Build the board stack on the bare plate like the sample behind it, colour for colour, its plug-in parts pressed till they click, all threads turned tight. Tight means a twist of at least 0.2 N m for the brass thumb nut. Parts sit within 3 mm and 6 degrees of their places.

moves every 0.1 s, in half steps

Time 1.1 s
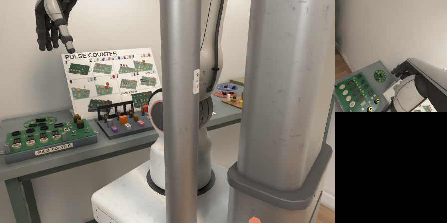C520 R412515452500600500423500564136t521485675i530648677m506649678r482650673l460647646e521459371

hold
B499498500
B497493500
R503500501 B493486500
B489479500
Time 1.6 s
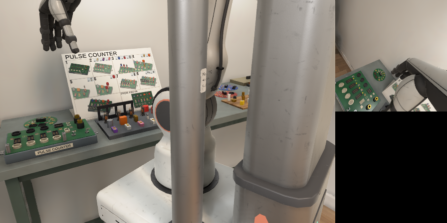C520 R415515454500600500423500564136t521485675i530648677m506649678r482650673l460647646e524459373

B486472500
B484466500
R503498501 B481460500
B478454500
B476449500
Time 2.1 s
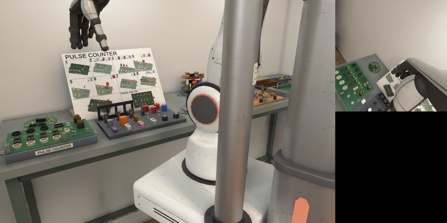C520 R437515463500600500423500564136t521485675i530648677m506649678r482650673l460647646e544459382

B474446500
B472442500
B471440500
B470438500
B470437500
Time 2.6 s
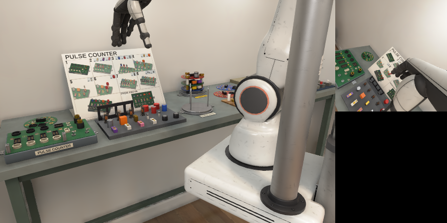C520 R470515478500600500423500564136t521485675i530648677m506649678r482650673l460647646e576459397

B469436500
B469435500
B469437500
B471441500
B472442501
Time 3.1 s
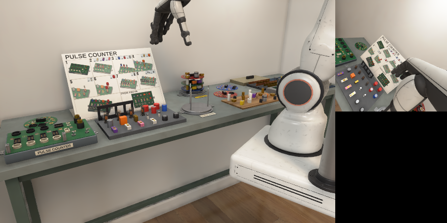C520 R505515494500600500423500564136t521484675i530648677m506649678r482650673l460647646e610459412

B474445500
B477451500
B479456500
B480460500
B483466500
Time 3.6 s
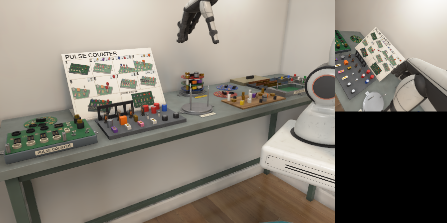C520 R530515505500600499423500564136t521484675i530648677m506649678r482650673l460647646e637459424

B487472500
B490479500
B494487500
B497494500
hold
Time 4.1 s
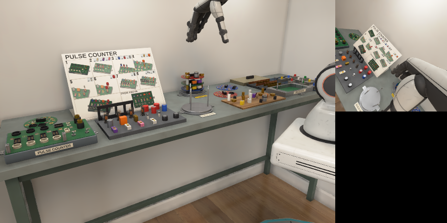C520 R538515509500600499423500564136t521484675i530648677m506649678r482650673l460647646e647459429

hold
hold
hold
hold
R502504499
R502518499e500518500
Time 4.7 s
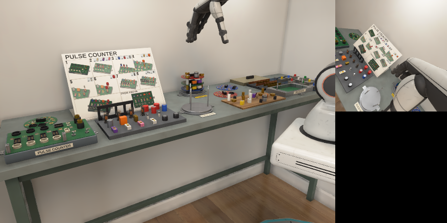C520 R538516509500600499423500564136t521484675i530648677m506649678r482650673l460647646e647459429

R501534502e500536500
R501546502e500544500
R500548500e500542500
R502546499e502542499
R503542501e500542500
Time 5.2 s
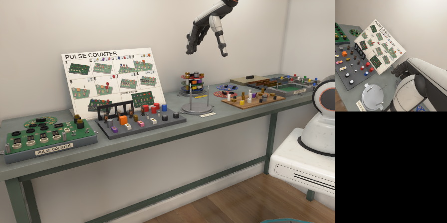C520 R538529509500600499423500564136t521484675i530648677m506649678r482650673l460647646e647470429

R501540502e500542500
R500540500e500542500
R500538500e500542500
R502534499e500542500
R502524499e500538500
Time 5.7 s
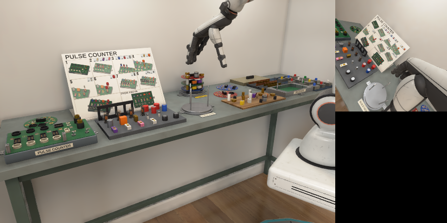C520 R538539509500600499423500564136t521484675i530648677m506649678r482650673l460647646e647481429

R502512499e500522500
hold
hold
hold
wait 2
R501500502i499500500m500491500r500498500
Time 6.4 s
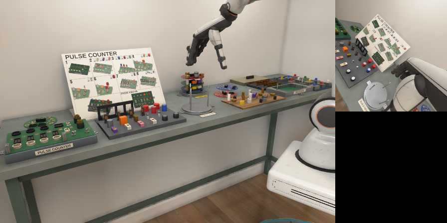C520 R538540509500600500423500564136t521484675i530648677m506649678r482650673l460647646e647484429

Ri496500500m500463493r500472500l501489505
Ri493500499m501429466r501427480l505450508
Ri493500499m503427436r503413438l510415480
Rm503456444r503443427l509424439
Rm502486469r503481450l507464438
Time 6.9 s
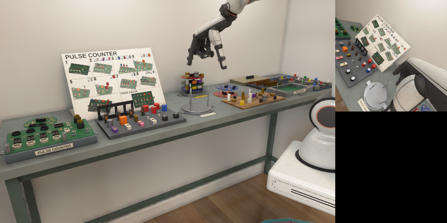C520 R538540509500600499423500564100t521484675i522648676m508564619r485557616l470560626e647484429

Rm501497490r501499484l502495464
Rm500499492r500500497l500502488
Rr500500497l500501494
Rr500500497
Rr500500497l500500498
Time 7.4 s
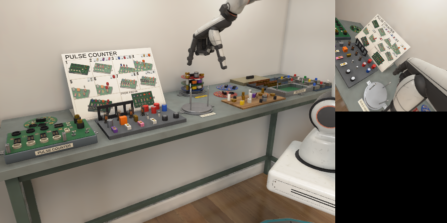C520 R538540509500600500423500564099t521484675i522648676m509562605r486556597l470556586e647484429

Rr500500498
Rr500501498
Rr500501498
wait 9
R497496510t500505501i500487502
R494494524500502500500t500511501i500482502
R499496541498504501500t500512501i500483501
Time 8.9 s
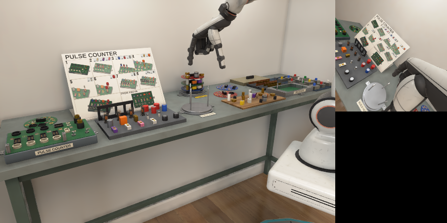C520 R537539511500600499423500564088t522490676i522636678m509562605r486557594l470555585e645483430

R511500554499508503500t500513500i500487500
R527506556500510504500t500512500i500487500
R540508557500512504500t500513500i500487500
R549512554498514505500t500513500i500487500
R553516548497514503500t500512500i500488500
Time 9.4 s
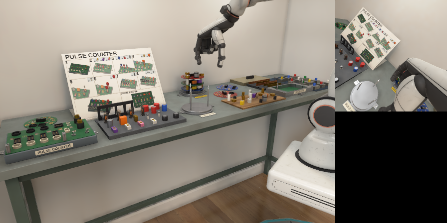C520 R545541526496600497430499571057t522510677i522615678m509562605r486557594l470555585e641483430

R557520542499514503500t500511500i500488500
R560522538501514502500t500511500i500488500
R561522534500514504500t500510500i500490500
R562522531500512504500t500510500i500496500
R564524526499512503500t500510500i500497500
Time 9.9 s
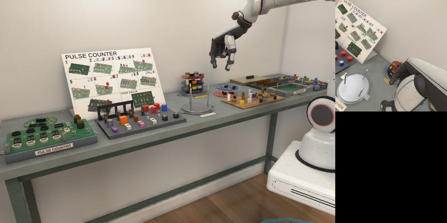C520 R560547536491600496439498579032t522527677i522599678m509562605r486557594l470555585e640483426

R563526524501514502500t500502500i500496500
R565526522501514502500t500511498i501484497m500500497r500501497l500500497
R566528519498512501500t500503500i499499500m500500501r500500499l500500499
R567530516498512501500t500508499i500495499m500501500
R565532513499512503500t500499501i499508501m500500502r500500502l500500502
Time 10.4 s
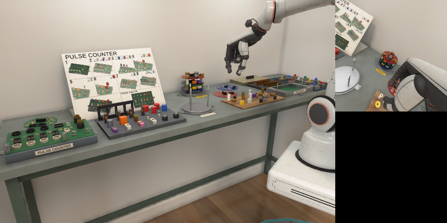C520 R578555542488599496449497586019t522537676i522593677m509562605r486557593l470555584e638484421

R564532509501512502500
R563534507501510502500i499505501m500500501
R562536503498510501500l501500500
R564538503498510501500
R559538498500510500500
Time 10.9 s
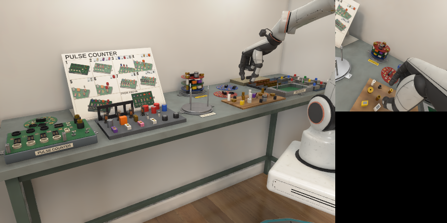C520 R595564544484599497458496591022t522536677i522598678m509562606r486557594l470556585e634485418

R557542492500508500500
R555546487500508500500
R551546486500506500500
R541544484500504500500
R530540484
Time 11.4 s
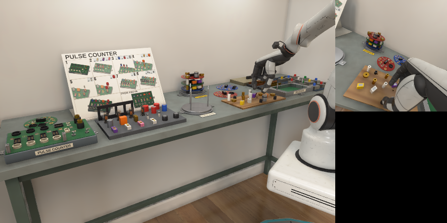C520 R608576541482598498464495593022t522536677i522598678m509562606r486557594l470556585e630486415

R517530484499502498500
R511518489
R506508493
hold
hold
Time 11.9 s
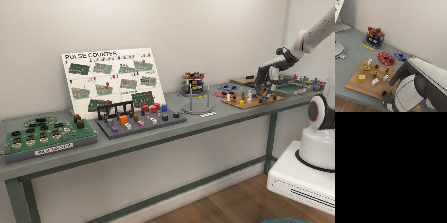C520 R611581538482598499465495594022t522536677i522598678m509562606r486557594l470556585e629486414

hold
R494502500
R488506498501500502500
R490510497
R497510499
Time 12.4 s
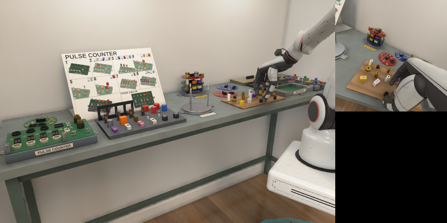C520 R609582538482598499465495594022t522536677i522598678m509562606r486557594l470556585e629486414

R500516500
R500524500
R500522500
R500514500
R502506499
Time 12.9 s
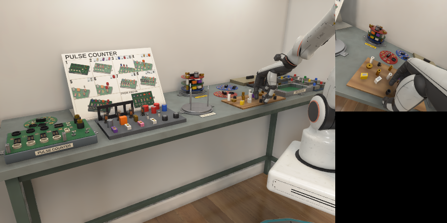C520 R609587538482598499465495594022t522536677i522598678m509562606r486557594l470556585e629485416

hold
R500500500
hold
Rt500503500i500496500
Rt500505500i500494500
Rt500505500i500494500
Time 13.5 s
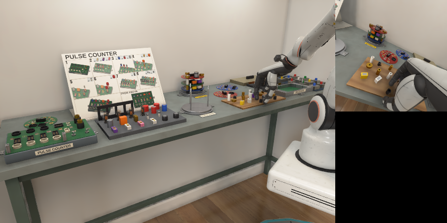C520 R610587538482598499465495594019t522538677i522595678m509562606r486557594l470556585e629485416

Rt500505500i500494500
Rt499504500i500494500
Rt499504500i500494500
Rt500504500i501493500
Rt500504500i500493500
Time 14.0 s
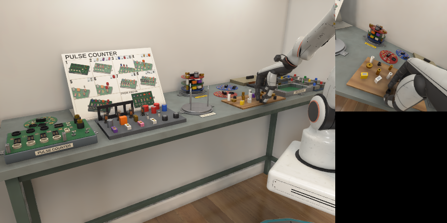C520 R610587538482598499465495594007t521545677i522585679m509562606r486557594l470556585e629485416

Rt500505500i501493500
Rt500505500i501493500
Rt500505500i501493500
Rt500505498i501493497m500500499r500500499l500500499
Rt501512496i502487494m500500495r500500496l500500496
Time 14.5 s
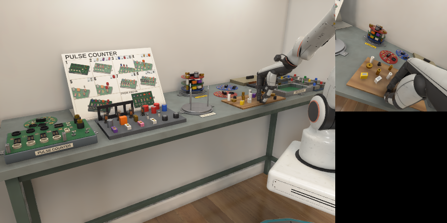C520 R610587538482598499465495594001t521548677i523578680m509562605r486557594l470556585e629485416

Rt502518493i503482492l501500496
R500496500t502518494i503484494m500500495r500500496l501501496
R500480500i503483494m500500496r500500496l501501496
R499462503m500500496r500500496
R492442507m500500496r500501496l500501497
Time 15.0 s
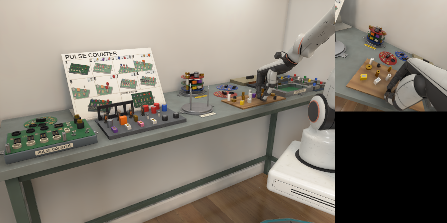C520 R609583538482598499465494594000t522550676i523578678m509562598r486557587l470557578e629486414

R481426512m500500496r500501496l500501497
R457422515m500500496r499501496l500501497
R432426518m500500496r499501496l500501497
R414440517m500500496l500501497
R406450512m500501496r500502498l500501498
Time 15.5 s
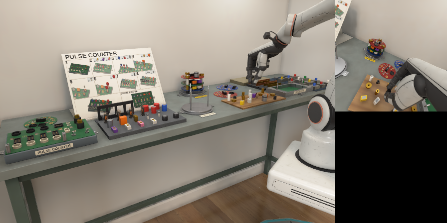C520 R596564542483598498465495594000t522550676i523578678m509562592r486559581l469558574e635486414

R402460507
R398466504
R395472501m500501499r499502499
R396478498
R393482495
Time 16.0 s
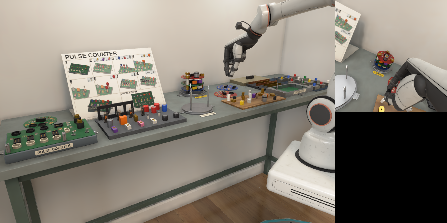C520 R568556543483599498465496594000t522550676i523578678m509564589r485561580l469559573e640484423

R391486492
R392490489
R393494485
R393502480500498504500
R399508478
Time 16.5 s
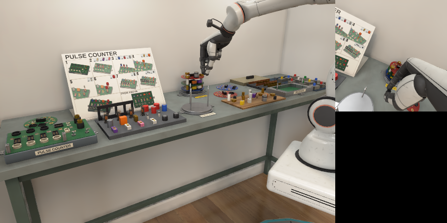C520 R539553540483599498465496594000t522550676i523578678m509564589r485561580l469559572e636482437

R414514474
R434518470
R464522474
R488522481
R500514489
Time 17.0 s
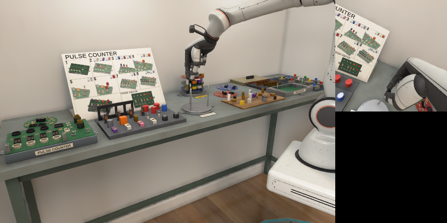C520 R524558533482598498465496594000t522550676i523578678m509564589r485561580l469559572e631482442

hold
hold
hold
hold
hold
R504498499
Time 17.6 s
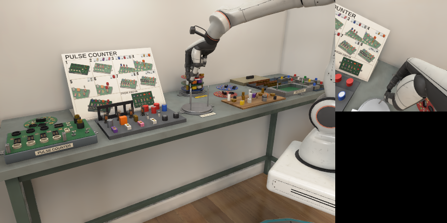C520 R524559533482598498465496594000t522550676i523578678m509564589r485561580l469559572e631482441

hold
hold
hold
R503502501
R504506500
R504508500
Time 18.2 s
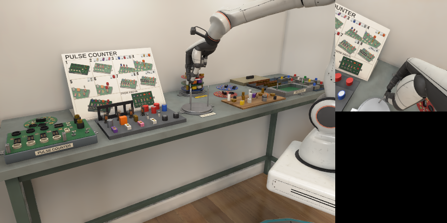C520 R525560533482598498465496594000t522550676i523578678m509564589r485561580l469559572e631482441

R504510500
R503510501
R502510499
R502506499
hold
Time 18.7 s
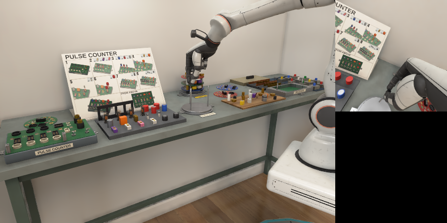C520 R525562533482598498465496594000t522550676i523578678m509564589r485561580l469559572e631482441

hold
hold
R502516499
R500536500
R500558500
R502570499
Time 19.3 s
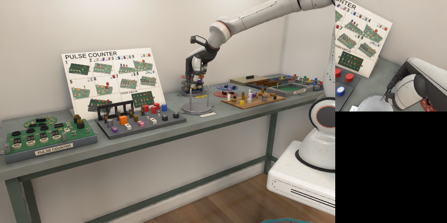C520 R525570533482598498465496594000t522550676i523578678m509564589r485561580l469559572e629482443

R502572499
R502566499
R502550499
R502536499
R502516499
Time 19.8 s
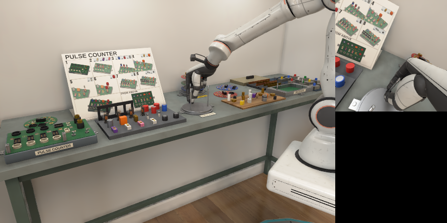C520 R525586533482598498465496594000t522550676i523578678m509564589r485561580l469559572e625482446

R502504499
hold
hold
Rt501508498i501491497
R503498501t500499500i500499500
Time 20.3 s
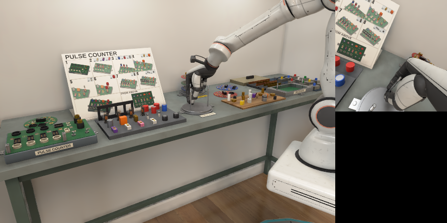C520 R525586533482598498465496594000t522550676i523579679m509564589r485561580l469559572e625482446

Ri500501500
R502496499t500499500i500501500
R502480499t500498500i500502500
R500460500t500497500i500503500
R500438500t500491500i499512499m500498506r500497504l501498503
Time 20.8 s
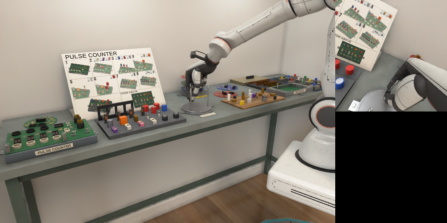C520 R525580533482598498465496594006t521546676i523582679m509564589r485561580l469559573e626482445

R503422501t500487500i498516499m500499505r500498504l501496505
R501404502m500498510r500497509l500499506
R501398502499500498500t500496500m500500507r500499507l500499504
R503396507m500501506r500500505l501500502
R510402515m500501505r500500503l501500502
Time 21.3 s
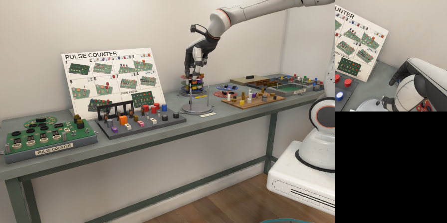C520 R525555534482598498465496594023t521535676i521598678m509563600r486558590l469556579e631482441

R538422530500502500500r500500503l501500502
R569448539r500500503l501500502
R591470539500502500500m499500502r500500502l501500502
R599482534500504500500m499499502r500499502l500500503
R602494528
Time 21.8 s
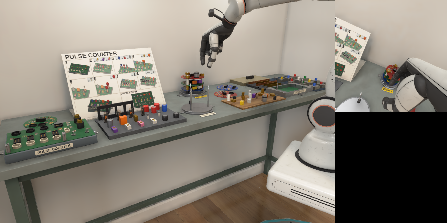C520 R546544543481598498467495594023t521536676i521598678m509562605r486557594l469556583e636482435

R600500525l501500502
R604506523501504497500m500500501
R605510521
R602512518499502498500
R604516517499502498500
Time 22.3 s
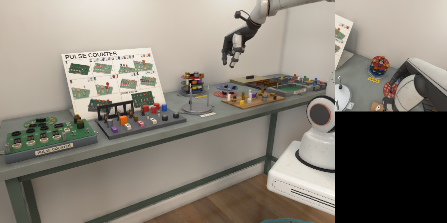C520 R573546549481598499469495595022t521536676i521598678m509561605r486557594l470556584e638483425

R603520515499504498500
R604522512
R601526511500502496500
R598530508499502496500
R600534508499504498500
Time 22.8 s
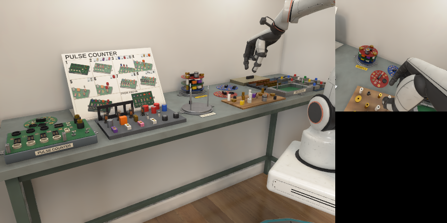C520 R601553552481598499471495595022t521536676i521598678m509561605r486557594l470556584e633484420

R597538505
R595544501
R592552498499502496500
R583562493
R573568488
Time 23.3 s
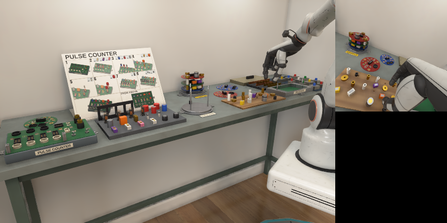C520 R625567552481598500472495596022t521536676i521598678m509561605r486557594l470556584e628483424

R553568487
R533564487499502498500
R513550490
R503536497
R500518500
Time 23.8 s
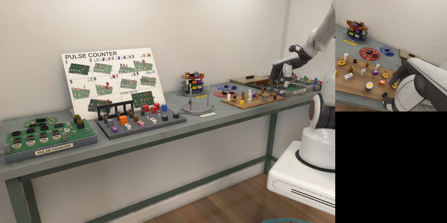C520 R631580550481598500473495596022t521536676i521598678m509561605r486557594l470556585e627483429

R500506500
hold
hold
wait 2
R497498499
hold
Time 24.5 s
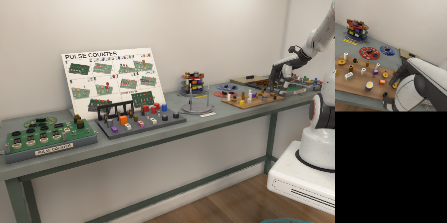C520 R631581550482598500473495596022t521536676i521598678m509561605r486557594l470556585e628483429

R497500499
hold
hold
hold
R500506500
R499514498
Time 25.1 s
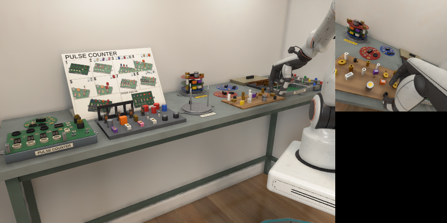C520 R631582550482598500473495596022t521536676i521598678m509561605r486557594l470556585e628483429

R499522498i501499500
R499526498
R499522498502500499500i500499500
R499514498
R499506498
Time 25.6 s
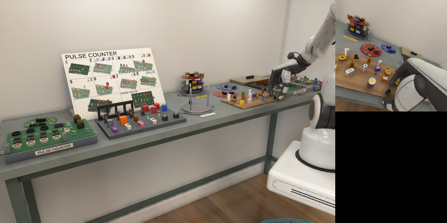C520 R631587549482598501473494596022t521536676i522597678m509561605r486557594l470556585e628482430

hold
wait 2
R500500500t500504500i500496500
hold
Ri500496500
Rt500503500i500495500
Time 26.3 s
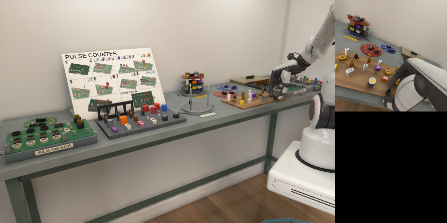C520 R631587549482598501473494596017t522539676i522594678m509561605r486557594l470556585e628482430

Rt500503500
Rt500503500i500495500
Rt500503500i500495500
Rt500503500i500495500
Rt499503500i500495500
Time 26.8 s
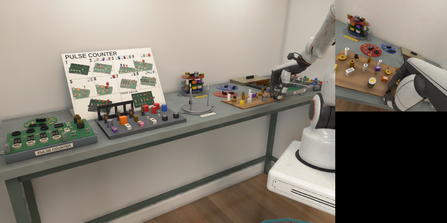C520 R631587549482598501473494596008t522544676i522586678m509562606r486557594l470556585e628482430

Rt499503500i500495500
Rt499503500i500495500
Rt500504500i500494500
Rt500504500i500494500
Rt500504500i501494500
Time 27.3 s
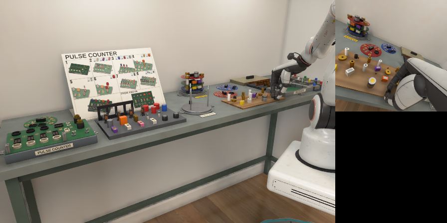C520 R631587549482598501473494596001t521548677i523580679m509562606r486557594l470556585e628482430

Rt501505499i501493498m500500499r500500499l500500499
Rt501511497i502488495m500500495r500500496l500500496
Rt502517494i503483492l501500496
Ri503484493m500500495r500500496l501501496
R500488500t501518494i503482494m500500495r500500496l501501496
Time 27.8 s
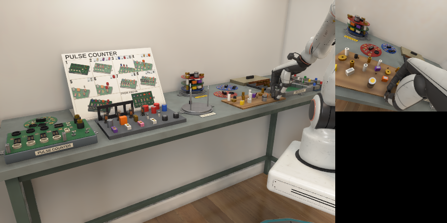C520 R631587549482598501473494596000t522549676i523577678m509562600r486557590l470557580e628482430

R500470500r500500496
R493450503m500500496r500501496l500501497
R478432511m500500496r500501496l500501497
R455424511
R434426507t502518495m500500496r500501496l500501497
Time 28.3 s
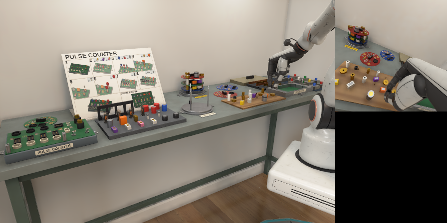C520 R624571551482598501473495596000t521549676i523577679m509562594r486557584l470558575e628483425

R414434500m500501496l500501497
R402444492
R397454485m500501497r499502498
R396462481
R394468478
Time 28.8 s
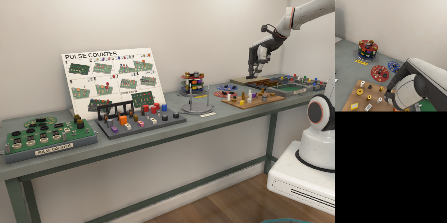C520 R598558547483599500473495596000t521549676i523577679m509564589r486559580l469559572e634485416

R393474474r500502499
R396480470
R394484467
R395488464
R394492460
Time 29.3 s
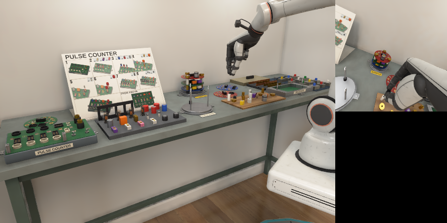C520 R570554539483599500473495596000t521549676i523577679m509564589r486561579l469559572e643485418

R396498455
R396504451
R411510449
R429518451
R454522460
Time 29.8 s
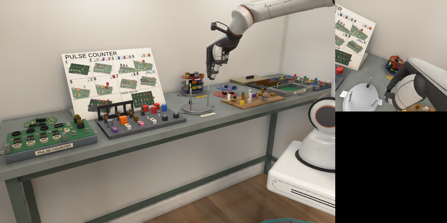C520 R546556526483599500474495596000t521549676i523577679m509564589r486561579l469559572e647484427

R477522470
R494518481
hold
hold
hold
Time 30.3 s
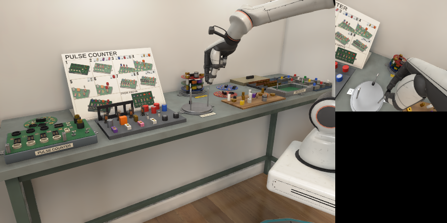C520 R544559523483598500474496596000t521549676i523577679m509564589r486561579l469559572e648484428

R500498500
R500500500
R502504499
R503508501
R503510501499500503500
R502512499
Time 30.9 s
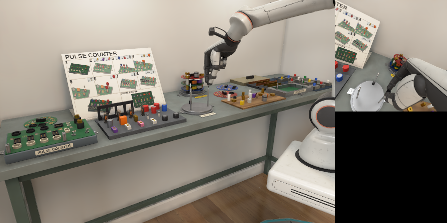C520 R544561523482598499474496596000t521549676i523577679m509564589r486561579l469559572e647484428

R502510499
R500506500
hold
hold
hold
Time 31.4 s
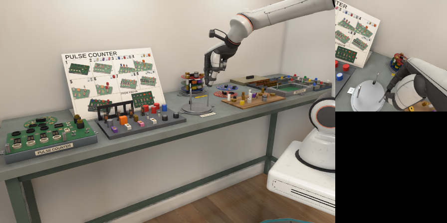C520 R544562523482598499474496596000t521549676i523578679m509564589r486561579l469559572e647484428

R500516500
R500536500
R500560500
R502574499
R502574499502500499500
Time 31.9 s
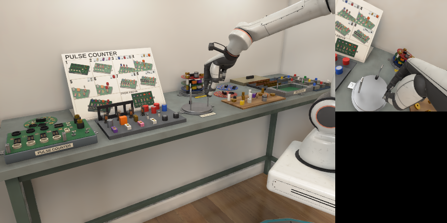C520 R544576523482598499474496596000t521549676i523578679m509564589r486561579l469559572e645483430

R502568499
R500550500
R501534502
R503516501
hold
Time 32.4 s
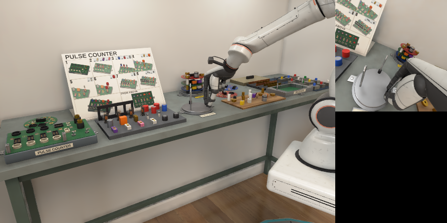C520 R544586523482598500474495596000t522549676i523578679m509564589r486561579l469559572e641483433

hold
Rt501513496i502486495
Rt500504499i501495499
R500498500t500499500i500501500
R500496500i500501500
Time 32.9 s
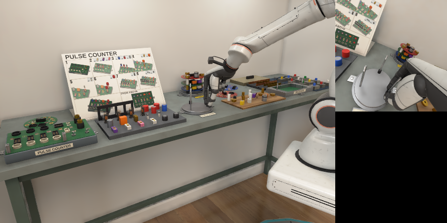C520 R544586523482598500474495596002t521548677i523579679m509564589r486561579l469559572e641483433

R500482500t500498500i500501500
R500462500t500498500i500502500
R503440501t500495500i499507499m500499503r500499502l500499502
R503424501t500490500i498516500m500500503r500496505
R501408502t500487500i498516499m500499510r500497509l501497507
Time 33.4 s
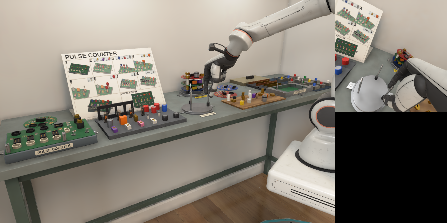C520 R544572523482598500474495596015t521540677i522590679m509563592r486558583l469558574e645483430

R501402502t500492500m500499506r500499506l501498505
R503398503t500498500m500497507r500500504l501497505
R510406509i500501500m500498506r500500503l501498504
R534430532499502498500
R560466554499504498500r500500503l501500503
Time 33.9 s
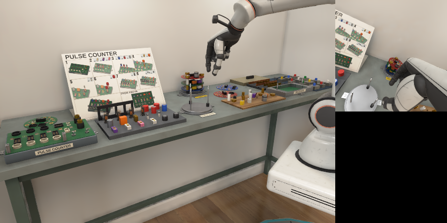C520 R549549527482598500474495597022t521535677i521598678m509560603r486557590l470554582e648485426

R573498564498506501500m500501502r500500503
R575516565500506500500r500500503l500501502
R575530563m500501502
R573542559502506499500m500501502l500501501
R570552556
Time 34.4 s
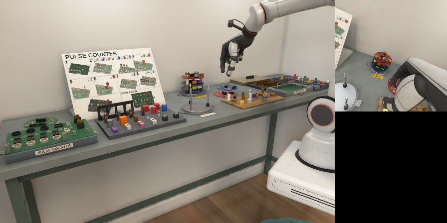C520 R569555544481598500478496598022t521535677i521598678m509561605r486557594l470555584e642484423

R565560554502506499500
R558572548
R548580539501504497500
R534578527
R521570515502502499500
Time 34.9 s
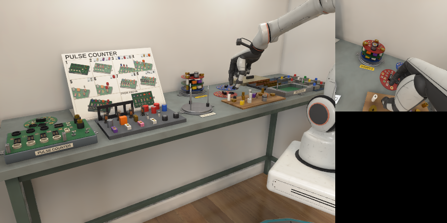C520 R581574555482598500481496598022t521535677i521598678m509561605r486557594l470555585e636483430

R511552506
R507538501
R502518499
hold
hold
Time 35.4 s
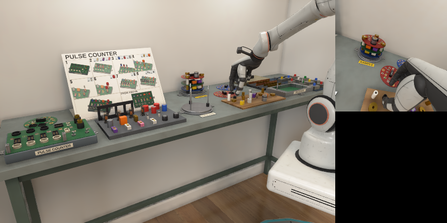C520 R582581555482598501481495598022t521535677i521598678m509561605r486557594l470555585e634482433

hold
R500508500
R499514498
R501522497500502500500
R501524497
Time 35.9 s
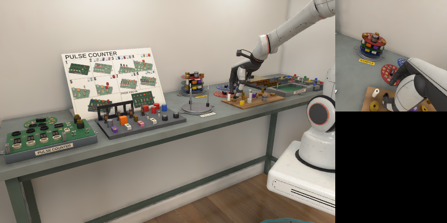C520 R582585555482598501482495598022t521535677i521598678m509561605r486557594l470555585e634482434

R499520498
R499512498
hold
R502502499
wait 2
R501502497t500503500i500498500
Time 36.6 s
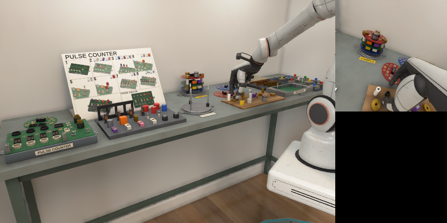C520 R582587555482598501482495598022t522535677i521598678m509561605r486557594l470555585e634482435

R500502496t500505500i500495500
R501502493t500505500
R501502493t500505500i500495500
R501502493t499505500i500495500
R500502496t499504500i500495500
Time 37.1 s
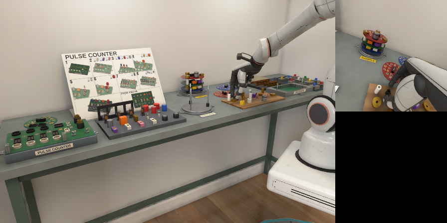C520 R582587553482598501482495598013t522542677i522591678m509561605r486557594l470555585e634482433

Rt499504500i500495500
Rt499505500i500495500
Rt500506500i501495500
Rt500506500i501495500
Rt500506500i501495500
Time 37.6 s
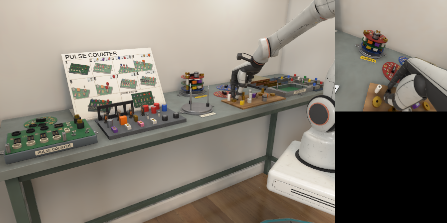C520 R582587553482598501482496598003t522548677i523584678m509561606r486557594l470555585e634482433

Rt499506499i500495500
Rt500503499i500499500
R499500498t500508497i501493497m500500498r500500498l500500499
R499484498t501514496i502486495m500499495r500500496l501500496
R499464498t502518494i503482493r500500496l501501496
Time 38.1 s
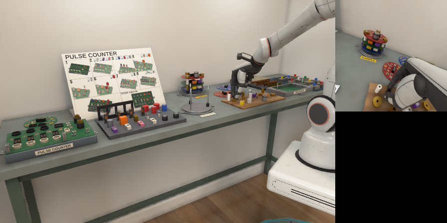C520 R582586553482598501482495598000t521551677i523581678m509561603r486557592l470555583e635482432

R495440498t502516495i503485495m500500495r500500496l501501496
R486424491t501510497i502490497m500500495r500500496l501501496
R468420478500502500500t501511497r500500496
R452424465t501513496i501487496m500500496r500501496l500501497
R437434454500502500500t502514496i502485495m500500496r500501496l500501497
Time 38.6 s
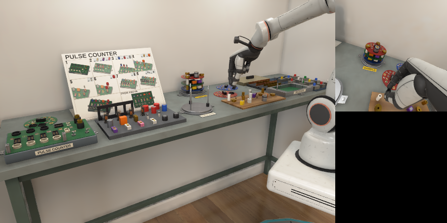C520 R576568548482598502484495598000t521551677i523581678m509561596r486557586l470557577e639484424

R428446449t502516495i503484494m500500496r499501496l500501497
R422456445498502501500t502517495i503483494m500500496r499501496l500501497
R420464444498502501500t502517494m500501497
R419474442498502501500i502484494m500501497r500502498l500501498
R416480441498502501500
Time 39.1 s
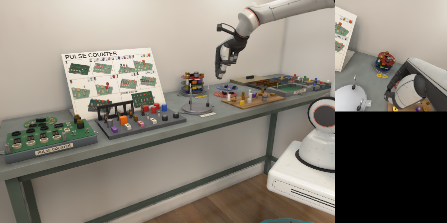C520 R556556534483598503487494599000t522551676i523580678m510562591r486559581l469559573e646484425

R416486441498502501500m500502498r500502499
R416490441498502501500
R415498439
R419504442496502501500
R427510447
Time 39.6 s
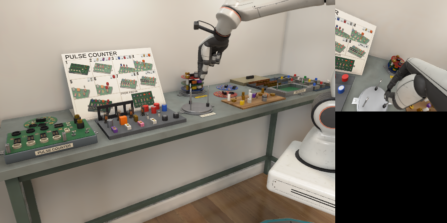C520 R534554518483598504490495599000t522551676i523580678m510564589r486561580l469559572e643483435

R442516456498500501500
R464520474498500501500
R481520486
R493514494
hold
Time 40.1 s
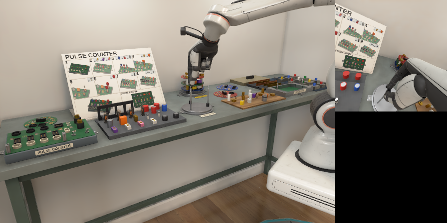C520 R524559511483599503491495599000t522551676i523580678m510564589r486561580l469559572e637482439

hold
hold
hold
hold
R503498501
hold
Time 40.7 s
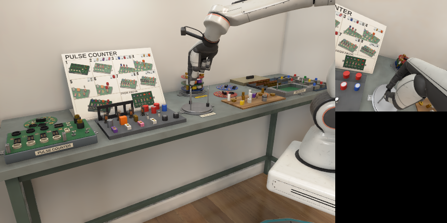C520 R524559511483599503491496599000t522551676i523580678m510564589r486561580l469559572e637482439

hold
hold
R502502499
R503506497
R502506495
R501504497
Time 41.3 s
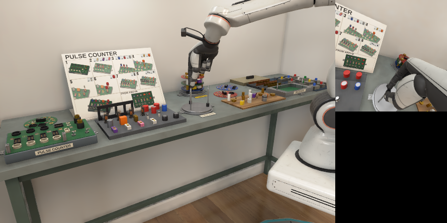C520 R524560511483598503491496599000t522551676i523580678m510564589r486561580l469559572e637482439

R502506499
R503508501
R503510501
R500508500501502502500
hold
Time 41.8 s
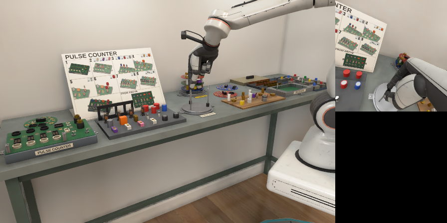C520 R524562511482598503491495600000t523552676i523580678m510564589r486561580l469559572e637482439

R502500499500500500500
hold
hold
R502516499
R502536499
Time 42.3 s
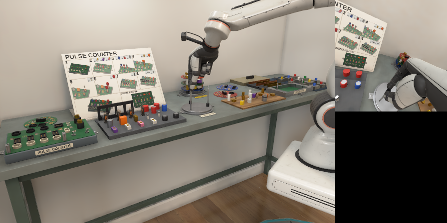C520 R524564511483598503491495600000t523552676i523581678m510564589r486561580l469559572e637482439

R501560502
R501572502
R502572499t500513496i502486495r499501499
R502566499t500515495i502484494
R502550499i503483494
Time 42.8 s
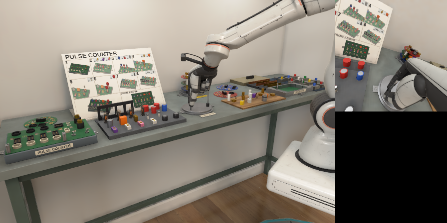C520 R524583511483598503491495600000t523552676i523580678m510564589r485561579l469559572e631482441

R503534501t500516495
R503516501
Rt500511497i502488496
Rt499506498i500493497
hold
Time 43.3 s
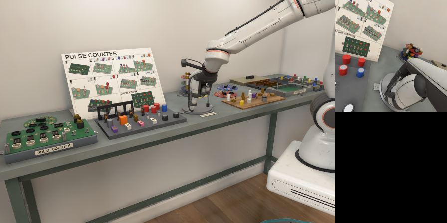C520 R524586511483598503491495600000t523551676i523581678m510564589r485561579l469559572e630482442

Rt500505499i501494498
Rt500502500i501498500
R502498499t501500500i501500500
Rt500499500i500501500
R502496499t500498500i500501500
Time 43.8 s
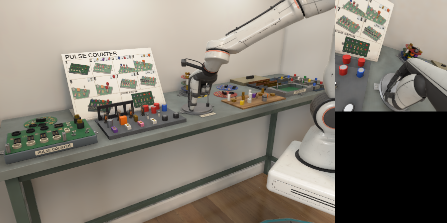C520 R524586511483598503491495600003t523549677i523582678m510564589r485561579l469559572e630482442

R500480500t500498500i500502500
R501462502t499495500i499506500m500499502r500499502l500499502
R501438502t499490500i498512500m500500503
R503424501t499489500i498513500m499498510r500497508l501497507
R503410501m499499506r500498505l501498505
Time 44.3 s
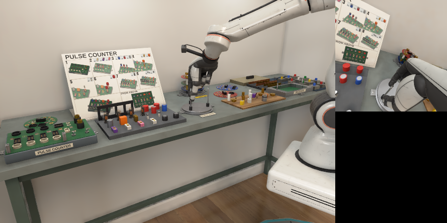C520 R524571511482598503491495600019t522538677i522595678m509562596r486558585l469557577e634482440

R501402502m499499509r501496506l501498508
R500400511499496498500m500500508r501498505
R502414521499492498500r500498504l501500505
R520444535500482496500r500500503
R544474545502472495500r500501502
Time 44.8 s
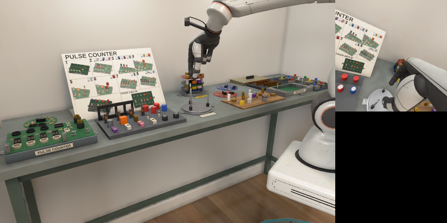C520 R527551516485599501481496598022t522536677i521598678m509562605r486556591l470556584e639482438

R559498545500468496500m500500501r500501502
R566506541502466495500
R570514535502468495500r499501502
R575518531502468495500
R572520525504468494500
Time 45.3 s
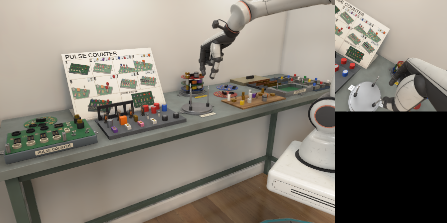C520 R545554526489599498451496587022t522536677i521598678m509562605r486557594l470556584e644483429

R572520523504470494500
R571524521505470496500
R573528521505470496500
R575532515504470494500
R578538512502470495500
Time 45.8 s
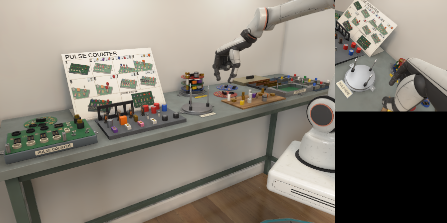C520 R565561531493600500428495569022t522536677i521598678m509562605r486557594l470556584e642485421

R581546509502468495500
R579554505504470494500
R574558501503474497500
R559558496503480497500
R540550493500488496500
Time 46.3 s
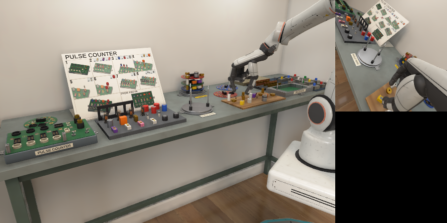C520 R583576532494600503414494550022t522536677i521598678m509562605r486557594l470556584e635484421

R524540490500494496500
R512526493
hold
R502502499
hold
hold
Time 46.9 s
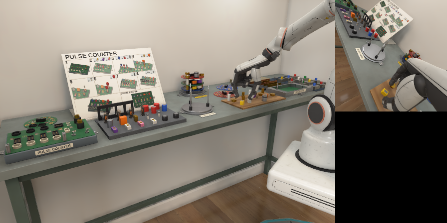C520 R586580530496600503413495549022t522536677i521598678m509562605r486557594l470556584e635484421

R498506501
R498514501
R500522500
R500524500
R500522500
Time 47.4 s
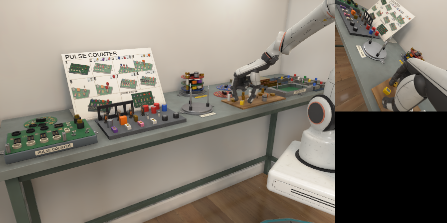C520 R586585531496600503413495549022t522536677i521598678m509562605r486557594l470556584e634483424

R499514498
hold
hold
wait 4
R498500501
hold
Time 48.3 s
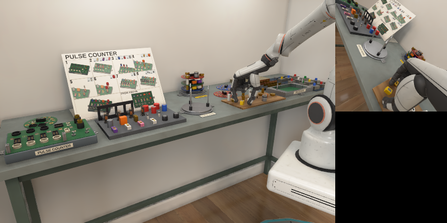C520 R585587531496600503413495549022t522536677i521598678m509562605r486557594l470556584e634483424

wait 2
Rt500506500i500495500
R498500501
R497500503i500495500
R497498503t499505500i500494500
Rt499504500i500494500
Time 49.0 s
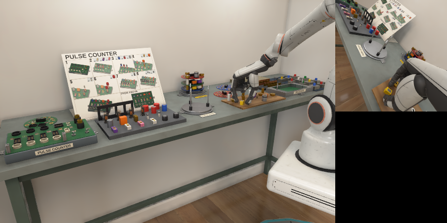C520 R585586531496600503413495549013t522542677i522592678m509562605r486557594l470556584e634483425

Rt499505500i500494500
R500500500t500505500i500494500
Rt500505500i500494500
Rt500505500i501494500
Rt500505500i501494500
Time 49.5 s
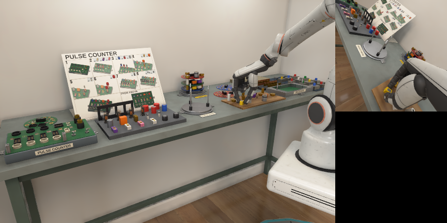C520 R585586531496600503413495549001t521550677i522583679m509562605r486557594l470556584e634483425

Rt501503499i501496499
Rt501510496i502489496m500500497r500500497l500500498
Rt502517494i503483493m500499495r500500496l501500496
R500498500t502520493i503482493r500500496
R500482500m500500495r500500496l501501496
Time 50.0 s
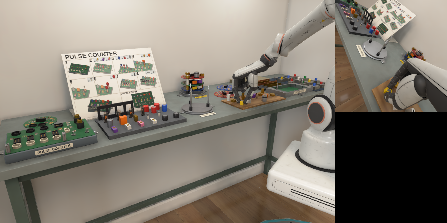C520 R585586531496600503413495549000t521551676i523580678m509561601r486557590l470556581e634483425

R501462502m500500495r500500496l501501496
R504446520500498500500r500501496
R504438542m500500496r500501496l500501497
R507446571498496501500m500500496r500501496l500501497
R510462591498494501500
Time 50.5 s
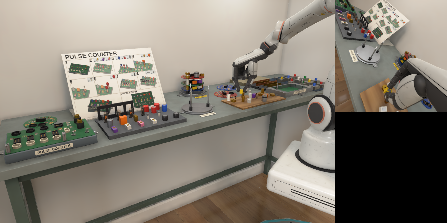C520 R585573540495600503412495547000t521551676i523580678m509562594r486558584l470558576e633482429

R514476604500494500500t503519494m500500496r500501496l500501497
R513482609500494500500
R513490609500494500500m500501497r500502498l500501498
R512496607502494499500
R513502603502494499500m500502498r499502499
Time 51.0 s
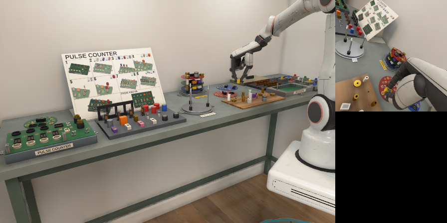C520 R589568568496600501409496542000t521551676i523580678m509563590r486559580l469559573e630483459

R514506604503494501500
R512514605503494501500
R512520605504496500500
R512526601504496500500
R512532594503496501500
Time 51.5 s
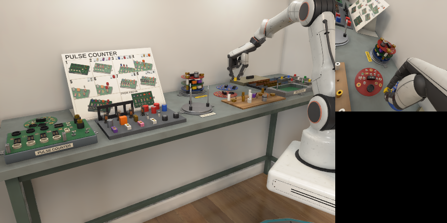C520 R592572597496600501407496537000t521551676i523580678m509564589r486560580l469559572e630495487

R510542578503496501500
R505546556504496500500
R504540531
R503530512
R501514502t504519494r500501499
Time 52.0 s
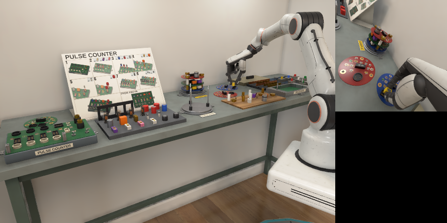C520 R594583611495600501406495534000t521551676i523580678m509564589r486560580l469559572e631506502

hold
hold
hold
hold
hold
R500496494
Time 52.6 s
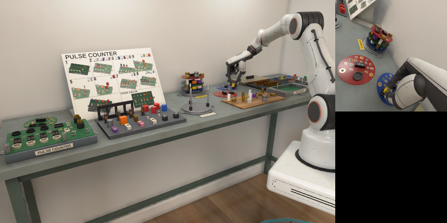C520 R594584611495600502406495534000t521551676i523580678m509564589r486561579l469559572e631506502

hold
hold
hold
R503500497500502500500
R504502494499504498500
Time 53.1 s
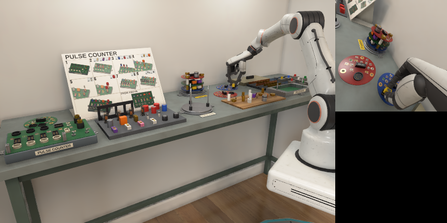C520 R594584610496600502406495535000t522551676i523580678m509564589r486561579l469559572e631505501

R504502494500504500500
R501500497500502500500
R501502497
R499506498
R501506497
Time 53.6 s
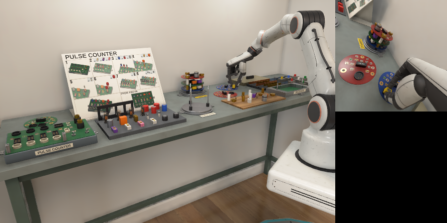C520 R595586610496600502407495536000t521551676i523580678m509564589r486561579l469559572e631505501

R501506497
hold
hold
Rt505519494
hold
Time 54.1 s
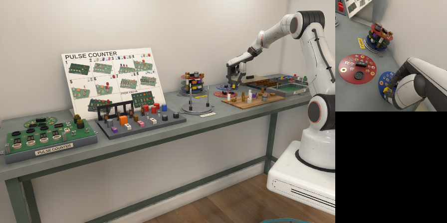C520 R595586610496600502407495536000t522551676i523580678m509564589r486561579l469559572e631505501

hold
hold
R499504498
R497504499
R496504500
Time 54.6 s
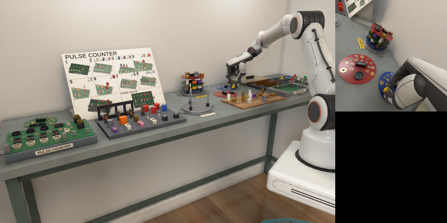C520 R594586610496600502407495536000t523551676i523580678m509564589r486561579l469559572e631505501

R497504497
R500502494
R501502491
R503504492
R507504495
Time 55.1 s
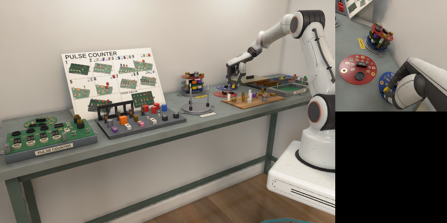C520 R594586610496600502407495536000t523551676i523580678m509564589r486561579l469559572e631504500

R508504499
R507504501
R503502503
R499502503
R496504501
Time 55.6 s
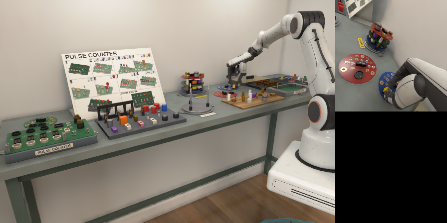C520 R595586610496600502407495536000t523551676i523580678m509564589r486561579l469559572e631505501

R494504500
R495502498
R498502494
R502504495
R502504495
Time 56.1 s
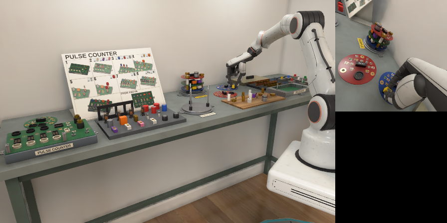C520 R594586610496600502407495536000t523551676i523580678m509564589r486561579l469559572e631505501

hold
hold
R503502497t502514496i502487496
Rt501505499i501496499
R501502497t500499500i500501500
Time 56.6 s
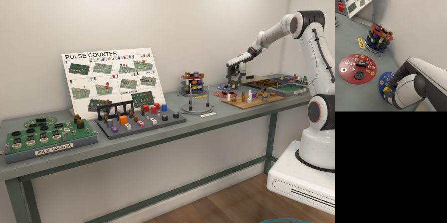C520 R595586610496600502407495536001t523550677i524581678m509564589r486561579l469559572e631505501

Rt500499500
R499500498t500498500i499501500
R501492497t500498500i499502500
R501476497t500495500i499506500m500499502r500499502l500499502
R503462497t500490500i499512500m500500503r500496505l500500504
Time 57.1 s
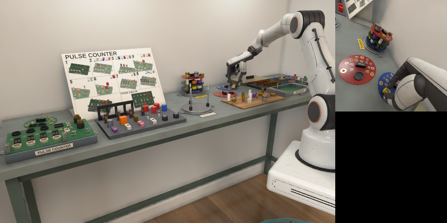C520 R595584610496600502407495536008t523546677i523586678m509563590r486560581l469559573e631504500

R514470492t499489500i499512500m500498510r500497508l501497507
R527490487m500499506r500499505l501499504
R535500484m499499510r500500503l501498507
R530498484m499500508r500500503l501498505
R520498490
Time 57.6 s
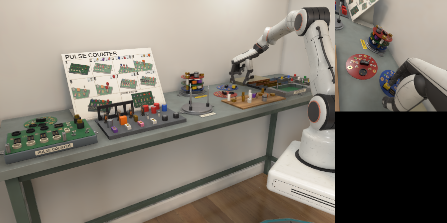C520 R602581607496600503407495536022t522536677i522597678m509562603r486557589l470556583e633502497

R507504495r500500503l501500502
R499512496m500500502r500500503l500500501
R499520496r500500503
R499520498r500500503l500500501
R501524497i499500500
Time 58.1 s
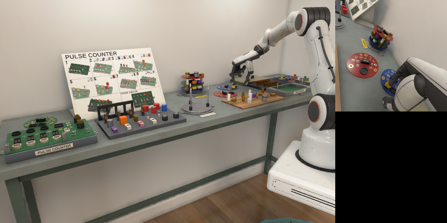C520 R602583607495600503407494536021t522536677i522596678m509561605r486557593l469555585e634502498

R501526497
R503530497
Ri499502501
R503528497
R504518499i499503501
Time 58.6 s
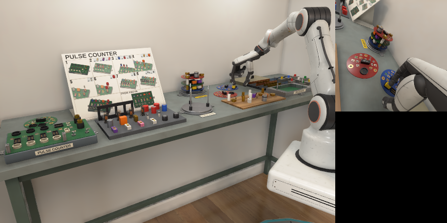C520 R602584607493600504407492536021t522536677i521595677m509561605r486557594l469556585e634502497

R504508499
R502496499
R499486498i499502501
R499484498
Ri500499500
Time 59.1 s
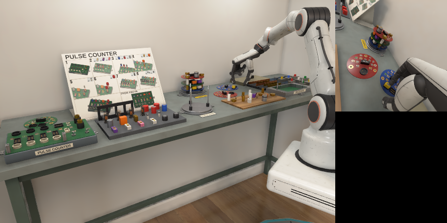C520 R602582607496600502407495536023t522536677i521599679m509562605r486557594l469556585e634502497

hold
hold
R500482494
R499464486500498500500
R497452465500494500500
R494452442500490500500
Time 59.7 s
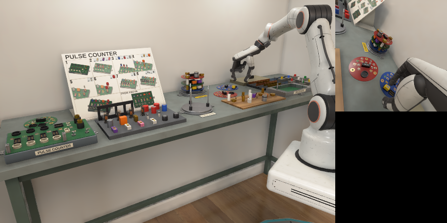C520 R602576604496600502406495534022t522536677i521598679m509562605r486557594l469556585e634499494

R492458421500486500500
R491464407498484501500
R491474400498482501500
R490484399498482501500
R491492396497480499500i501499500l501500500
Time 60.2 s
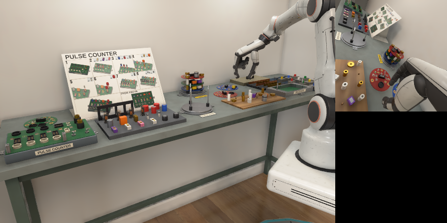C520 R599568580495600503402494521022t522536677i521598679m509562605r486557594l469556585e633489475

R490496394496480500500
R491502396496482500500i500499500
R492508398496482501500
R490516399496482501500
R489526403496482500500
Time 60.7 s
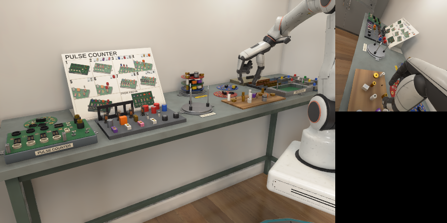C520 R596569552494600502400494504022t522536677i522597679m509562605r486557594l470556585e632483455

R492534419497484499500
R495540438497488499500
R498536462496494501500
R498528484496496501500
R500518494
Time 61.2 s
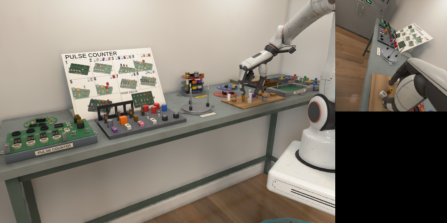C520 R595578538494600501400494495022t522536677i522597679m509562605r486557594l470556585e632482448

hold
hold
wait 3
R501500502
hold
hold
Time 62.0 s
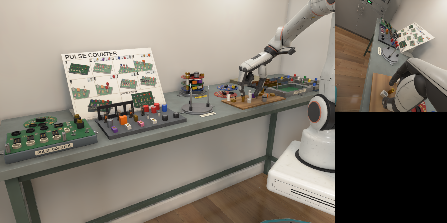C520 R595580538494600500400494494022t522536677i522597679m509562605r486557594l470556585e632482449

hold
R500508500
R500516500
R502522499
R501524497502500499500
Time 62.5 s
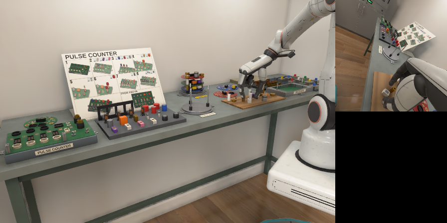C520 R595583538495600500400495494022t522536677i522597679m509562605r486557594l470556585e632482451

R499522498
R500514500
R502506499
hold
hold
hold
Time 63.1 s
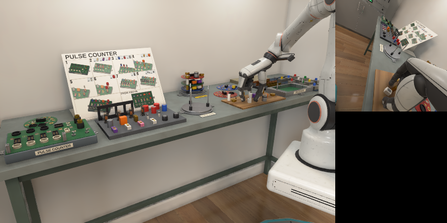C520 R595586538495600501400495494022t522536677i522597679m509562605r486557594l470556585e632482451

Rt500506500i500493500
hold
Ri500493500
Rt499505500i500492500
Rt499504500i500492500
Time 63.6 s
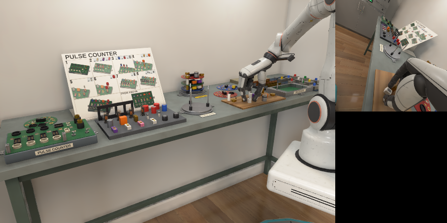C520 R595586538495600501400495494010t521543677i522587679m509562606r486557594l470556585e632482451

Rt500505500i501492499
Rt500505500i501492499
Rt500505500i501493500
Rt500505500
Rt501507498i501494498m500500499r500500499l500500499
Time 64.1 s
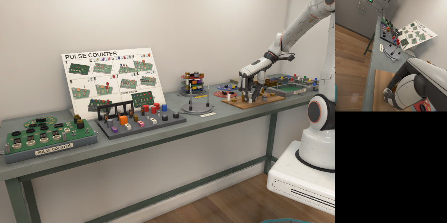C520 R595586538495600501400495494001t521548678i523580679m509562606r486557594l470556585e632482451

Rt501513495i502488494m500500495r500500496l500500496
Rt502519493i503482492l501500496
R500490500m500500495r500500496l501501496
R500472500t502519494m500500495r500500496l501501496
R500450504501502502500r500500496
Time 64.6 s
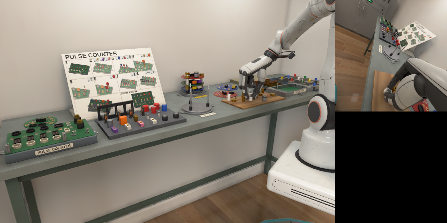C520 R595582538495600501400495495000t521549676i523579678m509562598r486557588l470557579e632482450

R499430513m500500496r500501496l500501497
R501422534500506500500m500500496r500501496l500501497
R502424559499510498500
R501436579497512499500m500500496r499501496l500501497
R503452594498512501500m500500496l500501497
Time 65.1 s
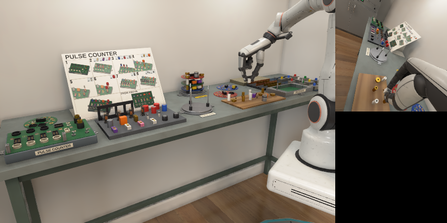C520 R596563553495600501400495502000t521549676i523579678m509562593r486558582l469558574e632483454

R504466602500514500500
R503478604502516499500m500501497r500502498l500501498
R502488609502516499500
R504500606503516501500
R504508606503516501500
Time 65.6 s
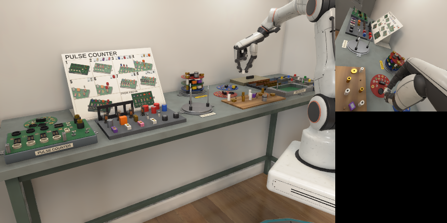C520 R597559582495600500401495516000t521549676i523579678m509564589r486560580l469560572e632489477

R503514604503516501500
R503524604504516500500
R503536600504516499500
R501548594504514499500
R502562585504512500500
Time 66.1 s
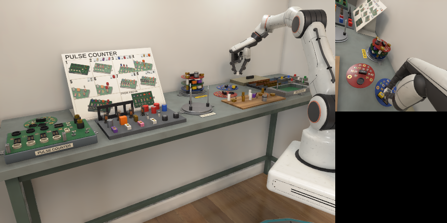C520 R598568609496600500404496529000t521549676i523579678m509564589r486560579l469560572e632504500

R501570568504510500500
R501572547504508500500
R500560526504506500500
R499544509
R501526502
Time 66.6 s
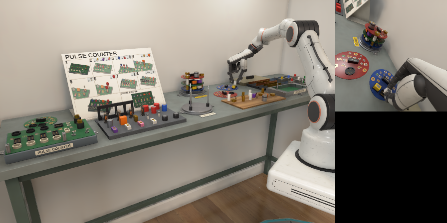C520 R598584618495600501406495534000t521549676i523579678m509564589r486560579l469560572e632513509

hold
R501500497
Rt503518494r499501500
hold
R499498498
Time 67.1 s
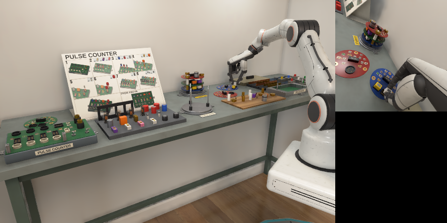C520 R598584619495600501406495534000t521549676i523579678m509564589r485561580l469560572e632513509

hold
R499496496
hold
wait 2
R500500496500508500500
R500504496503516501500
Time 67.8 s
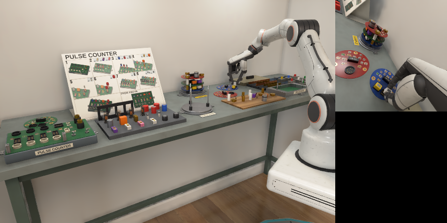C520 R598585618496600501407495537000t521549676i523579678m509564589r485561580l469560572e632512508

R500504496503512501500
R500504496
R499506498500502500500
R499506498
hold
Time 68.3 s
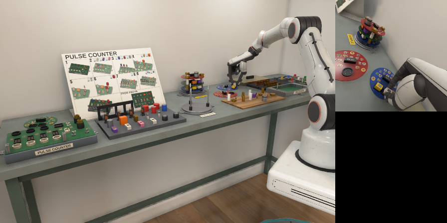C520 R598586618495600502410494542000t521550676i523579678m509564589r485561580l469560572e632510506

hold
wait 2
R497506499
R496506500
R497504497
R500504494
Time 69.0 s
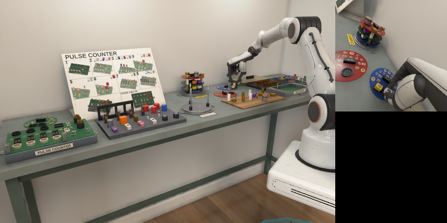C520 R597586618495600503410494542000t521550676i523579678m509564589r485561580l469560572e632510506

R501506491
R503504492t504518495
R507504495
R508504499
R505504502
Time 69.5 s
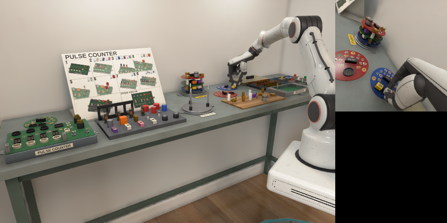C520 R598586618495600503409494542000t522549676i523579678m509564589r485561580l469560572e632509505

R503504503
R501504504
R499504503
R496506500
R495504498
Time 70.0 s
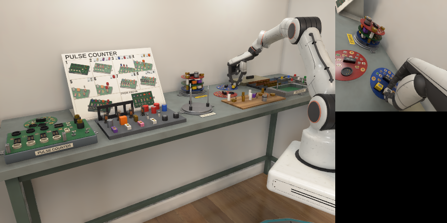C520 R598586619495600503410494542001t522549676i523578678m509564589r485561580l469560572e632510506

R498504494
R500506494
hold
R502504495
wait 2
R501498497
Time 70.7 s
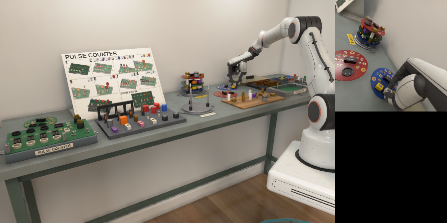C520 R598586618495600503410494542000t522549676i523579678m509564589r485561580l469560572e632510506

R500492496
R500488496
R499484498
hold
hold
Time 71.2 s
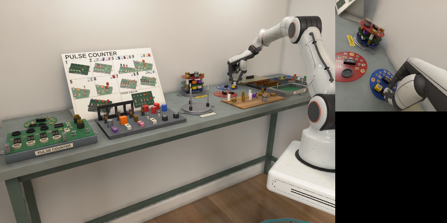C520 R598584618495600502409494542001t522549676i523579678m509564589r485561580l469560572e632509505

hold
hold
R501500497499500498500
R501506497499498498500
R499508498
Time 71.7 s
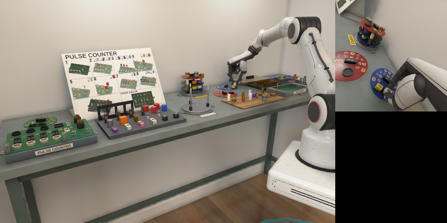C520 R598585618496600502409496541001t522549676i523579678m509564589r485561580l469560572e632510506

R499506498
R499504498
R501504497
R501504497
hold
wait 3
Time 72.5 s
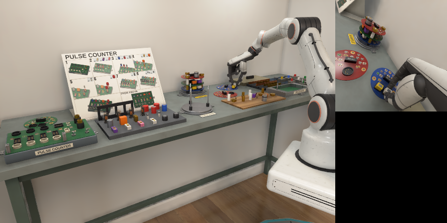C520 R598586618496600502409495541001t522549676i523578678m509564589r485561580l469560572e632510506

R497504499
R496504500
R497504497
R498504494
R499504492
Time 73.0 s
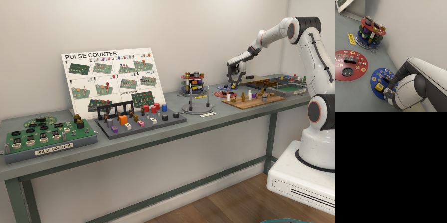C520 R597586618496600502409495541001t522549676i523578678m509564589r485561580l469560572e632510506

R503504490
R506504493
R507504497
R506504500
R503504503
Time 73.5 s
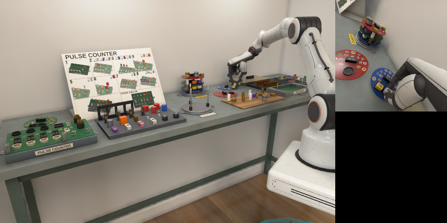C520 R598586618496600502409495541000t522549676i523579678m509564589r485561580l469560572e632510506

R501504504
R497504503
R496504500
R495504498
R498504494
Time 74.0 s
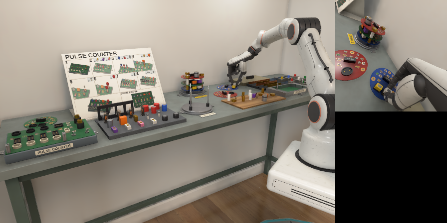C520 R598586619496600502409495541001t522549676i523578678m509564589r485561580l469560572e632511507

R501504493
hold
hold
hold
R501498497
R501492497
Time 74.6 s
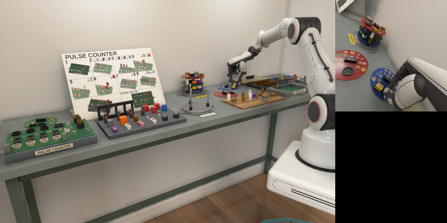C520 R598586618496600502409495541001t522549676i523579678m509564589r485561580l469560572e632510506

R499486496
R499484496
Rt502519494
R501496497
hold
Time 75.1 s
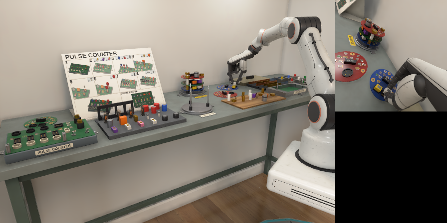C520 R598584618496600502409495541001t522549676i523579678m509564589r485561580l469560572e632510506

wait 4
R500498496
hold
hold
hold
R502502499
R500506500497500499500
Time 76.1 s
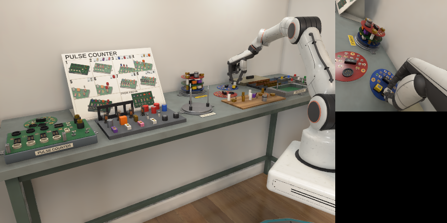C520 R598584618496600502409495541001t522549676i523579678m509564589r485561580l469560572e632510506

R500508500
R499506498
R501504497
R501504497
R501506497
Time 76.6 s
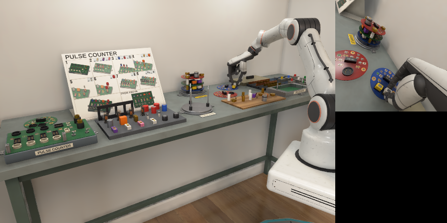C520 R598586619496600501409496541000t522549676i523579678m509564589r485561580l469560572e632511507

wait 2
R501504497
R501502497
R497502499
R496502500
R497502497
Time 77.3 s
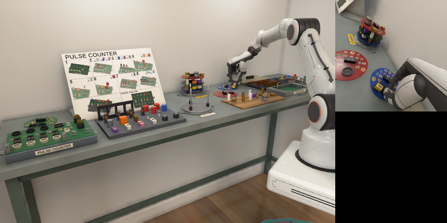C520 R598586619496600501409496541001t522549676i523578678m509564589r485561580l469560572e632511507

R498502494
R501502491
R503502492
R507502495
R507502497
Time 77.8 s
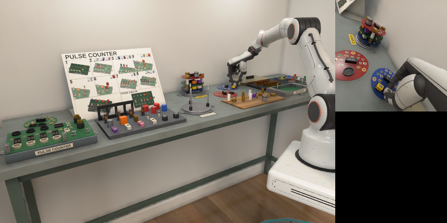C520 R598586618496600501409496541000t522549676i523579678m509564589r485561580l469560572e632511507

R504502500
R501502504
R499502503
R496498501
R495496498
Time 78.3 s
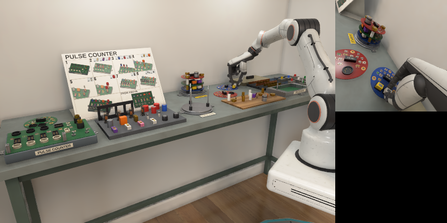C520 R598587619496600500409496541000t522549676i523579678m509564589r485561580l469560572e632512508

R494498496
R498498494
R502496495
R504496494
hold
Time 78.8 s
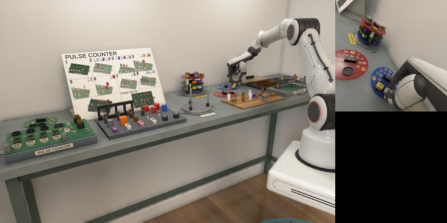C520 R598587619496600501409496541000t522549676i523579678m509564589r485561580l469560572e632511507

hold
hold
Rt501509497i502491497
R499496498t499500500i500499500
Rt500499500i500501500
Rt500499500i499502500
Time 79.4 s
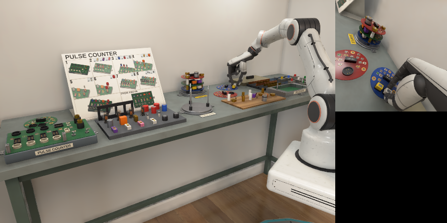C520 R598586619496600501409496541003t521547677i523580678m509564589r485561580l469560572e632511507

R501496497t501499500i500502500
R501492497t500498500i499503500
R501478497t500492500i498511500m500499506r500499502l501498504
R503466497t500488500i499515500r500497509l500498504
R513472490t500492500i499512500m500499511r500499507l501497508
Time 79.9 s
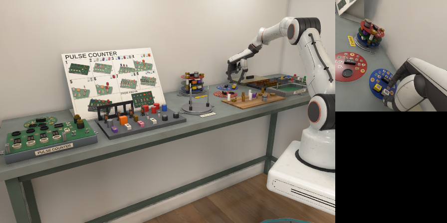C520 R599582618496600501409496541019t521538677i522593678m509562595r486558585l469558576e632511507

R528488483r500499504l500499505
R535498480m500501505r501498505l501500505
R532498483m500500503l501500502
R519498488m499500503r500499504l501500502
R506504493r500500503l500500502
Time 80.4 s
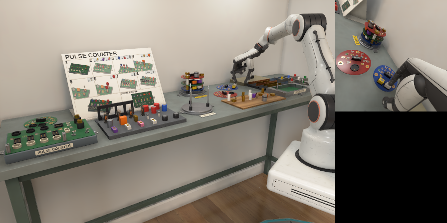C520 R605582615496600501409496541022t521536677i521597678m509562603r486556592l470557582e635507503

R501512497m500500503l500500502
R499518498r500501502
R501520497m500500502l501499501
R501526497i500501500
R503528497
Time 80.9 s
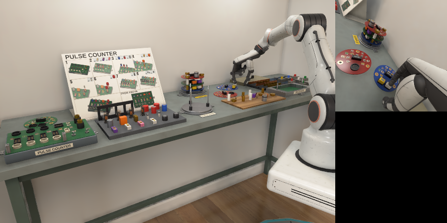C520 R605584615494600502409494541021t521536677i522595677m509562605r486557594l470556584e635507504

R503530497i499502501
hold
hold
R503518497i499503502
R504508499i499504502
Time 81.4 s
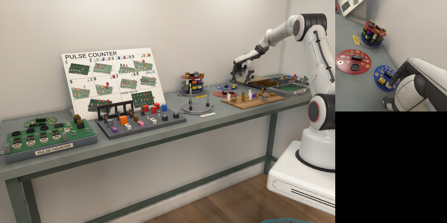C520 R605583615494600502409494541021t521536677i521595678m509562605r486557594l470556584e635507503

R502496499
R501488497
R499486498
Ri500499499
Ri500498499
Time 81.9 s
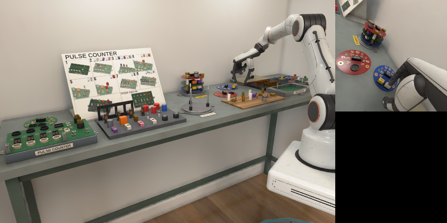C520 R606582615496600501409496541022t521536677i521597678m509562606r486557594l470556584e635508504

hold
R499496498
R496484500
R490472502498500501500
R471466507496500501500
R453468517494500502500
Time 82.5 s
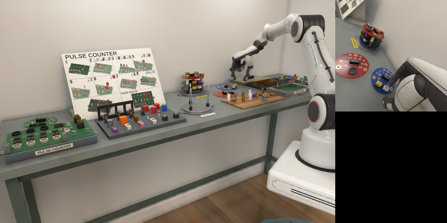C520 R603577616496600499409496541022t521536677i521597678m509562606r486557594l470556584e634509505

R436484523493500503500
R431502526493500503500
R437520521493500503500
R455530516494500502500
R477530507
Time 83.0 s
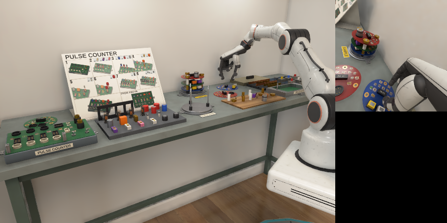C520 R587579622494599491409498541022t521536677i521597678m509562606r486557594l470556584e628523516

R490524502
R497510499
hold
Ri501500500
R501496497m499500500
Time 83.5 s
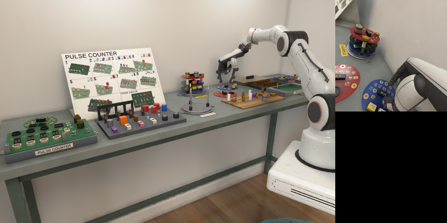C520 R585582623493599492409498541022t521536677i522597678m509562606r486557594l470556584e627523516

Rt500503500i500496500
R501500497i499497499m500500499
R503504497t501509498i500491498m501500497r500500497l500500498
R503506497t500501500i500498500m500501500r499500500l500500501
R501506497t500506499i501493499m499500499r500500498l500500499
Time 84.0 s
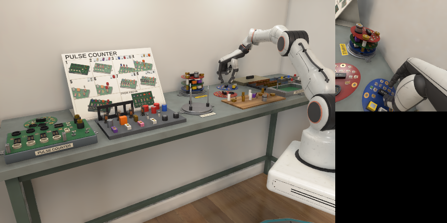C520 R586584623493599492409497541013t522542676i522591678m509562604r486557593l470556584e628523516

R499514496t500498501i500502501m499500502r500500501l500500501
R500520496t500504499i500496499m499500500r500500499
R501518497t500498501i500503501m500500502r500500501
R501510497
R499504498m500500501
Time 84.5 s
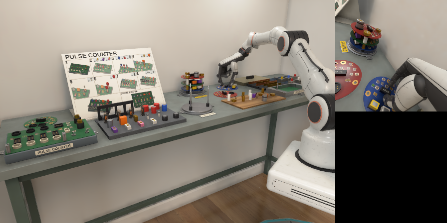C520 R586588622493599492409497541013t522542677i523592678m508562606r486557593l469556584e628523516

hold
Rt500498500
Rm499500500
Rt500503500i500497500
R503500497t499505500i500495500
R505500496t500505500i501494500
R504500494t500505500i501494500
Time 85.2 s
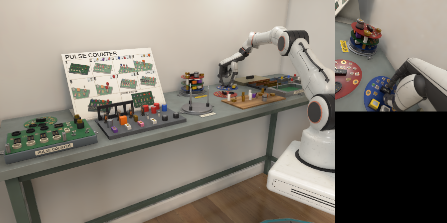C520 R586588622494599492409498542007t522545677i524587679m507561605r486557594l469556584e628523516

R504500494t500505500i501494500
Rt500505500i501494500
Rt500505500i500494500
Rt500506500i500499500
Rt500509497i500491497m500500498r500500499l501500499
R501502497t501517494i502483493m501500496r500500496l501501496
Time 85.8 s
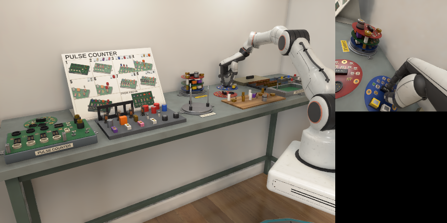C520 R587588622494599492409498542000t521550677i524581679m507562605r486557593l470556584e628522515

Rt502524491i503475490m501500495
Ri503477490m501500495r500500496l501501496
R501498497i502476490m501500495r500500496l501501497
R501482497m501500496r500500496l501501497
R501462497m501500496r500501496l500501497
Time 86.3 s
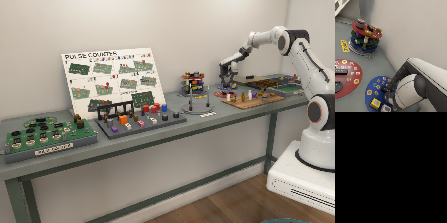C520 R587587622494599492409498542000t520551677i523580678m509562597r486557587l470557578e628522515

R499434496t504524492i504477491m500500496r500501496l500500497
R497416493501502502500m500500496r499501496l500501497
R489408478500504500500m500500496r499501496l500501497
R480410461500508500500m500501496l500501497
R468418442500510500500r500502498l500501498
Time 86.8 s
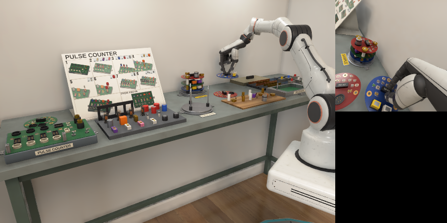C520 R584567618493599492411497545000t520551677i523580678m509562591r486558581l469559573e627515510

R463430429500512500500
R457446420499514498500m500501498r500502499
R453454415499514498500
R452460412500514500500
R454464411500516500500
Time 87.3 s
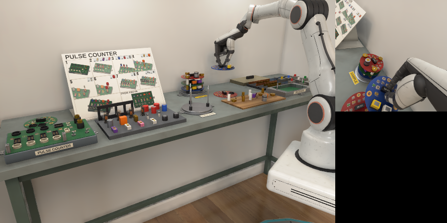C520 R572553597492599493417497556000t520551677i523580678m509564589r486560580l469560572e624494485

R453472409499516498500
R450476408497516499500
R450480408498516501500
R450482408500514500500
R450486408500514500500
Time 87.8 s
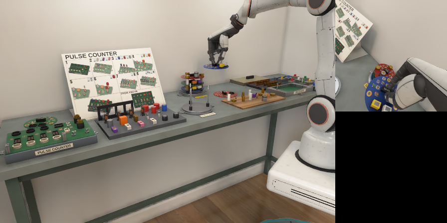C520 R559547572491599494427498568000t520551677i523580678m509564589r486560580l469560572e625484460

R450490408500516500500
R450494408497516499500
R451498410497516499500
R448502407498516501500
R450506408500516500500
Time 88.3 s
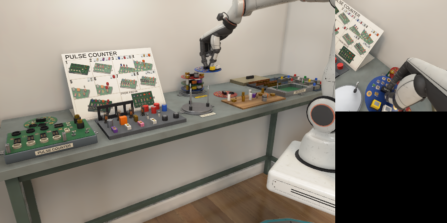C520 R545547547491599495439498579000t520551677i523580678m509564589r486560580l469560572e631482441

R450514408500516500500
R453522413498514501500
R460530426496512501500
R468534442496510501500
R482532466498506501500
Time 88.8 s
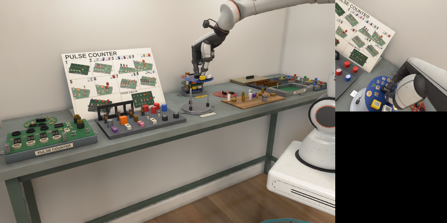C520 R534554526490599496450499587000t520551677i523580678m509564589r486560580l469560572e638482435

R491528482
R498516494
hold
hold
hold
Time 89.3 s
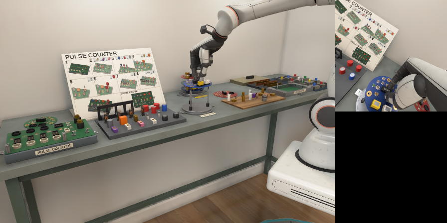C520 R532558524490599496451499587000t520551677i523580678m509564589r486560580l469560572e638482436

hold
hold
R503498501
R503500503
hold
hold
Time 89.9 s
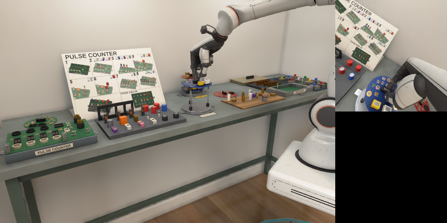C520 R532558524490599495451499587000t520551677i523580678m509564589r486560580l469560572e638482436

R500498500
hold
R500500500498504501500
R500504500494510502500
R499506498494512502500
R500504500
R502504499
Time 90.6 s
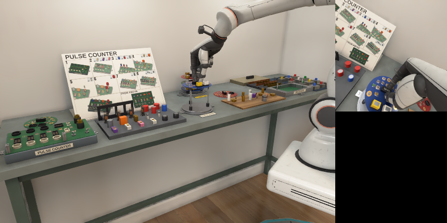C520 R532560524489599493457501590000t520551677i523580678m509564589r486560580l469560572e637482437

R502508499
R502510499
R502508499
hold
hold
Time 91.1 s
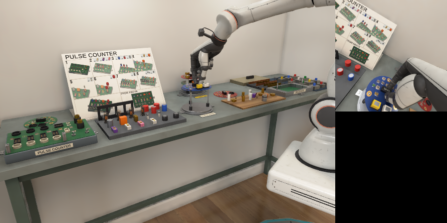C520 R532562524489599493456501590000t520551677i523580678m509564589r486560580l469560572e637482437

hold
R503512501499500503500
R503530501498500505500
R503548503496500506500
R505558502496500506500
R504562500497500508500
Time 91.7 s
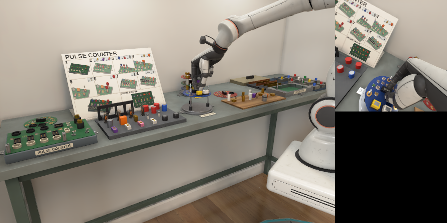C520 R532571524485598491456502590000t520551677i523580678m509564589r486560580l469560572e636482438

R504558500497500508500
R504542500498500505500
R503528501500500504500
R503514501
hold
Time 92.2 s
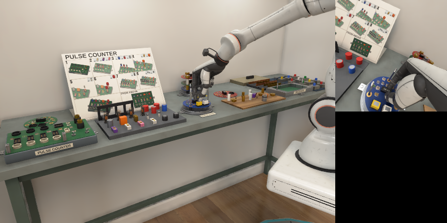C520 R532581524481598489456501590000t520551676i523580678m509564589r486560580l469560572e634482439

hold
Rt502512496i502488496
Rt499500500i500499500
Rt500499500i500501500
R502498499t500498500i500502500
R502484499t500498500
R502464499t500497500i499502500
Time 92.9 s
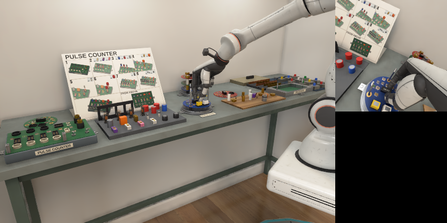C520 R532581524481598489456502590004t519548677i523582678m509564589r486560580l469560572e634482439

R503436501t501493500i499509500m500498506r500500504l501498504
R503420503t502488500i499514500m500499506r500498505l500498504
R512410508i499513500m499498511r500496506l501497508
R527412515m499500506r500498507l500499505
R552430529502500499500m499501506r500499506l500500504
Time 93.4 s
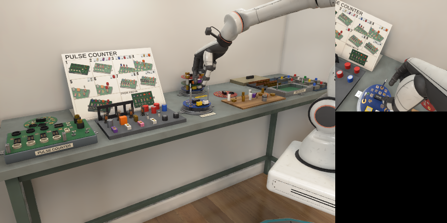C520 R535560526480597489456501590022t521536677i521597678m509562599r486557587l469556580e639482434

R575454543m500500503r500500506l500500502
R590474553m500500503r500500503l501500502
R592482554501502497500m500500503r500500503l501500502
R592492552m500500503l501500502
R592496552503500497500m500500503l500499502
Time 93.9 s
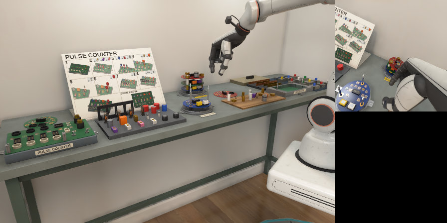C520 R558552539480598491457500590023t521535677i521598679m509562603r486557593l470557583e639483428

R592500554504500499500
R594504553l500499501
R594508553
R591512550503500497500
R592516552
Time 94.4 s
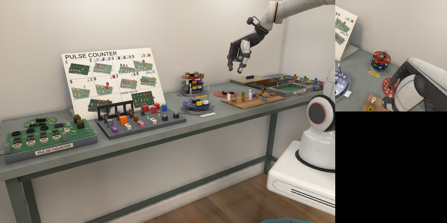C520 R582553553480598493456498590023t521535677i521598679m509562605r486557594l469555584e634482430

R592518552
R588520549501502497500
R586524548503502497500
R586530548
R586536548504500499500
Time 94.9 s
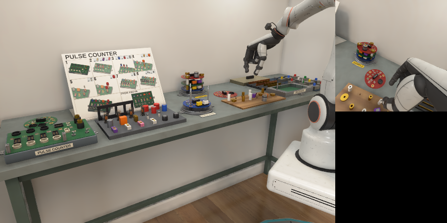C520 R607559567481598495457496590023t521535677i521598679m509562605r486557594l469555584e632482442

R583544547
R577552542
R558554531
R541554522
R522546511
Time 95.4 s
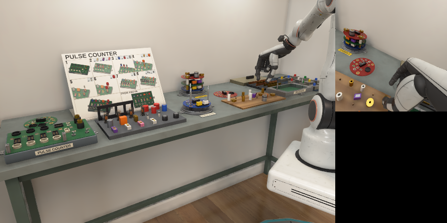C520 R625573578481598496456495590023t521535677i521598679m509562605r486557594l469555584e635483457

R508532503
R499516498
R499504498
hold
R499498498502500499500
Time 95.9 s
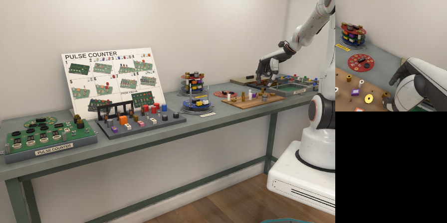C520 R626578578481598496457495590023t521535677i521598679m509562605r486557594l469555584e636484459

hold
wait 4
R497498499
hold
hold
hold
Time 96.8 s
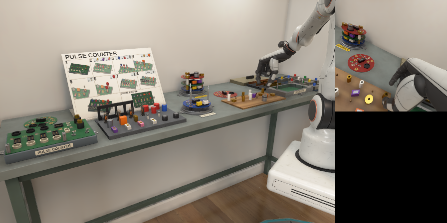C520 R626577578482598497457495590023t521535677i521598679m509562605r486557594l469555584e635483458

R499508498
R499516496
R499524496
R501528497502502499500
R499524498
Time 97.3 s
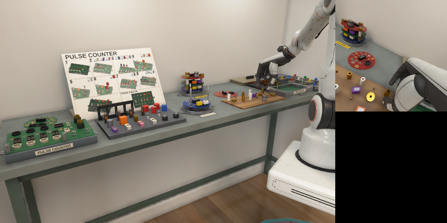C520 R626583578482598498457494590023t521535677i521598679m509562605r486557594l469555584e636484459

R499516496
hold
hold
hold
R502500499t500505500i500493500
R503500501
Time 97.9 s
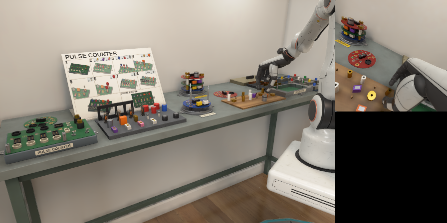C520 R626585578482598498457494590019t521538677i521595679m509562605r486557594l469555584e636484460

Rt500505500i500493500
Rt500504500i501493500
Rt500504500i501493500
Rt500504500i501493499
Rt499504500i500493500
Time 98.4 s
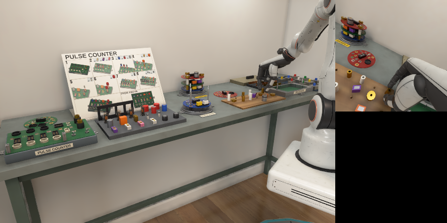C520 R626585578482598498457494590007t522544677i523584678m509562605r486557594l469555585e636484460

Rt500505500i500494500
Rt500505500i500495500
Rt500505500i501493500
Rt500503499i501495498
Rt501509497i502489496m500500497r500501497l501501498
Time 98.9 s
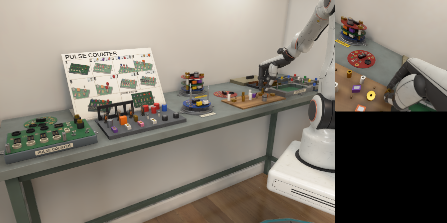C520 R626585578482598498457494590001t521548677i523579679m509562605r486557594l469555584e636484460

Rt502515495i503483493m500499495r500500496l501501496
R499496498t502518494i503482493r500500496
R499482498t502518494i503482493m500500495r500500496l501501496
R499462498t503517495m500500495r500500496l501501497
R491440493r500500496l501501497
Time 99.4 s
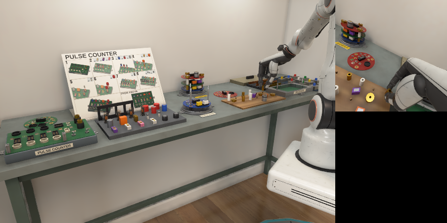C520 R626579578482598498457494590000t519550676i523578678m509562597r486557587l470557578e636484458

R479428485m500500496r499501496l500501497
R457428472t505517495m500500496r499501496l500500497
R439432460m500500496r500501496l500501497
R425446452i503483494m500500496r500501496l500501497
R419454448
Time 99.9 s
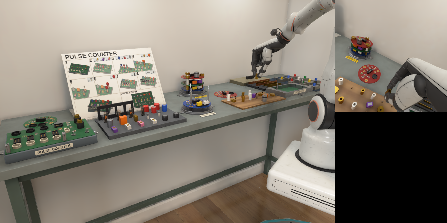C520 R611563568482598498457494590000t520549676i524578678m509562591r486558581l469559574e632482444

R418464446m500501497r499502498l500501498
R416468445
R415472443m500502499r499502499
R415476443
R413480444
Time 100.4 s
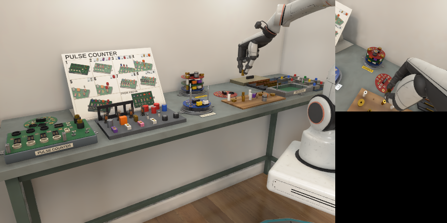C520 R588555553483598498458495590000t520549676i524578678m509564589r485560580l469560572e633483427

R413482444
R413484444t505518495r500501499
R414486446
R411490443
R412490442
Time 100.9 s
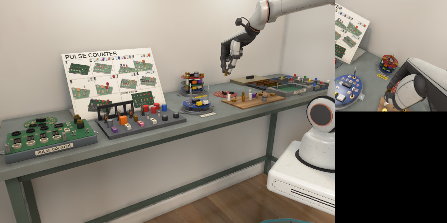C520 R564552538483599497458495590000t520550676i524578679m509564589r486561579l469560572e641484421

R413492444
R413496444
R411498443t506517494
R410500441
R412504440
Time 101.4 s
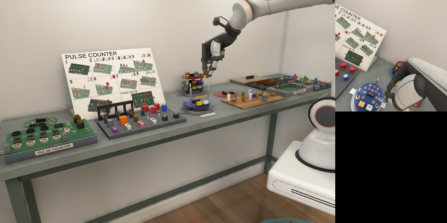C520 R540551522483599497458495591000t522550676i524578679m509564589r486561579l469560572e646484427

R418508445499498503500
R427514452
R439518460
R461520472
R479518485
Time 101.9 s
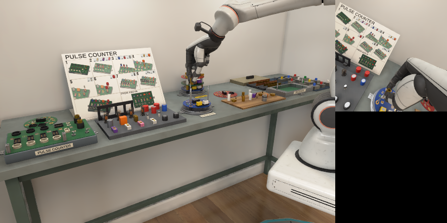C520 R524556512483599497457495590000t522550676i524578679m509564589r486561579l469560572e642483435

R493510494
hold
hold
hold
hold
hold
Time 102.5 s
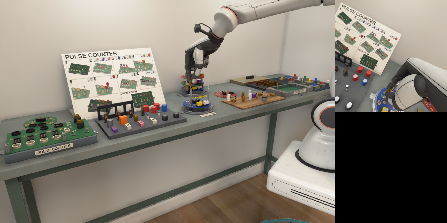C520 R524557511483598497457495590000t522550676i524578679m509564589r486561579l469560572e642482435

R503500503
hold
hold
hold
R502502499
R503506501
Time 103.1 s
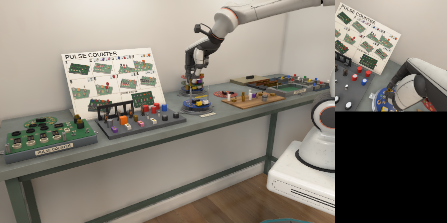C520 R524557511483598497457495590000t522550676i524578679m509564589r486561579l469560572e642482435

R503508501498500501500
R503510501
R500510500
R500510500
hold
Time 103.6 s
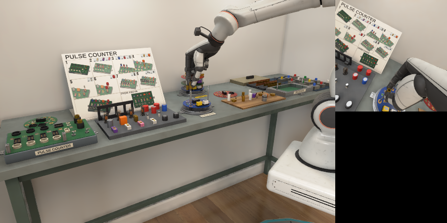C520 R524560512482598496457496590000t522550676i524578679m509564589r486561579l469560572e641482435

hold
hold
R502512499
R502528499
R500548500
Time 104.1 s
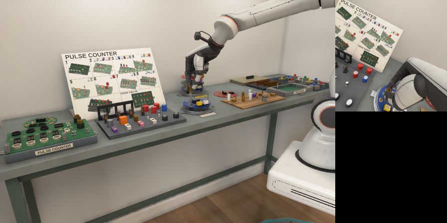C520 R524564512482598496457496590000t522550676i524578679m509564589r486561579l469560572e641482436

R501556502
R503560501
R502554499t506517495
R502540499
R502526499
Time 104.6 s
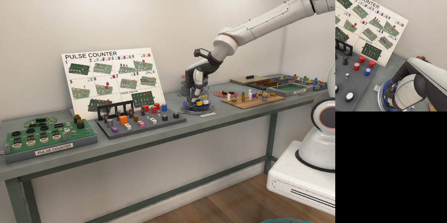C520 R524578512482598496457496590000t523549676i524578679m509564589r486561579l469560572e637482438

hold
R500504500
hold
hold
R502496499t503513496i501487495
Rt501504499i500495499
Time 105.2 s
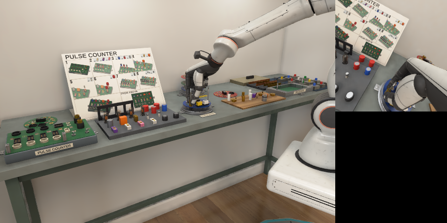C520 R524579512482598496457496590000t523549676i523578679m509564589r486561579l469560572e637482438

Rt500499500i500501500
R501496502t500499500i501501500
R501480502t500498500i500501500
R501460502t500498500i500502500
R502436499502500499500t500495500i499507499m500499502r500499502l500499502
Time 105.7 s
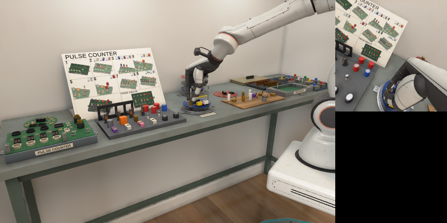C520 R524575512482598496457496590004t523547676i523581679m509564589r486561579l469560572e638482437

R502420499t499490500i498514499m500501505
R503408501t499488500i498515499m500500507r500497509l501497507
R509406507t499492500m500496508r500498506l502496506
R543436522t499498500m500498509l501498507
R580478539r500498504l501499505
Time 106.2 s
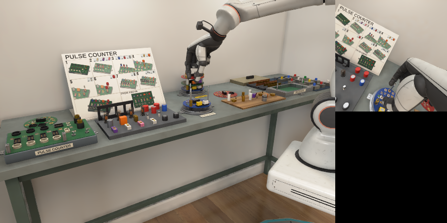C520 R528554514482598497457495590023t522535676i521597678m509561600r486558587l470555580e644483433

R596504546m499501505r500498504l500501504
R596512548r500499504l501500503
R596518546m500500502r500500503
R596522546r500501502
R598524547r500501502
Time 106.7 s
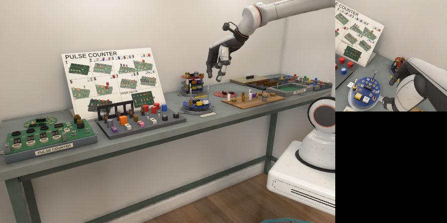C520 R553557526481598496457495590023t521536677i521598678m509562605r486556593l470555584e648485421

R596528546
R592530543
R593536545
R593542545
R585546541
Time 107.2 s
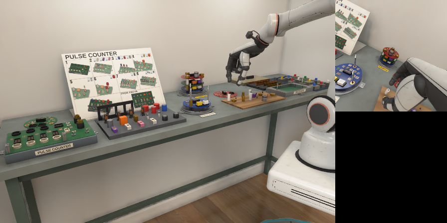C520 R578566538481598497457495590023t521536677i521598678m509562605r486557594l470555584e639485417

R571550532
R552550522
R531542513
R516534507
R505518502
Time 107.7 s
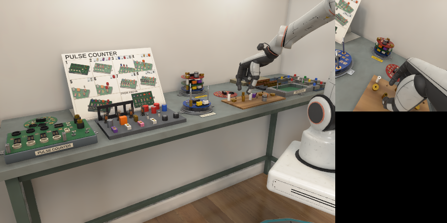C520 R590577544481598497457494590023t521536677i521598678m509562605r486557594l470555585e634484422

R502506499499500498500
hold
hold
hold
hold
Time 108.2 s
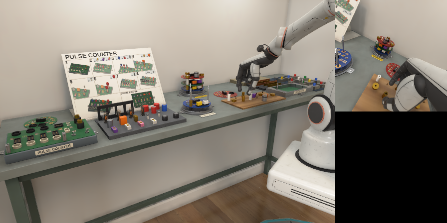C520 R590578544482598497457495590023t521536677i521598678m509562605r486557594l470555585e634484422

R497500499
hold
hold
hold
R500506500
R500516500
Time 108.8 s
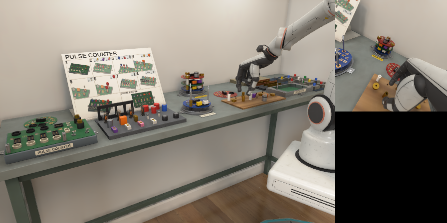C520 R590579544482598497457495590023t521536677i521598678m509562605r486557594l470555585e634484423

R499524498
R499526498
R499522498
R500518500
hold
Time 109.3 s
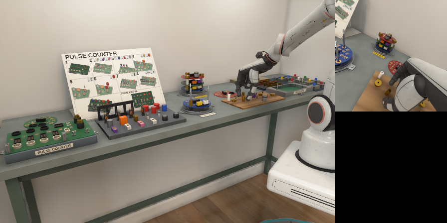C520 R590585543482598497457495590023t521536677i521598678m509562605r486557594l470555585e634483425

R500502500
hold
hold
Rt500505500i500496500
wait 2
Rt500504500i500496500
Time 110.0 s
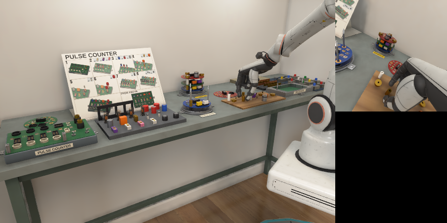C520 R590585543482598497457495590016t521540677i522594678m509562605r486557594l470555585e634483425

Rt500504500i500496500
Rt500504500i500496500
Rt500504500i500496500
Rt500504500i500496500
Rt500504500i500496500
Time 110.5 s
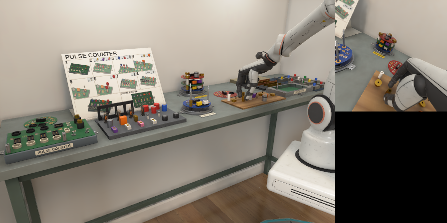C520 R590585544482598497457495590008t522546677i522589678m509562605r486557594l470555585e634483425

Rt500504500i500495500
Rt500504500
Rt500504500i501495500
Rt500499500i501495500
Ri501495500
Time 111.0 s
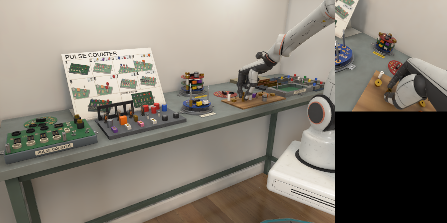C520 R590585543482598497457495590001t522550677i523583678m509562605r486557594l470555585e634483425

Rt500505499i500497499
Rt501513497i501493497m500500497r500501497l500501497
Rt502520494i502487495m500499495r500500496l501500496
Ri503484494r500500496l501501496
R500490500t502518494m500500495r500500496l501501496
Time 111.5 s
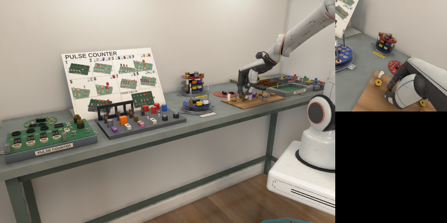C520 R590585543482598497457495590000t521552676i523581678m509561601r486557590l470556581e634483425

R500472500m500500495r500500496
R496450500i502484494r500501496l500501497
R490430497m500500496r500501496l500501497
R477418490m500500496r500501496l500501497
R458418480500500500500
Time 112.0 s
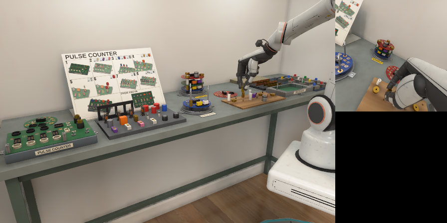C520 R587570542482598497457495590000t520552676i523581678m509562594r486558584l470558576e636485419

R440426472t504517495m500501496r499501497l500501497
R425438468
R414450463
R411462460t505517494m500501498r500502498
R408474457
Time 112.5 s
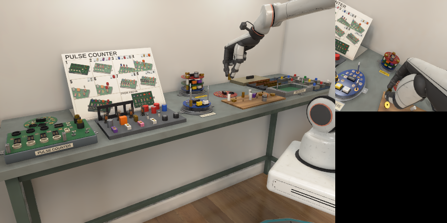C520 R567555533483599497457495590000t520552676i523581678m509563590r486559581l469559573e644486417

R408484457
R412496462
R424506466
R444514473
R465518484
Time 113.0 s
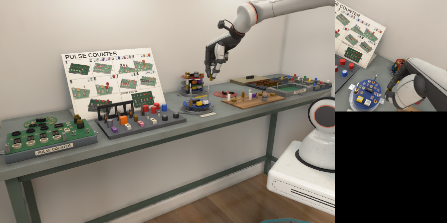C520 R546555523483599497457496590000t521552676i523581678m510564589r486560580l469559573e647485425

R484518493
hold
R502500499498500501500
hold
hold
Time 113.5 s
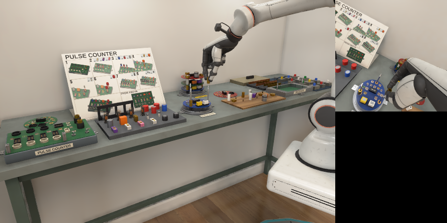C520 R544557522483598496457496590000t521552676i523581678m510564589r486560580l469559573e647484426

R502502499
R503506497
R505508496499500503500
R503506497
R502504499
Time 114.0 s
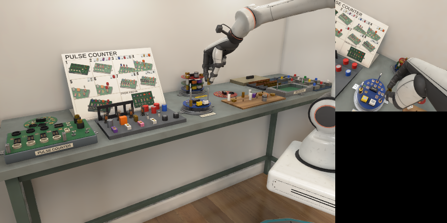C520 R544558522482598496457496590000t521552676i523581678m510564589r486560580l469559573e647484426

R502506499
R502510499t505517495r499501499
R500510500
R500498500
hold
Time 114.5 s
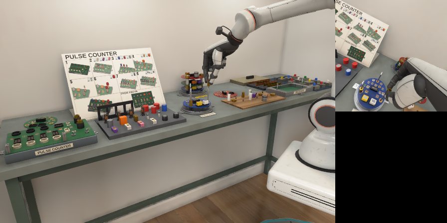C520 R544560522482598496457496590000t522552676i523581678m510564589r485561579l469559573e647484426

R502496499
hold
hold
hold
R501502502
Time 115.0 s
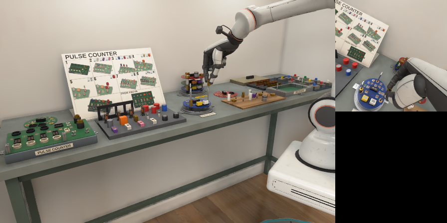C520 R544559522482598496457496590000t522552677i523581678m510564589r485561579l469559573e647484426

R501506502
R499506503
R497502503
R496498500
R498498494
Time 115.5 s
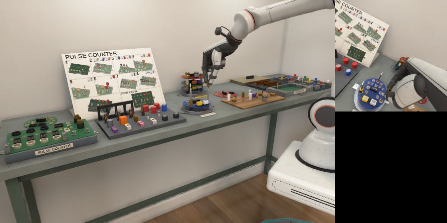C520 R543560522482598495457496590000t522552677i523581678m510564589r485561579l469559573e647484426

R501498493
R506498493
R507500497
R509500501
R508500503
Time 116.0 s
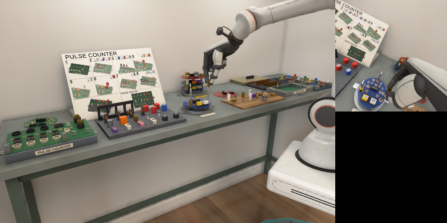C520 R545560521482598496457496590000t522553676i523581678m510564589r485561579l469559573e648485425

R504500505
R500500506
R498500505
R496500501
R496498500
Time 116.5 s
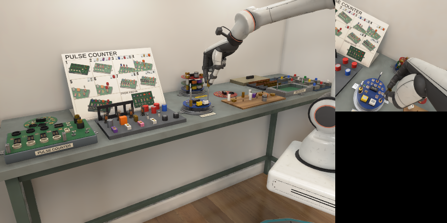C520 R544560522482598495457496590000t523552677i523581678m510564589r485561579l469559573e647484426

R499498498
R503498497
hold
hold
R502500499
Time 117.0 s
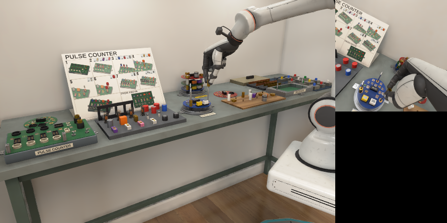C520 R544560522482598496457496590000t523552677i523581678m510564589r485561579l469559573e647484426

hold
hold
hold
hold
R503500501
hold
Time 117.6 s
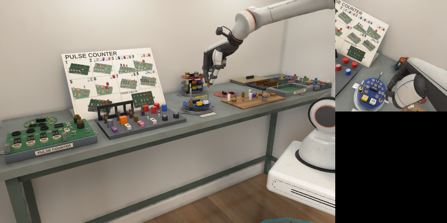C520 R544560522482598496457496590000t523552677i523581678m510564589r485561579l469559573e647484426

R502500499
hold
hold
R502514499
R502530499
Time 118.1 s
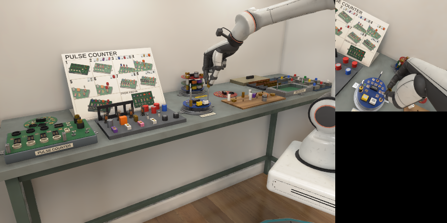C520 R544562522482598496457496590000t523553677i523582678m510564589r485561579l469559573e647484426

R500548500
R502558499
R502562499
R502556499t501516494
R502542499502500499500
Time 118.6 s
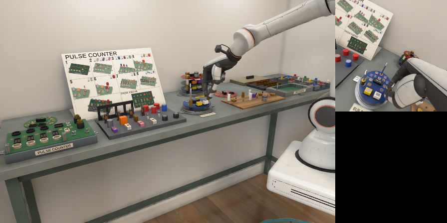C520 R544577522482598496457496590000t523553676i523582678m510564589r485561579l469559573e644483429

R502528499
R502514499500500500500
R502504499
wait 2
Rt501508498i501492498
R502500499t500499500i500499500
Ri500501500
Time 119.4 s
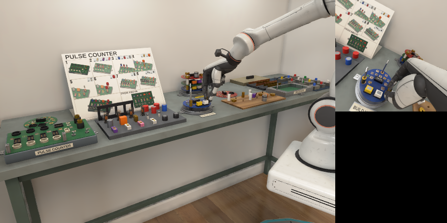C520 R544579522482598496457496590000t523552676i523583678m510564589r485561579l469559573e643483429

R502498499t500498500i500501500
R503484501t500498500i500502500
R501464502t500497500i500502500
R500440500t500491500i499508499m500499506r500500504l501498503
R500424500t499487500i498512499r500498505l501496505
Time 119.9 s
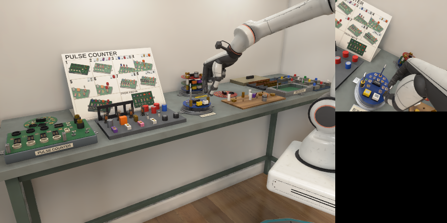C520 R544570522482598496457496590009t522545676i522589678m510563592r486560582l469558574e645484428

R501410502i499510500m499499511r500497510l501497508
R504406505l500500505
R528424521500492500500m499501506r500500505l501500503
R553454541499484498500t500499500m500500503r500500503l501500502
R570482556499480498500m500500503r500500503l501500502
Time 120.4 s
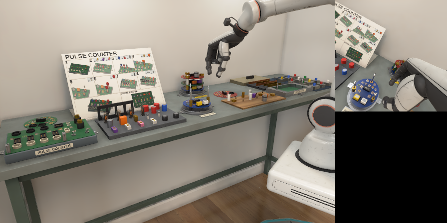C520 R552552528483598495450496587022t521537676i522597678m509562602r486558591l470556582e646485423

R573502559500478500500m500500503l500500503
R576514560500478500500m500500503r500499502
R578520560500478500500
R578526560500478500500l501500501
R578530561502478499500
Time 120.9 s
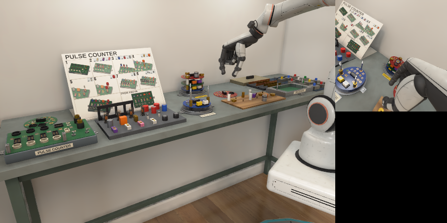C520 R572556544483598491433495574022t521536676i522597678m509562605r486557594l470556584e635483428

R575534558501478497500
R571540554501478497500
R570550552500478500500
R565556550500480500500
R550558538501486497500
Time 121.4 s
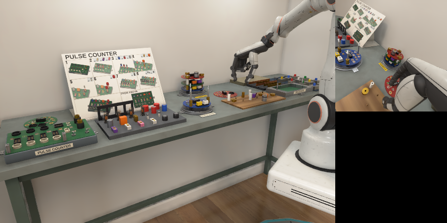C520 R591568558485598489420494559022t521536676i522597678m509562605r486557594l470556585e631482449

R534556525501490497500
R520544512502494499500
R508534503
R502518499
hold
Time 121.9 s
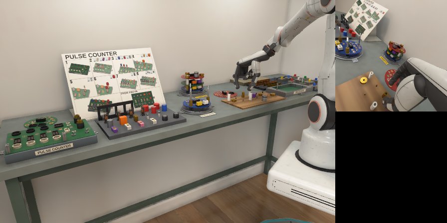C520 R594578561485598489418494556022t521536676i522597678m509562605r486557594l470556585e632483457

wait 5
R499498498
hold
hold
hold
R499506498
R499516498
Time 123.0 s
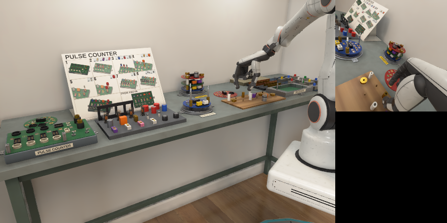C520 R594578561485598489418494557022t521536676i522597678m509562605r486557594l470556585e632483457

R499524496
R499526496
R499522498
R501514497500498500500
R501506497
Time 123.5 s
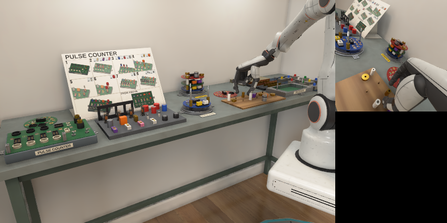C520 R594584561486598489417494556022t521536676i522597678m509562605r486557594l470556585e632484459

hold
hold
Rt500502500i500497500
Rt500504500i500495500
hold
Rt500503501i500495500
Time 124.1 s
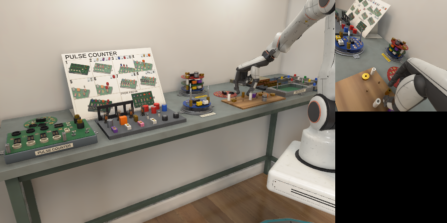C520 R594584561486598489417494556016t522540676i522593678m509562605r486557594l470556585e632484459

Rt500503501i500495500
Rt500504500i500494500
Rt500506500i500494500
Rt500506500i500494500
Ri500494500
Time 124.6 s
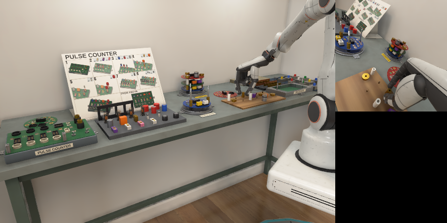C520 R594584561486598489417494556005t522547677i522584679m509562605r486557594l470556585e632484459

Rt500505500i501494500
Rt500506500i501494500
Rt500506500i501494500
Rt500506498i501493498m500500499r500500499l500500499
R499500498t501512495i502487494m500500496r500500496l500500496
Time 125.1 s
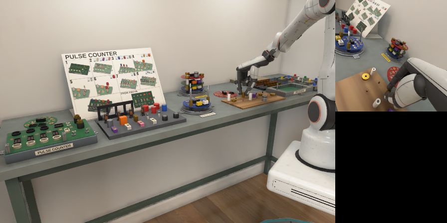C520 R594584561485598489417494556000t521550677i523580679m509562605r486557593l470556584e632484459

R499498498t502518493i503482492m500500495l501500496
R499482498m500500495r500500496l501501496
R497460499t502518494m500500495r500500496l501501496
R492438497m500500496r500501496
R483424494m500500496r500501496l501501497
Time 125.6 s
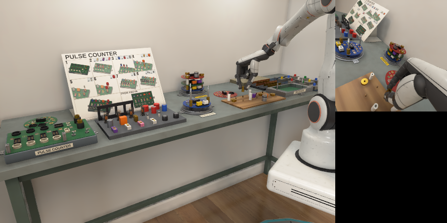C520 R593575560485598489417494556000t521551676i523579678m509562597r486557586l470557578e632483456

R462420485m500500496r500501496l500501497
R439424477499498498500
R424434470m500500496r500501496l500501497
R416448467500496500500m500500496l500501497
R410458463
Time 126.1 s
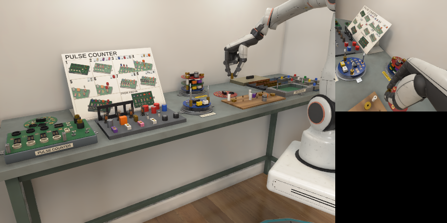C520 R574557553487599489416495554000t521551676i523579678m509563591r486558581l469559573e631482447

R408466463499496503500t503518494m500501497r499502499l500501499
R405472462499496503500
R404478463
R401482462501496502500r500502499
R405488460
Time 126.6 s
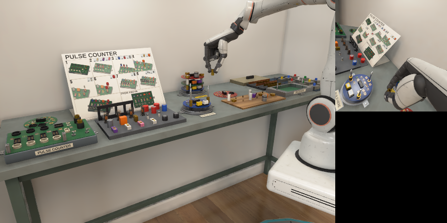C520 R548551543488598487414496551000t522551676i523579678m509564589r486560580l469560572e630482445

R402496459501496504500
R405502462
R416510467499498503500
R433516473499498503500
R457520483
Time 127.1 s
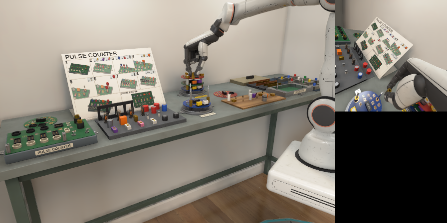C520 R526554533488598487413496549000t522551676i523579678m509564589r486561580l469560572e626482448

R477522490
R494514496
hold
R503498501
hold
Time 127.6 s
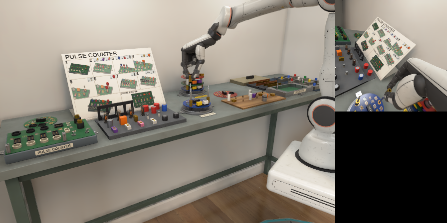C520 R524556533487598487413495549000t522551676i523579678m509564589r486561580l469560572e626482449

hold
R502504499501498502500
R504508499
R504510499
R502510499
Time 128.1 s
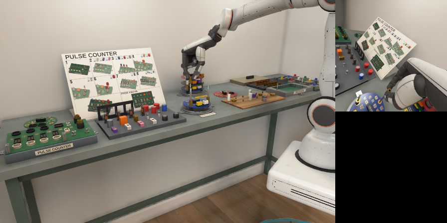C520 R524558533486598487413494549000t522551676i523579678m509564589r486561580l469560572e626482449

R503510501
R502506499
hold
hold
hold
R502512499
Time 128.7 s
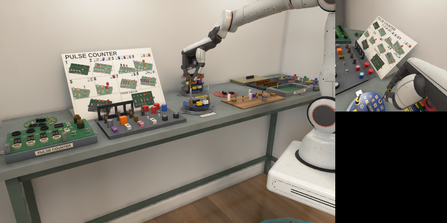C520 R524559533486598487413494549000t522551676i523579678m509564589r486561580l469560572e625482449

R502528499
R500548500
R500558500t504518494
R502562499
R502552499
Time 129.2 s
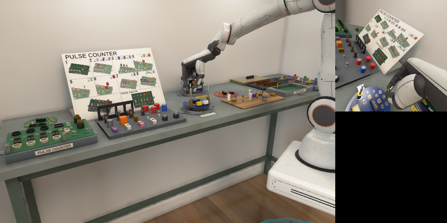C520 R524574533487598487413495549000t523551676i523579678m509564589r486561580l469560572e623483452

R502538499
R502526499
R502512499
hold
R502498499
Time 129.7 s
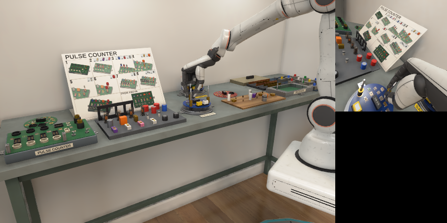C520 R524579533486598487413494549000t523551676i523579678m509564589r486561580l469560572e622483453

hold
Rt502514496i502487496
Rt501505499i501496499
R502496499t500499500i500501500
Rt500499500
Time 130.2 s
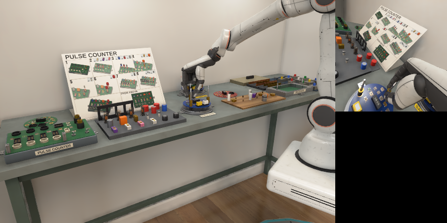C520 R524579533486598487413494549001t523549677i523581678m509564589r486561580l469560572e622483453

R500494500t500498500i499501500
R500482500t500498500i499502500
R502462499t500495499i499507499m500499503r500499502l500499502
R502438499t500490500i499513500r500500505l500500504
R502422499t499489500i499514500m500499510r500498505l500498505
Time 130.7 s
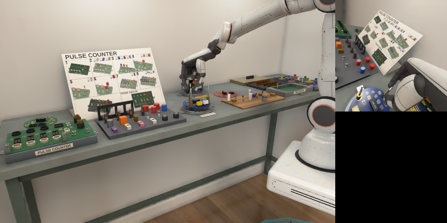C520 R524569533486598487413494549014t522541676i522591678m509563592r486560583l468559575e624483451

R500408500m500499506r500497509l501497508
R505404502m500497507
R537422511501496497500m500498505r499501505l501500504
R572448523503492497500m500499505r500500503l501500502
R592474530504490499500r500500503l501500502
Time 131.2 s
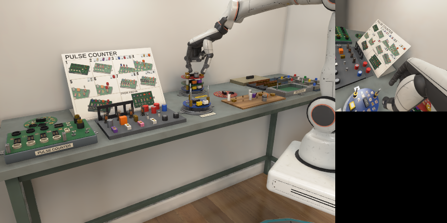C520 R534549536488599489411494545021t521536677i522597678m509560602r486558592l470556583e628482447

R597492532504488499500m499501502r500499502
R599504532505488496500m499501502l500499501
R601510531504488494500r500499501
R601514531504488494500m500501502
R599518532505488496500
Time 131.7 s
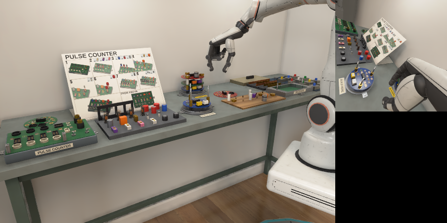C520 R560551545490599493407493535022t521536677i522597678m509561604r486557594l469555584e630482445

R601522531505488496500
R598524530505488496500m500501501
R598528530504488494500
R598532530504488494500
R594536529505488496500
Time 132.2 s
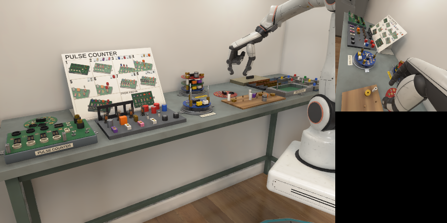C520 R586558553493600498403493525022t521536677i522597678m509562605r486557594l469555584e631482449

R591542528503490497500
R588552527503490497500
R579562525503490497500
R556566516503494497500
R533562508503496497500
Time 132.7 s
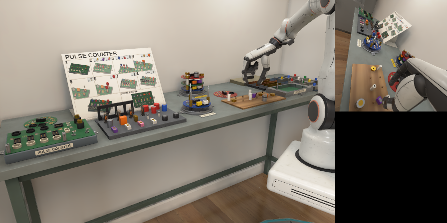C520 R606573560494600501402494517022t521536677i522597678m509562605r486557594l469555584e633484460

R514550503
R504536499
R499518498
R499504498500500500500
hold
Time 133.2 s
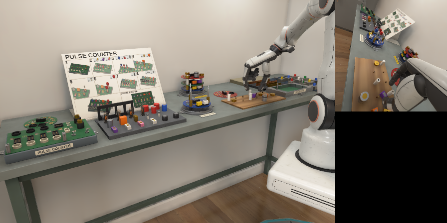C520 R607579560494600501402494516022t521536677i522597678m509562605r486557594l469555584e634484463

hold
R499506498
R499516498
R499524496
R499526496
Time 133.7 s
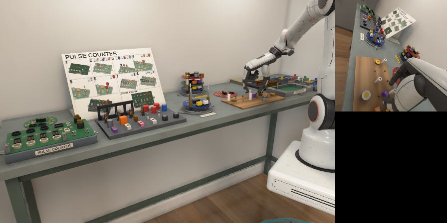C520 R607583560494600501402494516022t521536677i522597678m509562605r486557594l469555584e634485463

R501522497
R502514499
R499506498
hold
hold
hold
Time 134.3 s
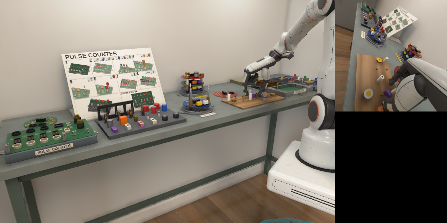C520 R607586560494600501402494516022t521536677i522597678m509562605r486557594l469555584e634485465

R502498499t500505500i500495500
R504498499
R506500498t500505500i500495500
R504500499t500504500i500495500
Rt500504500i500495500
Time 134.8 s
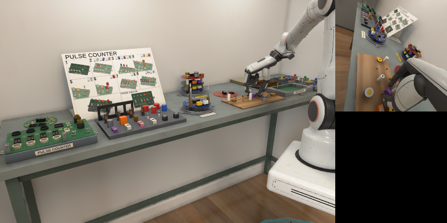C520 R607586560494600501402494516013t522542677i522591678m509562605r486557594l469555584e634485465

R502498499t500504500i500494500
Rt500504500i500494500
Rt499504500i500494500
Rt500504500i501494500
Rt500504500i501494500
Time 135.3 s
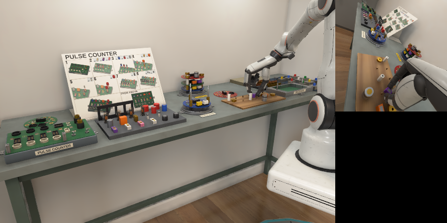C520 R608586560494600501402494516003t521547677i523583679m509562606r486557594l469555584e634485465

Rt500501500i500498500
Rt501507498i501493497m500500498r500501498l501500499
Rt501514496i502486495m500499495r500500496l501501496
R499496498t502519494i503482493r500500496
R499482498m500500495r500500496l501501496
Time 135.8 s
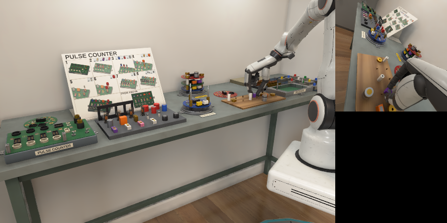C520 R608586560494600501402494516000t519549676i523579678m509561601r486557590l470556581e634485464

R497462499t504519494i503483494m500500495r500500496l501501496
R491440495500504500500r500500496
R485426489500508500500t505519494m500500496r500501496l500501497
R471416481500516500500m500500496r500501496l500501497
R457416474499524498500
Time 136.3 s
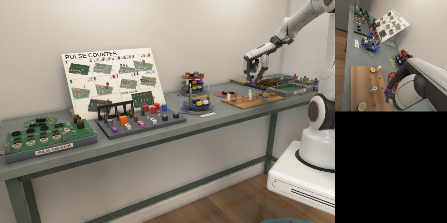C520 R603567557495600502403494525000t519550676i524579678m509562594r486558584l470558575e633483455

R444426468499530498500m500500496r499501496l500501497
R436434463499532498500
R435448461500534500500t506519494m500501497r499502498l500501498
R438456462500534500500
R435464461500534500500m500502498r500502499
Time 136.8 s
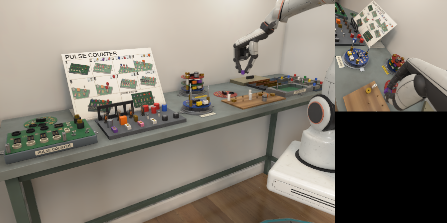C520 R586553547498600502416497554000t520550676i524579678m509563590r486559580l469559573e632482433

R435470461500534500500
R435478461500534500500
R436482463500534500500
R441488465498530501500
R455494473498524501500
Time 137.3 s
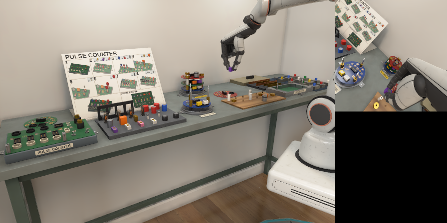C520 R570548537499600500436499576001t520550676i524579678m509564589r486560580l469559572e640484423

R467504481500518500500
R478506487501512502500
R489504494t507519494i502484494r500501499
hold
R500500500
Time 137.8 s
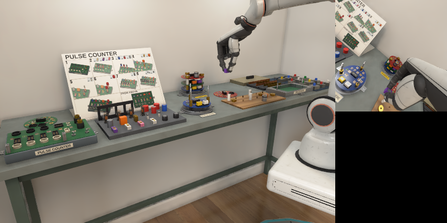C520 R566549535499600501442499581001t521550676i523579678m509564589r486561580l469559572e643484423

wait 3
R503500501
hold
hold
R502500499
hold
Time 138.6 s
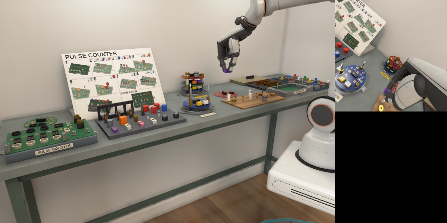C520 R566550535499600501441499581001t521550676i523579678m509564589r486561580l469559572e642484423

hold
R500500500 B501502500
B505508500
B510517500
B515526500
B520535500
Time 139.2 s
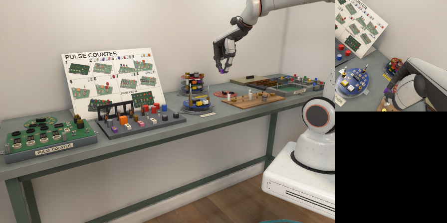C520 R559550533498600500441499581001t521550676i523579678m509564589r486561580l469559572e635484420

B524542500
B528547500
R497500499499500498500 B531552500
R498500501 B532555500
B534558500
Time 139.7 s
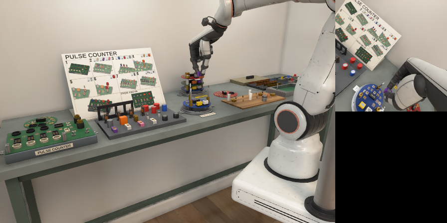C520 R530550522499600500441500581001t521550676i523579678m509564589r486561580l469559572e606484410

B534559500
B534558500
R502498499 B532556500
B529550500
B527546500
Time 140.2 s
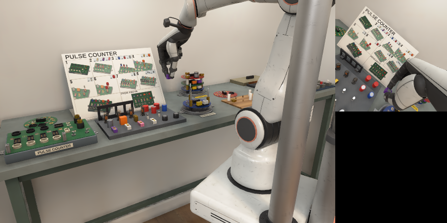C520 R497550510500600500441500581001t522550676i523579678m509564589r486561580l469559572e573484398

B524540500
B519533500
B514524500
B509515500
B504507500
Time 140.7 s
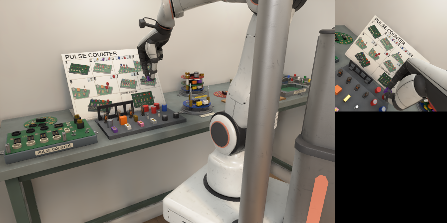C520 R479550504500600500441500581001t522550676i523579678m509564589r486561580l469559572e555484392

hold
hold
hold
hold
R478498494
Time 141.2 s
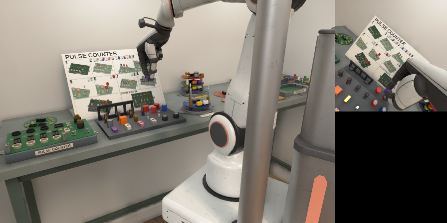C520 R479550504499600500441500581001t522550676i523579678m509564589r486561580l469559572e555484391

R454498488
R430498476500504500500
R411500466500506500500
R393498454503506501500t507520494
R387500448503508501500
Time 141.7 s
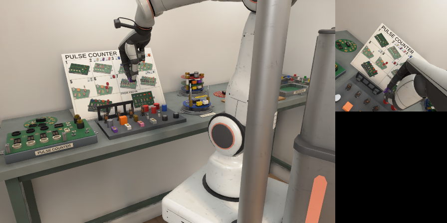C520 R459549496500600501445500583001t522550676i523579678m509564589r486561580l469559572e555483400

R383502445501510502500
R386506446501510504500
R383508445501512504500
R382510446501512502500
R384516452501512502500
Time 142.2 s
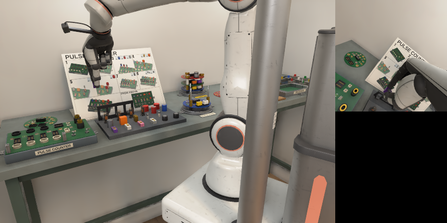C520 R427551482501600503454498589001t523550677i523580678m509564589r486561580l469559572e540482411

R383524454501512504500
R385530460501512504500t504519493
R383538467501512502500
R386548479501512502500
R394558493501512502500
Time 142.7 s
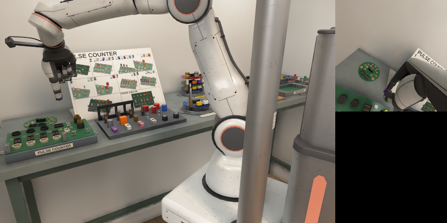C520 R395560472501600504466497594001t523550676i523580678m509564589r486561580l469559572e511489417

R400572509501510504500
R413578526501506504500
R436574539501504502500
R454566542
R475546536
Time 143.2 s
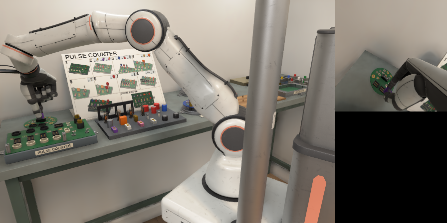C520 R373580479502600505472496596001t523550676i523580678m509564589r486561580l469559572e486505423

R488528529501500504500
R497512519
hold
hold
hold
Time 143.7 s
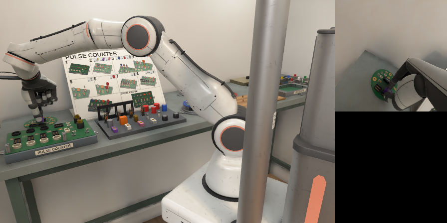C520 R371584482501600505472495596001t523550676i523580678m509564589r486561580l469559572e484507424

hold
Rt503519494
R504494500
hold
hold
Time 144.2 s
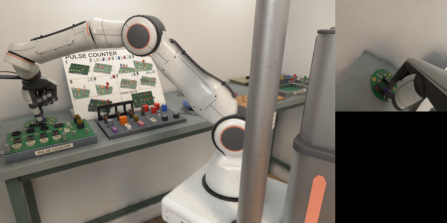C520 R371584482501600505472495596001t523550676i523580678m509564589r486561580l469559572e484507424

R503498501
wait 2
R504504499
R506510498
R504510499
R502506499
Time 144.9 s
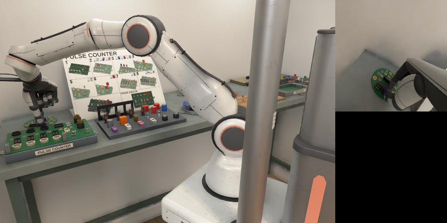C520 R371586482501600505472495596001t523550676i523580678m509564589r486561580l469559572e484507424

R502506499
R503506501
hold
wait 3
R501504502
hold
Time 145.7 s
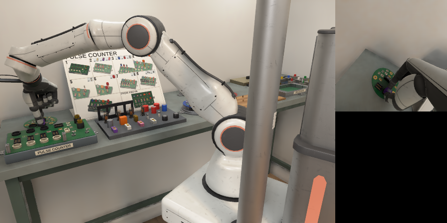C520 R371587482501600505472495596001t522550676i523579678m509564589r486561580l469559572e484507424

R500504500
R501504497
R505504496
R507502495
R507498497
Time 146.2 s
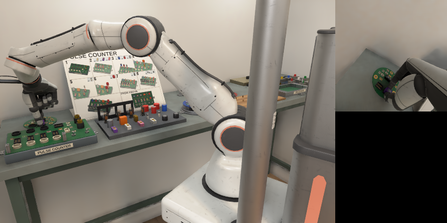C520 R371588482501600505472495596001t522550676i523580678m509564589r486561580l469559572e484507424

R507498501
R506498504
R504498505
R502498506
R500498504
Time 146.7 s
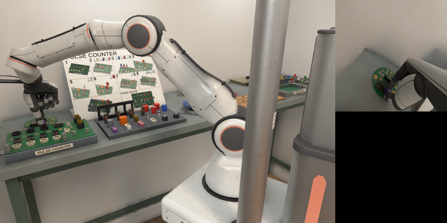C520 R372587482501600505472495596001t522550676i523580678m509564589r486561580l469559572e484507424

R499498503
R497498499
R501498497
R505498496
R506498498
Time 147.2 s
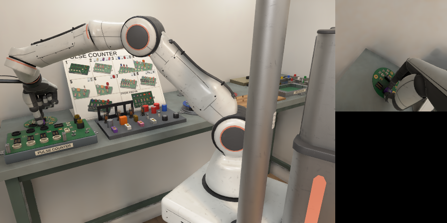C520 R371587482501600505472495596001t522550676i523580678m509564589r486561580l469559572e484507424

hold
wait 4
R502500499
hold
hold
R502498499t502510497i501492497
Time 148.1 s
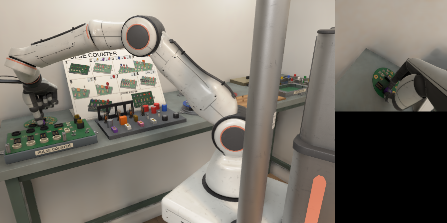C520 R371587482501600505472495596001t522550676i523580678m509564589r486561580l469559572e484507424

Rt499500500i500499500
Rt500499500i500501500
Rt500498500i500501500
R503496501t501498500i500502500
R503492501t501498500i500503500
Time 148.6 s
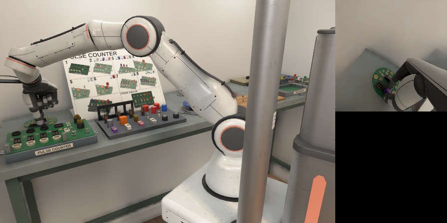C520 R371587482501600505472495596005t522547676i523582678m509564589r486561580l469559572e484507424

R503478501t500492500i498511500m500498504r500497504l501498504
R504464499t500489500i499514500m500499505r500495505l500498504
R507470486t500492500i499511500m500498511r500498508l501498508
R512486470t500496500m500500507r500499505l501499506
R513498463r500500504l500500505
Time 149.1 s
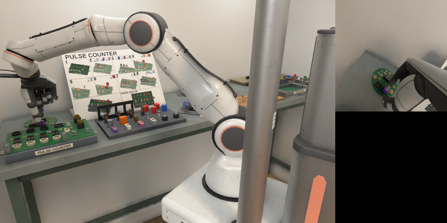C520 R372582478501600505472495596021t522537676i522597678m509562599r486557588l470556581e486505423

R512500465m500500503r500500503l500500502
R510500481m500500503r500500503l500500503
R504504494m499500503r500500503
R502512499498500501500m499500503r500500503
R502518499m500500503l501499501
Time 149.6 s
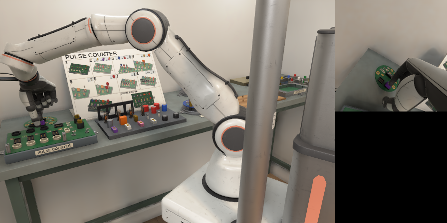C520 R373584474500600505472495596021t522536676i522597678m509562603r486557593l469556584e487504421

R504518500r500500502
R504524500i499500500
R504528499
R506530498
R506530498
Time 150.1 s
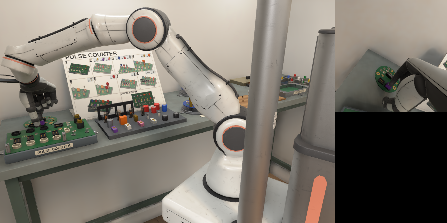C520 R373584474498600507472492596021t522536676i521595677m509562605r486557594l470555585e487503420

R506528498i500502501
R506518498
R506508498
R504496500i500502501
R505486502
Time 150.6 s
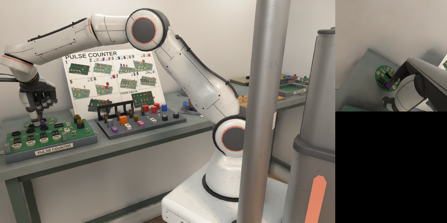C520 R373584474500600506472494596022t522536676i521598678m509562605r486557594l470555585e487503420

R505484502
Ri500499499
hold
hold
R504476499
R507452497
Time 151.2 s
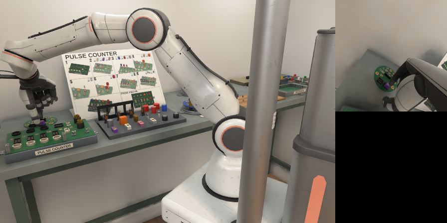C520 R374581474500600505472496596022t522536676i522597678m509562605r486557594l470555585e488503421

R521426494
R540414493500498500500
R566408499500496500500
R590414509500494500500
R607428520500492500500
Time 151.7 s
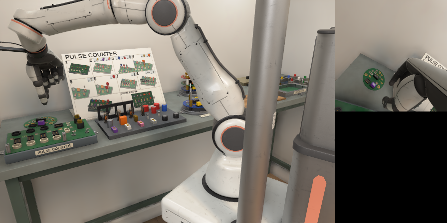C520 R387559474499600505469495595022t522536676i522597678m509562605r486557594l470555585e503492418

R615442525499490498500
R622456531499490498500
R624462535499492498500
R622472537499492498500
R626476540499490498500
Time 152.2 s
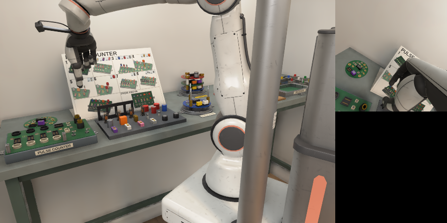C520 R419548482498600505461495592022t522536676i522597678m509562605r486557594l470555585e534482414

R628482540499490498500
R626486540501490497500
R624492541501490497500
R625494543499492498500
R622496542499492498500
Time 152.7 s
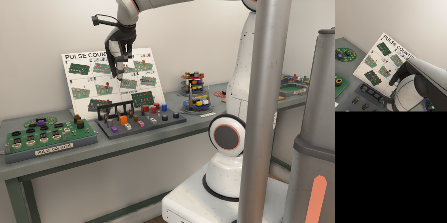C520 R452545492497600505451495587022t522536676i522597678m509562605r486557594l470555585e556483401

R623498544501490497500
R623502544501490497500
R624504546501492497500
R622506546501492497500
R618508543499490496500
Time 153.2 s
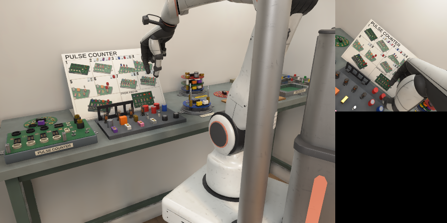C520 R485546504496600505443494582022t522536676i522597678m509562605r486557594l470555585e557486385

R616510542499490496500
R617512544499490496500
R618514543499490496500
R622514546499490498500
R624516546499490498500
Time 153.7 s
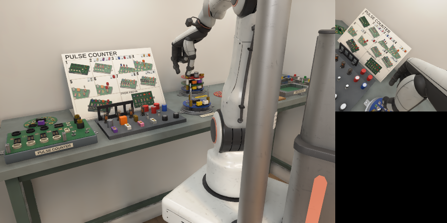C520 R517548516495600505435493576022t522536676i522597678m509562605r486557594l470555585e544484389

R619520545499490496500
R617522546499490496500
R619522545499490496500
R622522546499490496500
R620524547499490496500
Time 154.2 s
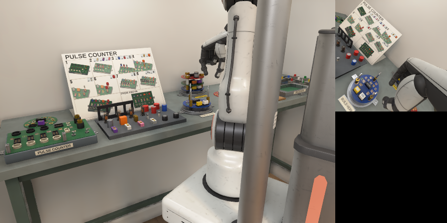C520 R550553528495600505428493569022t522536676i522597678m509562605r486557594l470555585e545482410

R617526546499490498500
R615528545499488498500
R617528546499488498500t500499500
R615530545499490498500
R615532545499490498500
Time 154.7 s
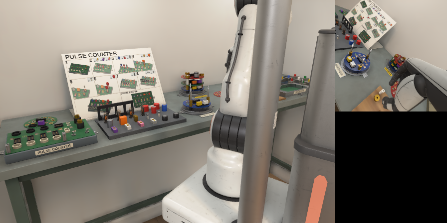C520 R582560541495600504421493562022t522536676i522597678m509562605r486557594l470555585e561487436

R610534544499490498500
R613538546500490496500
R608540545501492497500
R595540540499492498500
R580542533499494498500
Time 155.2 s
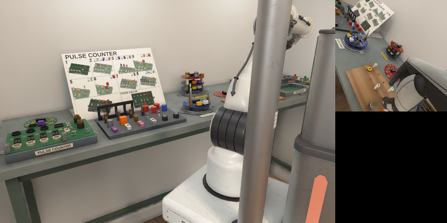C520 R612570553494600503416493554023t521535676i522597678m509562605r486557594l470555585e582505457

R552538522501496497500
R531532513
R511518506501498497500
R501506504
hold
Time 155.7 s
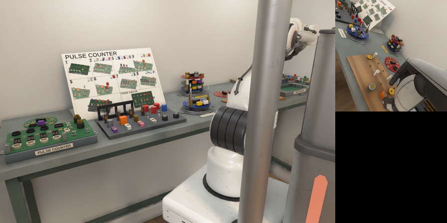C520 R621577556495600504415494552023t521535676i522597678m509562605r486557594l470555585e589515463

hold
hold
hold
hold
R495498498
hold
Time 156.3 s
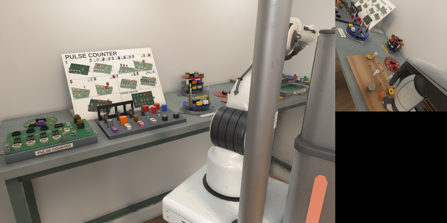C520 R621577557495600504415494552023t521535676i522597678m509562605r486557594l470555585e589514462

R495498498
hold
hold
R499506498
R499512498
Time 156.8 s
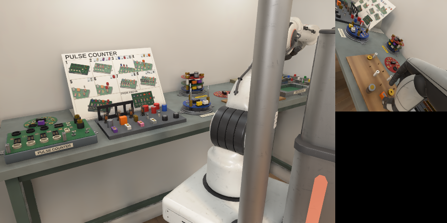C520 R620577556495600504415494552023t521535676i522597678m509562605r486557594l470555585e588514462

R499520498
R499524496
R499526496
R497524497
R497518499
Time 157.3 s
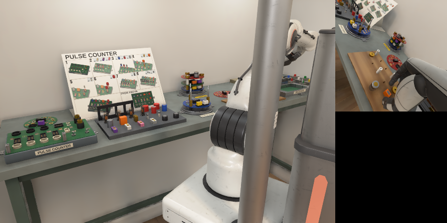C520 R620584556495600504415494552023t521535676i522597678m509562605r486557594l470555585e588514462

R499510498
R499504498
hold
hold
hold
Rt500504500i500497500
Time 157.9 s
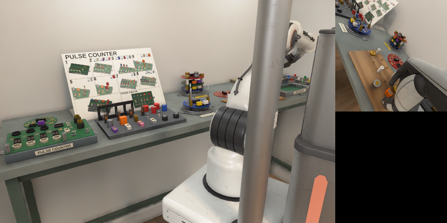C520 R620586556495600504415494552022t521535676i522597678m509562605r486557594l470555585e588514462

hold
Rt500504500i500497500
Rt500504500i500497500
Ri500497500
Rt500503500i500496500
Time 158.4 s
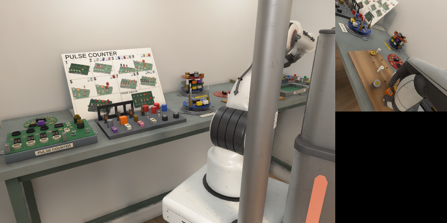C520 R620586556495600504415494552014t522542676i522592678m509562605r486557594l470555585e588514462

Rt500503500i500496500
Rt500503500i500496500
Rt500503500i500496500
Rt499503500i500496500
Rt499503500i500496500
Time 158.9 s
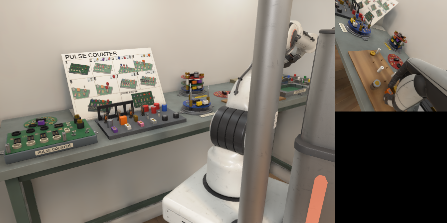C520 R620586556495600504415494552006t522546676i522586678m509562605r486557594l470555585e588514462

Rt499504500i500496500
Rt500504500i500496500
Rt500504500i500495500
Rt501502499i501497499
Rt501509497i501491497m500500497r500501497l500501497
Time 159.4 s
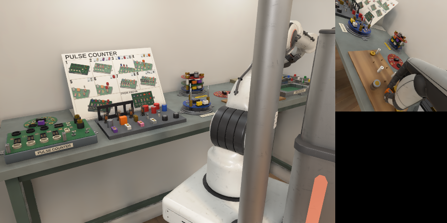C520 R620586556495600504415494552002t521549677i523582678m509562605r486557594l470555585e588514462

Rt502516494i503485494m500499495r500500496l501500496
Rt502518494i502484494r500500496l501501496
R496488500t503517495i503484494m500500495r500500496l501501496
R490468502m500500495r500500496
R471448498499502498500r500500496l500501497
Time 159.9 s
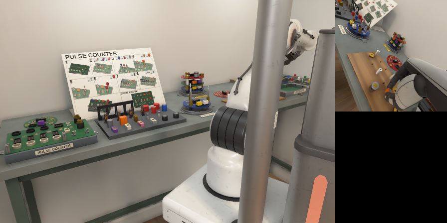C520 R619582556495600504415494552000t519551676i523581677m509562597r486557587l470557578e588514462

R444440488499506498500m500500496r499501496l500501497
R415438476500508500500t505516495m500500496r499501496l500501497
R396442466500508500500
R387446459500508500500m500501496r500501496l500501497
R383452456500510500500
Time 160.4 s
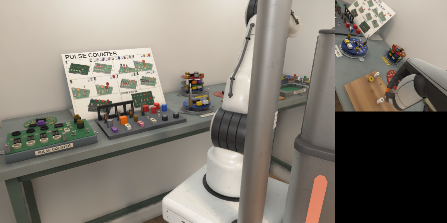C520 R594567548497600504419495559000t520551676i523581677m510562591r486558581l469559574e571495448

R385460455500510500500
R383462454499510503500m500501498r500502499l500501499
R385464453499510503500
R382466452501510502500
R384470452500510500500t506517495r499502499
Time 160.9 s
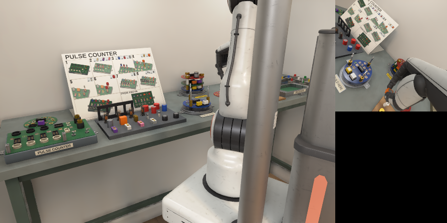C520 R562558536497600504426495567000t520551676i523581677m510564589r486560580l469560572e551483424

R384472452498510501500
R379472451499510503500
R381474450501510502500
R383476450501510502500
R381478450501510502500
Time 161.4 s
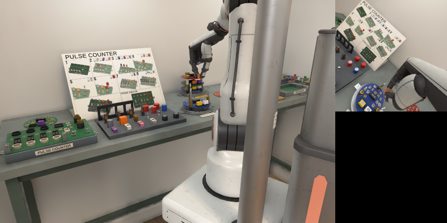C520 R530552522498600504433496574000t521551676i523581677m510564589r485561579l469560572e543482400

R379480451501510502500
R380482453501510502500
R380482453501510502500
R378484452501510504500
R378486452500510504500
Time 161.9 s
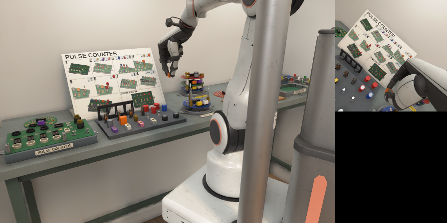C520 R497548509498600504441496580000t521551676i523581677m510564589r485561579l469560572e551485385

R383488454499510503500
R383490454501508502500
R378492454501508504500
R379494456500510504500
R376498453499510503500
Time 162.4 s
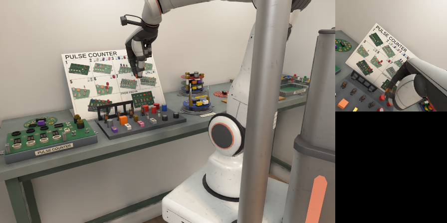C520 R465546497499600504449496586000t521551676i523581677m510564589r485561579l469560572e559484393

R374500453499510503500
R379502456499510503500
R378504458499510503500
R378506458500510504500t506517495i501485495
R379510460500510504500
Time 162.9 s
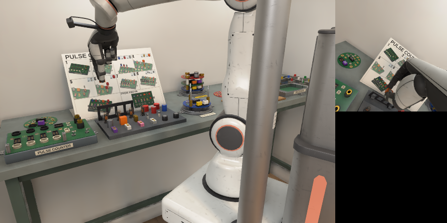C520 R431547485499600505458495591000t521551676i523581678m510564589r485561579l469560572e546482409

R377514461499510503500
R378520465498510501500
R380524468499510503500
R380528470499508503500
R380534475499508503500
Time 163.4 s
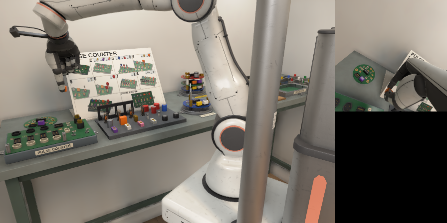C520 R397553476500600504467496594000t522551676i523581678m510564589r485561579l469560572e516487417

R383542482499508503500
R384552490500508504500
R393564502501508504500
R405576514501506502500
R422582527499504503500
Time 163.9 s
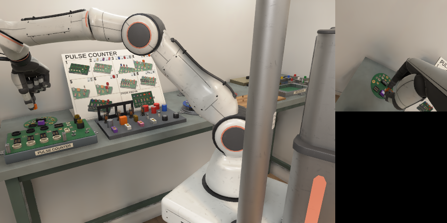C520 R368571475501600504474497596000t522551676i523581678m510564589r485561579l469560572e484506421

R448576536500502504500
R469564532
R488548520
R499528509
R504510505501500502500
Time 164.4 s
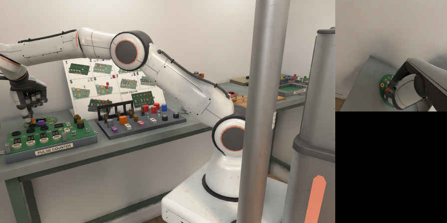C520 R361585480499600503475496597000t522551676i523581678m510564589r485561579l469560572e476517425

hold
R505496502
hold
hold
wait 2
R505496502
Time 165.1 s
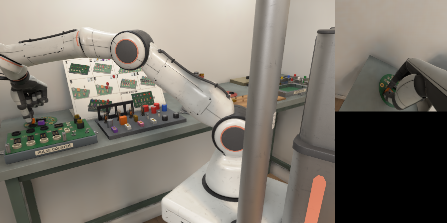C520 R361585481499600504475496597000t522551676i523581678m510564589r485561579l469560572e476516425

R507496501
Rt503516494
hold
hold
R503502497500496500500
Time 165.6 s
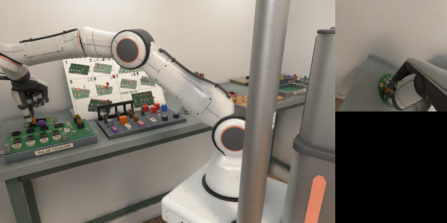C520 R362585481499600504474496597000t522551676i523581678m510564589r485561579l469560572e476515425

R502506495500492500500
R503504497
R504500500
R503502501
R503506501
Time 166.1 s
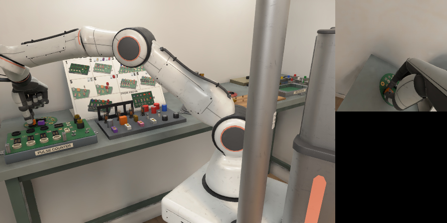C520 R362586480499600504471496596000t522551676i523581678m510564589r485561579l469560572e477514425

R502506499
R502506499
hold
hold
hold
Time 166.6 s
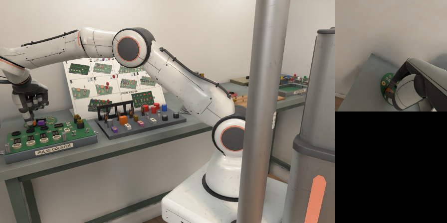C520 R362588480499600504471496596000t522551676i523581678m510564589r485561579l469560572e477515425

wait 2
R504498500t502508498i501492497
R504496500t500499500i500499500
Ri500501500
Rt500499500i500502500
Rt501499500i500502500
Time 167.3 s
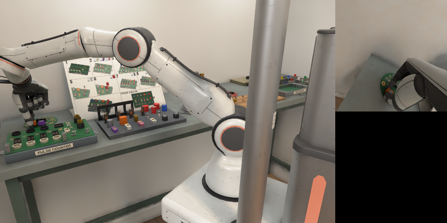C520 R362587480499600504471496596003t521549676i523583678m510564589r485561579l469560572e477514425

R502492499t500498500i499503500
R502476499t500490500i499509500m500499506r500498505l501497503
R504462499t500489500i499512500l500498503
R508470488m499499511r500497510l500498506
R515488473r500499506l501499504
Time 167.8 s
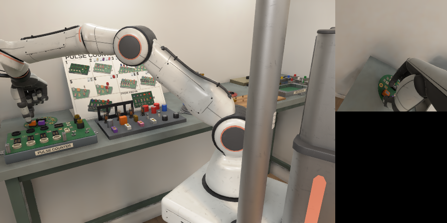C520 R362582479499600504471496596019t521538676i522595678m509562596r486559585l468558576e478513424

R516498465m499501506r500500505l502497505
R515498468t500499501m500500503r500500503l501498504
R510500481m500500503r500500503l501499505
R506504493m500500503r500500503l501500503
R504512500m500500503r500499502l501500502
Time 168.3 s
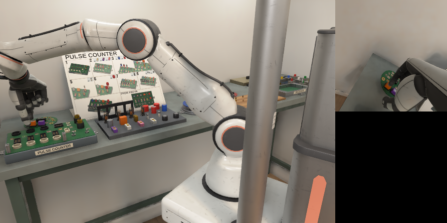C520 R365583473499600504471496596021t521536677i522597678m509562603r486558592l470555583e481509421

R503518501
R503518501
R504524500
R504526499
R506528498i499502501
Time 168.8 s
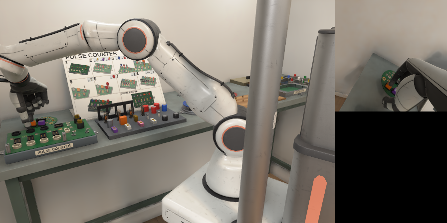C520 R365584473498600505471494596020t521536677i522595677m509562605r486557594l470555584e481509421

R506530498
R506528498
R506518500
R506506500i500503502
R504494500
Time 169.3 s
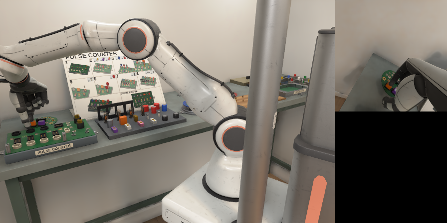C520 R365584473498600506471494596021t521536677i521596678m509562605r486557594l470555584e481509421

R504486500
R503486501i499501500
Ri500499499
R504496500i500498499
hold
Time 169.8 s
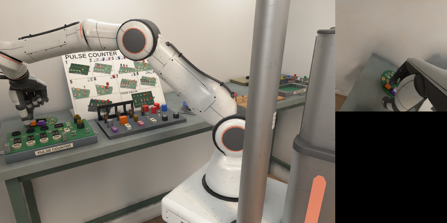C520 R365582473499600504471496596021t521536677i522597678m509562605r486557594l470555584e481509421

hold
R504500500
R506504500
R504514500
R503522501
R502526499500498500500
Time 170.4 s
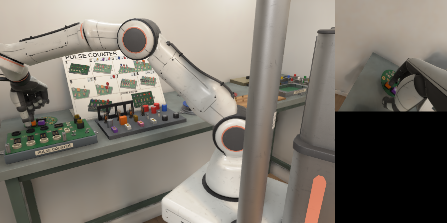C520 R365584473498600504471495596021t521536677i522596678m509562605r486557594l470555584e481509421

R504536499
R506540498
R505544496i500503501
R505544496
R505542496
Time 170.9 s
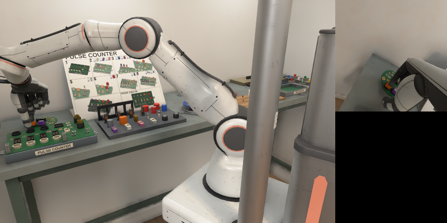C520 R365585473496600507471492595020t521536677i521594677m509562605r486557594l470555584e482508421

R505528496i500504502
R506510498i500505502
R504496499
R503486501
R503484501
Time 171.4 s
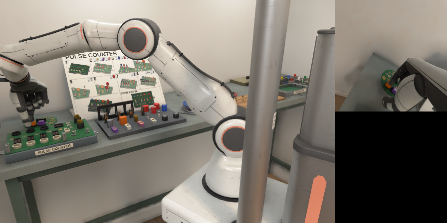C520 R365583473499600505471495596022t521536677i522599679m509562605r486557594l470555584e482509421

R504488500i500499500
Ri500498499
hold
R503496501t500499500
R504484505500502500500
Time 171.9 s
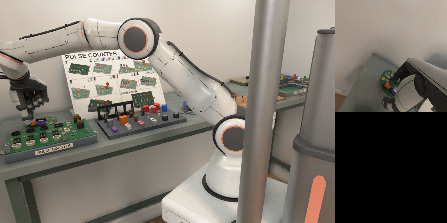C520 R365582473499600504471496596021t521536677i522597678m509562605r486557594l470555584e482509421

R504472511499504503500
R506464532498506505500
R508468553496510506500
R511482571495514509500
R513502577493514509500
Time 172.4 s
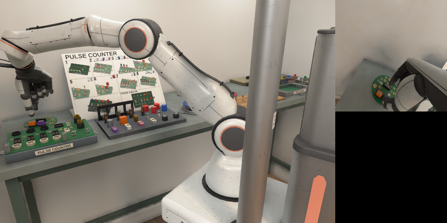C520 R366575483495600501478498598022t521536677i522597678m509562605r486557594l470555584e482509425

R512518568495514509500
R507528551497510508500
R505530528500506504500
R505522513
R503512501
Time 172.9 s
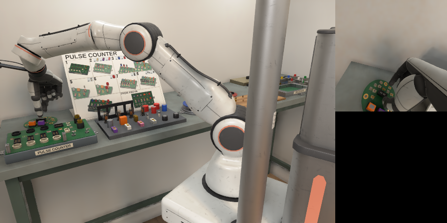C520 R368582495490599499486500599022t521536677i522597678m509562605r486557594l470555584e481511431

hold
hold
R504498500
hold
Rt500504500i499498500
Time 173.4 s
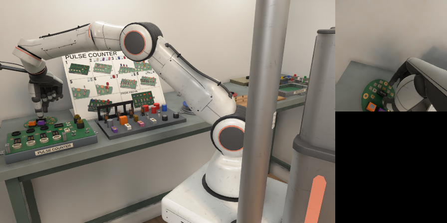C520 R368583495490599499486499599022t521536677i522597678m509562605r486557594l470555584e482511430

R502500499t500505500i499496500
R502504499i500496500
R502508499t500505499i500495499l500501500
R502508499t500501500i500498500l500501501
R502514499t500505499i500496499m500500499r500500499l500501500
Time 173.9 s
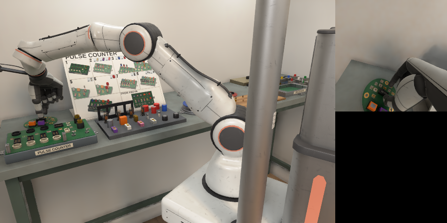C520 R368585495490599499486499599014t521542677i522592678m509562605r486557594l470556584e481512430

R502522499t500509498i501491498m500500496r500500496l500501497
R503522501t500499500i500500501m500500501r500500501l500499500
R503514501i499503501r500500502l500499501
Rt500493501i499505501
hold
hold
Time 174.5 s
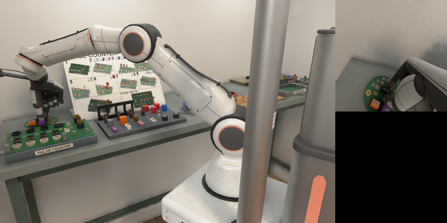C520 R368589495490599499486499599013t521542676i522592678m509562606r486557594l469555585e481512431

hold
R504500499t500501501i500498500
R503500497t500503500i500496500
Rt500504500i501496500m499500500l501500500
R501502497t500504500i501495500
Ri501495500
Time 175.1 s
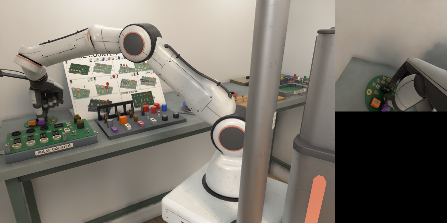C520 R368589494490599499486500599007t521546676i523587678m508562606r486557594l470555585e481512430

Rt500504500
Rt500504500i500495500
Rt501505500i500496500
Rt500505500i499500500
Rt500505500
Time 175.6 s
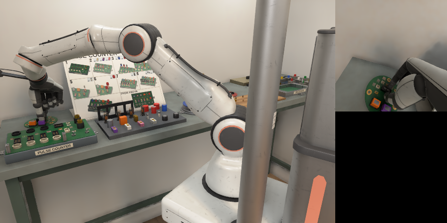C520 R367588494490599499486500599001t521550677i522583678m508562606r486557594l470555585e481512430

Rt500504499i500495499r500500499
R504500500t501512496i502485496m501500496r500500496l500501497
R503484501t502520493i504477492l501500496
R504462499t502523491i504476490m500500495r500500496l501501496
R508436493t503524491i504476490m500500495r500500496l501501496
R515422483i504477491r500500496
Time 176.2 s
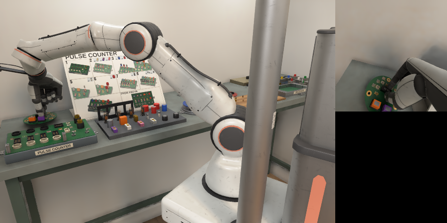C520 R368582493490599499486499599000t521551676i523580678m509562600r486557589l470556580e482511430

R529416465m500500496r500501496l500501497
R546424447m500500496r500501496l500501497
R560434440
R571442440500500500500m500500496r500501496l500501497
R583452448m500500496l500501497
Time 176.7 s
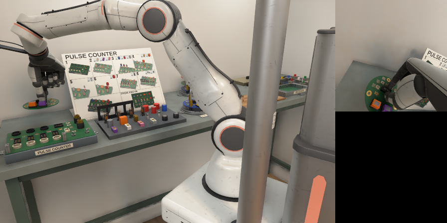C520 R380563480489599500486499599000t521551676i523580678m509562595r486558583l470558575e497496422

R591460459
R600468480m500501496r499502498l500501498
R606472496499498498500
R608480513
R608484524499496496500r500502499
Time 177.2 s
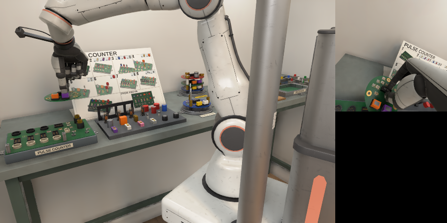C520 R407555475488599500485498599000t521551676i523580678m509564589r486560580l469559572e523485415

R605488531499494496500
R607490537499492498500
R605492538499492498500
R602494539499492498500
R600494540501490497500
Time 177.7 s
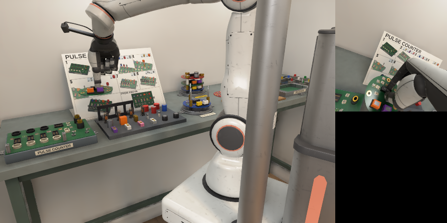C520 R434553484489599498478499597000t521551676i523580678m509564589r486561579l469559572e546482409

R601494542501490497500
R599494543501490497500
R601496542500490500500
R602496541500490500500
R601496542501490497500
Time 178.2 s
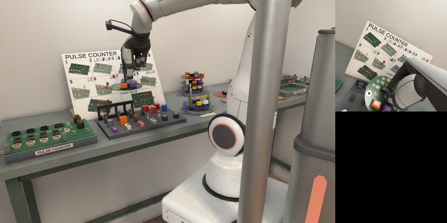C520 R462553496488599497467499594000t521551676i523580678m509564589r486561579l469559572e558484396

R599498543501490497500
R599498543501490497500
R603498543501490497500
R601498542501490497500
R600500540501490497500
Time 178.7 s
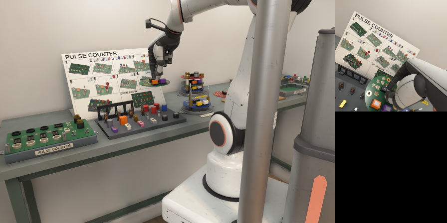C520 R488552507489599497458498591000t521551676i523580678m509564589r486561579l469559572e554485387

R601502542501492497500
R600502540499494498500
R602502541499494496500
R600504540
R595508540499498498500
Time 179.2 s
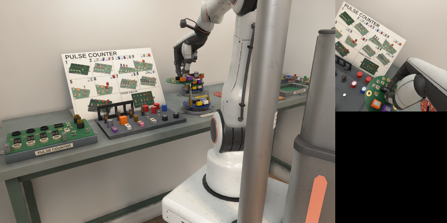C520 R515552518489599497452498588000t521551676i523580678m509564589r486561579l469559572e545484391

R585512535
R567514527
R545518516
R523520508
R508514503
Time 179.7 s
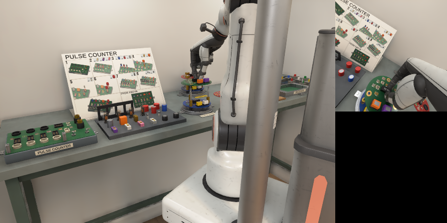C520 R531557525489599496452498588000t521551676i523580678m509564589r486561579l469559572e543482400

hold
R499498498
hold
hold
hold
R497500499
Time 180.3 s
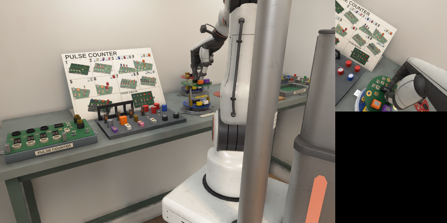C520 R532557525490599497452498588000t521551676i523580678m509564589r486561579l469559572e543482400

R497500497
R497500499
hold
hold
hold
R501500497
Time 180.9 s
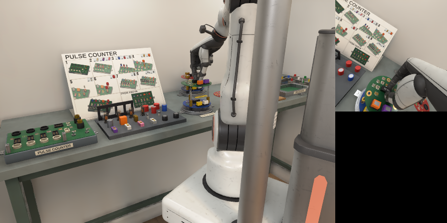C520 R531558525490599497452498588000t521551676i523580678m509564589r486561579l469559572e543482400

R500504496500504500500
R500508496498508501500
R499508496498506501500
R499506498
R499506498
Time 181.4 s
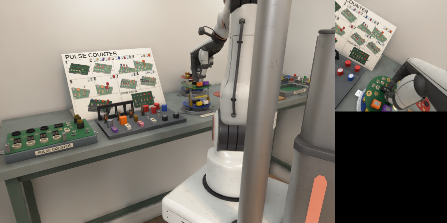C520 R531560524489599496455499589000t521551676i523580678m509564589r486561579l469559572e543482399

R500508500
R500510500
R500508500
hold
hold
hold
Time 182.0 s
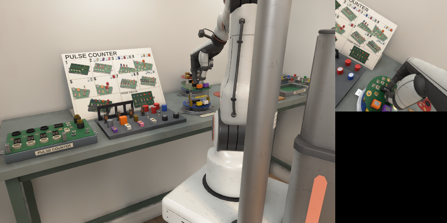C520 R531562524489599496455499589000t521551676i523580678m509564589r486561579l469559572e543482399

R502512499499502503500
R502528499498502505500
R503546501497500508500
R504550500497500508500
R503542501497500508500
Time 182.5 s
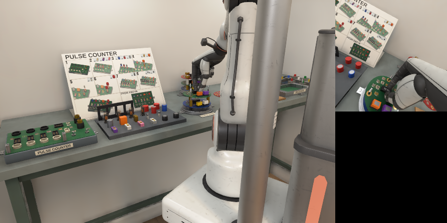C520 R532571524483598494456498590000t521551676i523580678m509564589r486561579l469559572e543482403

R502528499498500505500
R502514499499500503500
R500504500
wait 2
Rt503518495i503482494
R500502500t501506498i501494498
Rt500499500i500501500
R500500500t500499500i500501500
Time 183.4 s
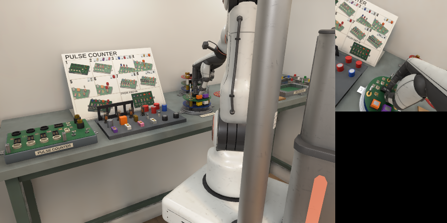C520 R532574524482598493456498590001t521550676i523582678m509564589r486561579l469559572e544482405

R499486498t500498500i500502500
R500466500t500498500i500502500
R499442503501498497500t500495499i499506499m500499502r500499502l500499502
R498430505502494495500t500489500i498512500m500500503r500500505
R493426516506488489500t500488500i498513500m500499510r500499506l501497507
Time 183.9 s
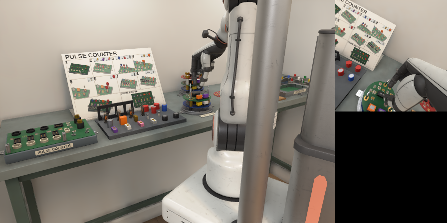C520 R531561525485599494453498588014t521541676i522591678m509563592r486561583l469558574e543482403

R490428523509484484500i499509500m500499507r500495507l501498504
R489452522509484484500m500496507r500496506l501498508
R490474519509484486500m500498505r500498506
R494494513506488489500m500499505r500501505l501499505
R497504510506494493500r500500503
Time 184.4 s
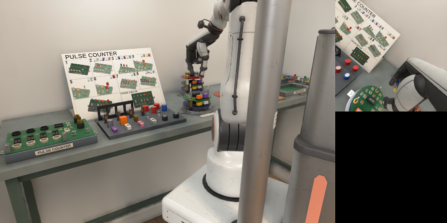C520 R530552531499600500442499581022t521535676i521598678m509560603r486557592l470555583e544482405

Rm499501502r500500502l501500502
R498500501502498499500m499501502l500500501
Rm499501502
R499500498m500502502
Ri500499500 B499499500
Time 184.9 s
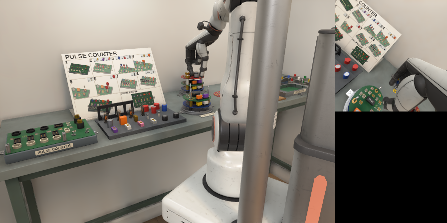C520 R530553531500600501441499581023t521535676i521598678m509561605r486557594l470555585e544482405

Rm500501501 B496495500
B490486500
B483475500
B476465500
B470458499
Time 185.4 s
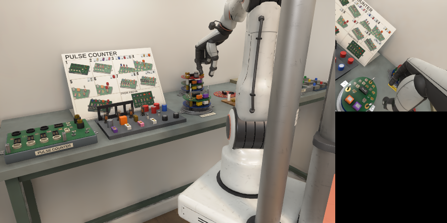C520 R544553535500600502441499581023t521535676i521598678m509562605r486557594l470555585e556482408

B467454499
B464449499
B463448500
B464449500
B467453499
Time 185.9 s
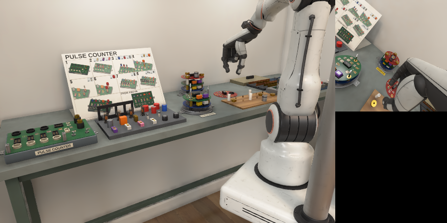C520 R577553543499600502441498581023t521535676i521598678m509562605r486557594l470555585e588482416

B470457499
B475465500
B480472500
B487482500
B494492500
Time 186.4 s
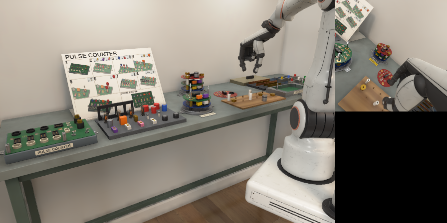C520 R596553548499600501441498581023t521535676i521598678m509562605r486557594l470555585e609482422

hold
hold
hold
hold
R507502512
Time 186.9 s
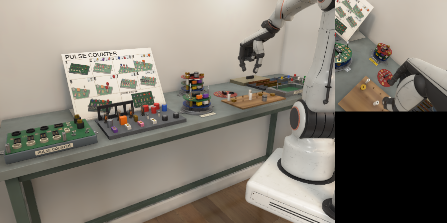C520 R596553548499600502441498581023t521535676i521598678m509562605r486557594l470555585e609482422

R515506526501500502500
R521524543
R527542552503500501500
R529560555503500503500
R527572552505502502500
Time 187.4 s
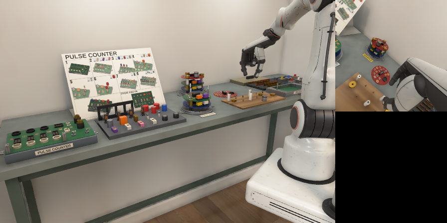C520 R602563561497600503441496581023t521535676i521598678m509562605r486557594l470555585e611482435

R522572539
R513562523
R506548510503500501500
R501532504
R500516500
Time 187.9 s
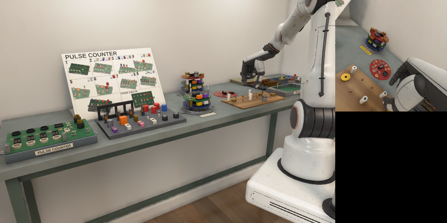C520 R605577567496600504442495581023t521535676i521598678m509562605r486557594l470555585e613484444

hold
hold
hold
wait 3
R499498496
hold
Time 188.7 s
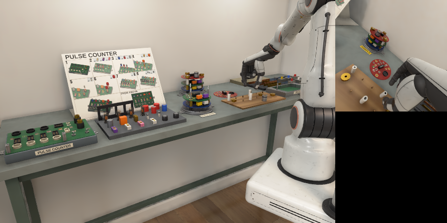C520 R604577566497600504442495581023t521535676i521598678m509562605r486557594l470555585e613483444

hold
hold
R500506500
R499516498
R499524498
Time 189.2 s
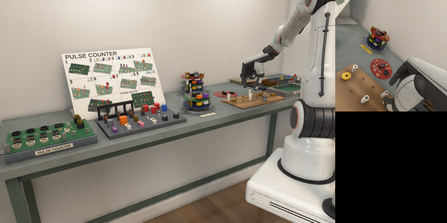C520 R604579566497600504442495581023t521535676i521598678m509562605r486557594l470555585e613484444

R499524498502500499500
R499520498
R499514496
R499508498
hold
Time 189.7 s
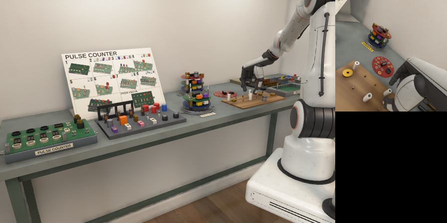C520 R604584566497600505442494581023t521535676i521598678m509562605r486557594l470555585e613484445

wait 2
Rt501504500i500495500
hold
Ri500495500
Rt500503501i500495500
Ri500495500
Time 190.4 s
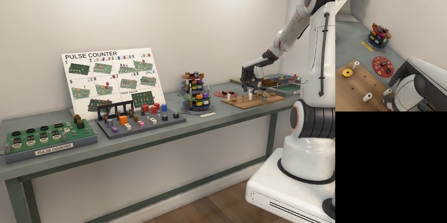C520 R604584566497600505442494581016t521540676i522592678m509562605r486557594l470555585e613484445

Rt500504500i500494500
Rt500505500i500494500
Rt500506500i501494500
Ri501494500
Rt500505500i501494500
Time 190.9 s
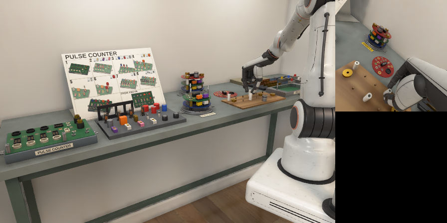C520 R604584566497600505442494581004t522547677i523583679m509562606r486557594l470555585e613484445

Rt499505500i500494500
Rt499506500i500494500
Rt500505498i500495498m500500499
Rt501511496i502489495m500500496r500501496l501501497
Rt502517494i503483493m500499495r500500496l501501496
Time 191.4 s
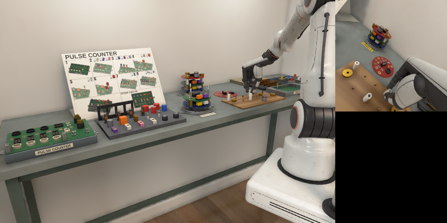C520 R604584566497600505442494581000t521549677i523579678m509562604r486557593l470555584e613484445

Rt502518494i503483493m500500495r500500496
R499488498i503483494m500500495r500500496l501501496
R499472498m500500496r500500496
R497448497m500500496r500501496l501501497
R491430493m500500496r500501496l500501497
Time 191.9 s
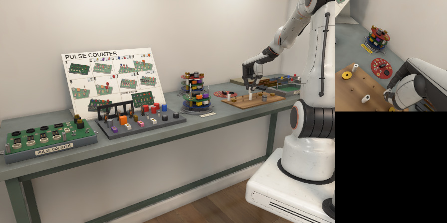C520 R604578566497600505442494581000t521551676i523579678m509562597r486557586l470557578e613483443

R476420482
R455422468m500500496r499501496l500501497
R439430455m500500496r499501496l500501497
R430442448
R425454446m500501497r500502498l500501498
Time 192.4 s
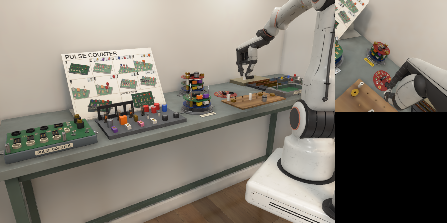C520 R591559557497600505442494581000t522551676i523579678m509562591r486559581l469559573e610482428

R420462444
R416470441
R415476439498500501500
R414482440
R413486438
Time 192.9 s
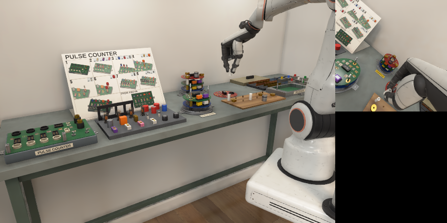C520 R569551541498600505442495581000t522551676i523579678m509563589r486560580l469560572e612483413

R414492440
R416498441
R421506443
R434512453
R452520465
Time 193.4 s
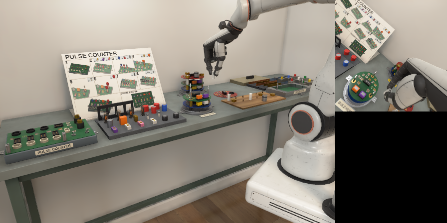C520 R547552525498600504442496582000t522551676i523579678m509563589r486560580l469560572e619484408

R470522480499498503500
R487518490
R494508496
hold
hold
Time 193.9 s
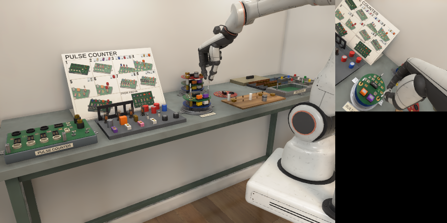C520 R543556522497600504442495581000t522551676i523579678m509563589r486560580l469560572e620484408

hold
hold
R503500501
hold
hold
hold
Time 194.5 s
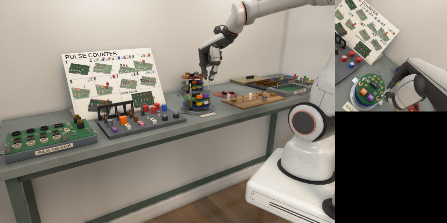C520 R543556522497600504442495581000t522551676i523579678m509563589r486560580l469560572e620484408

R502502499
R502506499
R502510499
R502512499
R501510502
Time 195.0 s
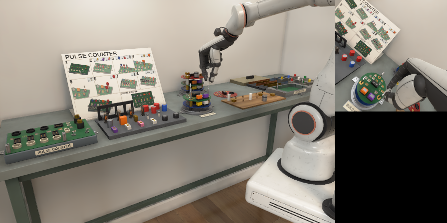C520 R543558522497600503442495581000t522551676i523579678m509563589r486560580l469560572e620484408

R501508502
R502506499
hold
hold
R500502500
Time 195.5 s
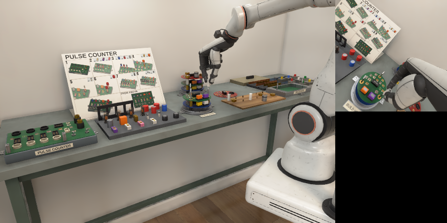C520 R544559522497600504442495581000t522551676i523579678m509563589r486560580l469560572e620484408

R500512500
R500526500
R500540500
R500546500
R502540499
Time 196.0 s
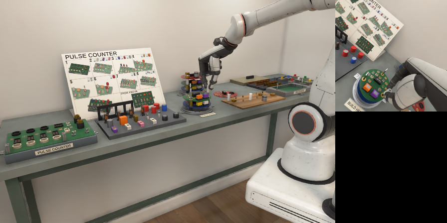C520 R543567522497600503442496581000t522551676i523579678m509563589r486560580l469560572e619484410

R502526499
R500512500
hold
R502500499
hold
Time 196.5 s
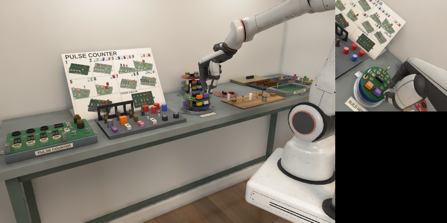C520 R543571522497600504442495581000t522551676i523579678m509563589r486560580l469560572e619484410

Rt501512496i502486495
Rt501504499i501495499
R500498500t500499500i500501500
Rt500499500i500501500
R500496500t500498500i500502500
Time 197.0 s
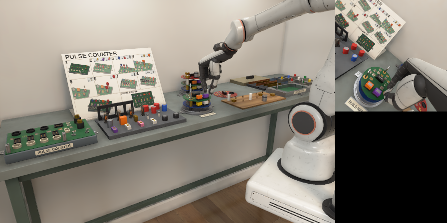C520 R543571522497600504442495581002t522549677i523581679m509563589r486560580l469560572e619484410

R500482500t500498500i500502500
R501462502500502500500t500495500i499507500m500499502r500499502l500499502
R501438502t499490500i498513499m500497505r500496504
R508426503t500488500i499514500m500499510r500498508l501497507
R542448520t500493500i499510500m500500507r500499506l500498504
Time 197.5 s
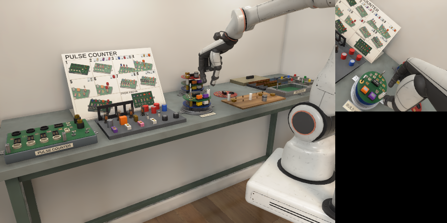C520 R544559523497600504442495582017t521539677i522593678m509561595r486557584l469558575e620484408

R578480538500502500500t500497500m500500505r500500505l501498507
R594504547500504500500m500500503r500500503l501499506
R596514546499506498500m500500503r500500503
R598522545499506498500m500500503r500500503
R598524545m500500503r500500503l500500501
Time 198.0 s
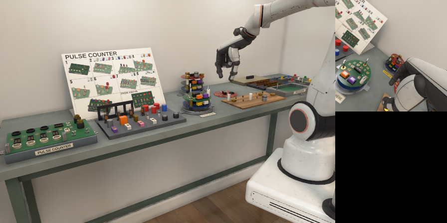C520 R567559534496600504445495583022t521536677i522598678m509561601r486557591l470556584e614484407

R596526546499504498500m500500503r500500503
R593530545499506498500m499501503
R590538542
R586544539501504497500
R571546532501504497500
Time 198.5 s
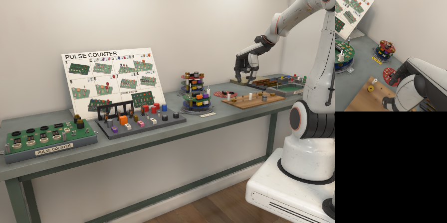C520 R592567546496600504448495585023t521536677i522598678m509562605r486557594l470556584e609482418

R553546524m500500501
R532542515501502497500
R516532507
R504516500
hold
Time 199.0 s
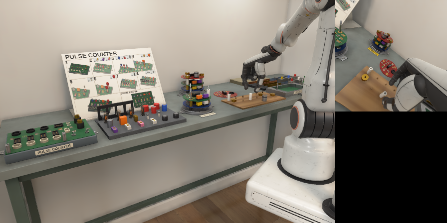C520 R600577550497600504449495586023t521536677i522598678m509561605r486557594l470556584e609482425

R499500498
hold
hold
hold
R497498499
hold
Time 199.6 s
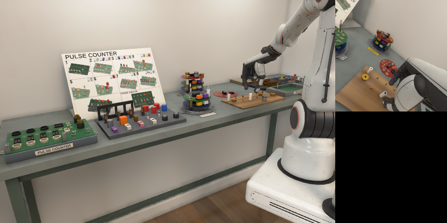C520 R600577550497600504449495586023t521536677i522598678m509561605r486557594l470556584e609482425

hold
hold
R500506500
R499514498
R499524498
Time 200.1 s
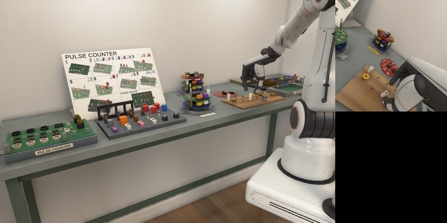C520 R600579550497600504449495586023t521536677i522598678m509561605r486557594l470556584e609482425

R499526498
R499524498
R499516498
R499508498
hold
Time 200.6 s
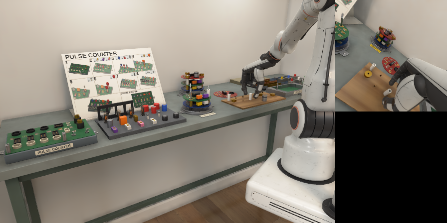C520 R600584549497600504449495586023t521536677i522598678m509561605r486557594l470556584e610482427

hold
Rt500503500i500496500
Rt500505500i500494500
Ri500494500
Rt500504500i500494500
Rt500504500i500494500
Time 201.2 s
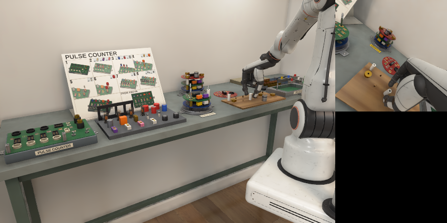C520 R600584549497600504449495586013t521541677i522591679m509561605r486557594l470556584e610482427

Rt500504500i500493500
Rt500504500i500493500
Rt500504500i501493500
Rt500504500i501493500
Rt500504500i501493500
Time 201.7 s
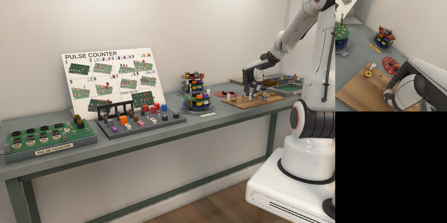C520 R600584549497600504449495586002t522547677i523581679m509562606r486557594l470556584e610482427

Rt500504500i501493499
Rt500503499i501494498m500500499
Rt501510497i502489496m500500496r499500497l501500497
Rt501517494i502484493m500499495r500500496l501501496
R499496498t501518494i502483493m500500495r500500496
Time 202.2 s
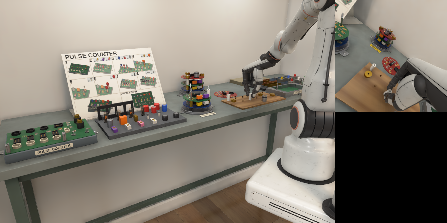C520 R600584549497600504449495586000t522549676i523578678m509561601r486557590l470556581e610482427

R500482500t502518494i503482493m500500495r500500496l501501496
R499462498t502517495m500500495r500500496
R492440497m500500496r500500496l500501497
R482426492m500500496r500501496l500501497
R462422481m501500496r500501496l500501497
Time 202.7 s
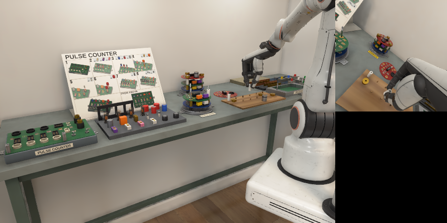C520 R597570548497600505449495586000t522549676i524578678m509562595r486558584l470558576e609482422

R443428471500500500500m500500496r500501496l500501497
R425436463m500501496r499501497l500501497
R417448460
R412458458m500502498r499502498
R410466458
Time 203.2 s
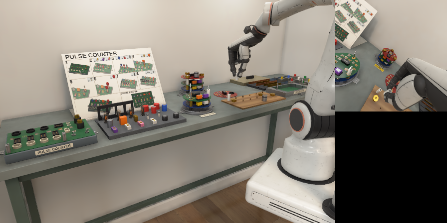C520 R576555537498600505449495586000t522549676i524578678m509564590r486559580l469559573e611484408

R409472456
R407476455m500500499r500502499
R407482455
R406486453
R406490453
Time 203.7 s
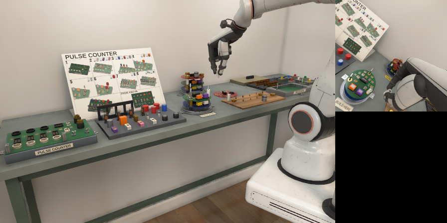C520 R551550525498600504449495586000t522549676i524578678m509564589r486561580l469559573e620485405

R406494453
R404502452
R407506455
R420512461
R435518468
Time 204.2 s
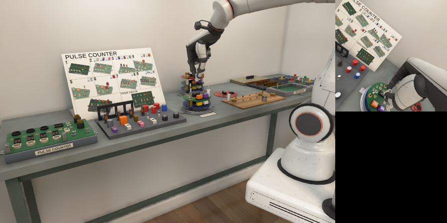C520 R528552514499600504450496586000t522549676i524578678m509564589r486561580l469559573e623484413

R457522478
R478522487
R493514494
R499506498498500501500
hold
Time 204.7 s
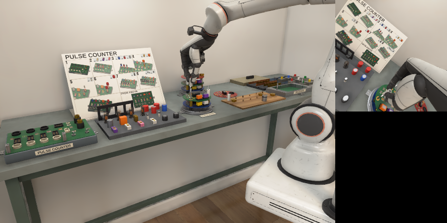C520 R523556511498600503450496586000t522549676i524578678m509564589r486561580l469559573e622483416

hold
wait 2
R503498501
Rt503518495i502483494
R503500501
hold
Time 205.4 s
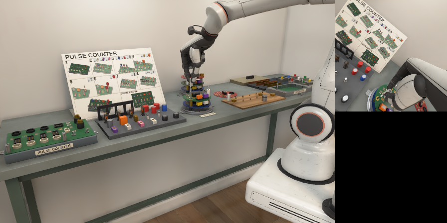C520 R523555511498600503449496586000t522550676i523578678m509564589r486561580l469559573e622483416

hold
hold
R502502499
R502506499
R501510497
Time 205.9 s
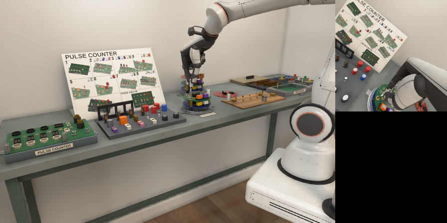C520 R523556511498600503450496586000t523550676i523579679m509564589r486561580l469559573e622483415

R499510498
R500510500
R502510499
hold
hold
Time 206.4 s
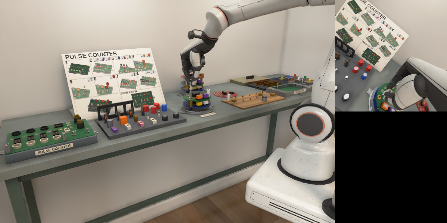C520 R523559511498600503450496586000t523550676i523579679m509564589r486561580l469559573e622483416

hold
R501512502t501516494
R501526502
R502542499
R502546499
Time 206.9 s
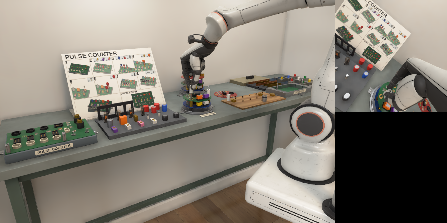C520 R523564511498600503450496586000t523550676i523578679m509564589r486561580l469559573e621483416

R502540499
R503528501499500503500
R503512501
R502504499500500500500
hold
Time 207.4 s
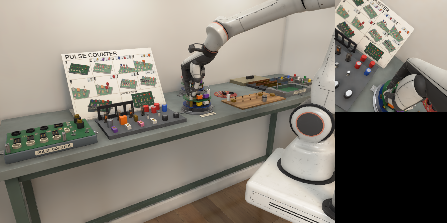C520 R523571511497600503450496586000t523550676i523578679m509564589r486561580l469559573e620483417

hold
Rt500512496i503486495
R501496502t500504499i501495499
Rt500499500i500501500
R502496499t500499500i499501500
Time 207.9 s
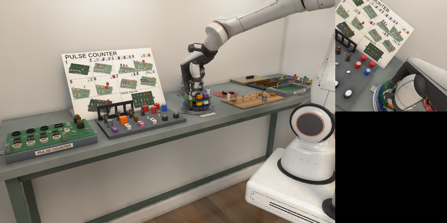C520 R523570511498600503450496586002t523548676i523579679m509564589r486561580l469559573e620483417

R502482499t500499500i499502500
R502462499t500498500i500502500
R501438502t500494500i499507499m500499502r500499502l500499502
R504428505500498500500t499488500i498515499m500500503r500500505l500498505
R524448518500488500500t499487500i499516499m500498510r500498505l500498504
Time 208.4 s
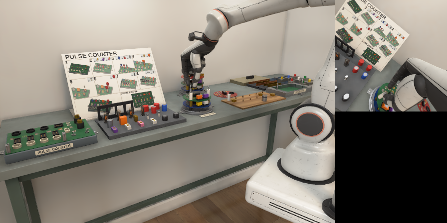C520 R523558512497600503449496586012t523542676i522587678m509563591r486560582l469558575e622483415

R548480535499478498500t499492500i499510500m500499506r500495506l501498508
R561498545500472500500t499499500m500499510r500497506
R561504545501472502500m500500508r500498505l501499506
R562508547500470500500
R561512545500470500500r500500503
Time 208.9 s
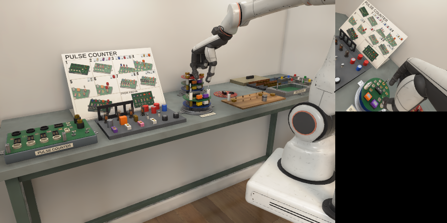C520 R538557522496600502429496571023t521535676i521598678m509562604r486556590l469555584e618483412

R562516547502470499500
R566518547502468499500r500501502
R567522549499466498500r500501502
R570526552499466498500
R571530554500466500500
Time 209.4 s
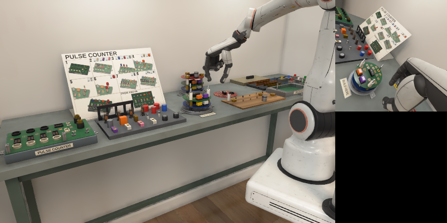C520 R555562535495600502411495546023t521536676i521598678m509562605r486557594l470555584e610482425

R569534550500466500500
R567540549499466498500
R557546542501470497500
R545546532501478497500
R527538519499488498500
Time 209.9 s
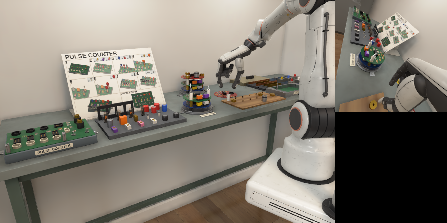C520 R571572548494600502402494519022t521536676i521598678m509562605r486557594l470555584e609484446

R514530507499494498500
R504516500
hold
hold
hold
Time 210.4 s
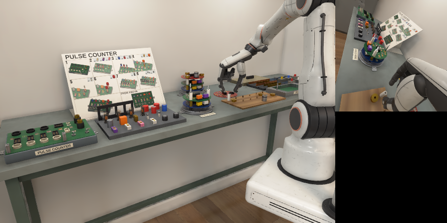C520 R573577549494600501402494517022t521536676i521598678m509562605r486557594l470555584e610485450

hold
hold
R499498498
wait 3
R499506498
R499516498
R499524498501498502500
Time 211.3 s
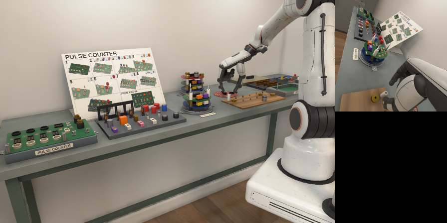C520 R573578549495600501402495517022t521536676i521598678m509562605r486557594l470555584e610485450

R501526497
R501522497
R499516498
R499508498
hold
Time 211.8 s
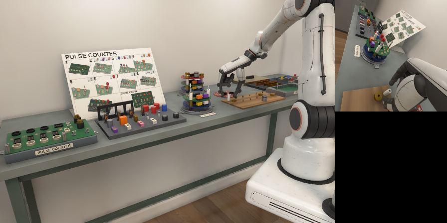C520 R572584549494600501401494516022t521536676i521598678m509562605r486557594l470555584e610485452

hold
Rt500502500i500497500
Rt500504500i500495500
Ri500495500
Rt500503501i500494500
Rt500503501i500494500
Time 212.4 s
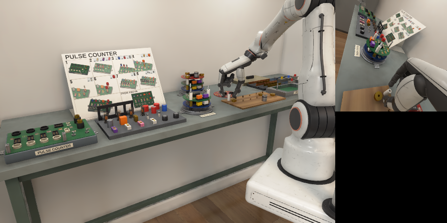C520 R573584548494600502401494516015t521540677i522591678m509562605r486557594l470555584e610485452

Rt500504500i500494500
Rt500506500i501494500
Rt500506500i501494500
Rt500505500i501494500
Rt500505500i501494500
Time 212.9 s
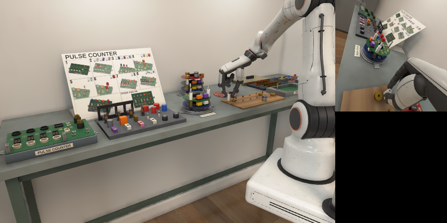C520 R573584548494600502401494516003t522547677i523582679m509562605r486557594l470555584e610485452

Rt500505500i501494500
Rt500501500i500496500
Rt500507498i500493498m500500499r500500499
Rt501513496i502487495m500500496r500500496l501501497
R499496498t501519494i503483493m500500495l501501496
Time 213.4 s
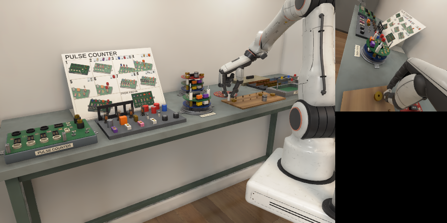C520 R573583548494600502401494516000t522549677i523579678m509562602r486557591l470556582e610485452

R499480498m500500495r500500496
R499460498t501519494i503482494m500500495r500500496l501501496
R495440498t502519494m500500496r500500496
R485424495m500500496r500501496l500501497
R463416489i503482493m500500496r500501496l500501497
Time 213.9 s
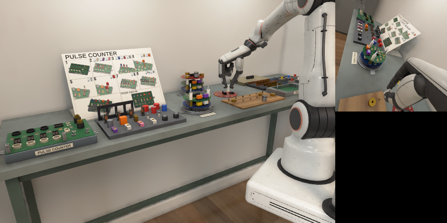C520 R570569548494600502401494516000t521550677i523578679m509562595r486558586l470558577e609484447

R443418482
R426432476m500500496r499501496l500501497
R416444473
R409456472m500501497r499501497l500501497
R406468469
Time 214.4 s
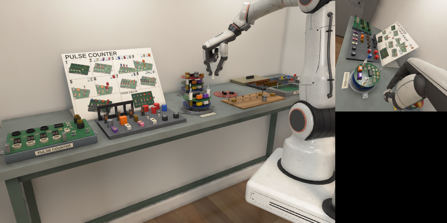C520 R548553541495600501401495516000t521550677i523578678m509563590r486559581l469559573e607483441

R401478468m500501498r500502498
R401488468
R413500470
R428510475
R455518484
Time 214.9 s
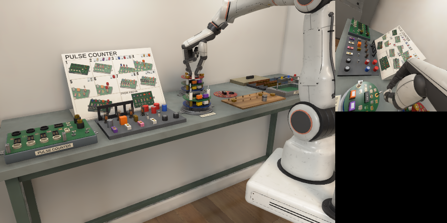C520 R525553533495600501401495515000t521550677i523578678m509564589r486560579l469559572e604483439

R477520492
R492514497
hold
hold
hold
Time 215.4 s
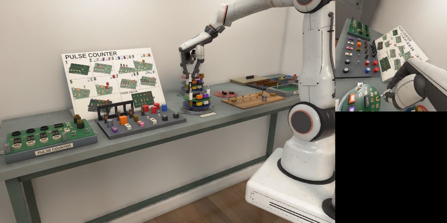C520 R523555533494600501401494516000t521550677i523578678m509564589r486560579l469559572e603483440

hold
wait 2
R503500501
hold
R502498499
hold
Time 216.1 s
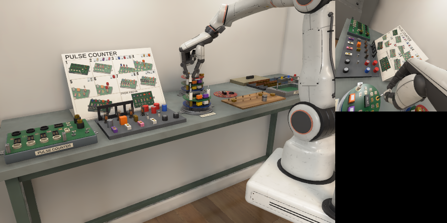C520 R523555533494600501401494516000t521550677i523578678m510564589r486560579l469559572e603483440

R501498497
R501504497500502500500
R500508496
R500510496
R501510497
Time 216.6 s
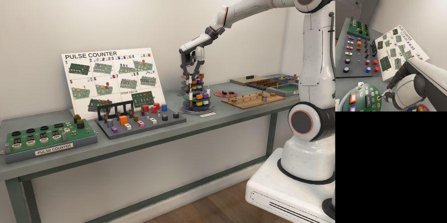C520 R523557532494600501402494516000t521550677i523578678m509564589r486560579l469559572e604483439

R502510499
R502506499
hold
hold
R502512499
R502526499
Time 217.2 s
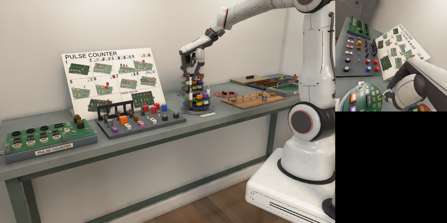C520 R523559532494600501402494517000t521550677i523578678m510564589r486560579l469559572e604483439

R502542499
R501546497
R501540497
R500524500
R502510499
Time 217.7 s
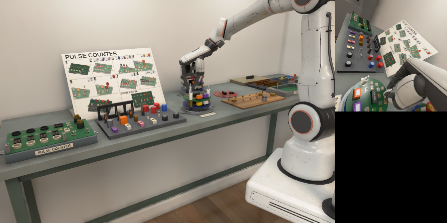C520 R523570533494600501402494517000t521550677i523578678m509564589r486560579l469559572e603483441

hold
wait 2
Rt501510497i501491497
Rt499500500i500499500
Rt500499500i500501500
R500494500t500498500i500501500
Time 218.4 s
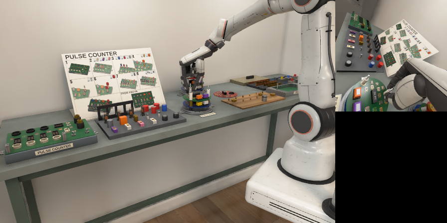C520 R523570532494600501402494517002t521548677i523580679m510564589r486560579l469559572e603483441

R500480500t500498500i500502500
R501462497t500498500i499503500
R501440497t500493499i498511499m500499506r500500504l501498505
R506428504t500489499i498515499r500498505l500498505
R530448533497494499500t500490500i499514500m499499511r500498510l501497508
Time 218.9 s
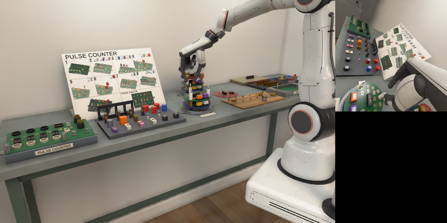C520 R524558533494600501402494517014t521541676i522590678m510563594r486560583l469558576e604483439

R559482561497488499500t500495500m499500506r500498507l501498506
R572506577495486498500m499501505r500500505l500500504
R574514578495486498500m500500503r500500503l500500502
R575522580495486498500m500500503r500500503l500500503
R573526576495486498500m500500503
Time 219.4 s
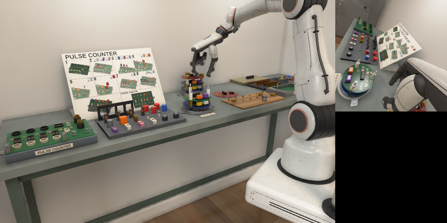C520 R541558552495600498400495504023t521536676i521598679m509562602r486558592l469556583e602488458

R570528573495486498500m500500503r500499502l501500502
R573532574497486497500
R570534573497488497500m500500502
R567538570497488497500
R565544567497488497500
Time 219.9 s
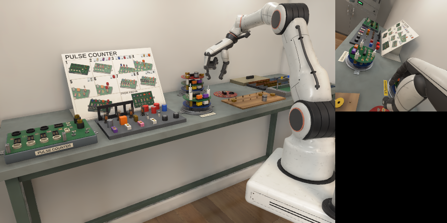C520 R560566572496600493400496492023t521536676i521598679m509562605r486557594l470556584e604501482

R562550564499488496500
R549552552499490498500
R536552537499494498500
R522544522499496498500
R509528507
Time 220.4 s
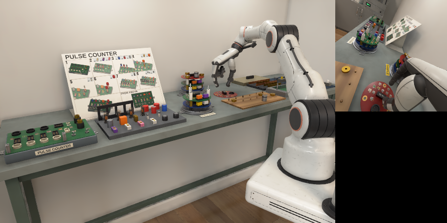C520 R572580585498600491401497484023t521536676i521598679m509562605r486557594l470556584e608517498

R502514499
hold
hold
hold
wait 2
R500496496
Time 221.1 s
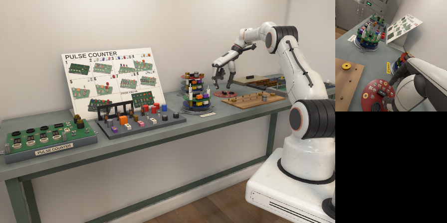C520 R573582585498600492401497484023t521536676i521598679m509562605r486557594l470556584e608518498

hold
hold
R499496498
hold
Rt500502500i500495499
R500500496t500504500i500494499
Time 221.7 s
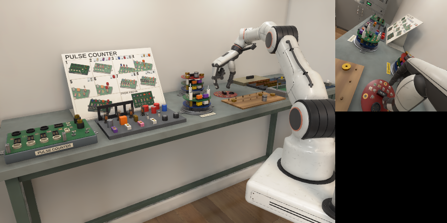C520 R572581585498600492401497484022t521536676i522597678m509562605r486557594l470556584e608518498

R501504493
R500506496t501500500i500499500
R501508497t501505499i501494499m500500498r500500498l500500499
R499518498t500499500i500501500m500500501r499500500l500499500
R500524496t500506499i500495499m500500499r500500499l500500499
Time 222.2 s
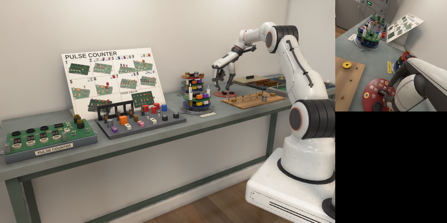C520 R573585585499600491401497484013t522541676i522590677m509562604r486557593l470556584e608517498

R500520496t499499501i499502501m500500501r500500501l500500501
R501512497t500502500i500497500l501500500
Rt501508498i501492498m500500496r500501497l501501497
R499500498t500499500i500501500m500500501r500500501l501500500
Ri499504501l500500501
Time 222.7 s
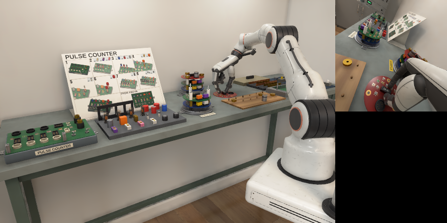C520 R573588585499600492401497484006t522546675i523586677m509562602r486557591l470556582e608518498

hold
Rt499499501i499499500
R503500497t499502501i500496500
hold
R503502497t500504500i501496500
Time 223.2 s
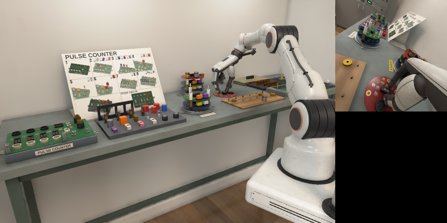C520 R573588584499600492401497484008t521545677i522588678m509562605r486557594l470556585e608517498

R503502497t500504500i500495500
R503502497t500504500
Rt500504500i500495500
Rt500504500i501495500
Rt500504500i500499500
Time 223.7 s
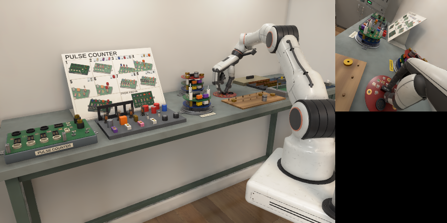C520 R573588584499600492401497484001t521550677i522583679m509562605r486557594l470556585e608517498

Rt500503499i501496499
Rt501512496i502487495m500500497r500501497l500500497
Rt502519493i504478492m500499495r500500496l501500496
R501498497t502522492i504476491r500500496l501501496
R501482497t502522492m500500495r500500496l501501496
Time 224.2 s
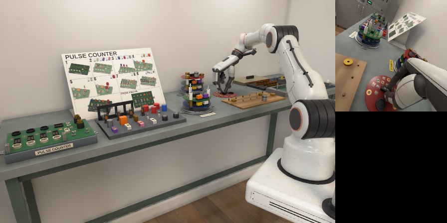C520 R573588584499600491401497484000t522552676i523581678m509561601r486557590l470556580e608517498

R499460498m500500495r500500496l501501496
R499432496r500500496
R496416491500504500500m500500496r500501496l500501497
R483410472500516500500m500500496r499501496l500501497
R468416452500526500500
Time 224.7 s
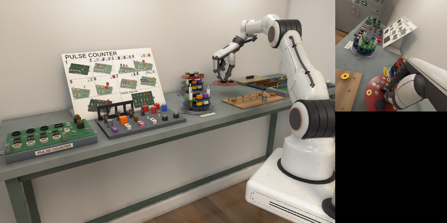C520 R571569581498600492400497492000t522552676i523581678m509562594r486558583l470558575e608512493

R460430436500534500500m500500496r499501496l500501497
R459450435500536500500
R455460430500540500500m500501497r500502498l500501498
R451466425500542500500
R446466418500546500500m500502498r500502499
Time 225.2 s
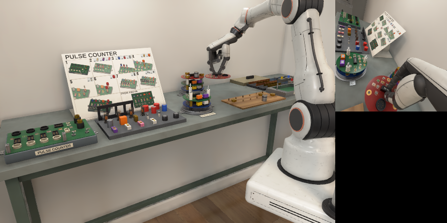C520 R558557562495600492404498529000t522552676i523581678m510563590r486560580l469559572e606490465

R443470411500550500500
R443476411501550502500
R445480416501548502500
R447484420500546500500
R451488425502542499500
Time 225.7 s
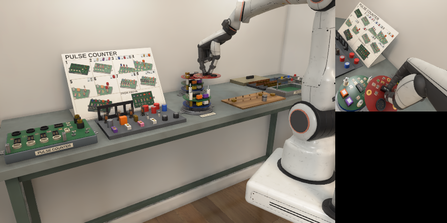C520 R543553540492600494427499568000t522552676i523581678m510564589r486560580l469559572e608482431

R456494433500538500500
R458496437500536500500
R457504440500534500500
R461512446500530500500
R479524470498516501500
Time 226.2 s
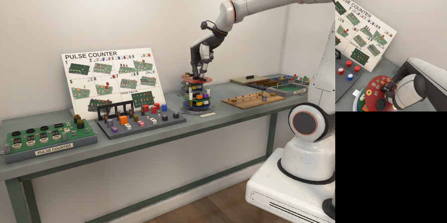C520 R532555524492600497451499587000t522552676i523581678m510564589r486560580l469559572e616483416

R494526491
R500518500
hold
hold
hold
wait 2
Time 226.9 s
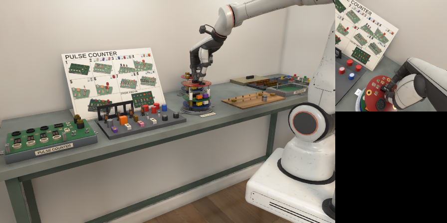C520 R532558524491600496451499587000t522552676i523581678m510564589r486560580l469559572e617483417

R503500503500502500500
hold
hold
R500500500
R501502497501502502500
R502506495501504504500
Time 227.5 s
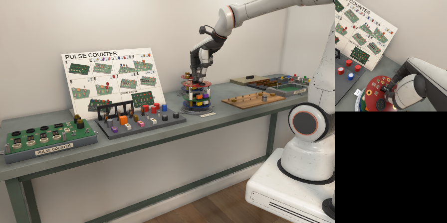C520 R532559524490599496453499588000t522552676i523581678m510564589r486560580l469559572e617483416

R502508495502506506500
R501506497
R502504499
R502506499
R500508500
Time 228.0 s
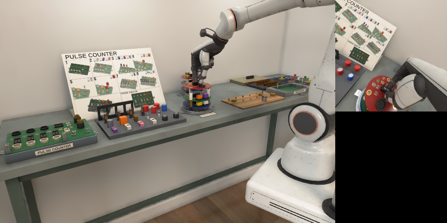C520 R532561524488599497455497589000t522552676i523581678m510564589r486560580l469559572e618483415

R500508500
hold
R502502499
hold
Rt504522492i504478491r499501499
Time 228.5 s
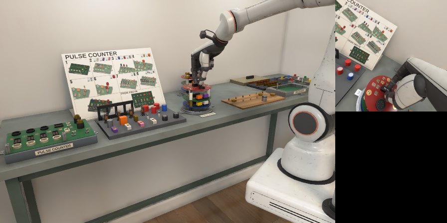C520 R532562524488599497455497589000t522552676i523581678m510564589r486560580l469559572e617483415

hold
R500506500
R500514500
R502518499
R502514499
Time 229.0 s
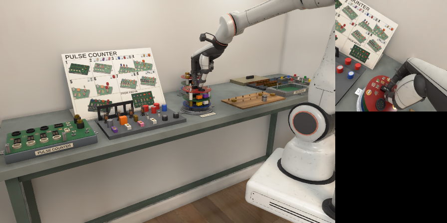C520 R532565524488599497455497589000t522552676i523581678m510564589r485561579l469559572e617483416

hold
R500502500
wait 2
Rt502517495i502483494
Rt501506498i501494498
R500500500t500499500i500501500
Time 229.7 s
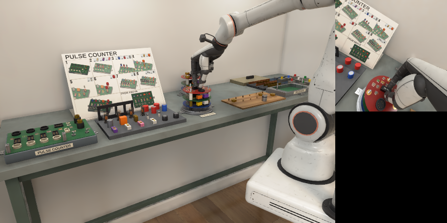C520 R532565524488599497455497589000t522552676i523581678m510564589r485561579l469559572e617483416

R502498499t500499500i500501500
R502482499t500498500i500501500
R505464502t500498500i500502500
R526458511t500494500i499506500m500499502r500499502l500499502
R553470520499502498500t500489500i499512500m500500503
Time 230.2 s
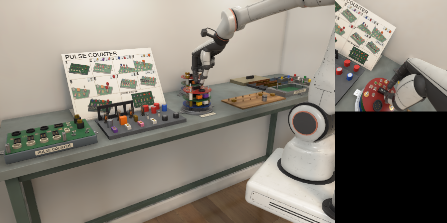C520 R535560524488599497455497589005t522548676i523585678m510564589r485561580l469559572e618483414

R579484531501502497500t500487500i499513499m499498510r500497508l501497507
R595494540500500496500m499499506r500498506l501498505
R602504539500500496500i499505500m499499510l501498508
R600508540500502496500m500500508r500500503
R604512540500502496500r500500503l501500505
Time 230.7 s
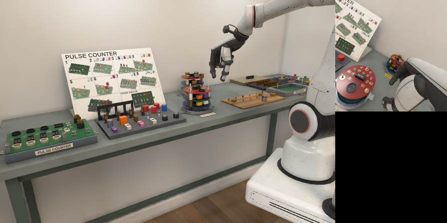C520 R559558534490600498455497589024t522535676i522599678m509562602r485558588l469555582e614483411

R602512541502500495500r500500503
R602514539502500495500r500500503l501500502
R600514540502502495500r500500503
R600516540500502494500
R599518538500502494500r500499502
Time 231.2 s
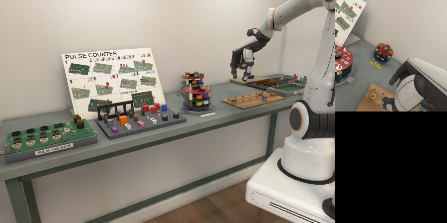C520 R586562545493600499456497590025t522535676i522599678m509562605r486558593l470555585e609482417

R600520540502502495500
R599522538502500495500
R597524539502500495500
R597528539502502495500
R594532536
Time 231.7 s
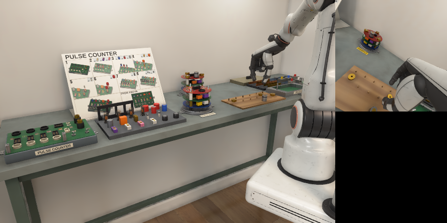C520 R613568556496600501456497590025t522535676i522599678m509562605r486557594l470555585e611482431

R593536534500502496500
R576540530500500496500
R561540523502500495500
R536536514
R517528506
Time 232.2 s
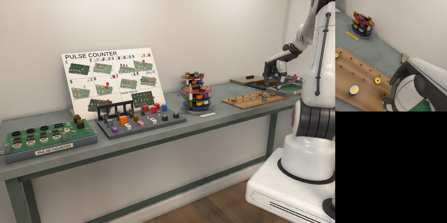C520 R633578564498600501456498590025t522535676i522599678m509562605r486557594l470555585e617484444

R504516500
hold
hold
hold
hold
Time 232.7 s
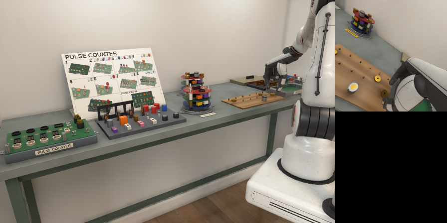C520 R633580564499600502456498590025t522535676i522599678m509562605r486557594l470555585e617484445

hold
hold
R497498497
hold
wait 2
R499508498
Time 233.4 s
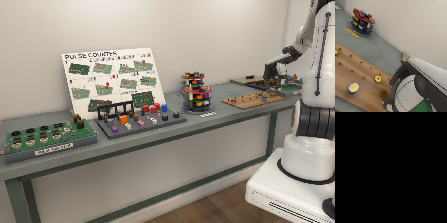C520 R633580564499600502456498590025t522535676i522599678m509562605r486557594l470555585e617484445

R499516498
R499524498
R499526498
R499522498
R499514496
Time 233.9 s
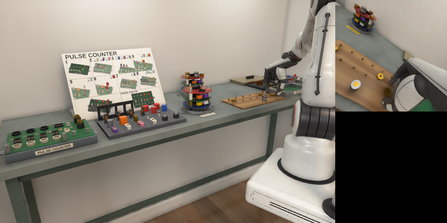C520 R633586564499600502456498590025t522535676i522599678m509562605r486557594l470555585e618484447

R497506497
hold
hold
Rt500499501
R500500500t500501501i500497500
Rt500504500i500495500
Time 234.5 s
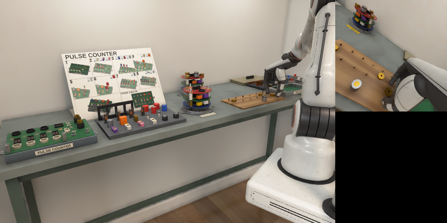C520 R633587564499600502456498590024t522535677i522598678m509562605r486557594l470555585e618484447

R502502499t500505500i500495500
Rt500506500i500495500
Rt500505500i500495500
Rt500506500i500495500
Rt499506500i500494500
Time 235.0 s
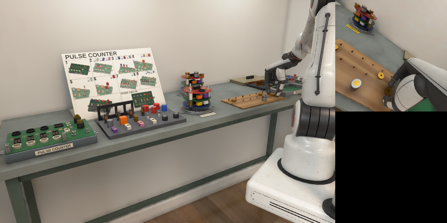C520 R633587563499600502456498590015t522540677i522591678m509562605r486557594l470555585e618484447

Rt499506500i500494500
Rt499507499i500494500
Rt500508499i501494500
Rt500506499i500496499
Rt501509497i501493497m500500498r500501497l500500497
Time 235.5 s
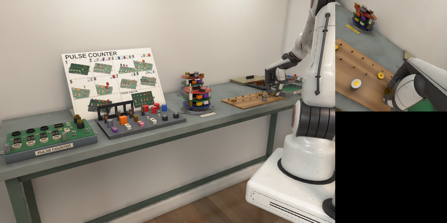C520 R633587564499600502456498590010t521543678i522586679m509562605r486557594l470555585e618484447

R497500499t501513496i501489496m500499495r500500496l501500496
R497486499r500500496l501501496
R495464498m500500495r500500496l501501496
R484442491500498500500m500500495r500500496l501501496
R468430485500494500500r500501496
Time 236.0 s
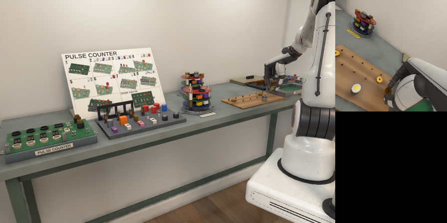C520 R631578562499600502455498590009t521544677i522586678m509562598r486557587l470557578e616484444

R447432476500490500500m500500496r500501496l500501497
R428438466500488500500m500500496r500501496l500501497
R420448461500486500500
R415454460498486501500m500500496r500501497l500501497
R412462458498484501500
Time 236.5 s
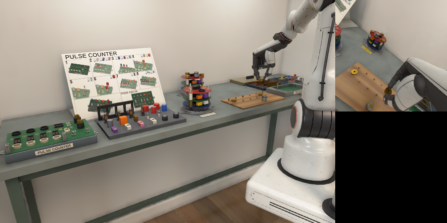C520 R611564553500600502445498584009t521544677i522586678m509562592r486558582l469558574e610482430

R412468458498484501500m500501497r500502498l500501498
R409472456499484503500
R407476455499484503500t501511497m500502498r499502498l500501499
R408478457498484501500
R408482457498482501500
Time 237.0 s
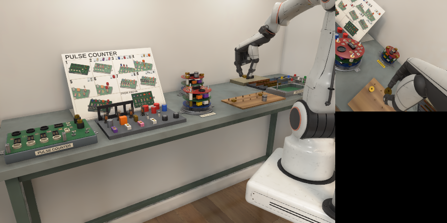C520 R586557541500600502433499574010t521544677i522586678m509564589r486561579l469560572e609482418

R408484457499482503500
R405484456499484503500
R404488454499484503500
R404490454499482503500
R408494457499484503500
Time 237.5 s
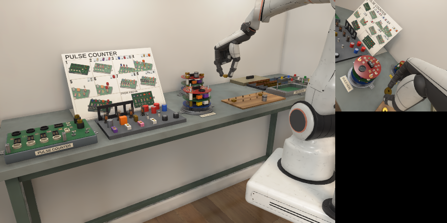C520 R561554529500600502422499563010t521544677i522586678m509564589r486561579l468560572e613483412

R408494457499484503500
R406498453499482503500
R407500455499484503500
R405504456500484504500
R410506458500484504500
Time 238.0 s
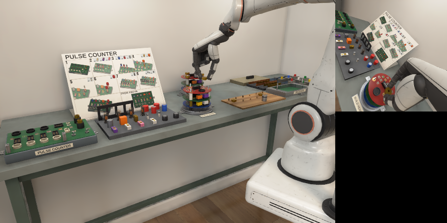C520 R536554517500600501414499550010t521544677i522586678m510564589r486561579l468560572e616483414

R421512463499486503500
R434516468499488503500
R455518479500492504500
R476518488500496504500
R490512496499498503500
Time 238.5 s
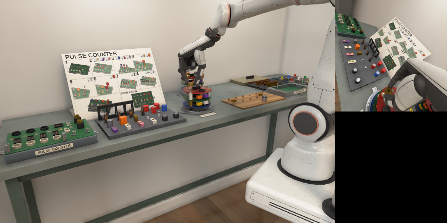C520 R522558511499600501410499543010t521544677i522586678m510564589r486561579l468560572e615482418

hold
hold
hold
hold
R503500501
hold
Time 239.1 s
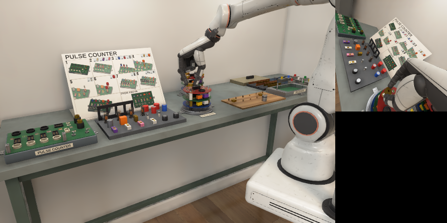C520 R522559511498600500410499543010t521544677i522586678m510564589r486561579l468560572e615482419

R503500501
hold
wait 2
R502500499
R503506497
R503508497
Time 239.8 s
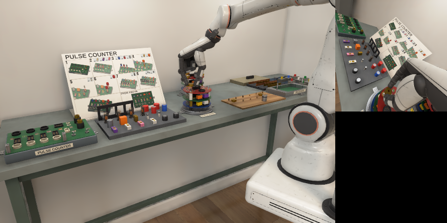C520 R523559511498600500410499543010t521544677i522586678m510564589r486561579l468560572e615482419

R501510497
R500510500
R500510500
R502506499
hold
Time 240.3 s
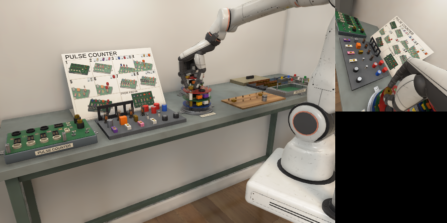C520 R523562511498600500410499543010t521544677i522586678m510564589r486561579l468560572e615482419

hold
R502504499
R502508499
R502510499
R502508499
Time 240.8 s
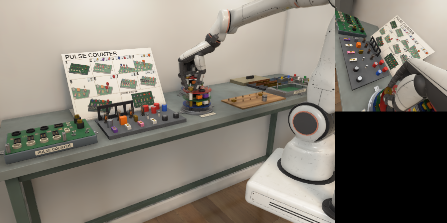C520 R523564511498600500410498543010t521544677i522586678m510564589r486561579l468560572e615482419

R502504499
hold
R502500499
hold
Rt501507498i501491497
Rt500502499i500497499
Rt500499500i500501500
Rt500499500i500501500
Rt500498500i500502500
Rt500497500i499502500
Rt500495500i499506500m500499502r500499502l500499502
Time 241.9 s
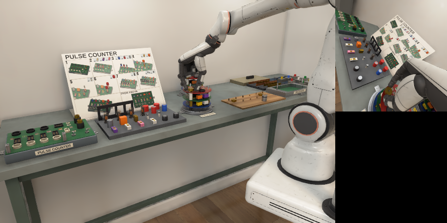C520 R523564511498600500410498543014t521542676i522590678m509564589r486561579l468560572e615482419

Rt500490500i499511499m500501505r501496504
Rt501491500i500511499m500499507r500498509l501498506
Ri500507500m499498511r500499506l502497508
Rr500500504l501499505
Rm499501505r500500503l500500502
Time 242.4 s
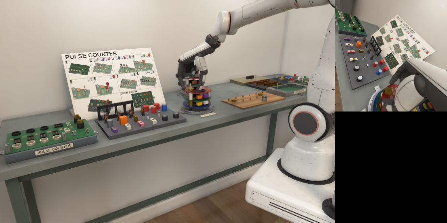C520 R523564511498600500410499543029t521532676i521602678m509562601r486558588l469556580e615482419

R500500500501500502500m500500503r500500503l500500502
R494498502503500503500m500500503r500500503
R481496501504500505500r500500503l501500502
R454496486m500500502r500500503l501500502
R434498479m500500502
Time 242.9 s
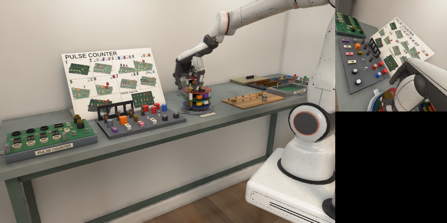C520 R518564510496600502410496543030t521530677i521603678m509562604r486557592l470557583e615482420

R444498516t500501500l500499501
R474498560l500499501
R525500568
R562500548t493500500
R555500491t493494501
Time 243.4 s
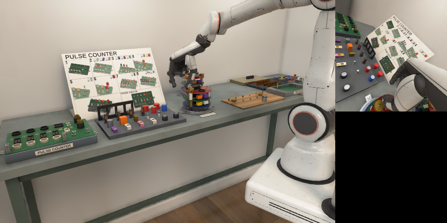C520 R515564520496600502410496543022t523538676i521603678m509562605r486557593l469555584e609482427

R523498444t496491501
R480498433t501496501
R450500449t508498501
R449502503t511507500
R474502558t506509499
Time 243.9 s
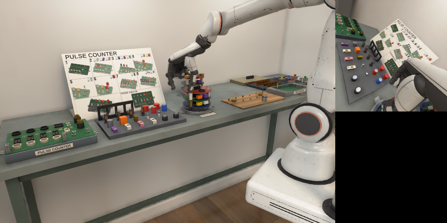C520 R511564510497600503410496543033t521528677i521603678m509562605r486557593l470555584e612482424

R525502568t501504500
R562500547t494503500
R557498492t492495501
R525500445t494489501
R479500431t499490501
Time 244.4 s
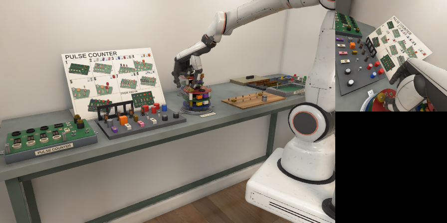C520 R518563515495600503410495543026t513535676i521603678m509562605r486557593l470555584e613482422

R450502445t507493501
R449506501t513503501
R474504558t509508500
R525502568t503506500
R563500550t495505499
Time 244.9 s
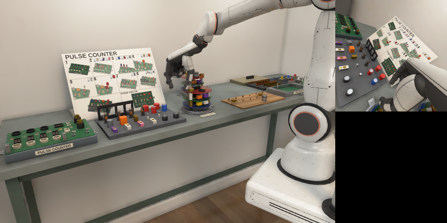C520 R511564517497600502410496544025t531535676i521603678m509562605r486557593l470555584e609482428

R558500494t490497500
R528500446t490487502
R481500430t498488502
R452504444t507489502
R452510500t512496502
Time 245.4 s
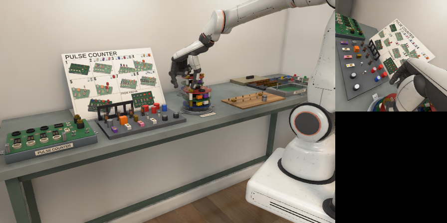C520 R514562510497600503410496543035t510525676i521603678m509562605r486557593l470555584e614482422

R474514553t515502502
R522510567t507508500
R560512549t496512499
R556508501t489505500
R527508455t485491503
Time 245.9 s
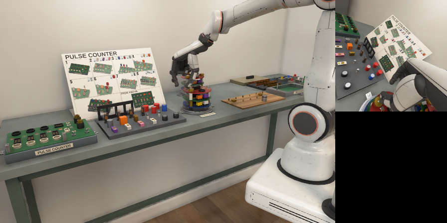C520 R517563518496600501411496545013t532548673i521603678m509562605r486557593l470555584e611482425

R487508434t485482504
R460510449t488474505
R460512503t491472504
R482506557t496482502
R527502569t497494500
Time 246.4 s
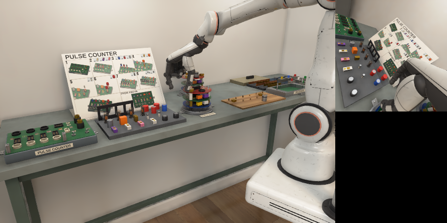C520 R509564513497600501410496544036t528525678i521603678m509562605r486557593l470555584e610482427

R566504551t489499499
R560504504t480498499
R533502465t473490501
R493506451t474484502
R461510462t474488501
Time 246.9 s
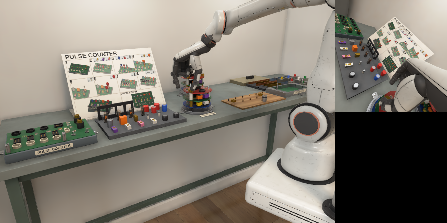C520 R516563511496600502411495545033t523527677i521603678m509562605r486557593l470555584e614482421

R457506511t481496499
R478500558t487503499
R524500572t489510498
R562502559t482516497
R563502512t473510497
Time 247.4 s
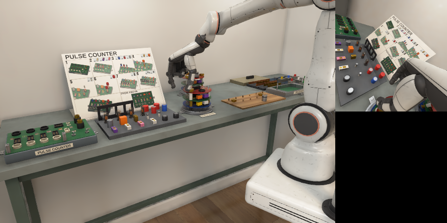C520 R514564516496600499412497547029t541531676i521603678m509562605r486557593l470555584e610482426

R534502471t467501499
R495500455t464494500
R463504467t464493498
R459506516t474495497
R480506564t484500497
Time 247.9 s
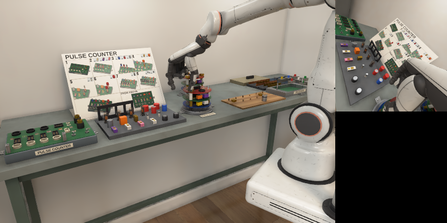C520 R511563509497600501411496545038t512523677i521603678m509562605r486557593l470555584e612482424

R525506580t487508497
R564508563t480517496
R558508516t471518496
R524512469t469519496
R477506436t507504501
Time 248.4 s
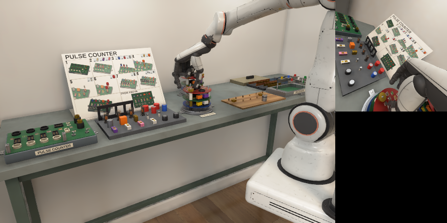C520 R518564515496600501411496545026t502535674i521603678m509562605r486557593l470555584e613482423

R451496453t516498503
R452500504t523498504
R473508552t526506503
R518514566t521515500
R551514547t513525498
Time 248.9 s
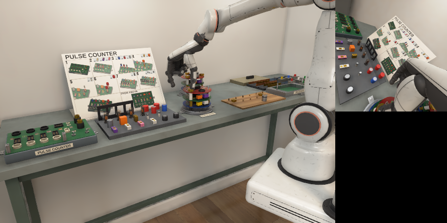C520 R513562517499600501410498544047t528514678i521603678m509562605r486557593l470555584e609482428

R544514497t502528497
R521514455t498522497
R506514455t496516498
Rt500509499
Rt499504500
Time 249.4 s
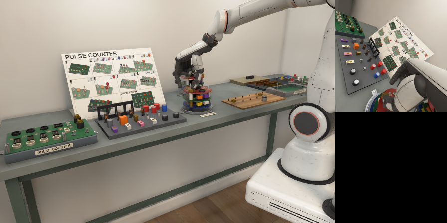C520 R519563512497600502410496543021t524540675i521603678m509562605r486557593l470555584e614482421

Rt500502501
R494512496t500500501
R470512480t500499501
R448512471t501498501
R450514509t507501501
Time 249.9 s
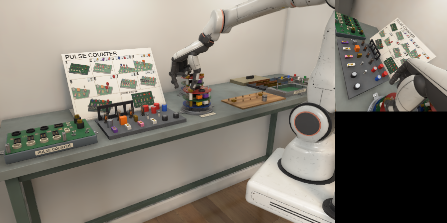C520 R514562510498600503410497543033t512527677i521603678m509562605r486557593l470555584e613482422

R471514552t513508500
R521506569t504505499
R562498547t500501499
R554496489t498496500
R523498444t496489501
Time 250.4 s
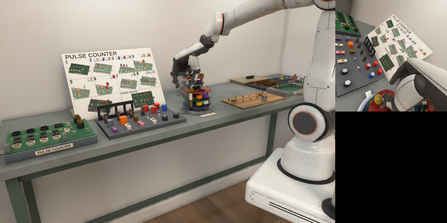C520 R518564519496600502410495543018t522543675i521602678m509562605r486557593l470555584e611482425

R479500431t500487502
R452504444t509485503
R452512500t515494503
R471512552t516501502
R523504568t507503500
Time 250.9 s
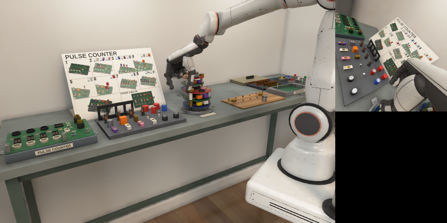C520 R510564514497600502410497543035t530525678i521602678m509562605r486557593l470555584e609482427

R562500548t497504499
R559498498t489498500
R535496452t486486503
R522482448t488478504
R525464471t491472505
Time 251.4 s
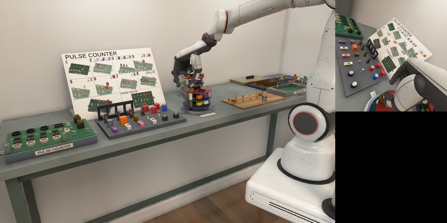C520 R518561512495600503410495544020t524541675i521602678m509562605r486557593l470555584e614482420

R516472491t494481502
R506486500t499500500
Rt502507500
hold
R505498502t502505500i500496500
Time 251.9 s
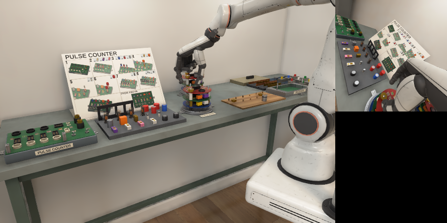C520 R521558511496600502410495543031t521530677i521602678m509562605r486557593l470555584e616482418

R516494509t501505499
R531490518t501512498i501488498m500500497r500500498l501500498
R552492529500498500500t500505499i500496499m500501500r500499500l501500500
R569498537t500499500i500501500m500500501r500500501
R582502545497498499500l500500501
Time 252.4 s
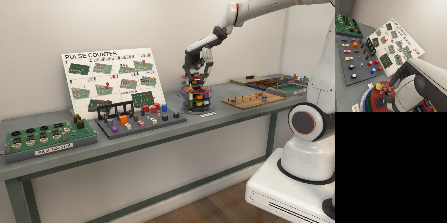C520 R531556517495600503410495542020t522538676i522596677m509562605r486557593l470555584e615482417

R591506550497496499500
R594510553499496498500
R594510553
R594510551499498496500
R594512551499496496500
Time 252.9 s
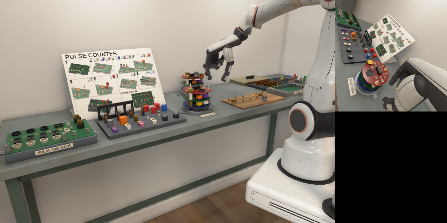C520 R556558531495600502408495540024t522535676i522598678m509562606r486557594l470555584e610482422

R592516552
R592516552499498496500
R592518552500498496500
R592520552500496496500
R591522550
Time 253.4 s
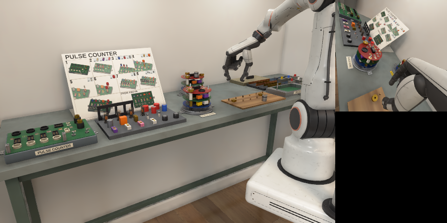C520 R580562545496600502407496537024t522535676i522598678m509562606r486557594l470555584e610482436

R592524552499498498500
R591526550499498498500
R588528547499496496500
R588532549
R584536548501498497500
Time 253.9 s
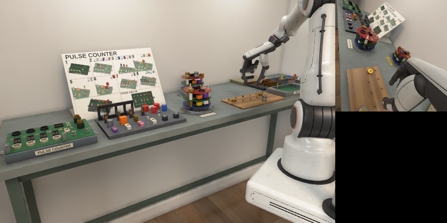C520 R605570559497600501406497534024t522535676i522598678m509562606r486557594l470555584e616486454

R571538538501498497500
R554540528
R533536517
R514528507
R503512501
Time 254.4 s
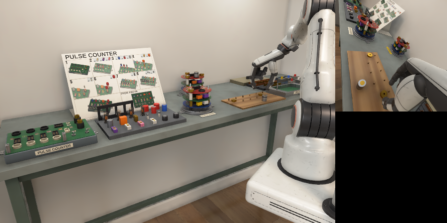C520 R618580566497600501406497533024t522535676i522598678m509562606r486557594l470555584e622491465

R499502498
hold
hold
hold
R499498498500498500500
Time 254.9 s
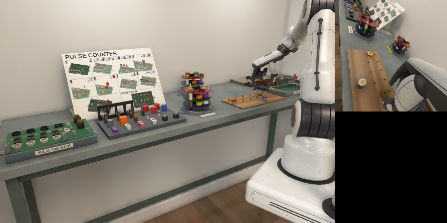C520 R618580566498600501406497533024t522535676i522598678m509562606r486557594l470555584e622491465

R499504498
R499512498
R499518496
R498524494
R498524494
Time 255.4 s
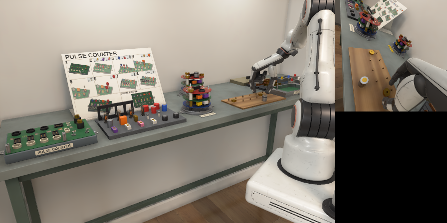C520 R618585566498600501406497533024t522535676i522598678m509562606r486557594l470555584e622492466

R499520496
R499510498502500499500
hold
hold
Rt499503500i499498500
Rt500505500i500496500
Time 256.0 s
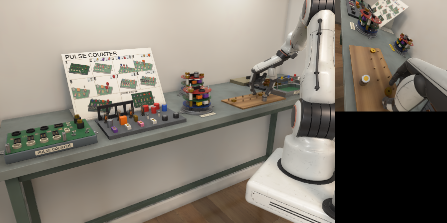C520 R618587566498600502406498533023t522535676i522598678m509562606r486557594l470555584e622492466

Ri500495500
Rt500505500i500495500
Rt500504500i500495500
Rt500504500i500495500
R497502499t500505500i500495500
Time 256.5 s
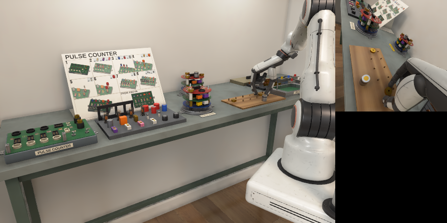C520 R618587566498600502406498533015t522539677i522590678m509561606r486557594l470555584e622492466

Rt500505500i500495500
Rt499506500i500495500
Rt499506500i500494500
Rt500507500i501494500
Rt500505499i500497499
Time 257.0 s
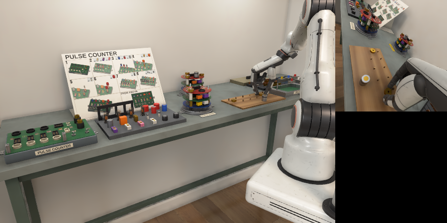C520 R618586566498600502406498533009t521542678i522584679m509561606r486557594l470555584e622492466

Rt500508497i501494497m500500497r500500498l500500498
Rt501512496i502491496m500499495r500500496l501500496
R497500499r500500496l501501496
R497484499m500500495r500500496l501501496
R495464498m500500495r500500496l501501496
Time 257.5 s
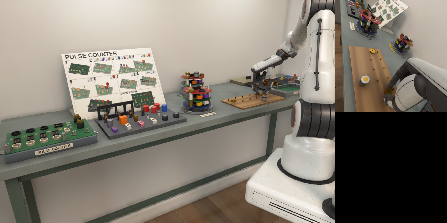C520 R618585566498600502406498533008t522544677i523584678m509561599r486557589l470556579e622492466

R484440493r500500496
R469428487500502500500m500500496r500501496l500501497
R447428480500504500500m500500496r500501496l500501497
R430434476500504500500
R420442472500504500500m500500496r499501496l500501497
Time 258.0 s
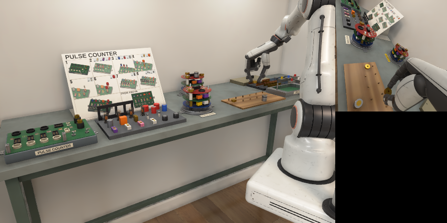C520 R605567561498600502406498535008t522544677i523584678m509561593r486558583l470558575e617487456

R412450468498506501500
R409460467498506501500m500501497r499501498
R405464467501506502500m500502498r500502498l500501499
R407470466501506502500
R404474465501504502500
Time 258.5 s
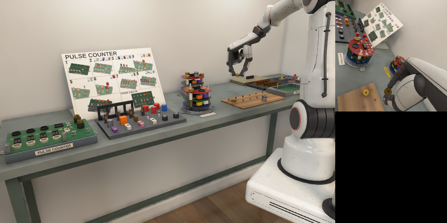C520 R580558552499600501409498540009t522544677i523584678m509563589r486560580l469559572e610483443

R404478465501504502500
R402480466501506502500
R405486467501506502500
R405488467501506502500
R404492465501506502500
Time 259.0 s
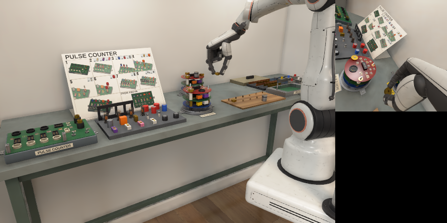C520 R554554543499600501411499545009t522544677i523584678m509563589r486560579l469559572e608482433

R400494465501506502500
R402500466501506502500
R404506465499506503500
R417510471
R433516477501504504500
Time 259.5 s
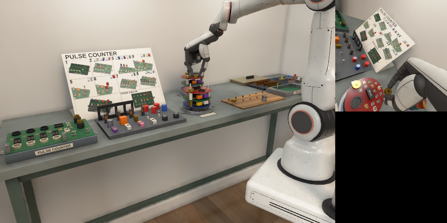C520 R529555535499600500413499550009t522544677i523584678m509563589r486560579l469559572e607482432

R455520485
R477520490
R492512497
Rt502511497i500491497r499501500
hold
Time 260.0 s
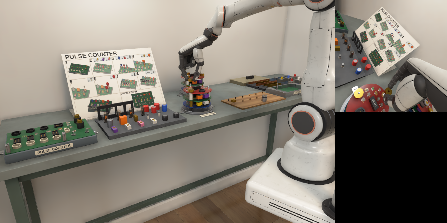C520 R524559533498600500414498551008t522544676i522585678m509563589r486560580l469559572e606482432

hold
R502500499
R501504497
R501508497
R502510499
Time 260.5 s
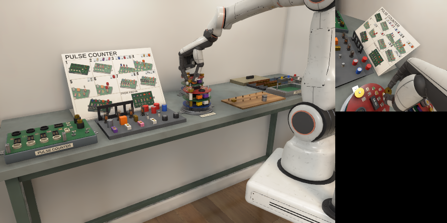C520 R524560533498600501414498551008t523544676i522585678m509563589r485561580l469559572e607482432

R502510499
R502510499
R502506499
R502502499t500510498i502490497
hold
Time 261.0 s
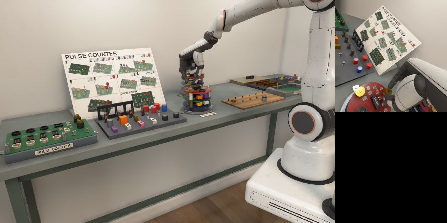C520 R524562533498600500414498551008t523544677i522585678m509563589r485561580l469559572e606482432

hold
hold
hold
R500502500
R500508500
R501510497
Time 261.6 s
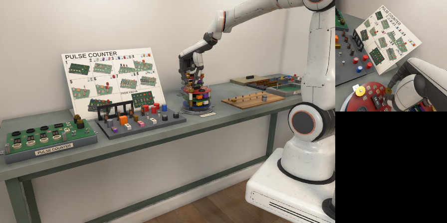C520 R524563533498600500414498551008t523544677i523585678m509563589r485561580l469559572e606482432

R501508497
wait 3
Rt500505499i500495499
Rt500499500i500499500
Ri500501500
Rt500498500i500501500
Rt500498500i500502500
Rt500497500i500503500
Rt500493500i499510500m500501504r500499502l501498504
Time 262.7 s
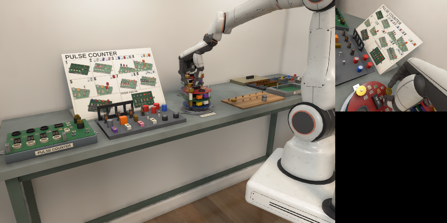C520 R524564533498600500414498551013t522541677i523588678m509563589r485561580l469559572e606482432

Rt500489500i499513500m500500506r500497509l500498504
Rt500492500i499511500m500496508r500499507l501497508
Rm499498509r500499504l500499505
Rm499500508r500500503l500500504
Rt500497500m500499504r500500503l501500502
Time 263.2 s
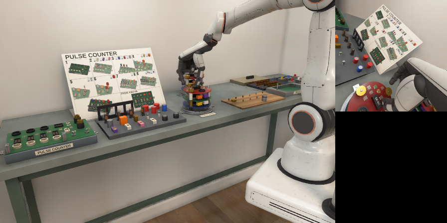C520 R524564533498600501414498551027t521533677i521602678m509561601r486558588l469557580e606482433

Rm500500503r500500503l501500502
Rm500501503r500500503l501500502
R498498501t500497500m500501502r500500503l500500502
R492498501503502503500m500501502r500499502
R470498495t500497500r500499502l501499501
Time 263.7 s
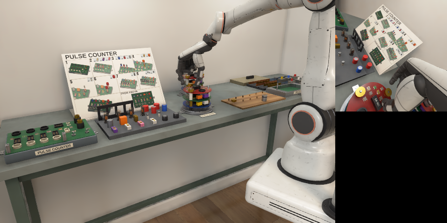C520 R523564533497600501414497551030t521530676i521602678m509562605r486558593l469556584e606482433

R439496481503500503500t500501500l501499501
R434496501
R458498545
R508500568
R554500556
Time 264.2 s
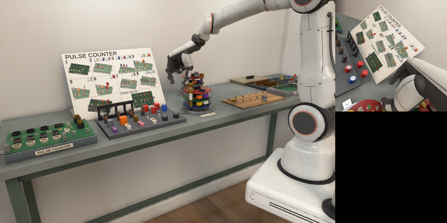C520 R512564539497600502414496551026t526534676i521602678m509562605r486557594l470555584e600483440

R566498515501500502500t495497501
R541500462t495491502
R494498436t498491501
R455500436t504493501
R444504477t510500501
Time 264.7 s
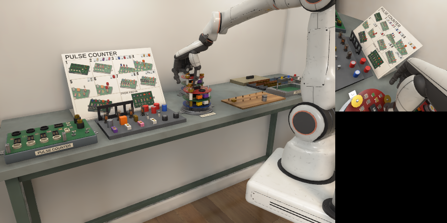C520 R516563532496600503414495551039t514521677i521602678m509562605r486557594l470555584e605482434

R462504539t510508500
R506502569t503505500
R555498558t498505499
R567498516t490501500
R544500463t491492501
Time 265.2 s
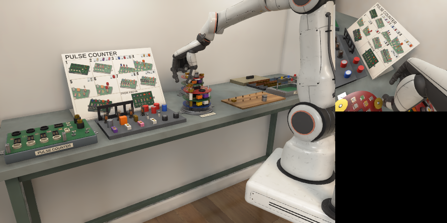C520 R518564542496600502414496552020t523540675i521602678m509562605r486557594l470555585e602483440

R496500435t496489501
R456502438t503489501
R445506475t511495501
R460508535t514505501
R503506568t508507500
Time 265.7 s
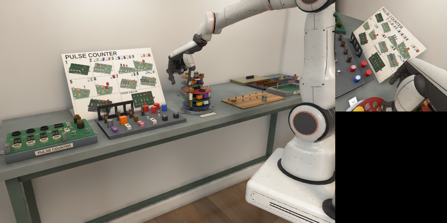C520 R511564535497600502414496551036t524524677i521602678m509562605r486557594l470555585e602483438

R554502560t501507500
R568500520t493504500
R542500464t490492502
R499504434t491484503
R458506433t499481503
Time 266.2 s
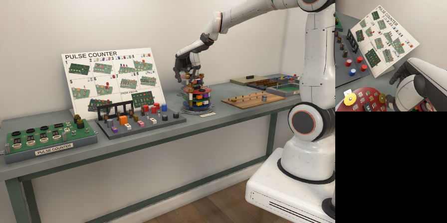C520 R519563537496600504414495551020t511541674i521602678m509562606r486557594l470555585e605482435

R446508472t509483503
R461512531t514493502
R503514561t515504501
R549514558t511515501
R559514518t501522500
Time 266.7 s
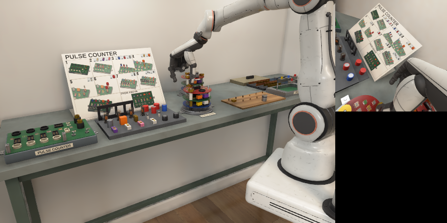C520 R516562541498600501414498552046t532515678i521602678m509562606r486557594l470555585e601483441

R532514468t496521499
R493514440t494513499
R456514442t495507499
R447514480t500504499
R464512538
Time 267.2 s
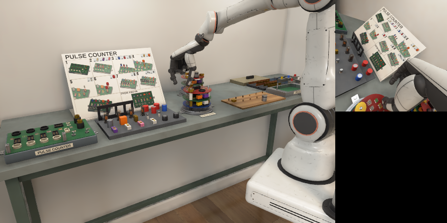C520 R513564532497600502414497551024t523537676i521602678m509562606r486557594l470555585e603482436

R507500566t499496500
R553500557t499494501
R563496513
R538498459t499493501
R491496435
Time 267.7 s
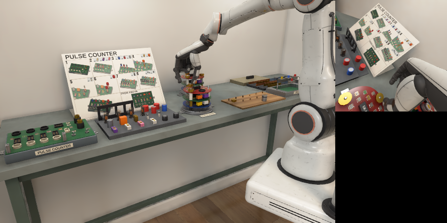C520 R520564539496600503414495551027t517534676i521602678m509562606r486557594l470555585e604483437

R453500437t505496501
R443502475t510503501
R459504538t508509500
R505502567t502504500
R553500557t497503499
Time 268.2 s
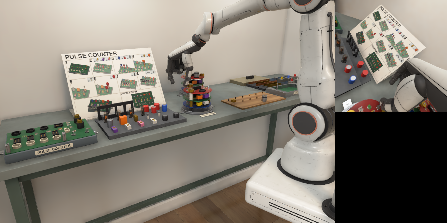C520 R512564539497600502414496551027t529534677i521602678m509562606r486557594l470555585e600483440

R564500515t492498500
R538500461t492491501
R495498433t497490501
R455500436t503491501
R445504477t511496501
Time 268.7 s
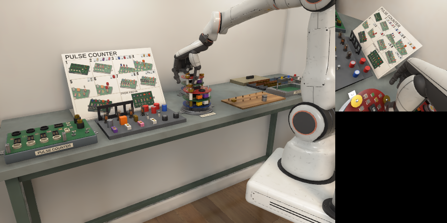C520 R517563533496600503414495551035t510525676i521602678m509562606r486557594l470555585e605482434

R460510535t513503501
R503506568t507504500
R552500559t500506500
R566500521t493506500
R545498473t484501501
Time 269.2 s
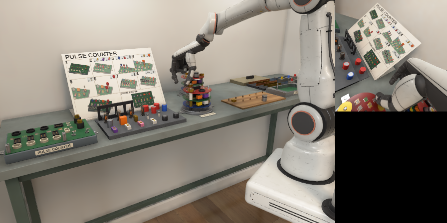C520 R517564539495600500415496553021t547539674i521602678m509562606r486557594l470555585e602483439

R509498451t478491503
R469498450t478483504
R455504485t479484502
R466502539t487494500
R505500567t498501499
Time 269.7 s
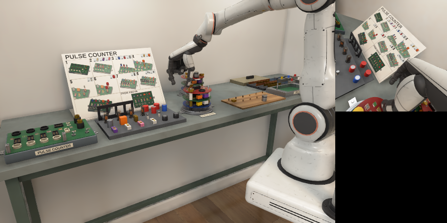C520 R511564535496600502415496552034t524526678i521602678m509562606r486557594l470555585e602483438

R554500560t496505499
R569500526t488507499
R545498478t480500501
R526498464t476491502
R517498478t474484502
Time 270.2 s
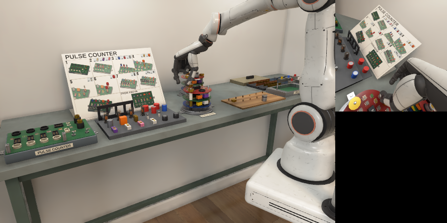C520 R518564535495600502416495553016t536545674i521602678m509562606r486557594l470555585e605482434

Rt474481502
Rt472487499
Rt480494498
Rt498501500
R485496489t513504502
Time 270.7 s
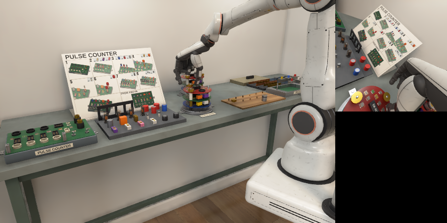C520 R520564535496600502414496551035t505526675i521602678m509562606r486557594l470555585e605482434

R457496472t516505502
R449498490t512506501
R462502539t511511500
R503502568t504506499
R553500558t499504499
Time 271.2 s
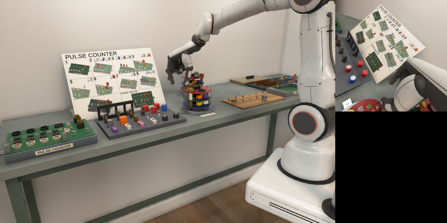C520 R512564539497600502414497551026t527534677i521602678m509562606r486557594l470555585e600483441

R564496515t495500500
R537498457t495493501
R492498432t498494501
R455502436t504490502
R446508472t512489503
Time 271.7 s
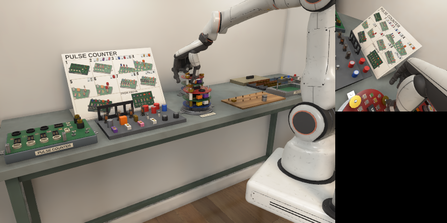C520 R517563534496600504414495551031t507530675i521602678m509562606r486557594l470555585e605482434

R460510529t517498502
R498512559t521507501
R545512553t517518500
R553514515t507526499
R532512468t500524498
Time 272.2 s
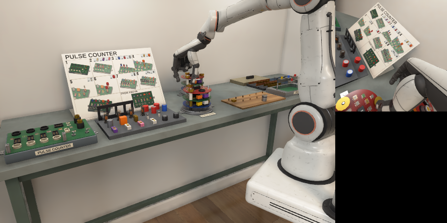C520 R519562541497600501414497552037t535524677i521602678m509562606r486557594l470555585e602483440

R512498448t494518498
R510474460t495511498
R510464481t495505499
R509474494t494495501
Rt495491502
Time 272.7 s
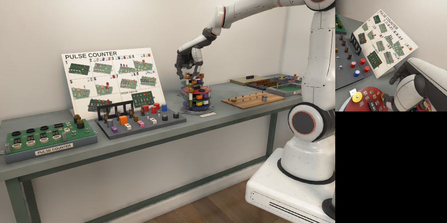C520 R522557533496600503414495551020t525541675i521602678m509562606r486557594l470555585e607482431

Rt497491502
hold
R509496501500498500500t499502500i500498500
R523492504500496500500t500507499i501494499m500500498r500500498l500500499
R543494506500494500500t500503499i500498499m499500500r500499500l501500500
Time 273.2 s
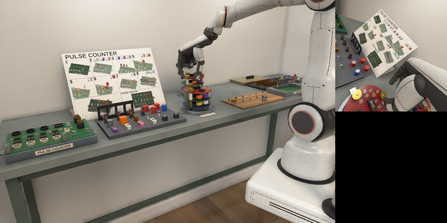C520 R524557534496600502413495550024t522535677i522600678m509562605r486557593l470555584e607482431

R564502509500492500500t500499500i500498500m500500501r500500501
R577510510497490499500m500500501r500500501l500500501
R589516514497488499500
R592522515499486498500
R592526515499486496500i499500500
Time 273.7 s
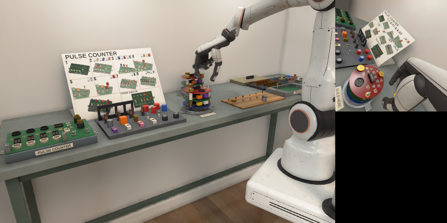C520 R545560537496600503409495541024t521535677i522599678m509562605r486557594l469555585e609482430

R591530513497486497500
R591534513497486497500
R589540514499488496500
R585548514499488496500
R573550510499488496500
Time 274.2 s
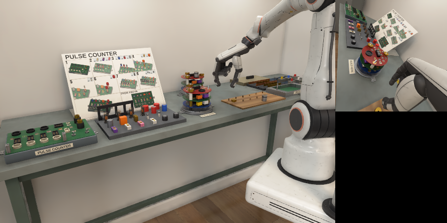C520 R568570541496600502404496529024t521535677i521599678m509562605r486557594l469555585e609482436

R557554508499492496500
R534546504499496496500
R518536502
R506522500499498498500
hold
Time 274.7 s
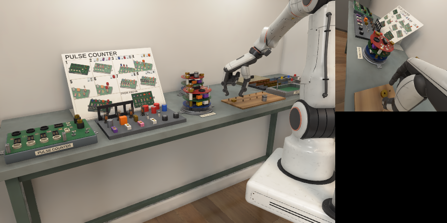C520 R577581542497600501403497525024t521534677i521599678m509562605r486557594l469555585e610483442

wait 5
R499498498
hold
hold
hold
R499506498
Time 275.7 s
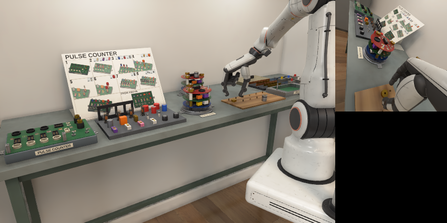C520 R577581542498600501403497525024t521534677i521599678m509562605r486557594l469555585e610483442

R499514498
R501522497
R501526497
R499522498
R499514498
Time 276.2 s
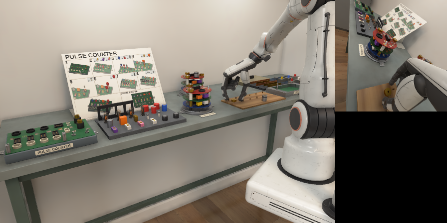C520 R577586542498600501403497525024t521534677i521599678m509562605r486557594l469555585e610483444

hold
hold
hold
Rt500505500i500494500
hold
Rt500505500i500494500
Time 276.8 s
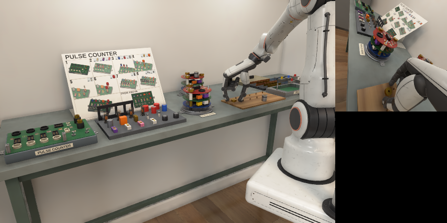C520 R577587542498600501403498525020t521537677i522595678m509562605r486557594l469555585e610483444

R500502500t500505500i500494500
Rt500505500i500494500
Rt500506500i501494500
Rt500506500i501493500
Rt500507500i501494500
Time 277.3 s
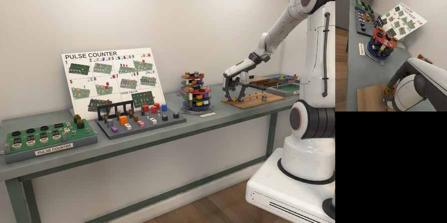C520 R577587542498600501403498525012t522541677i522587679m509562605r486557594l469555585e610483444

Rt500503499i500498499
Rt500507498i500495498m500500499r500500499l501500499
Rt500510497i500492497m500500496r500500496l501501496
Rt500513497i501490497m500499495
R499492498m500500495r500500496l501501496
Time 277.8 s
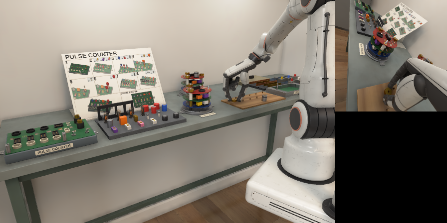C520 R577587542498600501403498525010t521542677i522585678m509562602r486557591l470556582e610483444

R497470499500502500500t501512497i502490497m500500495r500500496l501501496
R491442495500510500500m500500496r500500496
R483418490500522500500t502512497m500500496r500501496l500501497
R472414483500536500500m500500496r500501496l500501497
R463426478500546500500
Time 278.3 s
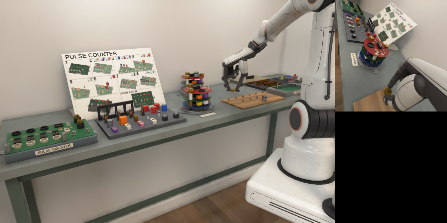C520 R574572540498600501408498540009t521543677i523585678m509562596r486558585l470558576e609482432

R458440476502550499500m500500496r500501496l500501497
R461456477502548499500m500500496l500501497
R463466478501546502500
R466474479501544502500m500501497r499502498
R467476481500540500500
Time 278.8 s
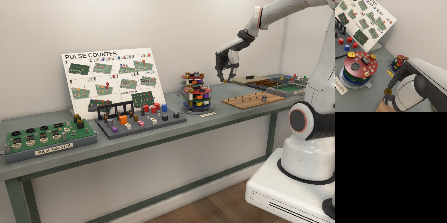C520 R564561534499600501435499576009t521543677i523585678m509563590r486559581l469559573e613483413

R467480481502538499500
R467486483502538499500
R467486481501540502500
R467488481501540502500
R467492481500540500500
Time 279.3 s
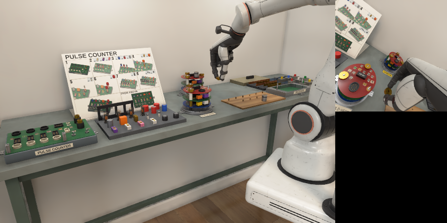C520 R555557529499600501467499594009t521543677i523585678m509563589r486560580l469559573e619484408

R467496481500540500500
R467496481500540500500
R464502480500544500500
R465508482497544499500
R473516487497534499500
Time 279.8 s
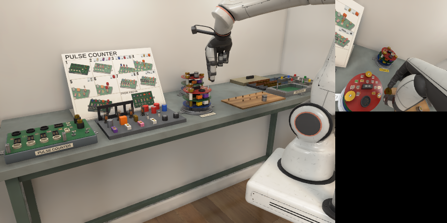C520 R546557524500600501506499600009t521543677i523585678m509563589r486560580l469559573e620483415

R484518491499520498500t503511497m500501500r500502499
R494514496499510498500
R499504498498502501500
hold
hold
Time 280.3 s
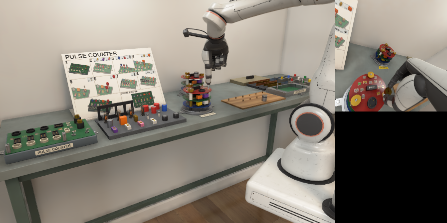C520 R544559522500600501515499599010t522543677i523585678m509564589r486561579l469559572e618482419

hold
hold
R503498501
hold
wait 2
R502504499
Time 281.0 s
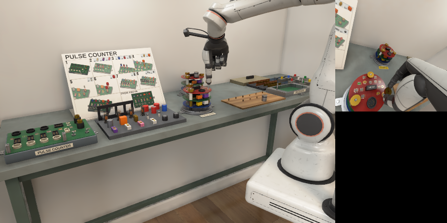C520 R544559522500600501515499599010t522543677i523585678m509564589r486561579l469559572e618482418

R502508499500502500500
R503510501
R502510499
R502512499
R500508500
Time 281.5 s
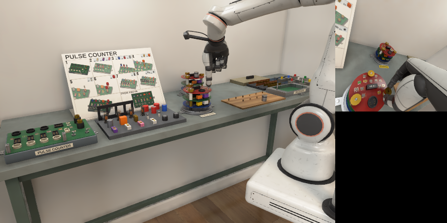C520 R544562522500600501516499599010t522543677i523585678m509564589r486561579l469559572e618482419

hold
hold
hold
R502504499
R502508499
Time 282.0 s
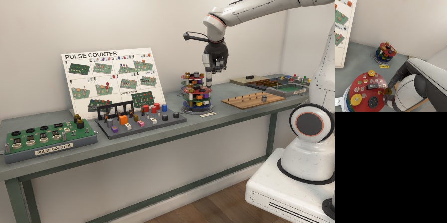C520 R544563522500600501516499599010t522543677i523585678m509564589r486561579l469559572e618482419

R500510500
R500508500
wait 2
Rt501509498i501492498
Rt500503499i500497499
Rt500499500i500501500
Rt500499500i500501500
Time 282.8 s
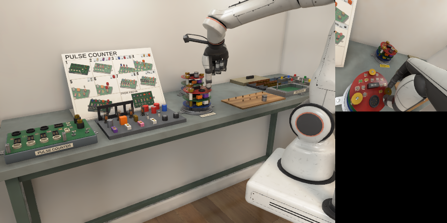C520 R544565522500600501516499599013t522541677i523587678m509564589r486561579l469559572e617482419

Rt500498500i500502500
Rt500498500i500502500
Rt500495500i499507500m500499502r500499502l500499502
Rt500490500i499512500m500501505r500500505l501498505
Ri499512500m500499507r500497508l500498504
Rt499495500m499498511r500499504l501498508
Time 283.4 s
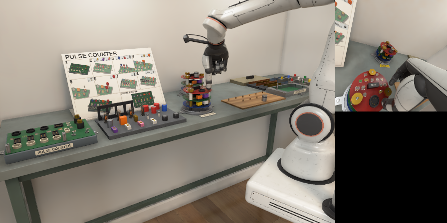C520 R544565522500600501516499599029t522531677i522600678m509564595r486559586l469557577e617482419

Rr500496506
Rm500501505r500497505l501499506
R501500502m500500503r500498505
R500500506504500499500m500500503r500500503
R496500517506500498500t500501500r500501502
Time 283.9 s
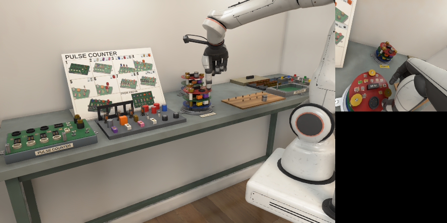C520 R544565524501600502516498599030t521531677i522602678m509562604r486556592l470555584e617482419

R474498538m500500502r500501502
R461498559
R500500560
R550498545t500503499
R572496497
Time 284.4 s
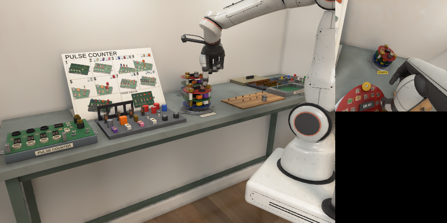C520 R545564536501600502516498599027t525534676i522602678m509562605r486557594l470555584e610482426

R564496455
R510498444t495495501
R453500463
R430502502
R438502533t509499501
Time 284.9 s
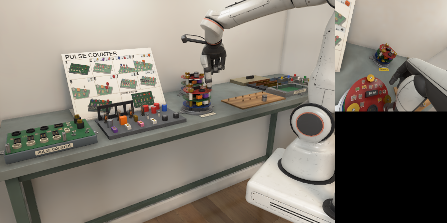C520 R541564529501600503516497599039t514521677i522602678m509562605r486557594l470555584e614482422

R490502551t513509500
R548502545t507511499
R575498498t501504499
R564498455
R508498445t493495501
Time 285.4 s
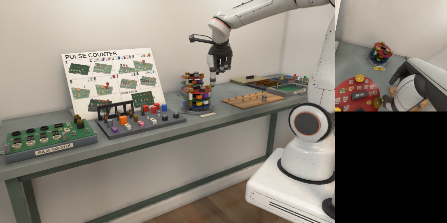C520 R551564530500600503517497599024t524536676i522602678m509562605r486557594l470556584e615482420

R453498463t495492502
R430502502t499494501
R435504532t508494502
R488506550t515505501
R548504545t510511500
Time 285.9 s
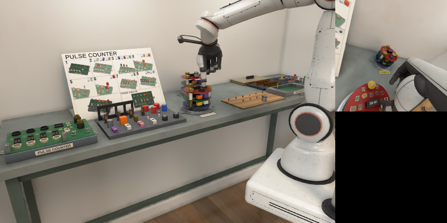C520 R542565535502600502516497599035t526525678i522602678m509562605r486557594l470556584e610482426

R573498499t504508499
R565496457t494508499
R511496446t491498500
R456500459t492491501
R428502498t498490501
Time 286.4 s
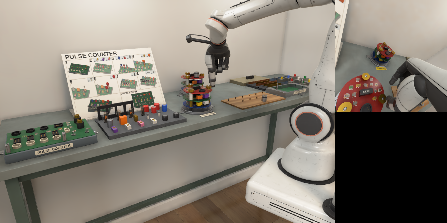C520 R546564528501600504516496599018t510542673i522602678m509562605r486557594l470555584e616482420

R432506529t507486503
R482510546t513490503
R542512541t519502502
R570512502t520512501
R563514464t514523500
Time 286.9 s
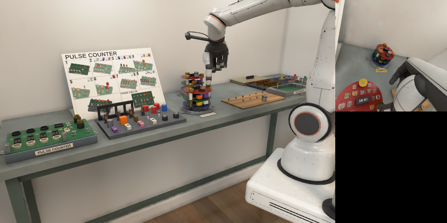C520 R548563532500600500516500599045t530516677i522602678m509562605r486557594l470556584e612482423

R515514455t503525499
R460514471t499519498
R435516504t496512498
R438516533t500508499
R493516548t501508499
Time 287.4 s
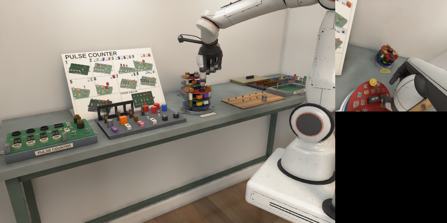C520 R539565532501600502516498599021t526540675i522602678m509562605r486557594l470556584e611482425

R549502541t496497501
R574494496t496493501
R560496457t496492501
R505496448
R454500465t499495501
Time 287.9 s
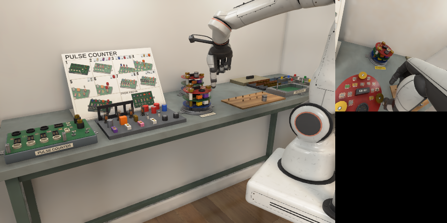C520 R549564528501600504516496599027t517533676i522602678m509562605r486557594l470556584e617482419

R430502502
R435502532t509499501
R490504551t512508500
R549504543t506510499
R572498497t500504499
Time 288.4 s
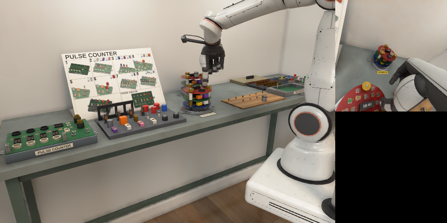C520 R546565536501600502516497599027t529533677i522602678m509562605r486557594l470556584e610482426

R564498455t493502500
R508498445t492496501
R452500465t495493501
R431500504
R435502532t509496501
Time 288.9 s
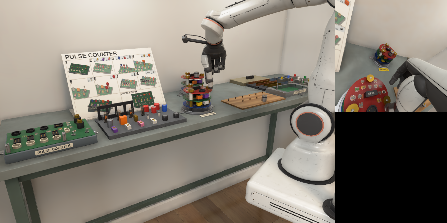C520 R542564529501600503516497599039t510521676i522602678m509562605r486557594l470556584e614482422

R487504548t516506501
R546506544t511512500
R574498501t504507499
R565498457t496505499
R511498446t493498500
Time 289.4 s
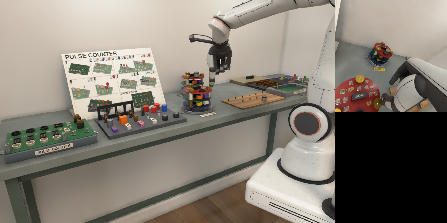C520 R551564531500600503517497599020t526540675i522602678m509562605r486557594l470556584e615482420

R455502462t492490502
R428504498t498489502
R433508527t506483503
R480506542t513483504
R532504537t524488505
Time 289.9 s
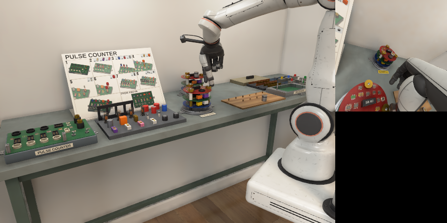C520 R544564535503600502514497599035t499525674i522602678m509562605r486557594l470556584e610482426

R557504497t528497504
R552506458t528504502
R505504448t523503501
R457504461t516498501
R453504480
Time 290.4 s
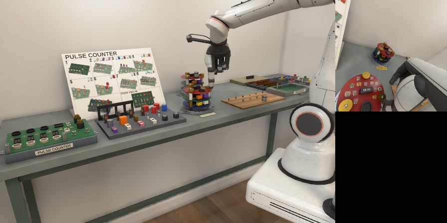C520 R546564527501600503515497599033t524527677i522602678m509562605r486557594l470556584e616482419

Rt515501500
R494506500
Rt491503500
Rt487502500
Rt491501500
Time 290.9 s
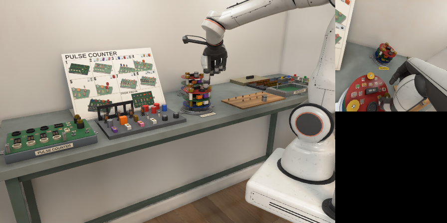C520 R544565527501600503516497599031t531529677i522602678m509562605r486557594l470556584e615482421

R489498511t490502499
R463500532t488503499
R475500546t489505499
R527500547t493505499
R566498521t497503499
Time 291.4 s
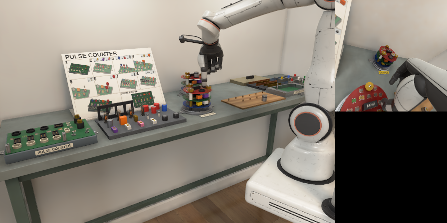C520 R543565536501600502517498599032t528529677i522602678m509562605r486557594l470556584e610482426

R578498473t493503499
R548500448t485504499
R496498452t477496501
R458498476t466487503
R443500508t466479503
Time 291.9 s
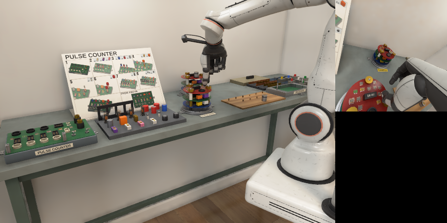C520 R542564530501600505518495598012t527548673i522602678m509562605r486557594l470556584e614482422

R470508533t470477502
R528508543t480477501
R571504517t487483500
R584506473t484491499
R552508447t474495498
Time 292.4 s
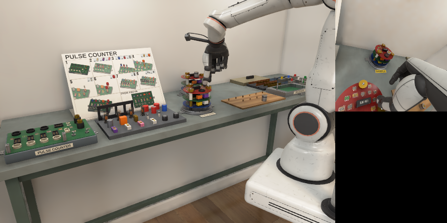C520 R547563533498600504520497598026t543534676i522602678m509562605r486557594l470556584e613482422

R501508448t465490499
R477498458t460483500
R485478463497492493500t462476500
R499470477t474484497
R501476491t509504501
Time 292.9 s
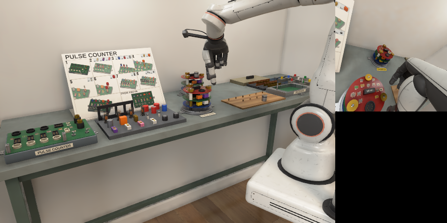C520 R544558525501600504517496598041t498519674i522602678m509562605r486557594l470556584e617482419

Rt519510502
Rt521511502
hold
Rt504503500
hold
Rt501496501i499507501
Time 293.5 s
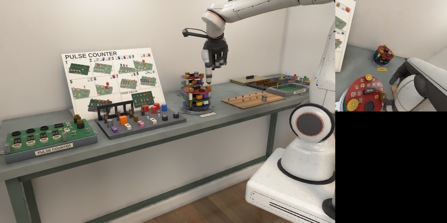C520 R544558525501600503516496599029t521531676i522602678m509562605r486557594l470556584e617482419

Rt500481503i499520502
Rt500467502i499537500
Rt501465499i501536497
Rt500472496i501525496
Rt500485496
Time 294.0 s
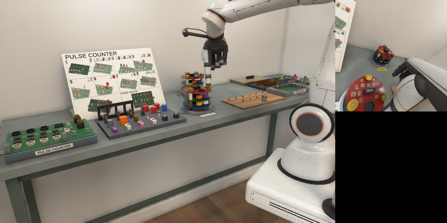C520 R544558525501600503516496599090t522492677i521645677m509562605r486557594l470556584e617482419

hold
hold
hold
hold
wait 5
R500496500t500510502i500495502
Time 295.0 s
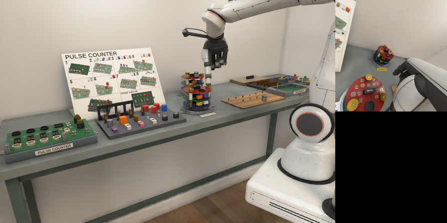C520 R544558525501600503516496599098t521485675i521647677m509562605r486557594l470556584e617482419

R500492500t500516502i500490502
R502486499t500516501i500489501
R500484500t500511500i500489500
R494484502t500510499i500490499
R489488504t500512500i500489500
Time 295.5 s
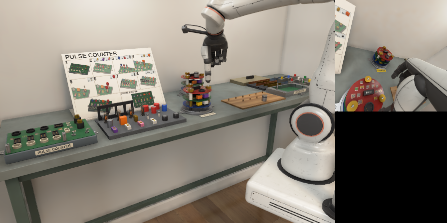C520 R543555525501600503516496599067t521507676i522629678m509562605r486557594l470556584e617482419

R485496506500502500500t500513500i500488500
R482502509t500512499i500487500
R480506510500502500500t500510495i500488497
R481508507t500509490i500488488
R481508507500502500500t501509483i501488480
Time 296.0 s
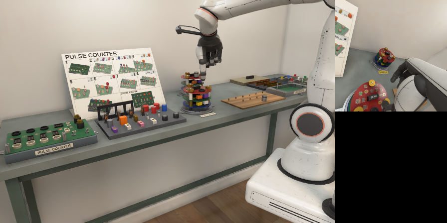C520 R538556527502600503518497598037t522525669i522607670m509562605r486557594l470556584e613482423

R482508509t500504490i502489483
R484510509501502502500t501504490i502491490
R485510506t502508494i501497498
R483510507499502503500t501506494i500497499
R483512507498502501500i500499500
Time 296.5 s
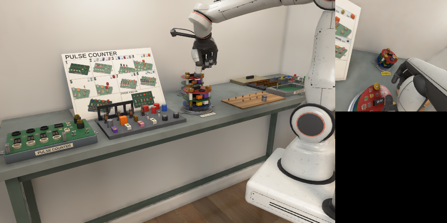C520 R533559529501600502520497598023t524535655i524597656m509562605r486557594l470556584e609482427

R484512509500502500500t500500499
R485512506t500501500
R485514506t500502500i500499500
R487514505500502500500t501504499i501497499m500500498r500500498l500500499
R487516505t500501500i500499500m499500500r499500500l500500501
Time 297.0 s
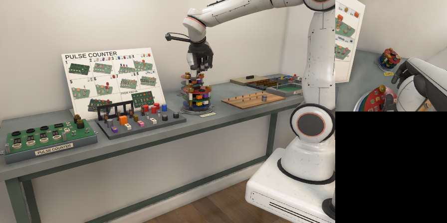C520 R529563531502600502522497598019t524538654i524595656m509562604r486557593l470556584e604482431

R489516504m500500501
R490516506r500500501
R491518506501502502500i500501500
R493518503
R494520502
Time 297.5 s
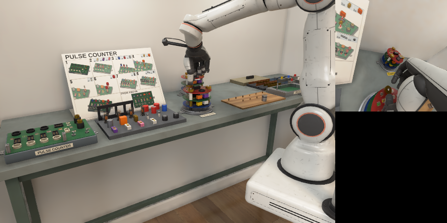C520 R526568532501600503523497597020t523537654i524596656m509562606r486557594l469555585e601482434

R496518501500500500500
R498514501
R500508500
R502506499
hold
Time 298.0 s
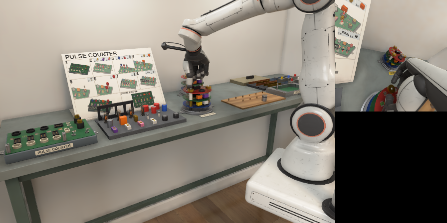C520 R525571533501600502523497597021t523537654i524596656m509562606r486557594l469555585e599483435

hold
hold
Rt501506500i500495500
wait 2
Ri501495500
Ri501495500
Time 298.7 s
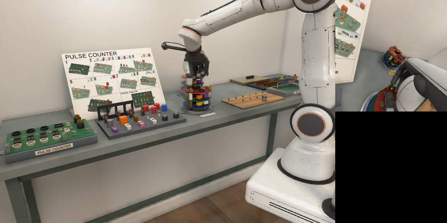C520 R525571533501600502523497597012t525543654i525591656m509562606r486557594l469555585e599483435

Rt500501500i501495500
Rt500503500i500495500
Rt500504500i500495500
Rt500503498i500497498m500500499r500500499l501500499
Rt501510495i502490494m500500496r500500496l501501497
Rt502518492i504483490m500499495l501501496
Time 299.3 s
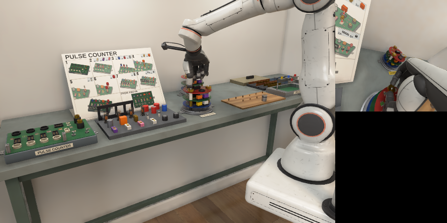C520 R525571533501600502523497597007t524545654i525585656m509562603r486557592l470556583e599483435

Rt502519491i504481490m500500495r500500496l501501496
R502498499500514500500t502520491i503480490m500500495r500500496l501501496
R500498500500536500500m500500495r500500496
R499498498500552500500m500500496r500501496l500501497
R501498497500558500500t504520491m500500496r500501496l500501497
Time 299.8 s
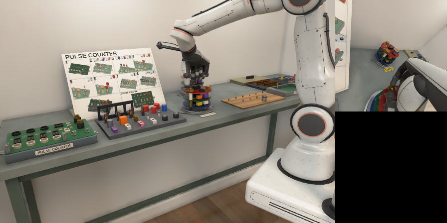C520 R525571532501600502549497587006t522546654i525584656m509562596r486558586l470558577e594484438

R501498497500560500500m500500496r500501496l500501497
R501498497499560498500m500500496r499501496l500501497
R502498499497558499500
R502498499498558501500m500501497r499501497l500501497
R501498497500558500500
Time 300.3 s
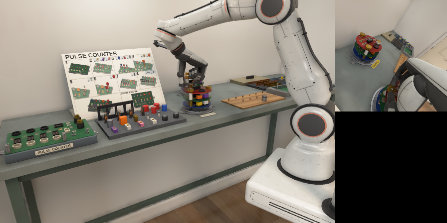C520 R525571532502600501587498549006t521546654i525584656m509562590r486559580l469559573e580490449

R501498497499560498500m500502498r500502499
R501498497497546499500
R501498497498522501500
Rt508521491r500501499
hold
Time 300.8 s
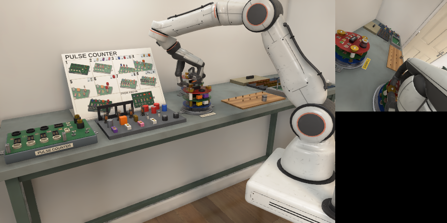C520 R525571532502600500597498525007t520546654i525584656m509564589r486561579l469560572e572495456

hold
Rt504511496i502490496
R501496497500502500500t499500500i500499500r500500501
Rt500499500i500501500
Rt500499499
R503498497t501498499i500501499
R503494497t501498499i500502499
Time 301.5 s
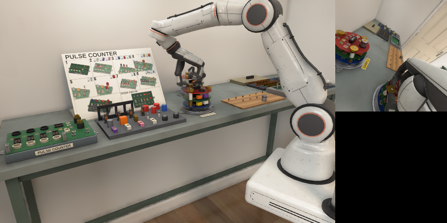C520 R525571532502600499597498524011t520543654i525587657m509564589r486560580l469560572e572495456

R504476499500498500500t502492501i499510499m500499506r500499502l501498505
R504460499500492500500t502493501i498511500m500499508r500499506l500498504
R509458496500474500500t503496500i499507500m500499508r500498505l501497508
R514468492500454500500t502500500i500501500m500500509r500496506l500499504
R520474490500442500500m500500508r500497505
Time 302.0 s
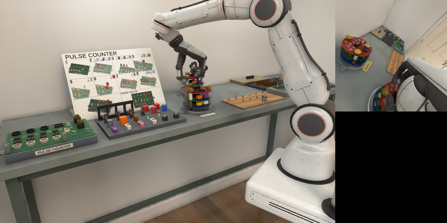C520 R526563531502600500591498542022t523536654i524597656m509562599r486558587l469556579e578491450

R522480489501436502500m500500506r500498505l500500502
R521486487501434502500l501500502
R521490487503432501500m500499502r500500503l501500502
R521492487503432501500r500501502l500500502
R521494487501432502500l500500502
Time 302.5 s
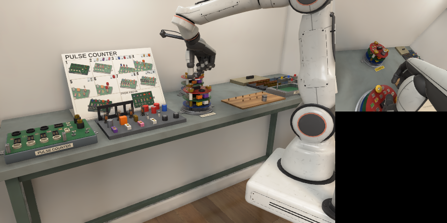C520 R532560528502600501549498587021t523537655i524596656m509561606r486556592l470556582e599483434

R523496489501434502500r500501501l500500502
R523498489501434502500l501499502
R523500489501434502500
R523502489501434502500
R522504491501440504500
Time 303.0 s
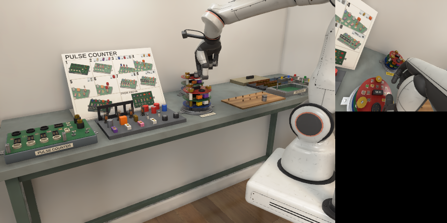C520 R537560525501600501488499599020t523537655i524596656m509561606r486557593l470555585e617482419

R519506493501446504500
R517506493501452502500
R517508495501456502500
R517510495501458502500
R517516495501460502500
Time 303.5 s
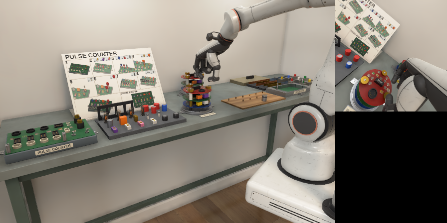C520 R541562523499600502445497584020t523537655i524596656m509561606r486557594l470555585e619483412

R516524496500460500500
R513534495500462500500
R507536497499478503500
R504532500
R502520499498500501500
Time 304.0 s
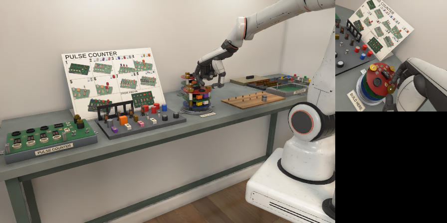C520 R543570523497600502426496567020t523537655i524596656m509561606r486557594l470555585e616483413

R502506499500500500500
hold
hold
Rt501503500i500497500
Rt501505500i500496501
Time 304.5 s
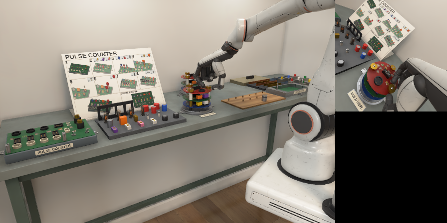C520 R544571523497600502426496567018t524538655i524595656m509561606r486557594l470555585e616483413

Ri500496501
Ri500495500
Ri501495500
Rt500502500i501495500
Rt500502500i501495500
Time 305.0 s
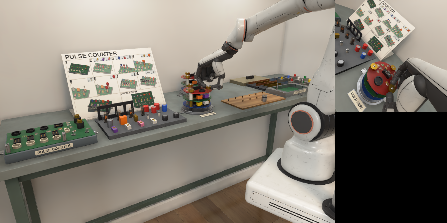C520 R544571523497600502426496567010t524543655i525588657m509561606r486557594l470555585e616483413

Rt500503500i500495500
R500500500t500503500i500500499
Rt500499500i500499499
Rt501507497i502491496m500500497r499501498l500500498
Rt502515493i503483492m500499495r500500496l501500496
R502500499500504500500t503521491i504479489r500500496
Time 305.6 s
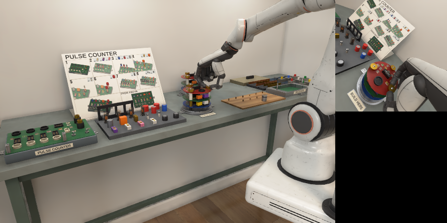C520 R543571523497600502426497567006t524545654i526585656m509561602r486557591l470555582e616483413

R502498499500518500500m500500495r500500496l501501496
R501498497500532500500i503480490m500500495r500500496l501501496
R501498497500538500500t503520491r500500496
R502498499500540500500m500500496r500501496l500501497
R502498499502540499500m500500496r499501496l500501497
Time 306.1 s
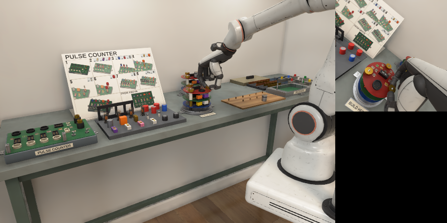C520 R544571522498600502450497586005t522546654i525585656m509561595r486557585l470557577e619484411

R504498499502542499500
R504500499500544500500t506520491m500501496r499501497l500501497
R504500499499548498500
R504500499499552498500
R504498499502558499500m500502498r500502498l500501499
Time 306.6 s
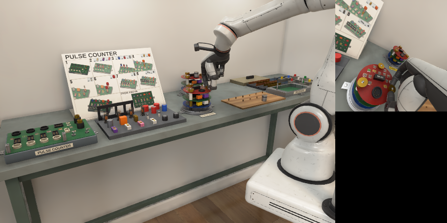C520 R544571522500600502491497600006t521546654i525585656m509562590r486558581l469558573e620483414

R504498499502562499500
R504500499499562498500
R504500499499544498500t507521490r500502499
R506498498499522498500
R509498496
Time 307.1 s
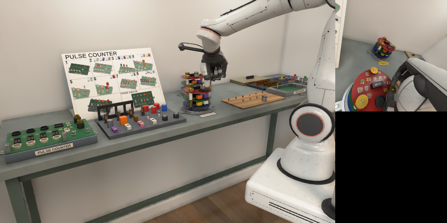C520 R543571523502600503528496596006t524547654i525584656m509564589r486561579l469559573e614482423

hold
Rt504519492i503482491
Rt502509496i502491496
Rt500499500i500499500
R509498496i500501500
R509498496t500499499
Rt500499499i500501499
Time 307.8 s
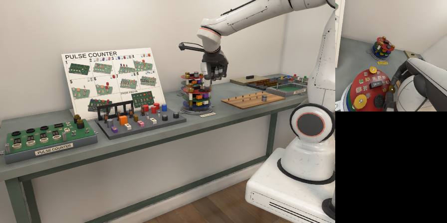C520 R544571522502600503528497596010t525544654i525586657m509564589r486561579l469559573e614482423

Rt499498500i500502499
R502498499498480501500t499492502i499509499m500499507r500499502l500500503
R500498500498450501500t499491502i499510499m500497510r500497509l500499505
R502498499501436502500t500496500i499506500m500497511r500498506l500498505
R502500499501436502500t500501499m499500508r500496506l501497508
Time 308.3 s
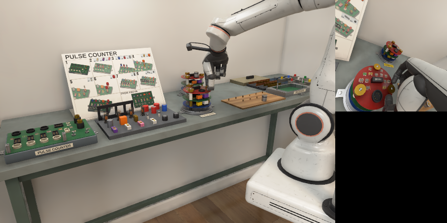C520 R545571522501600502499498600021t524536655i524596656m509561599r486559586l468558577e619483417

R500498500501442502500i500499500m499501506r500497505
R501498502501450502500i500499500l501498504
R501498502501456502500m500500502r500500503l501500502
R501498502499458503500r500501502l501500502
R501498502499460503500r500501502
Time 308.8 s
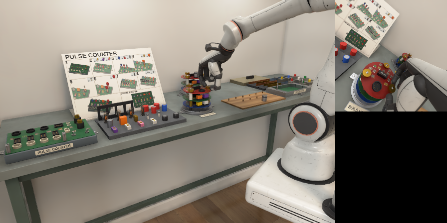C520 R544571522500600502454498589019t524538654i524595656m509561605r486556592l470556584e620484411

R499498503501462502500r500501502
R499498503501462502500
R501500502499460503500
R501500502499470503500
hold
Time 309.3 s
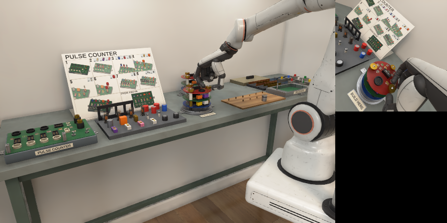C520 R544571522499600502426497568019t524538654i524595656m509561605r486557593l470556585e616483413

R500498500501498502500
hold
hold
Rt501505500i501495500
hold
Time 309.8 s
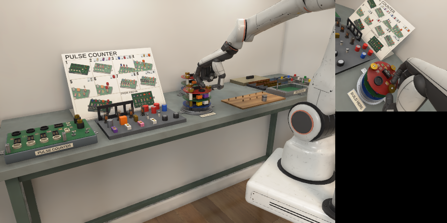C520 R543571523498600503426497567015t524540655i525593656m509561605r486557593l470556585e616483413

Ri500495500
Rt500502500i500495500
Ri500495500
Rt500502500i501495500
Rt500503500i500500499
Rt500503499i501495498l500500499
Rt501511495i502488494m500501497r500501497l500500496
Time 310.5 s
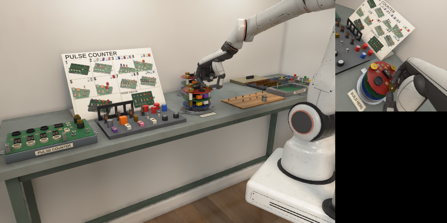C520 R543571523498600503426497567008t524545655i525588656m509561605r486557593l470556584e616483413

Rt502518491i504481490m500500495r500500496l501500496
R500500500500510500500t502519491i503480490r500500496l501501496
R502498499500526500500t502520491i503480490m500500495r500500496l501501496
R502498499500536500500m500500496r500500496
R503498501500540500500m500500496r499500496l500501497
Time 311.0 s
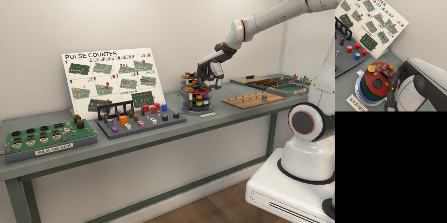C520 R543571522498600502441497580006t522546654i525586656m509562597r486557587l470557578e618483411

R504498500500540500500m500500496r499501496l500501497
R505498502502540499500t504519492m500500496r500501496l500501497
R507498501502542499500m500500496r500501496l500501497
R506498500500546500500m500501496r500501497l500501497
R504498500500550500500
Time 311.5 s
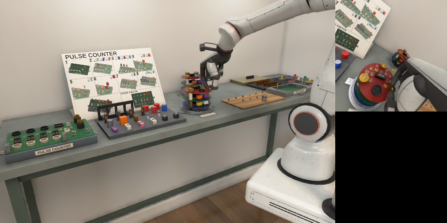C520 R544571522499600502477497597005t522547654i525585655m509562590r486558581l469559573e621484412

R504498499499554498500t506519491m500502498r499502498l500501499
R504498499501558497500
R504500499501560497500t507517492i503484492r499502499
R504498499500556500500t508519491i503482491r500502499
R504498499500534500500t509520491
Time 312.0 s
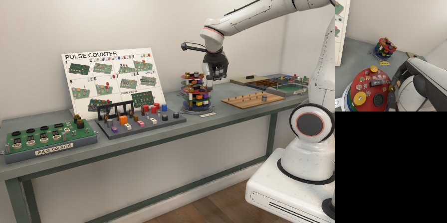C520 R544571522501600503526497597007t519546654i525585655m509564589r486561580l469560572e616482421

hold
R502498499500498500500t511520491
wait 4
Rt509516493i502487494
R502496499t503505498i501495498
Rt500499500i500501500
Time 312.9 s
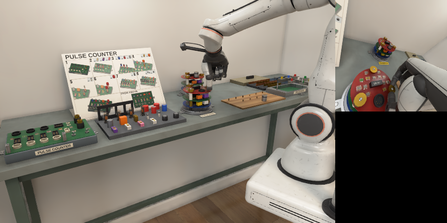C520 R544571522501600503525497597008t518545654i525585656m509564589r486561579l469560572e615482422

Rt500499500
Rt501499500i500502500
R502494499t501498500i500502500
R501480497500498500500t502494501i499506500m500499503r500499502l500499502
R497466497500494500500t503491502i498509500m500499508l500500504
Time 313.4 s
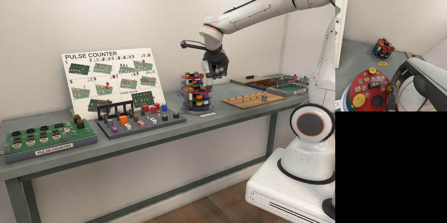C520 R544568522501600503525497597015t519540655i525591656m509563591r486561581l468559573e616482421

R489466494500476500500t504495500i499507500m500497510r500497508l500498505
R481476490498458501500m500499510r500498505l502497508
R477484485498446501500t502501499m500500508r500496506
R473488485499440503500r500497505l500500504
R473492485499438503500t501501500m500500503r500498504l500500503
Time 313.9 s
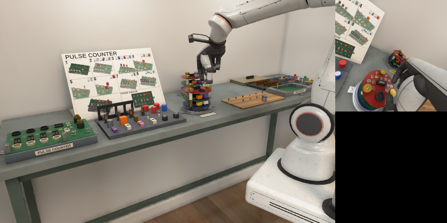C520 R538563519500600502480498598021t523537655i524596656m509562604r486555590l469556582e621483415

R473496487501440502500r500500503
R475498486501444502500m500500501r500501502
R478498487500448504500r500501502l501499501
R478500489500450504500r500501502
R477502490499450503500
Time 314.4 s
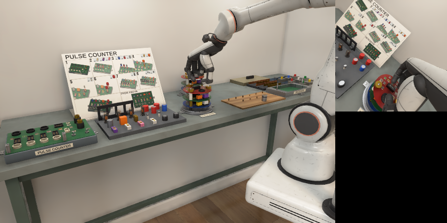C520 R531563515498600502435497576020t524537654i524596656m509562605r486556593l470555585e621484413

R476504488499450503500
R476504488499450503500
R477506490499448503500
R478514489499450503500
R479522491499456503500
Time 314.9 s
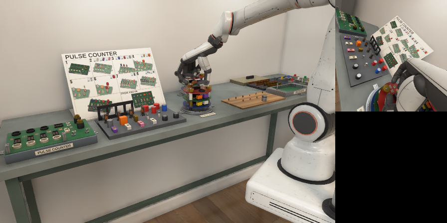C520 R524565512497600502407497538020t524537654i524596656m509562605r486557594l470555585e615482419

R486528493499468503500
R494530496
R499524498
R502512499
hold
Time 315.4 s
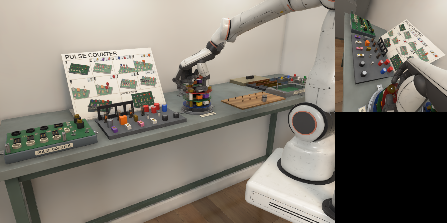C520 R523570511496600501404496528020t524537654i524596656m509562605r486557594l470555585e612482423

hold
hold
R500500500t501505500i500496500
hold
Ri500496500
Ri500495500
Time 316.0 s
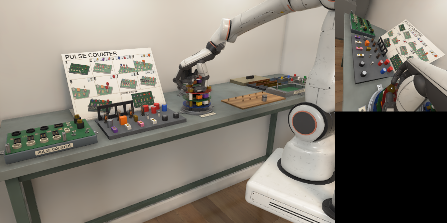C520 R523571511496600501404496528013t524542654i524592656m509562605r486557594l470555585e612482423

Rt500501500
Rt500501500i501495500
Rt500503500i501495500
Rt500503500i501495500
Rt500503498i500497498r500501499
Rt501510495i502490494m500500496r500501497l500501497
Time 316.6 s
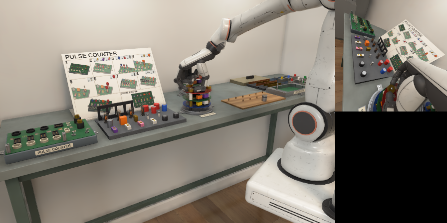C520 R523570511496600501404496528009t525544654i525587657m509562605r486557593l470555585e612482423

Rt502518491i503483490r500500496l501500496
Rt502519491i503481490m500500495r500500496l501501496
R502496499500510500500t502520492i503480491m500500495r500500496l501501496
R502498499500530500500t502516494i503484493r500500496l501501496
R504498499500542500500t502514495i503486494m500500496r500501496
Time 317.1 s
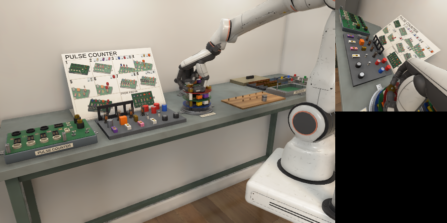C520 R523571511496600501409496542006t523546653i525585656m509562597r486557586l470557578e613482421

R504498499502544499500t503516493i503485492m500500496r500501496l500501497
R502498499502542499500t503518492i503482491m500500496r499501496l500501497
R501498497502540499500t504520491i503481490m500500496r499501496l500501497
R502498499500540500500m500501496l500501497
R502498499500540500500r500502498
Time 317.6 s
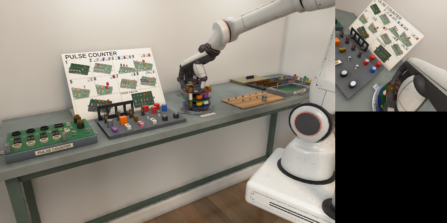C520 R523571511497600501433497574006t523546654i525585656m509563591r486558581l469558573e619483417

R502498499501540497500m500502498r500502498l500501498
R501498497501542497500
R501498497500544500500
R502500499500550500500
R502498499501556497500
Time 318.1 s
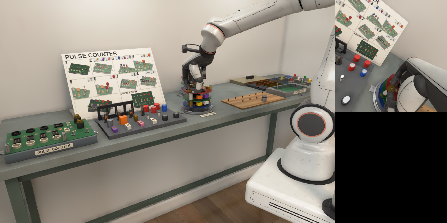C520 R524571511498600502470497595007t523546654i525585656m509564589r486560579l469559572e619483419

R502498499501546497500
hold
R502498499499506498500
hold
R502498499500500500500
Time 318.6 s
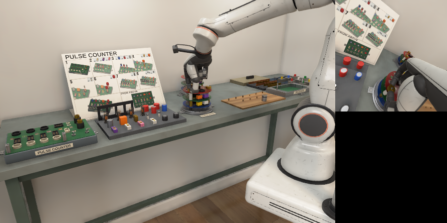C520 R524571511500600503485497599007t523546654i525585656m509564589r486560579l469559572e616482422

hold
hold
Rt503510496i502491496
R502496499t499500500i500499500
Rt500499500i500501500
Rt500499500i500501500
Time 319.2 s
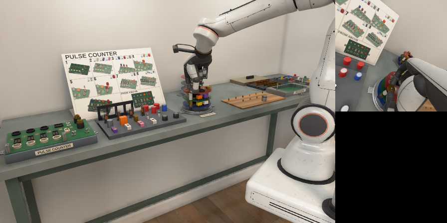C520 R524571511500600503485497599010t523544654i525587656m509564589r486560579l469559572e617482422

Rt501498499i500501499
R500496500500496500500t500498499i499502499
R500498500500474500500t500493500i499508499m500498506r500500504l501498505
R503500501498452501500t500495501i499508500m500499508r500498505l500498505
R503500501498446501500t501497501i499505501m500500508r500497511l501498508
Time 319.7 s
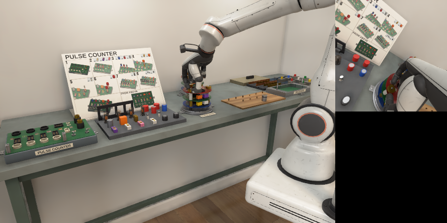C520 R524571511500600502462498592019t523538654i524595656m509563596r486559584l469557576e619482419

R501498502501452502500m500500509r500498508l501498506
R500498500501458502500m500499507r500499506l500500504
R502498499501460502500m500499506r500500503l500500502
R503498501499460503500r500500503l500500503
R503500501499460503500l501500502
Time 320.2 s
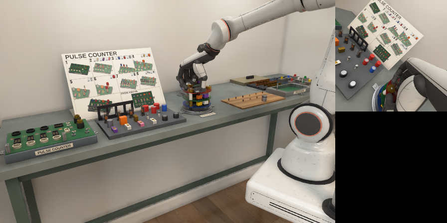C520 R523571511498600502428497570019t524538654i524595657m509562605r486557593l469556583e619483416

R501500502498462501500l501500502
R500500500498462501500l501499501
R498500501499458503500
R500500500499454503500
R500500500499454503500
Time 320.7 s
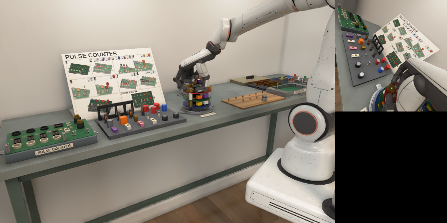C520 R523570511497600502407496536019t524538654i524595657m509562605r486557594l470555585e614482420

R498500501499470503500
R500500500498488501500
hold
hold
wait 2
Rt500504500i500495500
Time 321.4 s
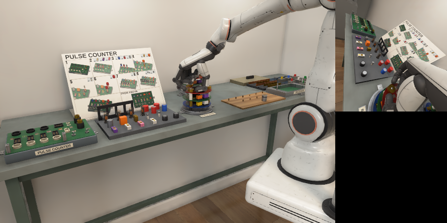C520 R523570511496600501404496527019t524538654i524595657m509562605r486557594l470555585e612482423

Ri501495500
Rt501504500i501495500
Rt500502500i500495500
Rt500502500i500495500
Rt500502500i501495500
Rt500503500i500499499
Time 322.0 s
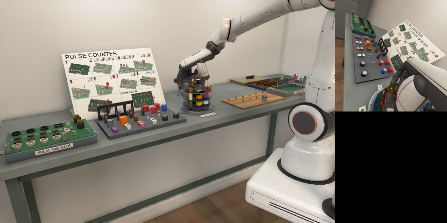C520 R523570511496600501404496527010t524543655i525588657m509562605r486557594l470555585e612482423

Rt500504498i501494497m500500499r500500499l500500499
Rt501512495i502486493m500500496r500500496l500501497
Rt502519491i504480489m500499495l501500496
R501498502500508500500m500500495r500500496l501501496
R503498501500528500500t503520491i504480490m500500495r500500496l501501496
R504498499502542499500m500500496r500500496
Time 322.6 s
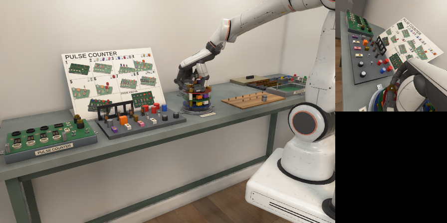C520 R523571511497600500407497536006t525546653i526585656m509562599r486557588l470556579e613482421

R502498499502544499500m500500496r499501496l500501497
R502498499502542499500t502519492m500500496r499501496l500501497
R502498499502542499500
R502500499500540500500m500500496r500501496l500501497
R502500499500540500500
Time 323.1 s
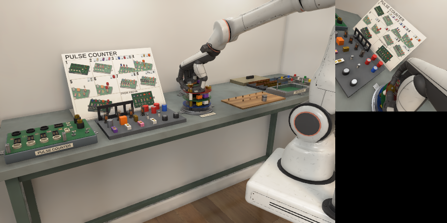C520 R523571511498600501429497570006t525546654i526585656m509562593r486557583l469558575e618483417

R502500499500538500500m500501497l500501497
R501500497502542499500m500502498r500502498
R502500499501544497500
R502500499499548498500
R502500499500554500500t502520491r499502499
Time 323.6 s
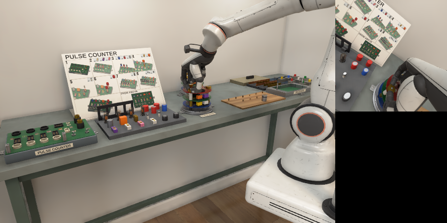C520 R524571511499600502463498593007t525546654i526585656m509564589r486560580l469559572e619483419

R502498499502548499500
R502498499501528497500
hold
hold
Rt502517493i502483492
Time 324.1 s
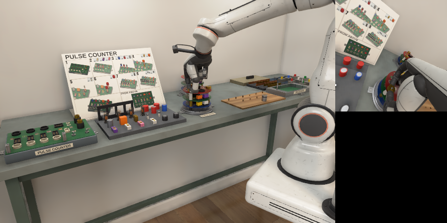C520 R524571511500600503485497599007t525546654i526585656m509564589r486561579l469559572e617482422

Rt501507497i501492497
Rt500499500i501500500
R503498501i501501500
R502496499t499499500i500501500
R500496500500496500500t500498499i500502499
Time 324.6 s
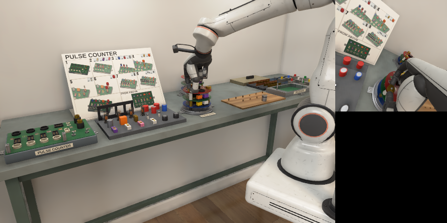C520 R524571511500600503485497599011t525544654i526587657m509564589r486561579l469559572e617482422

R500498500500474500500t499496500i499504499m500500501r500500501l500500501
R500500500498452501500t499492502i498508499m500499507r500499502l500499502
R503500501499446503500t499496501i498506500m500499508r500497509l501497508
R503498501501452502500t500499500m500500508r500498506l501498505
R501498502501456502500m500500508r500496506l501498508
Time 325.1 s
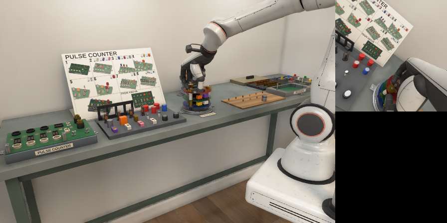C520 R524571511500600502450498587020t524537655i524595656m509563597r486558586l469556578e620483418

R500498500499458503500m500499507r500498505l501499506
R501500502499460503500m500499505
R501498502501460502500r500500503
R501500502499462503500m500500501r500501502
R500500500498462501500r500501502
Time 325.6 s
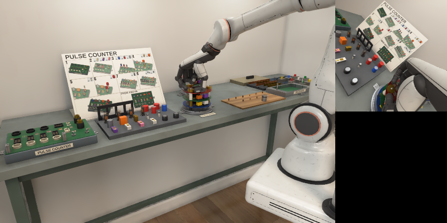C520 R523571511498600502421497562018t524538655i524595656m509562605r486556592l470555584e617483417

R500500500498458501500r500501502
R500500500499454503500
R500500500499454503500
R500500500499468503500
R500500500
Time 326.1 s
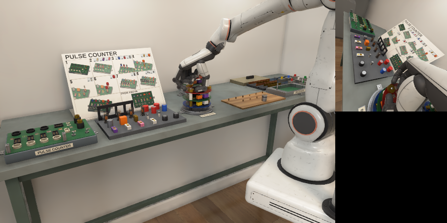C520 R522571511496600502404496528018t524538655i524595656m509562605r486557594l470555584e612482423

hold
hold
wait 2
R502500499
R504500499
hold
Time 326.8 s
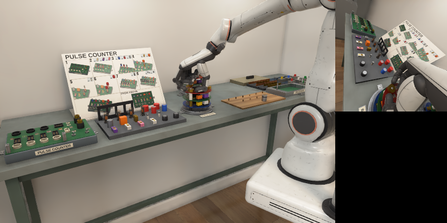C520 R523571511496600501404496527018t524538655i524595656m509562605r486557594l470555584e612482423

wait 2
Rt500504500i500496500
Rt500505500
Ri500495500
Ri500495500
Rt500501500i500495500
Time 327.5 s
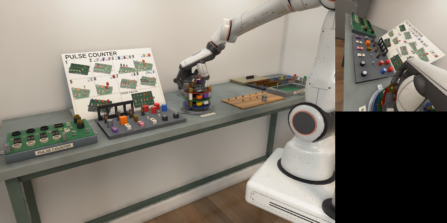C520 R523571511496600501404496527011t524543655i525590656m509562605r486557594l470555584e612482423

Rt500502500i501495500
Rt500503500i500501500
Rt500503500i500501500
Rt500501499i500497499
Rt501508496i502488495m500500497r500500497l500500498
Rt502515493i504481491m500500495r500500496l501500496
Rt502519491i504479489r500500496l501501496
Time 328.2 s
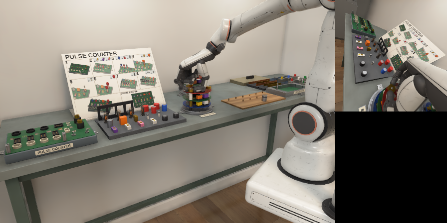C520 R523571511496600501404496528006t524547654i526586656m509562601r486557591l470556581e612482423

R502498499500508500500m500500495r500500496l501501496
R502498499499526498500t502519492i503480490m500500496r500500496l501501496
R504498499499542498500t503519492m500500496r500501496
R504498499502546499500m500500496r500501496l500501497
R503498501502542499500m500500496r500501496l500501497
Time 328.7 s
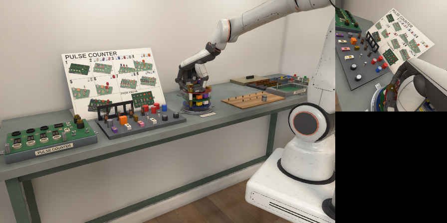C520 R523571511497600501417497555005t523547654i525585656m509562594r486558584l470557576e616482419

R502498499502540499500m500500496r500501496l500501497
R504498499502540499500m500501496r499501497l500501497
R504498499502538499500
R502500499500538500500m500502498r499502498l500501498
R504500499500542500500
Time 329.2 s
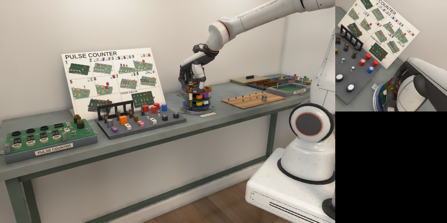C520 R524571511498600501443498582006t523547654i525585656m509564589r486559580l469559572e619483417

R504498499502544499500
R504500499502550499500
R504498499500556500500
R504498500499550498500
R503498501501528497500
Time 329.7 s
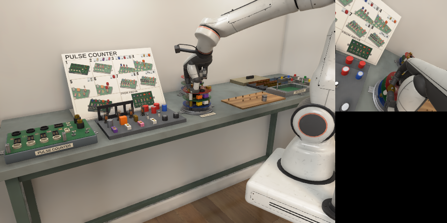C520 R524571511500600502484498599006t523547654i525585656m509564589r485560580l469559572e617482421

hold
Rt505520491r500502499
hold
Rt503512495i502488494r500501500
Rt500502499i500498499r500499500
Rt500499500i500501500
R504498500498500501500t500499500i500501500r500499500
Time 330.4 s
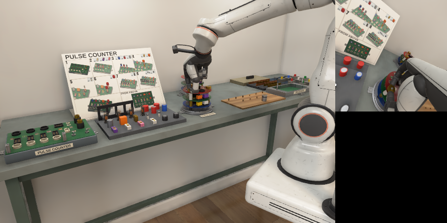C520 R524571511501600503485497599009t522545654i525586657m509564589r486560579l469559572e616482422

Rt500499500i500502500
R502496499t500498500i500502500
R500496500500490500500t500492502i499508500m500499505r500499502l501498503
R500498500500468500500t501493500i499508499m500499508r500499505l501497507
R502502499498450501500t501496500i499505500m500499508r500499505l500498505
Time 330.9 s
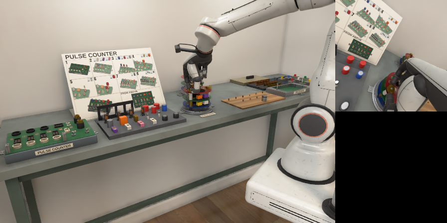C520 R524571511501600502474498597019t523538656i524594656m509563594r486559582l469557575e618482421

R503500501499446503500t501500499m499500508r500498509l501499508
R501498502501452502500m499499507l501499506
R501496502501458502500m500499506r500499507l501499505
R500498500499460503500m500500503r500500503l500500503
R501500502499462503500m500500502r500500502
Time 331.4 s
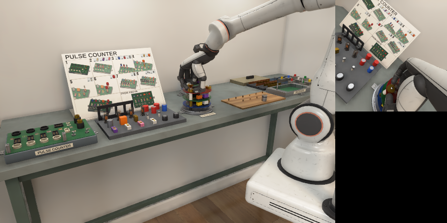C520 R524571511499600502435498576019t524538655i524595657m509562604r486557592l470555584e619483417

R501500502499460503500r500500501
R500500500499462503500
R500500500499460503500l501500500
R500500500498458501500
R501500502498456501500
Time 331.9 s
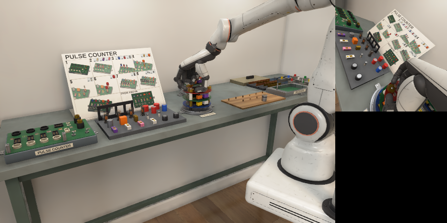C520 R523571511498600502411497546019t524538655i524595657m509562605r486557593l470556585e615482419

R500500500499456503500
R500500500499474503500
hold
hold
Ri500499500
Rt501505500i501495500
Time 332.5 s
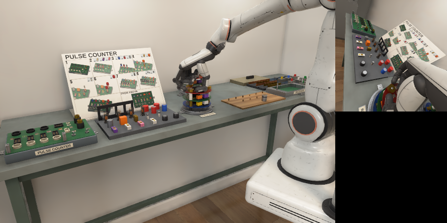C520 R523571511496600501404496527019t524538655i524595657m509562605r486557593l470556585e612482423

hold
Rt500504500i500495500
R500498500i500495500
Rt499501500i500495500
Rt500502500i501494500
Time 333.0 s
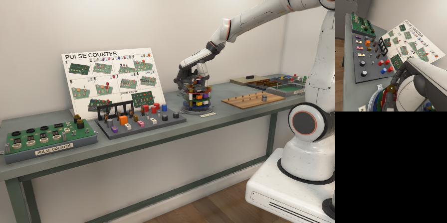C520 R523571511496600501404496527010t524543655i525588657m509562605r486557593l470556585e612482423

Rt500503500i500499499
Rt501503498i501495497
Rt501511495i502487493m500500496r500501497l500500497
Rt502518492i504480490r500500496l501500496
R502498499500512500500t502519491i504480489m500500495r500500496
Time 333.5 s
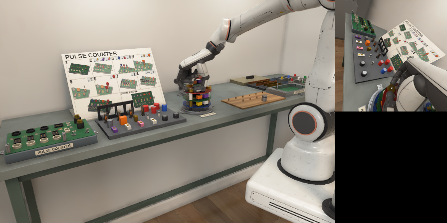C520 R522571511496600501404496527007t525545654i525586656m509562602r486558591l470556582e612482423

R504498499500532500500t502520491i504479489m500500495r500500496l501501496
R503498497500544500500r500500496
R504498499502544499500i504480490m500500496r500501496l501501497
R504498499502540499500t504519492m500500496r499501496l500501497
R504498499502540499500
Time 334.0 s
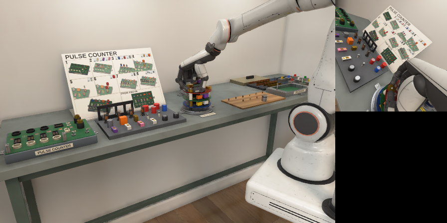C520 R523571511497600501420497559005t522547653i526585656m509562595r486558585l470557577e617482418

R504498499502540499500m500500496r499501496l500501497
R504498499502540499500
R504498499502540499500t505519492m500501497r500501497l500501497
R504498499502542499500
R502498499500544500500m500502498r500502498
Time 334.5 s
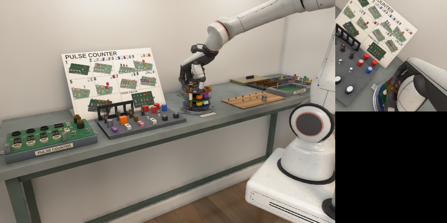C520 R524571511499600502447498585006t522547654i526585656m509563590r486559580l469559573e620483417

R502498499500548500500
R504498499502554499500
R502498499501548497500
R502498499501524497500
hold
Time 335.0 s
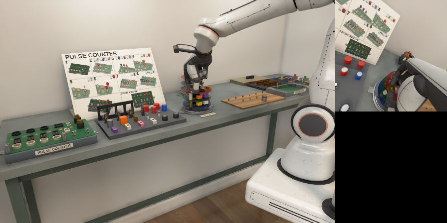C520 R524571511500600502484498599006t522547654i526585656m509564589r486560580l469559572e617482422

Rt507519491r499501499
R503498501500500500500
hold
hold
hold
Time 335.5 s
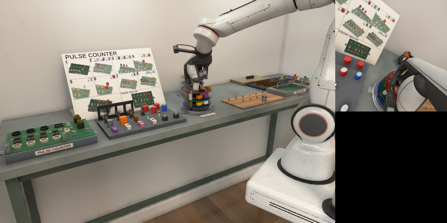C520 R524571511500600503484497599007t524546654i526585656m509564589r485561579l469559572e617482422

hold
R500496500
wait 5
Rt504513494i502487494
Rt501503499i500497499
Rt500499500i500501500
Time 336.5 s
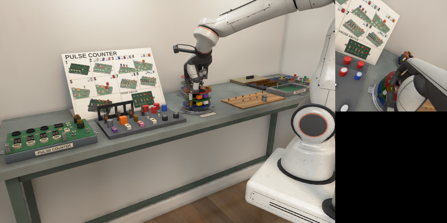C520 R524571511500600503484497599008t524545654i527585657m509564589r485561579l469559572e617482422

R500496500t500499500
R502496499t501499499i500502499
R502496499500496500500t501498499i500502499
R500498500500476500500t500493501i499508499m500499504r500499502l500499502
R500500500497454499500t500494501i498508500m500498509r501495505l501496504
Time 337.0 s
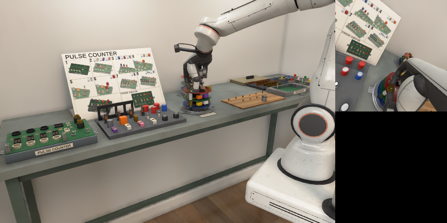C520 R524571511500600503477497597014t524541654i526590656m509564590r485560580l469559573e618482421

R503500501498446501500t500497501i498505501m500497511r500497509l501497507
R503500501501452502500m500499510r500499506l501499504
R503498501501458502500m500500507r500500504l501500503
R501498502499460503500r500500503l501500502
R501500502499460503500m500501502r500500503l501500502
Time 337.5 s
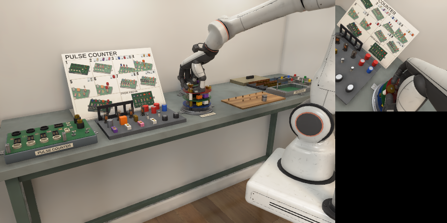C520 R524570511499600502437498578018t524538655i524595657m509561604r486557588l469556580e619483417

R501500502501460502500r500500503l501500502
R500500500499460503500m500500501r500500503l500500502
R500500500498458501500r500500503l500500503
R501500502498456501500
R500502500499456503500l501500502
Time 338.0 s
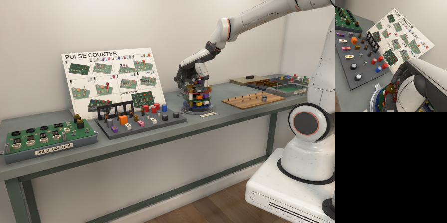C520 R523570511498600502412497547018t524538655i524595657m509562605r486557593l469556584e615482419

R500500500499456503500r500500501
R500500500498472501500
R500500500498490501500
hold
hold
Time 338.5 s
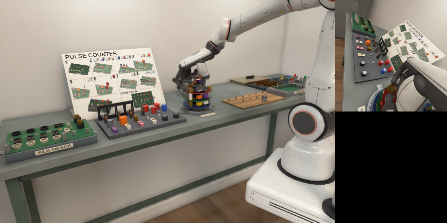C520 R522570511496600501404496527018t524538655i524595657m509562605r486557594l470555584e612482423

hold
hold
R502500499
R502502499
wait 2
Rt500502500i500497500
Rt500505500i500494500
hold
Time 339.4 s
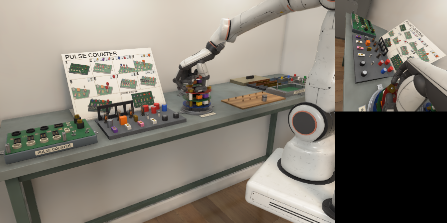C520 R523571511497600501404496527015t524540655i524592657m509562605r486557594l470555584e612482423

Ri501494500
Ri501494500
Rt500498500i501494500
Rt500501499i500497498r500500499
Rt502510495i502490494m500500497r500501496l500501497
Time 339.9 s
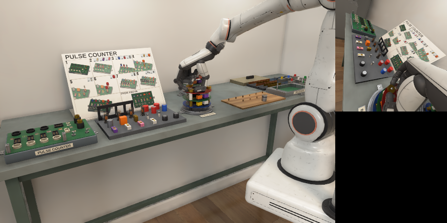C520 R522571511496600501404496527010t524543655i525587657m509562605r486557594l470555584e612482423

Rt502518492i503483490m500499495r500500496l501500496
Rt502519492i504481489r500500496l501501496
R502496499500502500500t502519492i504479489m500500495r500500496l501501496
R502496499500518500500i504479490m500500495r500500496
R504498499500538500500t502519492r500501496l500501497
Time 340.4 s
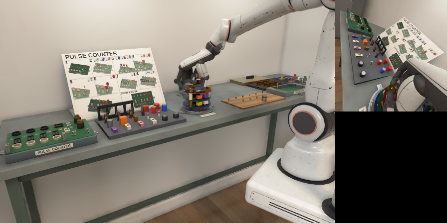C520 R523571511497600501407497536006t524545653i525585656m509561597r486557587l470557578e612482422

R504498499500544500500i504480490m500500496r500501496l500501497
R504498499500542500500m500500496r500501496l500501497
R504498499502542499500
R503498497502540499500m500501497r499501497l500501497
R503498497502540499500
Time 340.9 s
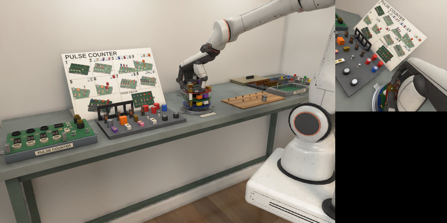C520 R523571511498600501428498570005t520546653i527584656m509562592r486559581l469559574e618483417

R504498499502540499500t507518492m500502498r499502498l500501498
R504498499502542499500
R504498499502544499500m500502498r500502499
R504498499502548499500
R504498499502554499500
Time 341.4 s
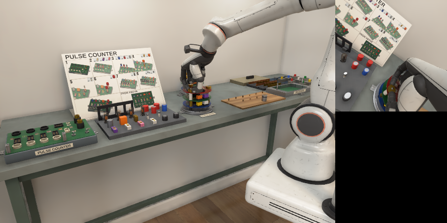C520 R524571511499600502462498592006t519547653i527584656m509564589r486561580l469559572e619483418

R504498499502556499500
R504496500502542499500t511518492
hold
R502498499500500500500
hold
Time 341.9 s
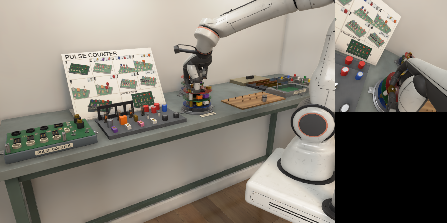C520 R524571511500600503481497598006t518546653i527584656m509564589r486561580l469559572e617482421

hold
Rt513519491
hold
Rt511519492i502482491
Rt506509497i501491496
R502496499t499500500i500499500
Rt500499500i500501500
Rt501498500i500501500
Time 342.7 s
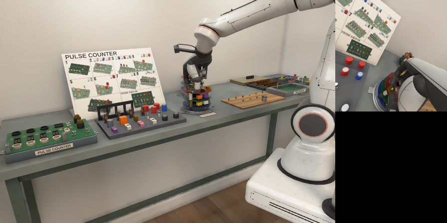C520 R524571511500600503482497598009t517544654i527586657m509564589r486561580l469559572e617482421

Ri500502499
Rt501497500i500502499
R502490499t502491500i498510499m500498507r500498505l500500503
R502478499t504491501i498511500m500499508l500499505
R501466502t504496501i497507500m500499508r500496506l500498505
R501456502t503501500i498501500m500500508r500498507l501497507
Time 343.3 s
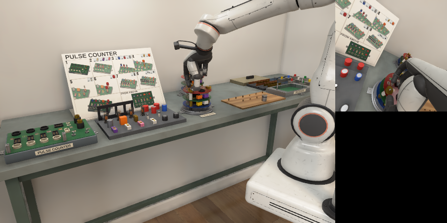C520 R524567511499600503482497598024t522535655i525597656m509563597r486558585l469558577e618482421

R503452501t502502500m500499507r500499506l501498506
R502456499m500499506r500501505l501500503
R500472500r500500503l501500502
Rm500500502r500500503l501500502
Rl500499502
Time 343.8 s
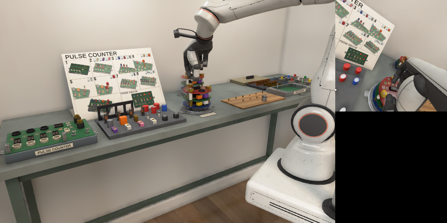C520 R524558511499600503482497598020t524537655i524596656m509562605r486557593l470556583e619482420

hold
Rl500499501
hold
hold
R501498502
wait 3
Rt500499502i499502504
Rt501490512i498514515
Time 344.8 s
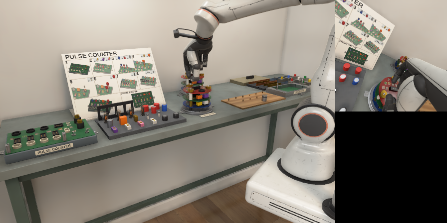C520 R524558511499600503482497598021t524537655i524597657m509562605r486557594l470555585e619482420

Rt500471521i497533521
Rt501460519i499544514
Rt498459508i500535504
Rt497475500
hold
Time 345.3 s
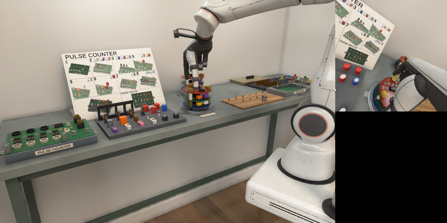C520 R524558511499600503482497598096t522488676i521648676m509562605r486557594l470555585e619482420

hold
Rt500499500
hold
hold
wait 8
R504494511t500504501i500492502
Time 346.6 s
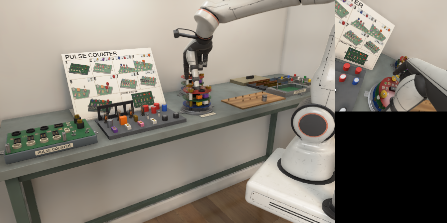C520 R524558512499600503482497598099t521484675i521648676m509562605r486557594l470555585e619482420

R511490522t500510502i500487502
R525492531500502500500t500515501i500484501
R542496535500504500500i500488500
R554496539500504500500i500489500
R562498538503504501500i500488500
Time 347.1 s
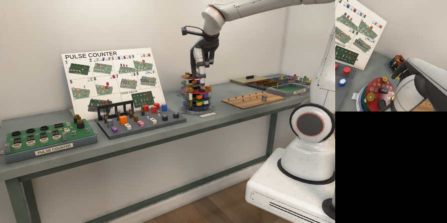C520 R533557521499600502484498599071t522501678i521626678m509562605r486557594l470555585e619483418

R566500536503504501500t500501498i500488500
R567502534502504499500t500508500i500489500
R566504532501504497500t500512500i500488500
R566504532502506499500t500512500i500488500
R568506529t500511500i500488500
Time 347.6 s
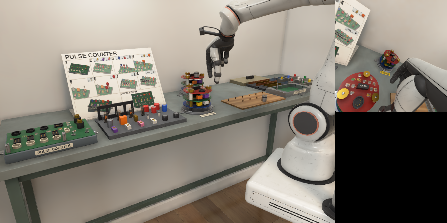C520 R551558530499600503488497599049t522513677i521606678m509562605r486557594l470555585e620483412

R569508526502504499500t500511500i500495500
R571508526501504497500t500511500i500495500
R571510526501506497500t500511500i500496500
R570510524t500511500
R569508522502504499500t500502499i500496499
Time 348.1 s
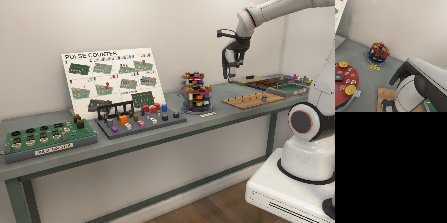C520 R570560537499600503491496600029t522530677i522599678m509562605r486557594l470555585e618484408

R568510520502504499500t501513498i502485497m500500497r500500497l501501497
R568512520501504497500t500503500i499500500m499500500r499500500l501500500
R570514519501504497500t500508499i500495499m500500499r500500499l500500499
R569514518502506499500t499498501i498508501m500500502r500500501l500500501
R571516515i499505501l500500501
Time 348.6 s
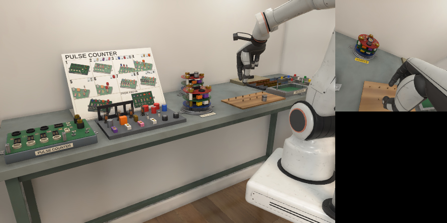C520 R589564542499600504495496600021t522536676i522595677m509562605r486557593l470555584e613484407

R572516514501504497500r500500501
R570520513499504498500
R569522511499504498500
R568526508501504497500
R565526502502504499500
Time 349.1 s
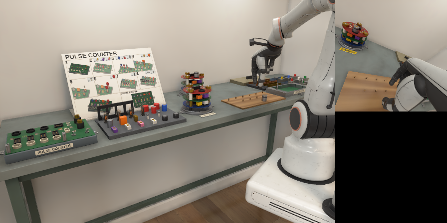C520 R608570545499600504498496600025t521534677i521599678m509562606r486557594l470555585e609483409

R554528496
R543528494501504497500
R525524492
R514520492
R505510496
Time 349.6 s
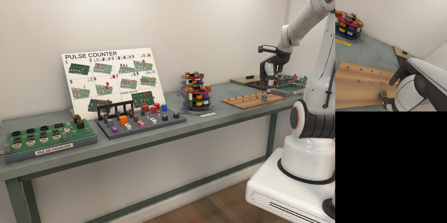C520 R616577543500600505500495600025t521534677i521599678m509562606r486557594l470555585e607483410

R501502497
hold
hold
hold
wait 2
R497500499
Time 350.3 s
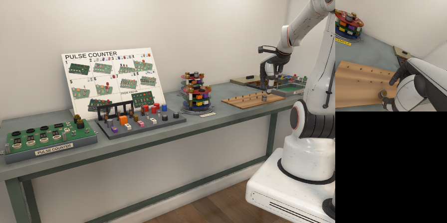C520 R616577543500600505500495600025t521534677i521599678m509562606r486557594l470555585e607483410

hold
hold
hold
R500506500
R500512500
R498520501500498500500
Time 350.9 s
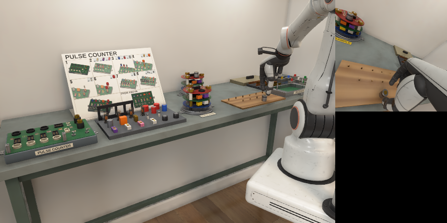C520 R616579543500600505500495600025t521534677i521599678m509562606r486557594l470555585e607483411

R498522501
R498524501
R498522501
R497516499
R497510499
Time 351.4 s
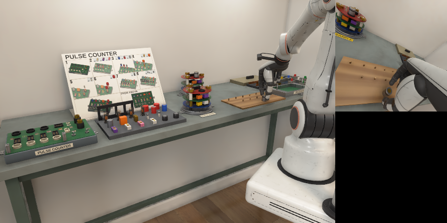C520 R615584543500600505499495600025t521534677i521599678m509562606r486557594l470555585e608483413

R500504500
hold
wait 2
Rt500506500i500494500
hold
Ri500494500
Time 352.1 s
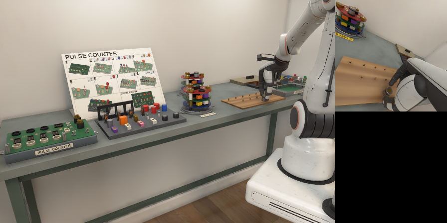C520 R615585543500600505499495600018t521538677i521595678m509562605r486557594l470555585e608483413

Rt500504500i500494500
Rt500504500i500494500
Rt500504500i501493500
Rt500504500i501493500
Rt500504500i501493500
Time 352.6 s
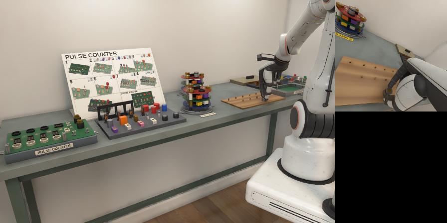C520 R615585543500600505499495600009t522544677i522586679m509562605r486557594l470555585e608483413

R500500500498500501500t500503499i500495498
Rt501510497i502489496m500500496r500501497l501501497
Rt502517495i503483494m500499495r500500496l501501496
Rt502519494i503482494m500500495r500500496
R498490501t501519495m500500495r500500496l501501496
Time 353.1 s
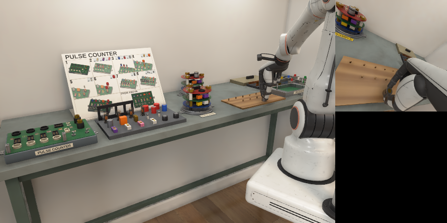C520 R615585543500600504499496600006t522545676i523584678m509561601r486557590l470556581e608483414

R497472503m500500495r500500496
R486452508i503482494m500500496r500500496l501501497
R470440510m500500496r500501496l500501497
R447434508500502500500t502519494m500500496r500501496l500500497
R426434499500504500500m500500496r500501496l500501497
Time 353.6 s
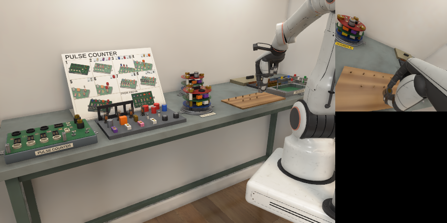C520 R609572545500600504500496600006t522545676i523584678m509562594r486558584l470558576e609483410

R413442492500506500500m500500496r499501496l500501497
R410454484
R403460478501504502500m500501498r499502498l500501498
R402466475499506503500
R405472471498506501500m500502499r500502499
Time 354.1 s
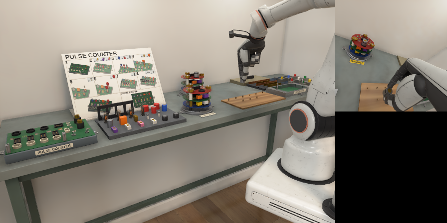C520 R584560540500600505506495600007t522545676i523584678m509563590r486560580l469559573e615484406

R401478468498506501500
R402482464499504503500
R403484461499504503500
R405488456498506501500
R404492454498506501500
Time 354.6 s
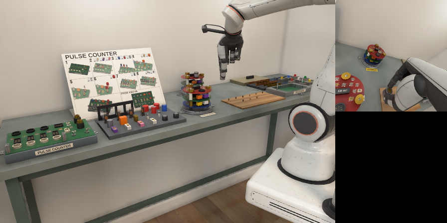C520 R559554531501600505512495599007t522545676i523584678m510564589r486560580l469559572e621484412

R406496449496504501500
R409500444496504501500
R423506442496504501500
R446516444496504501500
R470522458
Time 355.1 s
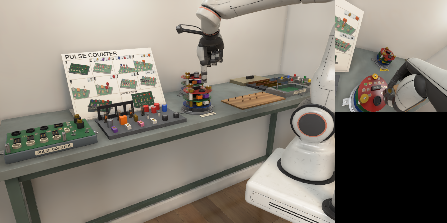C520 R537555516502600505517495598007t522545676i523584678m510564589r486560580l469559572e619482420

R489530478
R500528496
hold
hold
hold
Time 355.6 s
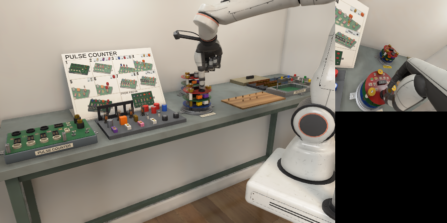C520 R536559514501600504517496598007t522545676i523584678m510564589r486560580l469559572e619482420

hold
hold
R502500499
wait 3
R502504499
R502508499
R502508499
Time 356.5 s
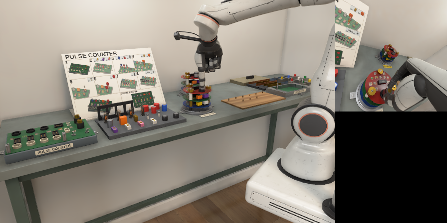C520 R536561513501600504517496599007t522545676i523584678m510564589r486560580l469559572e619482420

R500506500
R500506500
R500506500
hold
hold
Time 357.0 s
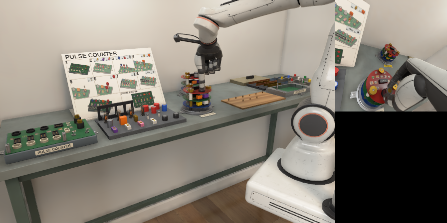C520 R536562513501600504517496599007t522545676i523584678m510564589r486560580l469559572e618482421

R502500499
Rt503518495
Rt502514496i501486495
Rt500505499i500495499
Rt499500500i500501500
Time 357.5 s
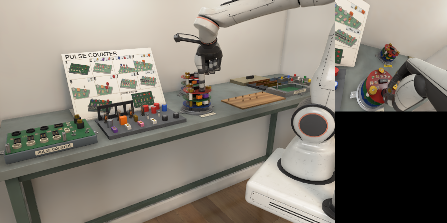C520 R536562513501600504517496599008t522545676i522585678m510564589r486560580l469559572e618482421

Rt499499500
Rt499498500i500501500
R501498502t500498500i500502500
R501494502t500494500i500507500m500499502r500499502l500499502
R502476499t500491500i499511499m499501505r500496504
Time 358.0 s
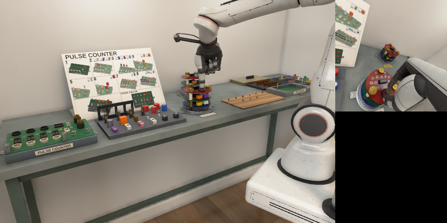C520 R536562513501600504517496599014t522541677i522589679m510564590r486560580l469559573e618482421

R501462497t500494500i499508500m499500507r500498508l501497507
R498472484t500498500i499504500m500496508r500499506l501499504
R496490469m500498509r500500504l501498507
R496498463r500500503l501499506
R496500467m500502505r500500503
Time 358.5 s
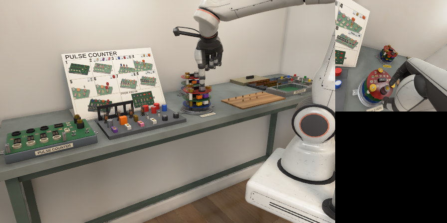C520 R535556508501600504517496598022t522536677i522597678m509562602r486557589l470556582e622483419

R496504480m500500503r500500503
R500506494r500500503l500500501
R502512499m500500502r500500503
R502520499
R500522500
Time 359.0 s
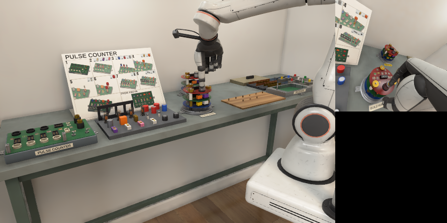C520 R535558505501600505517495598022t522536677i522597678m509562605r486557593l469556584e622483419

R501528497
R503530497
R501532497
hold
R501530497
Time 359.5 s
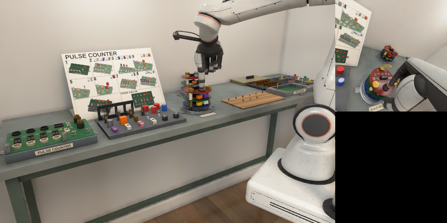C520 R534559506500600507517493598021t522536677i521596677m509562606r486557594l470556584e623483419

R501520497
R501508497i500502501
R502496499
R503488501
R503486501
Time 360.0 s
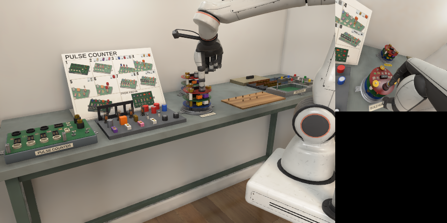C520 R535558505501600504517496598023t522536677i521598678m509562606r486557594l470556584e622483419

Ri500499500
R500498500
hold
R500498500t500498500i500502500
R500482500t500492500i500507500
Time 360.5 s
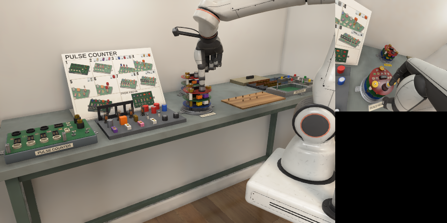C520 R535556505501600503517496599024t522535677i522598679m509562606r486557594l470556584e622483419

R498464501500498500500
R493444499500496500500
R486430497498492501500
R470422495497484499500
R458424493496476500500
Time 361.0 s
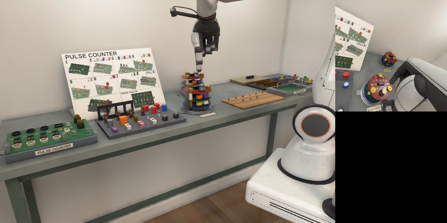C520 R529539504501600503507497600033t522528677i522604679m509562606r486557594l470556584e622483420

R456448492496474500500
R461470494496478501500
R468490495496484501500
R480502497496488501500
R490504497
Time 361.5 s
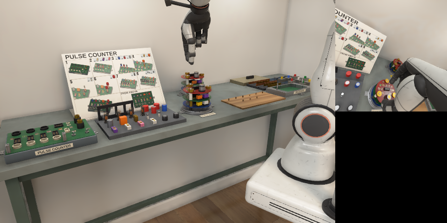C520 R521533502501600499491501600034t522528677i522604679m509562606r486557594l470556584e618482422

hold
R502500499501500502500
R503500501
hold
hold
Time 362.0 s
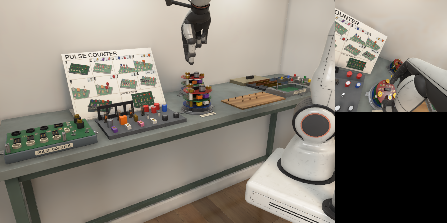C520 R521533502500600499490501600034t522528677i522604679m509562606r486557594l470556584e618482422

hold
hold
hold
hold
hold
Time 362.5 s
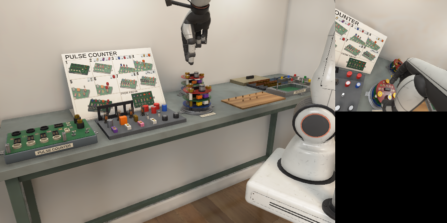C520 R521533502500600499490501600034t522528677i522604679m509562606r486557594l470556584e618482422

done
